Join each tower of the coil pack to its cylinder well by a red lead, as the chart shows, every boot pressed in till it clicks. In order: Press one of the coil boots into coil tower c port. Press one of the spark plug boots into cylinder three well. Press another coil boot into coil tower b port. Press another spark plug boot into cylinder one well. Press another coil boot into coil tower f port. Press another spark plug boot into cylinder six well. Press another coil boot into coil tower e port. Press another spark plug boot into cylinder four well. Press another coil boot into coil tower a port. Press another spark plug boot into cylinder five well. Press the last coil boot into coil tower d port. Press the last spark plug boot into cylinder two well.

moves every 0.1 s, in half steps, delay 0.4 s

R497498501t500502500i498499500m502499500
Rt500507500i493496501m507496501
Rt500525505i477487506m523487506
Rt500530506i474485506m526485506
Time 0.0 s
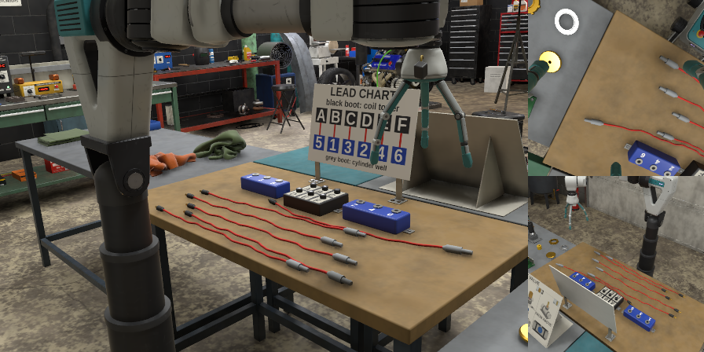C516 R571565498500600500436500577175t500404700i583548700m417548700e535496414

Rt500530505i474485505m526485505
Rt500530502i474485502m526485502
Rt500528500i476486500m524486500
Rt500523498i481489498m519489498
Rt500516497i486492497m514492497
Rt500511496i490494496m510494496
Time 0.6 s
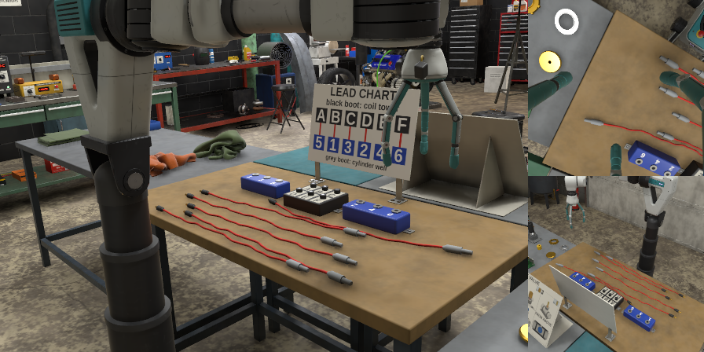C516 R571566498500600500436500577115t500436705i556532706m444532706e535496414

Rt500510495i491495496m509495496
Ri493496496m507496496
hold
hold
hold
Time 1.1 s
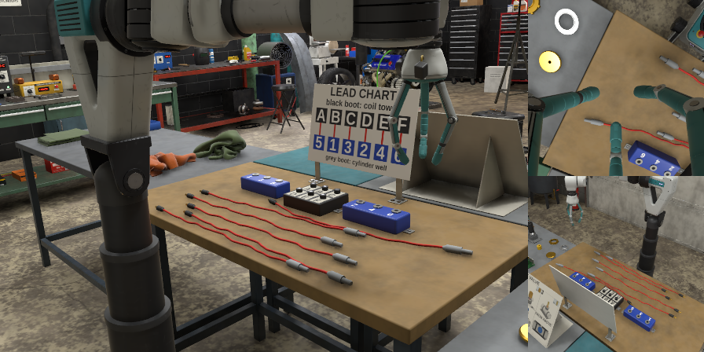C516 R571566498500600500436500577047t500471703i526515703m474515703e535496414

hold
hold
R494494501
R493494500
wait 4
B500503500
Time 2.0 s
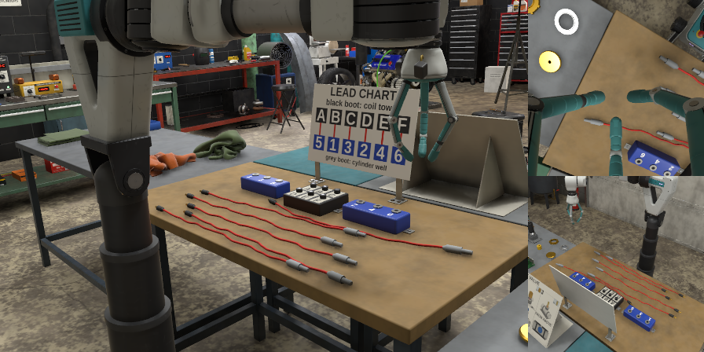C516 R571565498500600500436500577032t500478699i519511699m481511699e535496414

B501510500
B503522500
B505534499
B507546499
B508554499
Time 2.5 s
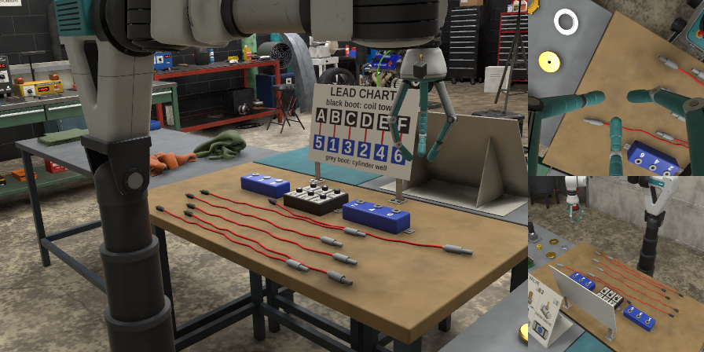C516 R571565498500600500436500577032t500478699i519511699m481511699e535496414

B508561500
B509565500
B510567499
B510567499
B509566499
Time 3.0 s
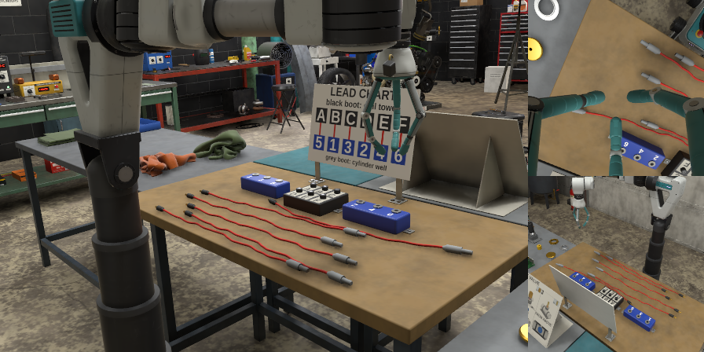C516 R559565517500600500436500577032t500478699i519511699m481511699e525496431

B508562499
B508556499
B507548500
B506539500
B504528500
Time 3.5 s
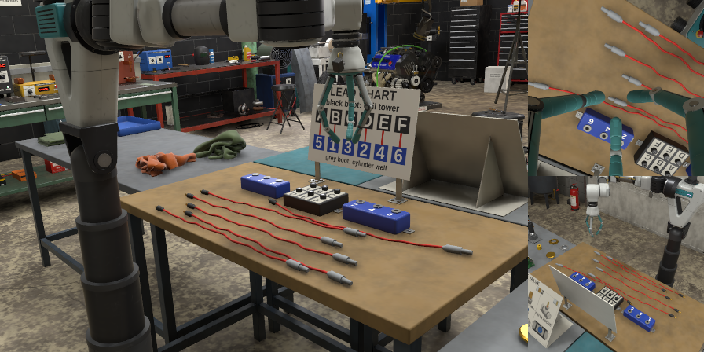C516 R540565547500600500436500577032t500478699i519511699m481511699e506496460

B502516500
hold
hold
hold
hold
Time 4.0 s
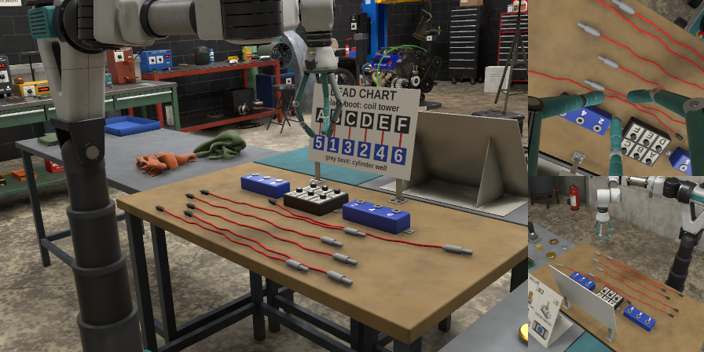C516 R529565565500600500437500577032t500478699i519511699m481511699e493496479

hold
R489492510
hold
hold
hold
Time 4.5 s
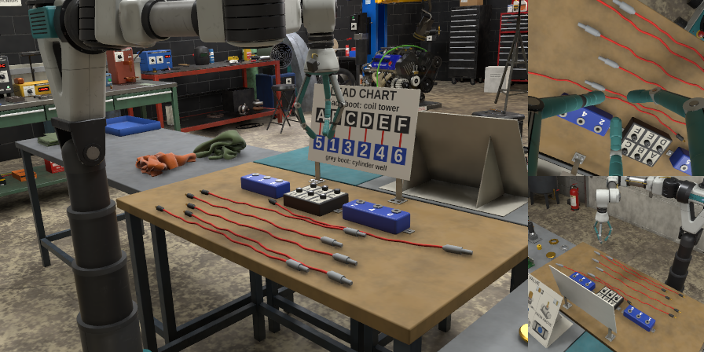C516 R530566563499600500437499577032t500478699i519511699m481511699e493496479

hold
R489502510498510499500t500501500i499499500m501499500
R481506521497520498500t500504499i494496498m506496498
R470512535495530497500t500501500i499499500m501499500
R465516544493536496500t500505499i492496498m508496498
R460520548493542496500t500499501i502502501m498502501
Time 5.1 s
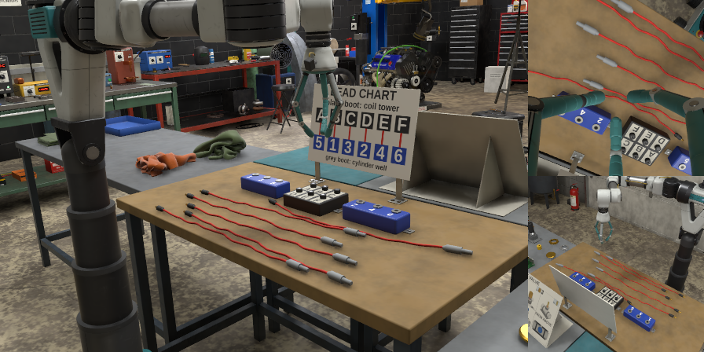C516 R529565565500600500437500577032t500478699i519511699m481511699e493496480

R458522551492546495500
R458522554492548495500
R457522556491548496500
R457522556492548497500
R457522556491548499500
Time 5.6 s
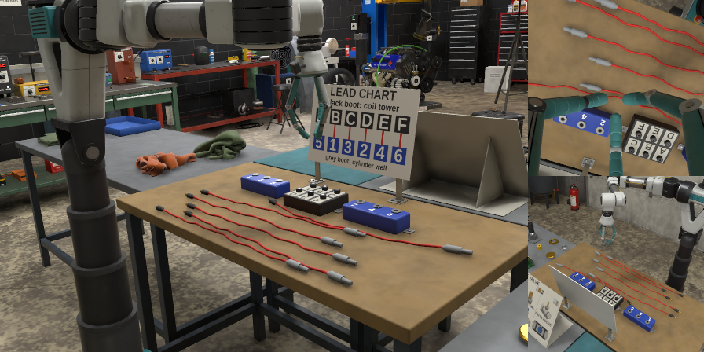C516 R525568571501600496453504588020t500482699i513508698m487508698e496497486

R458522554491550499500
R458522554490550501500e524510566
R458522554490548501500
R458522554490548501500
R458524554490548501500
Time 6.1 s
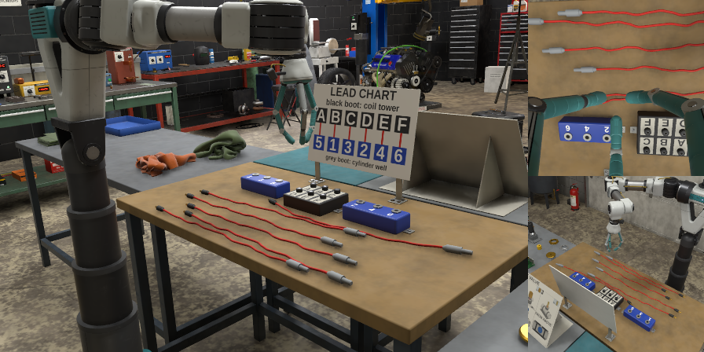C516 R517573581502599490485511598028t500480700i517510699m483510699e503501498

R458524554490548501500
R460524555492548502500
R460522555491548503500
R458524554492548505500
R459524552492550505500
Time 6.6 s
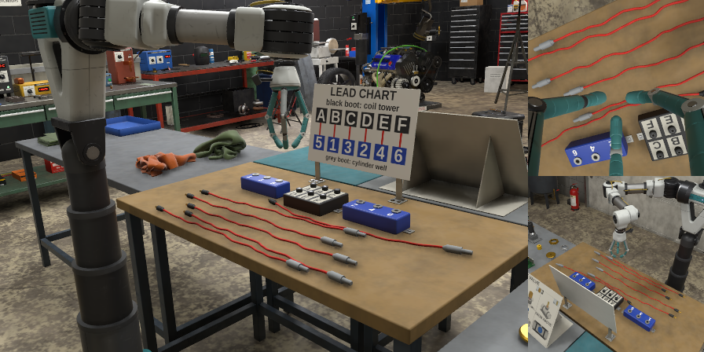C516 R508578592496598483519518597028t500480700i518510699m483510699e507504513

R459524552492550505500
R461524553491548506500
R460524555493548507500
R461526553493548507500
R459526552495548508500
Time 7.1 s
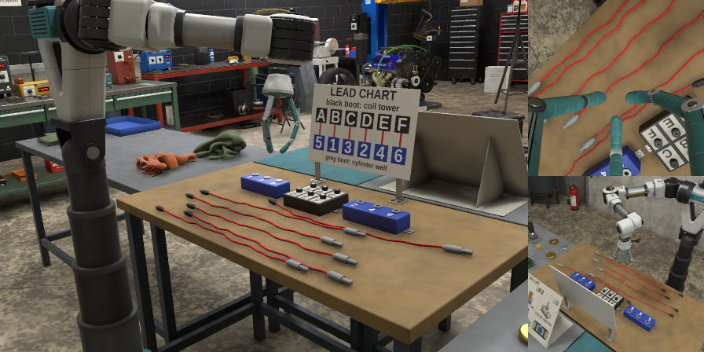C516 R500583602487597479550525583028t500480700i518510699m482510699e509508526

R460526551495548508500e497516531
R459526552495548508500
R460526551495548508500
R458526551496548509500
R458528551496548509500
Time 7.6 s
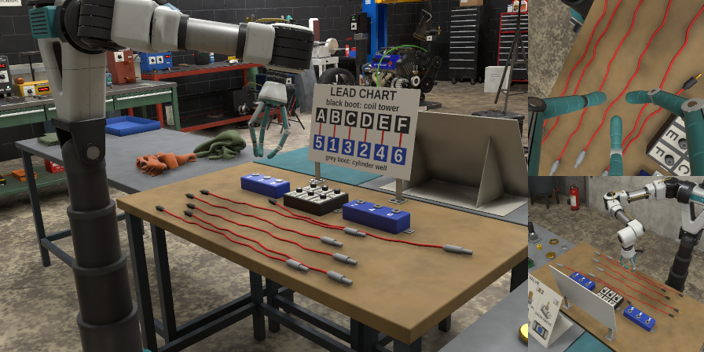C516 R492589613475595479573532560028t500480700i518510699m482510699e509513536

R458528551498548511500
R458530551498548511500
R459530549500550512500
R458530551501550510500
R458530551501548510500
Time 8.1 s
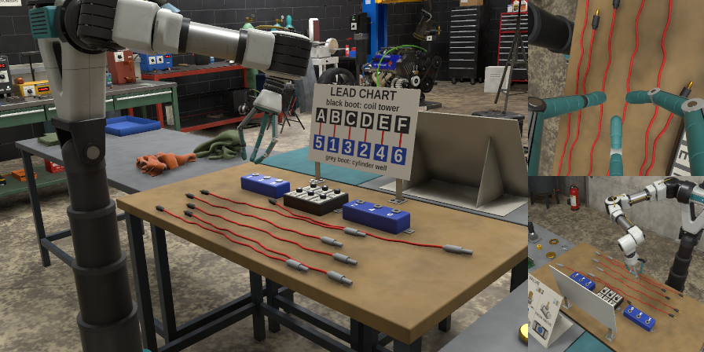C516 R483594624463592486587539531028t500480700i518510699m482510699e508517543

R458530551502548511500
R456532550502548511500
R454532549504548512500
R453534551504548512500e488532490
R453534551504548512500
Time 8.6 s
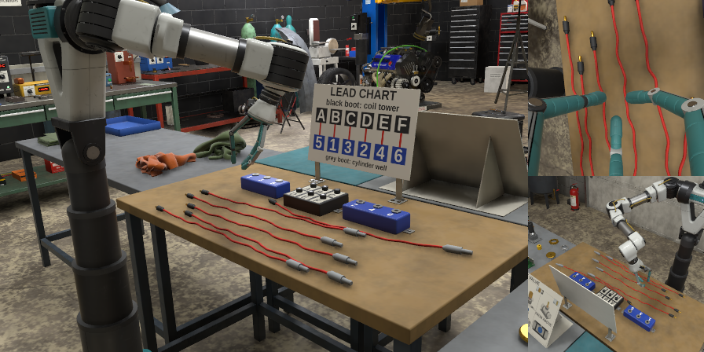C516 R474601635454589499589546500028t500480700i518510699m482510699e506523545

R452536552506548513500
R450540551506548513500
R450542551509546513500
R451542550510544511500
R452542548511540512500
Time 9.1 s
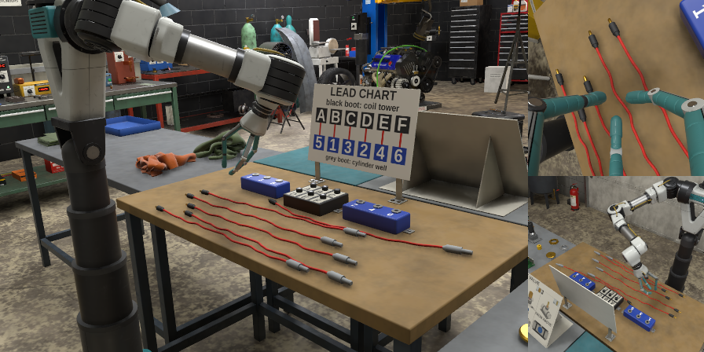C516 R466607647449585517580553472028t500480700i518510699m482510699e503530544

R456542543510534511500
R462544537510528511500
R468542532509520508500
R477530521508512505500
hold
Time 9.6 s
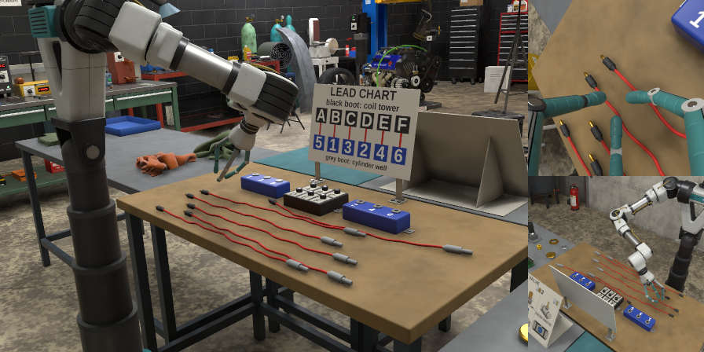C516 R456616659451579537563562452028t500480700i518510699m482510699e499540542

hold
hold
hold
hold
R487506516506500506500
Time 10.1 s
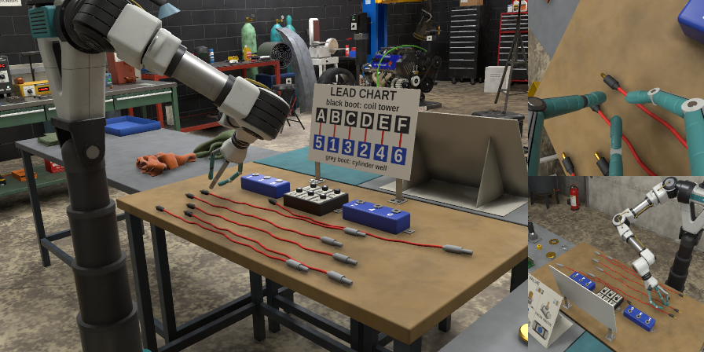C516 R451623665452573548552568448028t500480700i518510699m482510699e494548541

R476516530512498515500e487518516
R465528544518498521500e477532525
R461534549519498522500e469538530
R463538543517498518500
R467540533513500513500
R477538521
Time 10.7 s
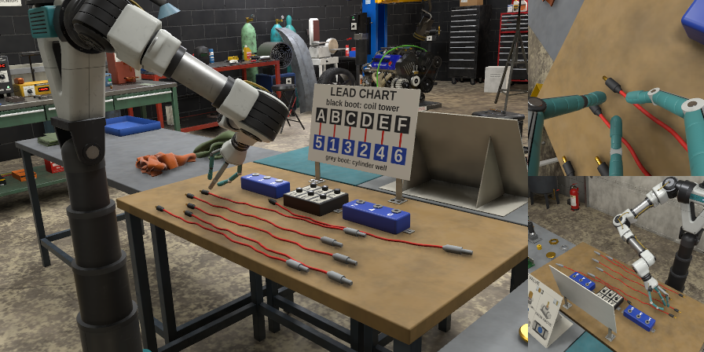C516 R449624667450571550550571450028t500480700i518510699m482510699e492549542

R485534512505500503500
R491520506
hold
hold
R496504500
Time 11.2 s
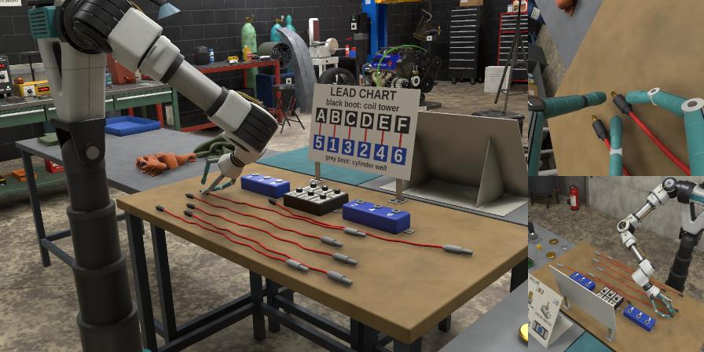C516 R442631675441558556541581459028t500480700i518510699m482510699e486557548

Ri501503501
Rm499503501
Rt500507500i478489491m522489491
hold
hold
Rt500504499i483497494m517497494
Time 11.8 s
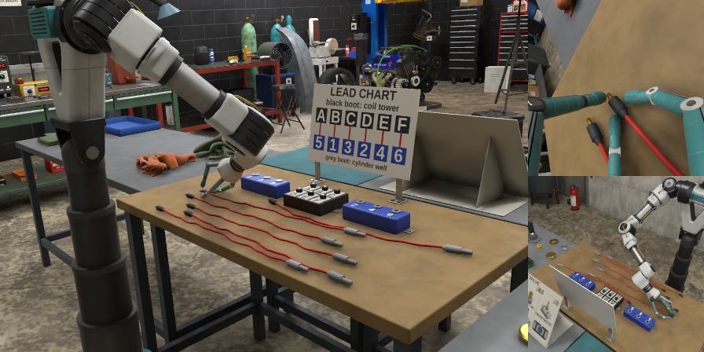C516 R442633676441557557541582460026t500480700i517508699m483508699e484558549

Rt500507499
Rt500510498
Rt500511497
hold
hold
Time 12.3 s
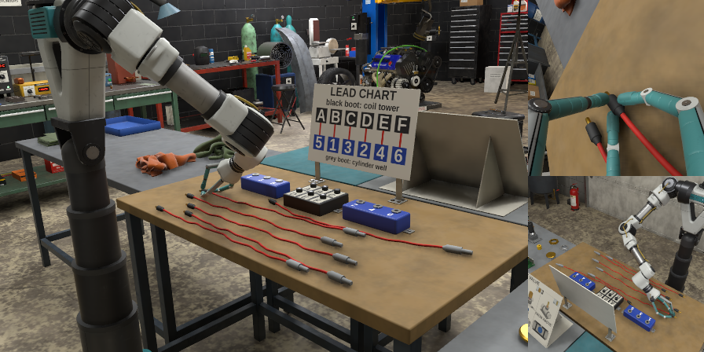C516 R441634676441557557541582460014t500484700i512502696m488503696e484559549

Rt500498500
Rt500497500
Rt500497500
hold
Rt500501500i483497494
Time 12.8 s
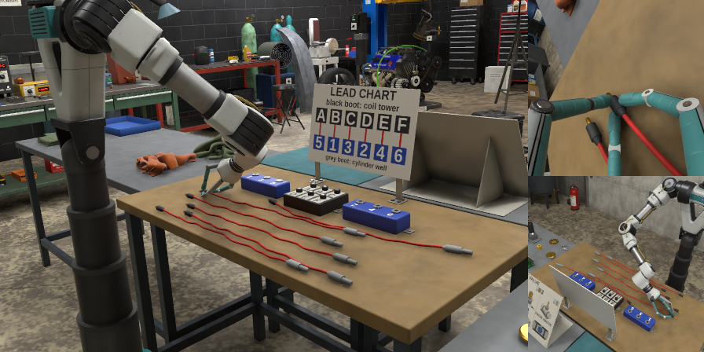C516 R441634676441557557541582460012t500488699i512504697m488505697e484559549

R497494501498500499500t500503500
R500480500494500494500
R504462498487500487500
R514444493481502478500
R524436485474502474500
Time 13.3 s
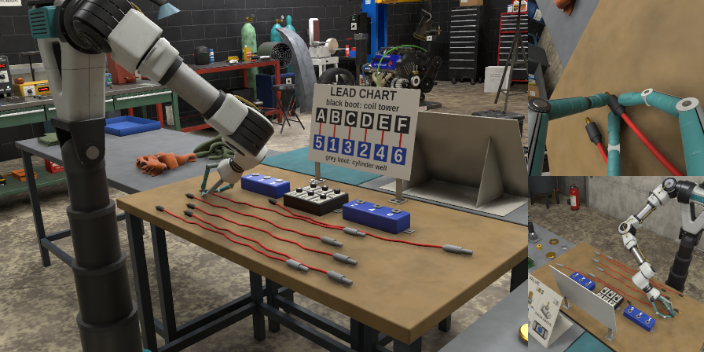C516 R441634676441557557541582460014t500485700i511503697m488504697e484559549

R538432477470502469500
R551434469468502468500e548428510
R567438460467502467500e547424509
R578442453467502467500e544424509
R588450445465502466500e539426506
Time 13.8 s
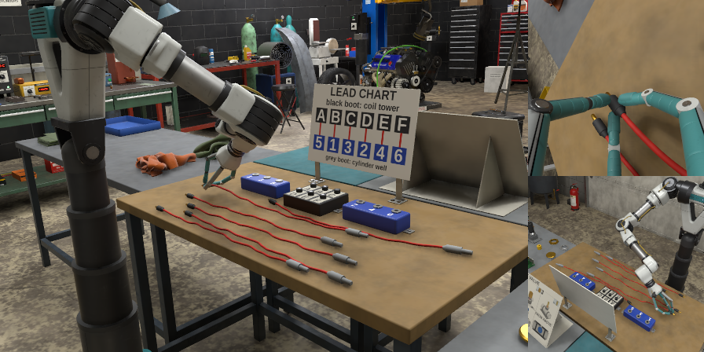C516 R445626674448570550550572451013t500486700i511503697m488504697e490552549

R596454440465502466500e534430506
R599460438465502466500e530434505
R603464436467504467500e527438503
R606470435467504467500e523442501
R607474433467504469500e519448503
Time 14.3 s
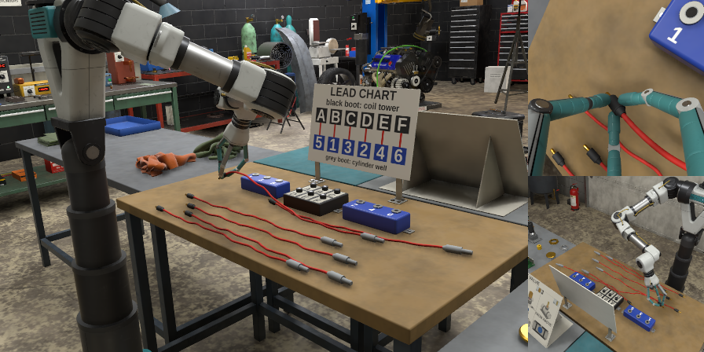C516 R461616664468589532562546437013t500486700i511503697m488504697e499538551

R606476435469504471500e516454501
R606478435469504471500e513458501
R608480436469504471500e511462505
R612480437469504471500t500503499e509466508
R611482438468504472500t500504499e507468512
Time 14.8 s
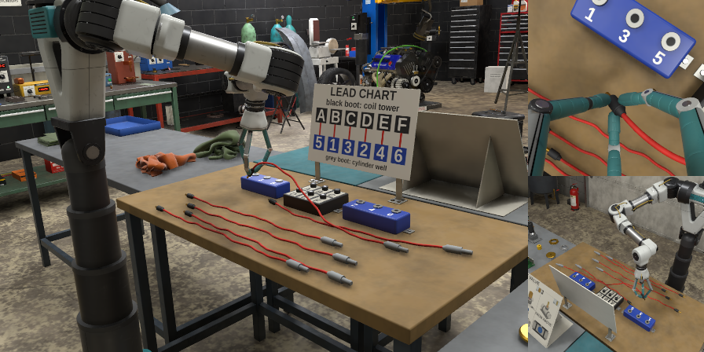C516 R484610649490599512568515428013t500486700i511503697m488504697e504526551

R612482441468504472500t500505498e505472515
R612484444468502472500t500505498e503476521
R615486448467502469500t500505498e500480526
R617488459467502469500e496484540
R616490472469504471500
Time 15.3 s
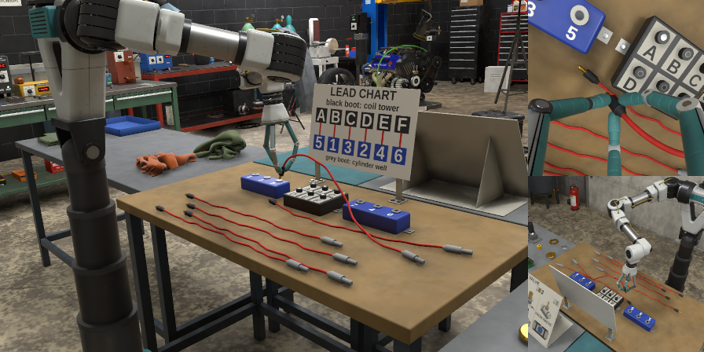C516 R509607635509599490566487426013t500486700i511504697m488504697e506518552

R606496502475504477500
R590504527479502481500
R565520540485500486500
R541532536
R521538523
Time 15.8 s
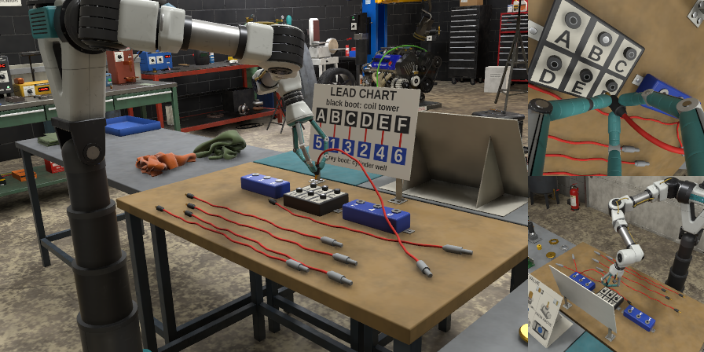C516 R534605625527591469559459431012t500487699i511504697m488504697e506514558

R509534508
R502524501
hold
hold
hold
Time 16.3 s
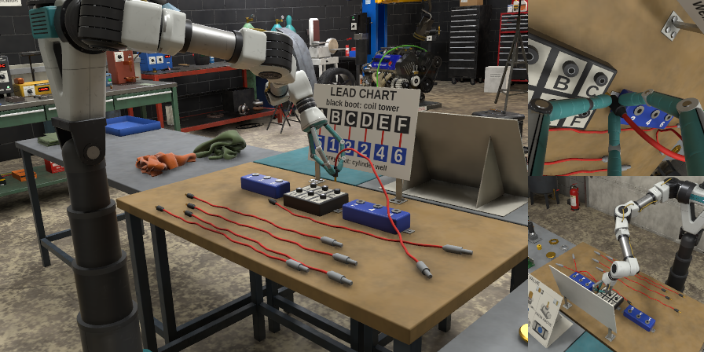C516 R546609630533586461555449434012t500487699i511504697m488504697e500517573

hold
R496498502498500499500
R497500505497500498500
R499504509496500495500
R500506507496500495500
R499510502
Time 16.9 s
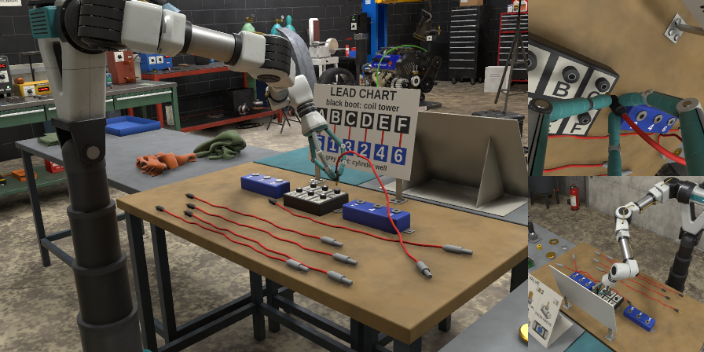C516 R547612630534586462555449434012t500487699i511504697m488504697e499519574

R497510501
R497512498e495504508
R496512500
R496512500
R497510501
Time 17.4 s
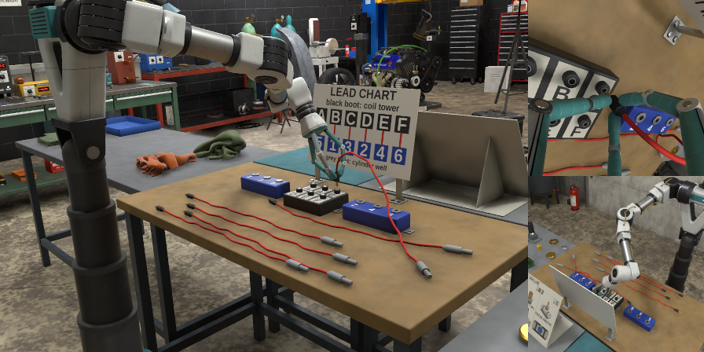C516 R547613631535584460554446435012t500487699i511504697m488504697e498521577

R498510499
R498510499
R496512500
R496510500
hold
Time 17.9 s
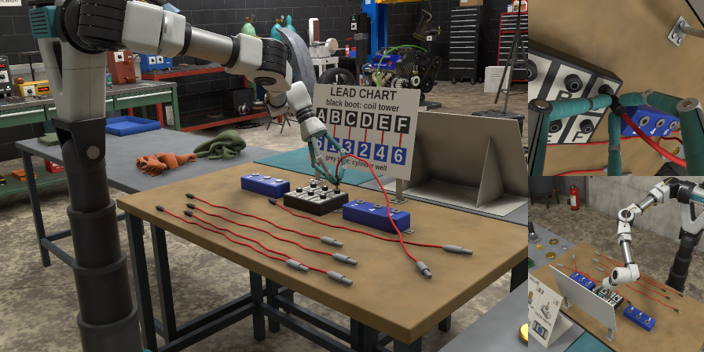C516 R547616631536584460554446435012t500487699i511504697m488504697e497522578

hold
hold
hold
R500496496511500509500t500499501i487497496m513496496
R503490492523500520500i496499499m504499499
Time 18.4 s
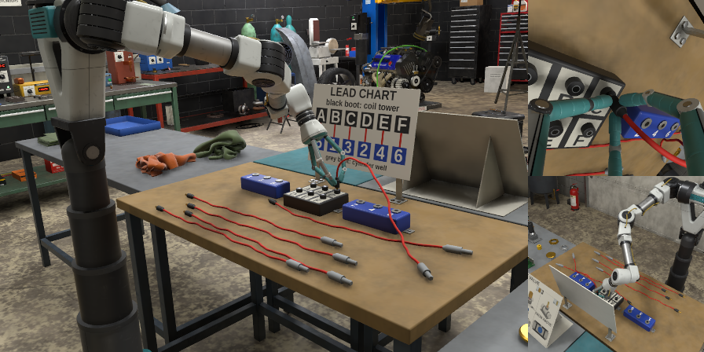C516 R547618631536584459554446435012t500488699i511505697m488505697e496523578

R508486488533500526500t500499500i501500500m499500500
R509482487537498528500i501501500m499501500
R508480488536498528500e535480413
R509478489536498528500e528484416
R508478491538500529500e524486423
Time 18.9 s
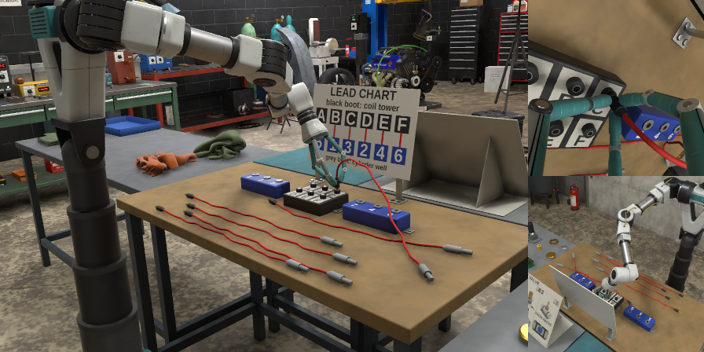C516 R547618631533587463556451433013t500487699i512505697m488505697e498522575

R508482491534494529500i499499500
R504486493521460523500i498499500
R500490496507422514500m501499500
R498494499500390507500t500501499m502499500
R497496501496384502500e503490499
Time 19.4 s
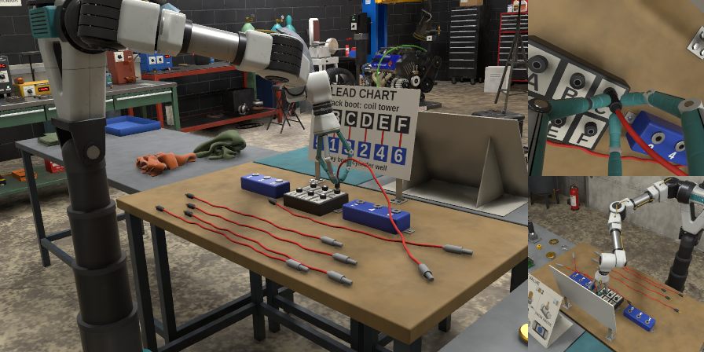C516 R548616631514598487563481425016t500486699i513506697m486506697e505518557

R497496501496414502500m502499500
R497496501497450501500
hold
R497498501
hold
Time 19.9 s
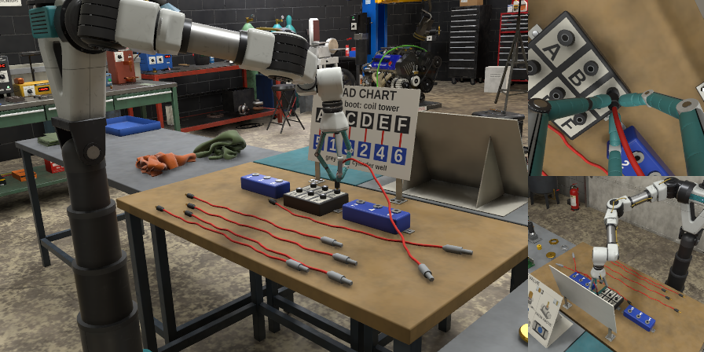C516 R548615630505600499593495464013t500487698i511505697m488506697e507517550

hold
Rt500507502i492497501m508497501
Rt500508503
Rm510496501
Rt500510501i492496499m515492498
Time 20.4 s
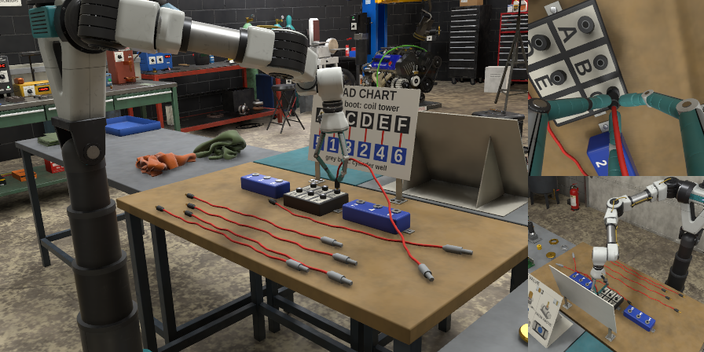C516 R548614630505600499599495486012t500487698i511505697m489505697e507516551

Rt500511498i488494497m517490495
Rt500512495i485492495m521487491
Rt500506495i481490491m520487491
Rt500501496m519486491
R497504498
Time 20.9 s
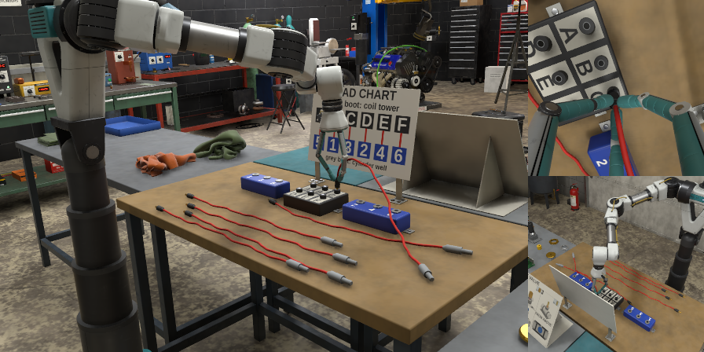C516 R548614631505600499599495486006t500490703i507504700m492506702e507516551

hold
Rt500510498i494503498m509500495
Rt500515497i492505497m510503495
Rt500519495i489507495m511504494
Rt500519494i485503494m516499493
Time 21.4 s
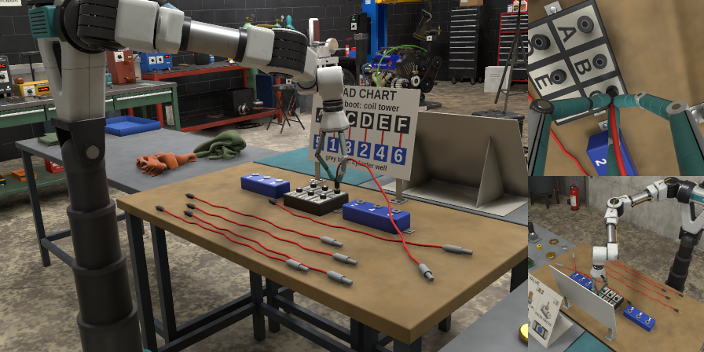C516 R549614630505600499599495485006t500486701i506500699m492501701e507516551

Rt500517494i483497493m520492491
R504500498t500513494i481491493m519487491
R504506498
R504512498
R502520497t500497501i497493500m507491499
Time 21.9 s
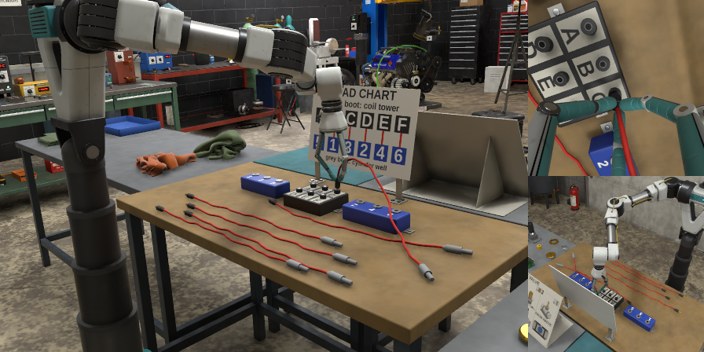C516 R547614631505600499599495486006t500495699i506508698m492510699e507516551

R500526496t500496502i495489499m511486497
R499534497t500495502i493486498m511485497
R497538498t500501501i489487496m513486496
R495532497t500508498i485491494m517488493
Rt500515496i483495493m521491492
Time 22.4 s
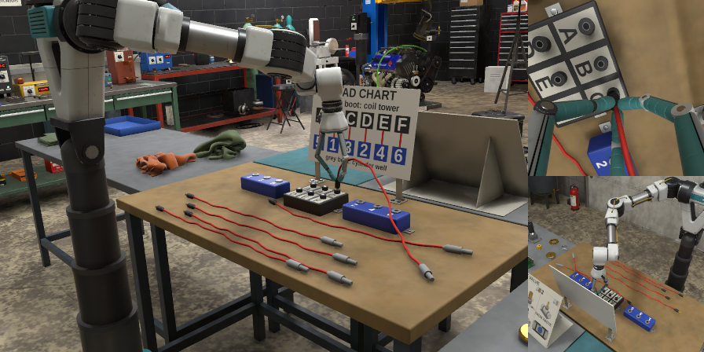C516 R548614631505600499599495485006t500490700i506504699m491506699e507516551

hold
hold
Rt500507498i496504498
Rt500512497i493506497
R494528498t500516495i490507496
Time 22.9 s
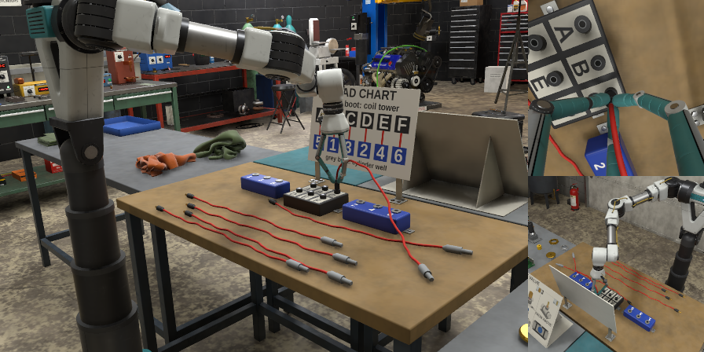C516 R549616631506600499599494485006t500485701i506499699m492501699e506517552

R496520500t500520494i487505495
R496512500t500520494i491498496m512493496
R497502501t500520494i498494500
R498498499
hold
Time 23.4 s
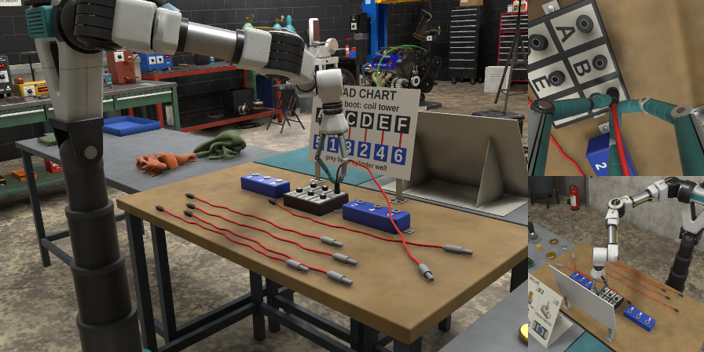C516 R548616630505600499599494485005t500488700i501508697m494503699e506517552

Rt500501499i502493500
Rt500502499
Rt500504498m512492496
Rt500509496i499493499
Rt500502499i506500501m497503500
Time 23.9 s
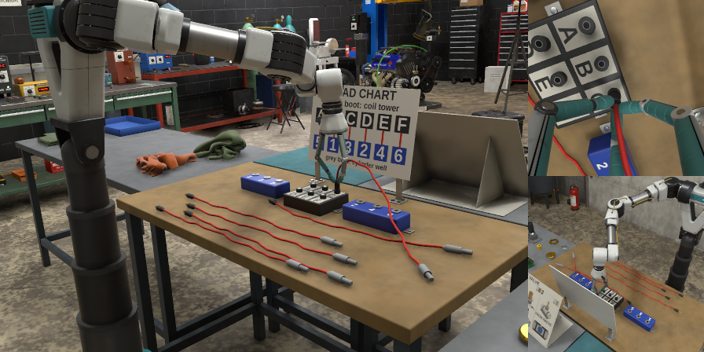C516 R548615631505600499599495486006t500490700i501509698m493505700e506517552

Rt500496499i512503501m490506499
Rt500490499i519507501m484510499
Rt500489499i513506500
Rt500494500i505503500m495503500
Rt500500501i499500500
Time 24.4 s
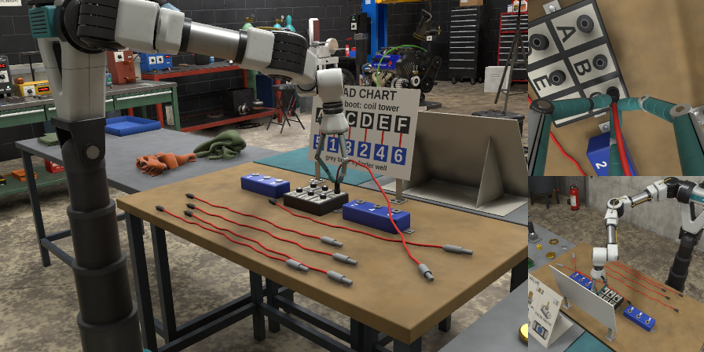C516 R548615630505600499599495485007t500487700i506505699m493504700e507517551

Rm502498500
Rt500501500i498500500
R494496498i499500500
R478484493
R456470483500496500500
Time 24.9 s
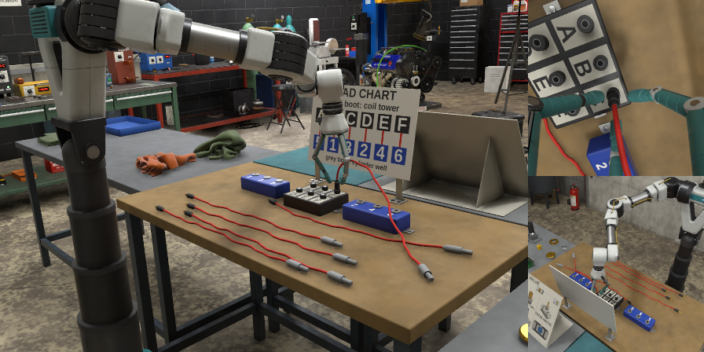C516 R548616630505600499599495485032t500478700i520511699m480512699e507517551

R442454460501486503500e514472433
R440446435500476504500
R455448411500466507500
R475456398499458509500
R496466392500454512500
R510472392497452512500
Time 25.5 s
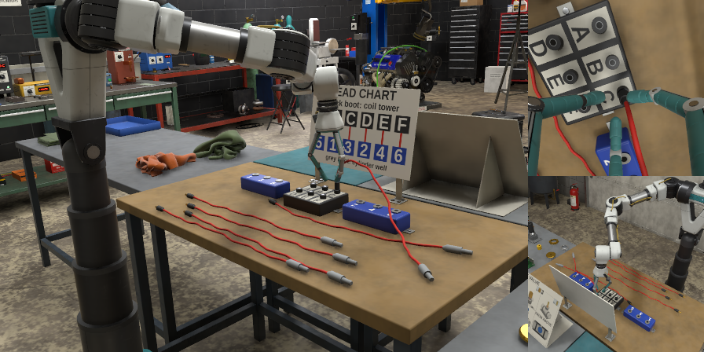C516 R543613628505600499599495488031t500478699i519511699m481511699e508515545

R522478393497452512500
R529482395495452511500e492478435
R533486397495452511500e491482444
R536490400495452511500e492482454
R537492402495452511500
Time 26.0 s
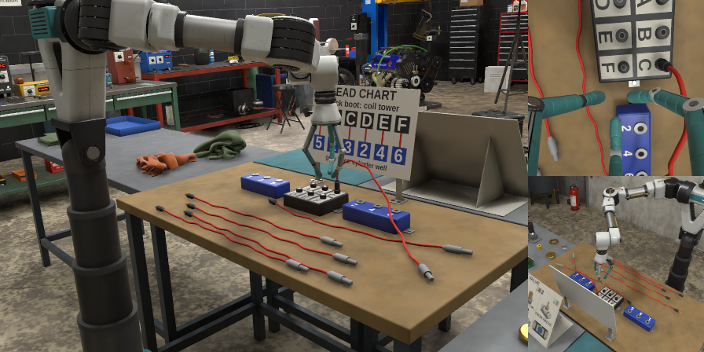C516 R539604609500600500599500516031t500478699i519511699m481511699e509509524

R537494405492452512500
R536498411491452511500
R536500414490452512500
R537504417488452511500
R538506420488452511500
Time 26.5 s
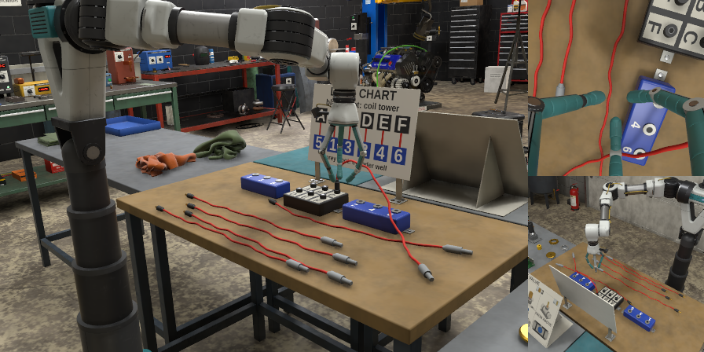C516 R545602587493600496588509548031t500478699i519511699m481511699e507505512

R537508424486452510500
R537510428485454509500e506502520
R537512431483454508500
R538516434483454508500
R538518437480454509500
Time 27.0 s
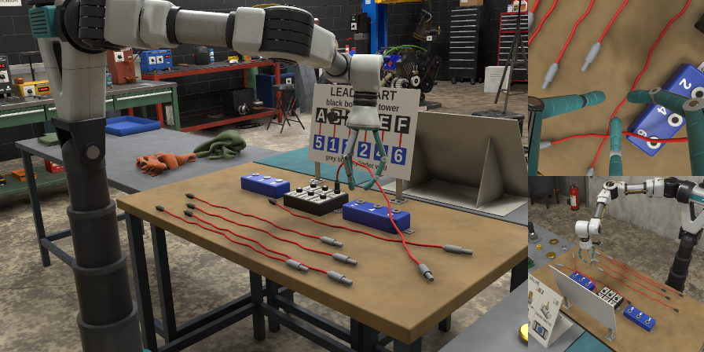C516 R553603569487598486566519573031t500478699i519511699m481511699e506505510

R537522438478454508500
R535524442478456505500
R535524442478456505500
R533526441476456504500
R533530441475456503500
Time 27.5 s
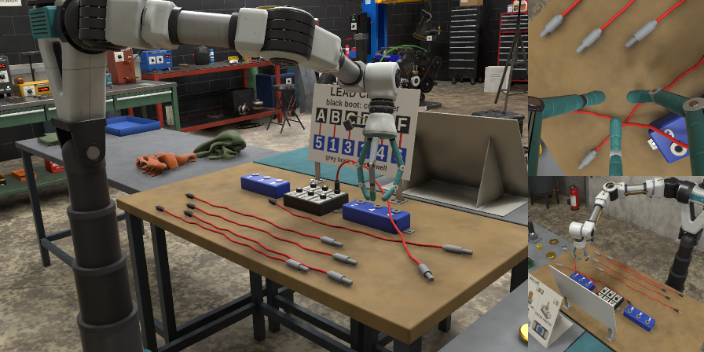C516 R562606554488595471537531587031t500478699i519511699m481511699e507506514

R532534442476458501500
R530536443475460498500e500524519
R524538444475466498500
R519538448476472496500
R514538457476478496500
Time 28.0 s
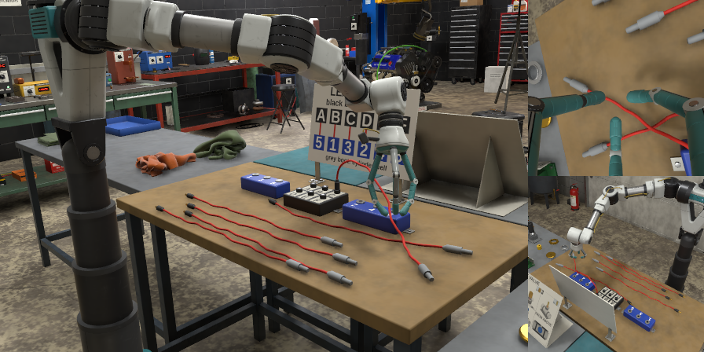C516 R570611540495589454508547588031t500478699i519511699m481511699e508510519

R508536465479486496500
R504526476485492497500
R500514488492496497500
hold
R496498500
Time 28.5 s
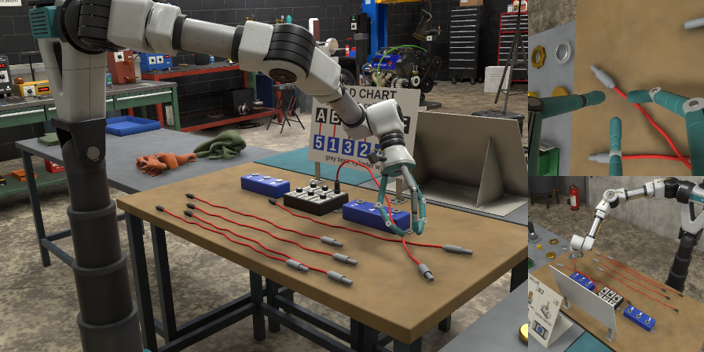C516 R577619529508579440489561579031t500478699i519511699m481511699e507515522

hold
hold
hold
hold
hold
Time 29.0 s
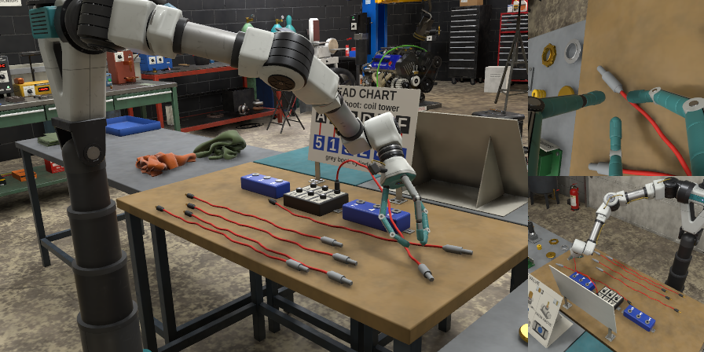C516 R578622525511575435487566574031t500478699i519511699m481511699e507518524

hold
R495504482491498499500
R492514464482498495500
R491526447474496495500
R494534444473496494500
R498538448477496495500
R499540457482498495500
R500536471
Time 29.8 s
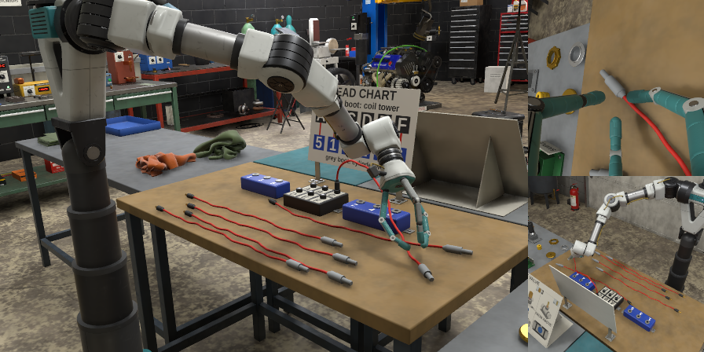C516 R577624522513571431487570570031t500478699i519511699m481511699e507519525

R498532484
hold
R496508500
Rm500502501
hold
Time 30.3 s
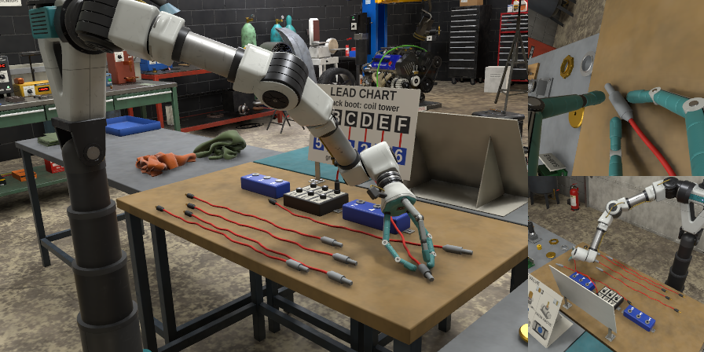C516 R578631512515561422488579560031t500478699i519511699m481511699e504529530

Ri500504501
R495500497m500504501
Rt500509500i479490493m521490493
Ri478490492m522490492
hold
Rt500505500i483496494m516496494
Rt500508499m516497494
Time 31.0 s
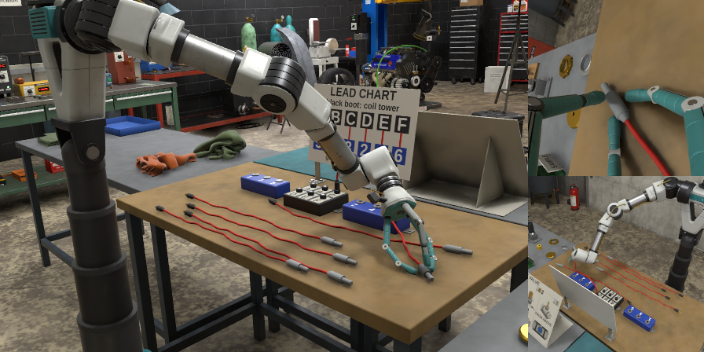C516 R578633512516560422488580559029t500478699i519508699m481508699e503531532

Rt500511498
Rt500513496
hold
hold
Rt500500499
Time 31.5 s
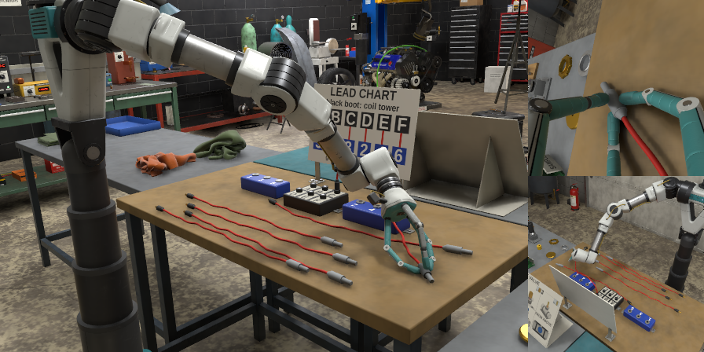C516 R578633511516560422488580559015t500484701i513504697m488504697e503531532

hold
Rt500501499
Rt500504499
Rt500507499m516496494
R496492500t500509498
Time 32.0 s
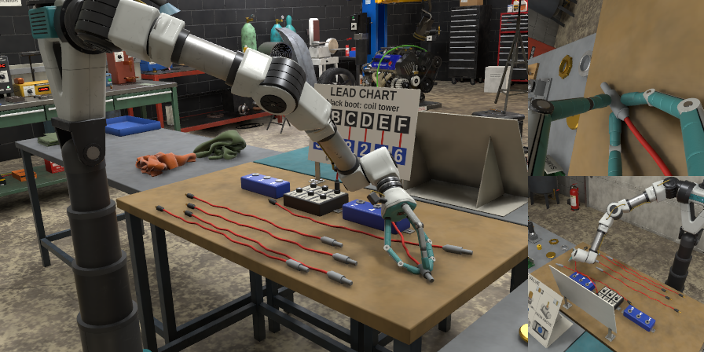C516 R578633511516560422488580559015t500486700i513506698m488506697e503531532

R494478501509502501500
R492460505518504502500e517450456
R487440513527510503500
R479432522533516504500
R468430534536522504500
R463434543536528504500
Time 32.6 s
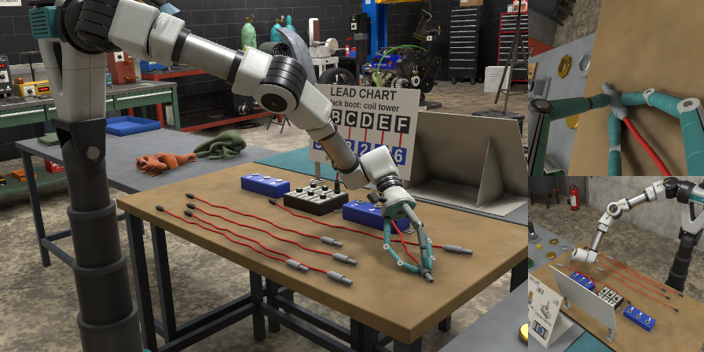C516 R578632512515562423488578561014t500487700i513505698m488505697e503531531

R458440551535534501500
R453446555533536500500
R450454558530538498500
R448456562528540497500
R445462562527542496500
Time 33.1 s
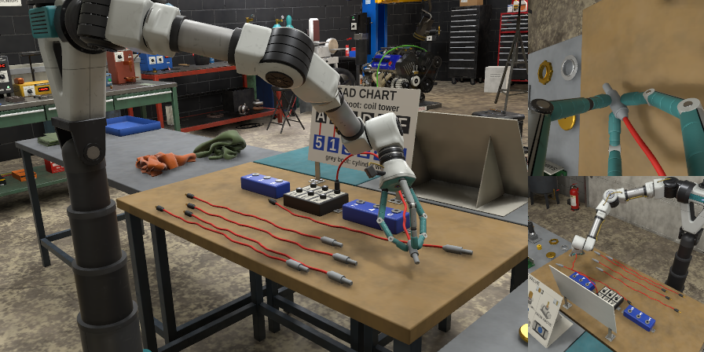C516 R573621518505578438496562578014t500487700i513506698m488505697e506516517

R444464564526542493500e493476467
R442468565524542492500e491478466
R441468566524542492500e493480470
R441472566523542491500
R441474569521544490500
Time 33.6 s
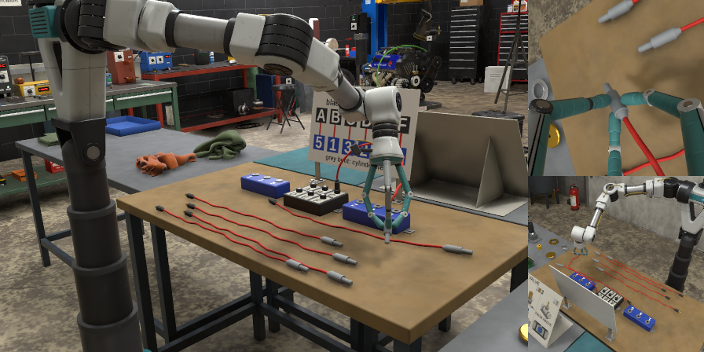C516 R562614532493590456520545587014t500487700i513506698m488505697e505509508

R438476570519544489500
R436478570518544488500
R436478570518544488500
R436478570517544485500
R436478573515544484500
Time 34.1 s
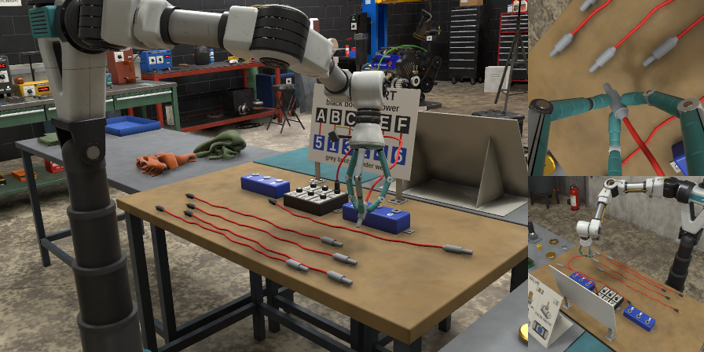C516 R550609546489596474548528583014t500487700i513506698m488505697e503505500

R432480575514544483500
R433482578513544484500e499496497
R432482580511544483500
R432482583512544482500
R431482584510544480500
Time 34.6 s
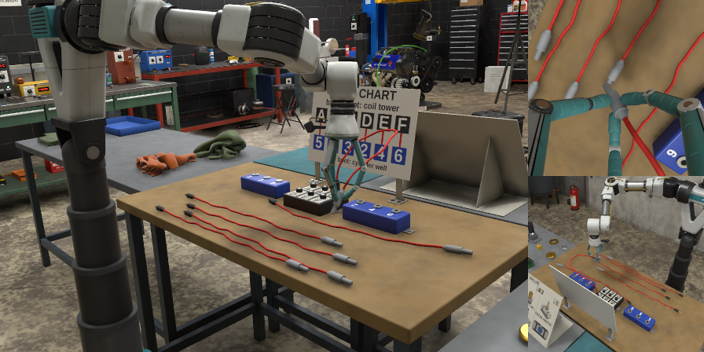C516 R538605562494599488574513566014t500487700i513506698m488505697e501504494

R430484586509544479500
R430484590507544481500
R429486595506544480500
R429486599504544479500e525526583
R428486604502544478500e527526606
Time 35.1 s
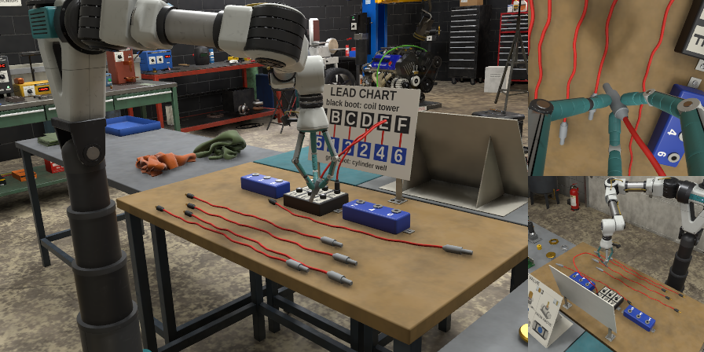C516 R526602579504600496591498541014t500487700i513506698m488505697e501504496

R427488610500544478500e527524624
R426490614500544478500
R426490619498544477500
R425492623497542479500
R428494627496540481500e487532675
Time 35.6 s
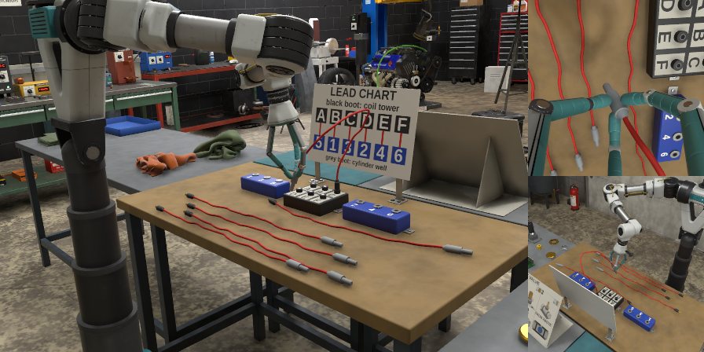C516 R513600598517598495598483511014t500487700i513506698m488505697e506509510

R431498629495536482500e473526678
R434500631495534482500e459524674
R436502632495532482500e445524669
R440504633494530484500e434516665
R444504635494530484500e424488670
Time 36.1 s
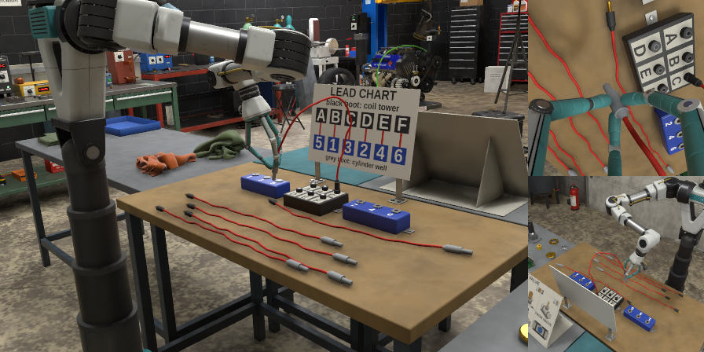C516 R499598622528595486594469483014t500487700i513506698m488505697e508516543

R452504638494528484500e411482664
R463504638492528483500e393484659
R479506636492524483500e375496650
R507508619492516483500
R533512597494508484500
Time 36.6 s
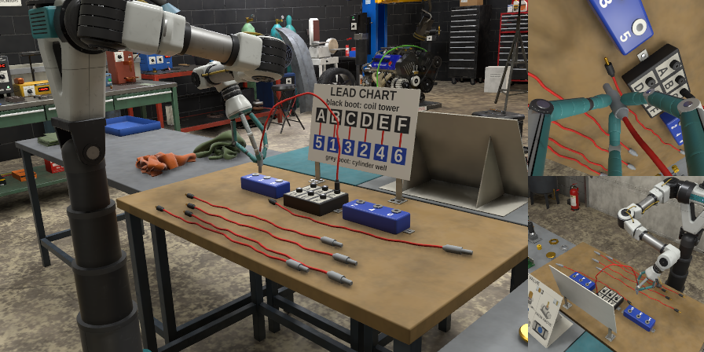C516 R488599649534590474584458465014t500487700i513506698m488505697e496520579

R544522569494502487500
R541532543497500491500
R528538523
R515536510
R504526500
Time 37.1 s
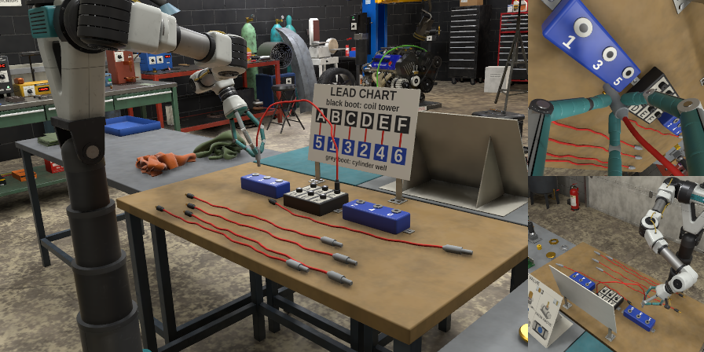C516 R488601673540584463573446457014t500487700i513506698m488505697e472518609

hold
R499502497501498498500
hold
hold
hold
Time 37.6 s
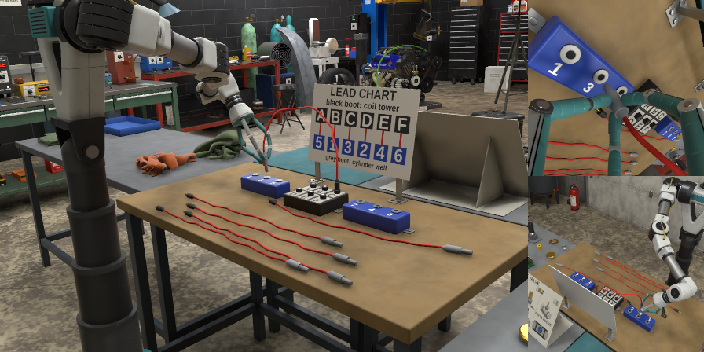C516 R493608677542582461571444458014t500487700i513506698m488505697e460522616

hold
hold
R499498497
hold
hold
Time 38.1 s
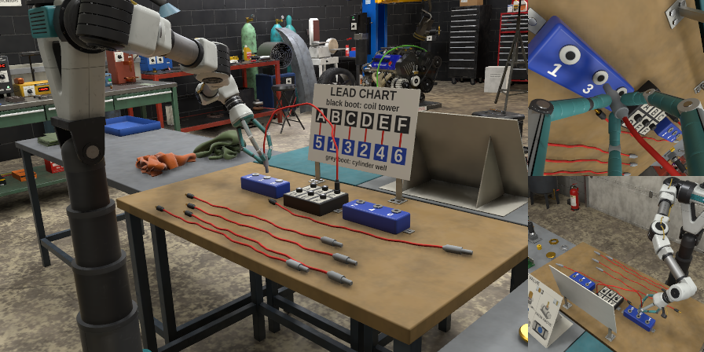C516 R493608677543582462571444458014t500487700i513506698m488505697e460523616

R497498498
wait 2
R498500499501500503500
R498500499505500508500
R501500498507500512500
R501500498510500514500
R501502498510500511500
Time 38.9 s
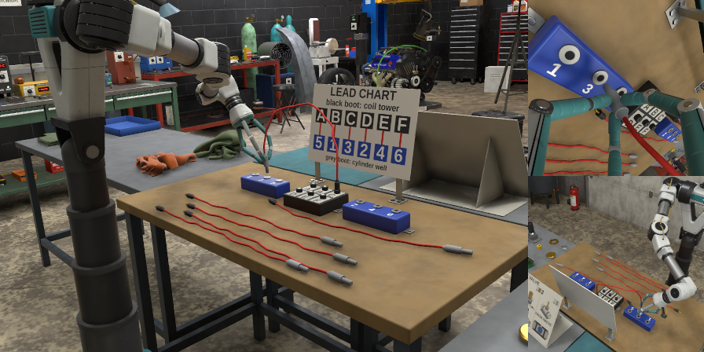C516 R493608677543582462571444458014t500487700i513506698m488505697e461523616

R500504500
R498506499
R496510500502500501500
R496510500
R497512498
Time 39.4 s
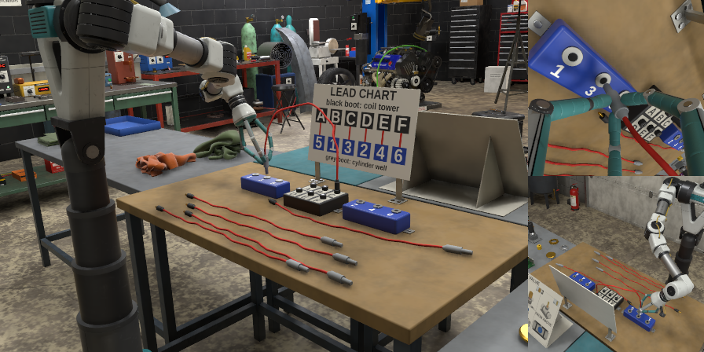C516 R493609677537586466575451456014t500487700i513506698m488505697e466522613

R498512499
R497512498
R497510498500500500500
R497510498
R498510499
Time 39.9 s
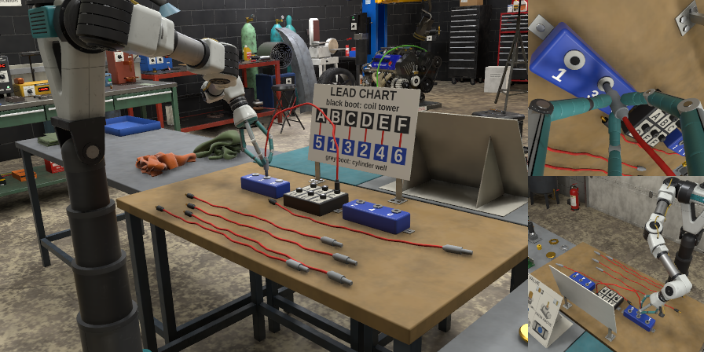C516 R493612677536588467575452455014t500487700i513506698m488505697e466523612

R497510501e487502509
R497510501e490500508
hold
hold
hold
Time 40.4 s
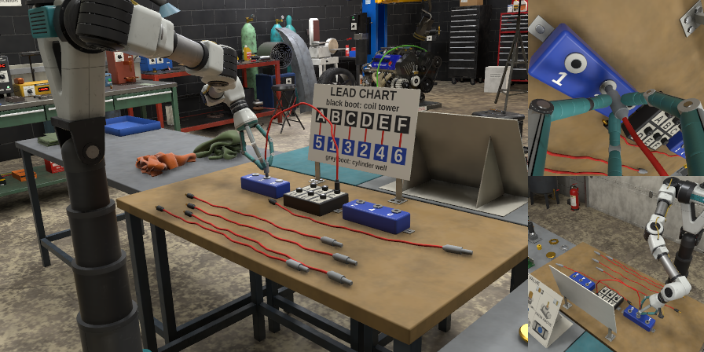C516 R493614677535588467575453455014t500488699i513506698m488505697e465525612

hold
hold
hold
hold
R502496494508500510500t500499500i492496497m508498497
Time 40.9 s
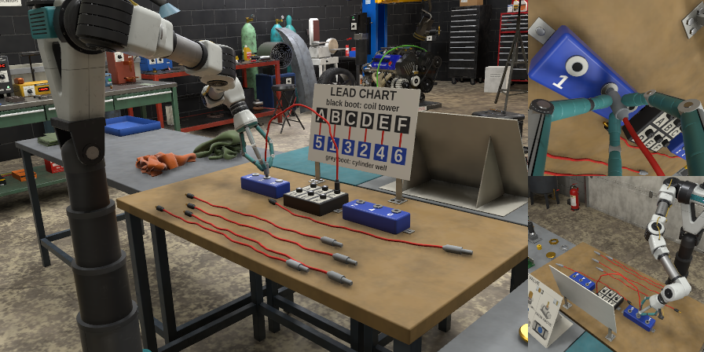C516 R493615678536588467575452455014t500488699i512507698m487505697e464524613

R505490492517502518500t500501500i500500501m500500501
R512484489526502526500t500499500i501500500m499500500
R512480489529502528500t500499500i501501500m499501500
R512478489529502528500t500497500i501501500m499501500
R511478490529502528500i501501500
R510480492529502528500i500501500m499501500
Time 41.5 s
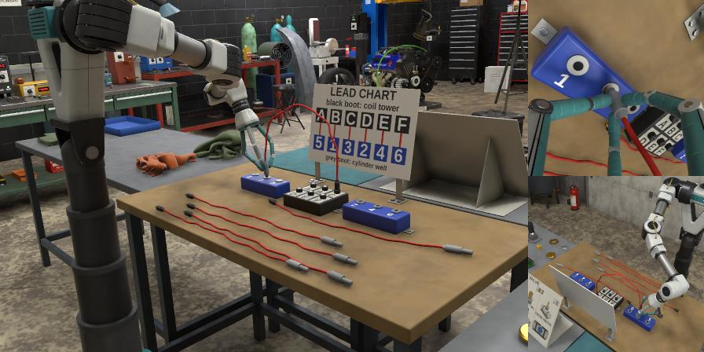C516 R493615677531591472578459452016t500487699i514507698m486505697e469524610

R510482492528496527500i499500500m500501500
R506486494516464522500i498499500m501500500e539494447
R500490496507432514500t500501500m503499500e525484476
R497494501500434507500e509486494
R497498501499458502500t500502499
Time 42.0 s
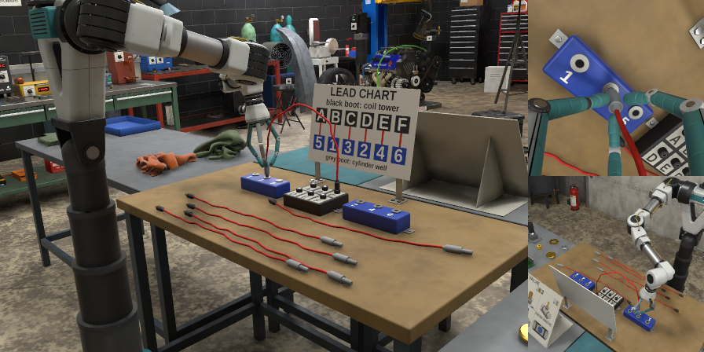C516 R495612677512599491583485446020t500484700i515508698m485506697e486523594

R497498501
hold
hold
hold
Rt500506500i493496501m507498502
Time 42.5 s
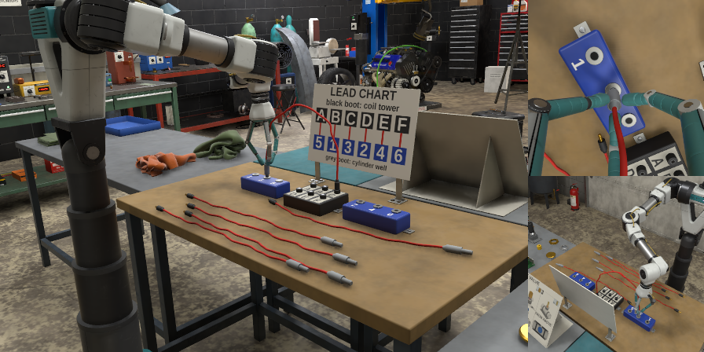C516 R495611677505600498597495475017t500485699i513507698m487506697e491521587

Rt500510501
Rm509497502
Rt500512500i492495500m511495501
Rt500513497i488492498m513493499
Rt500513495i486491497m516490496
Rt500508495i483489494m519487492
Rt500502496i481488491m517487492
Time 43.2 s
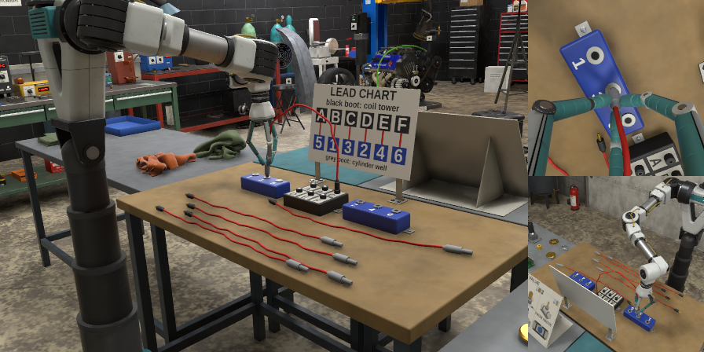C516 R495611677505600498597495476012t500488701i510506700m489507701e492521587

hold
Rt500499499i497503497m503501496
Rt500502499i497508496m503504496
Rt500504500i497511497
Rt500505500i497508497
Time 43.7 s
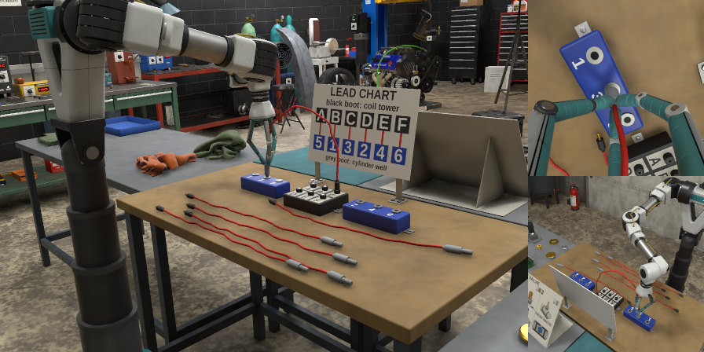C516 R495610677505600498597495476005t500489700i507501701m491503702e492521587

Rt500505501i500500501m503500498
Ri501494502m503500498
R498506499
R499512497
R499520497t500498499i500495501
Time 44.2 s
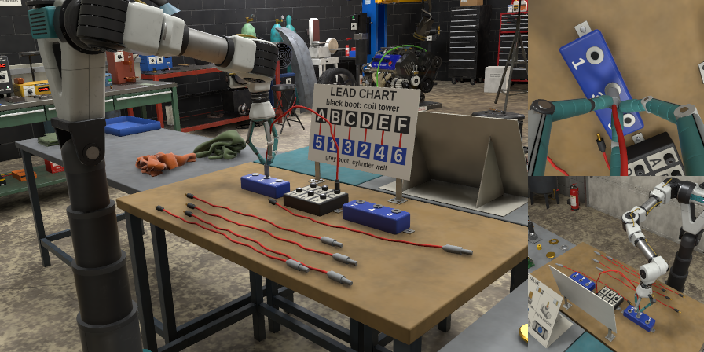C516 R495611677505600498597495476008t500490699i504510697m493506698e491521587

R499526497t500497498i499492500m502500498
R499530497t500496498i498490500
R497530498i496490498m502501497
R495534497t500502500i496491498
R495534497t500506502i496494498m501502498
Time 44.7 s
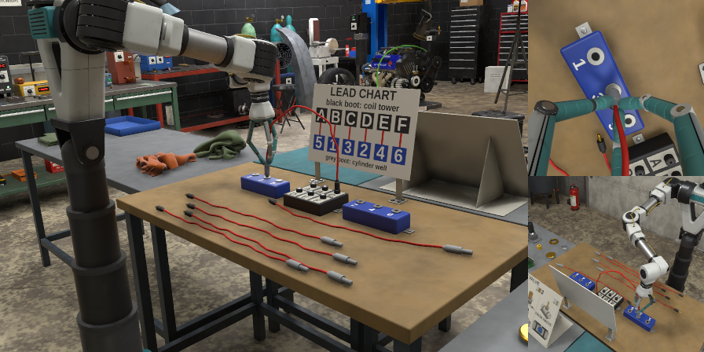C516 R495611677505600499597495476006t500490700i506506700m494508697e491521587

R496532495
Rt500505501i500502500
R498530492497500501500t500506500i501501501
Rt500507500
Rt500507500i501496501
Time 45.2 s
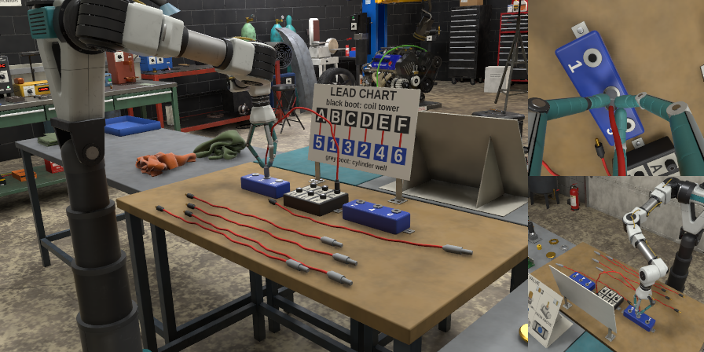C516 R495614677505600499597495476007t500486699i505502699m497509693e490523588

Rt500512497i497493499
Rt500514494i494490497
R500518493
R500510493
R500500493
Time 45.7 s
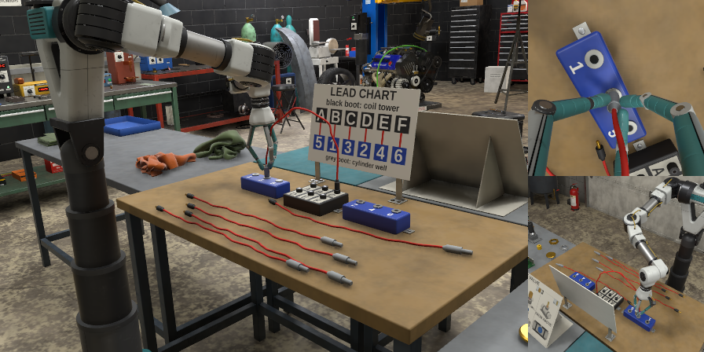C516 R495615677505600499597495476010t500486702i509506701m499510690e490524588

hold
R502500494
hold
hold
hold
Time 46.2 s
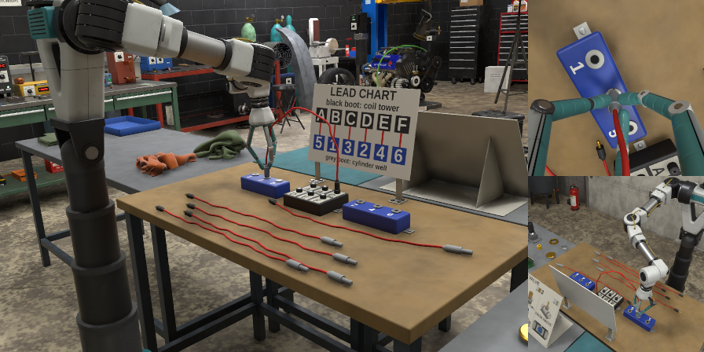C516 R495615677505600499597495476010t500487700i510503701m498511690e490524588

Rt500494499i506508498m486501510
Rt500490499i510511497m481503511
Rt500489499i511512498m477504512
Rt500494500i505504500m474504509
Rt500500501i500499501m487500503
Rm503497497
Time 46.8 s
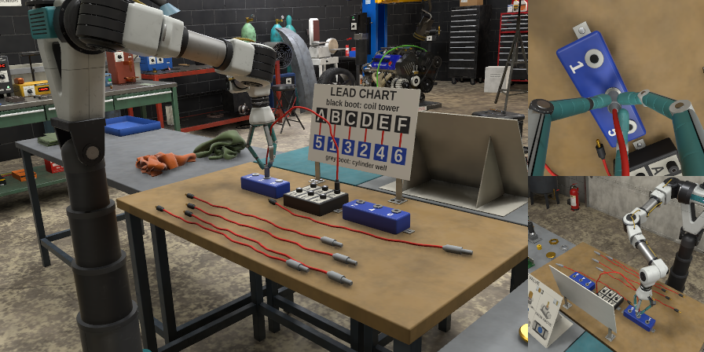C516 R495614677505600499597495476012t500485699i512505700m498510693e490524588

Rt500502500m508498496
Ri499499500m507499497
R482490498500498500500
R461478494
R434464484501490498500e516484482
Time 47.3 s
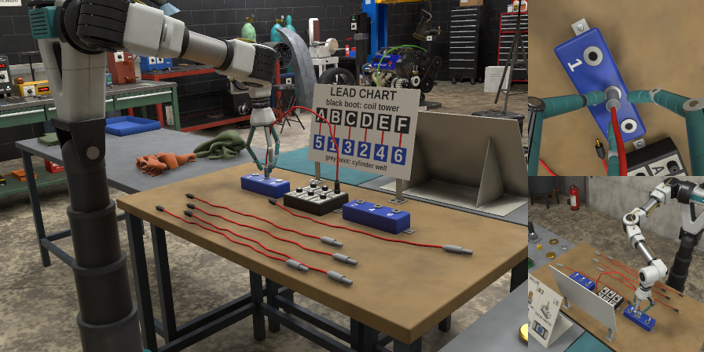C516 R495615677505600498597495476033t500478700i519511699m477511701e490524587

R415454474503480499500
R409454460503468499500
R417462449504460500500
R433472442506454499500
R450482441506452499500
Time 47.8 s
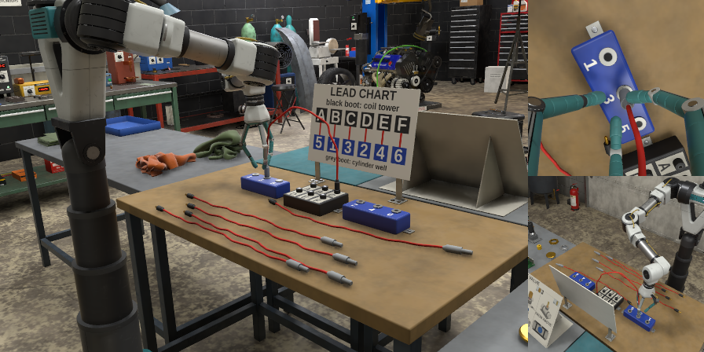C516 R489612675505600499598495479029t500479699i518510699m482511699e491523586

R461490442506450502500e531490441
R470496443506450502500
R479500444506450502500
R484502444506450502500
R489502447506450502500
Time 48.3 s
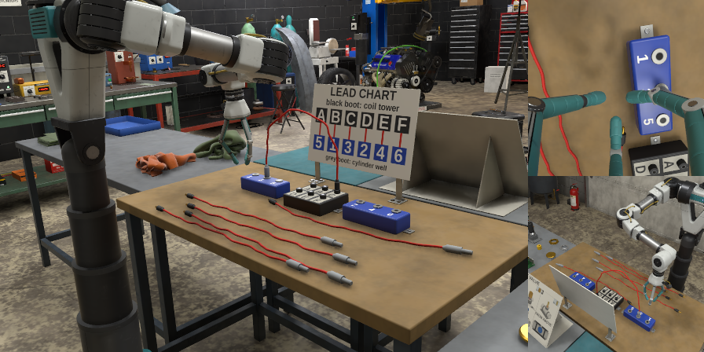C516 R475606665506600505599494508029t500479699i518510699m482511699e498521576

R492502450505450503500
R499502454503450502500
R502504456503450502500
R508504458505450503500e515484443
R512506460505450503500
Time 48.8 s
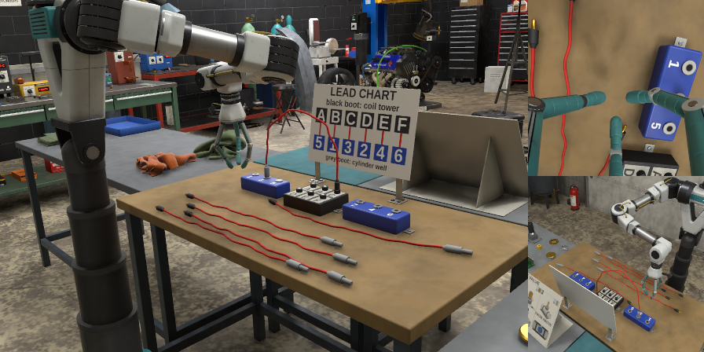C516 R471606654502599511591494542029t500479699i518510699m482511699e503520564

R519506463505450503500
R522506466505450503500
R528506468505450503500
R533508471505452503500
R536510473503450502500
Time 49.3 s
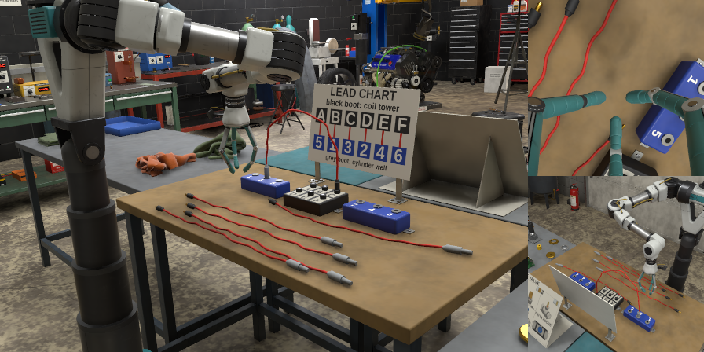C516 R473607646496599514571493571029t500479699i518510699m482510699e506517552

R540512476503450502500
R540514478503450502500e505484477
R542518479505452503500
R543522485503456502500
R543528492503460502500
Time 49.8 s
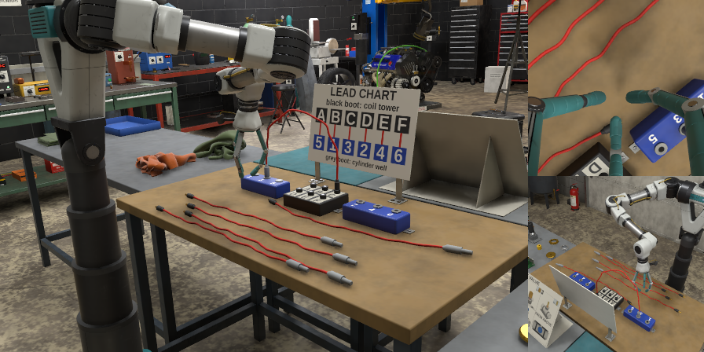C516 R479609640489598514542492590029t500479699i518510699m482510699e508515543

R542532501501468503500
R538538508501476503500
R530534510502484501500
R516522508
hold
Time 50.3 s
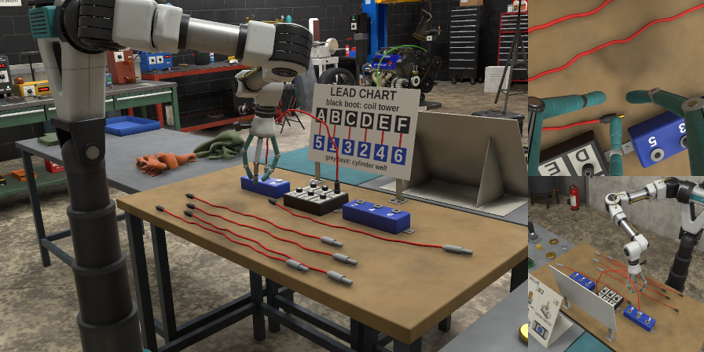C516 R487614636482598512512490599029t500479699i518510699m482510699e509513540

hold
hold
hold
hold
hold
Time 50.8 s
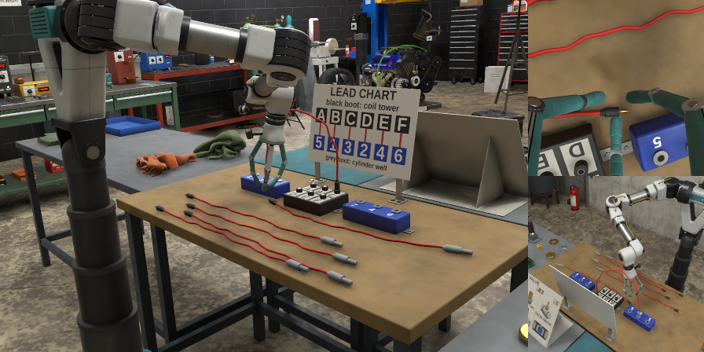C516 R492619637480597511503489599029t500479699i518510699m482510699e508516543

hold
R497498501
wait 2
R505510510
R514524519
R521538526498500499500
R523546524
R515548517499502497500
R508546510e491522521
R502540504
R497532501
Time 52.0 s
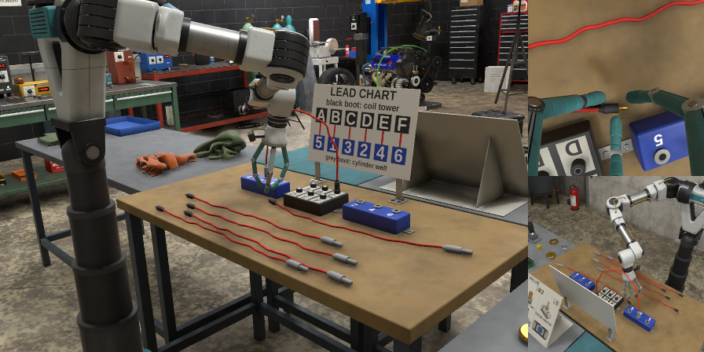C516 R494622640480597511503489599029t500479699i518510699m482510699e507518546

R492520495
R483510489502498501500
R476502482
R469498475502500504500
R463498469505502508500
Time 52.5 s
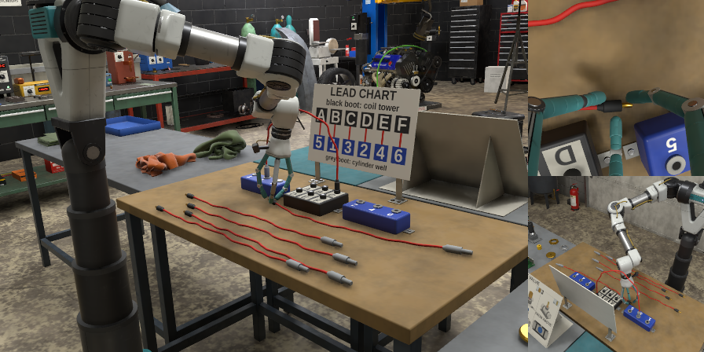C516 R497632642481598511504490599029t500479699i518510699m482510699e505522551

R460498462507504512500
R461498458511506516500
R462498456515510524500
R471498460520512532500e498508422
R480500468522516536500
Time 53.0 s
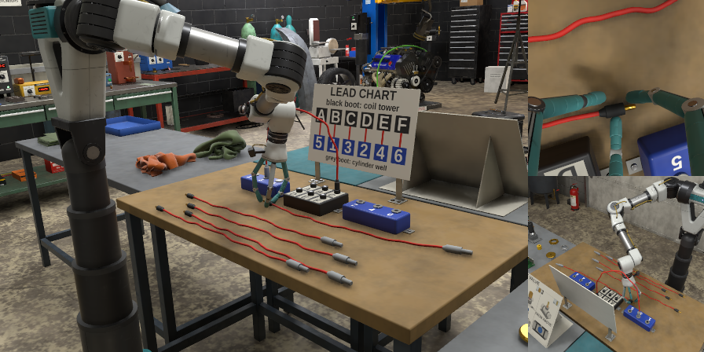C516 R492633638479597512504488599029t500479699i518510699m482511699e506523546

R492500476526516538500
R498502484526518538500
R503504488527516536500
R505504492525516535500
R506506494524514532500
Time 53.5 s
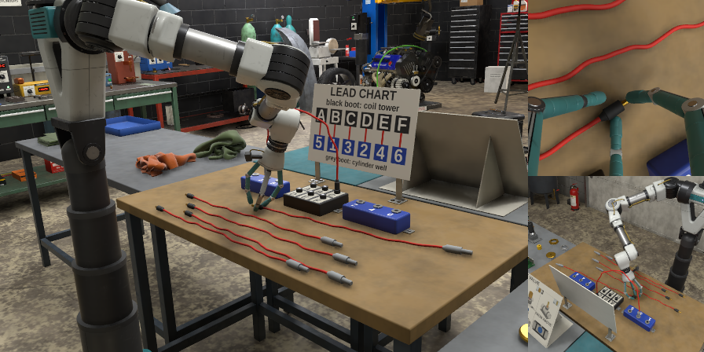C516 R485633631464590524513479597029t500479699i518510699m482511699e505525532

R507508497522512529500
R506508499521510523500
R504510500517508518500t500500501m499499501
hold
R501506503504502505500t500499501m498500501
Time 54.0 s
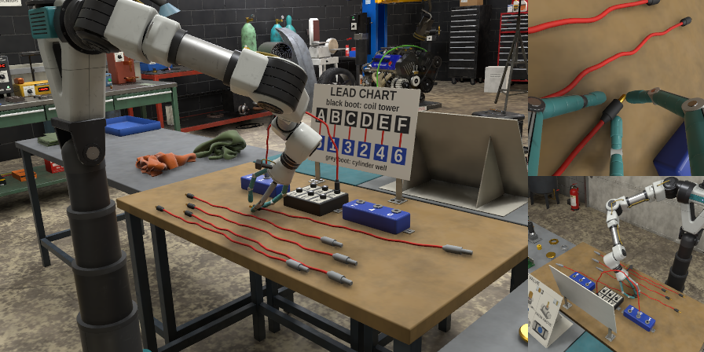C516 R485633630447573544531468590029t500479699i518510699m483511699e502531522

Rm497500501
Rt500497501m496500501
hold
R497504501m495501501
Rt500518496i491495500m521488491
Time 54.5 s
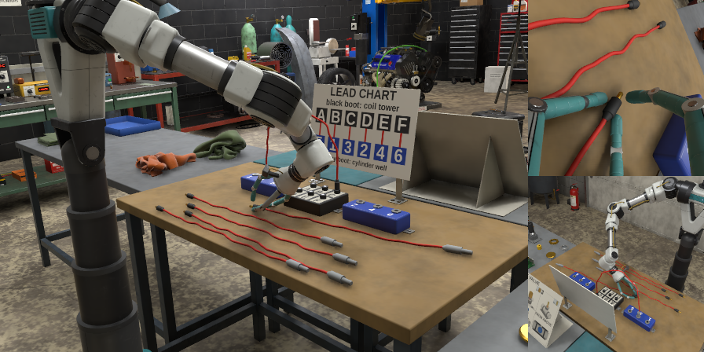C516 R486633630442561554539463584026t500481699i518510699m484510699e499537521

Rt500519495
hold
Rt500512497m508486495
R494498501500500500500i494497499m505485496
Ri491496499m504485497
Rt500512496i488495498m504485497
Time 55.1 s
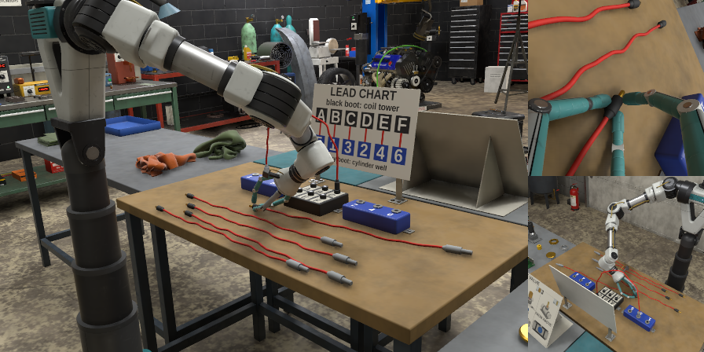C516 R486633630441561554540464584013t500487699i512507700m493510696e499537521

hold
R497500501
Ri502497497m509487495
Ri503495496
Ri505495496
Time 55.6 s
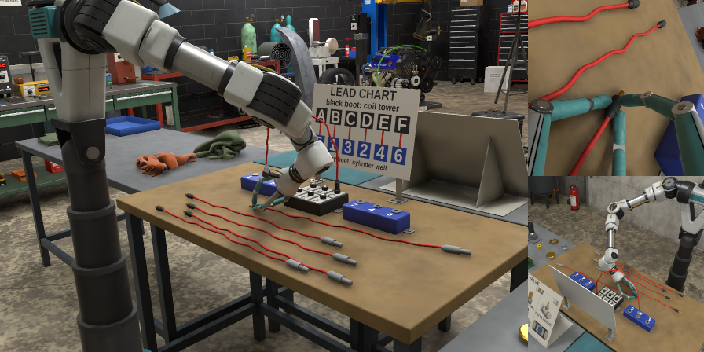C516 R486633630441561554540464584012t500487699i510507701m492509697e499537521

Ri503495498
Rt500511496i500499501
R497496501499500497500i497502502
R497480501494500491500
R499460502488500485500e522452492
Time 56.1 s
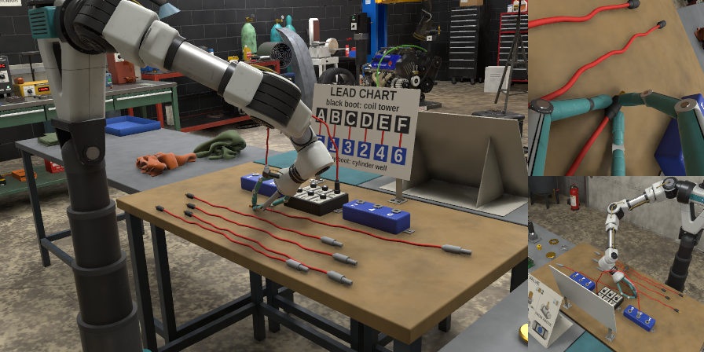C516 R486633630441560554540464584012t500488699i511503697m490509698e499538521

R502442504479498477500
R506432506475498472500
R513430506471498467500i496504501
R517432506469500463500i495506502
R523438505467500462500i493507502
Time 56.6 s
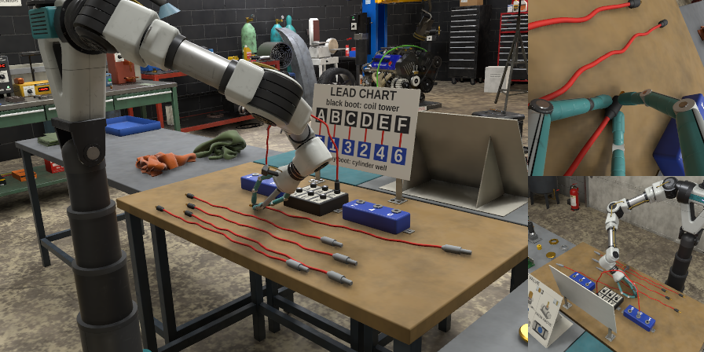C516 R486632630443564552538465585012t500488699i511503699m490509698e500535520

R527444506468500461500i494503501
R532450506468500461500i496497499
R535456508468502461500i500490497
R538460508468502461500e514460556
R541464507469502459500e511462560
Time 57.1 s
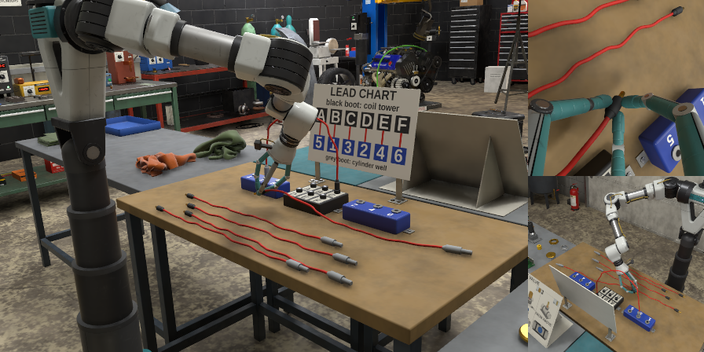C516 R490620630459584537531474592013t500488699i508510701m490509698e506519522

R543470507469502459500i504494498e509466568
R543474507469502459500i504493498
R545476508469504459500i504492498
R547478509469504459500i501495499m508487495
R548478510469504459500i497500500
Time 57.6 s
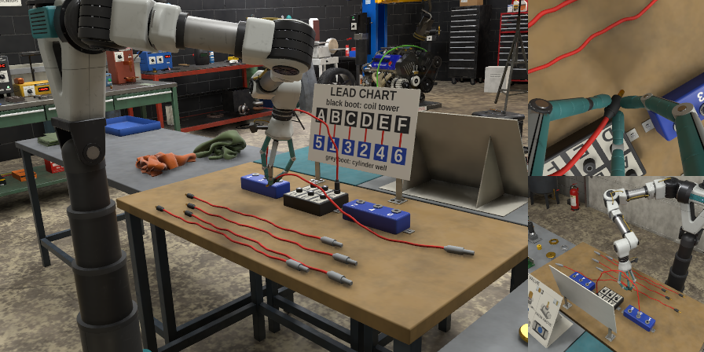C516 R499612630484597517526487596012t500487699i508508700m491508698e509511531

R550480511469504459500i492506501
R553482513468504461500
R554484516468506461500
R561486523468506461500i499501500e474492602
R564488530470506462500
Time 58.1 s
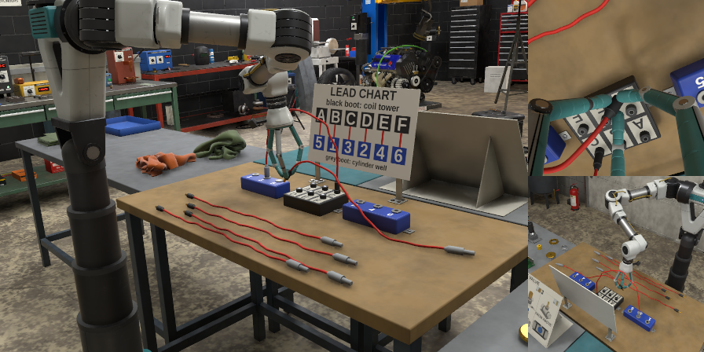C516 R511608630512599496526500596013t500487699i513500698m491509698e509506547

R570496543474504467500i500500499
R571504553479504474500m511488494
R562518552486502481500i499499499
R545530541491500487500
R526538526
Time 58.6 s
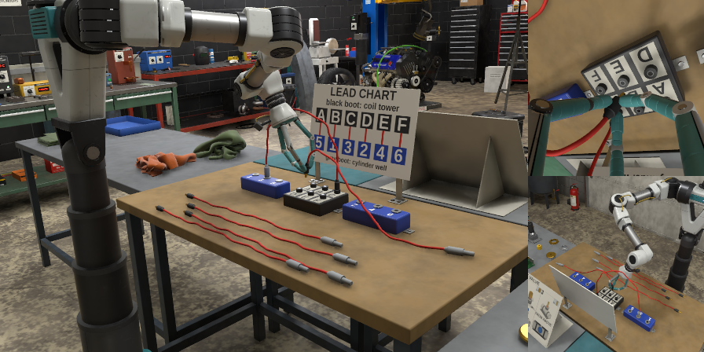C516 R525605632537589475532513594012t500488699i510506700m489508698e505504567

R510538511
R502526504
hold
hold
hold
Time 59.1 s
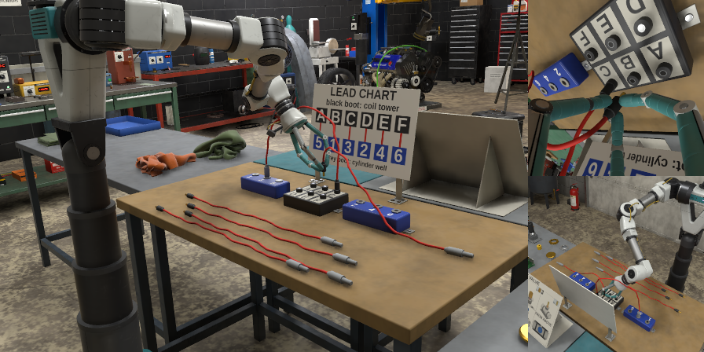C516 R538609641548580465536519591012t500488699i510505699m489508697e497511583

hold
R497498498497500501500
R497500498494500501500
R496504500492500505500
R496504500490500505500
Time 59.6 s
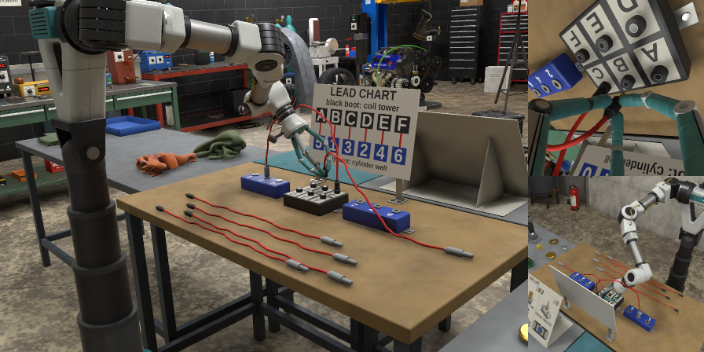C516 R538612641548580465535519592012t500488699i510505699m489508697e496513584

R496506500
R497508498493500503500
R498510499
R497512501
R497512501e491506511
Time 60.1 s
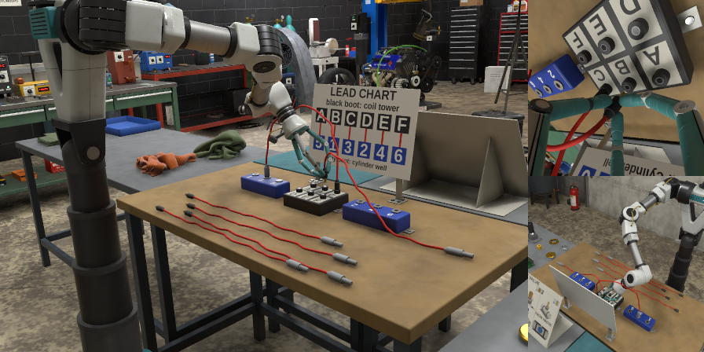C516 R538613641546580462535524591012t500488699i510505699m489508697e494514586

R497512501
R497510501
R497510501
R498510499
R498512499
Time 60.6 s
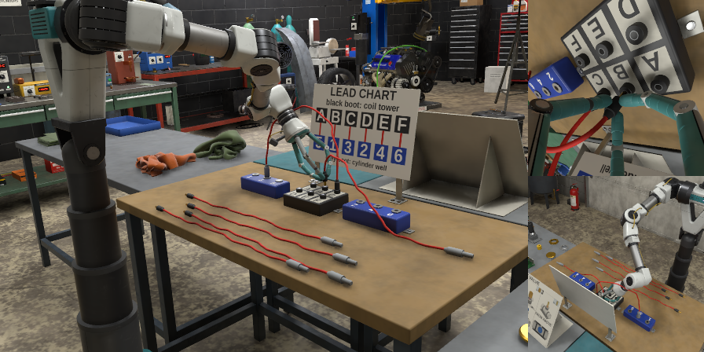C516 R538616641546579460534526590012t500488699i510505699m489508697e493516588

R497512498
hold
hold
hold
hold
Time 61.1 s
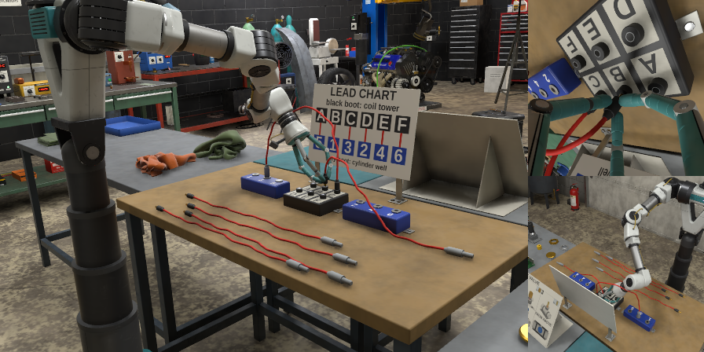C516 R538618641546579460535526590012t500487699i510505699m489508697e492517589

hold
R499498497510500511500t500508498i500500501m508492497
R503492495519500519500t500502499i500500501m502498499
R505486492527500529500t500499500i501500500m499500500
R506484490530498531500t500499500i501501499m499501500
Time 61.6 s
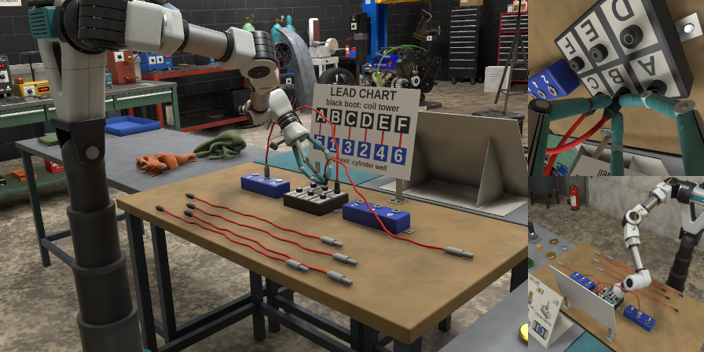C516 R538619641546579460535526590012t500487699i510505699m489508697e491518589

R508482491530498531500t500498500i502501499m498500500
R507480490530498531500
R505480492530498531500m499500500
R505480492530498531500t500498500i503502500m499500500e529486429
R507482493530498531500i503502501m499500501e523490434
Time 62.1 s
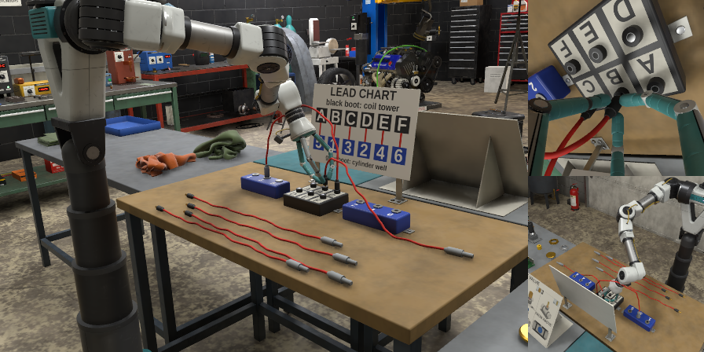C516 R539618640533590472531518593015t500486699i511506699m488510698e498514580

R506484494528492530500e519494441
R505488496518464524500i501501501m499500502e513498458
R501492498506430516500t500499500e506498480
R497494501498404506500m499500501e502498497
R497496501494398501500
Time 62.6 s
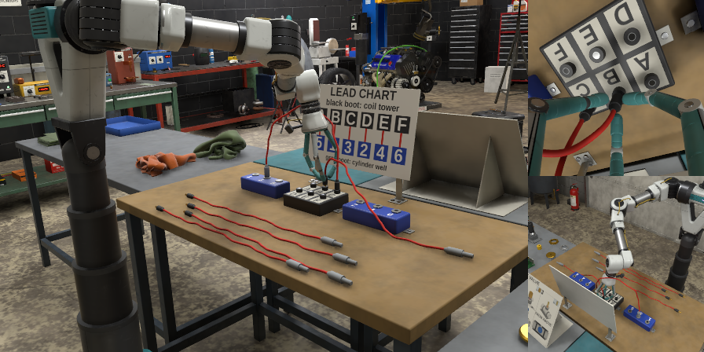C516 R539616640513599492527505596021t500483699i515508699m486509698e505511564

R496498500496422500500
R498498499497456501500
hold
R497496501
hold
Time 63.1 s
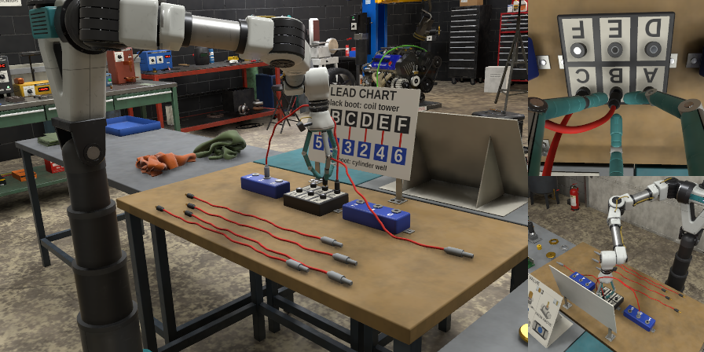C516 R539615640506600499476502597023t500482699i515509700m485509700e507510559

hold
hold
Rt500510500i488493498m510494500
Rm512492498
Rm511493498
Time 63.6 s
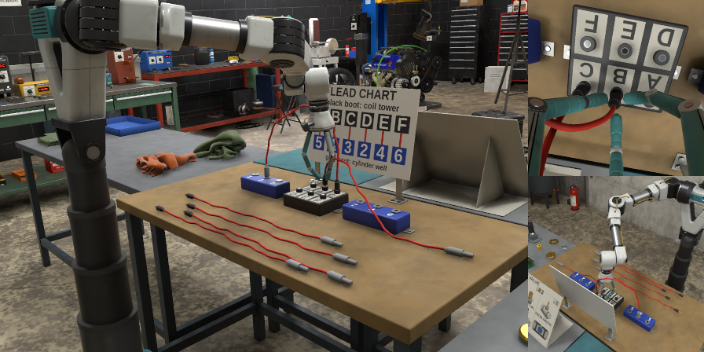C516 R539615640505600499464503593023t500482699i515509700m485509700e507510559

Rt500508500i490495498m510494497
Rt500512498i486492496m514491494
Rt500515497i483491495m518488492
Rt500518494i481489492m520487490
Rt500520492i480487490m520486490
Rt500519492
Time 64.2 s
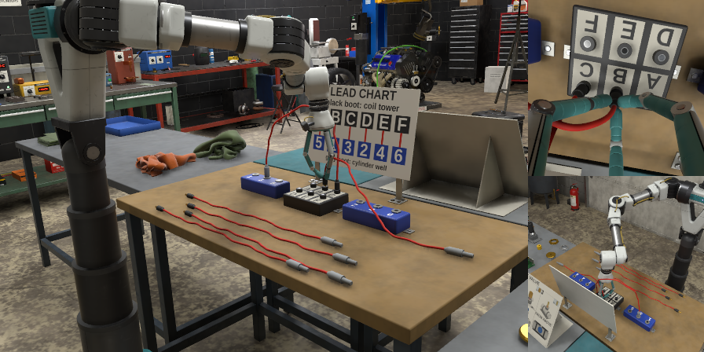C516 R539614640505600499464503593008t500487701i508504699m492505700e507510559

hold
hold
R498510499
R498518499
R498524499
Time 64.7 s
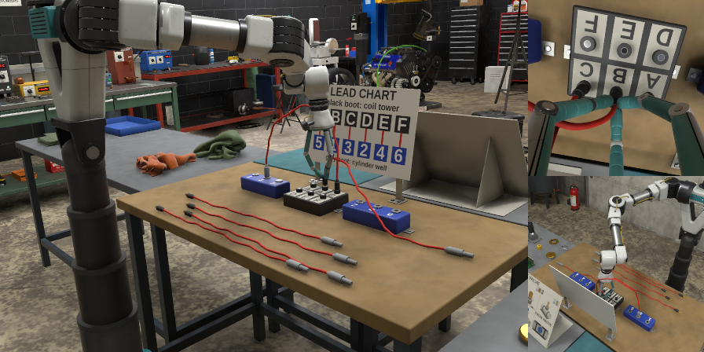C516 R539614640505600499464503593005t500490701i506504700m493505700e507510559

R498530496
R498534496
R498540496t500504498i483489492m507495497
Rt500506497m510494496
Rt500509497
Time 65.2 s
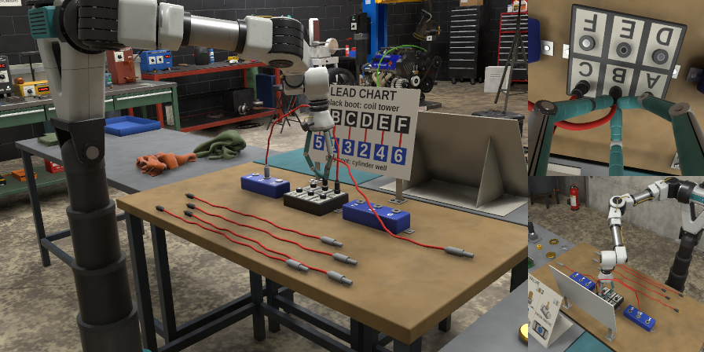C516 R539615641505600499464503593005t500489700i506504699m493504699e506510559

Rt500514496
Rt500518495m510495496
Rt500518496i486492495m510494496
hold
R499526497
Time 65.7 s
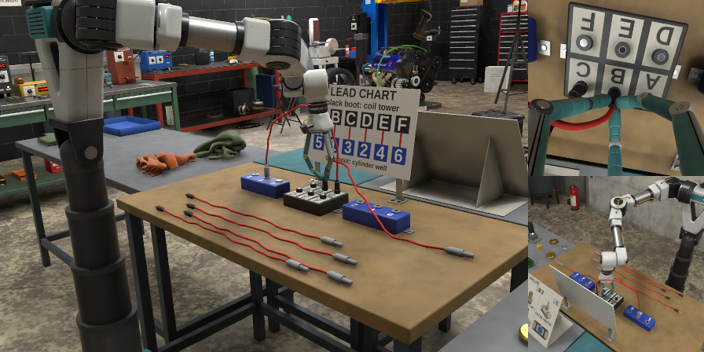C516 R539616641506600500464502593006t500486700i506502698m493502698e506512560

R499516497
R499506497
R498496499
R497492498
R497492498t500503498
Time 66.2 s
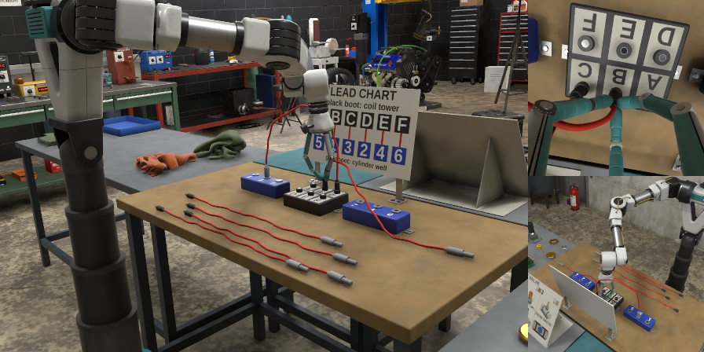C516 R539616640506600499464503593005t500489700i506504698m493505698e506512560

Rt500504497i486490494m510492495
Rt500505496i486491494
Rt500509495m511494495
Rt500512496i486493495
Rt500498501i507503501m495503501
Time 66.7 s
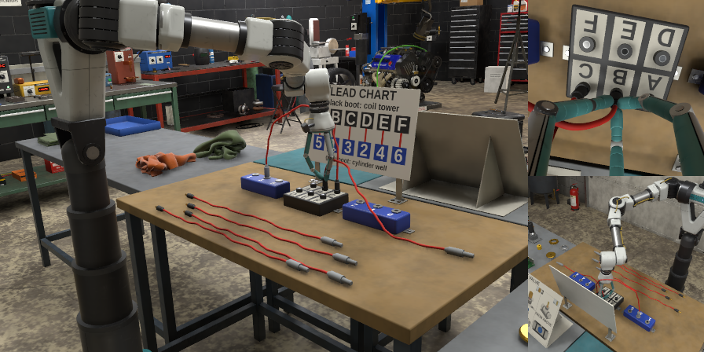C516 R539616640505600499464503593005t500489701i506504699m493505699e506511559

Rt500490501i513507500m489506501
Rt500486501i518508500m485507501
Rt500490500i512506500m490505500
Rt500497500i503501500m497501500
Rt500501500i497499500m501499500
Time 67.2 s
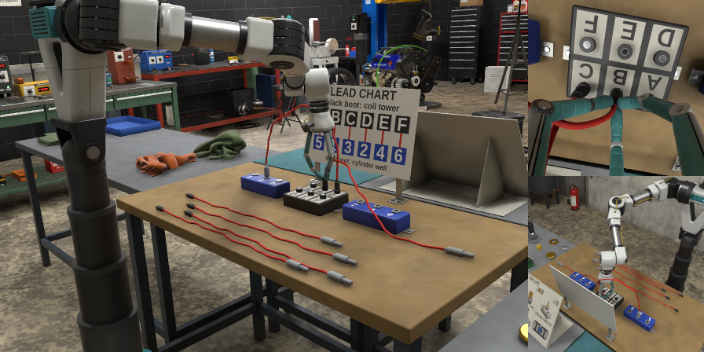C516 R539615640505600499464503593008t500488699i507505700m492506699e507511559

Rt500502500m502499500
hold
R493494500
R474484495e505486489
R452470486498498499500e510476470
R430454464498496499500e516464449
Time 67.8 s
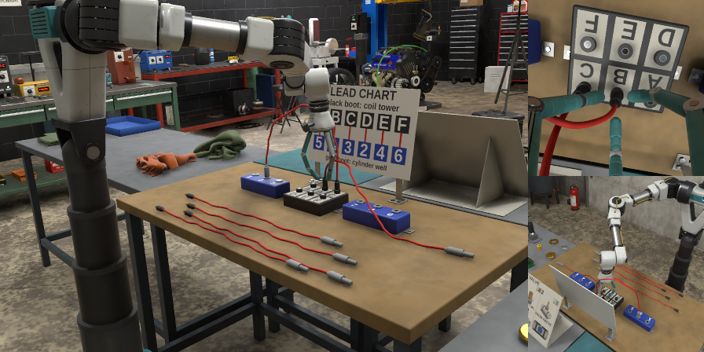C516 R539615640505600499464503593032t500478700i519511700m481511700e507511559

R420446444496494500500
R425444416491492499500
R438450393488490500500
R458458378487488499500
R474466367486486500500
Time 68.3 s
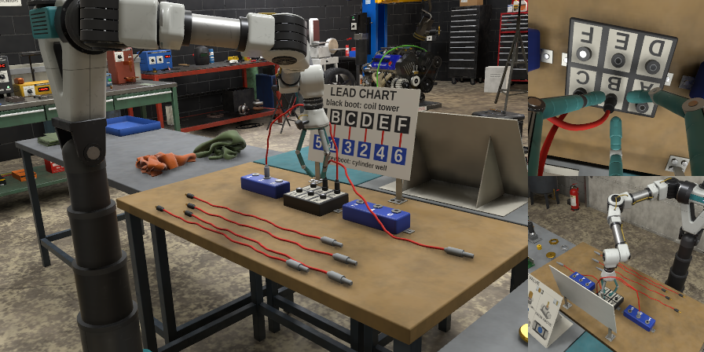C516 R534612638506600499463503593031t500478700i519511699m481511700e508507555

R493474363485484497500e498474396
R508482362483484496500e494478403
R525490366482484495500e490484413
R540498371480484494500e489490421
R557506378479484491500e486496429
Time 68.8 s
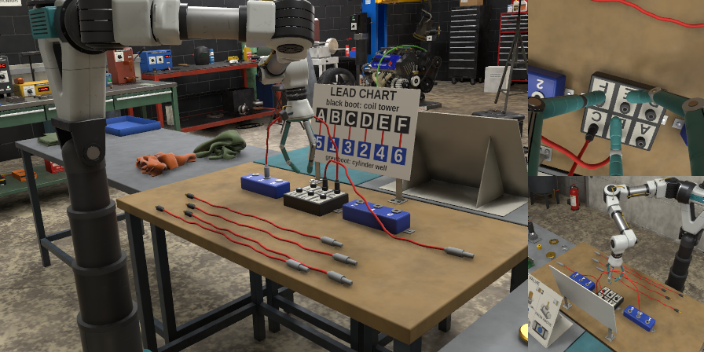C516 R523602617508599493457510590031t500478700i519511699m481511700e511500535

R570512384479484489500e487500442
R584514392480484487500e488500452
R591522399480484487500
R599524409481484485500
R603528414481486485500
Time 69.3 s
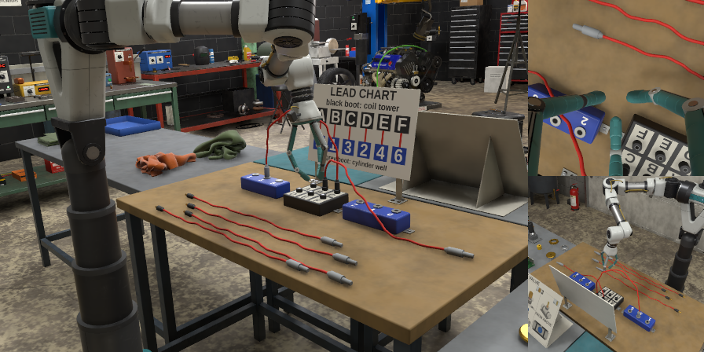C516 R529601589513598482447522582031t500478700i519511700m481511700e509497517

R605532418481486485500
R608534422482486484500
R608536425480486483500e500520507
R609538427481486481500e501520513
R605540432481488481500
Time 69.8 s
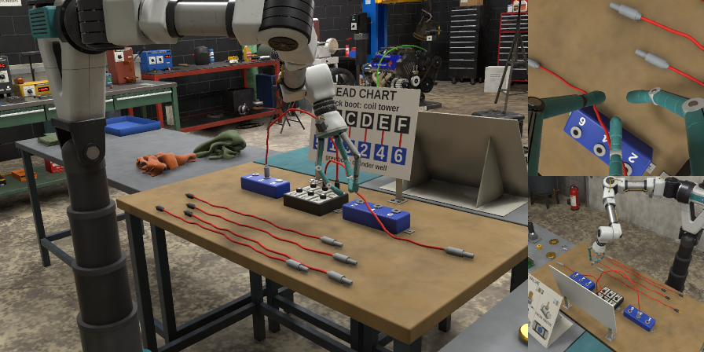C516 R549605568523593471441537572031t500478700i519511700m481511700e507498509

R602542437482488479500e500546519
R592542445482490479500e500554526
R579542456484492480500
R564540467486494481500
R549536479486496484500
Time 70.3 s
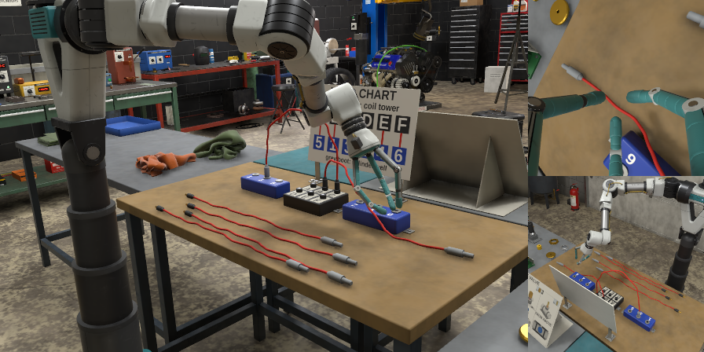C516 R572613552536585462440552561031t500478700i519511700m481511700e507502511

R529524488
R512512496494498494500
hold
hold
hold
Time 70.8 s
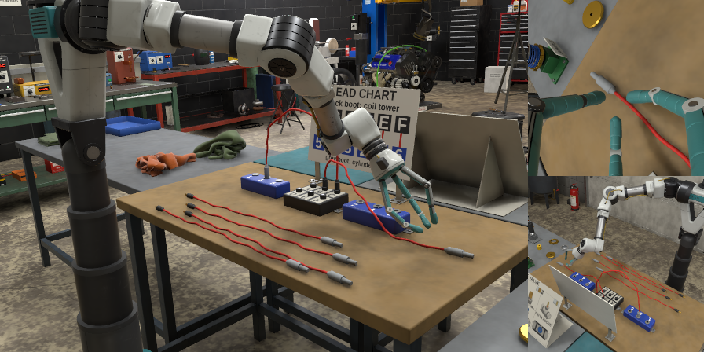C516 R590621542548575455445566551031t500478700i519511700m481511700e507512517

R509506489494498491500
R521514478488498485500
R533526464484498478500e490560527
R539532461482498476500e484570532
R533538464484498480500
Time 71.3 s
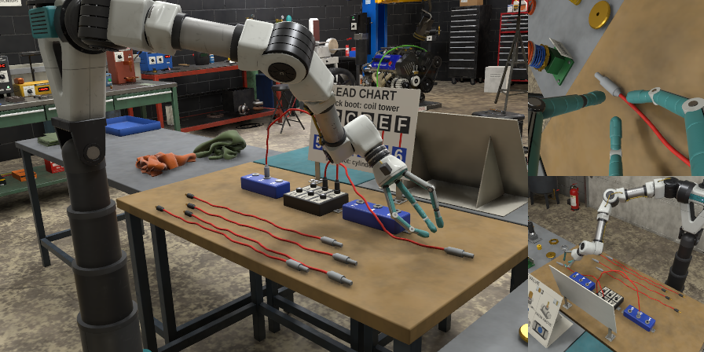C516 R592623542550573454446568549031t500478700i519511700m481511700e507514520

R526538471488498485500
R516536482
R509530489
R503518495
hold
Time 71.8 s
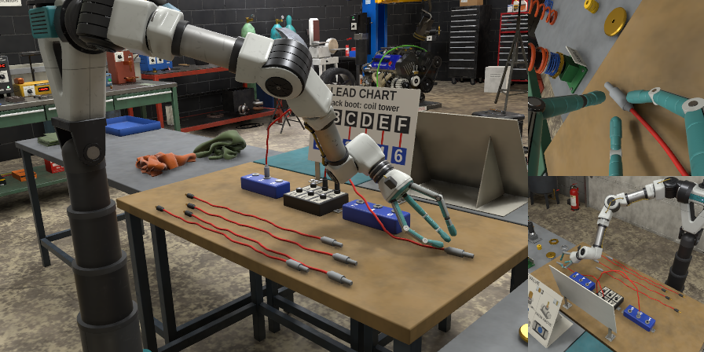C516 R599628535559561448454579541031t500478700i519511700m481511700e505523524

R496504500
R497504498500500500500i500504501m499503501
Rm499504501
R497502498i501506501m499505501
Rt500508500i478490492m522490492
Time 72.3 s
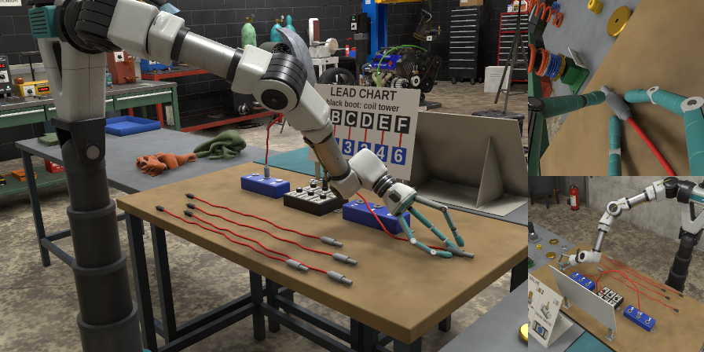C516 R602633533561558446457582538028t500478700i518508699m482508699e503530529

hold
Ri481491492
Rt500507499i483496494m517496494
Rt500511498i483497494
Rt500514497
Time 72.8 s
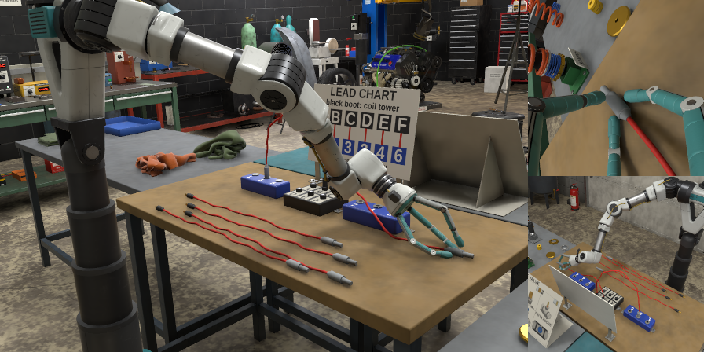C516 R602633533562558446457582539022t500480700i515507698m485507698e503530529

Rt500516496
hold
hold
Rt500500498
hold
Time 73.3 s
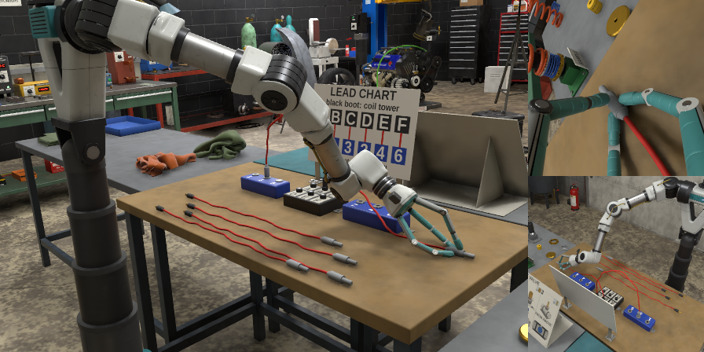C516 R602634533562557446457582538015t500485701i512504697m487505697e503530529

Rt500501497
Rt500504498
Rt500507498i483496494m517496494
Rt500509500
hold
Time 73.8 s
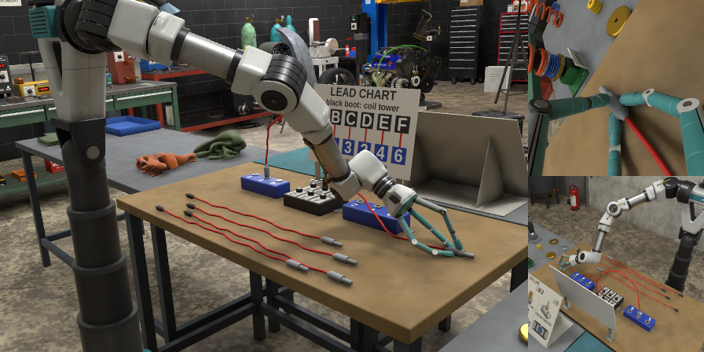C516 R602634533562557446457582538016t500484699i512505697m487505697e503530529

hold
Rt500502500
R497498501t500503499
Rt500504498
Rt500506497
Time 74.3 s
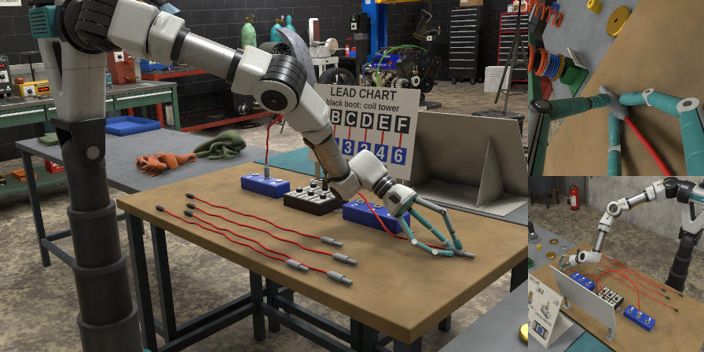C516 R602633533562557446457582538015t500486700i512505697m487505698e503530529

Rt500507497
Rt500508497
hold
R496492500
R497474498506500506500
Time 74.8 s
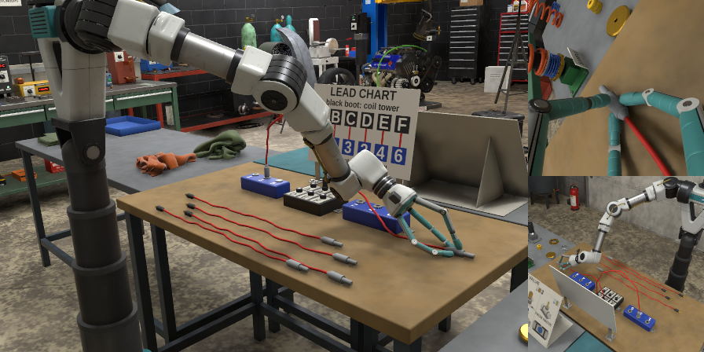C516 R602634533562557446457582538015t500486699i512505697m487505697e503530529

R499452497513500513500
R500430496519500522500
R500418496525500528500
R500416496527500532500
R502418497530500534500
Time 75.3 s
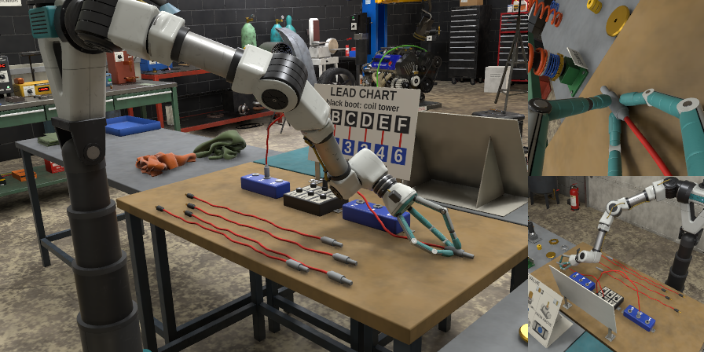C516 R602632533561559447456581539014t500487698i512505697m487506698e503529528

R502426497530500534500e502438456
R502434497529500533500
R499444497527500529500
R501454498523500527500
R499464497519500522500
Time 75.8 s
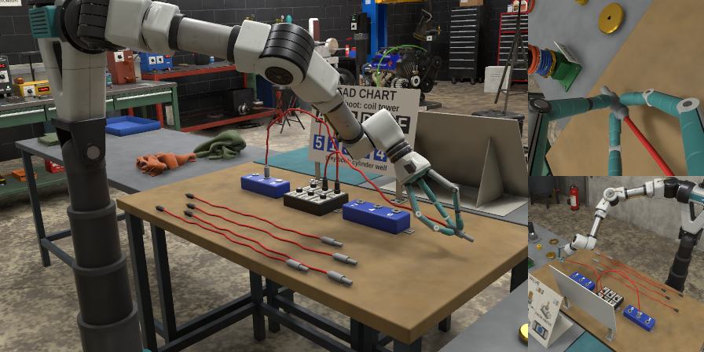C516 R602619532547578459442562552014t500487698i512505697m487506698e506514514

R498472499517500518500
R498480499511500512500
hold
hold
hold
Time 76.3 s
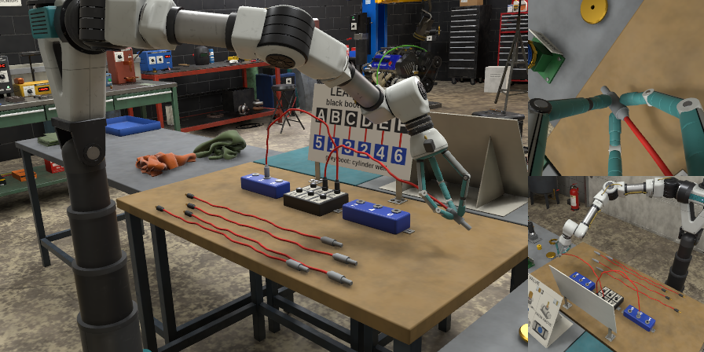C516 R602610533530592474432540561014t500487698i512505697m487506698e506506509

hold
B504501500
B515504500
B526506500
B528506499
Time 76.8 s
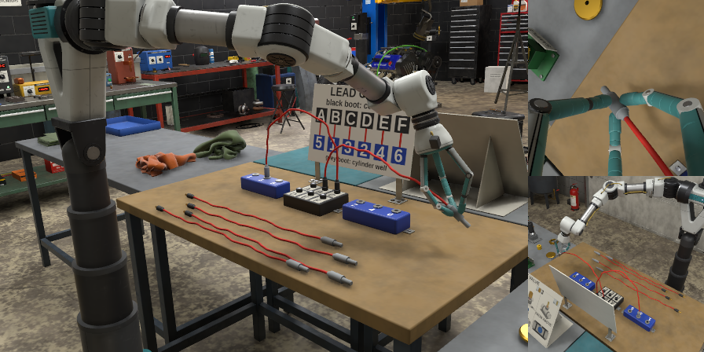C516 R602609533527594477430535562014t500487698i512505697m487506698e506505509

B518503500
hold
hold
hold
hold
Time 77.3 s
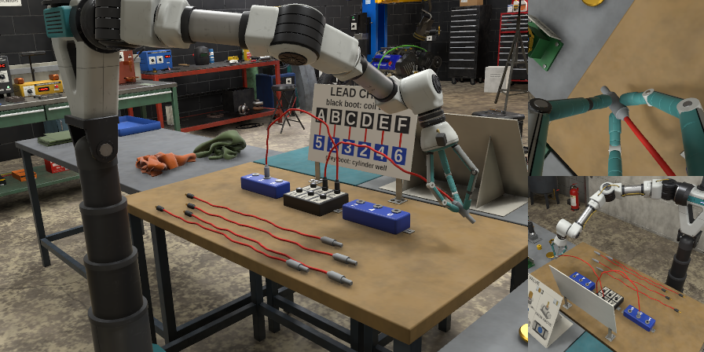C516 R608609541526594477430535562014t500487698i512505697m487506698e511505516

hold
hold
hold
hold
hold
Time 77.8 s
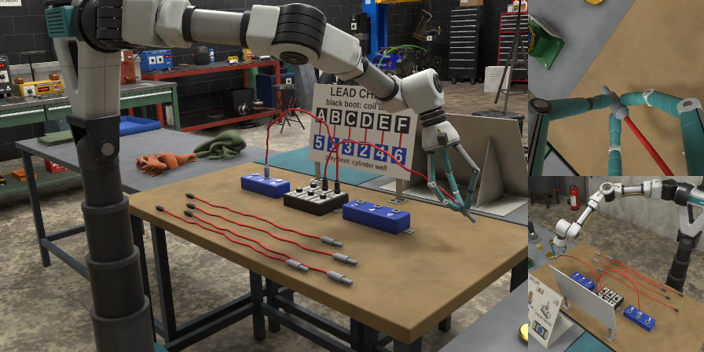C516 R608609541526594477430535562014t500487698i512505697m487506698e513505517

hold
hold
R493494500506502506500
R489494502513506513500
R479492510519514519500
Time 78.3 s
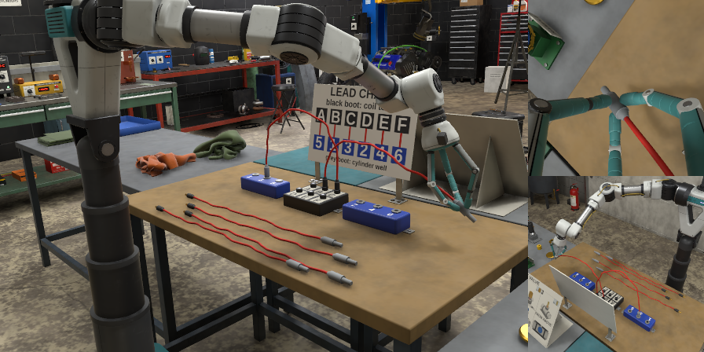C516 R608609541527594477430535562014t500487698i512505697m487506698e513505517

R466490519522520521500
R452488531522528521500
R440486535521536519500
R431488541521540516500
R427488543520544513500
R422488543517544511500
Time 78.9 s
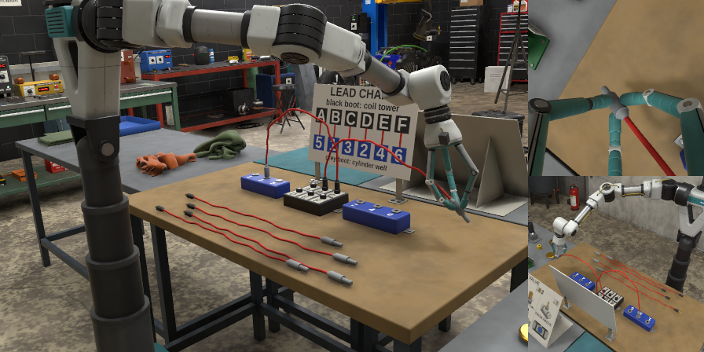C516 R605609542517597484431524569014t500487698i512505697m487506698e513505518

R421486544515546510500e486488462
R419486545516546508500e489486462
R419488545515546507500
R418488547516546505500
R418490547514548504500
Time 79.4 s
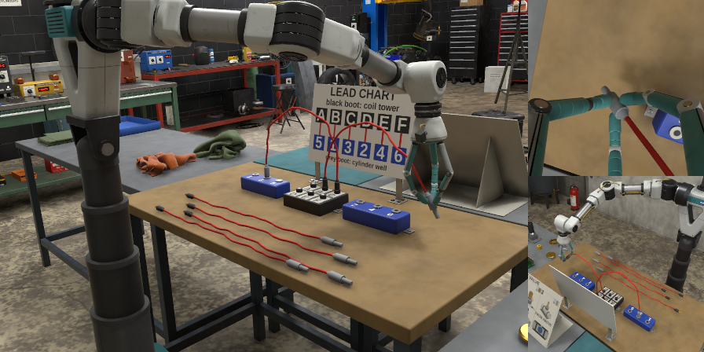C516 R592607551504600495452506587014t500487698i512505697m487506698e511503512

R416488546512548503500
R416488548513548501500
R415488547512548500500
R415488547512548500500
R414488549512548500500
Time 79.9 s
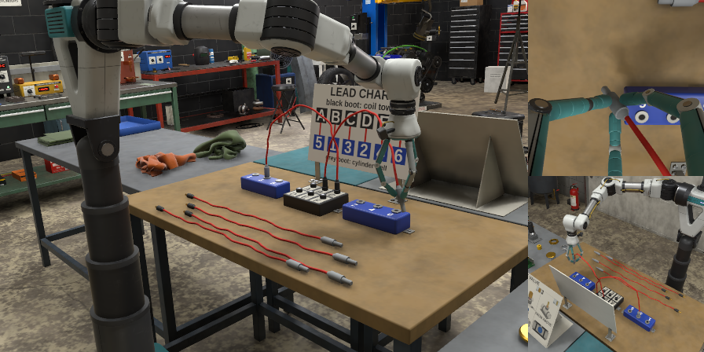C516 R576606561500600505482495598014t500487698i512505697m487506698e508500503

R414488549510548499500
R414490552510548499500
R414490552511548498500
R413490553509548497500e491500487
R413488553509548497500e494502491
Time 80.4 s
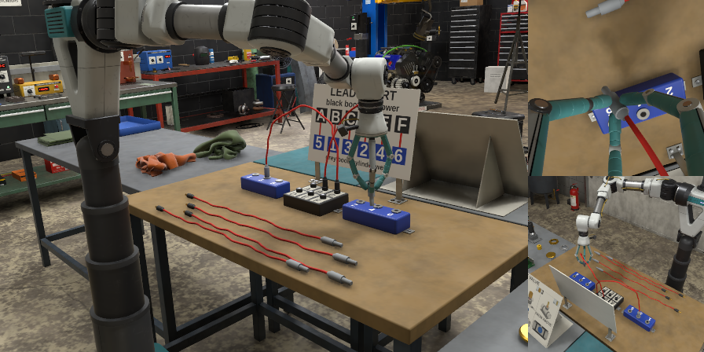C516 R560604571503599512516487598014t500487698i512505697m487506698e503500494

R412490555509548497500e500500500
R414490559509548497500e505508508
R413490561508548495500
R414490563509550494500
R413492565509550494500
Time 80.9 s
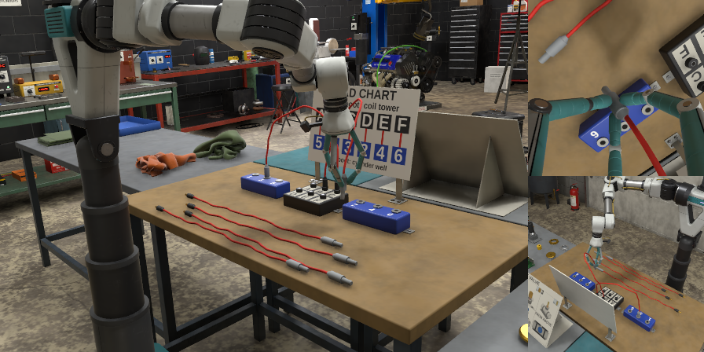C516 R543602581510598516547481586014t500487698i512505697m487506698e500500490

R413492568507550493500
R417492573507548493500
R421494578505548492500
R423496583504548493500e538538610
R422498588503548492500e537542626
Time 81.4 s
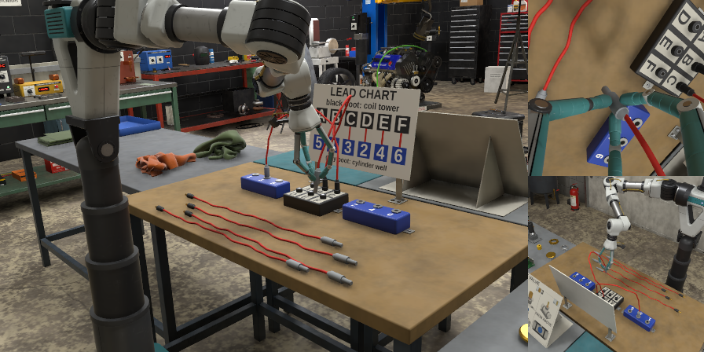C516 R527601594520597517572474564014t500487698i512505697m487506698e503503495

R416494586503550492500e531544637
R410492585504550491500e523544646
R408490588502550489500
R410492595502548489500
R416496608501548491500
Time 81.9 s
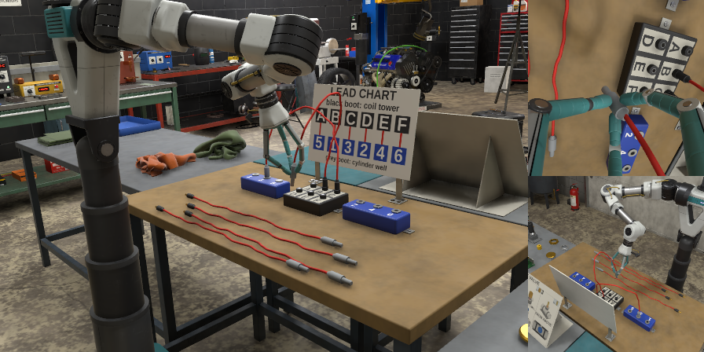C516 R512600609530595512588468536014t500487698i512505697m487506698e511511515

R420498617501548491500e469546680
R426498626499546490500e456538683
R431500629499542490500e444528676
R436500632498540492500e440500671
R439502635498538492500e431488663
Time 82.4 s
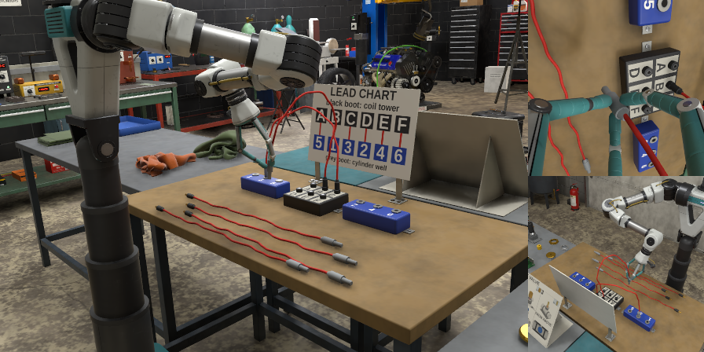C516 R495599627538592501592462504014t500487698i512505697m487506698e513521549

R446502636499538490500e418492654
R452504638499536490500e402502644
R462504640498534489500e391500636
R476506637498530489500e382494631
R505508622496522488500e390488608
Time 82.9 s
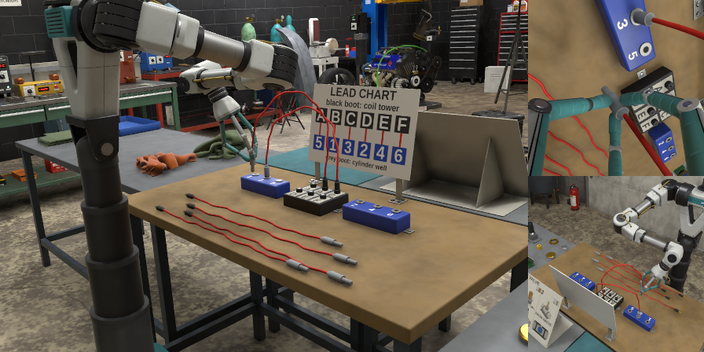C516 R482599652542590488587456477014t500487698i512505697m487506698e502525586

R531512599495514485500e403488585
R545522570496506488500
R542532546498500489500
R529538526
R514536511
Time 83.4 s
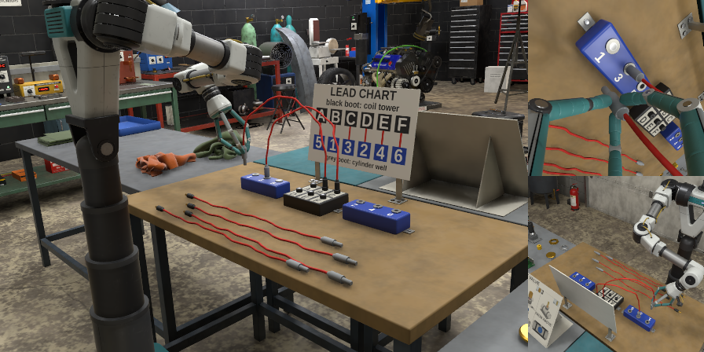C516 R476601679544586474576449459014t500487698i512505697m487506698e479524614

R505524503
hold
hold
hold
hold
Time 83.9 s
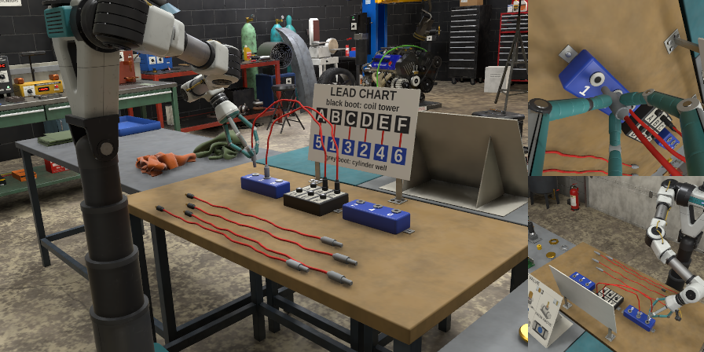C516 R483607689548582471571443458014t500487698i512505697m487506698e467525623

hold
R499498497
R500500496
hold
hold
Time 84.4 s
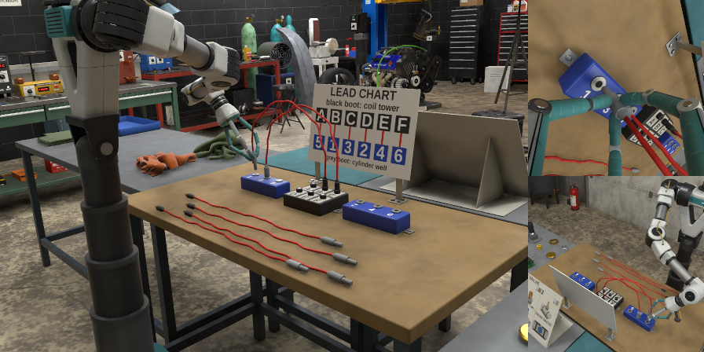C516 R483609689549582471571443458014t500487698i512505697m487506698e466526623

hold
hold
hold
hold
hold
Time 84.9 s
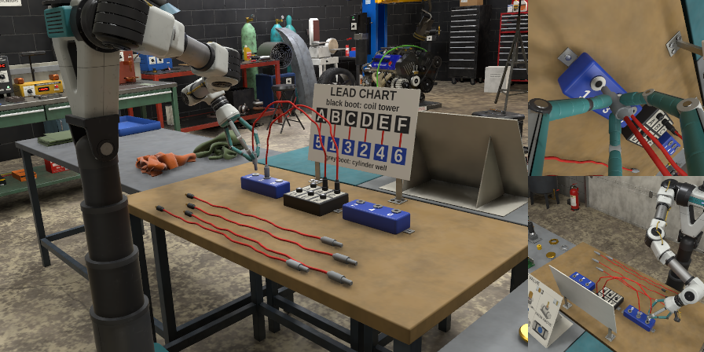C516 R483609689549582472571443458014t500487698i512505697m487506698e467527622

hold
R498498499504500505500
R499498497506500509500
R502500497509502513500
R502500497507500512500
R499504497503500509500
R498506499
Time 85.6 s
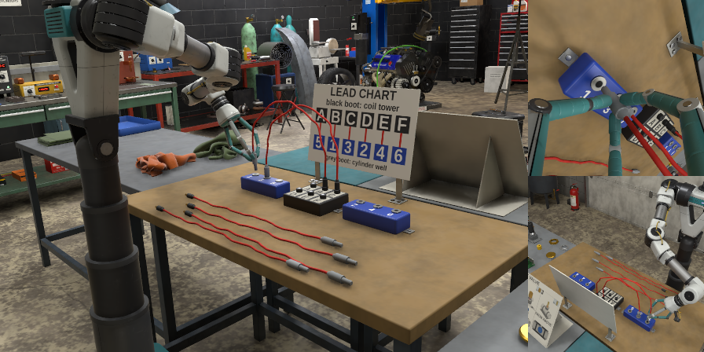C516 R483609689548583472572445458014t500487698i512505697m487506698e467527622

R497510498
R497510501
R498510499
R498510499
R497510498
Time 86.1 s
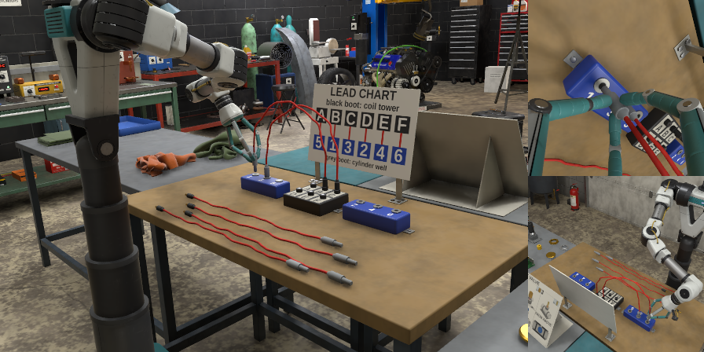C516 R484610689542587475575451456014t500487698i512505697m487506698e472527619

R496510500
R497510501
R497510501
R498510499
R498510499
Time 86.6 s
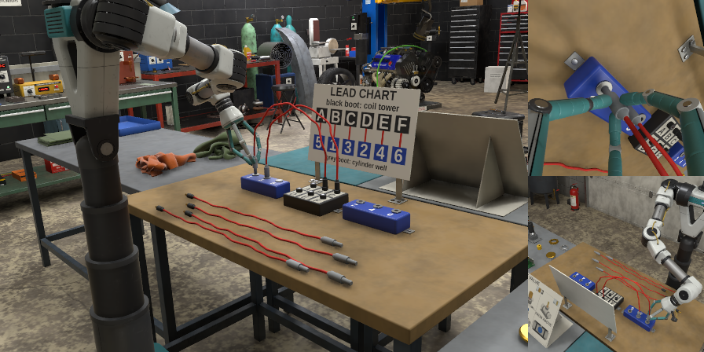C516 R484613689542587475575451456014t500487698i512505697m487506698e471528619

hold
R498506499
hold
hold
hold
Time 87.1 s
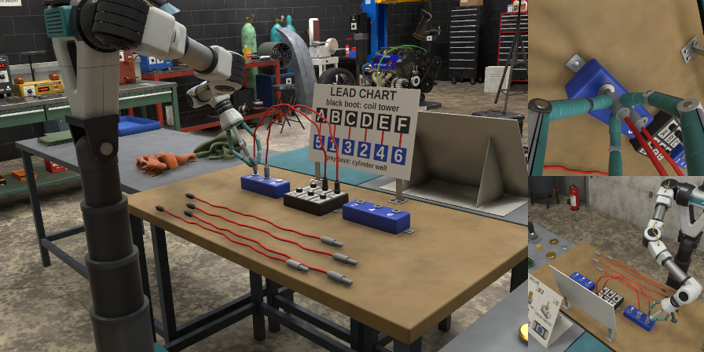C516 R484615689542587475575451456013t500488698i512505697m487506698e470529619

hold
hold
hold
hold
hold
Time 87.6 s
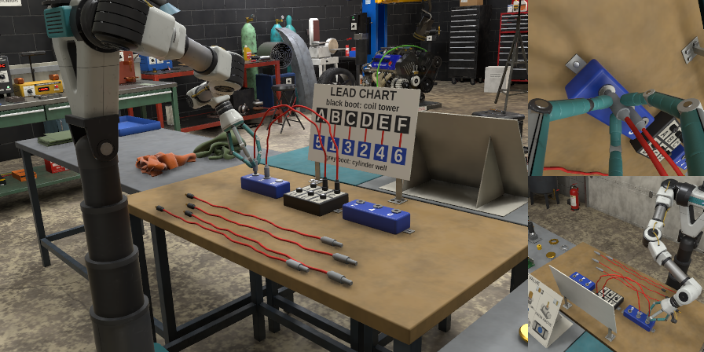C516 R484615689542587475575451456013t500489698i512506697m487507698e469529619

R502496497508500510500t500498502i485495495m515494495e532492483
R506490494515500521500t500499501i493498498m507497498
R513484491520500532500t500500499i500501500m500501500
R514480490521500535500t500501498i501501500m499502500
R514478490522500536500t500500499i501502500
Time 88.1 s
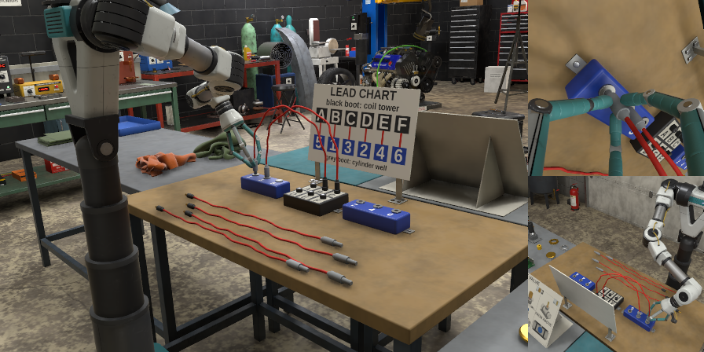C516 R483615689542587475575451456013t500488698i512506697m487507698e469530619

R513478491522500536500
R513480491522500536500
R513480491519496534500i499500500
R509486494510468525500i499499500e536492459
R502490497505442515500e525482480
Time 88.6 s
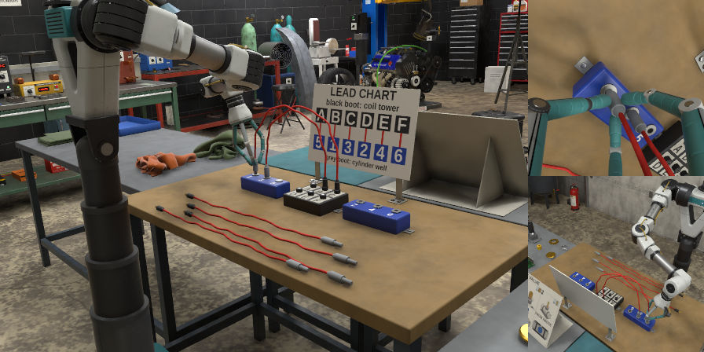C516 R484613688523597487583474451017t500486698i514506697m485508698e483528609

R500494500500444507500m501499500e510484495
R497496501499464502500t500503499
Rt500503499
Rt500503499
Rt500503499
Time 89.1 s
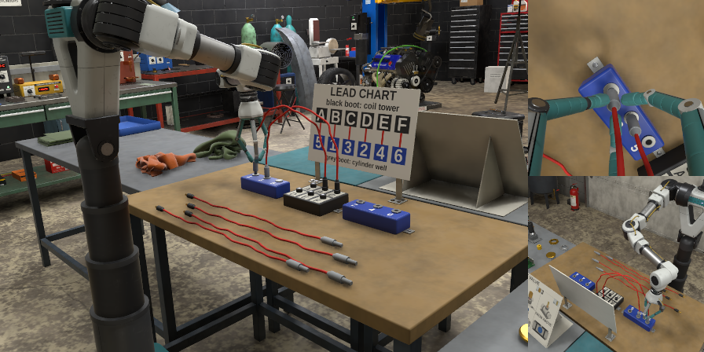C516 R486611688505600498594495466018t500485699i513506697m486508698e493528599

hold
Rt500503499
Rt500504502i493497502m508496502
Rt500508503
hold
R498502499t500510501i494498500m510495499
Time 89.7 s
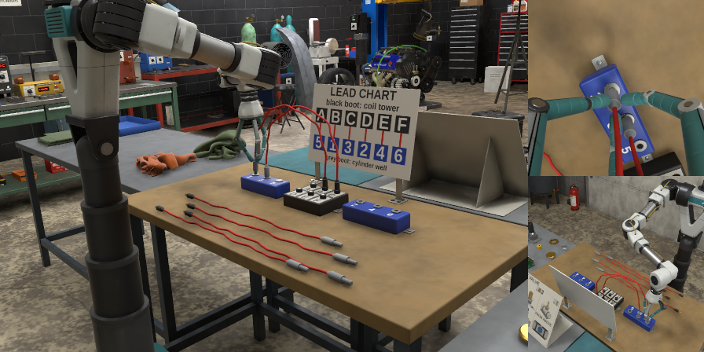C516 R486611688505600498597495476016t500486698i513506697m487507698e493527598

Rt500511498i492496499m515492497
Rt500512495i489494498m518489495
Rt500505495i487493495m521487491
Rt500500496i485491493m519486491
Rt500499496i485493493
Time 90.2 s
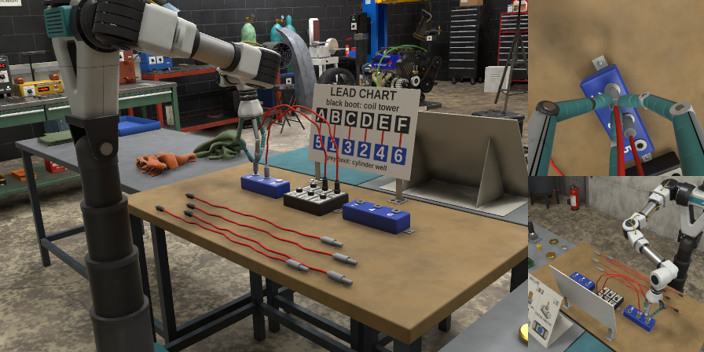C516 R485610688505600499597495476010t500488703i508505701m490507702e493527598

Rt500503499i497501498
Rt500508499i497504498m516493493
Rt500512500i497504498m511495495
Rt500513499i496502498m507496496
Rt500515498i498499499m506496496
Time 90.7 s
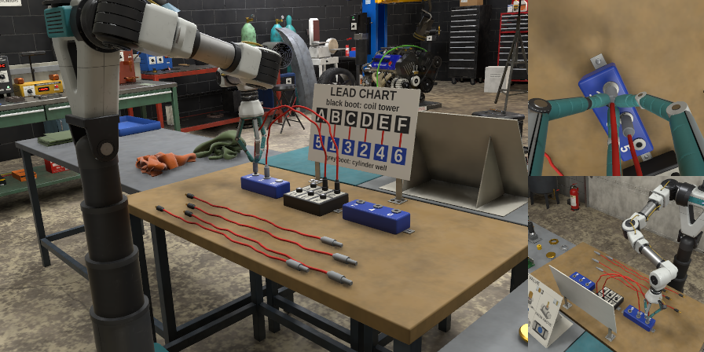C516 R486610688505600498597495476007t500484699i506501700m493500700e493527598

Rt500515497i500496501m505496497
hold
hold
R503510499t500498497i501493499
R503516499t500494497i502489499m504496498
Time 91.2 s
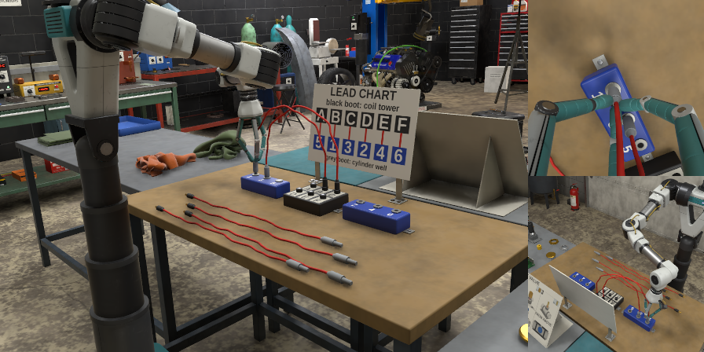C516 R485610688504600498597495476005t500490701i505508699m494503700e493527599

R500522500t500493497i502485498m503497498
R496526500t500498496i503485499m503500498
R493530500t500506498i504488501
R493534500t500513499i505491504
R491540499
R491542499i503503503
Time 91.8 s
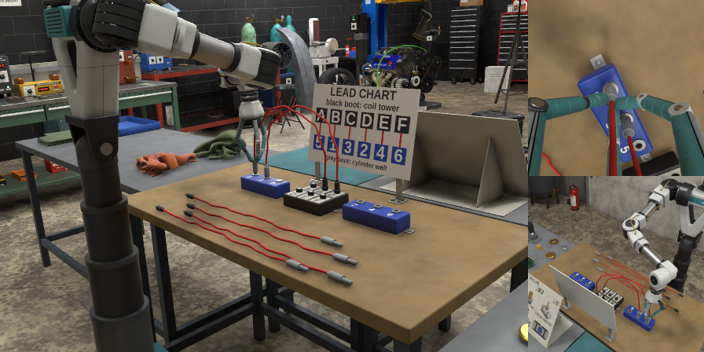C516 R486611688505600499597495476006t500481699i504501697m494500699e493527598

R493534500i503505502
R495534497i505505503
Ri506504504
R499532497i504502503m503497498
Ri504501503m503498498
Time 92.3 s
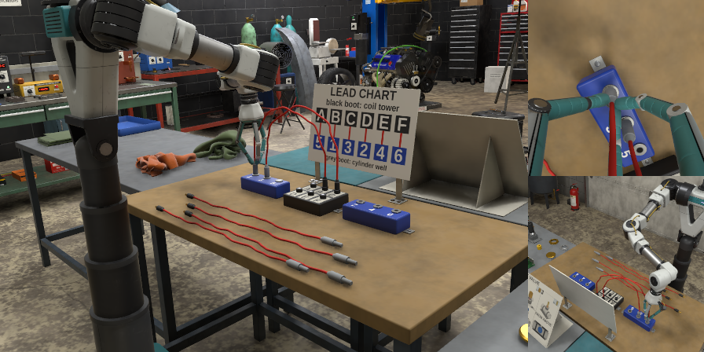C516 R486613688505600499597495476005t500485699i504503698m494503698e492528599

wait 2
R499522494
R499514494
R499506494
R499500494
R500500496m502498498
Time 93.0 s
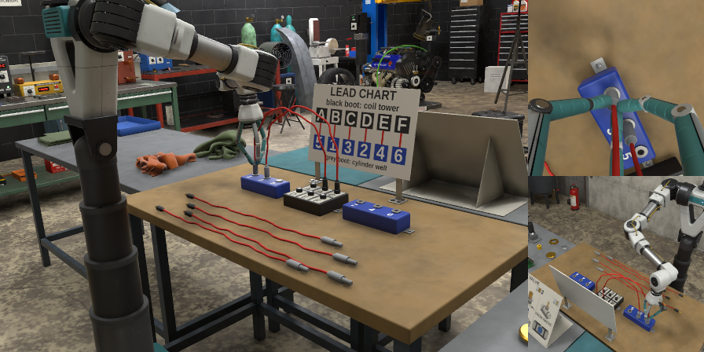C516 R485613689505600500597495477006t500488699i503506697m492506698e492529599

R500500496i503500502
hold
R499502497i501499501m500500499
hold
hold
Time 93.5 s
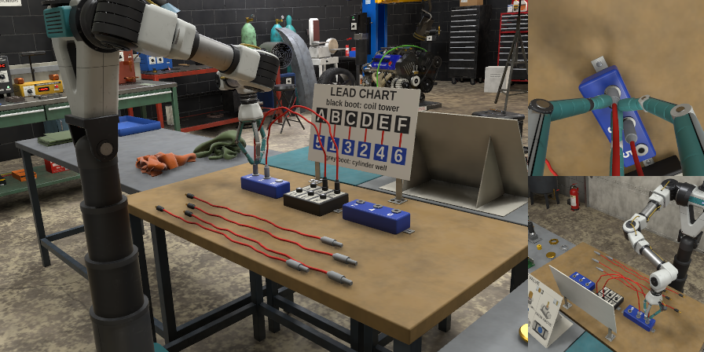C516 R485613688505600499597495476006t500488699i504506698m493505697e492528599

Rt500493501i511503500m490504504
Rt500489501i516505500m485507505
Rt500488500i515505499m488505503
Rt500493500i505502500m497502500
Rt500501500i499500500
Ri497499500
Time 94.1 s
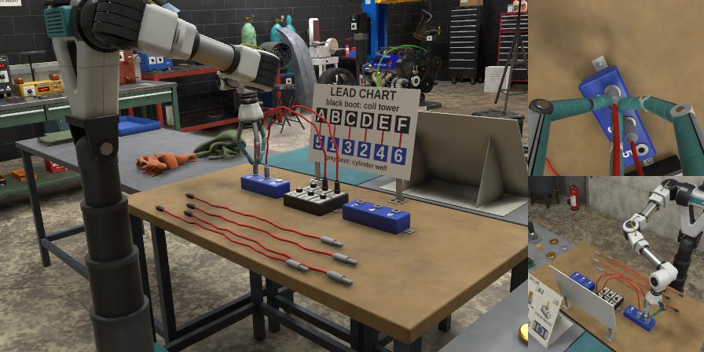C516 R485613688505600499597495476009t500487699i508507700m491506697e493528598

hold
hold
R485492497
R464480493500502500500e504492500
R439466484
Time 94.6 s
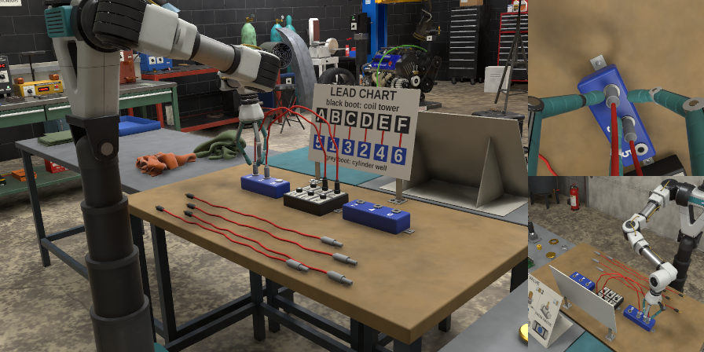C516 R486613688505600498597495476030t500479700i519511699m481511700e493529598

R420456470501506503500
R411452450501510506500
R412454426502514508500e532506447
R420460406502518511500
R429470388503522514500
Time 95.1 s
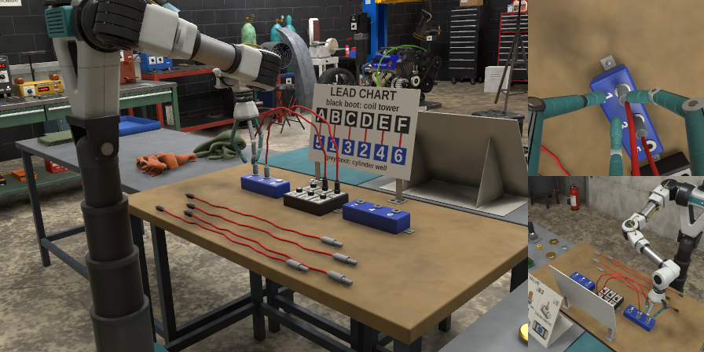C516 R480610687505600499597495476030t500479700i519510699m481511700e493528598

R441478377504524517500
R450486370505526518500
R457494368507526519500e535528365
R460500367508528522500e529526352
R462508366511530524500e519526334
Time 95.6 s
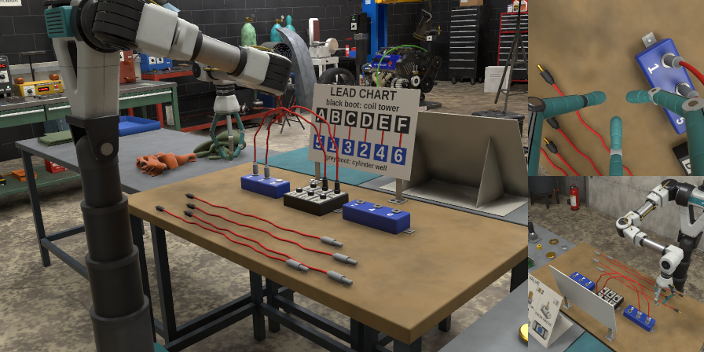C516 R463602670498600501594502465030t500479700i518510699m481511700e499530587

R464518367513530528500e508526315
R473532380518530528500
R487546399521528530500
R496560414524528530500
R500570422525526531500
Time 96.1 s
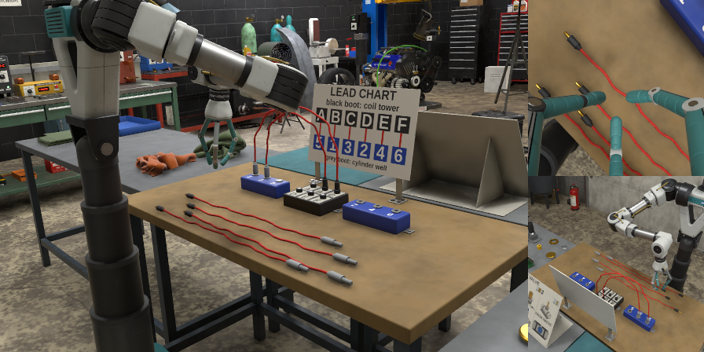C516 R455602644485598510583518448030t500479700i518510699m481511700e506536559

R495572423527526529500
R488566423528524527500
R476554427527520525500
R465540437526514522500
R460528455523510520500
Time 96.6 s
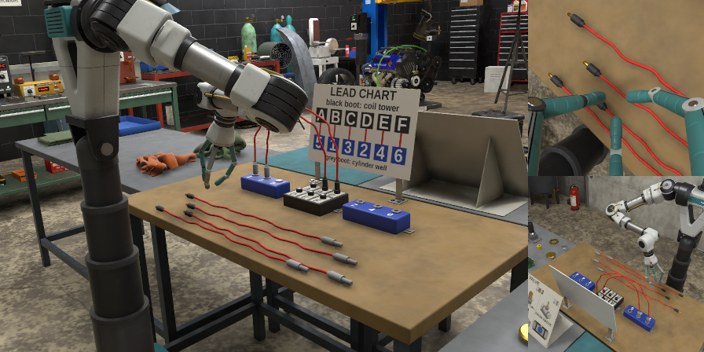C516 R452612625469590529566543438030t500479700i518510699m482511700e502540521

R460520474521508516500
R467512488514504511500
hold
R489502498
R496500500502500501500
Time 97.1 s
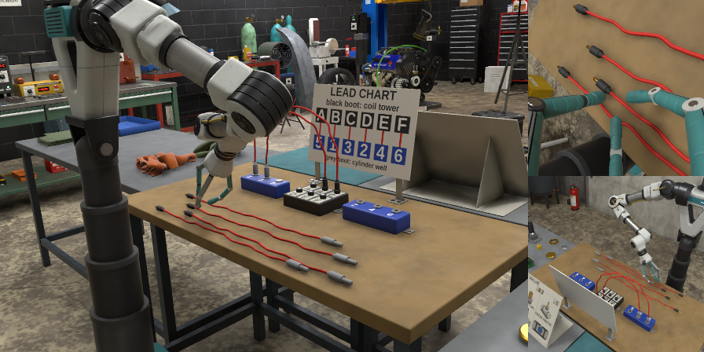C516 R446621613459578548549563440030t500479700i518510699m482511700e493535495

hold
hold
hold
hold
hold
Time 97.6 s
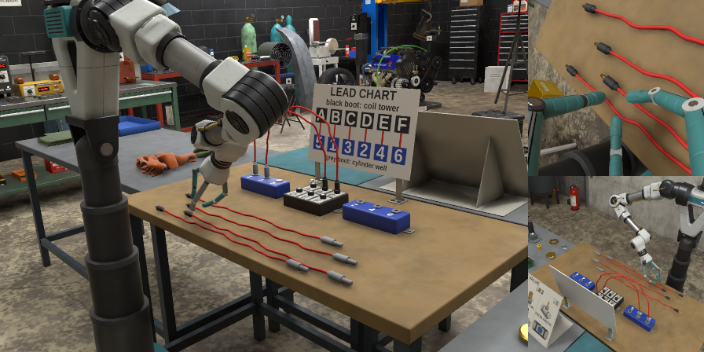C516 R443622613457573552546568443030t500479700i518510699m482511700e490535492

R496500502
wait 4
R485506516502500501500
R474514533503500502500e501526524
R463524550507498504500e499544538
R460528558508498505500
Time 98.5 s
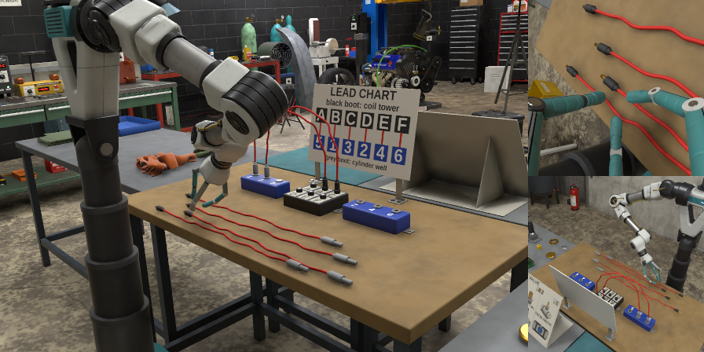C516 R443623613457573553546568443030t500479700i518510699m482511700e490535492

R463536550508498505500
R468540539508500505500
R478540524
R485536512503500502500
R491522506
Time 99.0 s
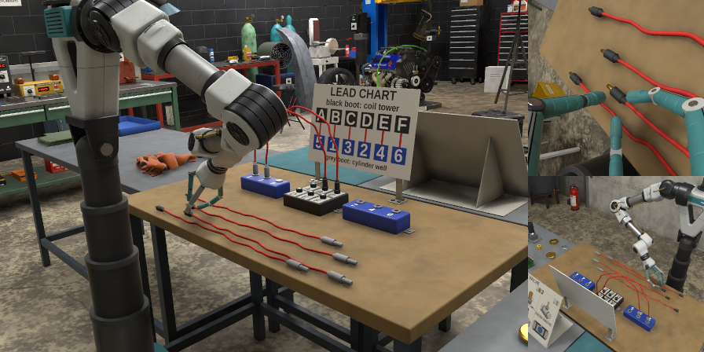C516 R437626621454570555544571446030t500479700i518510699m482511700e490541497

hold
hold
Ri500503501
hold
Ri500504502m499504502
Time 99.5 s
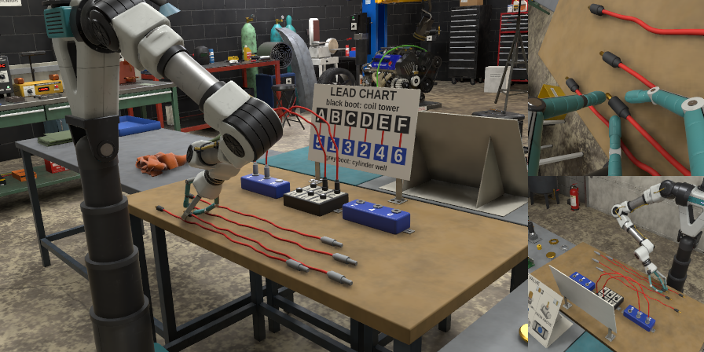C516 R434633625452567557543574448028t500479700i518509699m482508699e488548502

Rt500508500i478490492m522490492
hold
Ri482490492
R497498501t500505499i483496493m517496493
Rt500508498
Rt500511497
Rt500512497i484496494
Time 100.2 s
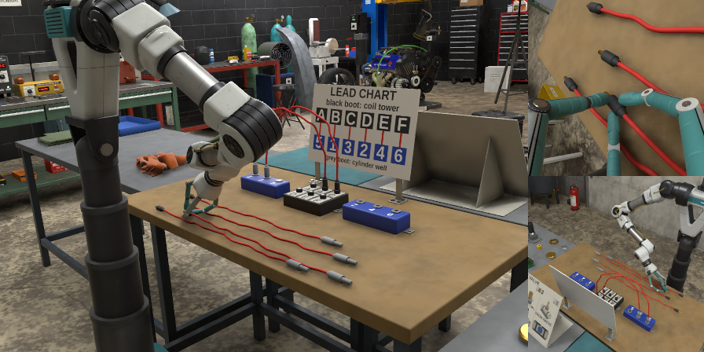C516 R434634625452567557543574448014t500484700i512503697m488503697e488549502

hold
Rt500501499
hold
hold
Rt500503499
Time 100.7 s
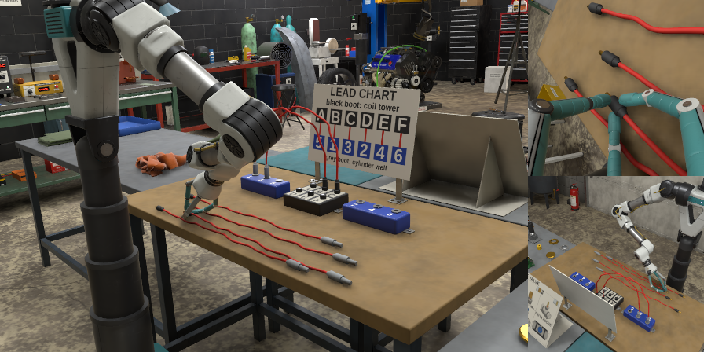C516 R434634625452567557543574448013t500487700i511505697m488505697e488549502

Rt500505499
Rt500507499
R497494501
R499480502493498496500
R502464501486498489500
R511446502479494481500
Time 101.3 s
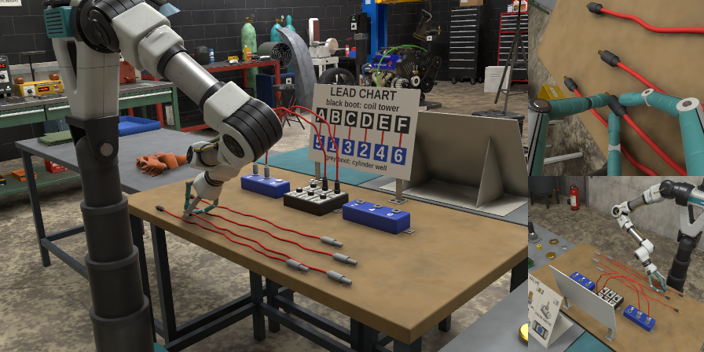C516 R434634625452567557543574448014t500485700i512504697m488504697e488549502

R522438502473490475500
R536436499471484472500
R547440497471480472500
R555444495472476470500e554462561
R561450494472472470500
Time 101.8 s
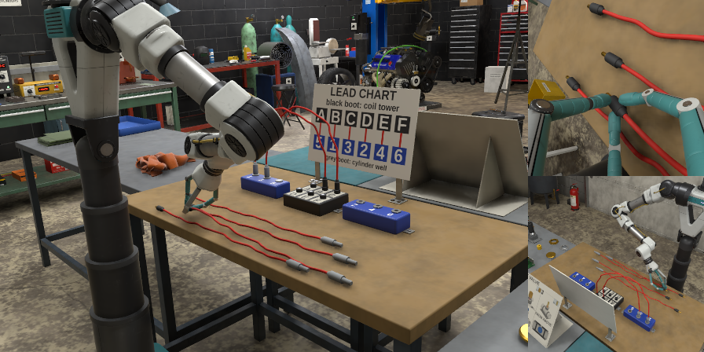C516 R435629624456574551548567444013t500486700i512504697m488505697e489548503

R566456493475470469500
R569462492475470469500
R573466490477468469500
R575468491480468468500
R579472489482466469500
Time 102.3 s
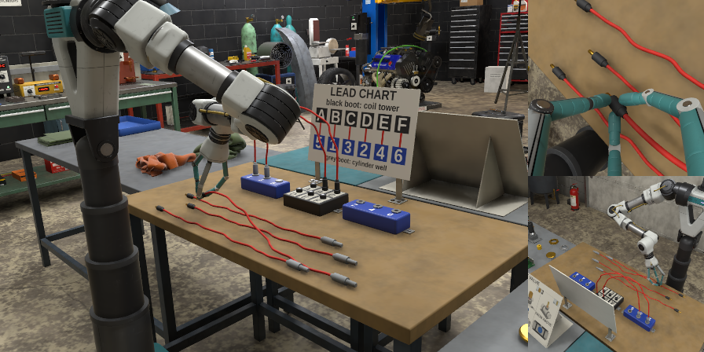C516 R447619622467590529568544442013t500486700i512504697m488505697e498543514

R579476489483466468500
R581478485485466469500
R581480485487466468500
R582482487490466467500e516466508
R584484485490464467500e515466503
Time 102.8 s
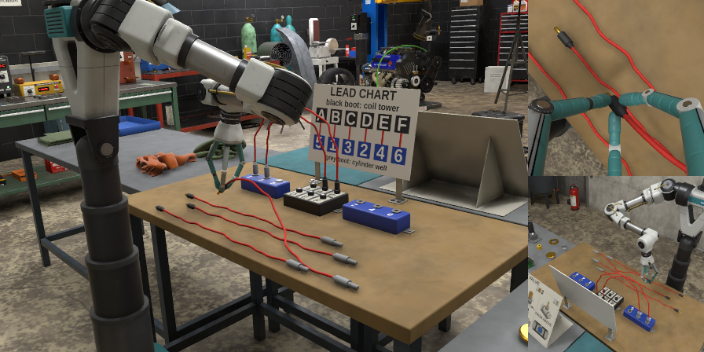C516 R463613619483598510587520455013t500486700i512504697m488505697e505537525

R584484485493464467500e512468496
R584484485493464467500
R585486483496464466500
R585486483498466466500
R586486484499466464500
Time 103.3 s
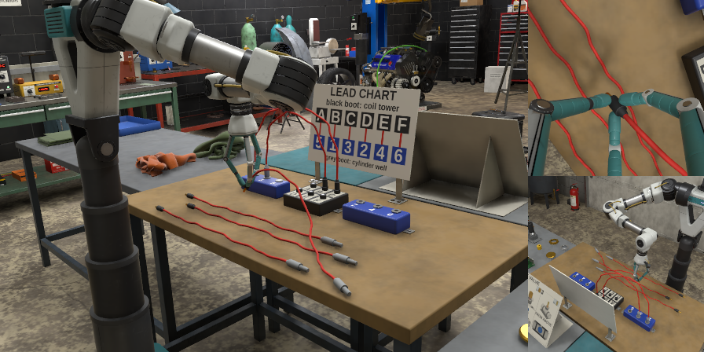C516 R482610615504600500597496477013t500486700i512504697m488505697e509530529

R587486487501466465500
R589488488503466466500
R592490490506466466500
R596492495507466464500e492476442
R598494503508468465500
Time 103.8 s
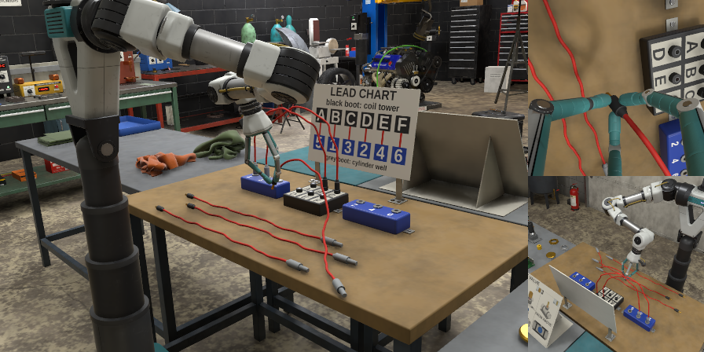C516 R502607612527596502596473502013t500486700i512504697m488505697e510526526

R593498522508476469500
R583508537506486475500
R563520543505494482500
R544532538503498488500
R523538524
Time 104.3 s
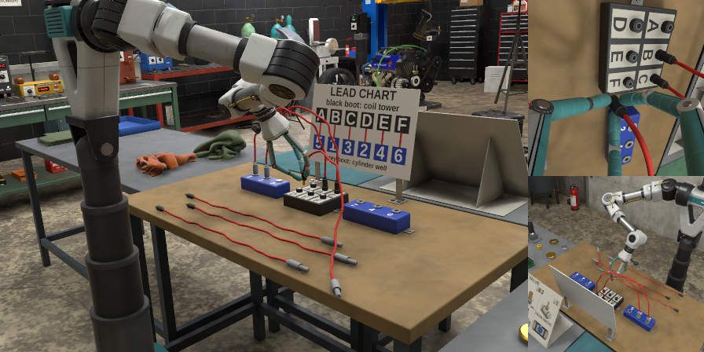C516 R523605612547587514584451521013t500486700i512504697m488505697e509522516

R510536511
R501524503
R498512499501500498500e499500497
hold
hold
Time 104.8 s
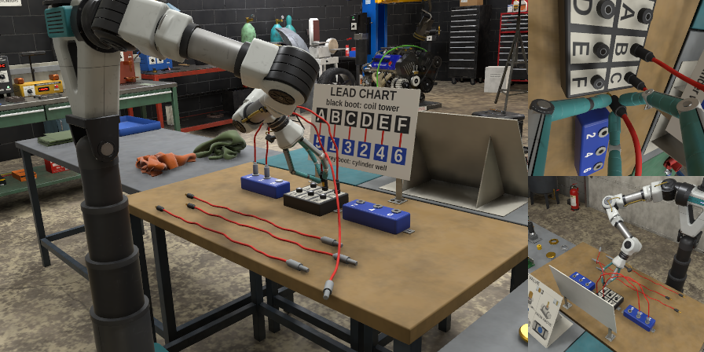C516 R535610619555582519578442523013t500487700i512504697m488505697e508525520

hold
R496496500
hold
hold
hold
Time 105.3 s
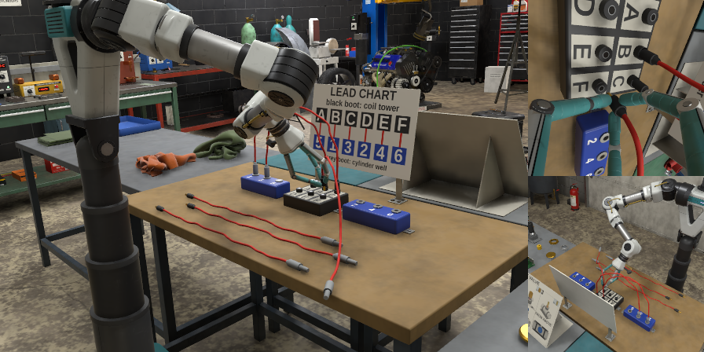C516 R535613620555581519578441523013t500487700i512504697m488504697e508526521

hold
hold
R497498501
R499498502497500505500
R499498502493500510500
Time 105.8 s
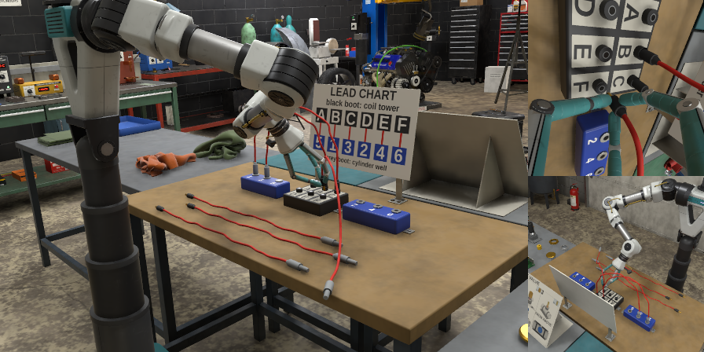C516 R535613619555581519578441523013t500487700i512504697m488504697e508526520

R500498504490500515500
R500498504489500517500
R498502503
R499506502496500507500
R497510501498500503500
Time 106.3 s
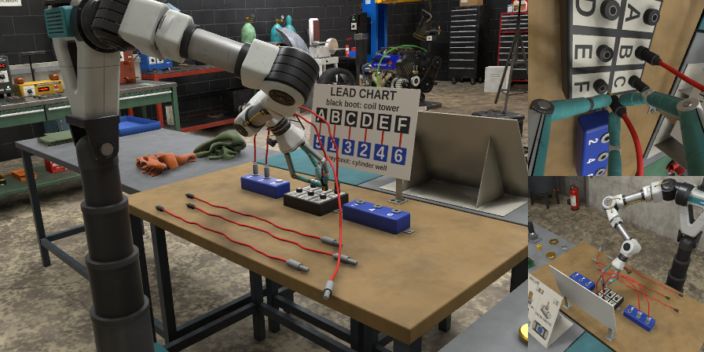C516 R535613619553583517580444524013t500487700i512504697m488504697e509526521

R497510501
R497510501
R496510500
R497510498
R496512500
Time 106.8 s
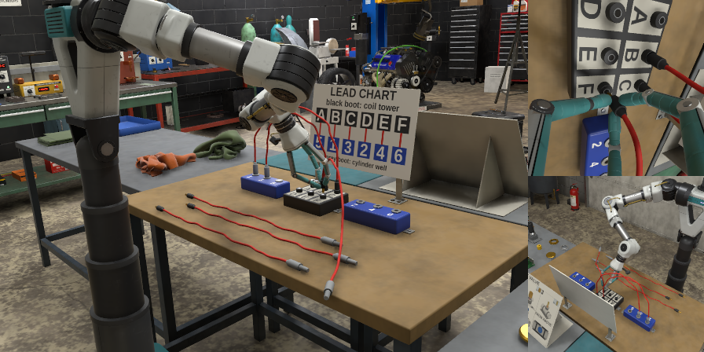C516 R535615620547587514583451526013t500487700i512504697m488504697e510525523

R497512501
R497512501
R498510499
R498508499
hold
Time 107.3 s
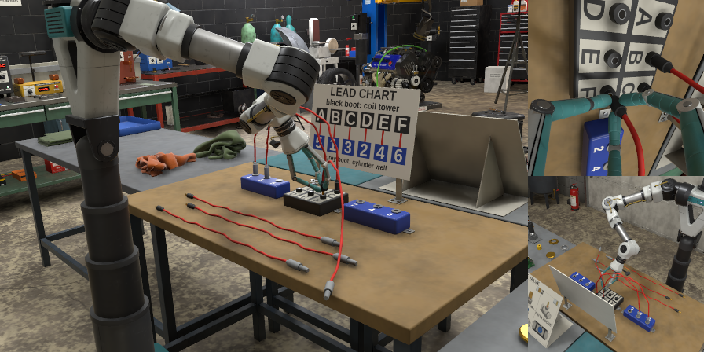C516 R535617620547587514583451526012t500487700i512505697m488505697e509526523

hold
hold
hold
R502496501497500512500t500499500i490496496m511496496
R506490502494500525500t500499500i497499499m503499499e512470508
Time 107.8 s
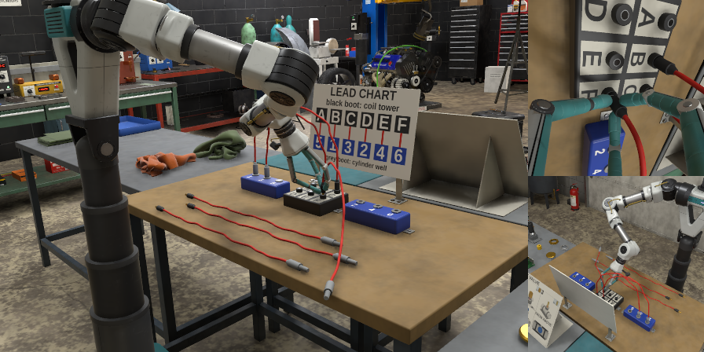C516 R535618620547587514583451526012t500488700i511505697m488505697e509527524

R511486505490500534500i501500500m499500500
R511482505488500537500t500499500i501501500m499501500
R511480505487500539500t500499500i501502500m498502500
R511476505488500540500m499502500
R510478507488500540500
R508480505489502538500m501500500
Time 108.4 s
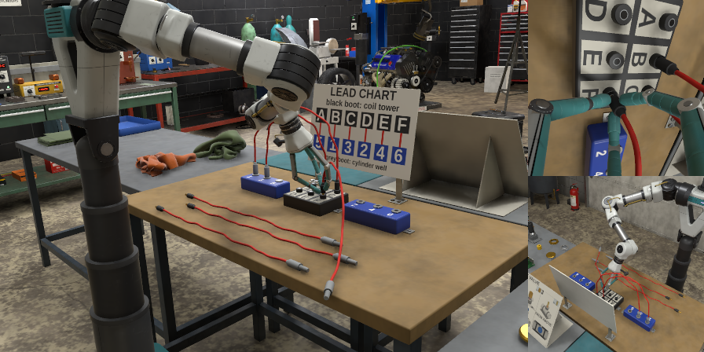C516 R535618620538592511588460528015t500486700i513504697m487504697e510523525

R506484506492502528500i498499500m503499500
R501490503495504516500
Rt500501499m503499500
Ri499499500
Rm501500500
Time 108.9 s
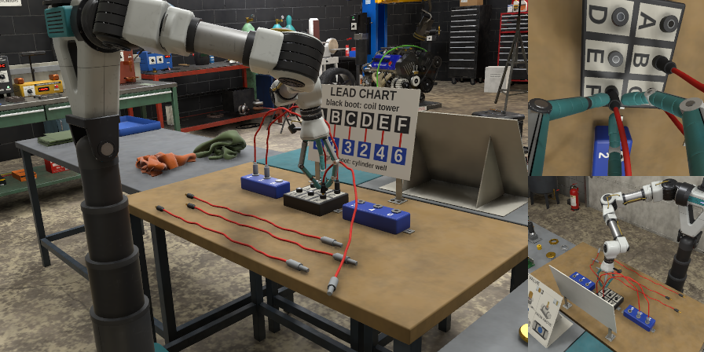C516 R536615620512599503595488530018t500484700i514506697m486506697e513518531

Rm499500500
hold
hold
Rt500506500i492497501m508497501
hold
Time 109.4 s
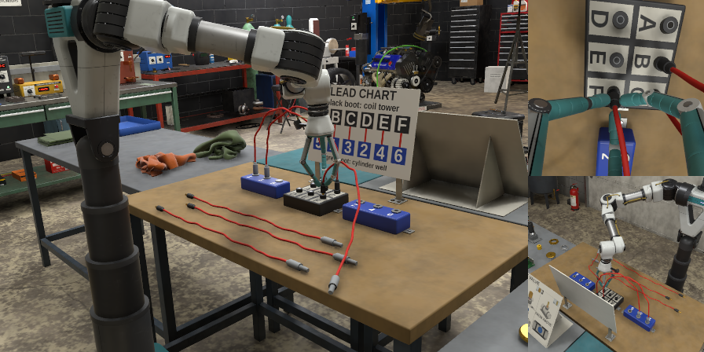C516 R536614620505600501596495528013t500485699i511505697m489504697e514517533

Rt500507500m508498501
Rt500510499i490496499m513496498
Rt500512498i485494497m517494496
Rt500514497i483493496m519493495
Rt500515495i479491492m521492492
Rt500516493i478490490m523491490
Rt500515493
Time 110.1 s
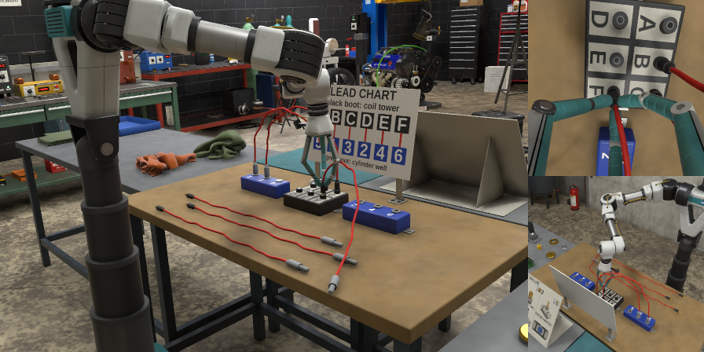C516 R536614620505600501596495528007t500489701i508504699m492504700e514517533

hold
hold
hold
hold
R498508499
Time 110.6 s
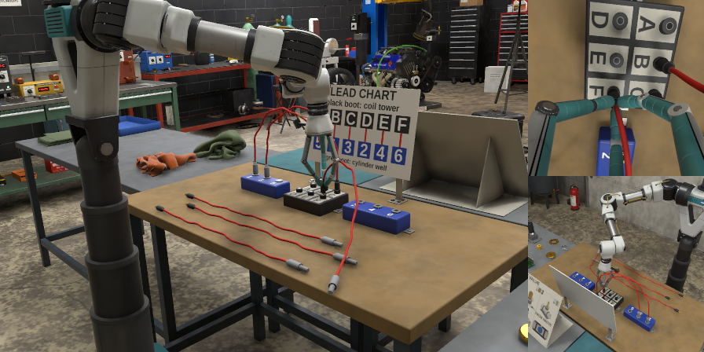C516 R536614620505600501596495528004t500491700i507504701m492505701e514517533

R498514499
R498520499500500500500
R498526499
R498532499t500500501i496497496m506496496
R498538499i493494495m510493494
Ri491493494
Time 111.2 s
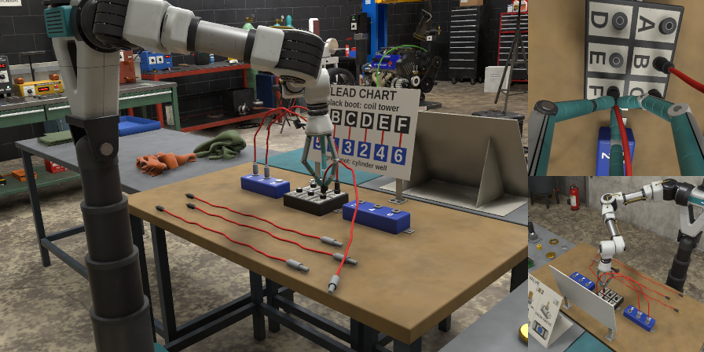C516 R536614620505600501596495528004t500491700i506504700m493505700e514517533

Rt500503500i487491493m511494495
Rt500506499i484491493
Rt500509499i481491493m511494495
hold
hold
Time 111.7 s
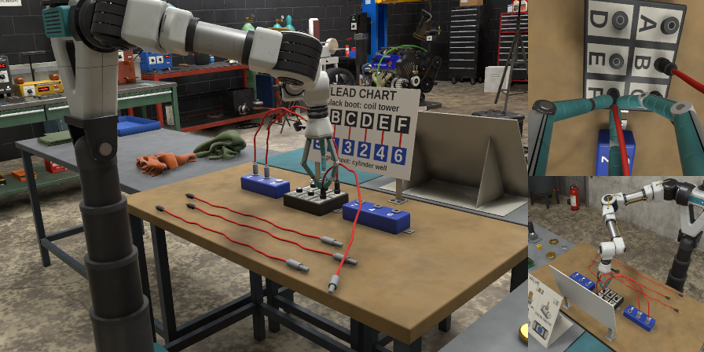C516 R536616620505600501596495528006t500488700i507503698m492503698e513518534

R499516497t500504499i496499500
R499508497t500506498i494498500
R499500497t500508497i492497499m511493494e502492494
R499492497t500511496i488496498
R498492499t500514496i485495496
Rt500516495i482494493
hold
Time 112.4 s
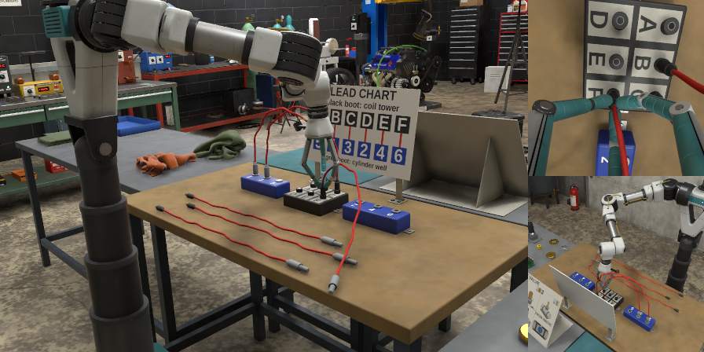C516 R536616620505600501596495528005t500488700i506503698m492503698e513518534

hold
hold
Rt500495499i508504499m495504502
Rt500487499i515507499m489507502
Rt500484499i518509499m486509503
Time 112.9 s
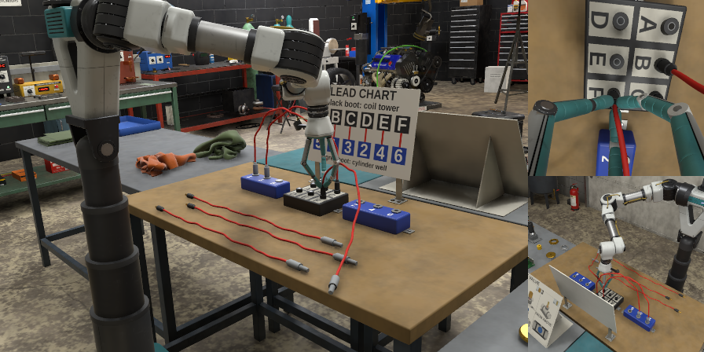C516 R536615620504600501596496528004t500490700i506504700m492504698e514517533

Rt500489500i511506500m487508501
Rt500499501i501501501m492506501
hold
Rt500503500m499501500
Rm501500500
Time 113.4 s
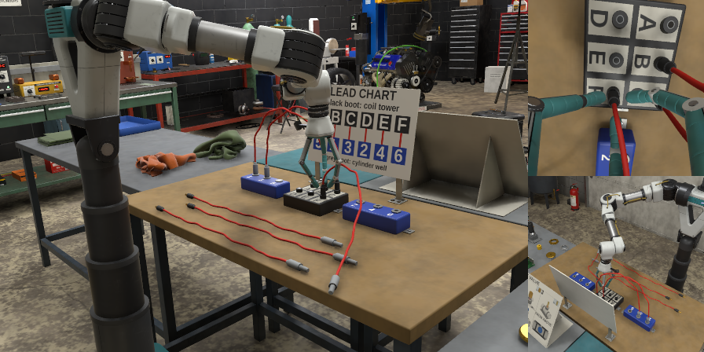C516 R536615620505600501596495528034t500476699i521511699m480511700e514517533

R487490494m503499500
R469478482500498500500m504498499
R450464463500496500500m504498499
R438456441499492502500m503498499
R438452419498488506500m502498500
R446454399497484508500
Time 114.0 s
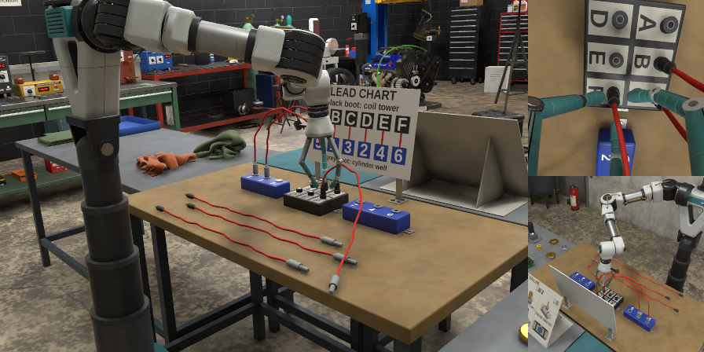C516 R536615620505600501596495528035t500478699i519511700m476514700e514517533

R460458384495478511500
R474466374494474513500e468460394
R488472371494472513500e463460398
R497480367493470515500e460460403
R506486366490468515500
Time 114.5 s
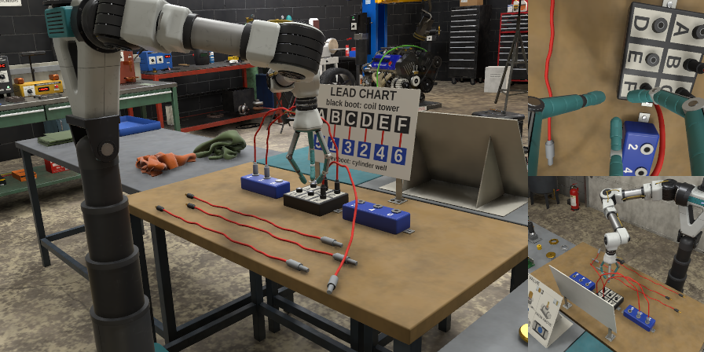C516 R526607608503600501594497534031t500478699i519511700m481511699e512512519

R512492367489468517500
R516498368486466517500
R520504370483466520500
R524512375480464520500
R528518380479464522500
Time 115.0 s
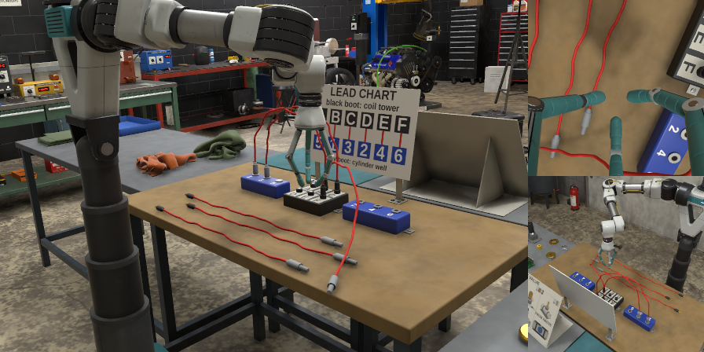C516 R523602581494600497586506551031t500478699i519511700m481511700e505505498

R528524387476464523500
R529530395473466523500
R528536404471468522500
R529540411470468521500
R526544415469470518500e522526540
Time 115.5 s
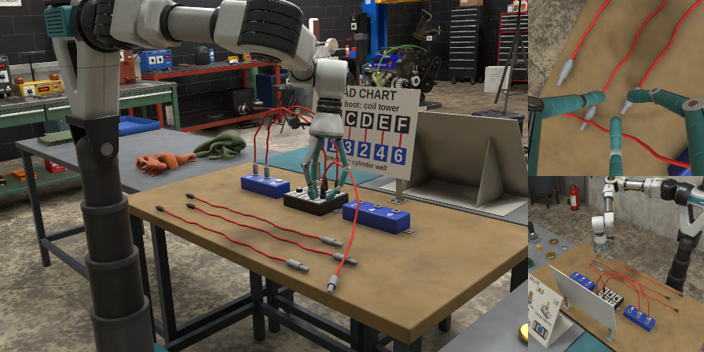C516 R527603554483597483569523569031t500478699i519511700m481511700e499502489

R520548418468472517500e525524547
R516548427470476514500e523530548
R510548437471480512500
R503546447474486512500
R498542458477490509500
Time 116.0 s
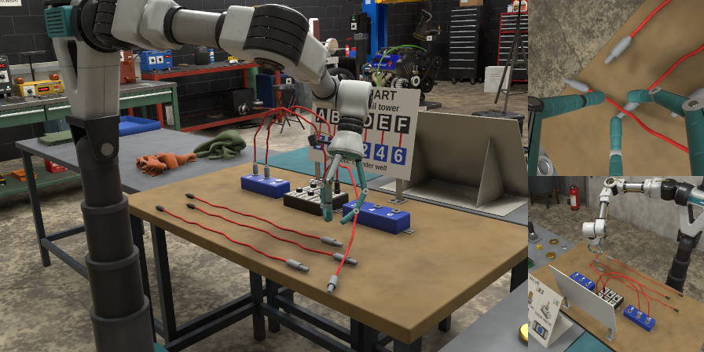C516 R533611532475588461546547575031t500478699i519511700m481511700e502506494

R495532471482494505500
R495518485489496502500
hold
R497500498
hold
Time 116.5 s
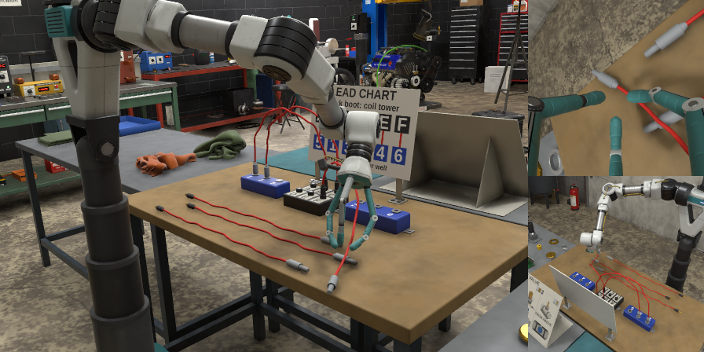C516 R535620518473576441531565569031t500478699i519511700m481511700e506512503

hold
R484506487493496503500
R471514474484490506500
R459526460477486509500
R459534452473484509500
R464540453476488508500
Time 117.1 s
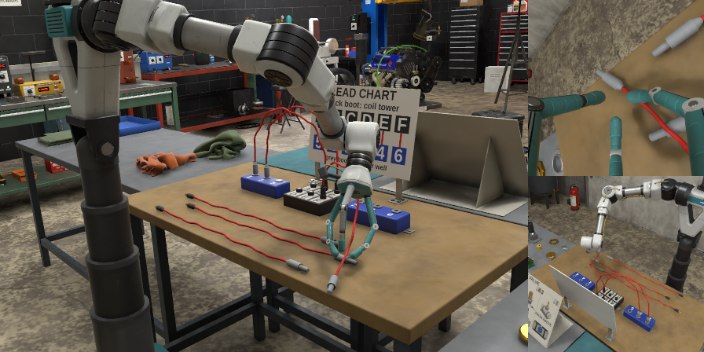C516 R535623516473573437529569567031t500478699i519511700m481511700e506514505

R473542461482492505500
R484538473491496503500
R489534484494498501500
hold
R495510497
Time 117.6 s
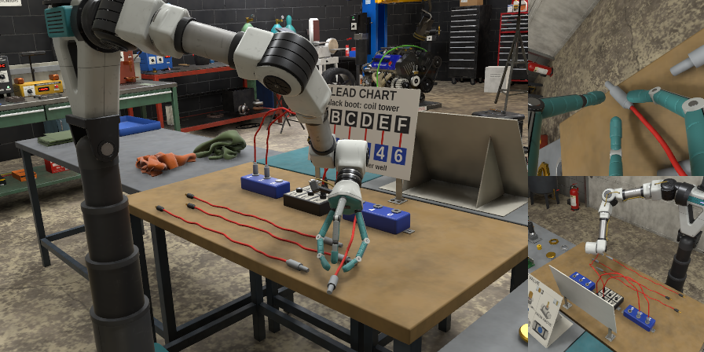C516 R529627508475562425520579558031t500478699i519511700m481511700e506519508

Ri500503500
Rm500504500
Ri501505501m501505501
Ri501506501m501506501
Rt500509500i478490491m523491491
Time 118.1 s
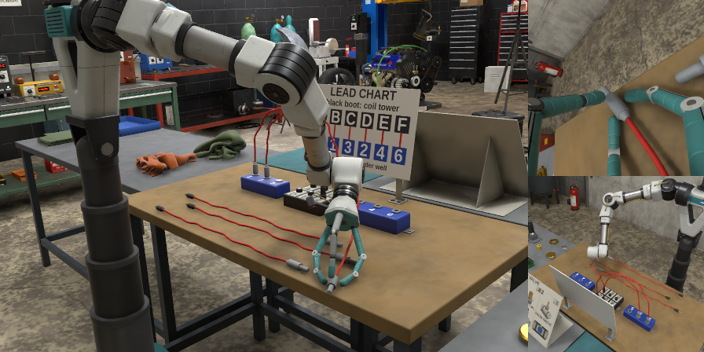C516 R527633504475557422518582554029t500478699i518508699m481508699e506524511

Rm522491491
Ri482492493m515493494
Rt500505499i482497494m515497495
Rt500509499
Rt500512498
Rt500514498m516497495
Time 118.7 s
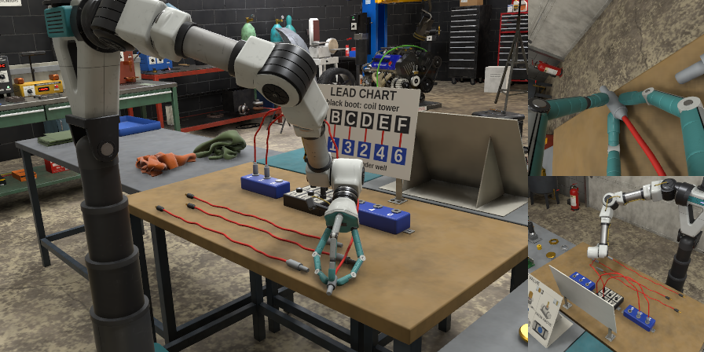C516 R527634503475557422518582555016t500483700i513503696m488503696e506524511

hold
Rt500502499
Rt500501497
Rt500502495
Rt500505495
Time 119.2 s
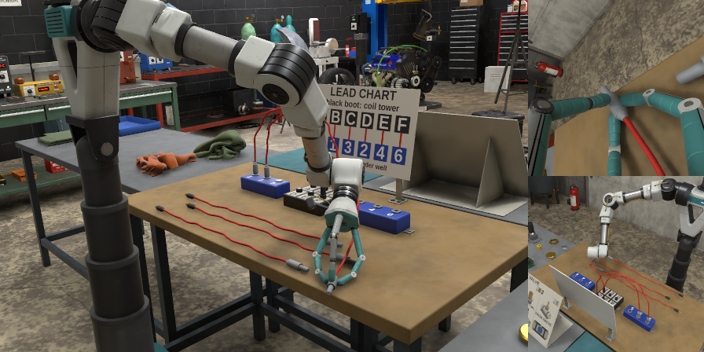C516 R527633503475557422518582554015t500486701i512505697m487506697e506524511

Rt500507496
Rt500508500
R497494501
R499480502509502497500e502476482
R501462503518502495500t500500503
R505444508528504490500
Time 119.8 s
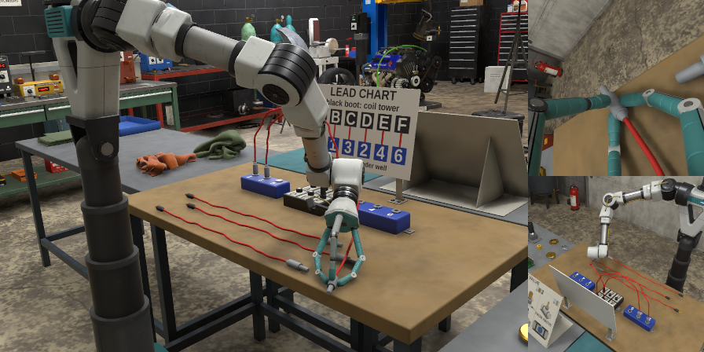C516 R527634504475557422518582555014t500486696i512505696m487505697e506524511

R507432514534506488500t500499503
R514430526540508486500t500500501
R521432535543510485500t500502498
R527436543541512484500t500503495
R529440547541514484500
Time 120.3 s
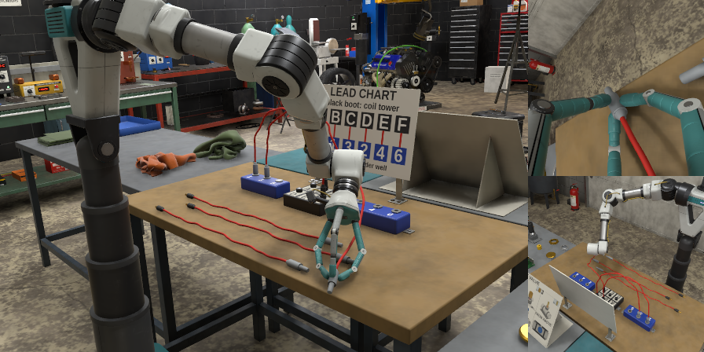C516 R528630504476564427520577560015t500486701i512505696m487505697e505518505

R534446555541516481500
R536452559541516481500
R538458563540518478500
R540462564540518478500
R541464569540520478500
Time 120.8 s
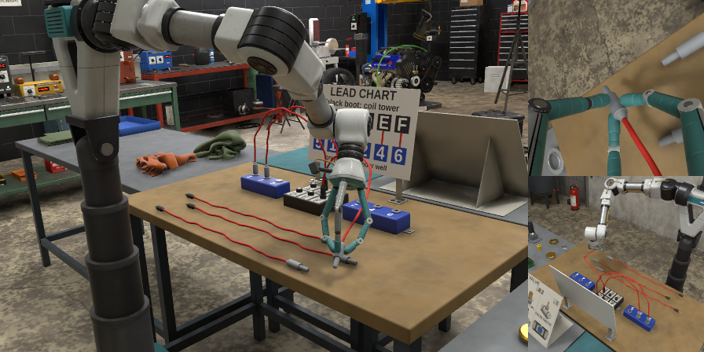C516 R533618513480584450532554578015t500485699i511505696m487505697e499506489

R543466570538520477500
R542470575537520476500
R544472576536520473500
R544474579536520473500
R544476579536520473500
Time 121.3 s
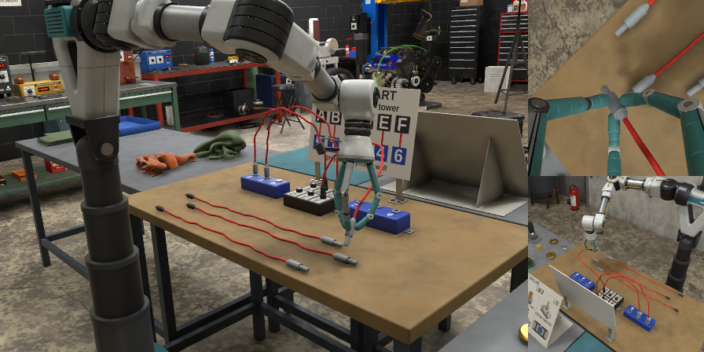C516 R542611527489597477548525584015t500485698i511505696m487505697e494501482

R545476581535520472500
R547478582534520470500
R550478585532520468500
R552480586533518467500
R554482590531516467500
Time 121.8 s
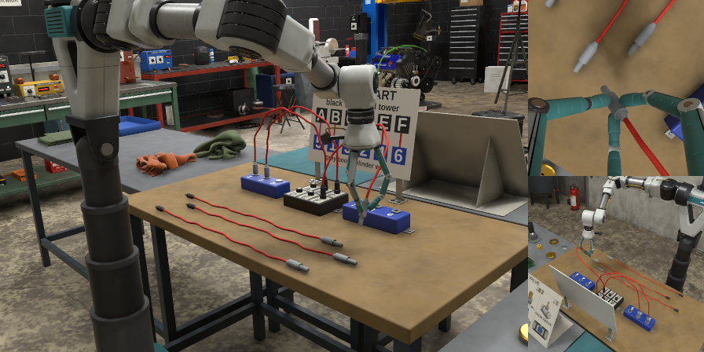C516 R552606544505600503561495579015t500485698i511505696m487505697e491499479

R560486591531516467500
R563494586525512473500e529520536
R564504577520506477500
R555518559513502484500
R539532542509500489500
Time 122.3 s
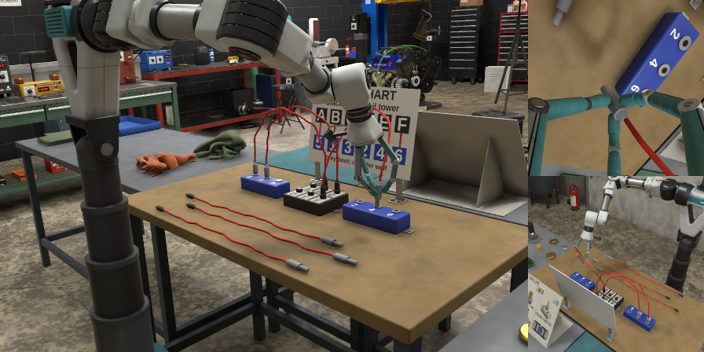C516 R565602563527594523567465565015t500485698i511505696m487505697e492500479

R521538523
R508534510
R499522502
R497510501
hold
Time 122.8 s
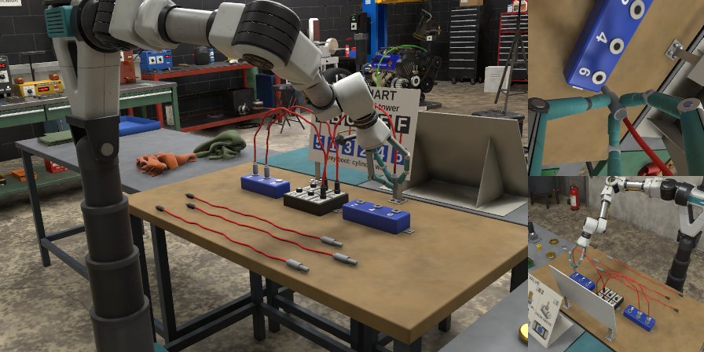C516 R578604578541585532564448556015t500486698i511505696m487505697e498504487

hold
hold
hold
hold
hold
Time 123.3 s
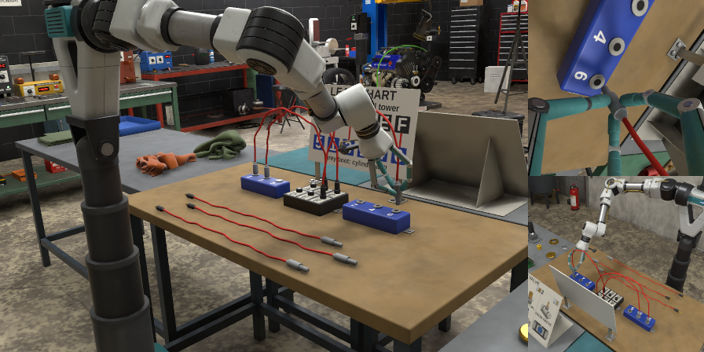C516 R580609579542584533563446556015t500486698i511505696m487505697e499507489

hold
R496494500
hold
hold
R497496501
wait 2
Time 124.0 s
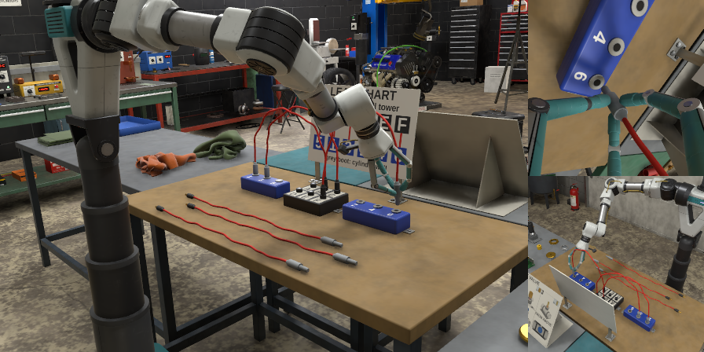C516 R580609579542584534563446556015t500486698i511505696m487505697e499507489

R497498501496500502500
R496500500494500506500
R494500501490500508500
R494500501490500508500
R494502501
R496506500
R496510500
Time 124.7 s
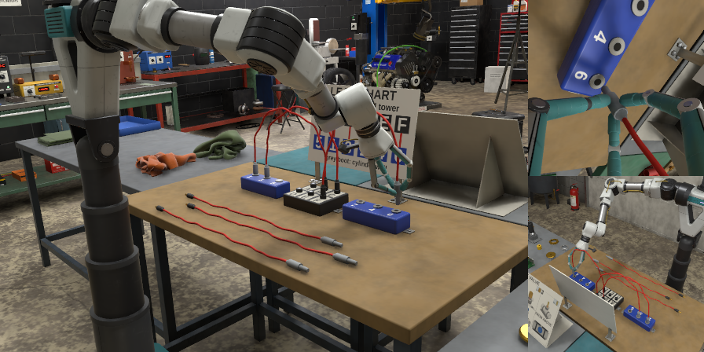C516 R580609579541585533564448556015t500486698i511505696m487505697e499507490

R496510500499500502500
R496510500
R497510501
R496510500
R497510501
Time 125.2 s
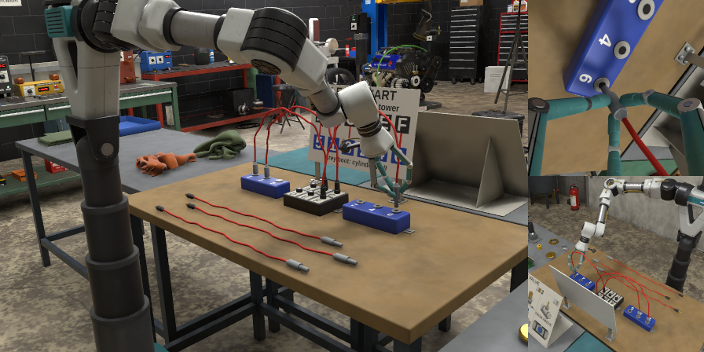C516 R579610579538588529566452559015t500486698i511505696m487505697e501507492

R497510501
R497510501
R496510500
R496510500
hold
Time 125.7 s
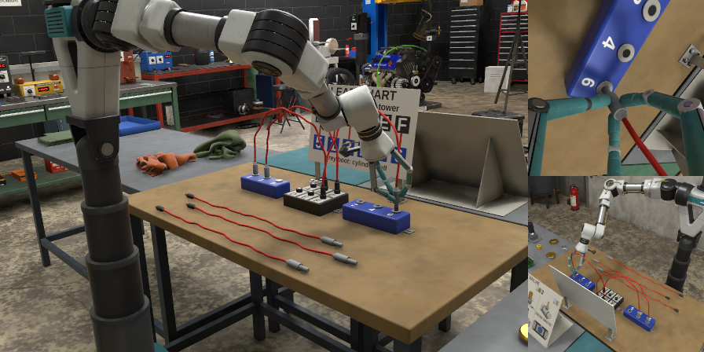C516 R579613579537588529566453559015t500486698i511505696m487505697e501508493

hold
hold
R502498501491500511500t500501502i487496496m512497496
R507490504480500523500t500500501i496499499m504499499
R511480509474500533500t500500499i501500500m500501500
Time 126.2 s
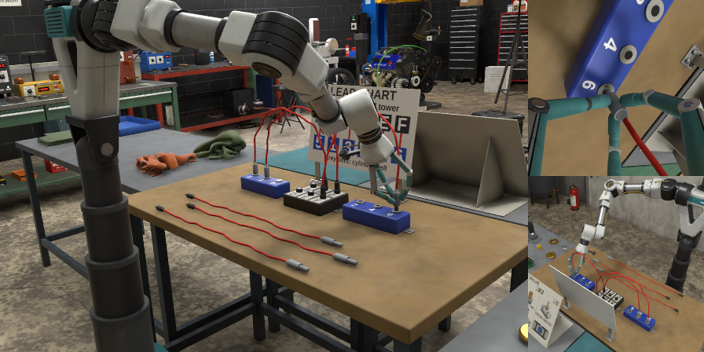C516 R579615579538588529566453559014t500486698i511505696m487505697e501509493

R511474512471500538500i500501500m501500500e546486587
R511470512470500540500i499500500e546486599
R509468513472498539500t500501500e545488607
R505474510480498527500
Ri498499499
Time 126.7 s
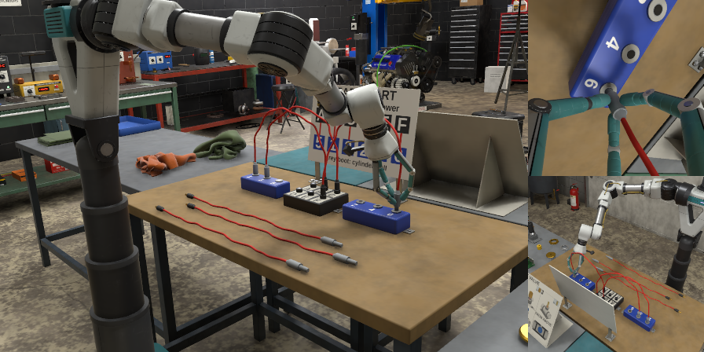C516 R580615579529593522570463562016t500485699i513505697m486505697e505508499

R496490502494500506500
Rt500503499
hold
hold
Rt500505502i494498503m508498502
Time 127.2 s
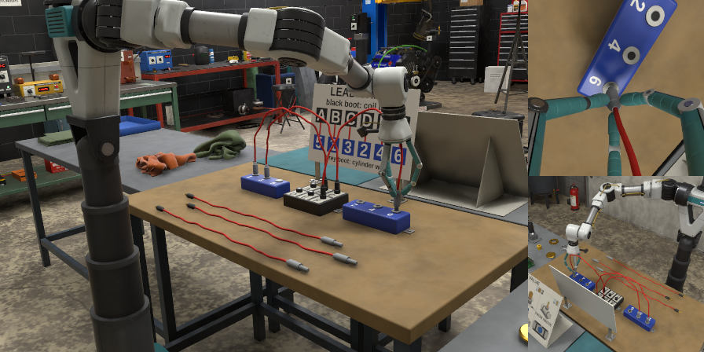C516 R581611580507600506574490566016t500484698i512505697m487505697e512506515

Rt500508503
Ri494499503m508498502
Rt500510501i491497501m512496499
Rt500510498i487496500m516494497
Rt500511495i485494498m519492495
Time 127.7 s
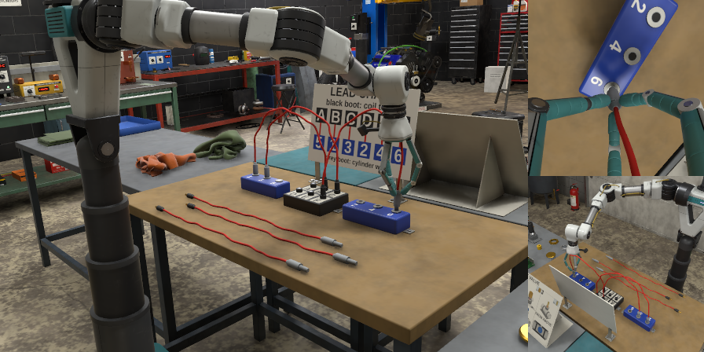C516 R581611579507600505575492566013t500486698i511504697m488505698e512506516

Rt500505495i482492493m522491491
Rt500500496m521491491
Rt500498496i485494493m519493492
hold
Rt500504501i489498496m502500497
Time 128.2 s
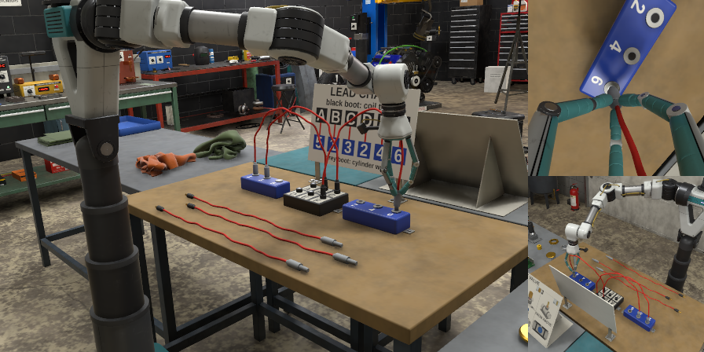C516 R580610579507600505575491566009t500489702i509505703m490505703e512506516

Rt500507503i491499496m502500496
Rt500508503i493499497m501501496
Rt500508502i496498497m505498496
Rt500507500i497498497m507496497
R499508502t500505498i497499498m508493499
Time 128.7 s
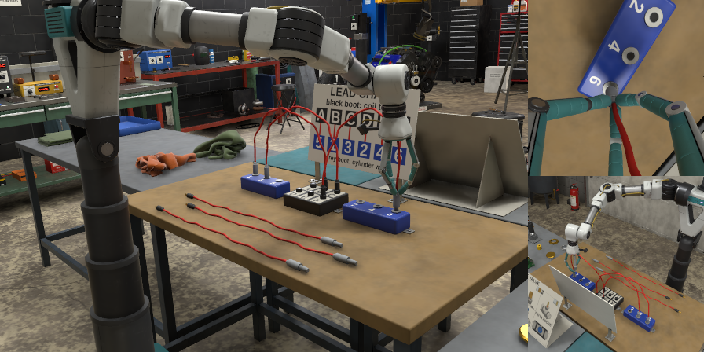C516 R581610580507600505575491566006t500487698i507501701m494503701e512506516

R499514502
R499522502
R497528501t500498496m501496501
R498534499t500495496i497500498m502495501
R498538499m503493501
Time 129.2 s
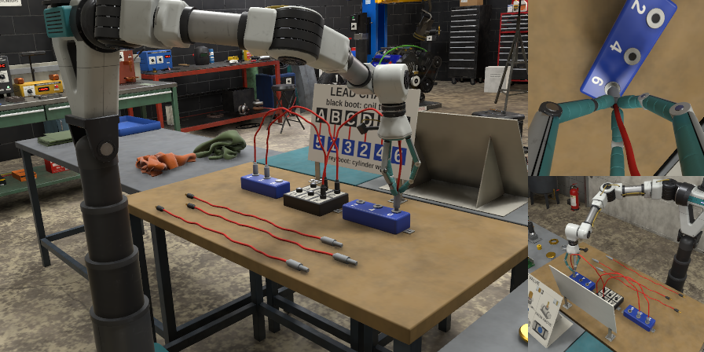C516 R580610579507600505575492566005t500491702i507505700m493506698e512506516

R497536498t500499499i498500498m505493500
R492536497t500504502m504495500
R492530497t500506502m503496500
Rm499502500
Rm498501499
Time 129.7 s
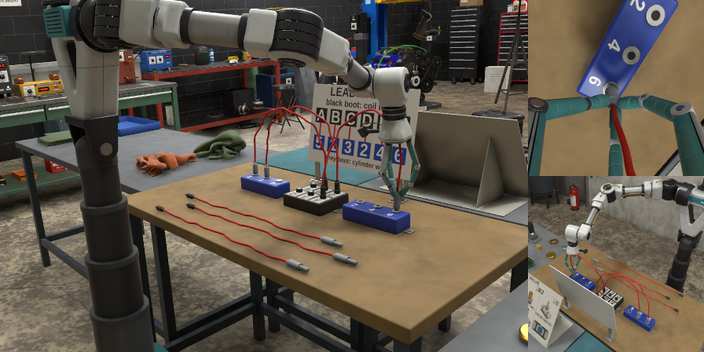C516 R581612580507600505575491566007t500485697i506505698m494503700e512507517

Rm497500498
Ri499499499m498497499
Rm499495500
Ri499499498m500492501
R498520503
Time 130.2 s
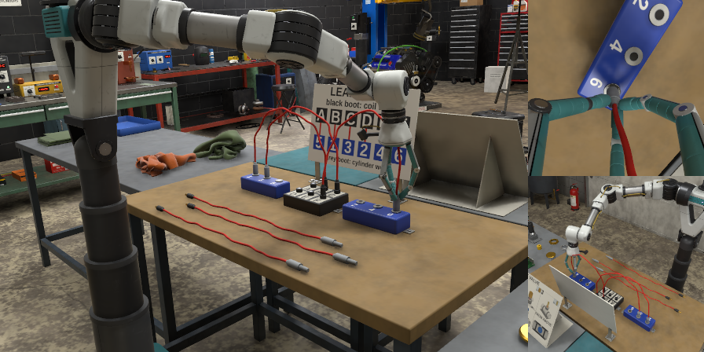C516 R581614579507600505575491566008t500486699i506507698m494505699e512508518

R498512503
R496506502m503497500
R496502502m505496499
R496502502i499500499m507496499
R496502502m507494498
Rm508493496
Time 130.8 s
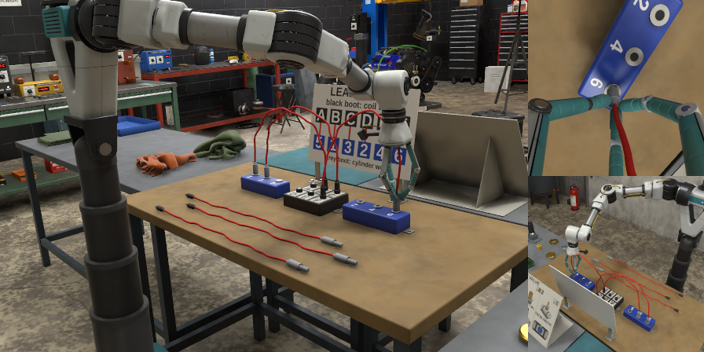C516 R581614579507600505575492566008t500487699i505508696m493504700e512508518

Rm508492495
hold
hold
Rt500502500m500500501
Rt500501500m500501501
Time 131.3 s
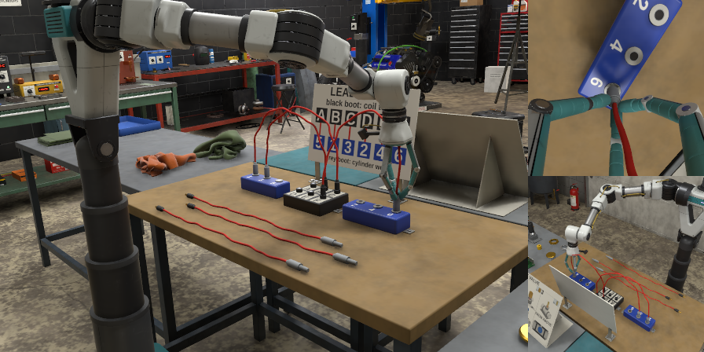C516 R581613579507600505575492566007t500486700i504507695m494504700e512508517

Rt500499500i501500500m499501501
Rt500498500i502501500m499501500
Rt500497500i503501500m498501500
Rt500497500i503502500m497501499
Rt500493500i509504502m489506499
Rt500493499i510503503m486507499
Rt500496500i508501504m489506500
Rt500501500m497501500
R485490493t500503500i501499501m502499500
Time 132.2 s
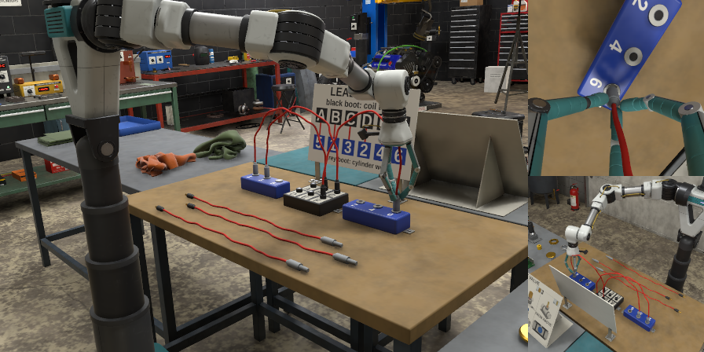C516 R581614580507600505575492566013t500482700i507509695m492505700e512508517

R467478481500502500500
R440466471500506500500i501499500
R414456468499512502500
R390454479498520503500
R375456495496526507500
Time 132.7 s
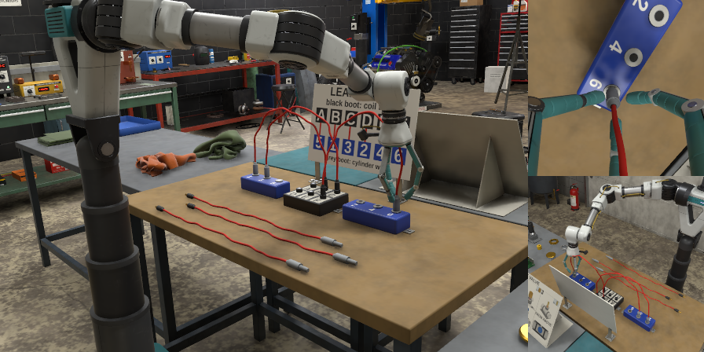C516 R580614580507600505575492566030t500478700i517511699m481511699e512508517

R365464510495532508500e482478458
R362470523493536510500e489482474
R361478534495540511500e494490487
R363482543495542511500
R364486548497544512500
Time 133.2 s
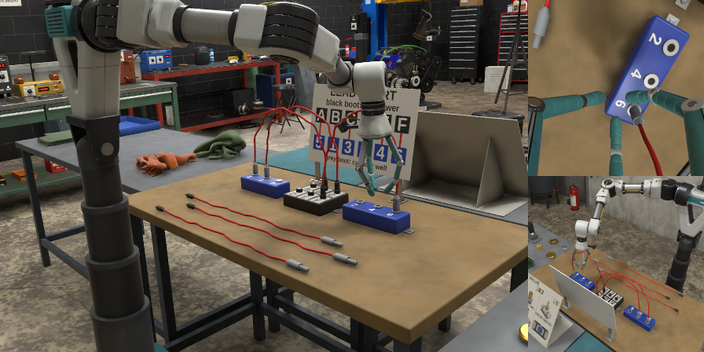C516 R564607575506600504581493559029t500479699i518510699m482511699e507504502

R365490554496544514500
R367494555496546517500
R369498556496546517500
R372502558498546518500
R375504557500546519500e513512532
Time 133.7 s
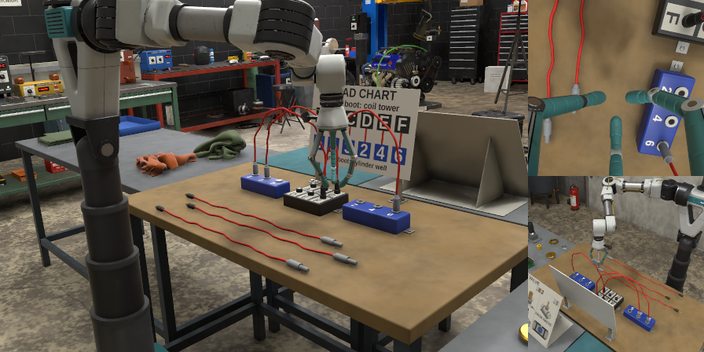C516 R536602581500600499594500535029t500479699i518510699m482511699e506502499

R378508557500546522500e513510532
R380510556502546523500e509516530
R385514557502544523500e507524526
R388518556505544522500e504526519
R392520554506542523500
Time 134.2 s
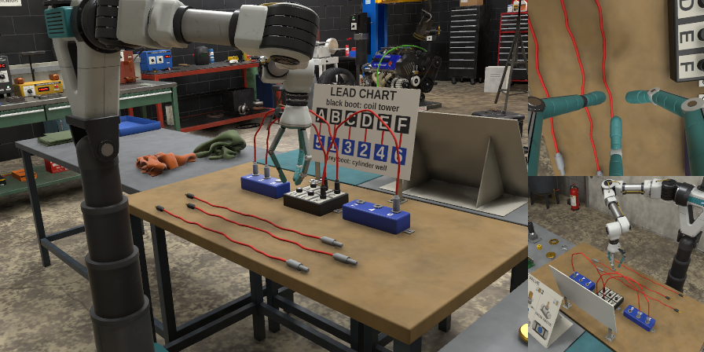C516 R509602592489599499599511503029t500479699i518510699m482511699e508505505

R394524553508542524500
R397526553510542525500
R399528554513542525500
R399530554515542524500
R400534552517540525500
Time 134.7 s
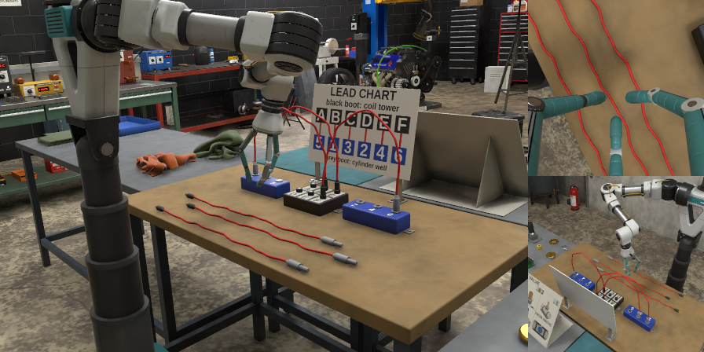C516 R486605604474596507593526473029t500479699i518510699m482511699e510509512

R403538551518540524500
R407540552520538525500e478558493
R412542548521532523500
R421542544520528520500
R436544537520520517500
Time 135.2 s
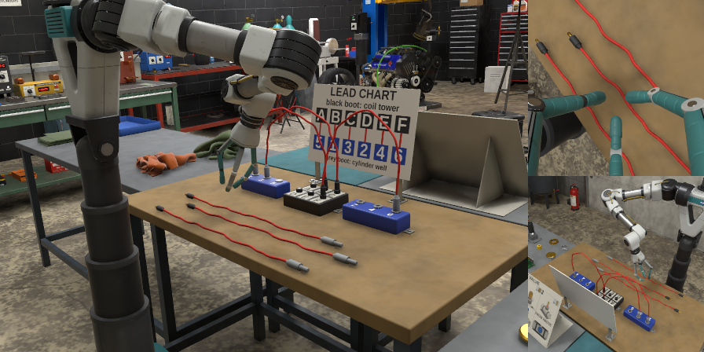C516 R465611616463590524575544451029t500479699i518510699m482510699e509518514

R450542530518514516500
R467534522516510513500
R481520511
hold
hold
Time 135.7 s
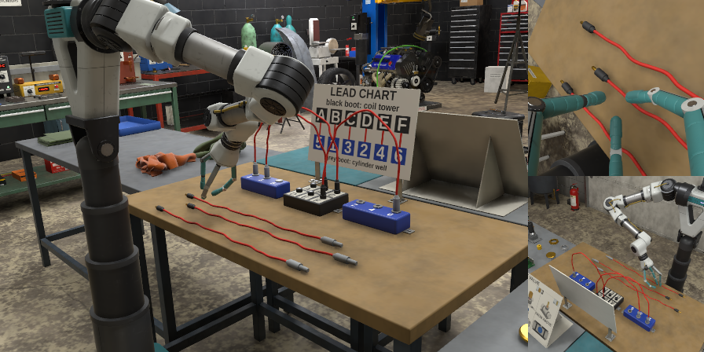C516 R448619627457579543555561443029t500479699i518510699m482510699e504531514

hold
hold
hold
hold
R497500501
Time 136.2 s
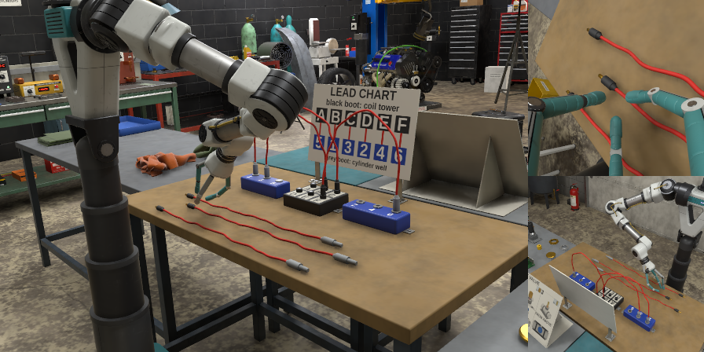C516 R443623630455573551549568446029t500479699i518510699m482510699e501536513

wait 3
R485506516506498506500
R472512532513496513500
R461522546519496519500e504518538
R459530549522498521500e504520545
R462536544518498516500
R470540535514500511500
R478538524507500507500
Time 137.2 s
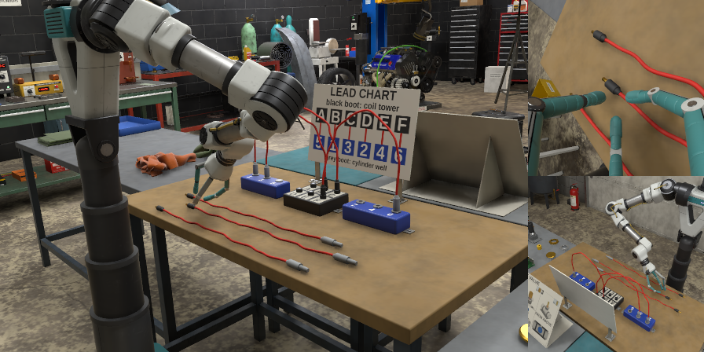C516 R441625633451569553547572449029t500479699i518510699m482510699e501538514

R485534512
R491522506502500501500
R494510501
hold
Ri501504501m500503501
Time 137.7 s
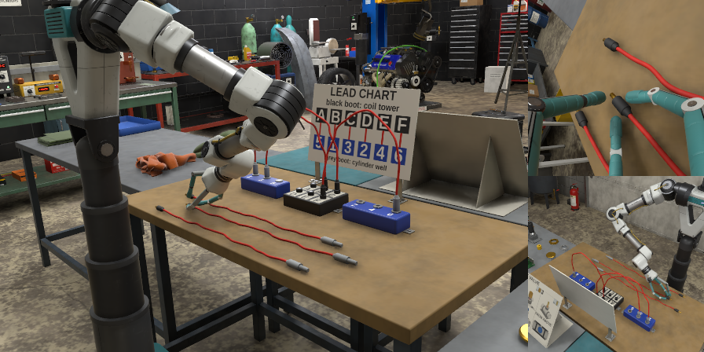C516 R434632641444558559539581457029t500479699i518510699m482510699e501543524

Rm500504501
Ri501505501
Rt500508500i478490491m522490491
hold
Ri482492493m517492493
Rt500504500i484498495m516498495
Rt500506499
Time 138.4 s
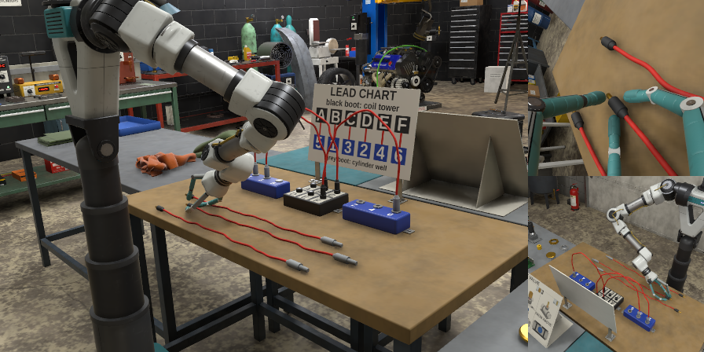C516 R434633642444557559539582458027t500479699i518507699m482508699e501544525

R497498501t500508498
Rt500508498m516496495
hold
hold
Rt500499499
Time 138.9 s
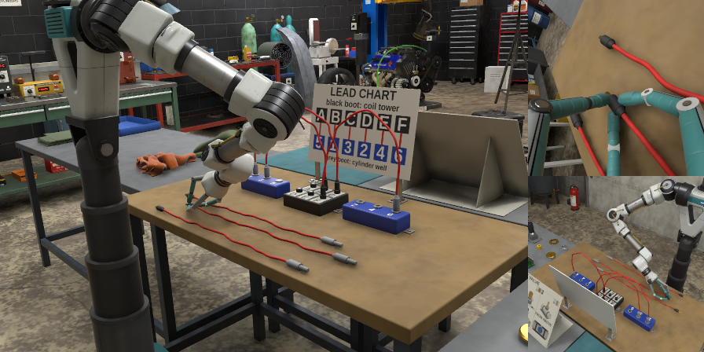C516 R434634642444557559539582458013t500486700i512504697m488504696e501544525

Rt500498499
Rt500498499
hold
Rt500502500
Rt500504501m516497495
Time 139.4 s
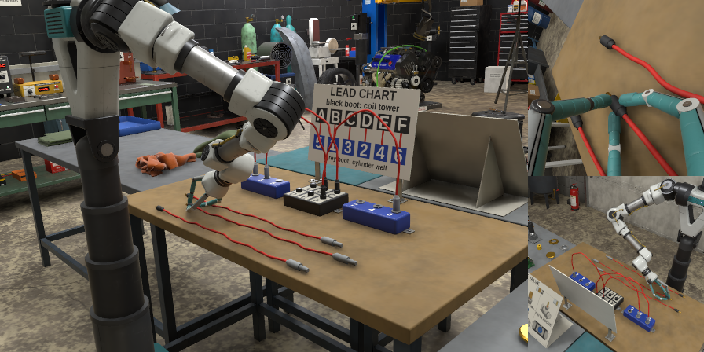C516 R434634642443557559539582458013t500487700i512504697m488505697e501544525

hold
R494488501497498498500
R497470501489498491500t500501499
R504452500482494484500t500501498
R514440500477490476500t500501497
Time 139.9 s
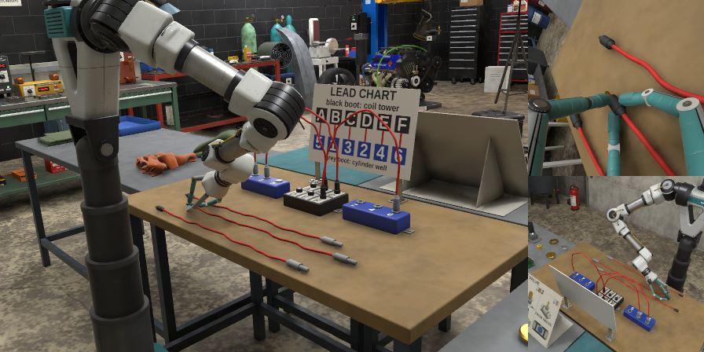C516 R434634642444558559539582458013t500486700i512504697m488504697e501544525

R526438500475484472500t500502498
R535440497475478469500t500503499
R542444494475474469500t500504501
R547450490475470469500
R550456489476468470500e539428561
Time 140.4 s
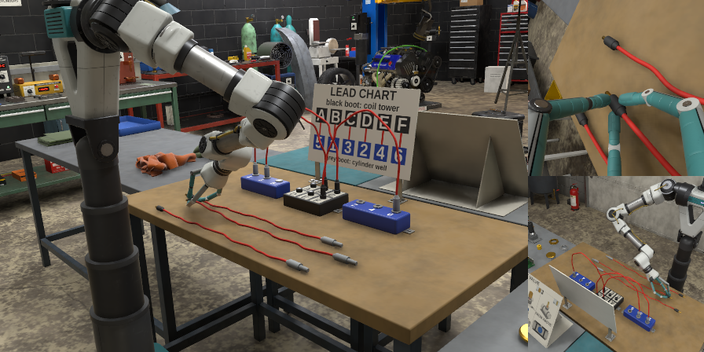C516 R435629641446566553546575453013t500486699i512504697m488504697e501543524

R553460489479466470500
R555464488480466468500
R556468486482464469500
R556470486483464470500
R557474485486462470500
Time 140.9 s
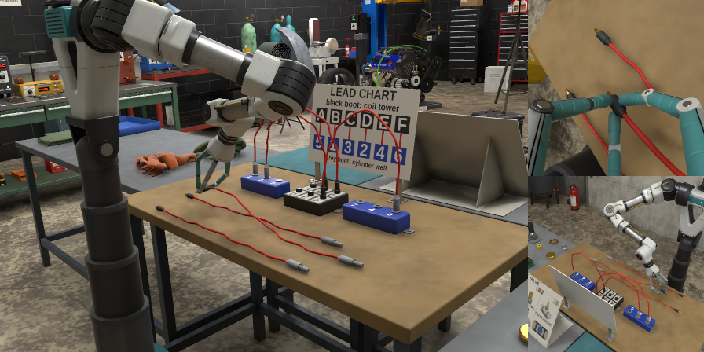C516 R444619638455583532568555452012t500488700i512504697m488505697e509532534

R559476483489462469500
R559478483489462469500
R559480483492462469500
R560482481493460470500e508460517
R561484480496460469500e507462507
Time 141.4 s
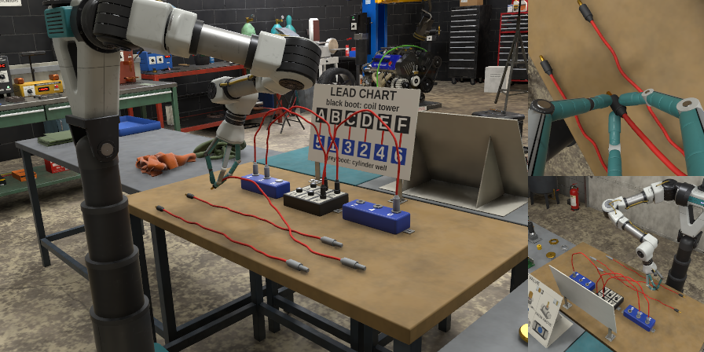C516 R457614634468594512588534466012t500488700i512504697m488505697e513520545

R561484480496460469500
R561486480499462468500
R562486481501462469500
R562488478501462469500
R563486479503460469500
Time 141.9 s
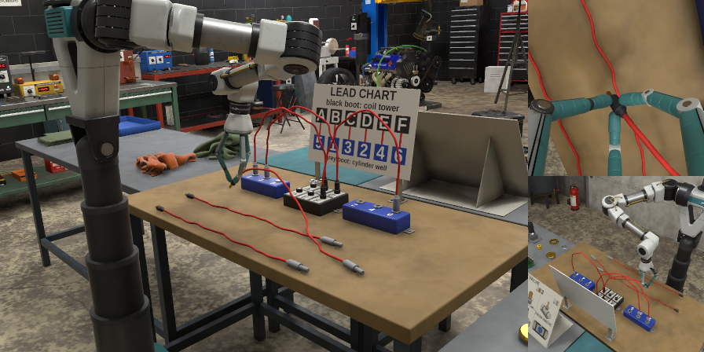C516 R471610630487599501599513491012t500488700i512504697m488505697e515512549

R563488479505460470500
R563488479508460469500
R565488480510462470500e500486441
R565488480512462470500e498484432
R569490482514462471500e494492425
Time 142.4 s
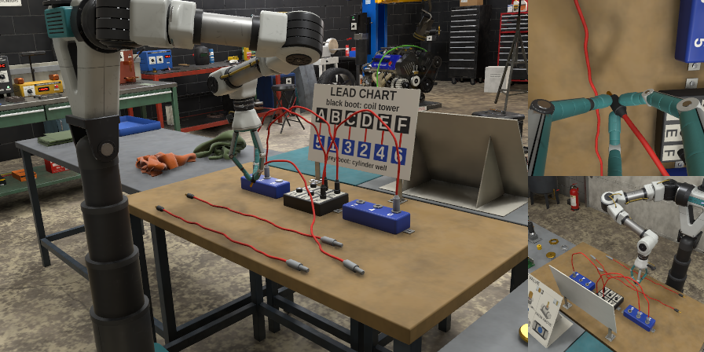C516 R486608626509600501598491519012t500488700i512504697m488505697e516508547

R569490482514462471500e490498415
R574492486516462472500e486500410
R578492490517462473500e484496411
R581498504516468475500
R580502523517478478500
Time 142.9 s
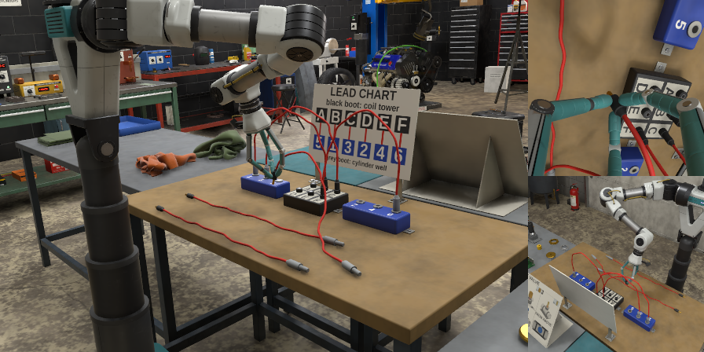C516 R501606623527595513585470543012t500488700i512504697m488505697e516505535

R570514538514488483500
R555526540510494488500
R534536532
R515538517503498495500
R505530508502500497500
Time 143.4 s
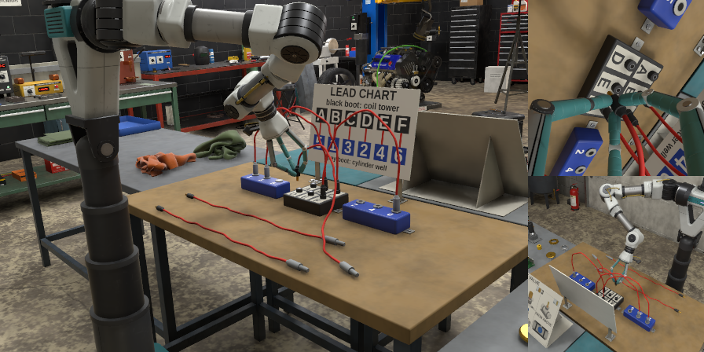C516 R518605623538587531566451556012t500488700i512504697m488505697e514505521

R500518500
hold
hold
hold
hold
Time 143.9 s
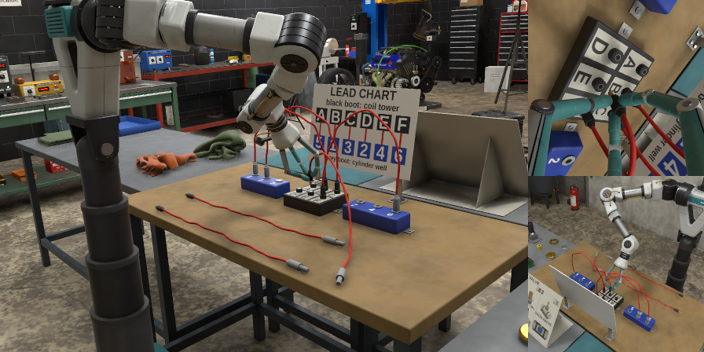C516 R526611629542583536562445556012t500488700i511504696m488505698e514510524

hold
hold
hold
hold
hold
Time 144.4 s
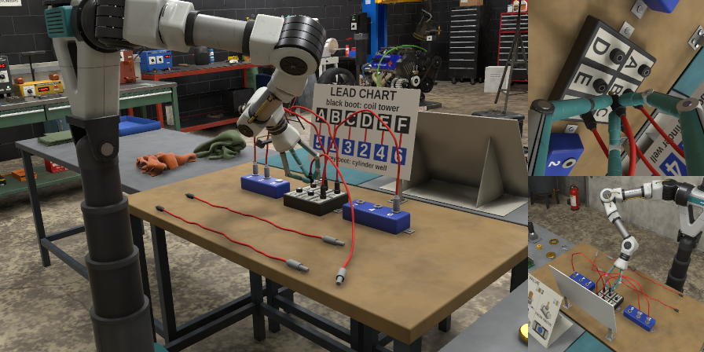C516 R527612629543583536562444555012t500488700i511504696m488505698e513511524

R497498501497500501500
R496498502491500503500e506484516
R496498502484500506500
R497498505478500508500
R498498503480500506500
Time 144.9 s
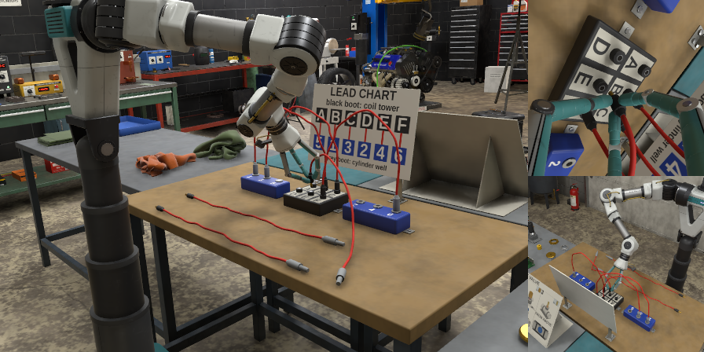C516 R527612629543583536562444555012t500488700i511504696m488505698e513511524

R496502502485500505500
R498508499
R498510499
R498510499
R497510501
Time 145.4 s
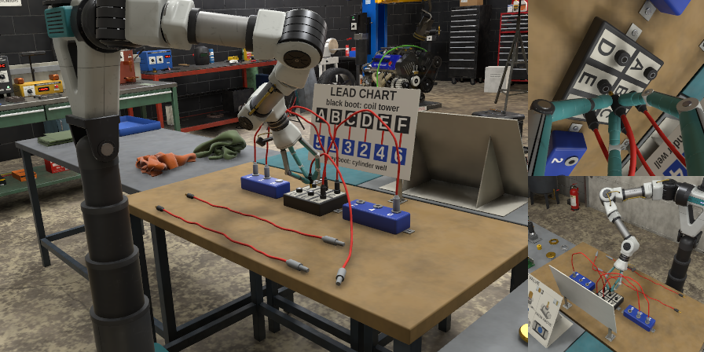C516 R526613629540588528564452561012t500488700i511504696m488505698e515508530

R497510501
R497512501
R497512501
R497512501
R497512501
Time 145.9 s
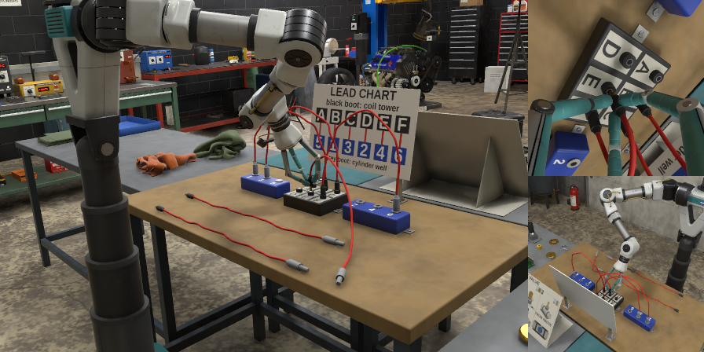C516 R526615629538589525564455562012t500488700i511504696m488505698e515508532

hold
hold
hold
hold
hold
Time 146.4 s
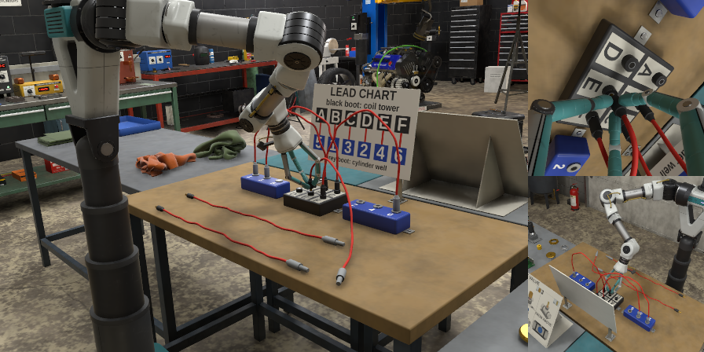C516 R526617629539589525564455562012t500489699i511504696m488505698e515509533

hold
hold
R502496501492502512500t500499500i492498498m508498498e506474513
R507490504484502525500t500500499i500500501m500500501
R511484509479502536500t500499500i501500500m499500500
R514480511477502540500t500498500i501501500m499501500
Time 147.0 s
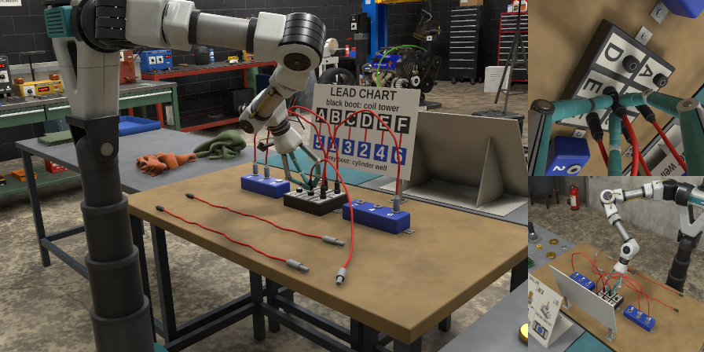C516 R526618629539589525564455562012t500489699i511504696m488505698e515510533

R514478511478502541500t500497500i501502499m498502499
R511476512480502539500t500498500
R505480510486502529500m499502500
R500486507492500516500m500501500
Rt500501500i499499500m502500500
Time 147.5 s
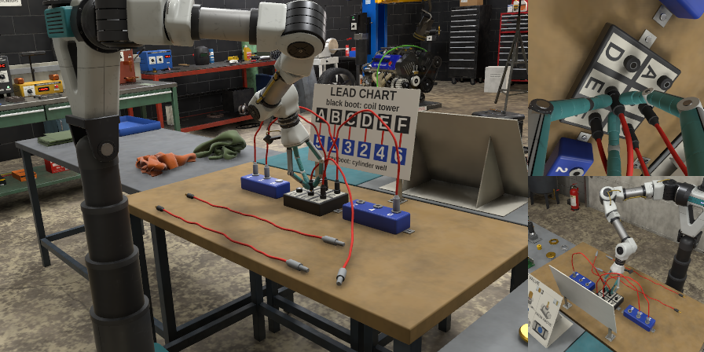C516 R527617629524596515571472565015t500487699i513504697m486505698e517502539

Ri497498500m502500500
hold
Rt500501500
hold
hold
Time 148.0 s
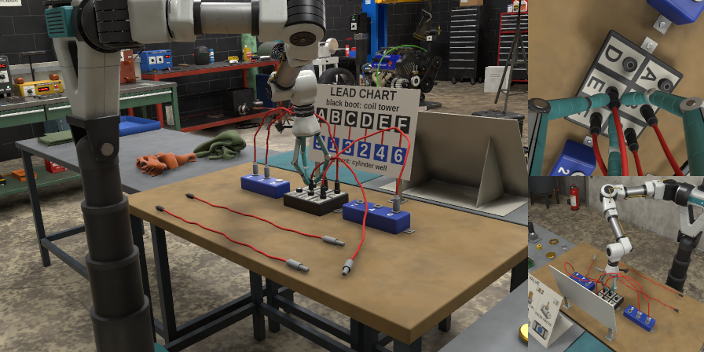C516 R528615630506600506575491566017t500484699i514505696m486506697e517497545

hold
hold
hold
Rt500502500i492498502m509496501
Rt500512500
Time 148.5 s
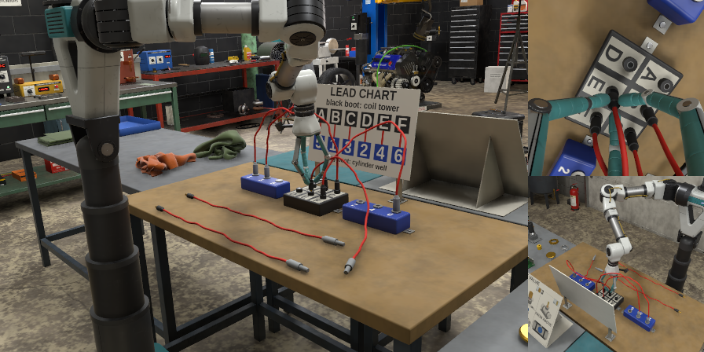C516 R528615630506600506575491566014t500485700i511504696m488505697e517497545

Rt500512500m508497500
Rt500514499i491498499m513495497
Rt500518495i487495496m518491494
Rt500520493i483492494m519489493
Rt500517493i479489491m521487491
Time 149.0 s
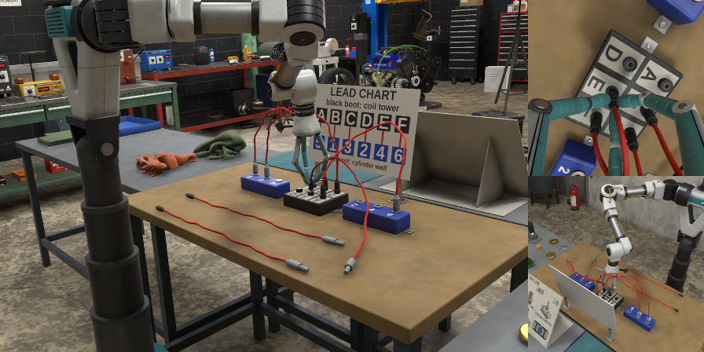C516 R528614630506600506575491566009t500486700i508503699m491504699e517497545

Rt500514493i479488490m520486490
Rt500511494m519484490
hold
hold
hold
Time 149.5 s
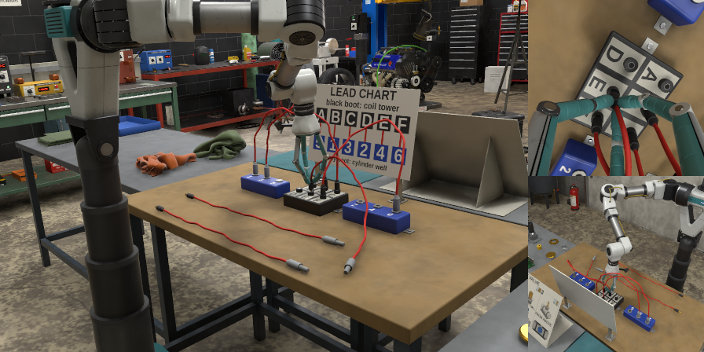C516 R527614630506600506575492566006t500490702i507505700m492507701e517497545

hold
R497508498
R498514499
R497520498
R497526498
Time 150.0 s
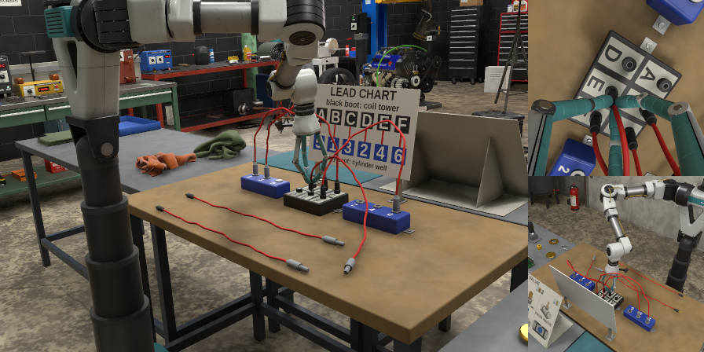C516 R528614630506600506575491566005t500489700i506502699m492504700e517497545

R497532498
R498536496
R498534496t500505500i495499498
Rt500508500i493500497m515491494
Rt500511500i492500497
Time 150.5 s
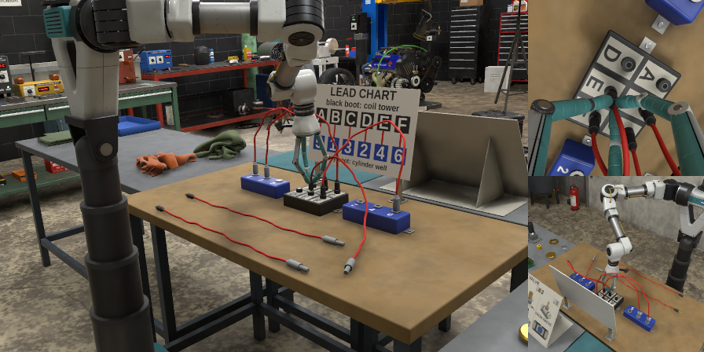C516 R528614630507600507574490566004t500489699i506502699m492503699e517498546

Rt500513500m514491494
Rt500514498
Rt500516496
R500520500t500506495m510492496
R500510500t500504495e500500500
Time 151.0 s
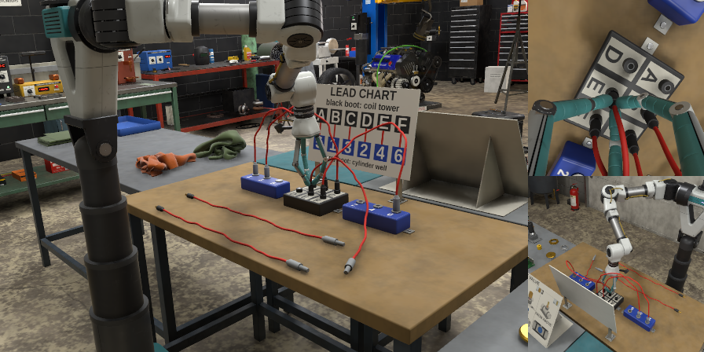C516 R527616630507600506575491566005t500489701i506503699m492504699e517499546

R500502500i492499497e501494503
R497492498t500512494
R497488498t500518493m510494497
Rt500521494i492498497
hold
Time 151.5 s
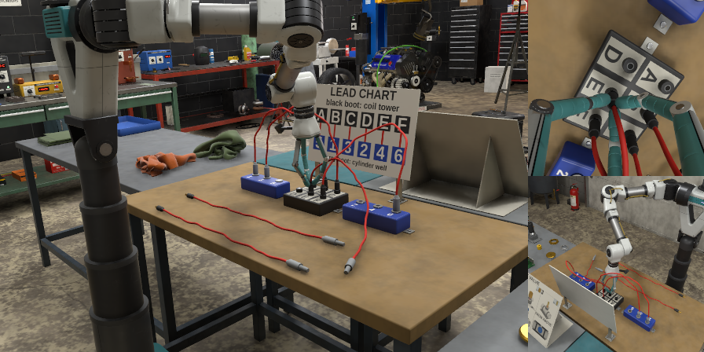C516 R528616630507600506574491566007t500485700i506502697m492502698e517499546

hold
Rt500501502i493496497
Rt500501502
Rt500497500i507500502m497502500
Rt500492498i516504503m491508500
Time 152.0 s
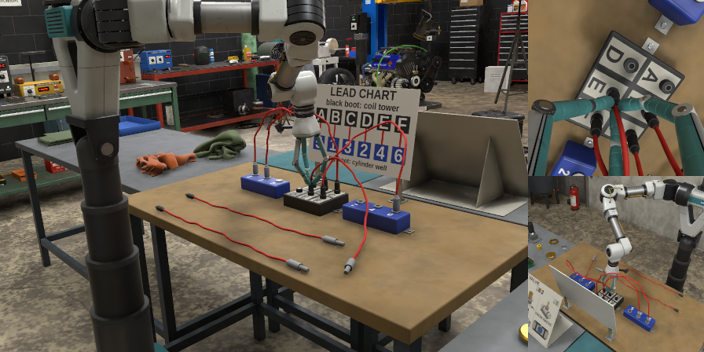C516 R528615630506600506575492566005t500491699i505507698m492504700e517497546

Rt500488498i521506503m486511500
Rt500490499i511505501m486510500
Rt500497500i502502500m490507500
hold
Rt500502500m498502500
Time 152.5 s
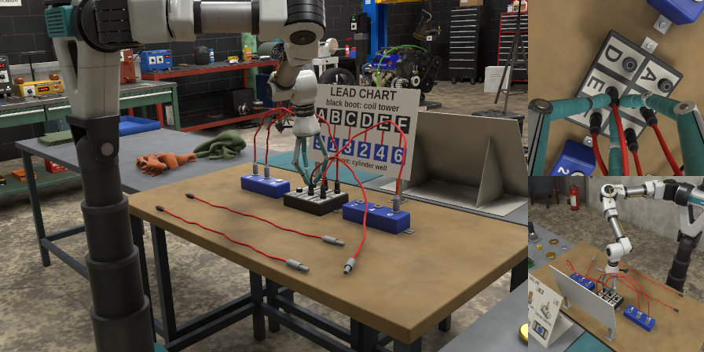C516 R528615630506600506575491566018t500483700i514508700m487507699e517497546

Rt500501500i499500499m501500500
Rm502499500
Rm503498500
Rm503498500
Rm503498500
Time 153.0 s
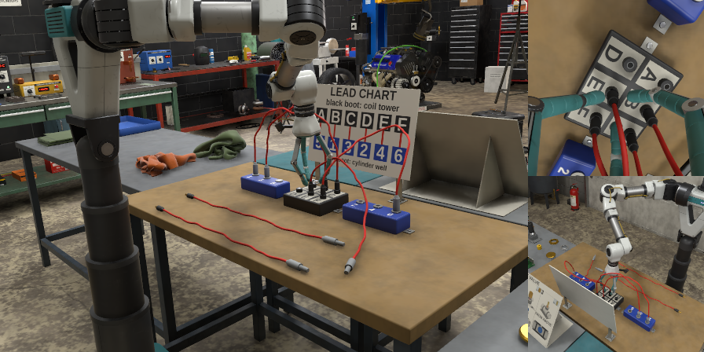C516 R528615630506600506575491566036t500478699i519511700m476515699e517497546

R495496497m503498500
R482486484
R468474465m502499500
R456460443499498502500
R453452422496496502500
R459452402494492506500
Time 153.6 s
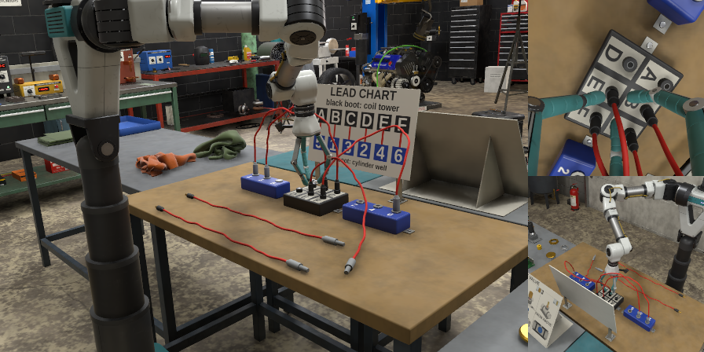C516 R528615630506600506575491566032t500478699i519511699m480512699e517497546

R470456388492488509500m499500500
R488462378491486511500
R503468373488484511500e473496387
R517478373485482512500
R529484374484482514500
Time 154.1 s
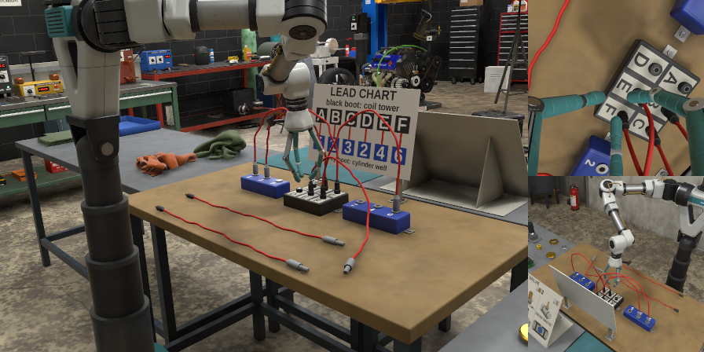C516 R521608618505600505573493568030t500478699i519511699m482511699e517493533

R537492376480480516500
R545500379478480516500
R550510382474480519500e490496482
R555518388471480519500
R561526394468480520500
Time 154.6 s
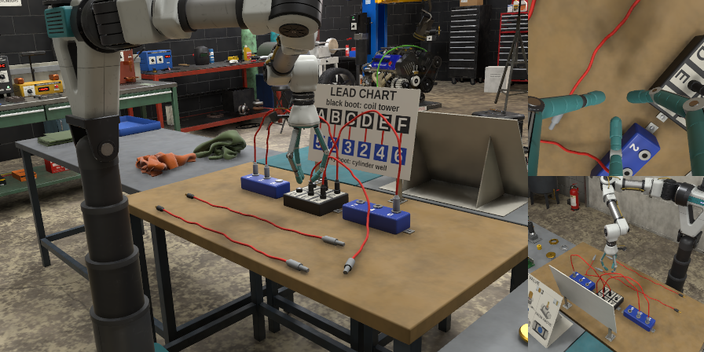C516 R522602592497600498565504576031t500478699i519511699m481511699e511492511

R564534401465480520500
R562542407463480521500e522538562
R559548412461480520500e524544573
R551552421462482518500e523546582
R544552428463484517500e520548584
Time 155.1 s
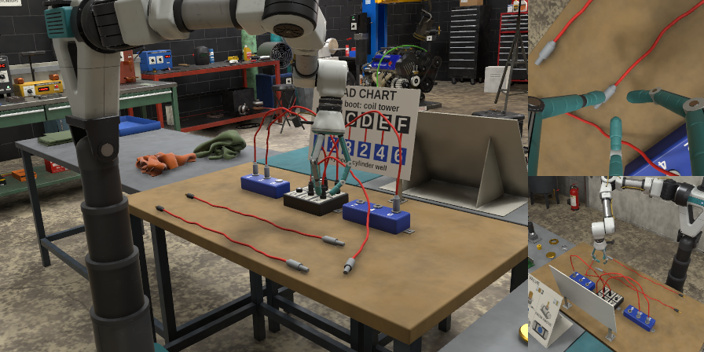C516 R532605567486597480552525582031t500478699i519511699m481511699e510492507

R533550438465488513500e514558578
R522548448469490511500e507566566
R510546459473494509500e500566555
R502540468478496508500e499558549
R497526479e501538536
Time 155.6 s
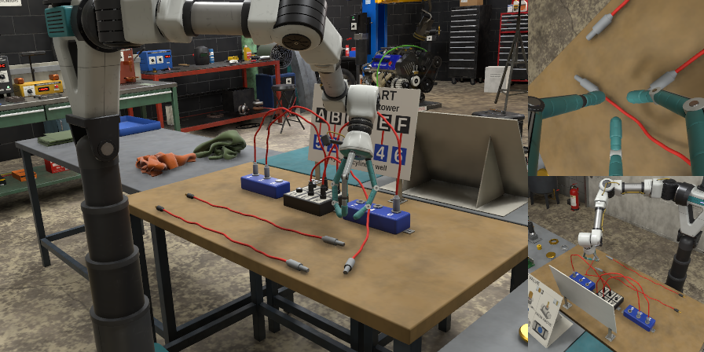C516 R543614547477585453536552577031t500478699i519511699m481511699e514499521

hold
R495502497
hold
hold
hold
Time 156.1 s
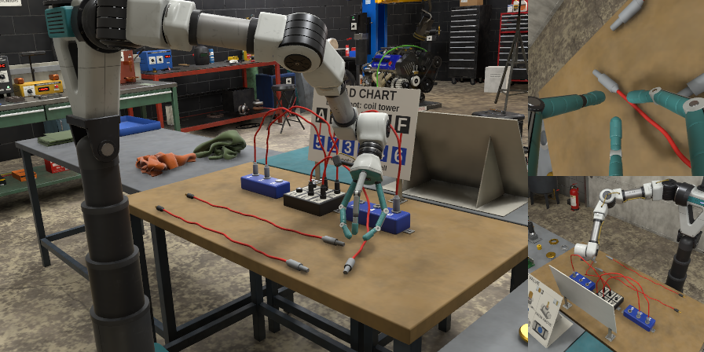C516 R546623538473574438528568568031t500478699i519511699m481511699e515510532

R489504484491500503500
R479512465481498507500
R470524450475498510500
R469530444473498509500
R470536450476498508500
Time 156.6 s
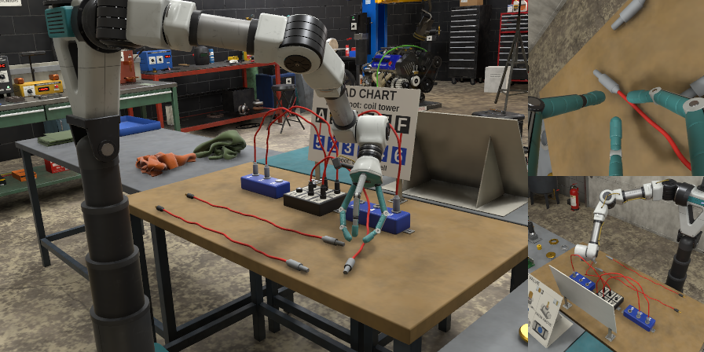C516 R546623537473573437528568567031t500478699i519511699m481511699e515510532

R477538459482498505500
R486536474
R491532485494500501500
R493522493
hold
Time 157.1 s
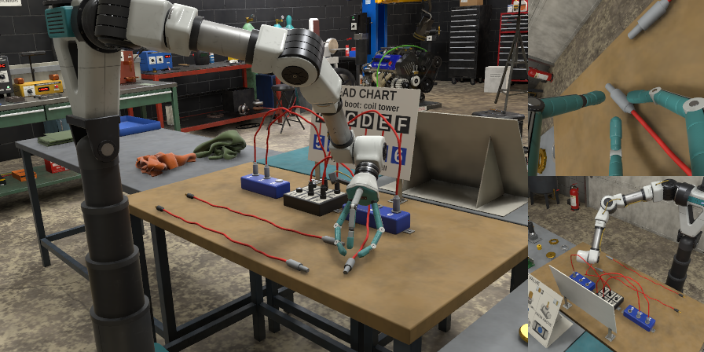C516 R541628527470560426523580556031t500478699i519511699m481511699e514517537

Rm500502501
Ri501504501
Ri501505502m501504501
Rm501505501
Rt500509500i478490491m522491492
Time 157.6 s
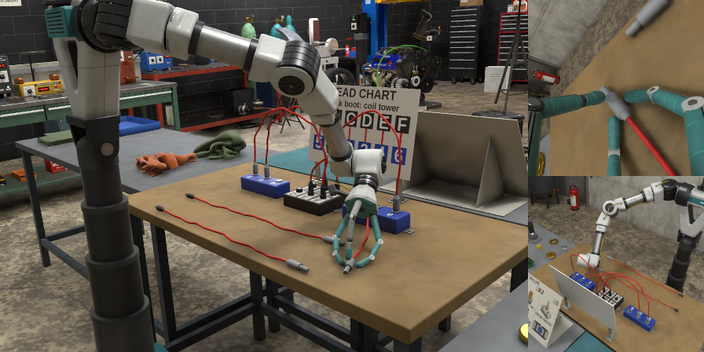C516 R540633525469557424522582553029t500478699i518508698m481508699e512524540

Ri478490491
R497500498i482492493m517493494
Rt500505499i483497494m516496494
Rt500509499
Rt500511498
Rt500513497
hold
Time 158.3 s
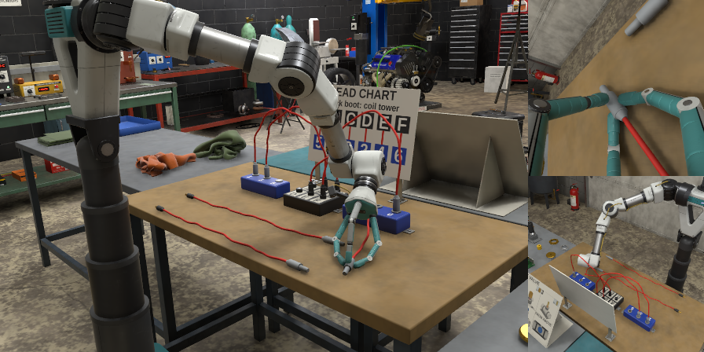C516 R540634524469557424522582553016t500483700i512503696m487504697e512524540

hold
Rt500501499
Rt500502498
Rt500503497
Rt500505497
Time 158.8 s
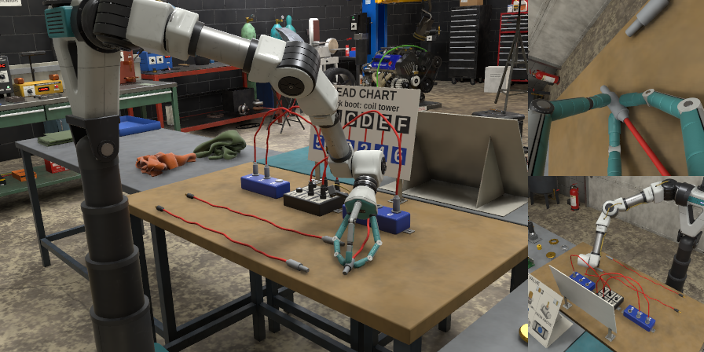C516 R540633524469557424522582552015t500486700i512505696m487506697e512524540

Rt500507497
Rt500508498
hold
R497488501504500498500
R497470501513500494500t500501502
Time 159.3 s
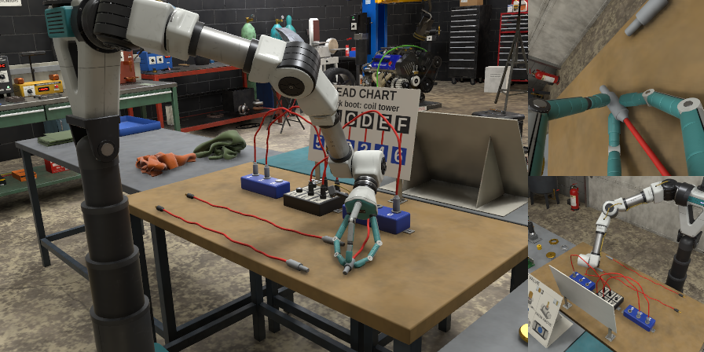C516 R540634524469557424522582553015t500486698i512505696m486505697e512524540

R498450503523502491500e512432427
R498436506530504486500t500501503e508418403
R500430514536506485500t500503501e500416397
R504432524540508483500t500504499
R505434532541510481500t500504497
R505440537541512481500
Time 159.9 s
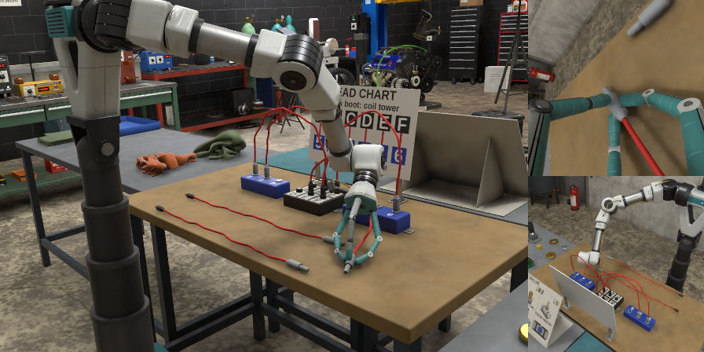C516 R540631525471562427524579557015t500486700i512504696m486505697e513519534

R508444543542512479500
R508450546540514478500
R511454550538514477500
R511458553538516477500
R512462555538516477500
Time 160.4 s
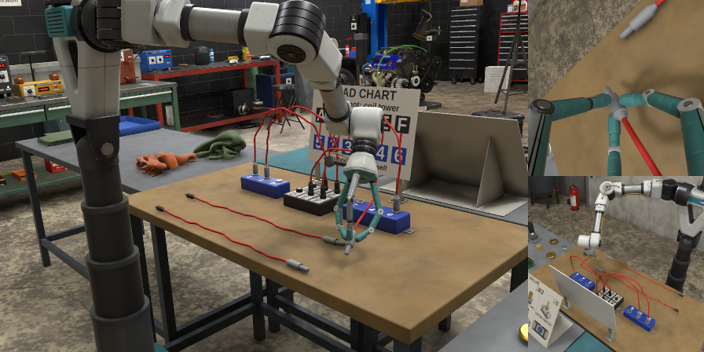C516 R542619531476582448536557574014t500486700i511505696m486505697e511503512

R513464558538516474500
R511468560538516474500
R512470563536518473500
R513472565536518473500
R512474567536518471500
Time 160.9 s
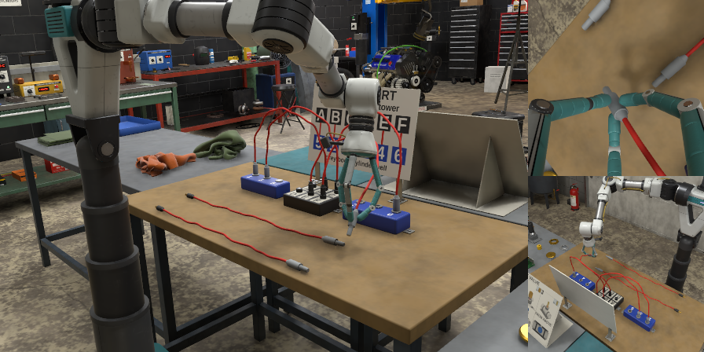C516 R545612542487596475550528582014t500486700i511505696m486505697e504498497

R514476566534516470500
R513478568534516470500
R517478570534516470500
R520480572533516467500
R525482576532516466500
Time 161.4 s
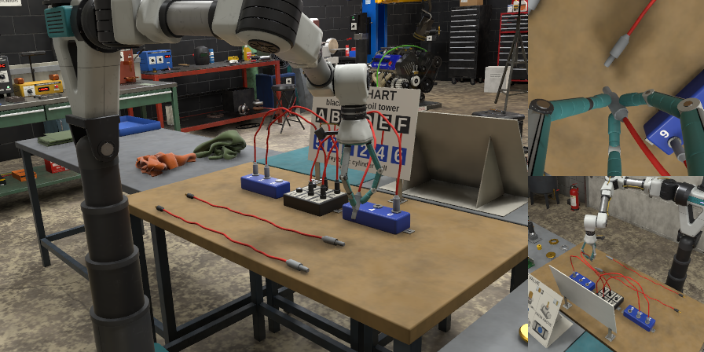C516 R550607557504600500563498578014t500486700i511505696m486505697e498497487

R531484582532514466500
R540490583528510471500
R549498579523506475500e527514536
R551512564516504482500e531512544
R544526550511502486500
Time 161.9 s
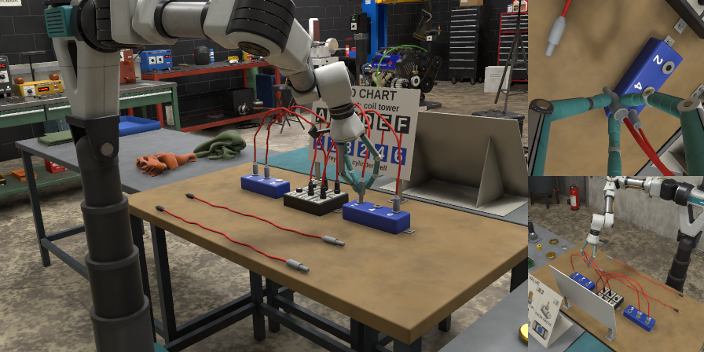C516 R556603572527594520567467566014t500486700i511505696m486505697e495498483

R530536531507500493500
R514538516
R504530505
hold
hold
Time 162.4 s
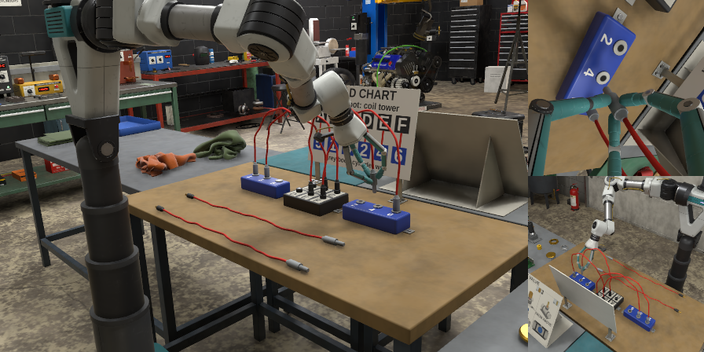C516 R566603588543585532563447556014t500486700i511504696m486505697e500501490

hold
hold
hold
hold
R498496499
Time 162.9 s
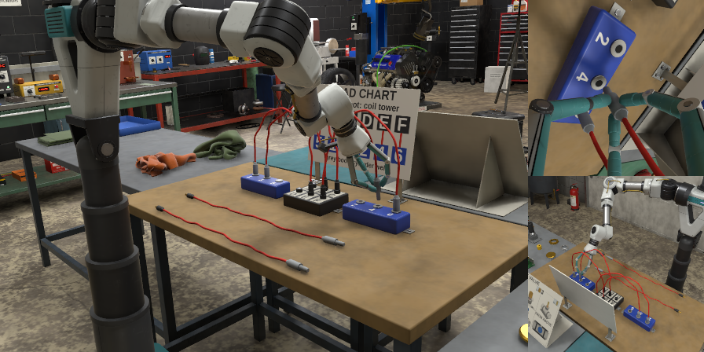C516 R569609590544583533562445556014t500486700i511504696m486505697e502504493

hold
hold
hold
R497496501
R499496502494500506500
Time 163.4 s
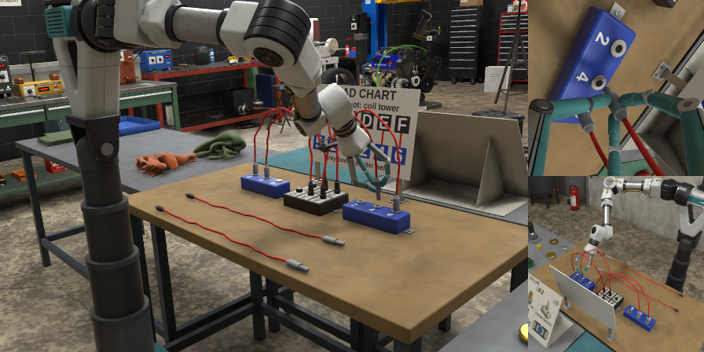C516 R569609590544583533562445556014t500486700i511504696m486505697e502504493

R501496503491500511500
R501496506486500517500
R500498504485500519500
R498502503489500514500
R497506501
R496510500
R497510501
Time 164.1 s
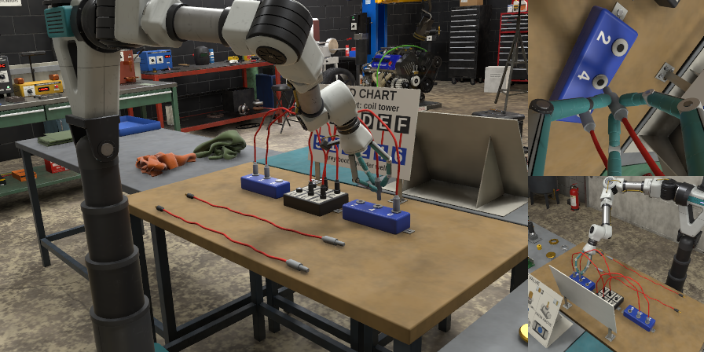C516 R569609590540587530565450557014t500486700i511504696m486505697e504502496

R496510500
R497510501
R497510501
R497510501
R497510501
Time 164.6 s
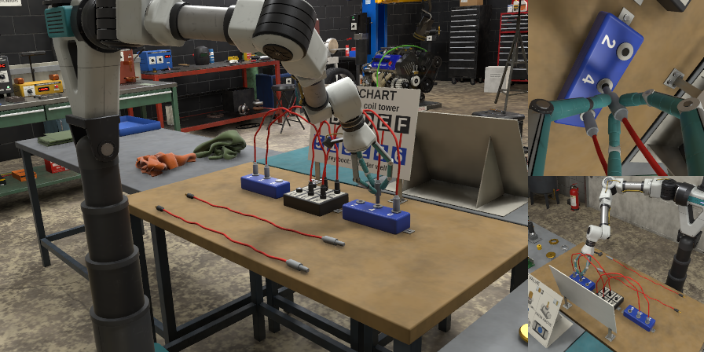C516 R569611590534590526568457560014t500486700i511504696m486505697e506502499

R496510500
R496510500
R496510500
hold
hold
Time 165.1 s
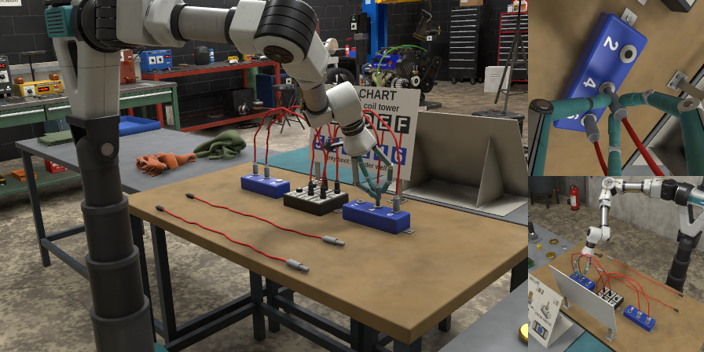C516 R569613590534590526568457560014t500486700i511504696m486505697e506503500

hold
R503496502491500511500t500500499i488497496m513496496
R507488504484500521500t500500499i496499499m504499499e525474547
R511480509476500530500t500499500i501500500m499500500
R511474512474500533500t500499501i501501500m499501500
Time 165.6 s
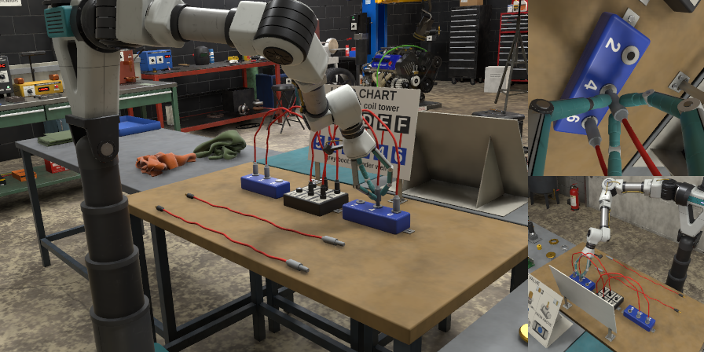C516 R569615590535590526568457560014t500487700i511505696m486506697e506504501

R511470512473498535500t500498501i501502500m498502500
R509470513477498533500t500499500
R503478509484498525500m500501500
R498486506m502499500
Ri499499500m503498500
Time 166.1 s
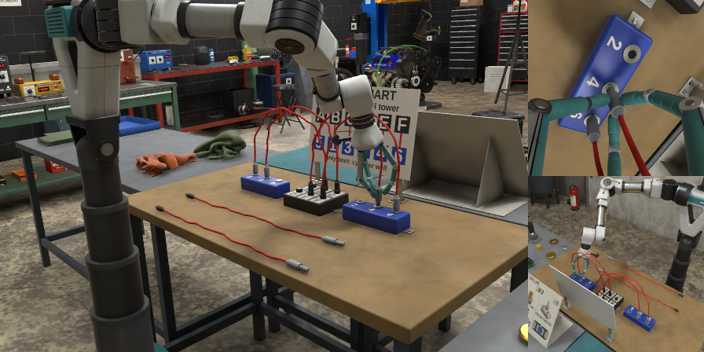C516 R570613590520597515573475564018t500485700i514505697m485506697e511499510

Ri498498500
Ri497498500
Rt500497500i500501501m499502501
Ri502502502m498502501
Ri503503502m498502501
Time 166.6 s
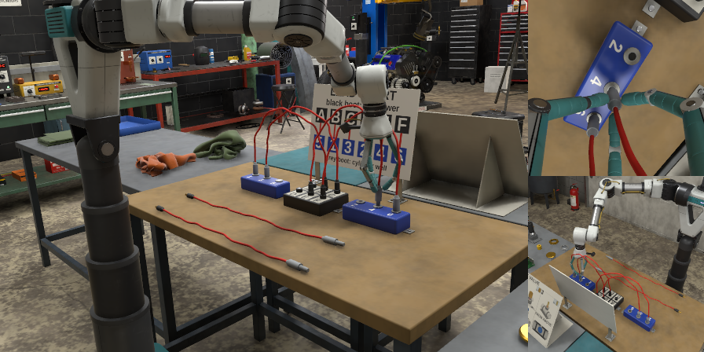C516 R571611591507600506574491566018t500484700i513506696m486506697e514497521

Rt500508499i493497502m508496501
Rm509496501
Rt500507500
Rt500508499i491495499m510495499
Rt500511498i486493497m516493497
Rt500515497i483491495m517492496
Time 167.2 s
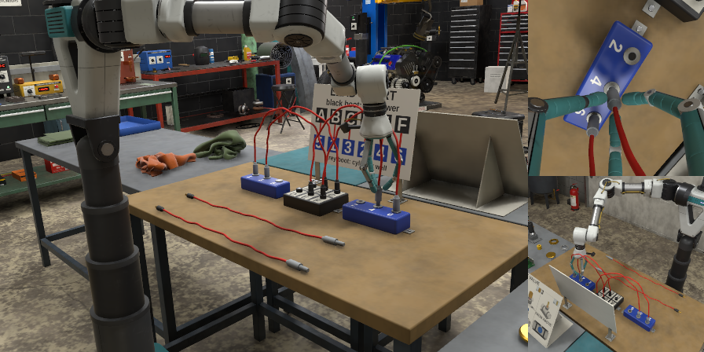C516 R571611591507600506574491566019t500482700i513507699m486507699e514497521

Rt500517496i480490493m520490493
Rt500519494i478488491m522488491
Rt500519492
hold
hold
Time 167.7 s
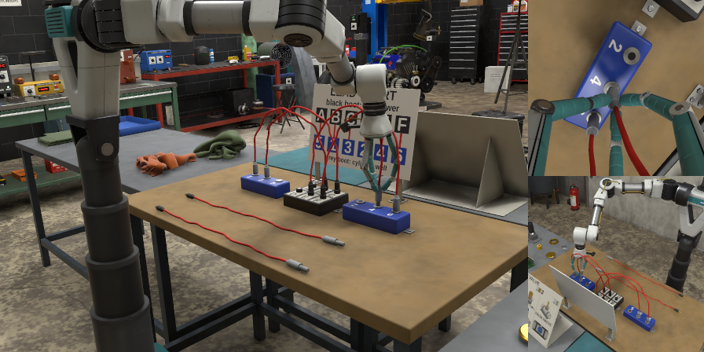C516 R571610591507600506574491566012t500486701i510506702m490507702e514497521

hold
R497508501
R497516501
R498522499t500496501i499498498m503494496
R497526498t500494502m502492495
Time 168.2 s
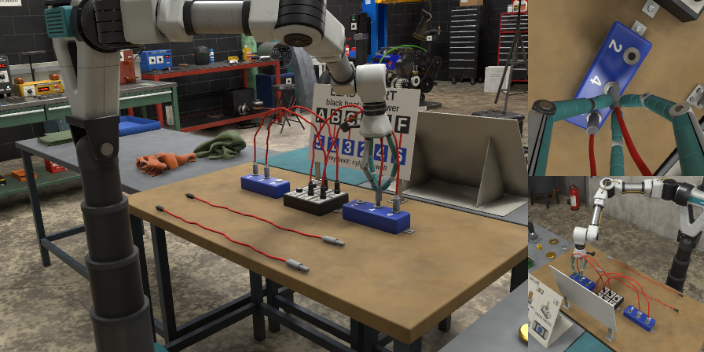C516 R571610591507600506574491566011t500489700i509507702m490508702e514497521

R498530499t500492502m501490495
R498532499t500493503m504490495
R498532499t500496503i499499500m506492497
R497532498t500499503i500499500m508496499
R495532497
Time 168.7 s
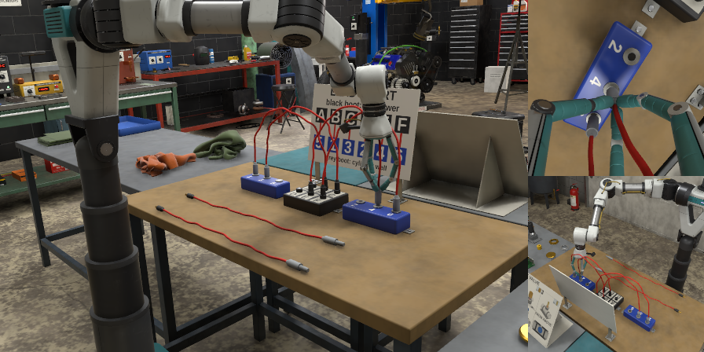C516 R571611591507600506574491566005t500489699i507503700m493505700e514497521

hold
Rm502504501
Rm504506501
Rm505507501
Ri500498499m506504500
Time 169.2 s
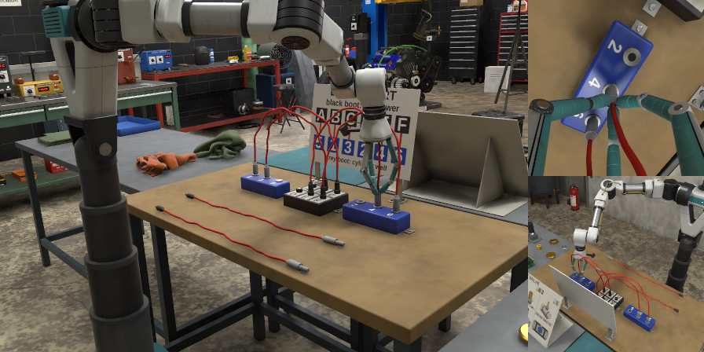C516 R571613591507600506575491566006t500487700i507503700m493501699e515499523

R498528499t500497502m503499499
R498522499m499496499
R498514499e500496500
R498506499m497495499e499494497
R498500499m496492499
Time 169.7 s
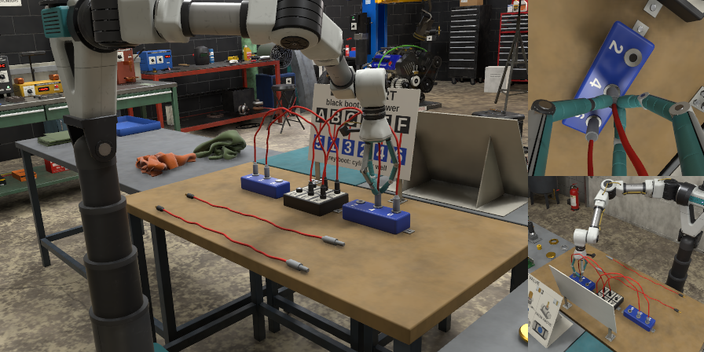C516 R570613591507600506575491566006t500489700i507504700m497509700e515499523

R497492498m496490499
R497490498m497490499
Ri500499499m501494499
Rt500499501m506501499
Rm504506500
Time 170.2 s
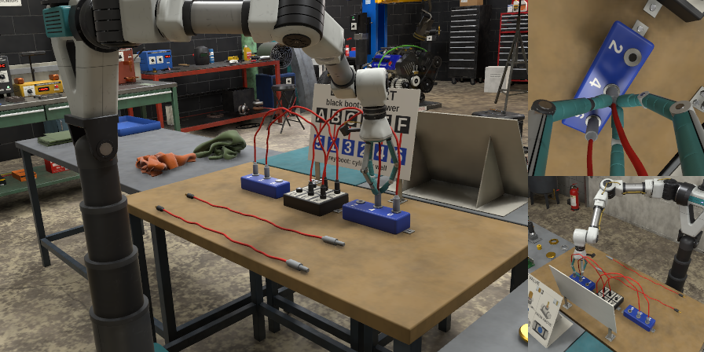C516 R571612591506600506574491566006t500488701i508502699m494504700e515498523

Rt500499501m504510501
Rm505515501
R494496501m505515500
Rm500502500
Rm497494500
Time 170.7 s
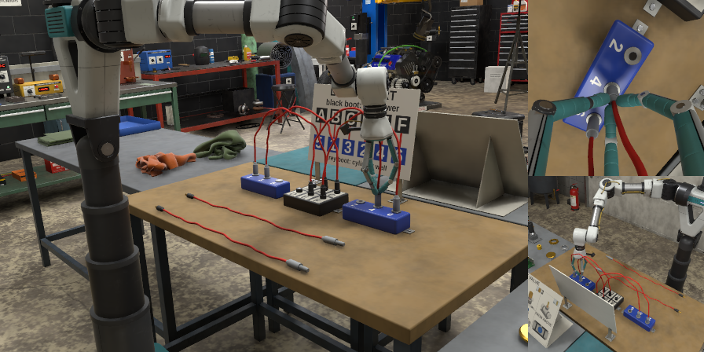C516 R571612591507600506575491566008t500485703i508502699m493497699e515497522

Rt500507496i500503501m494491500
Rt500502497i505506502m492498500
Rt500495497i510509501m488504500
Rt500490499m490506500
Rt500493500i506503500
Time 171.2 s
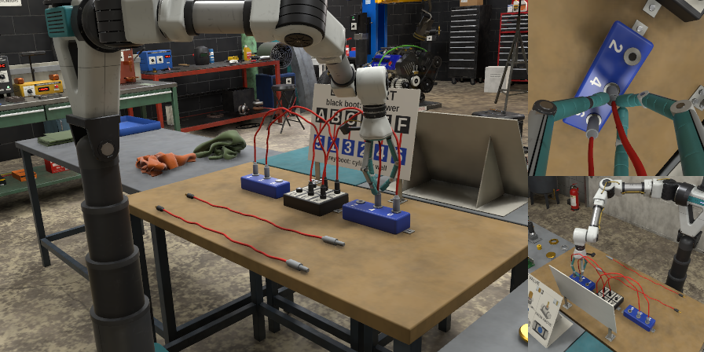C516 R571612591507600506575491566010t500484703i508502698m496509700e514497521

Rt500498500
hold
R482488491
R461476480
R432462473502498501500
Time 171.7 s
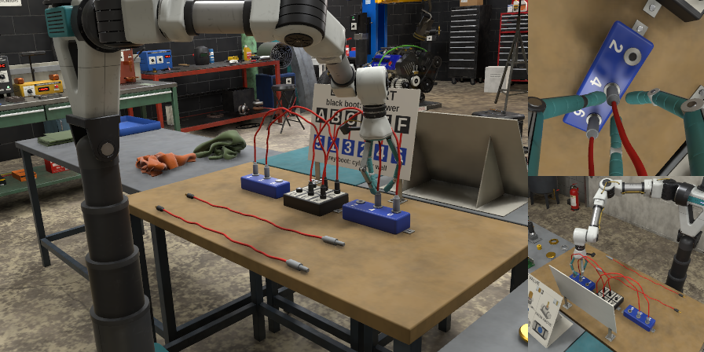C516 R571612591507600506575491566028t500479699i517511699m483510700e514497521

R406454473503496502500
R384456487505492503500
R371462505505490503500
R363470524507488504500e481490452
R361476539508486505500
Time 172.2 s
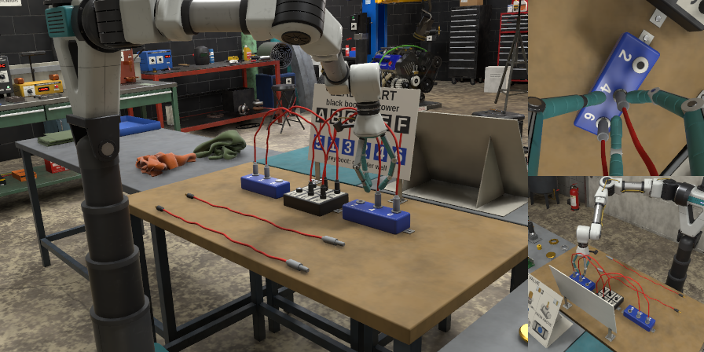C516 R564608588507600506574491566029t500479699i518510700m482511700e513495516

R363484550507484507500
R366488556509484508500
R369494563509484508500
R371496567509486508500e511506524
R372500570511484509500e514506533
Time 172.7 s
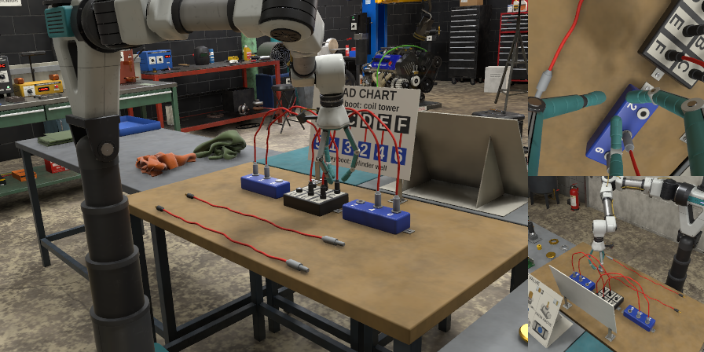C516 R539602591504599511569489571029t500479699i518510700m482511700e508493503

R373502571511484509500e515510536
R375506572512484510500e516514539
R377508573515484510500e516520546
R377512576517484511500e516524553
R377516576516484513500e516526556
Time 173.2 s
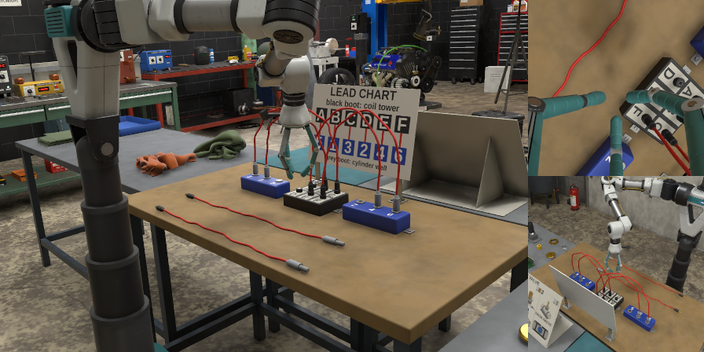C516 R512601604497598517562488578029t500479699i518510700m482511700e509494506

R381520578517484514500
R382524579517484514500
R385528578519484515500
R387532579520484517500
R389534580521484519500e501556565
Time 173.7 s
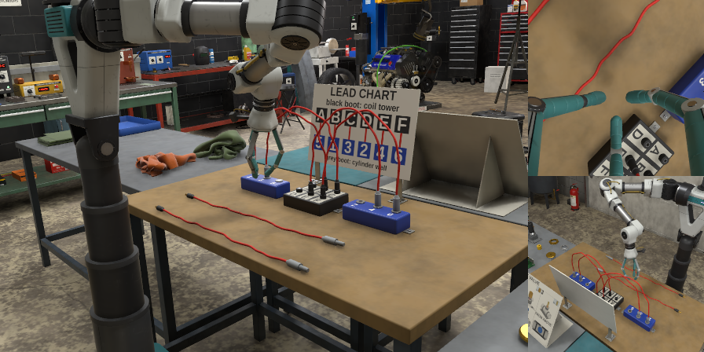C516 R487603620488596526553484583029t500479699i518510700m482511700e513498517

R390538582521484519500
R393542581521486519500
R398544577523486520500
R410546570523488520500
R422546562521492519500
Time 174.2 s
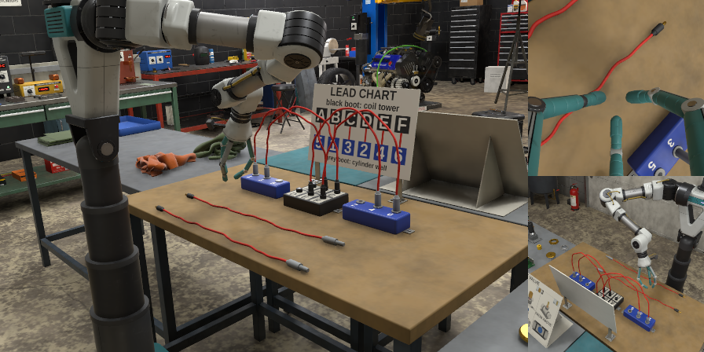C516 R463609637474590536546479586029t500479699i518510700m482511700e515508532

R437546550520494517500
R451544540518496516500
R469534525514498511500
R481518514
hold
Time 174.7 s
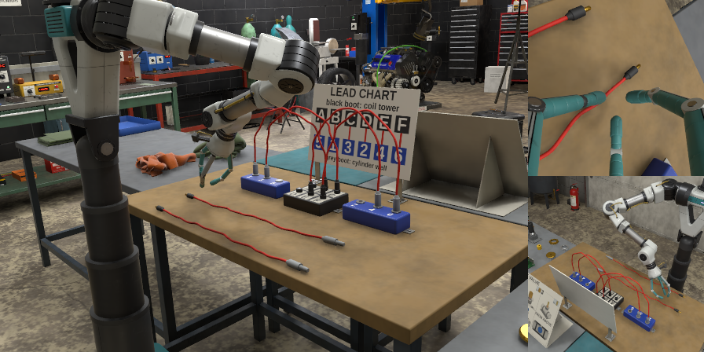C516 R444618652459580545541473587029t500479699i518510700m482511700e512523544

hold
hold
hold
hold
R497500501
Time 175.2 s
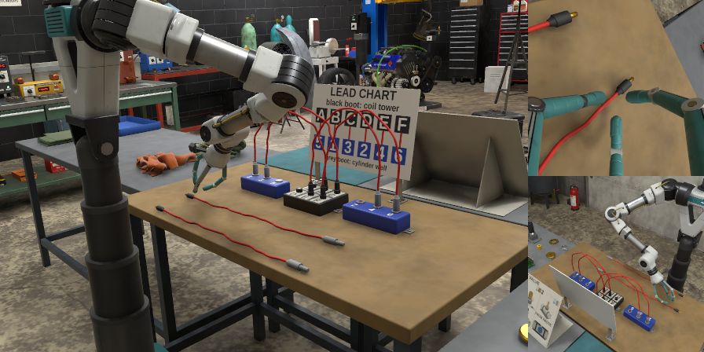C516 R439623657453573550542469585029t500479699i518510700m482511700e509531547

hold
hold
R496500500
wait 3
R486506515507500507500
R475514531513500513500
R464524545520500517500
R460530551521500519500
R462536544518500516500
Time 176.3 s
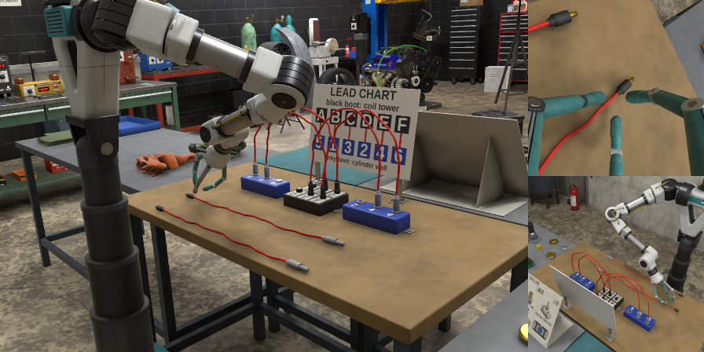C516 R438623657453573550542469585029t500479699i518510700m482511700e509532546

R468540534514500511500
R479538522510500507500
R487534513
R492522505
hold
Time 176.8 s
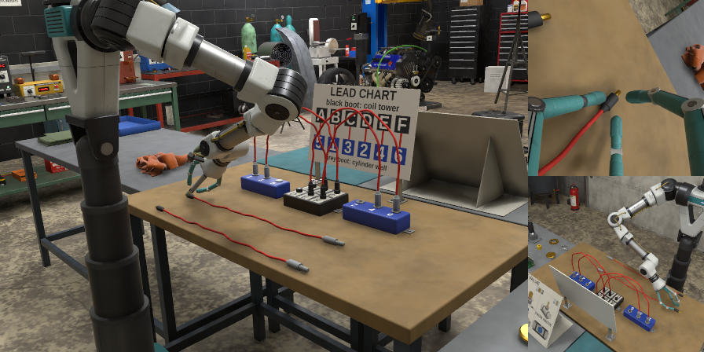C516 R431628666445561558546464581029t500479699i518510700m482511700e505539551

hold
hold
Rt500511501i491495500m511491500
Rt500518496m520486492
Rt500515496m517488492
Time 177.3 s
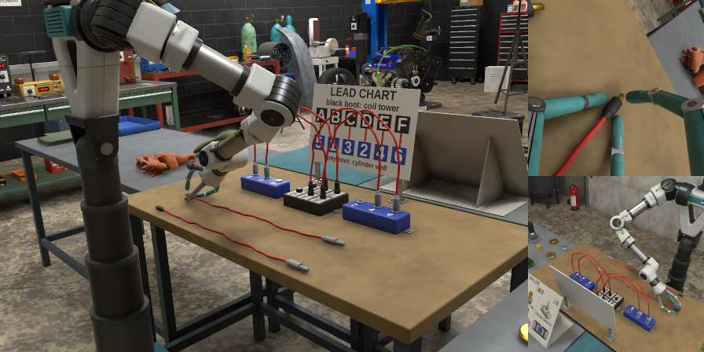C516 R429633668444557560547462580027t500481699i518510700m484512699e503543554

Rt500509497m513487492
Ri496499499m508485494
Rt500507498i494499498m507485495
R497500501t500508498i492499498
hold
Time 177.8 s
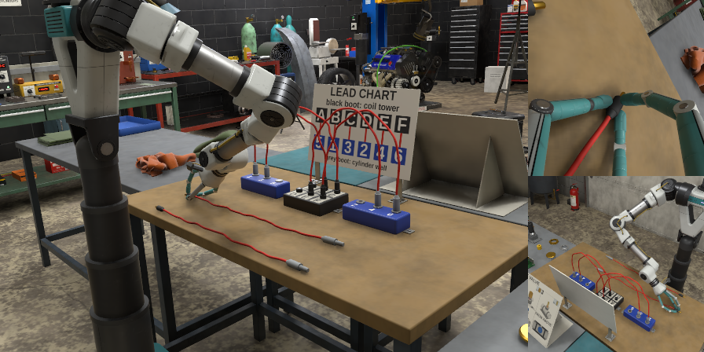C516 R429633668444557560547462580012t500488699i512506700m493511697e502543554

hold
hold
R497482501493500493500
R503464499484500487500e514476500
R511442498477500480500
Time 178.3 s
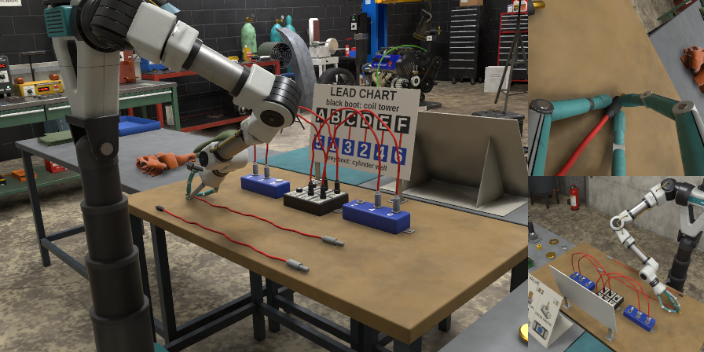C516 R429633668444557560547462580011t500487699i510506700m491509697e502543554

R524434496473498475500
R539430492469498471500
R552432486466498468500
R565438480464500467500
R575442477462500466500
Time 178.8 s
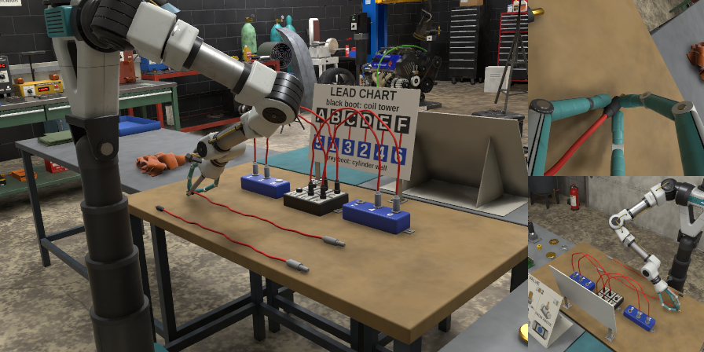C516 R431628667448566555544466583011t500486700i509505699m491508697e504541554

R586450474462500466500e524384551
R594456472462500466500
R601460470461500468500
R606464468461500468500
R613468466461500468500
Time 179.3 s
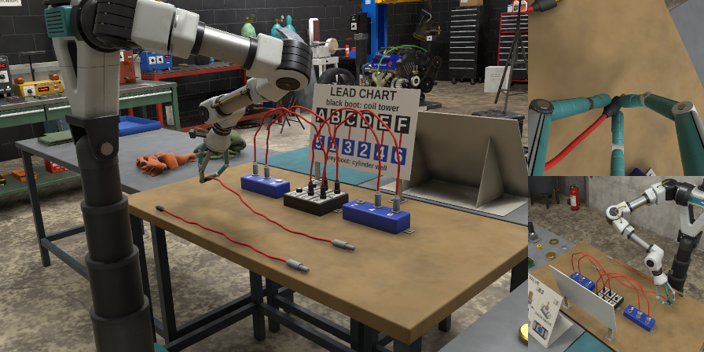C516 R445617663465586537538477590011t500486700i509505699m491508697e511523561

R617472466462500466500
R620474465462500466500e493436536
R622476467462500466500e489442543
R623478468462500466500
R624480470462500466500
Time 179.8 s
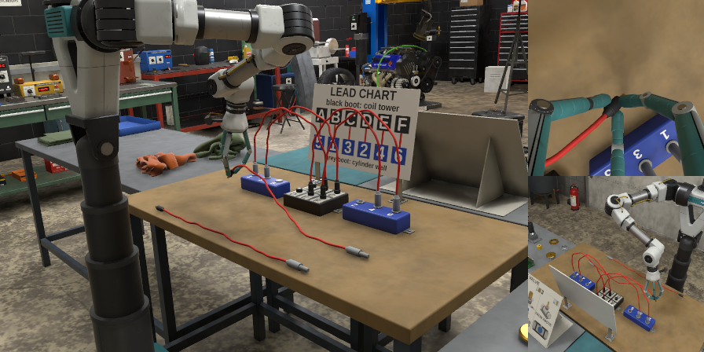C516 R468611655486598513534493594011t500486700i509505699m491508697e513503570

R626482474462502466500
R627482477462502466500
R627484487464502467500e474494562
R624488496465500470500e467504569
R611496519471500474500
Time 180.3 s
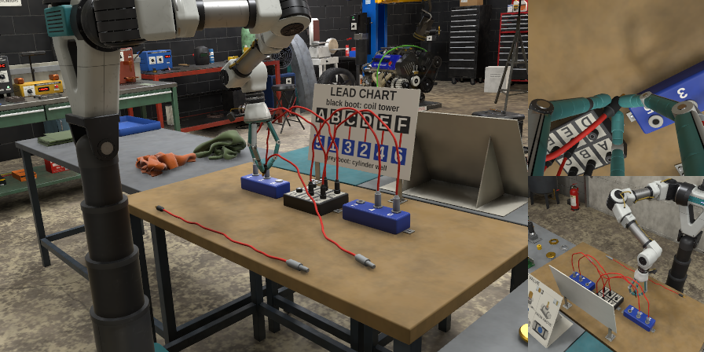C516 R495607647509599487535509593011t500486700i509505699m491508697e511492577

R593506536477500480500
R567518543484500485500
R547530538
R523538524
R510536511
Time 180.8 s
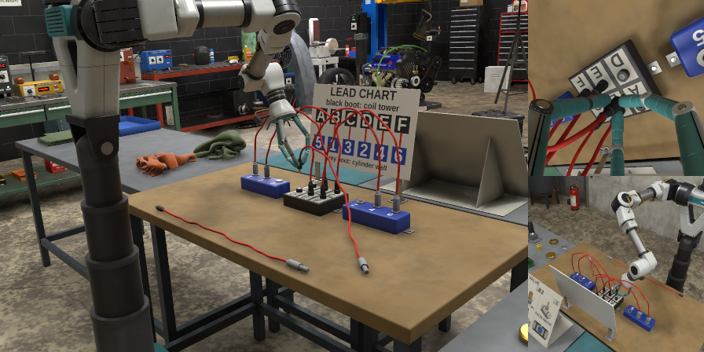C516 R522605644527589465539524589011t500486700i509505699m491508697e506492590

R501524503499498497500
R498512499
hold
hold
R497498501
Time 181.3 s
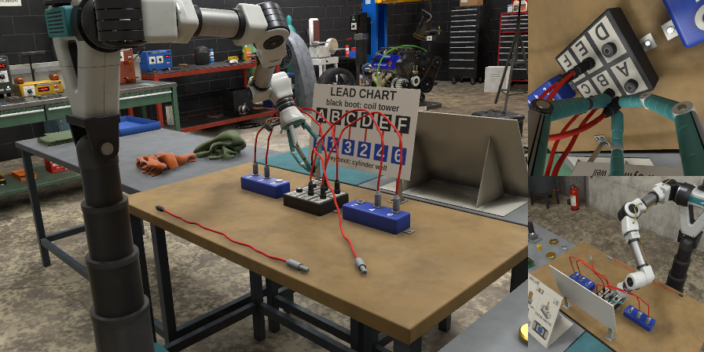C516 R530611650531586459540527588011t500486700i509505699m491508697e499501600

hold
hold
hold
hold
hold
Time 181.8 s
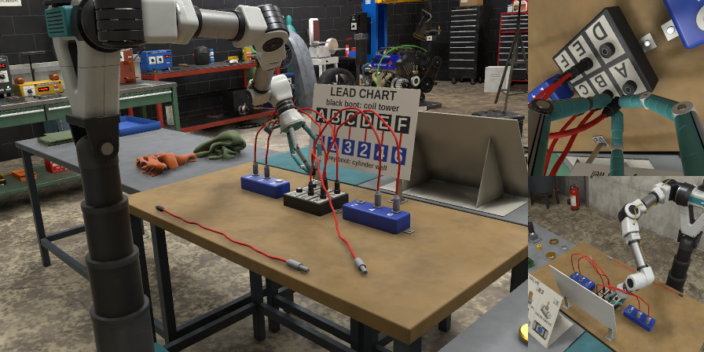C516 R530612650532586459540527588011t500486700i508505699m490507697e499502601

hold
hold
R497498501496500502500
R498502503491500506500
R500504504487500509500
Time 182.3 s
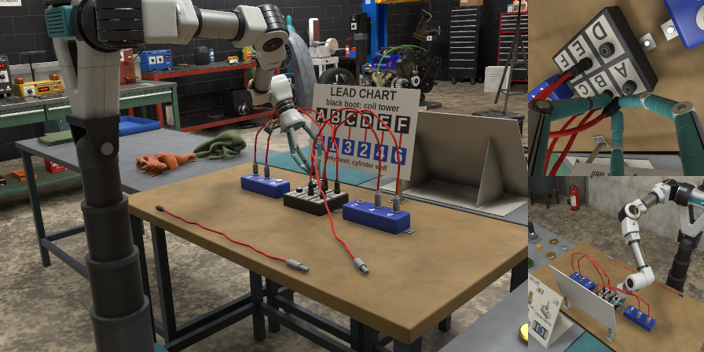C516 R530612650532586459540527588011t500486700i508505699m490507697e499502601

R498506506486500510500
R500506504487500509500
R498508503
R497510501
R496512500
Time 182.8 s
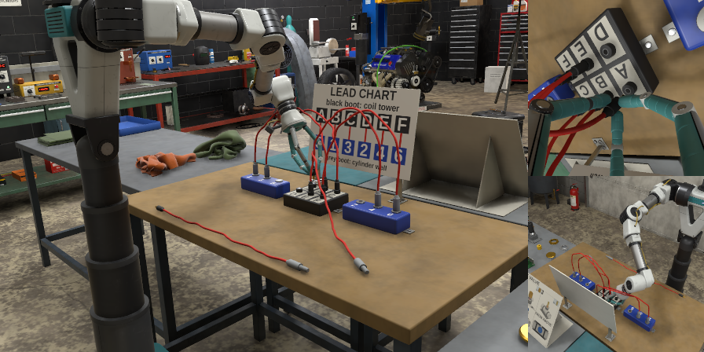C516 R530613650529585456539532587011t500486700i508505699m490507697e497504603

R497510498
R497512498
R497512498
R497512501
R497512501
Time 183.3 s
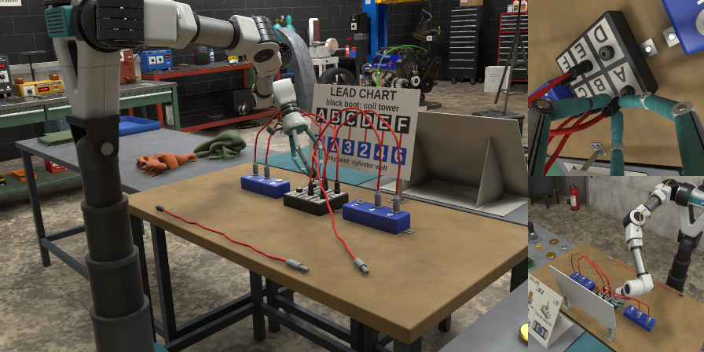C516 R530615651527584452538537585011t500486700i508505699m490507697e493509607

R497512501
R497512501
hold
hold
hold
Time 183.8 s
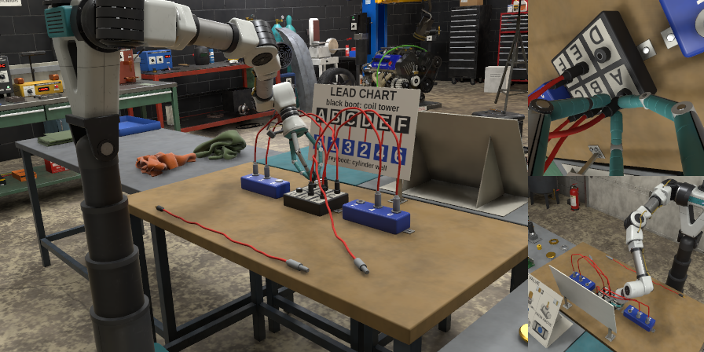C516 R530618651527583452538537585011t500486700i508505699m490506697e492511607

R502496494515500507500t500507498i501501500m507493497
R502490489528502511500t500502499i501500500m502498499
R504484486541502517500t500499500m499500500
R505482484545502519500t500499500i501500500m498501500
R504478486546502520500t500498500i501501500m498500500
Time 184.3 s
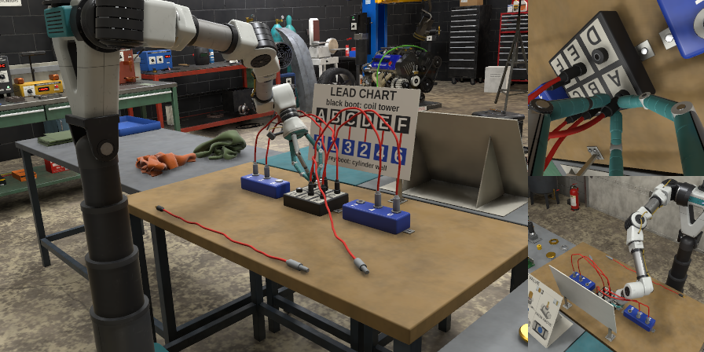C516 R530619651527583452538537585011t500485700i508505699m490506697e491513608

R504478486546502520500t500497500i502502500m498500500e563466384
R503478488546502520500t500497500i502502500m497501500
R500480488542496520500m499501500
R500484493527460517500i504502500m500500501
R498490496511420512500t500500499m500500501
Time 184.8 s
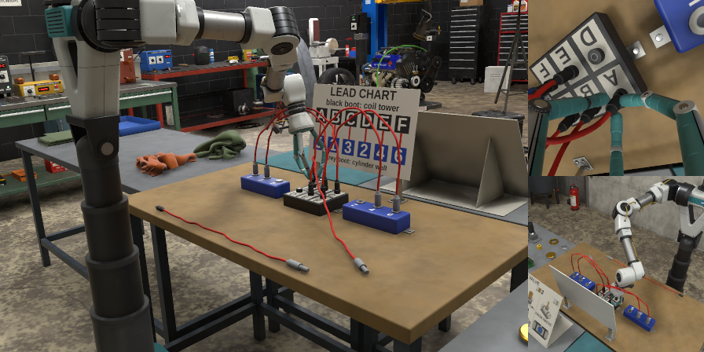C516 R531617650516596476535517592016t500483700i510506699m488508697e505504589

R497494501500388507500t500501499m499500501e504498486
R497498501495382504500
R497498501494412501500m499500501
R497498501497450501500t500501500
hold
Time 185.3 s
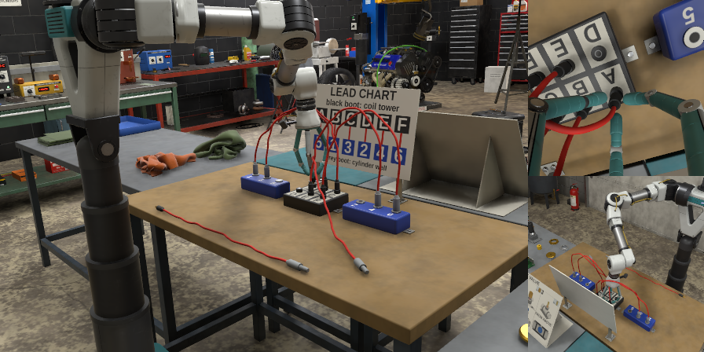C516 R531615649506600499510501599022t500481700i515509699m486508698e514500570

Rm499500500
hold
hold
hold
hold
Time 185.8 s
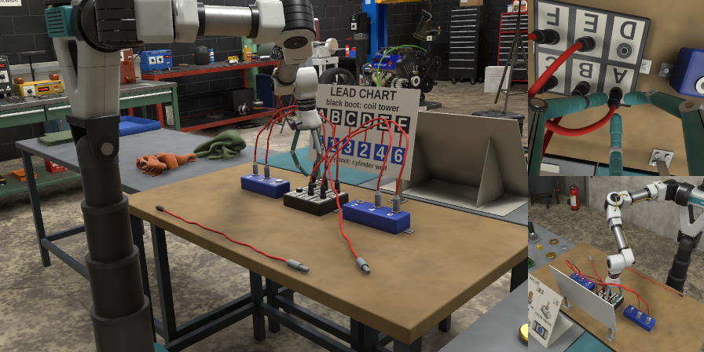C516 R531615650505600499464503593022t500482699i515509699m485509699e514500569

hold
hold
hold
hold
hold
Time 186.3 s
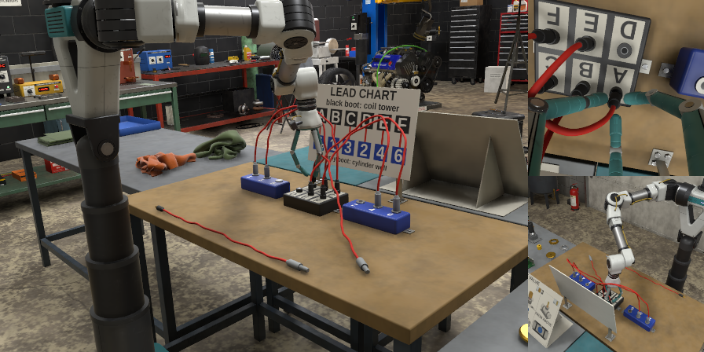C516 R531615650505600499464503593023t500482699i515509699m484509699e514500569

Rt500509500i488493498m510495500
Rm513493498
Ri490494499
Rt500509499i490494498m512493497
Rt500513498i485491497m516490495
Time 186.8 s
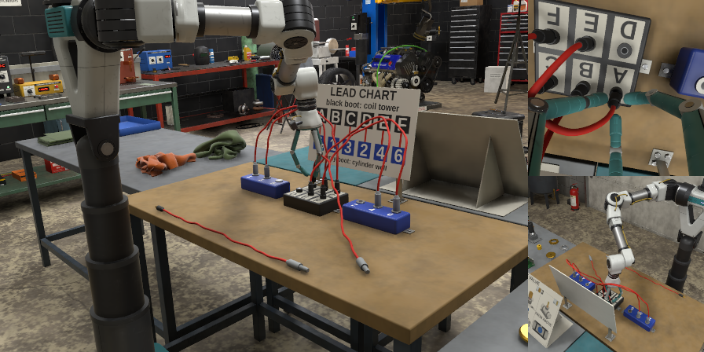C516 R531615650505600499464503593023t500482699i515509699m484509699e514500569

Rt500517496i484490495m518489493
Rt500520494i481488492m521488490
Rt500522491i480487490m521488490
Rm521487490
hold
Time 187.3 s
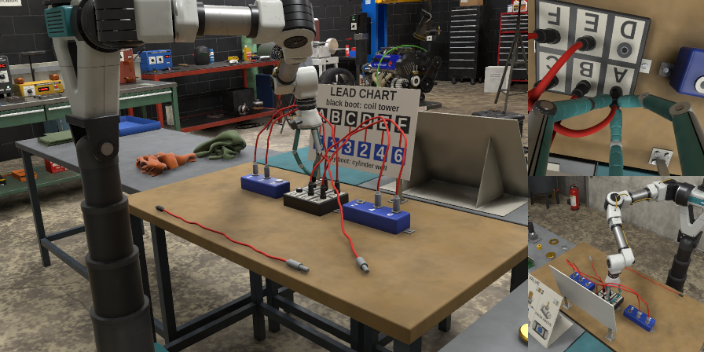C516 R531614650505600499464503593007t500488701i507504701m492505700e514500569

hold
Rt500501499m506495497
Rt500501498m509491494
Ri482488492m512489493
Rt500508497i487492494m516489492
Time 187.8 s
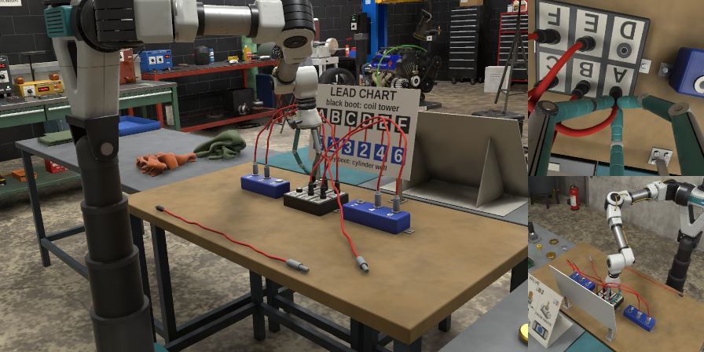C516 R531614650505600499464502593004t500491700i506504700m493506700e514499569

Rt500514496i489495495m521490490
R499508497t500519495i491495496m523492490
R499514497
R497522498
R497526498t500504499i490494496m506494498
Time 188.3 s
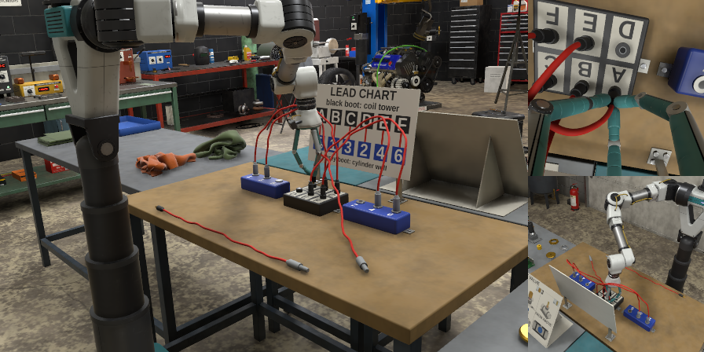C516 R531614650505600500464502593006t500486700i506500699m492502699e514500569

R497532498t500505499i492494497m508490497
R498536499t500507498i493495497m510487496
R499530497t500511497i494496497m513485494
Rt500515496m514485494
Rt500519495i494498498m514485494
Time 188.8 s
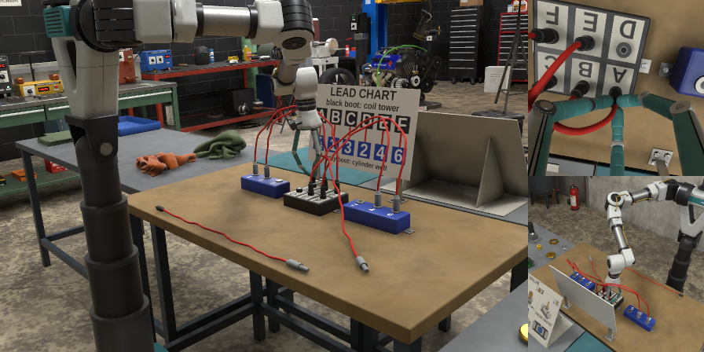C516 R531615650505600500464502593005t500489700i508502699m494505699e514500570

hold
hold
hold
R495520497
R496510495
R495500497e502492494
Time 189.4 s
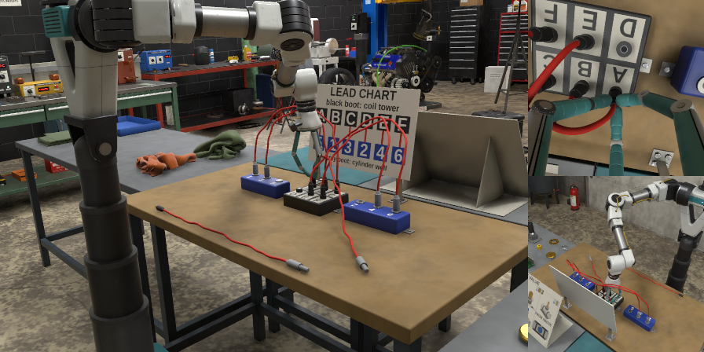C516 R531616650506600500464502593005t500488701i509502698m495504698e513501570

R495492497t500504499
R495492497t500505497i494496497
Rt500507496
Rt500512494i495498497m514485492
Rt500516494i495498498
R497494498t500519493m514486493
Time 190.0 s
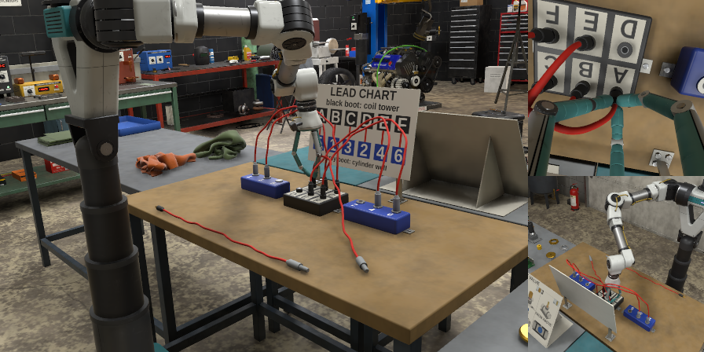C516 R531616650506600499464503593005t500489701i509502699m495505700e513500570

hold
hold
Rt500494500i505506501m490504499
Rt500487501i512510502m483508499
Rt500484501i514511502m480509499
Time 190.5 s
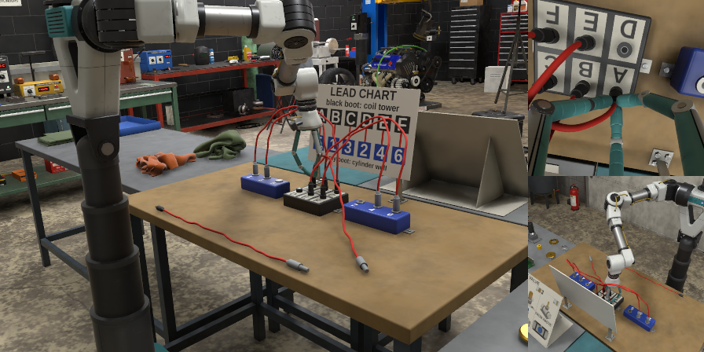C516 R531615650505600499464502593005t500489699i509502698m495504700e514500569

Rt500487500i507504501m489506500
Rt500493499m499500500
Ri498498499m504498500
Rt500499500
Rt500501501
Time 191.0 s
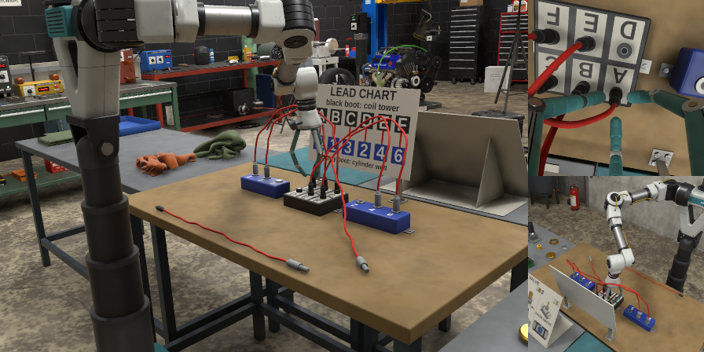C516 R531615650505600499464503593036t500476700i521513700m478512699e514499569

Rt500502500
Rt500503500
Rt500503500
Rt500503501
hold
Rt500502500
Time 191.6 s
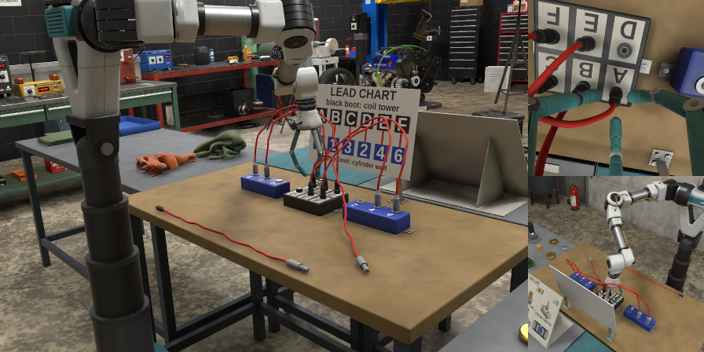C516 R531615650505600499464503593034t500474699i519511699m481511699e514499569

R483490496
R460478491
R434464481498500499500t500501500
R410454470497502498500
R394450453494502498500t500499500e509460468
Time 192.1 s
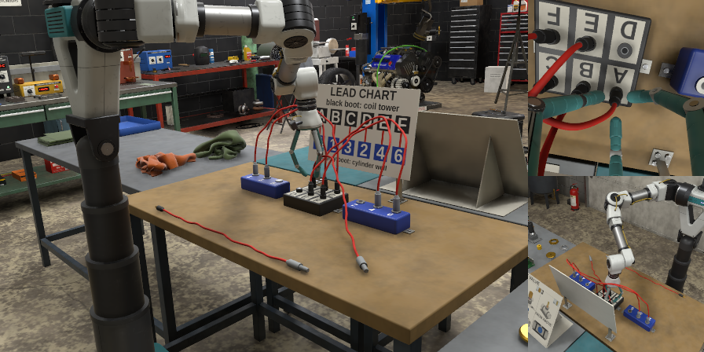C516 R531615650505600499464503593032t500478700i519511699m481511699e514499569

R389454436491504499500t500499500
R391458418488504500500
R395468404486506500500e505472458
R407476393483506501500e506476454
R427484381479506499500e505480451
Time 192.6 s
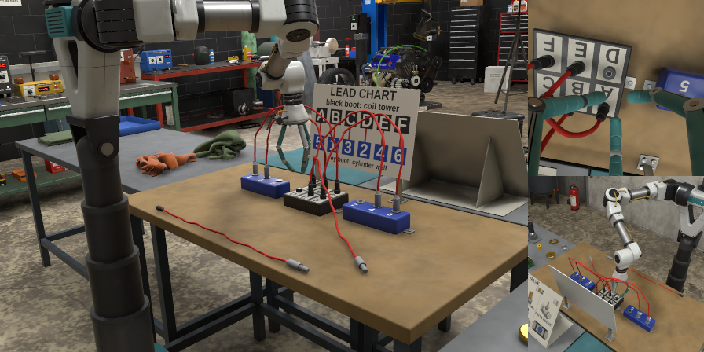C516 R519609645506600498464504593031t500479700i519511699m481511699e515495565

R452492371478506498500e504488446
R480502366476508496500e506494432
R507508364476508496500e504520417
R532514366476508496500e502526408
R550518371476506496500e499540406
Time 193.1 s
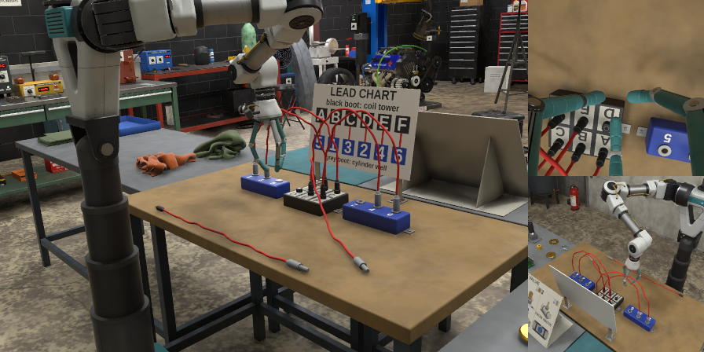C516 R499602625507599489468513594031t500478700i519511699m481511699e516488555

R563520376477506495500e494536410
R570522381477506495500e490538415
R578524386478506493500e487540420
R583526387478506493500e486534426
R586526389478506493500e485530435
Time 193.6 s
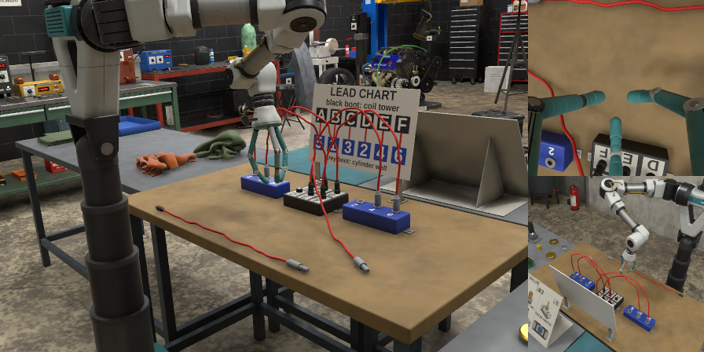C516 R501604597508596473473528592031t500478700i519511699m481511699e517491539

R585528391478506493500e484530440
R585530391478504493500e485532453
R583534394475504494500
R579534396475504494500
R572536403475504494500
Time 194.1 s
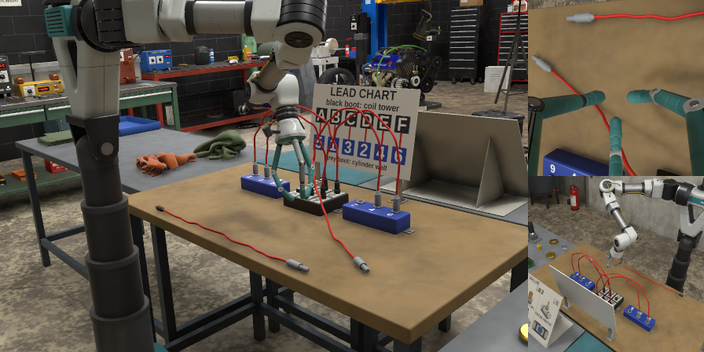C516 R517609573510590459478543588031t500478700i519511699m481511699e515498523

R562538414477504492500e492536490
R548540426478502493500
R532540442478502493500
R520532461483500496500
R509520479
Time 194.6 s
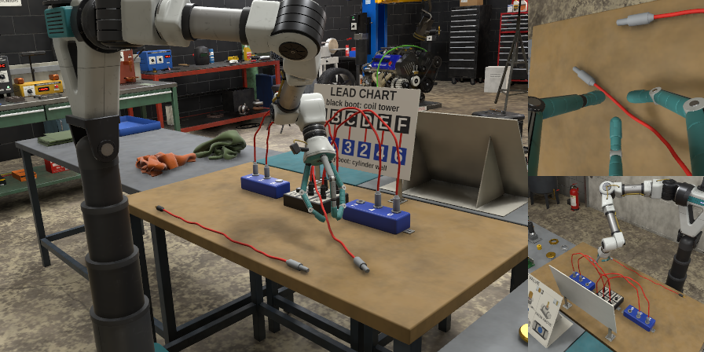C516 R535616550511582444483557580031t500478700i519511699m481511699e513503517

hold
R497500498498500499500
hold
hold
R499504487491498496500
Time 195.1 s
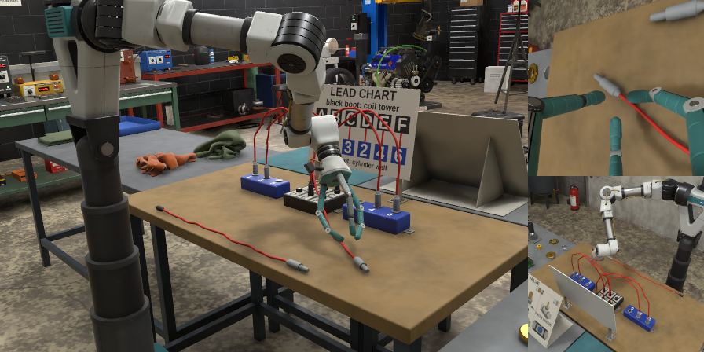C516 R543623538513574433486568572031t500478700i519511699m481511699e512510519

R502512471482494495500
R505524456474492493500
R508530448471492493500
R507536452475494494500
R504538460482496495500e490550515
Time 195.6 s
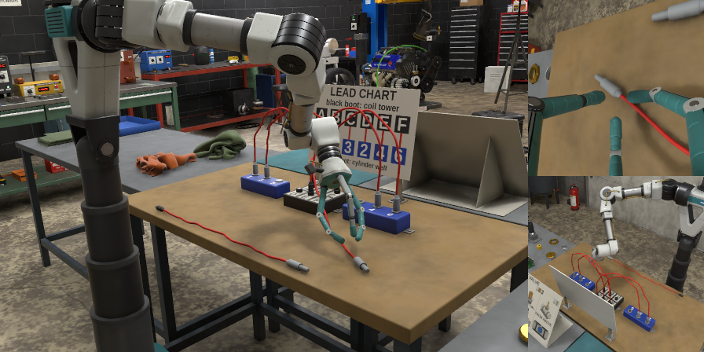C516 R543623537513572432486569571031t500478700i519511699m481511699e512510520

R502538475e489546510
R501532484494500498500
R500520493498500499500
hold
Rm500502501
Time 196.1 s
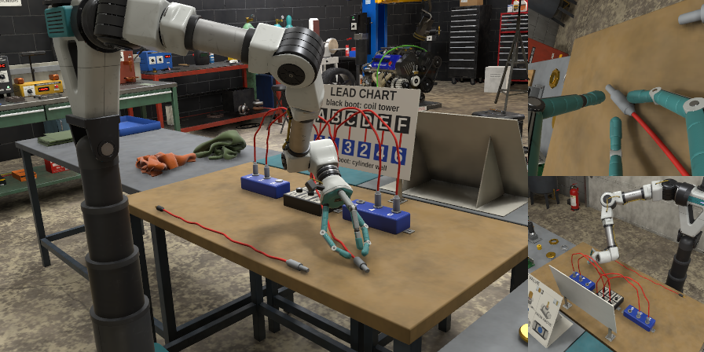C516 R545629527519559422486581558031t500478700i519511699m481511699e512518525

R497502498i500503501
Ri500504502m500504502
Ri499505502m500505502
Rt500509500i478491493m522490492
Ri477491491
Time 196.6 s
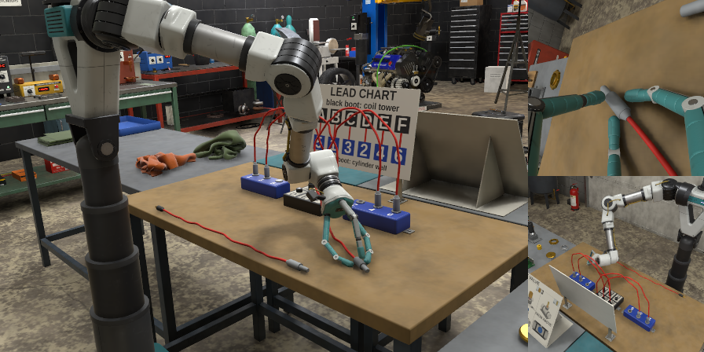C516 R545633526520557420487582556029t500478700i519508699m481508699e511522526

Ri484493494m516492493
Rt500505499i483497494m517497494
Rt500509498i484498495
Rt500512497
Rt500513496i484496494
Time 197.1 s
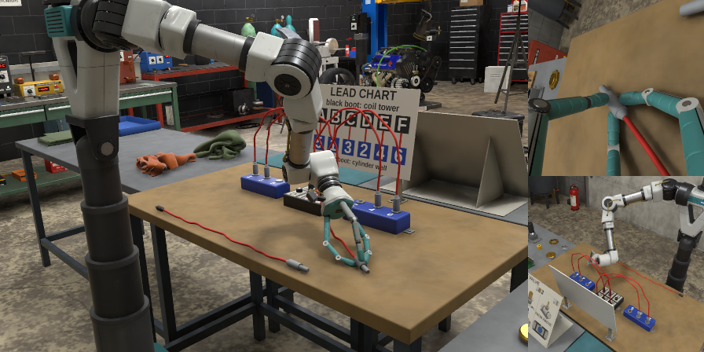C516 R545634525519557420487582556016t500483700i512504697m487503697e511522526

hold
hold
Rt500500499
hold
hold
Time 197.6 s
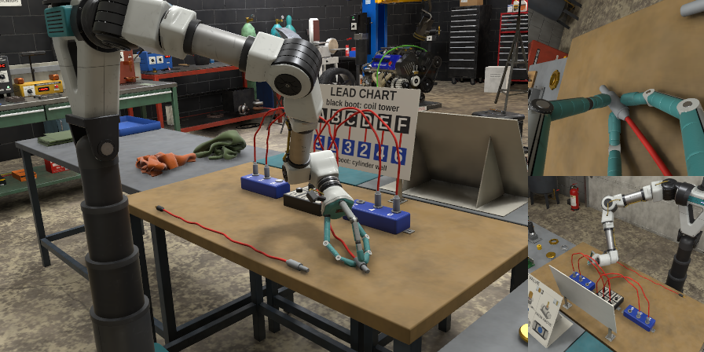C516 R545634525520557420487582556014t500487700i513506698m488505697e511522526

Rt500503500
Rt500506500i484496494
Rt500508500
hold
R496488502504500500500
R495470504513502501500t500502498
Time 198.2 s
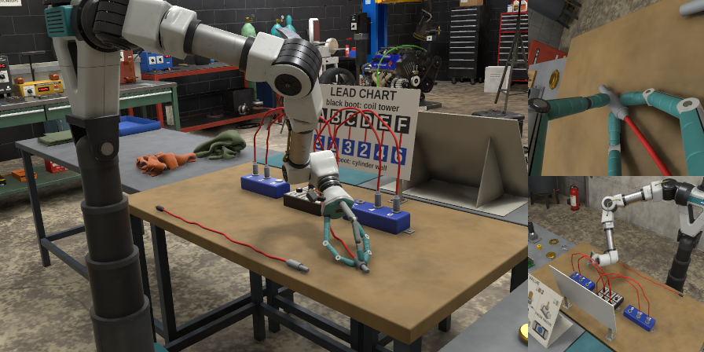C516 R545634525520557420487582556015t500484699i513505697m488505697e511522526

R491450511523506505500t500503496
R485434519532512506500t500503496
R479430532536516507500t500505496
R472430546539522506500t500505498
R468436558537528505500t500506500
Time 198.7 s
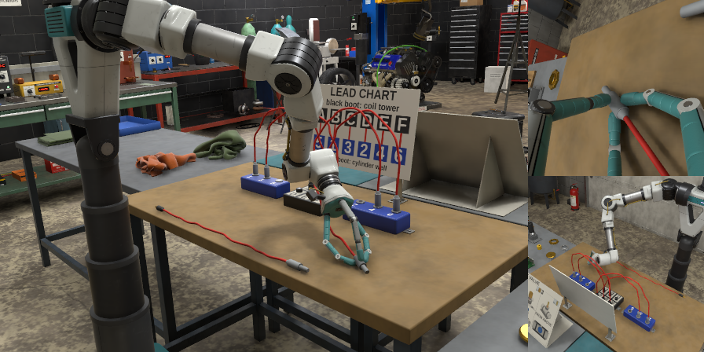C516 R545632526519559422486581557015t500486701i513505697m488505697e511521524

R462440566537532505500
R459448571535534501500
R456452576533536500500e493474474
R452456578532538499500e494478480
R451460580532540499500e495480482
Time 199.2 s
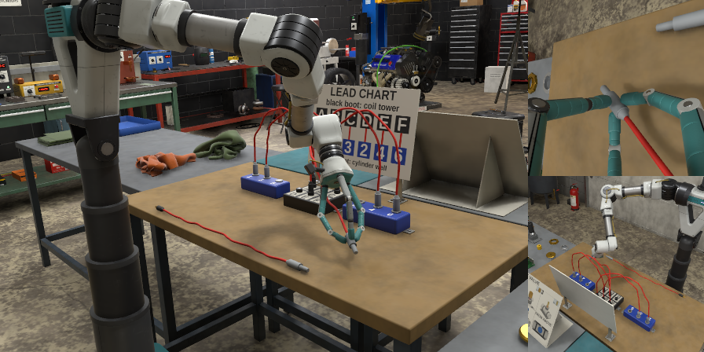C516 R541621533508577437491564577014t500487698i513505697m488505697e509510510

R450464582531540496500e495482485
R449468583529540495500
R445470586528540494500
R444472587527542491500
R444474587525542490500
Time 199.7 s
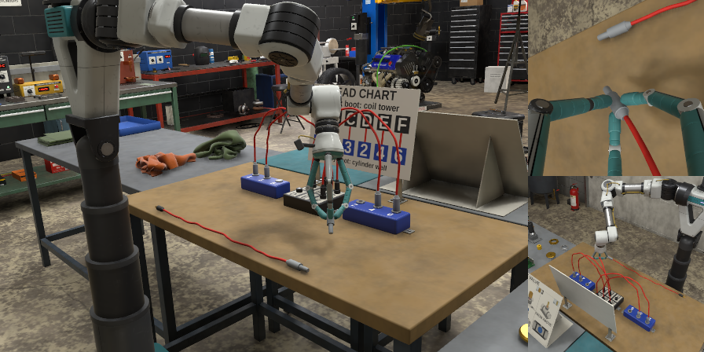C516 R531613550495590456512544589013t500488699i513505697m488505697e508504504

R444476587524542489500
R444478587522542488500
R444478590523542486500
R443480592521542485500
R443478592522542484500e507508519
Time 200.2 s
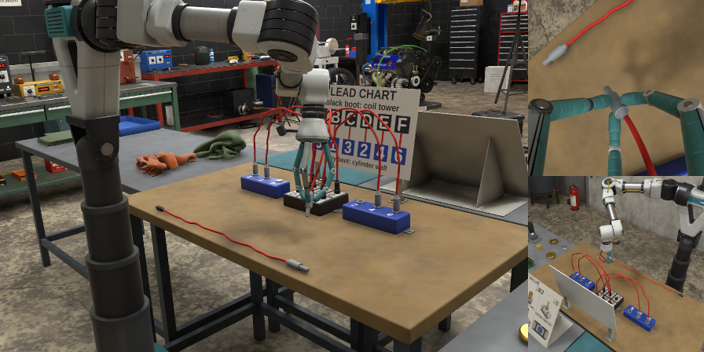C516 R520608568491597477540525588013t500488699i513505697m488505697e507503502

R442480594521542482500e512506529
R442480594519542481500e514514538
R444482595517542480500e518518550
R445482596517542480500
R446484598516542479500
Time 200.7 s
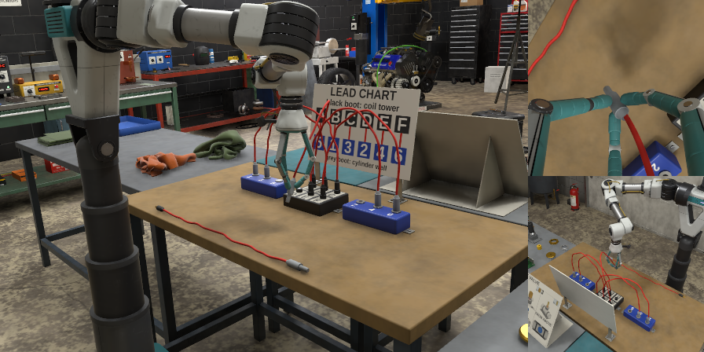C516 R510604588496600494566507575013t500488699i513506697m488505697e508504505

R448486600514542478500
R450488603513542475500
R453490606512542474500
R458492609510542473500e504540641
R463496612509542475500e495536652
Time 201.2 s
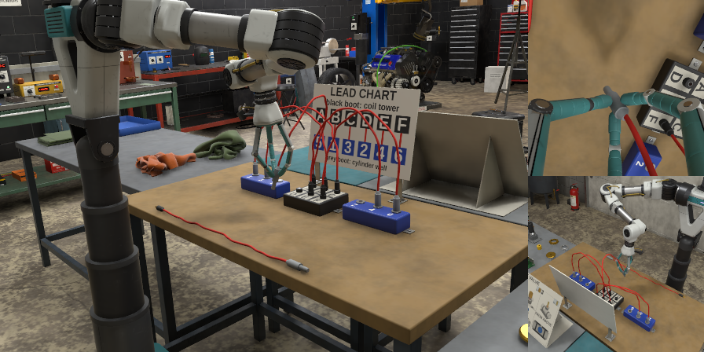C516 R500601608510599505585489552013t500488699i513506697m488505697e512508517

R470500616507542474500
R479504622506540473500
R490506627504538472500
R504508631502536471500e449524657
R522510621501530472500e449514634
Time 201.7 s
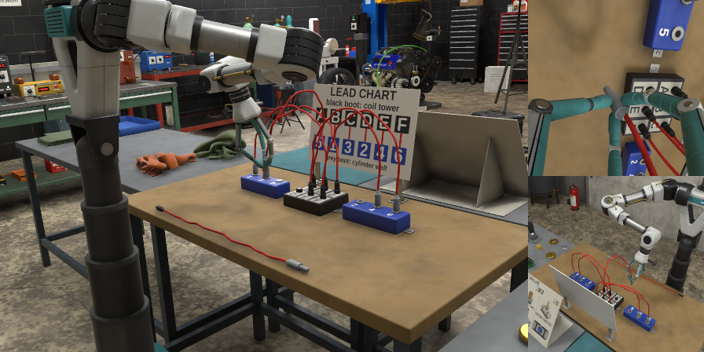C516 R493599629529595507592470524013t500488699i513506697m488505697e514517545

R542512605502520475500e457502603
R551518580501510479500
R548528555503502485500
R535536534501500491500
R518538516
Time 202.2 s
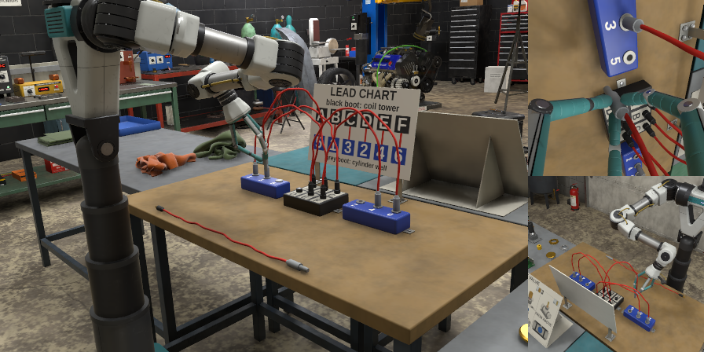C516 R493600654547588498588453499013t500488699i513506697m488505697e506523579

R506532506
R499518502501498498500
hold
hold
hold
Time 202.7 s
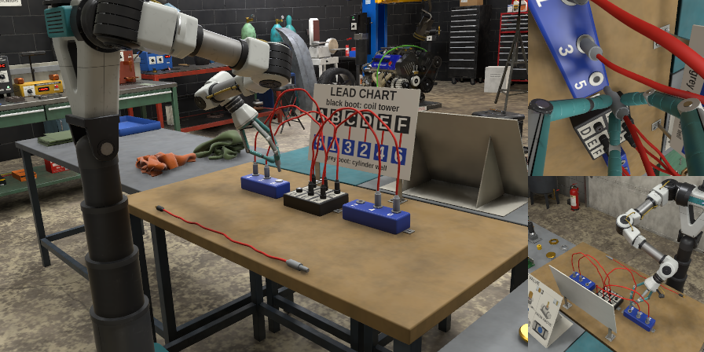C516 R503606666556583496583444495013t500488699i513506697m488505697e500525588

hold
hold
R497498501499500502500
R498498499498500511500
R501498498500500519500
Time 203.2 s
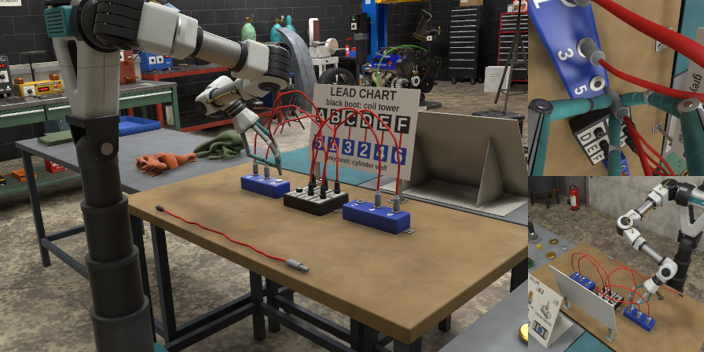C516 R503609666556583497582444495013t500488699i513506697m488505697e500526588

R504498498498500525500
R504498498498500525500
R501502498
R497506501499500509500
R497510501
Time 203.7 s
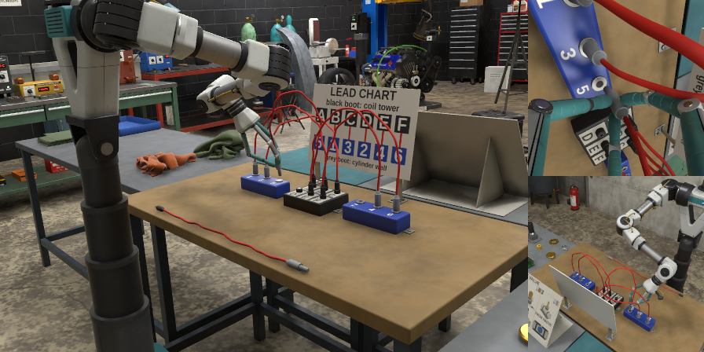C516 R503609666553585496585447496013t500488699i513506697m488505697e501526587

R497512501
R497512501
R497512501e500500500
R497510501
R497510501
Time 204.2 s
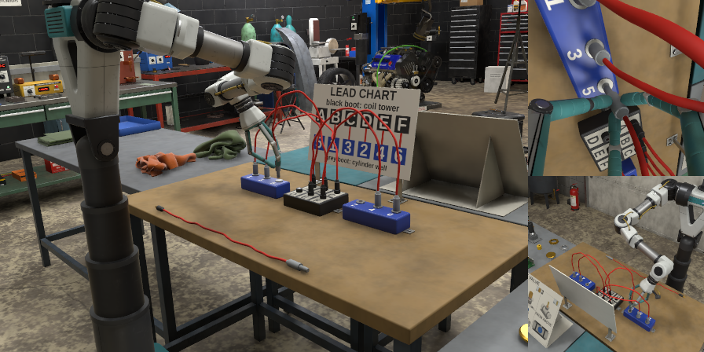C516 R503610666543590495590457496013t500488699i513506697m488505697e502526585

R496510500
R496512500
R496512500
R497510501
R497508501
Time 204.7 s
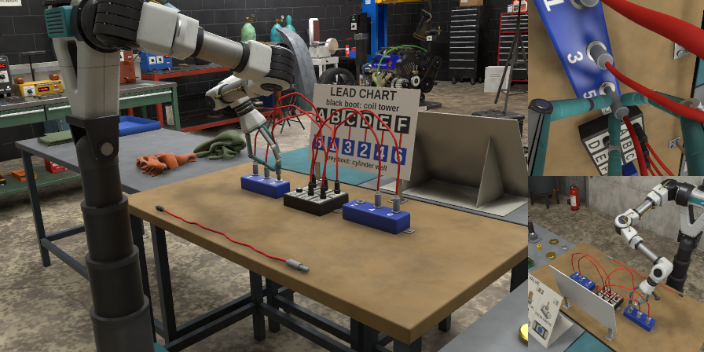C516 R503613666543590495590457496013t500488699i513506697m488505697e502527585

hold
hold
hold
R504498498502500516500t500494501i502502502m499502502
R510490499502502530500t500490501i505504503m495505503
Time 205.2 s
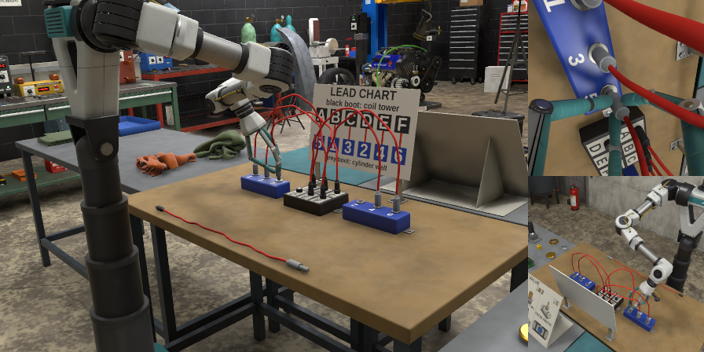C516 R503615666543590496590457496013t500489699i513506697m488506697e501528585

R516482498505502541500t500489501m494505503
R519474500505502544500t500496500
R517472499506500547500t500501500i500500499m499500500
R514474500505500544500m501499499
R512480500504500531500
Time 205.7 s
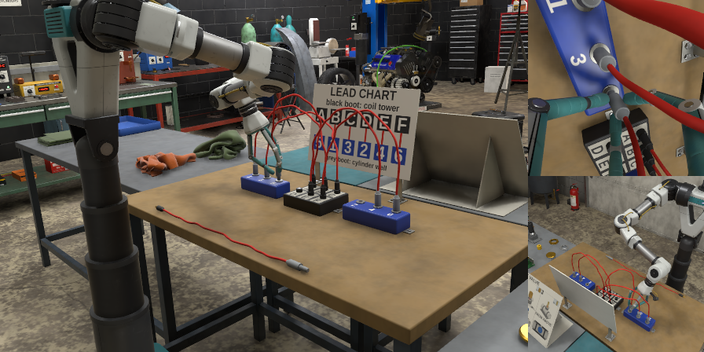C516 R503615666534594496594465495023t500481699i516509700m485509700e502527583

R504488500502500518500
hold
hold
R496498500
hold
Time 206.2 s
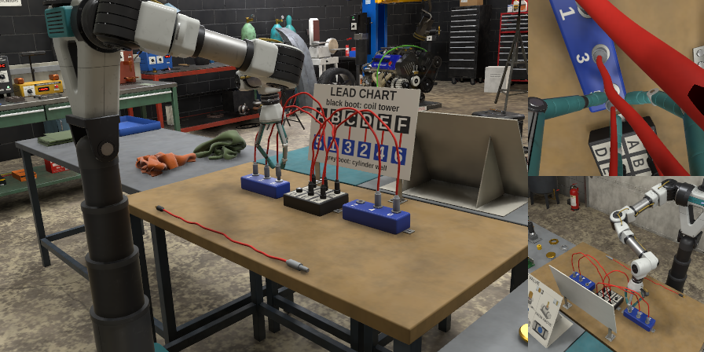C516 R505611666507600499600493494026t500481700i516510699m483510699e506525576

hold
hold
hold
Rt500509500i489494500m511494500
hold
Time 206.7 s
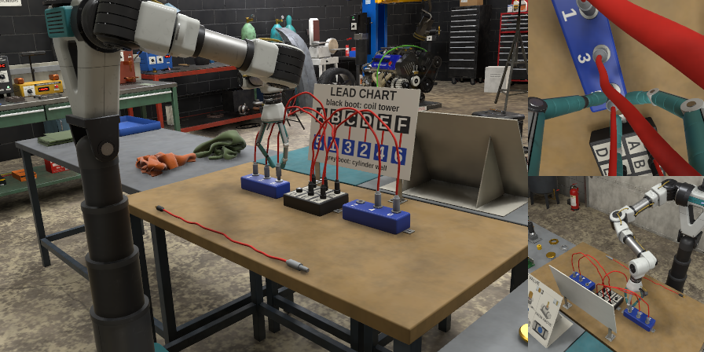C516 R505611666505600499600495494026t500481700i516510699m483510699e507524576

Rt500507500
R497498501t500507499i493495499m511493498
Rt500510498i489492498m515490497
Rt500513496i485490496
Rt500516495i483489495
Rt500519493i480488492m514491495
Rt500521492i480487491
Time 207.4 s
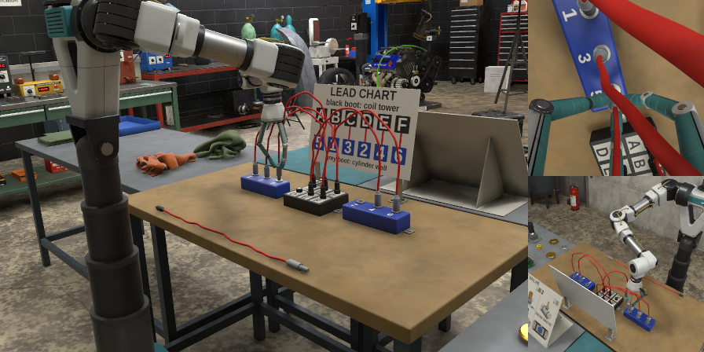C516 R505610666505600499600495494014t500485701i510506701m489507701e507524576

hold
hold
R497506501
R497512501e499500502
R497518501
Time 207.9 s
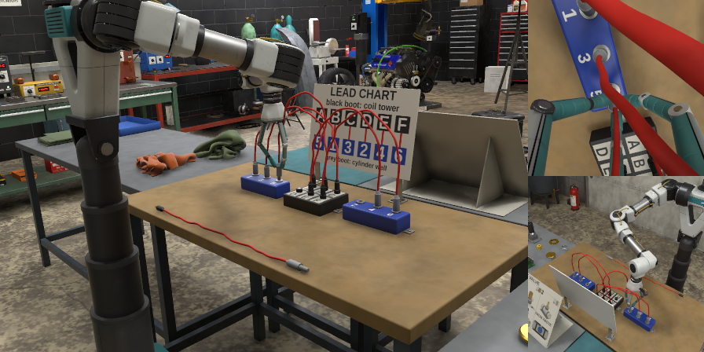C516 R505610666505600499600495494012t500487700i508506702m488508703e507524576

R497524498
R498526499
R498526499
R498530496t500502500i498493497
R500534496i497489495
Rt500504499i498487494
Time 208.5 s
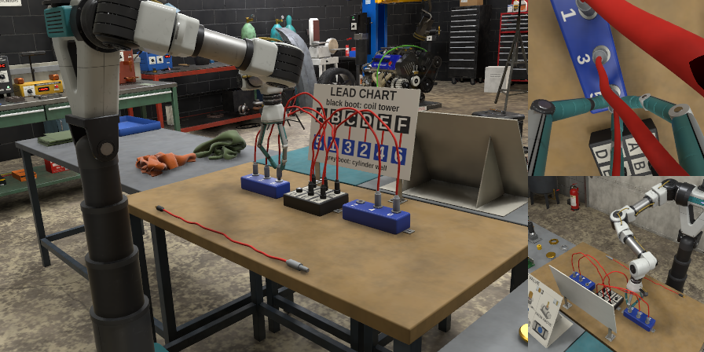C516 R505612666505600499600495494012t500488700i507507702m488509703e506524576

Rt500510497i495488494
R495508497t500515495i492493496
Rt500520494i488497499
hold
hold
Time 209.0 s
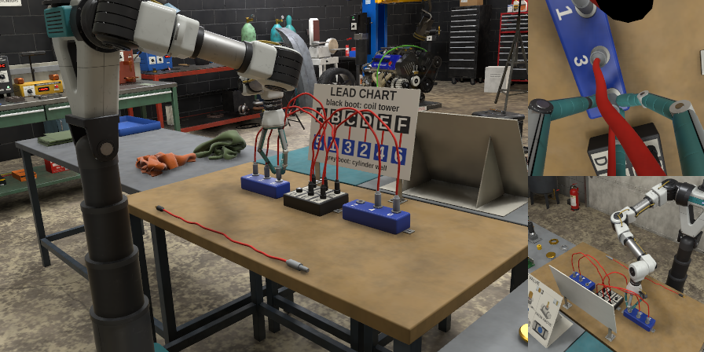C516 R505616666505600499600495494011t500484701i509500698m493508702e505526576

hold
R500508496
R500512496
hold
hold
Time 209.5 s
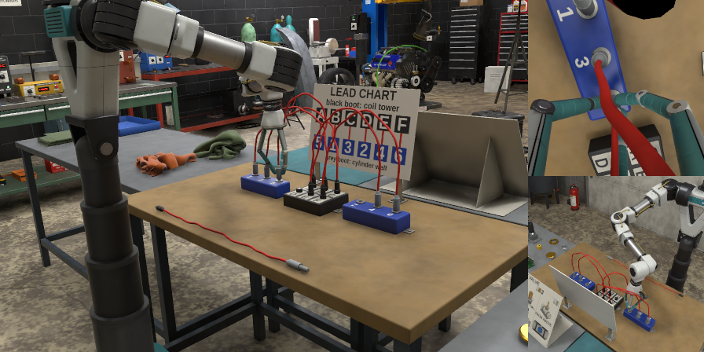C516 R505616666505600500600495494010t500488700i509500700m494512702e505526576

hold
Rt500499499i503508499m495495496
R500508496t500492499i509512499m489498496
R500500496t500491500i511514499m487498496
R497486498t500493500i508507500m488497498
R496474500t500498500i502500500m496499500
R494470501t500501500i498497501m501500502
R494470501t500502500i498497500m503501502
R494470501t500502500
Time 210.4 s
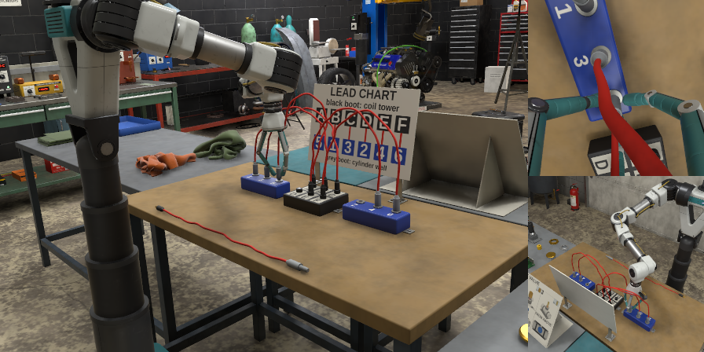C516 R505618666505600499600495494024t500481699i516511699m485510698e505527576

hold
Rm501500500
hold
R497496501
hold
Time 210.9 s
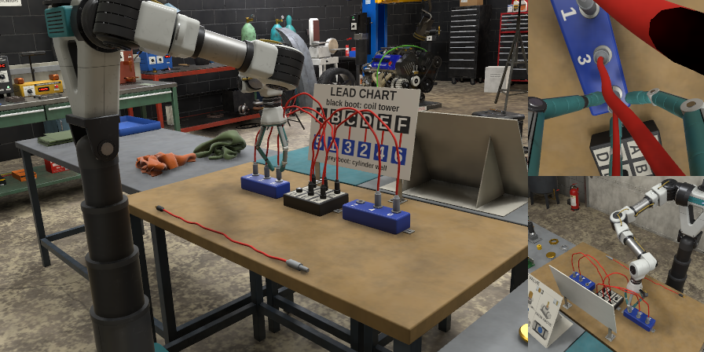C516 R504613666505600499600495494026t500481699i517510699m483510699e506525576

hold
hold
Rt500508500i489493500m511494500
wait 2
Rm507496499
Rt500503500i495497499m510493498
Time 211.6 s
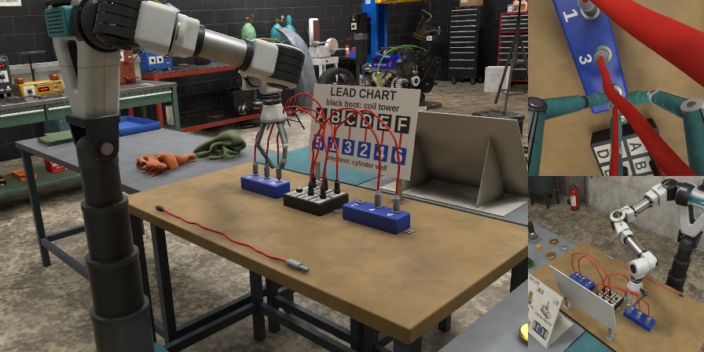C516 R504611666505600499600495494025t500481699i516510699m484510699e506525576

Rt500505500i492496499m513491497
Rt500506499i490496498m515490495
Rt500508498i488496497m516489494
Rt500509497i486495495m517489492
Rt500510495i485495493m516490492
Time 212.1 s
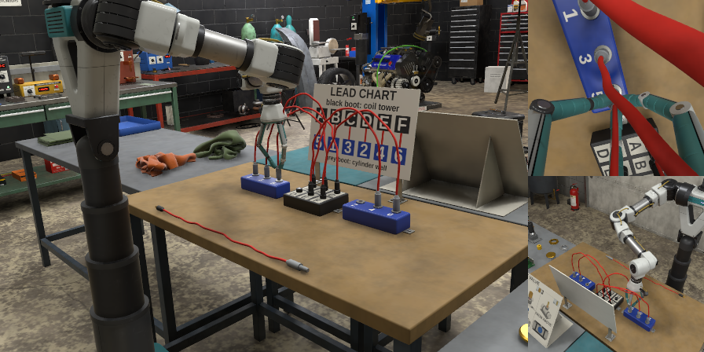C516 R504611666505600499600495494008t500487700i508504700m492505701e506524576

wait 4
R494510501
R496516500
R496524500
R496532500t500501501i498499499
R496538500t500501502i497498499m513491495
R496538500i495497499e496512500
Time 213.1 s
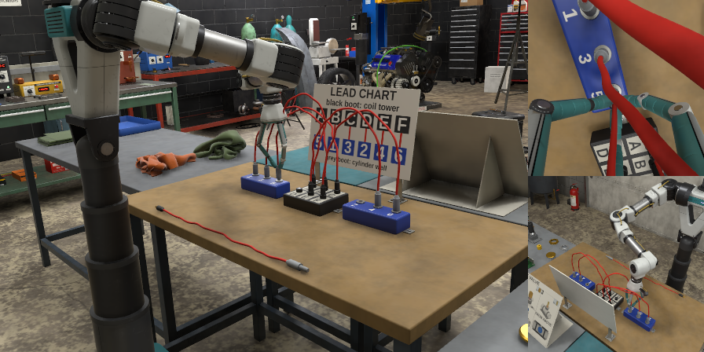C516 R505611666505600499600495494006t500489699i507504700m493504700e506524576

Rt500504501i493497498
Rt500506499i491496498
Rt500508498i489496498
hold
hold
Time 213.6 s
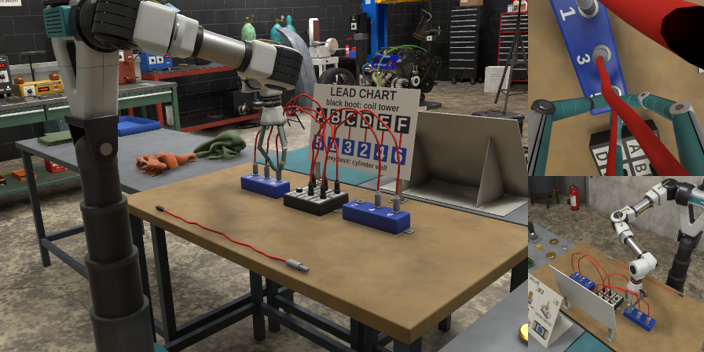C516 R505613666506600500600494494007t500487701i508504700m493504699e506526576

Rt500502498i498498499
R496526500t500503497i497497499
R496516500t500504496i496497498
R493504500t500506497i494497499
R493494500t500509498i492497499m509494498
R493490500t500510499i490497499
hold
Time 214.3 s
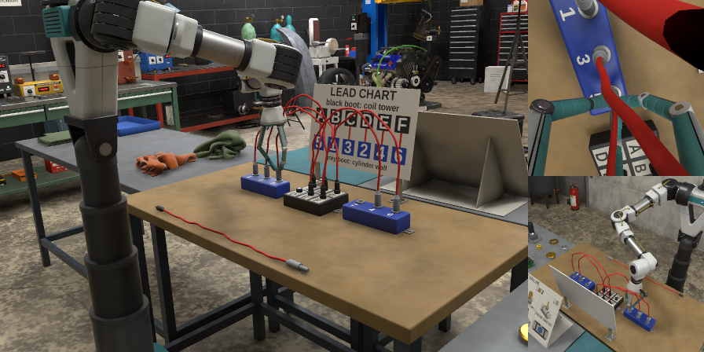C516 R505613666506600500600494494007t500487699i507503699m493504699e506525577

Rt500500501i497498498
Rt500499501i496496496
Ri496495495m509493497
Ri495494495
R494496501t500502499i503502500m496502499
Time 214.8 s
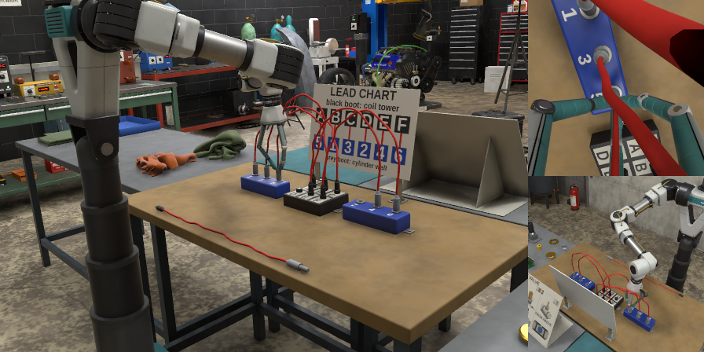C516 R504612666505600499600495494006t500490699i507505701m493505701e506525576

Rt500496498i509506501m490506498
Rt500491498i515509502m485509498
Ri511506501
Rt500495500i504502500m496502500
Rt500500501m501499501
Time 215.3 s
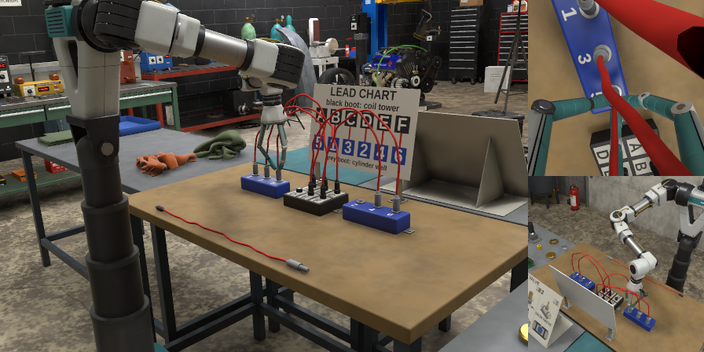C516 R504612666505600499600495494007t500488700i508504698m493504700e506524576

Ri498499500
hold
R494496498
R474486495500502500500
R450474489
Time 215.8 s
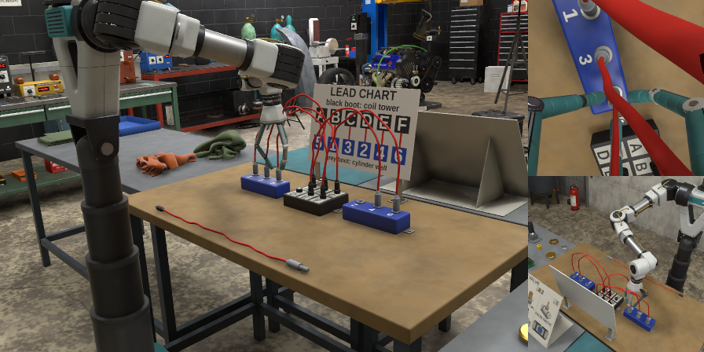C516 R504612666505600499600495494030t500479699i519511699m481511699e506524576

R423462479499506502500
R404456469500508504500e509494479
R389456457500514507500e510496473
R382460447501518510500e509502468
R378468438501524513500e507512459
R378476431502528516500e506520454
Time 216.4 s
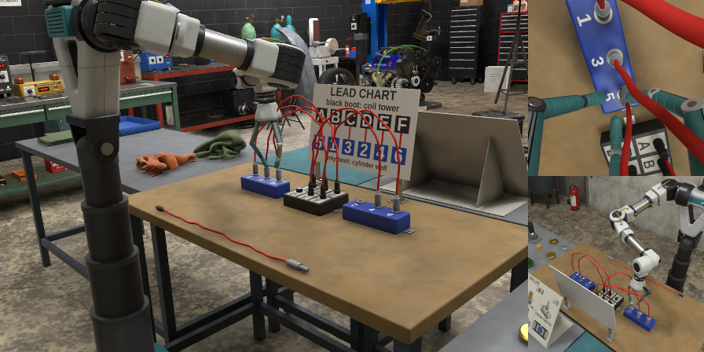C516 R498609664505600499600495493029t500479700i518510700m482511699e507524575

R381484426504532517500
R382492421504536519500
R384502421506538523500
R388510423509538527500
R393518429512538529500e487550406
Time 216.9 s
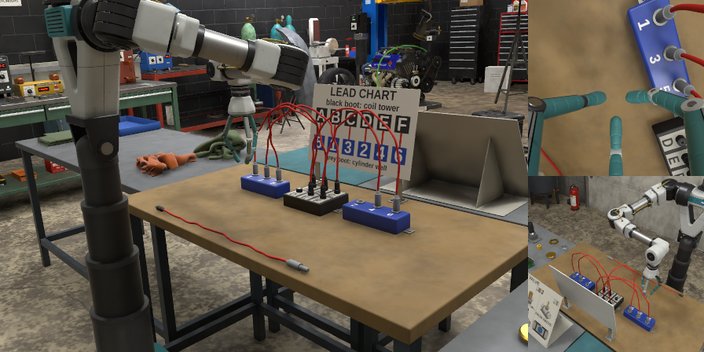C516 R475602654498600501598502480029t500479700i518510700m482511699e509525568

R403526437515536529500e481550400
R413536451517534530500
R422548466518532531500
R429560478521532530500e443576385
R434570484524532530500e428582380
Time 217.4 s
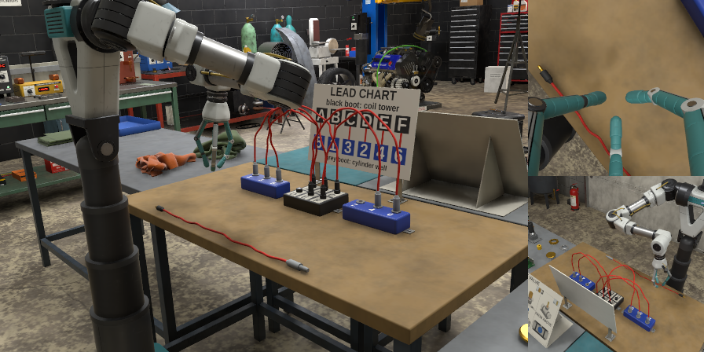C516 R451602639484598509588519456029t500479700i518510700m482511699e508535553

R435572482527530529500e411584369
R436570478528526527500e400576367
R438556474527520525500e397562372
R441544474525516521500e403544385
R447526475521512519500e416528405
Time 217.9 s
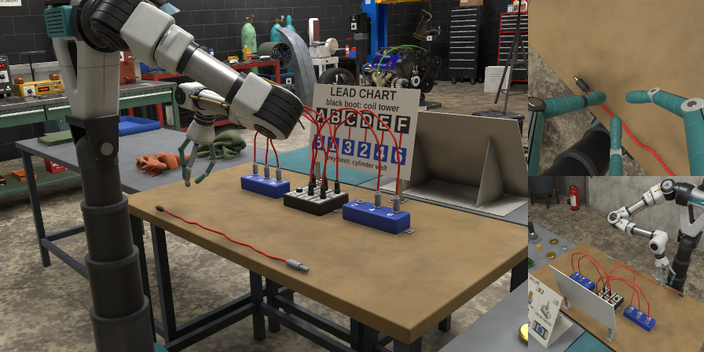C516 R435612633468591527569542441029t500479700i518510700m482510699e499548532

R455514481517508514500e430518424
R470506488512506510500e454510449
Re476502470
R493500500
hold
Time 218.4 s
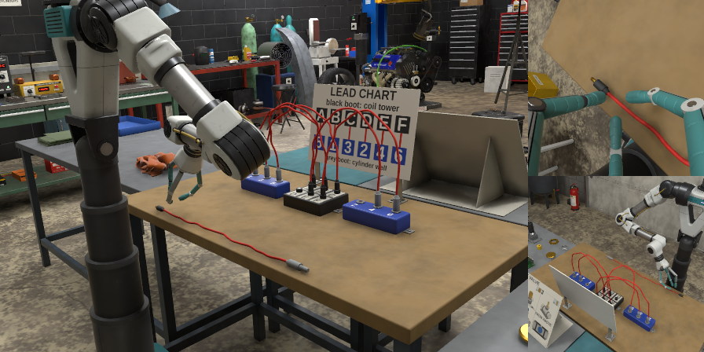C516 R422622629458578547551563442029t500479700i518510700m482510699e480561509

hold
hold
R487506516507498504500e485508497
R477516533514498511500e471520500
R465526547521496516500e469528508
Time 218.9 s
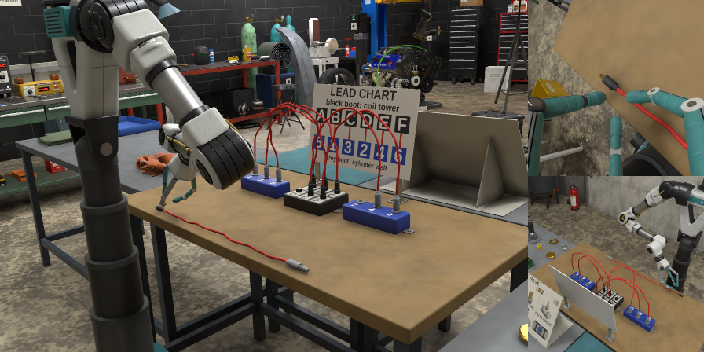C516 R418623628456573552547568444029t500479700i518510700m482510699e474563503

R460534551522498517500e475526517
R464538545519498515500e483522520
R469542537514500511500
R478540524509500508500
R486536515
R493524507
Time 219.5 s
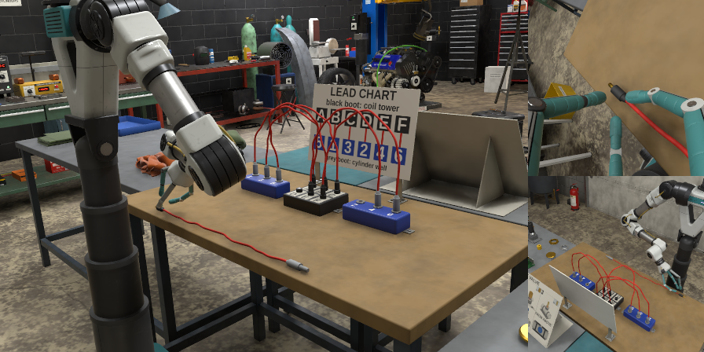C516 R414626635450565557543576451029t500479700i518510700m482510699e469567505

hold
hold
Ri501504501m501503501
Rm501504501
Ri502505501m501505501
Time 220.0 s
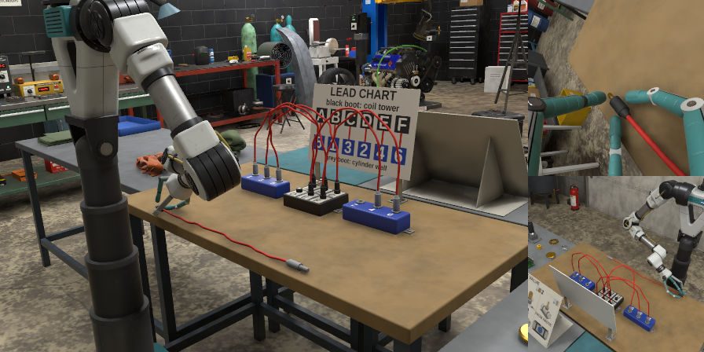C516 R409633640446557561538582457027t500479700i517508699m482509699e467570509

Rt500507500i478490492m523490492
Rm523491492
Ri482492493m516493494
Rt500504499i482497493m516499494
Rt500506499
Rt500508498
R498498499t500509498i483497494m517497494
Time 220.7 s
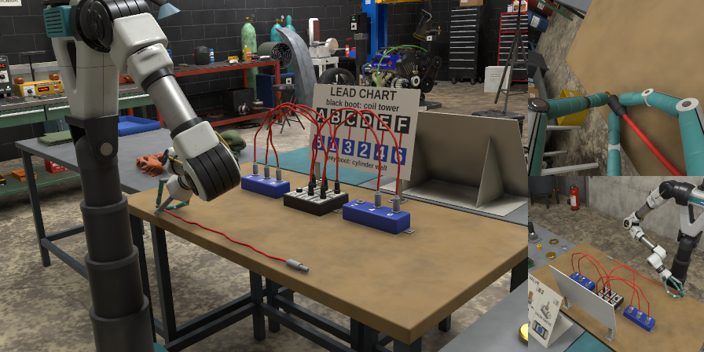C516 R409634640446558561538582457014t500484700i512503697m488503697e466571509

hold
hold
Rt500498500
Rt500497500
Rt500496500
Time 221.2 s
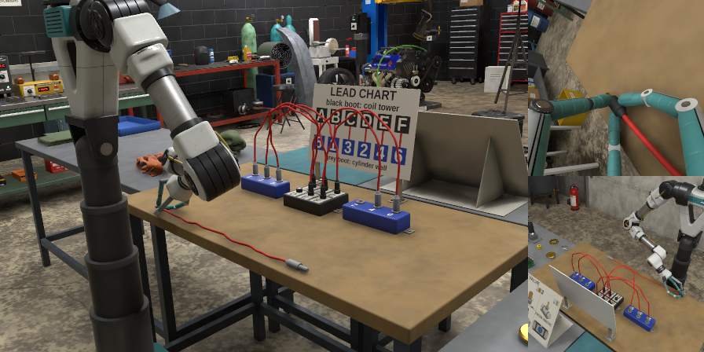C516 R409634640446558561538582457012t500487700i511504697m488505698e466571509

hold
Rt500501499
R497494501t500503500
R497478501493498493500
R500458500487498487500
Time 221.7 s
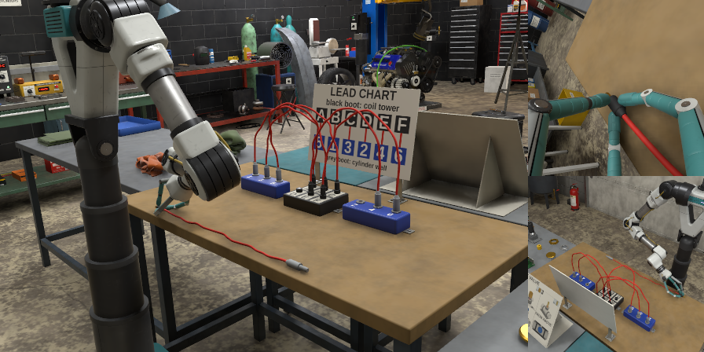C516 R409634640446558561538582457014t500485700i511503697m488505698e466570509

R506436499478494479500
R516424494474490474500
R534422488471484472500
R551430483472478470500e576472563
R568442475473470471500t500503499e592456560
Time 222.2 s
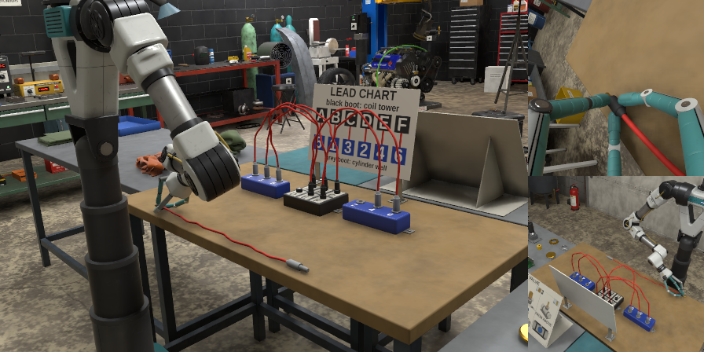C516 R410631640447561559540579455013t500486700i511503697m488505698e466571509

R579452465477464473500t500504499e596442550
R588460456480460475500t500505498e592432531
R589464448484458478500t500505498e583428515
R589470450487456480500t500505498
R589476458488456478500
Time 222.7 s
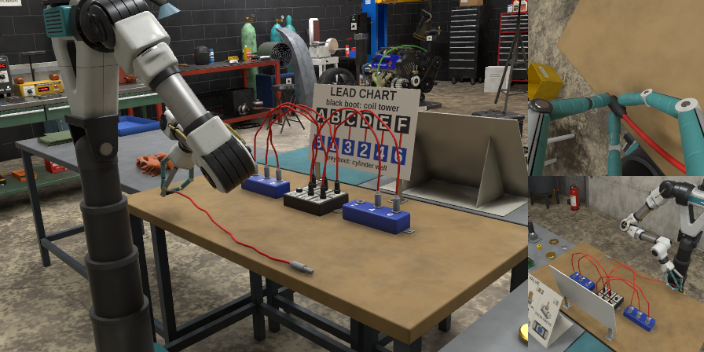C516 R418619636455579541560561448013t500486700i511503697m488505698e476568519

R588480471489456476500
R585482479490458475500
R581484485491458473500
R579484489491460473500
R575484494493460470500
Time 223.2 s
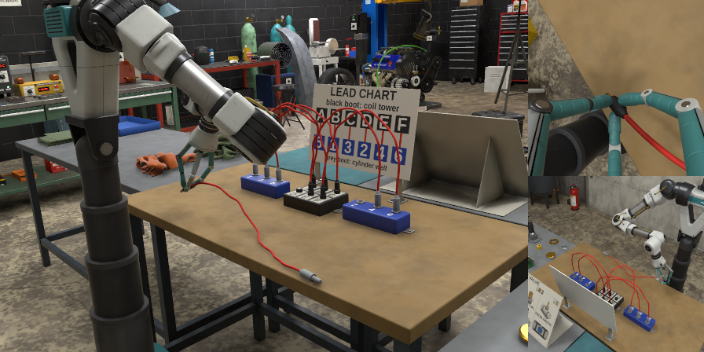C516 R436613625460590519581544462012t500488699i511504697m488505698e492555524

R573484497495460471500
R571486501496460469500
R570486502499460468500
R568486506500462467500
R567486507503462466500
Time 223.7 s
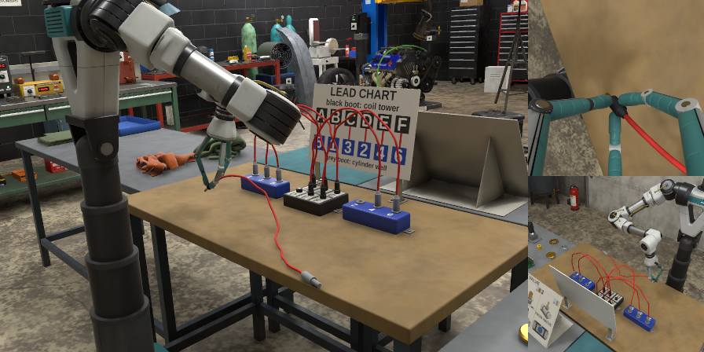C516 R455610621474596504596526487012t500488699i511504697m488505698e499547531

R564488508504462467500
R566488509507462467500
R566488509509462468500
R567488510512462467500e513472473
R569488511513462468500
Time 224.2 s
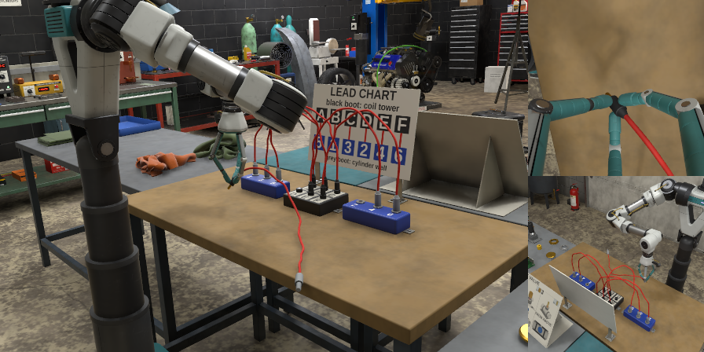C516 R471608621495600500599505514012t500488699i511504697m488505698e503542535

R571490512513462468500
R571490515517464470500
R575492517517464470500
R580492520520464470500
R584494528521466471500
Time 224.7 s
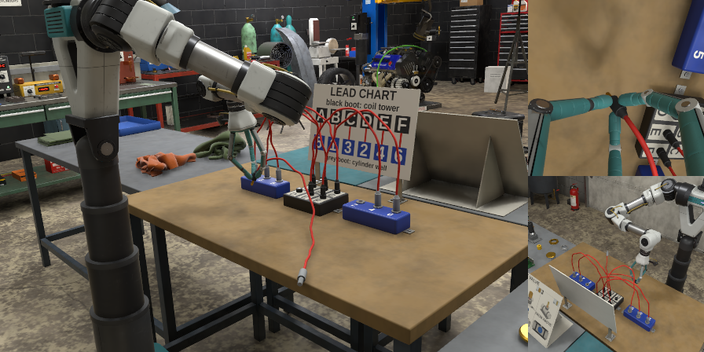C516 R487606623517598508590481539012t500488699i511504697m488505698e506538533

R585500538521474475500e496484462
R580508549519484479500e500492486
R566520549513492484500e500504504
R547532542509496489500
R526538526
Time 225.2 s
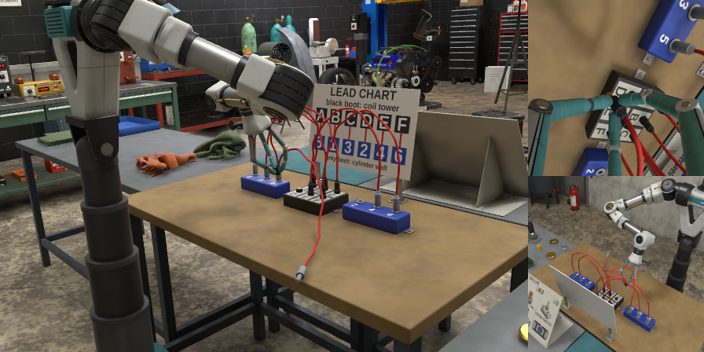C516 R504604629532591526572459556011t500489698i511504697m488505698e506534523

R511536512
R502524504
hold
R496504500
hold
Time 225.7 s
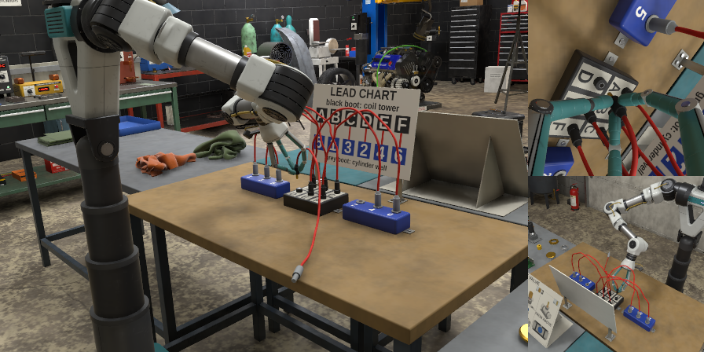C516 R517609638539585536563447557011t500489698i511504697m488505698e505535524

hold
hold
hold
hold
hold
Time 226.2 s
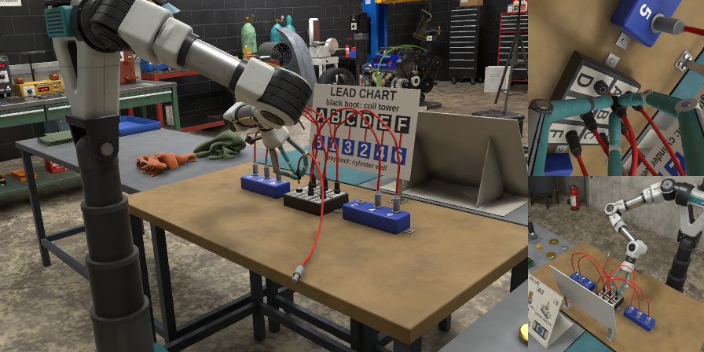C516 R518612638539584537563446557011t500489698i511503697m488505698e504537524

hold
hold
hold
hold
R499498502496502500500
R499498502490502501500
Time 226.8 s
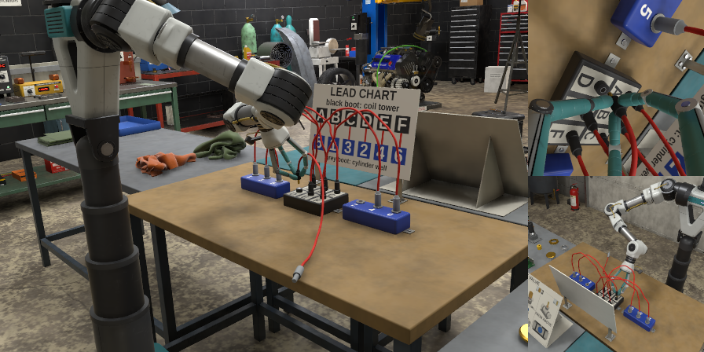C516 R518612638539584537563446557011t500489698i511503697m488505698e504537524

R498500503486500500500
R499500502486500500500
R499504502488500500500
R500506500
R497510501
R498512499
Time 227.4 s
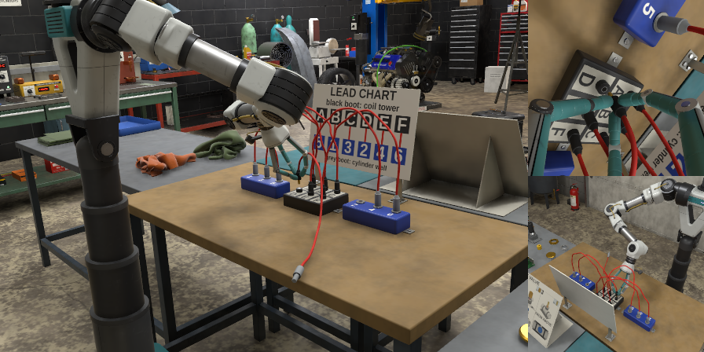C516 R518613638539586532563450559011t500489698i511503697m488505698e505537526

R497512501
R497512501
R497512501
R497512501
R497512501
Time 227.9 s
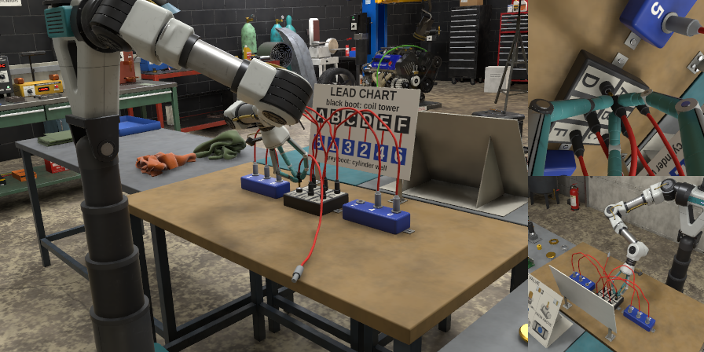C516 R518615638539587529563452561011t500489698i511503697m488505698e505537529

R497512501
hold
hold
hold
hold
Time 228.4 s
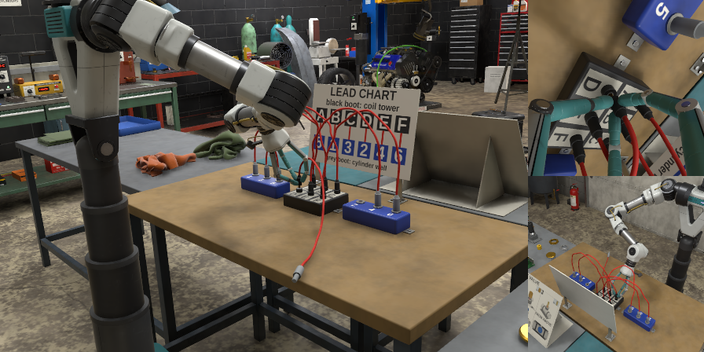C516 R518617638539587529563452561011t500489698i511504697m487505698e505538529

R503496502491502513500t500492502i506506503m497504502
R508488505483502527500t500490502m496505503e521466530
R512482510474502536500t500490502i507507504m496505503e529454547
R513476513472502539500t500498500m497503501
R511474512471504541500i501500500
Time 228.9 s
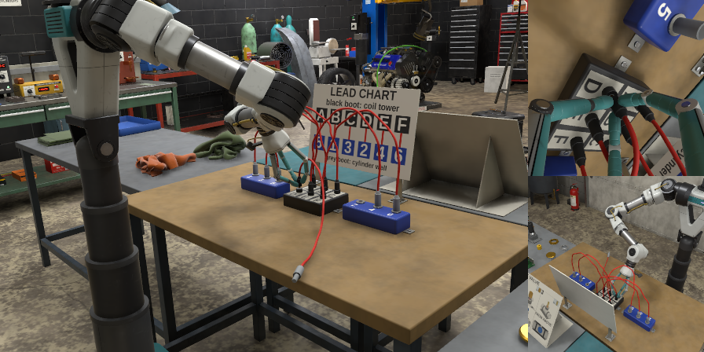C516 R518618638539587529563452561011t500489698i511504697m487505698e505539529

R510474511472504539500t500502499i498498499
R506480509480502530500
Rt500501500m499502500
R499492502
Rm498502499
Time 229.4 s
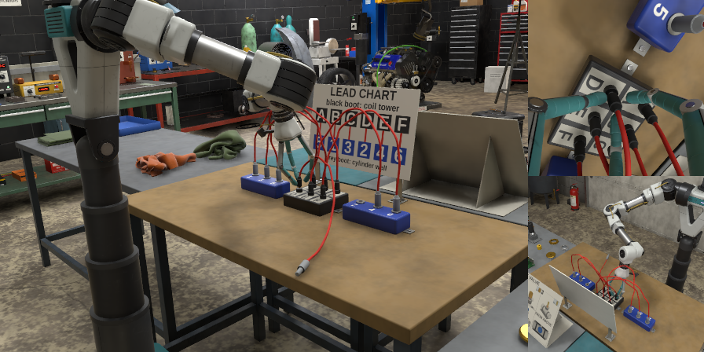C516 R520616639517598512573479565026t500481700i517510700m484509700e509532538

hold
hold
hold
hold
Rm499501501
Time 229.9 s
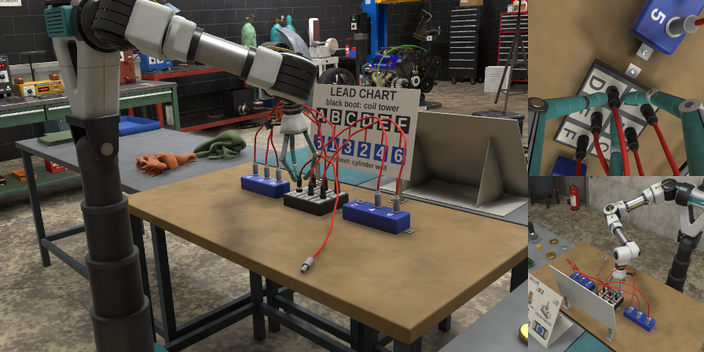C516 R520614639506600506575491566023t500482700i516509700m484509699e510529544

hold
hold
hold
hold
Rm500501500
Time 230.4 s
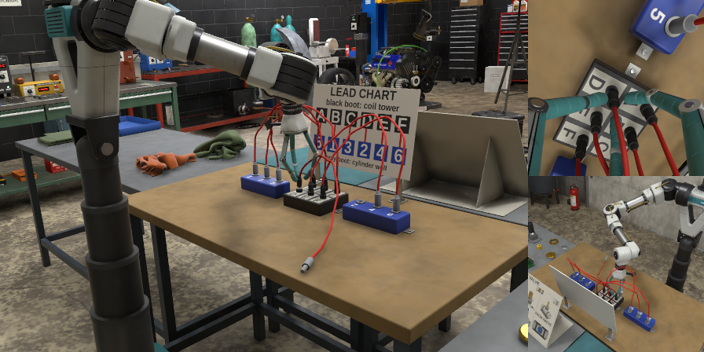C516 R520614639507600506575491566024t500482700i516509700m484509699e510529544

Rt500507500i494496500m507496500
Rt500509500i487493498m513492498
Rt500508500i488493498m512493498
Rt500508499
Rt500511498i489494497m512494497
Rt500514497i485492495m517491495
Rt500517496i481489492m519490493
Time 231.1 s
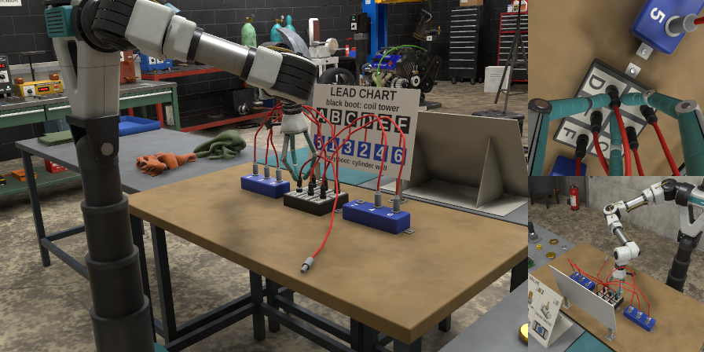C516 R520614639507600506575491566012t500487700i510506700m490506699e510529544

Rt500518494i479488490m522489490
Rt500519492
Rt500517492
hold
hold
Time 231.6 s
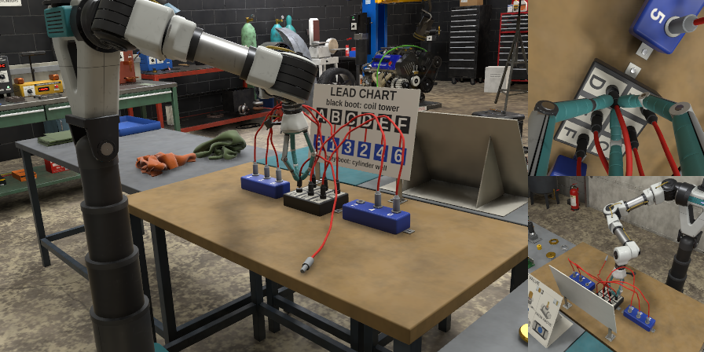C516 R520614639506600506575491566006t500490701i508505700m492505701e510529544

Rt500498501i494497497m506497497
Rt500497502i490495495m510494495
Rt500497502i486493493m514493493
Rt500498502i483492492m517492492
Ri480492491m520492491
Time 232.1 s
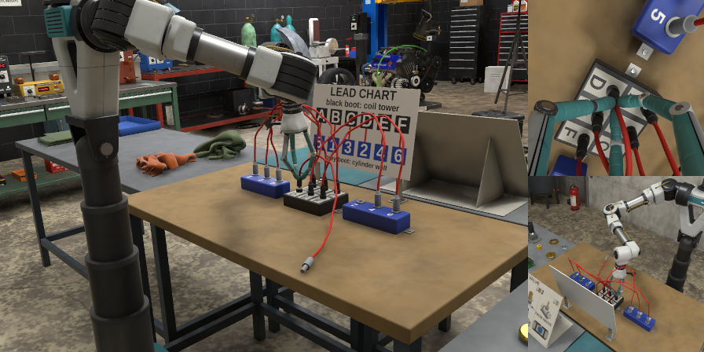C516 R520614639506600506575491566004t500493699i508504700m492504700e510529544

R497508501t500502501i477492490m523493490
R497514501
R497520501
R497526501t500503499i496500499m505500499
R498530499t500504497i492499498m509500497
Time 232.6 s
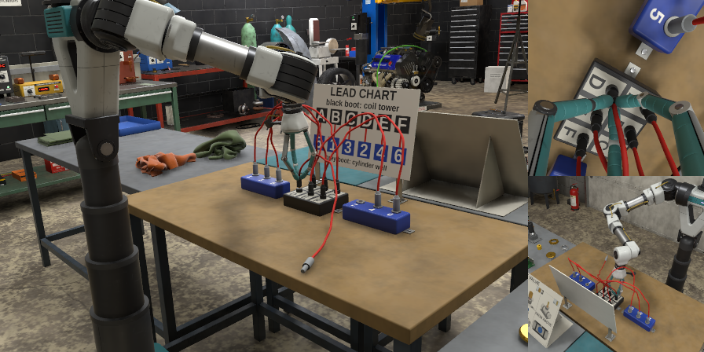C516 R520614639506600506575491566004t500489701i507502699m493501699e510529544

R498534499t500506496i489499497m513500496
R498528499t500507496i485497495m517498493
Rt500509498i483494493m520496492
Rt500510500i481491492m521492491
hold
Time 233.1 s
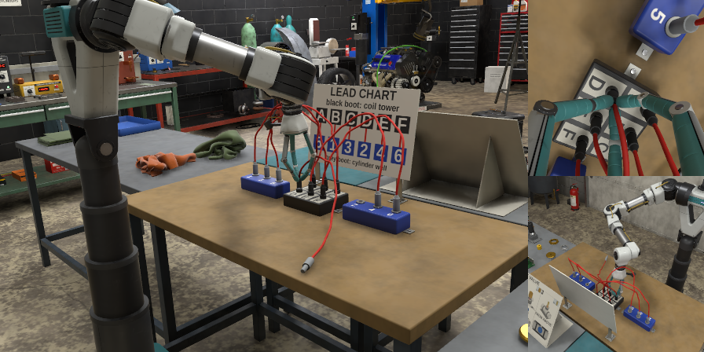C516 R520615639506600506575491566004t500490700i507503699m493503699e510530545

Ri496495499m497494501
Rt500508499i496496498
Ri496497498
Ri492497497m496491500
R500520500i488495495m493486500
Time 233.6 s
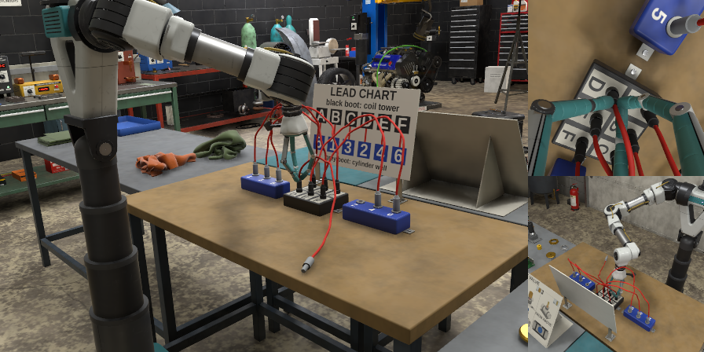C516 R520616639507600506575491566004t500491699i506504699m501508697e510530545

R500512500i484494493m493484499
R500506500i480492491m493483499
R498500499i477492490m495483499
R498498499i478492490m497482498
hold
Ri502497500m509507498
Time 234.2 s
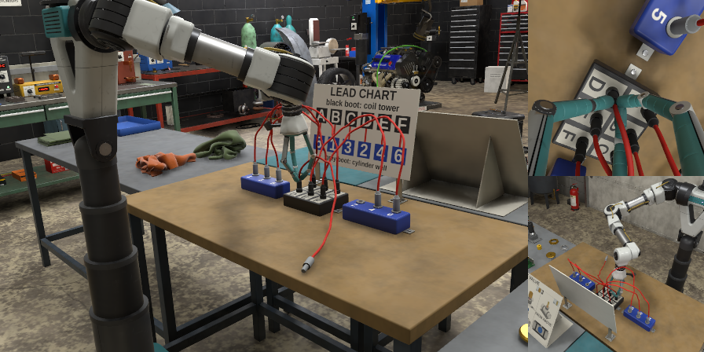C516 R520615639507600506575491566003t500490699i507503699m498506698e510530545

Ri513498504m508512499
Ri511498504m507511500
hold
Ri508496503
hold
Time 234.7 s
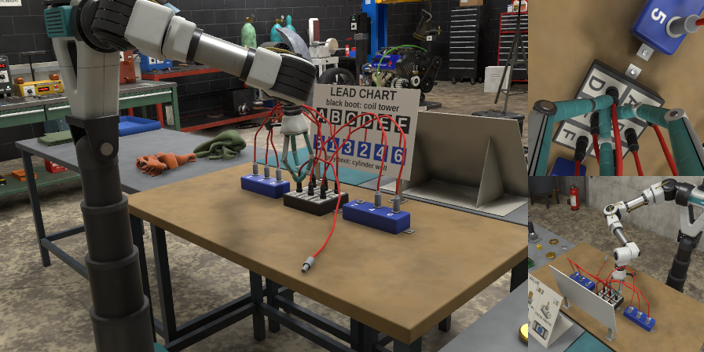C516 R520615639506600506575492566009t500489700i492503694m491491698e510530545

hold
hold
Rt500502499i509499503m500506501
Rt500496499i516502504m495510501
Rt500489499i524505504m489515501
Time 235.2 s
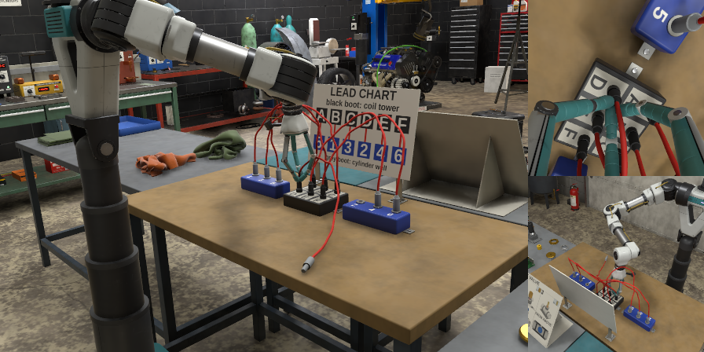C516 R520615639506600506575492566003t500491700i497506696m493498699e510530544

Rt500486499i525505501m485515500
Ri511503500m486512500
Rt500497500i500501499m490509499
Rt500502501
Ri496499499m496503500
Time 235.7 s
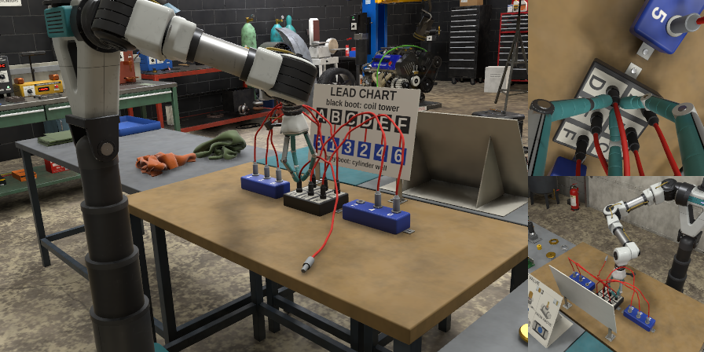C516 R520615639506600506575491566014t500486699i512508700m489506699e510530544

Ri498499500m497502501
Rm498501501
Rm499500501
R490488489m500500501
R475478472m500500501
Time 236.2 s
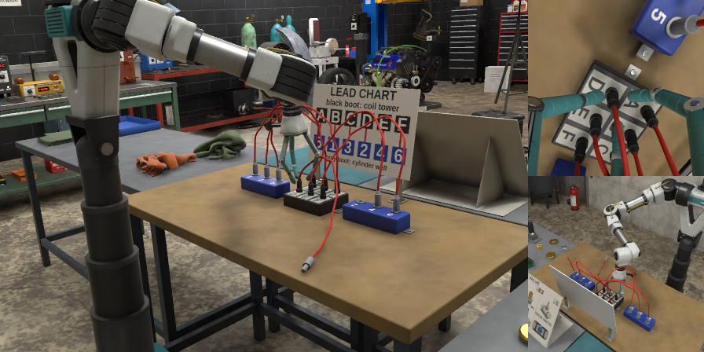C516 R519616639507600506575491566035t500478700i520511699m478515698e510530544

R459464450497498501500m501500501
R448456429496496502500m500499500e506474432
R447452409495494504500m501498500e505464418
R452454393493490507500
R464458382492486509500m502498500
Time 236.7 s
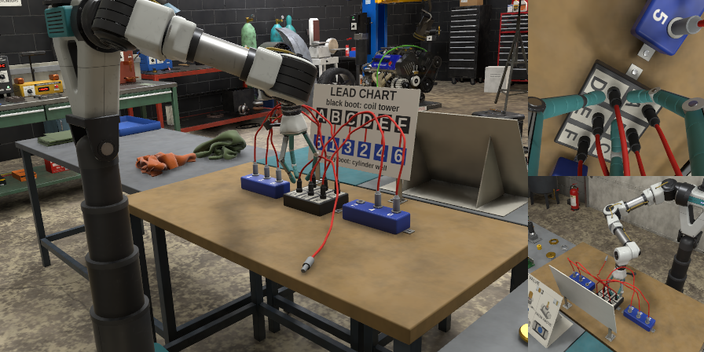C516 R519614638507600506575491565033t500478700i519511700m479513700e510530543

R479464374491484511500
R491470370488482511500
R502478368484482514500
R509486368481480514500
R515494369479478518500
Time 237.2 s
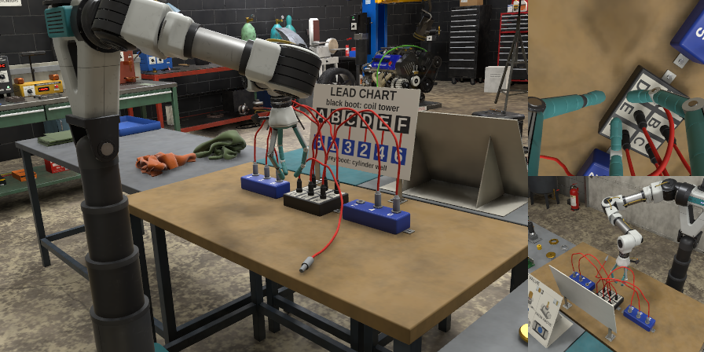C516 R509606620504600503572495569032t500478700i519511700m480512700e511523526

R521504371476478518500
R528512375473478520500
R534522381468478520500
R537532388465478520500
R538540396463478521500e506506516
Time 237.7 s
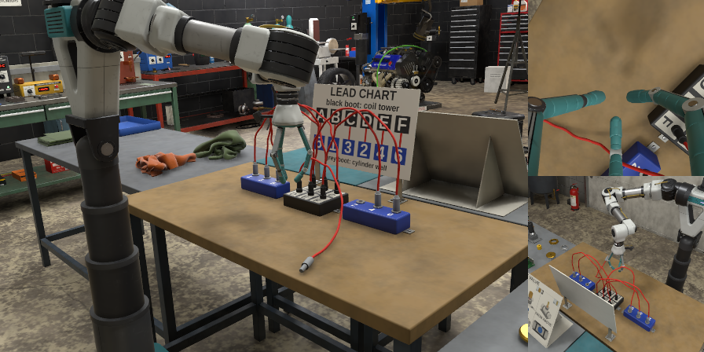C516 R510602592495600493562508578031t500478700i519511700m481511700e507515507

R537546402461480520500
R536548411459480519500
R530550417460482517500
R521552428464486515500
R514552438468488513500
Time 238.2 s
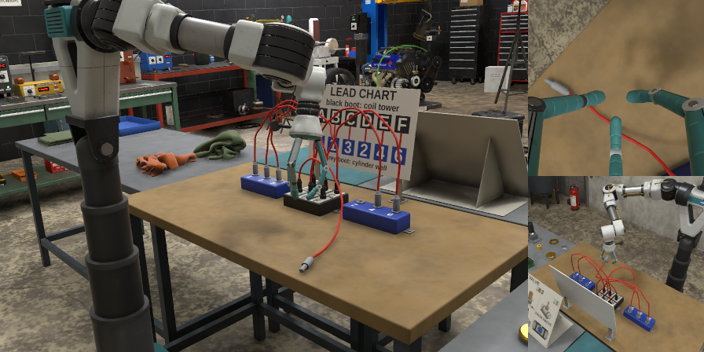C516 R516607566484594471546533582031t500478700i519511700m481511700e505513502

R506548449472492510500
R502544461476494508500
R498532473482496505500
hold
hold
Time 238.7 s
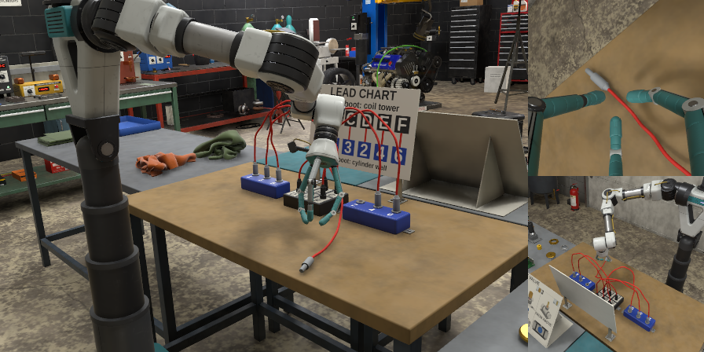C516 R522617548477581446531559575031t500478700i519511700m481511700e507519510

hold
hold
R491506485492504502500
R485516469482510505500
R477526452476512508500
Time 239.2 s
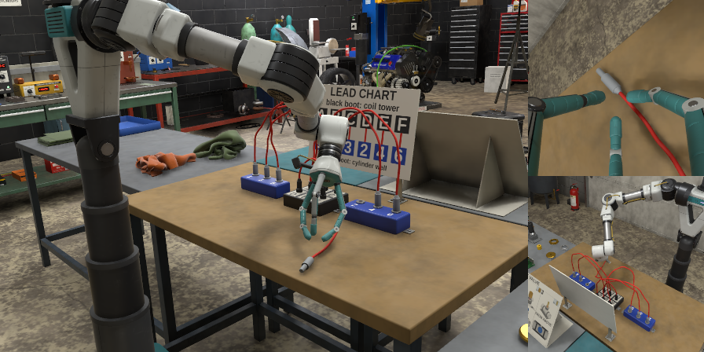C516 R522623542475573436526568568031t500478700i519511700m481511700e508523515

R473534447474512512500
R473538449477510509500
R479540458484506506500
R484538473491502503500
R491534485
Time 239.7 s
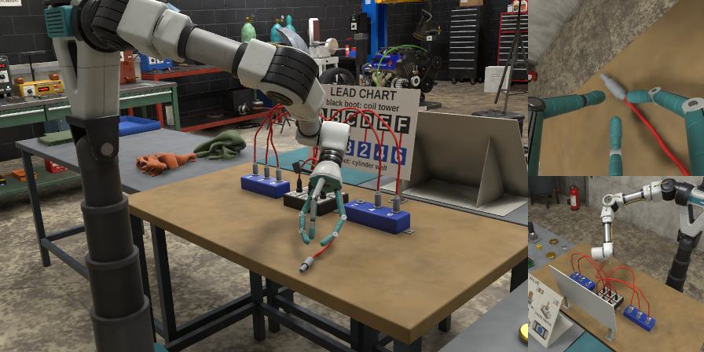C516 R520625538471568432527574562031t500478700i519511700m481511700e507526517

R493522493497500501500
hold
Rm500503500
Ri500505500m500505500
Ri501506501
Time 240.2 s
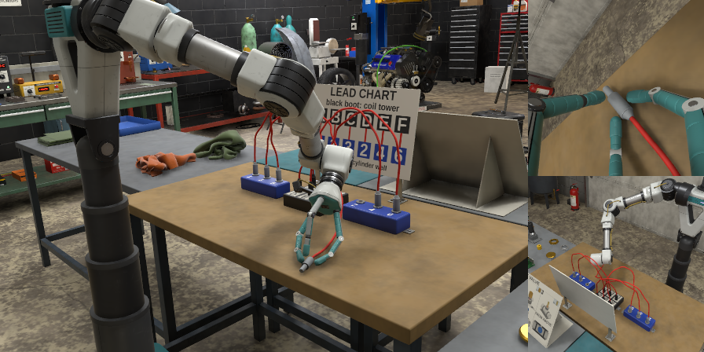C516 R516632529465558426525582552031t500478700i519511700m481511700e506532520

Rm500506500
Rt500509500i478491492m523490492
hold
Ri484492494m517492494
Rt500506498i484497494m516497494
Rt500509497
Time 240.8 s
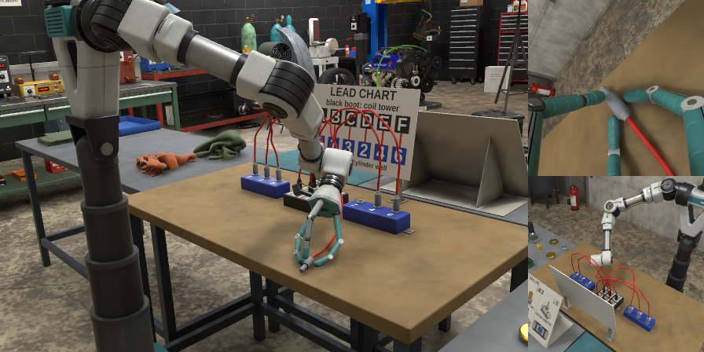C516 R516633529465557426526582552028t500478700i518507698m481507698e506533521

Rt500512496i483498495
Rt500513495m516495494
hold
hold
Rt500499501
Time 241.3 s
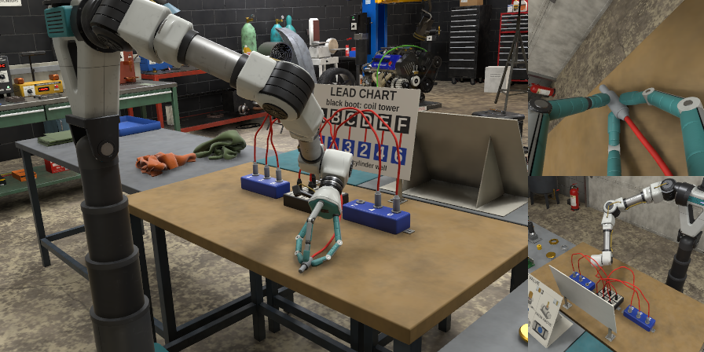C516 R516634529465557426525582551015t500485700i513504697m488504697e506533521

Rt500499502
Rt500499503
Rt500502502
Rt500504500m517496494
Rt500507497i484498495
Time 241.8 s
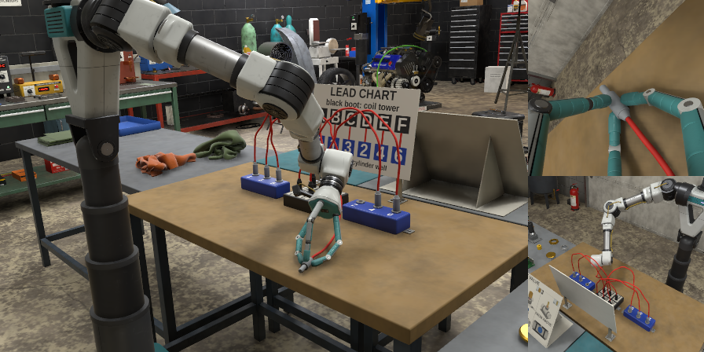C516 R516634529465557426525582551015t500486699i513505697m488505697e506533521

R497496501503500499500
R499480502509500497500e504474476
R501460503518500490500
R502440508529502485500
R503430514535504482500t500501499
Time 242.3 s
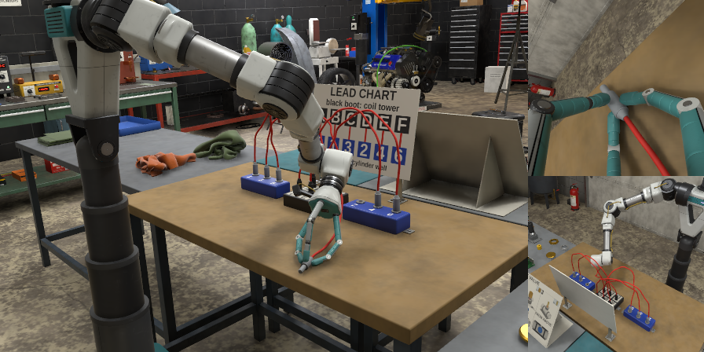C516 R516634529465557426525582551015t500485701i513505697m487504697e506533521

R509426527539508480500t500501498
R515428536540508478500t500502498
R518434545541510477500t500504498
R522438550541512477500t500505499
R524444556541514477500t500506500
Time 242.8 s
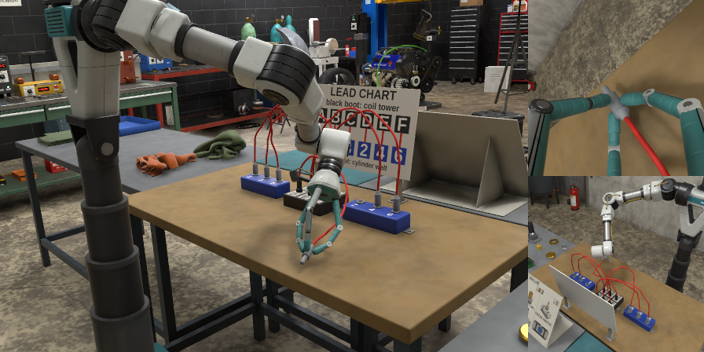C516 R517626531469571437532570563015t500486700i513505697m487504697e506524510

R526450562542514475500
R529454566541514474500
R531458570541514474500
R532462573539516473500
R532466576540516471500
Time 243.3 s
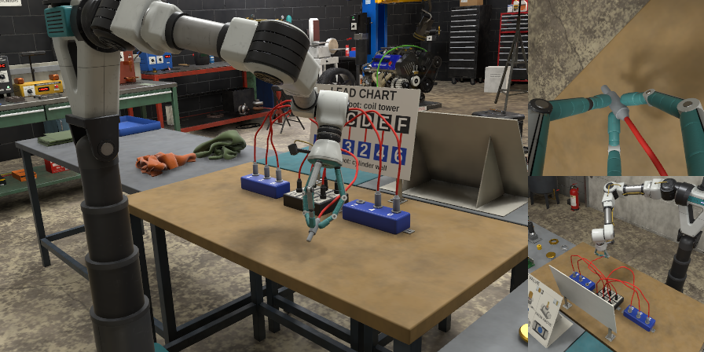C516 R523615542479590462547543577014t500487700i513506697m487504697e502512495

R533470578538516470500
R533470578537516469500
R533472581537516469500
R536474585536516466500
R538476584536516466500
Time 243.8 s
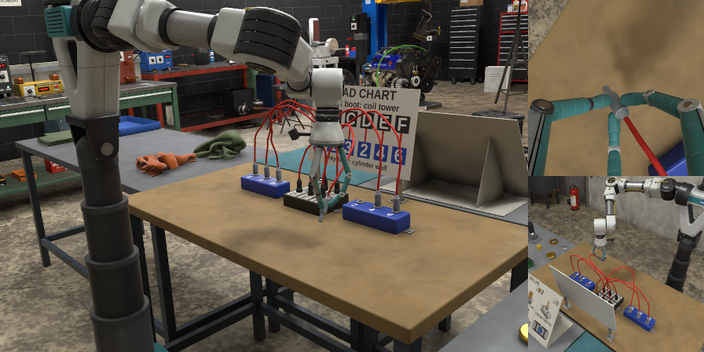C516 R531608559495599490560511579014t500487700i513506698m487504697e498506488

R541476588534516465500
R544478590534514465500
R551482595533512464500e511520519
R559492590528510468500
R564500582523506475500
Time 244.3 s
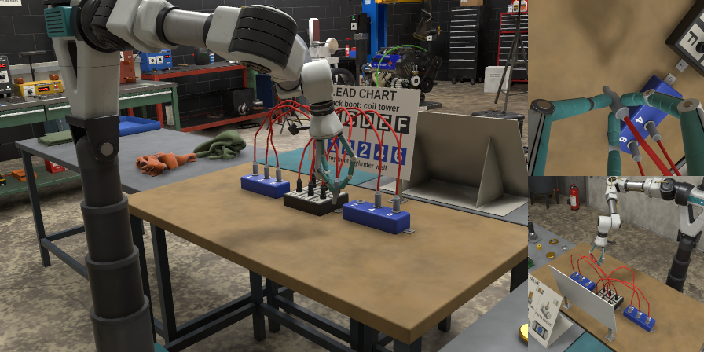C516 R540603577518597514568477570014t500487700i513506698m487504697e496506485

R558516566516504482500
R545530545510500488500
R526538526
R510536511
R501526503
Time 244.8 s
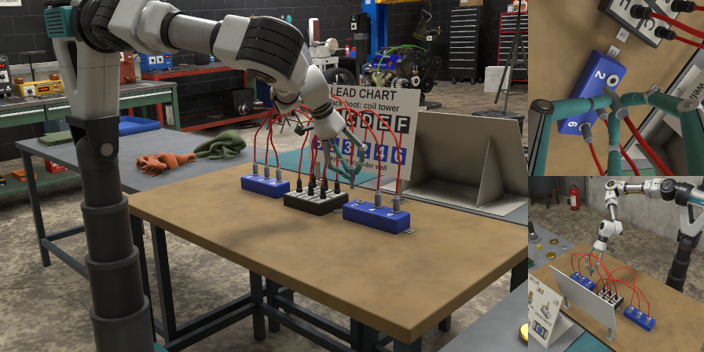C516 R554601596539587530565451558014t500487700i513506698m487504697e499510490

hold
hold
hold
hold
hold
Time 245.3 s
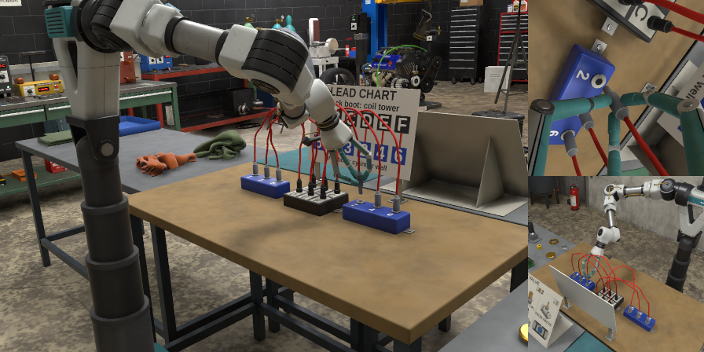C516 R559607601542584533563446556014t500487700i513506698m487504697e501516495

hold
hold
R500498500498500503500
R502500501495500508500
R503502502492500512500
R502502504491500513500
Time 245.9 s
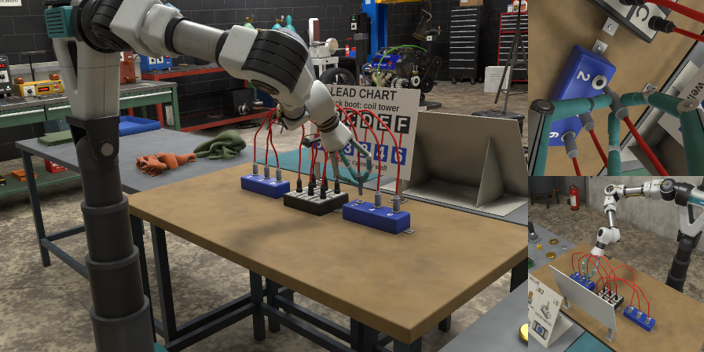C516 R559608601542584533563446556014t500487700i513506698m487504697e501516495

R501504503
R497506501
R496508500
R496508500
R497510501
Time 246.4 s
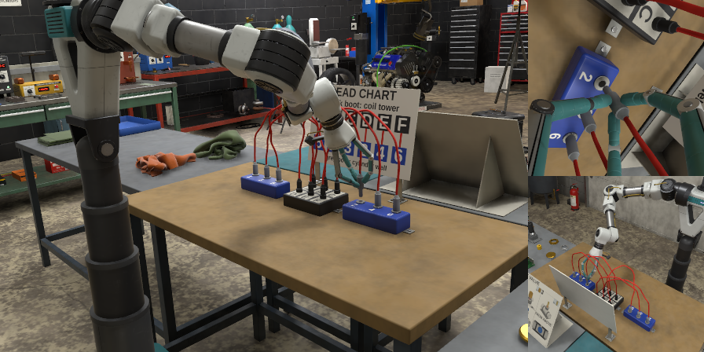C516 R559609601537588530566452558014t500487700i513506698m487504697e502516497

R497510501
R497510501
R497510501
R497510501
R497510501
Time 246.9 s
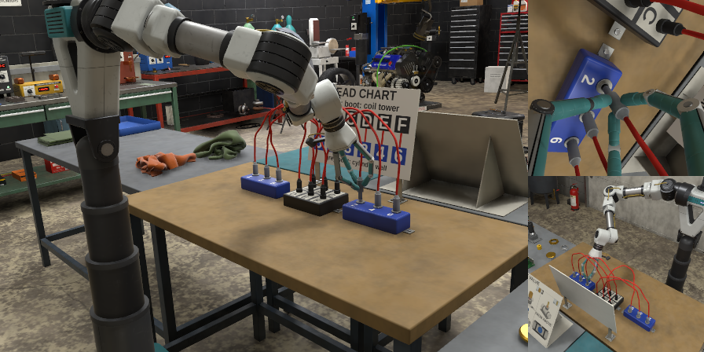C516 R559611601536589529567454559014t500487700i513506698m487504697e502517499

R496510500
R496510500500500500500
R496508500
hold
hold
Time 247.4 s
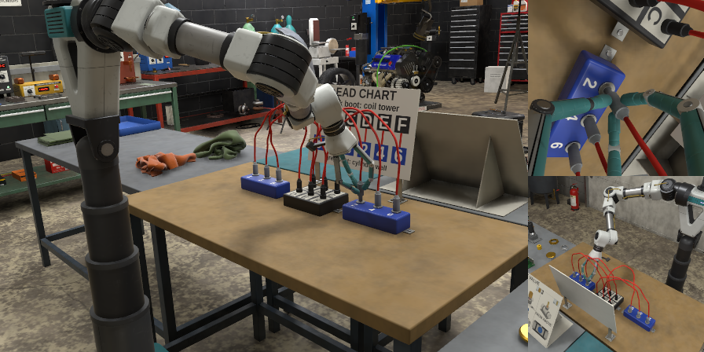C516 R559614601536589529567454559014t500487700i513506698m487504697e502518499

hold
R502496504490500512500t500499500i490497497m510497497
R507488507480500523500t500499500i498499500m502499500
R513480513474500533500i501500500m499500500
R512476515470500535500t500499500i501501500m499501500
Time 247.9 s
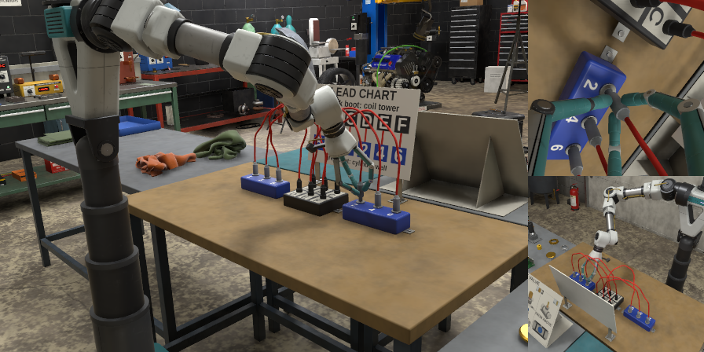C516 R559615601536589529567454558014t500488700i512506698m487505697e502519499

R512472515470500535500t500498500i501502500m499502500e538484589
R509470513473498535500t500498500i501502500m498502500
R505476510479498525500m499501500
Ri500500499m501500500
R496492502494500506500i498499500m502499500
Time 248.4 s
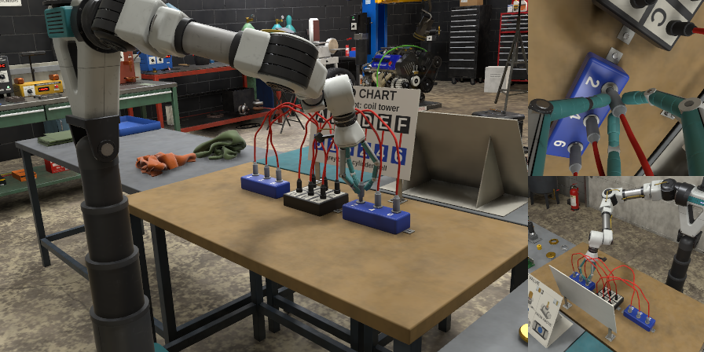C516 R560613601520597516573474563018t500485700i514507698m486505697e507518508

Rt500500499m503499500
Rm501499500
Rt500497500i501501501m499501501
hold
hold
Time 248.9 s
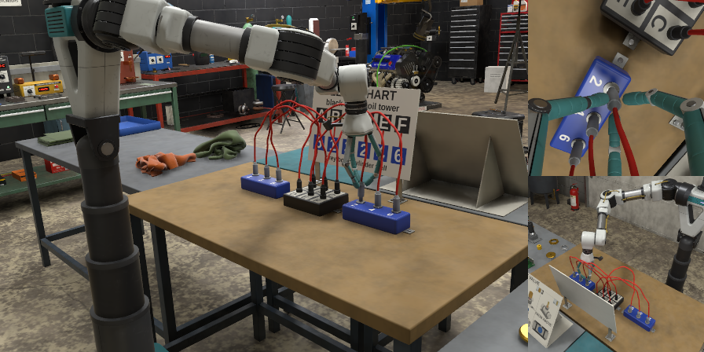C516 R561611602506600505575492566019t500483700i514507698m486506697e511516520

Rm499502501
Ri501501501m499502501
Rt500508500i491495501m509497501
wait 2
Rt500507498i492496498m511494498
Rt500511497i488494496m515490496
Rt500514495i484491494m516489495
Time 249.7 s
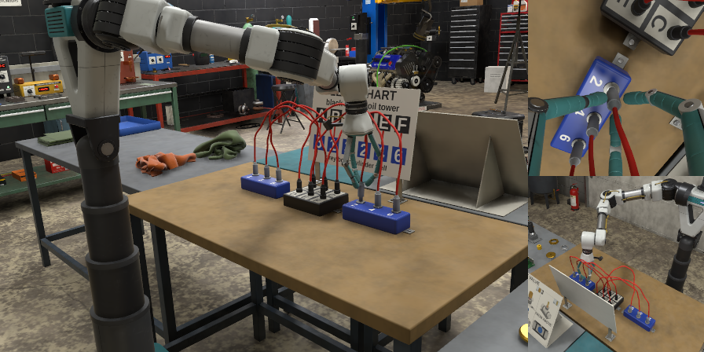C516 R561611602506600505575492566020t500482700i514508700m486507699e512516521

Rt500517494i480489492m518488493
Rt500520493i479489491m521486491
Rt500522492i478489491m520486491
hold
hold
R497506501
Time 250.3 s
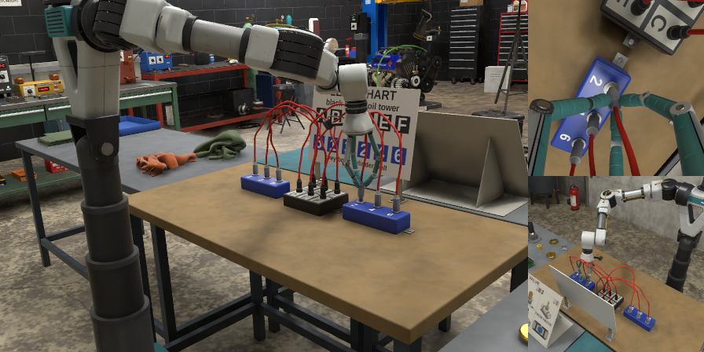C516 R561610602507600505575492566012t500486700i509506701m490507702e512516520

R497512501
R497518501
R497524498
R497528498t500502500i494494498m509493496
R497534498t500503500i492490496m513489493
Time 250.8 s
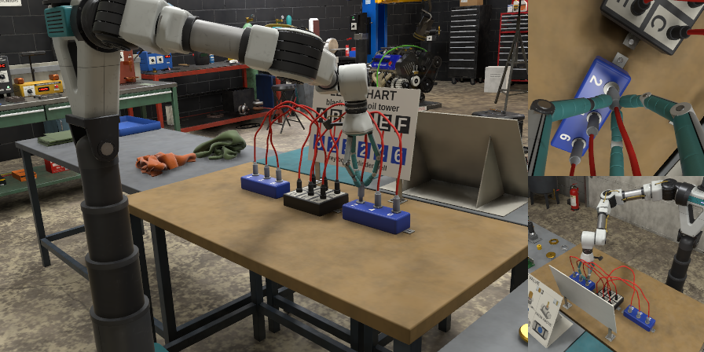C516 R561610602507600505575491566011t500488700i509507701m490507702e512516520

R498536499i488487494m514487493
R497528501500500500500t500509498i484487492
R496518500t500515495i480489491m513489494
Rt500521493i477491491
hold
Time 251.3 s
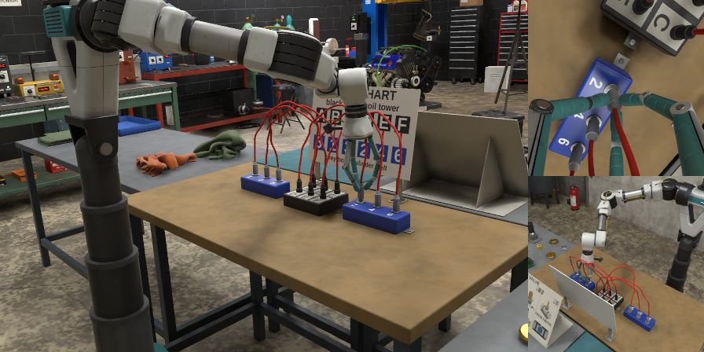C516 R561614602507600505575492566013t500484701i510504701m490506700e511517521

hold
Rt500506499i496500500
Rt500509497i493499499
R498514499t500513496i489499498m514488493
R496516500t500518494i485497496
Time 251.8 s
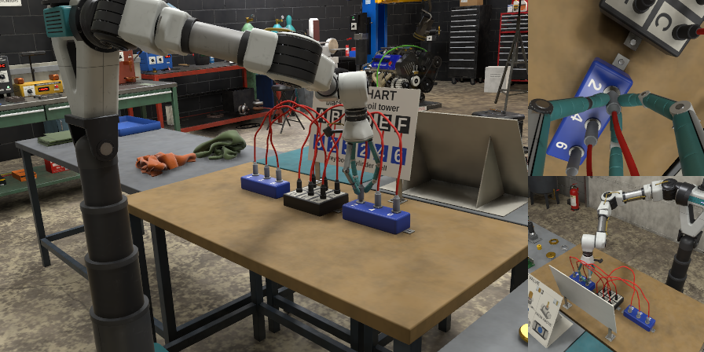C516 R561615602507600506575491566012t500485701i509504700m490506700e511518522

Rt500522493i482493494
R497514501i480489492m513488493
hold
hold
hold
R499516502t500505499i498492497
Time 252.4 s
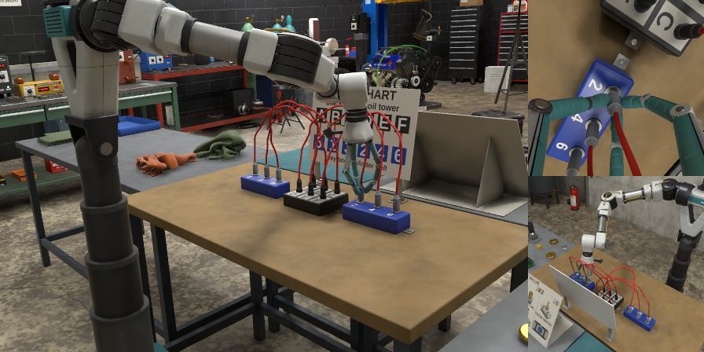C516 R561616602507600505575491566012t500486700i508508701m491507699e511518522

R497518501t500508499i496487495
R497520501t500511499i495484494m513488493
Rt500517497i490483493
Rt500522494i486483493m512490494
Rt500525491i484485493m512489493
hold
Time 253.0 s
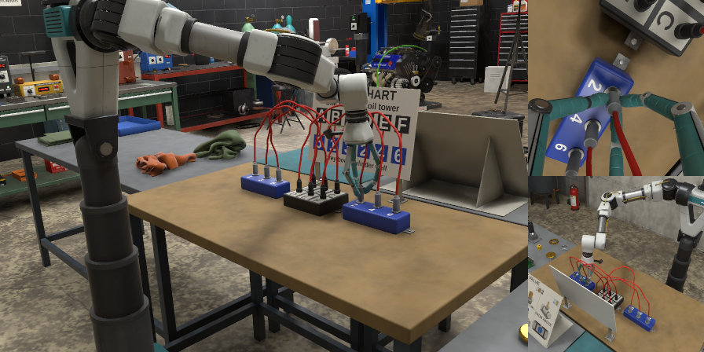C516 R561617602507600505575491566012t500483701i510505700m492505698e511519522

hold
hold
hold
Rt500503499i497499500m506494497
R497506501t500499500i500500501m500500501
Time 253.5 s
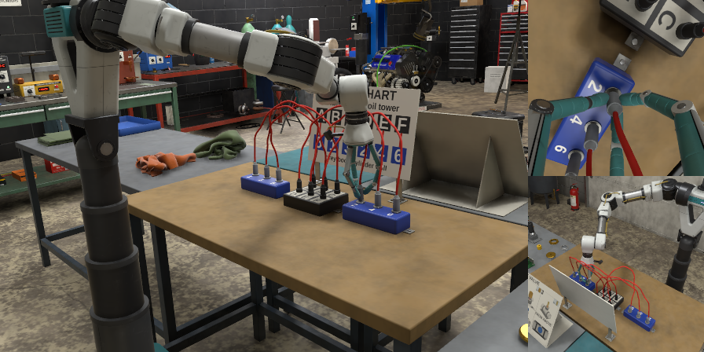C516 R561617602507600505575492566012t500484701i511505700m493506697e511519522

R494498501i501500500m499500500
R494486501499500502500t500499500i501500499m498501500
R493472500498500503500t500499500i502500499m498501500
R494466501t500498500i502501500m498501500
R493464500498500503500t500496499i505503500m493503501
R494468501496500502500t500498498i504503499m492503501
R496474500t500500498i502503499m493502501
Rt500502499m498500501
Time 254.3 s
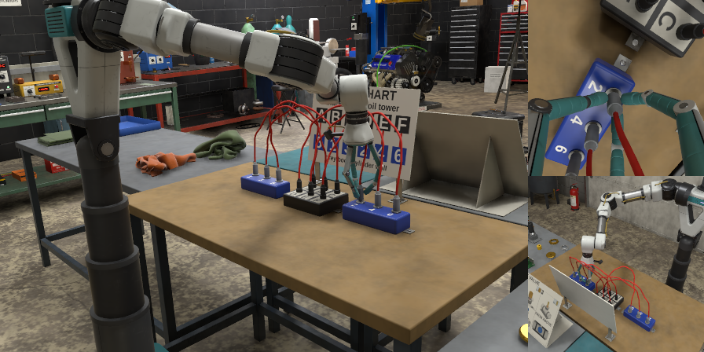C516 R561617602506600505575492566017t500482702i513506700m491508697e511518522

Rm501499501
hold
hold
hold
Rt500509500i489493500m511494500
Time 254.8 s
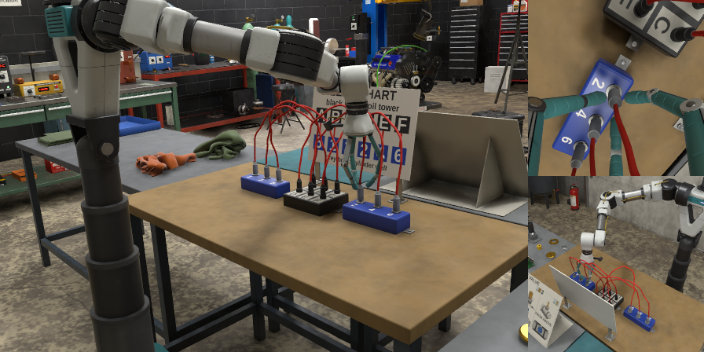C516 R560611602504600503575495566027t500480700i517510699m482511698e512516522

hold
hold
Ri496498500
Ri494497499m505496500
Ri491496497m507495499
Rt500502499i489495496m510494498
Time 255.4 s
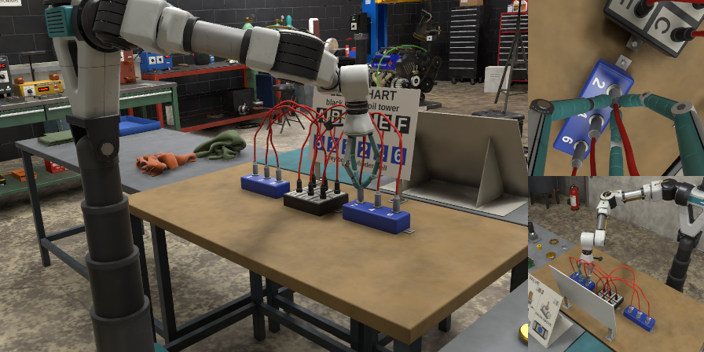C516 R560611602504600503575495566008t500488700i509505700m492505700e512516522

Rt500503499i488494495m512494496
Rt500504499i487494495m513494495
Rt500505499i486494494m514494493
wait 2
R497506501
R497514501t500501499i499500499m502499499
R497520501t500502499i498499499m503499499
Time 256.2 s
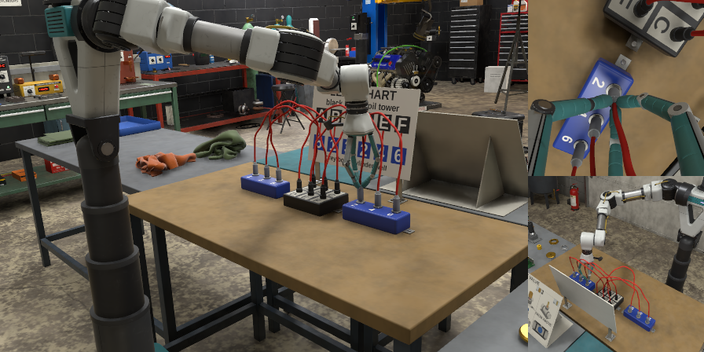C516 R560611602504600503575495566005t500488700i506503700m493503700e512516522

R496528500t500503499m505499499
R496532500t500504499i495498499m507498498
R496534500i494497499m509497499
R496528500t500505500i492495499m510495499
hold
Rt500501500i497499500
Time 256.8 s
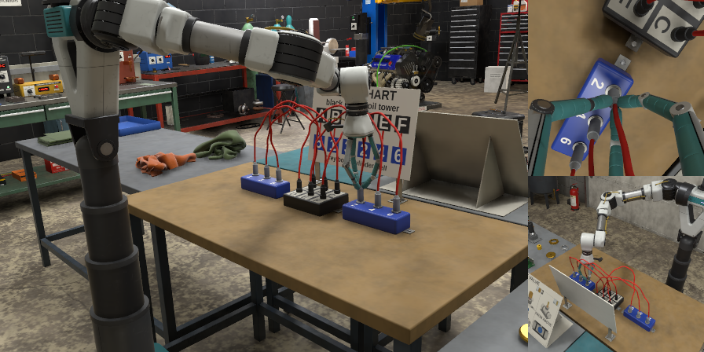C516 R560613602504600503575495566006t500488699i507504700m493505700e512517523

Ri496498499
Rt500503499i494498498
Rt500505499i492498498m508497499
R492524497t500506498i490498497
R494518498t500507498i489498497e500498500
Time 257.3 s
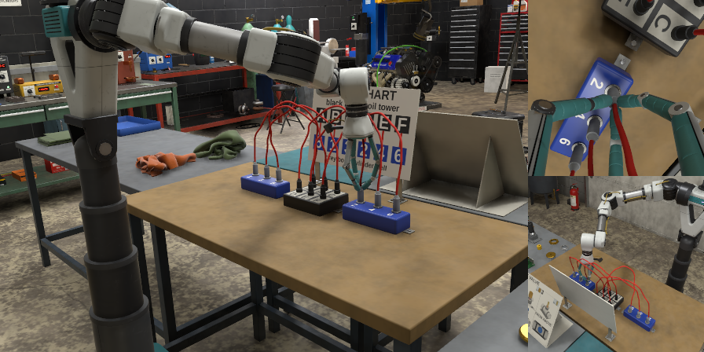C516 R561613602505600503575494566006t500487700i508503700m493504700e512518523

R494510498
R494502498
R494498498
hold
Rt500499501i498496499
Ri497495498m508496498
Ri496493498
Ri493493497
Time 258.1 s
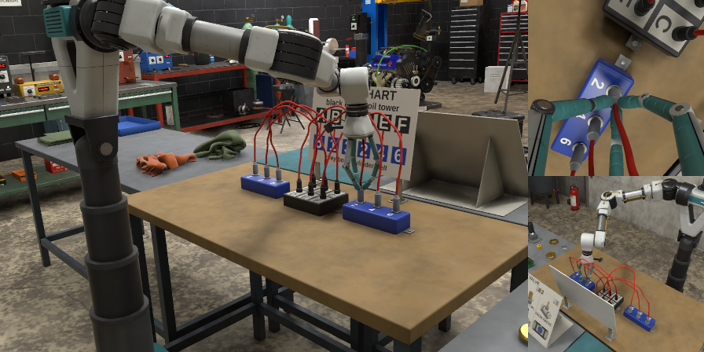C516 R560613602504600503575495566006t500489699i507505700m493505701e512517523

R493500500t500501500i494495498m506497499
R489496495i498499500m502499500
R483492489t500499500i501501500m500501500
R473484480t500498500i502501500m499500500
R460472470t500497500i502500499m499499499
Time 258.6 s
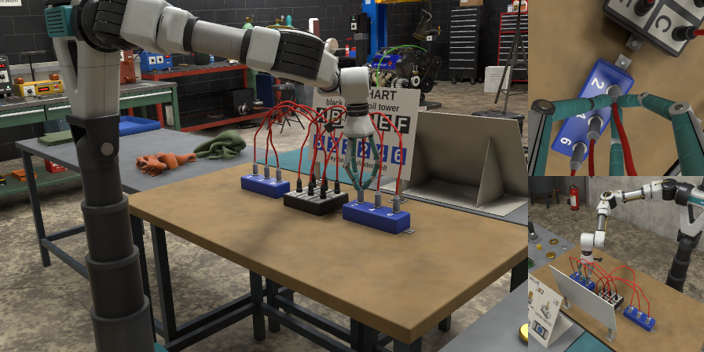C516 R560612602504600503575495566006t500488700i508503700m493505701e512516523

R447460456t500497500i502501500m500498499
R435448446t500495500i505503500m495503499
R421442435t500491500i509505500m489506499
R412434426t500487499i512507499m486507498
R408432424t500485499i514508499m485508498
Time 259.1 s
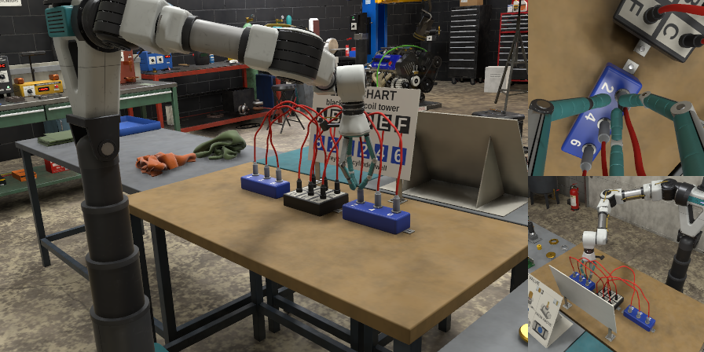C516 R556610598504600503575495566011t500486700i510505700m491506702e511515519

R410432425t500484499i515509499m485508499
R418440431t500483500i515509500m485508500
R428446439t500486500i513508500m487507500
R437454450t500492500
R449462460t500498500
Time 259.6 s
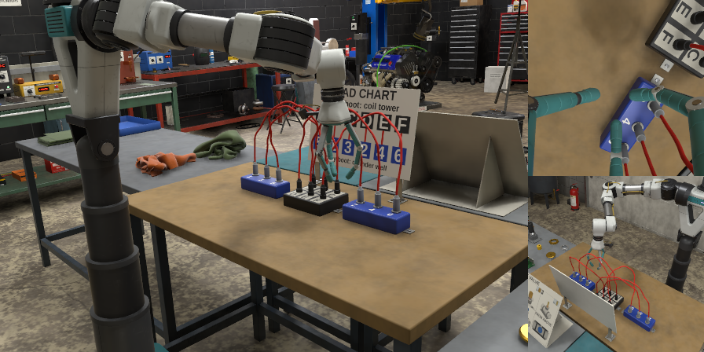C516 R540598585505600503575494566047t500468700i525514699m475515699e505508500

R466476476
hold
hold
hold
hold
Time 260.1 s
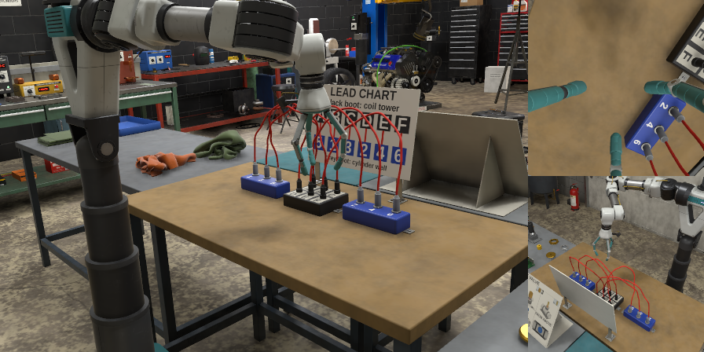C516 R527589573505600503575494566080t500453699i540523699m460523699e497501486

hold
hold
hold
hold
hold
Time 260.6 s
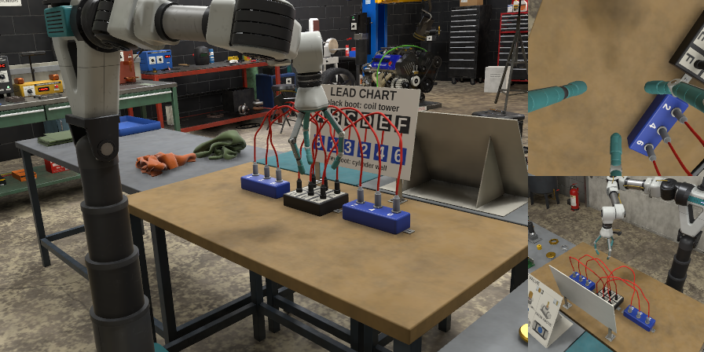C516 R526588572504600503575495566080t500453700i540523699m460523699e496500484

hold
hold
hold
hold
hold
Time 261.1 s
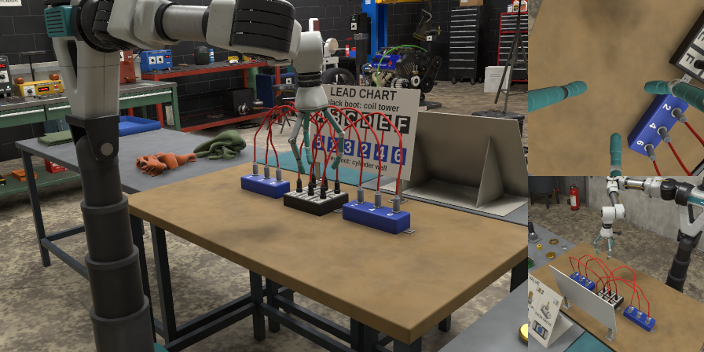C516 R526588572504600503575495566080t500453700i540523699m460523699e496501484

hold
hold
hold
hold
hold
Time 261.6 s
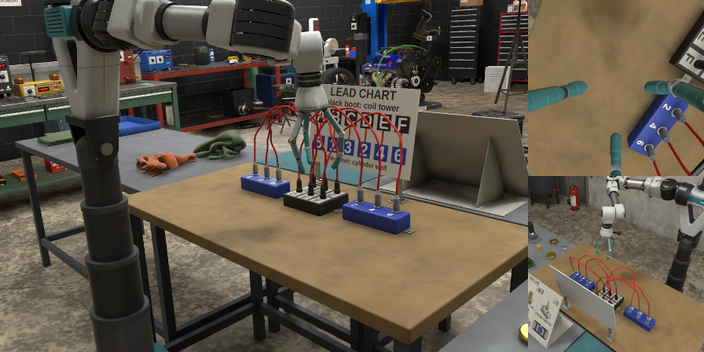C516 R526588572504600503575495566080t500453700i540523699m460523699e496501484

done
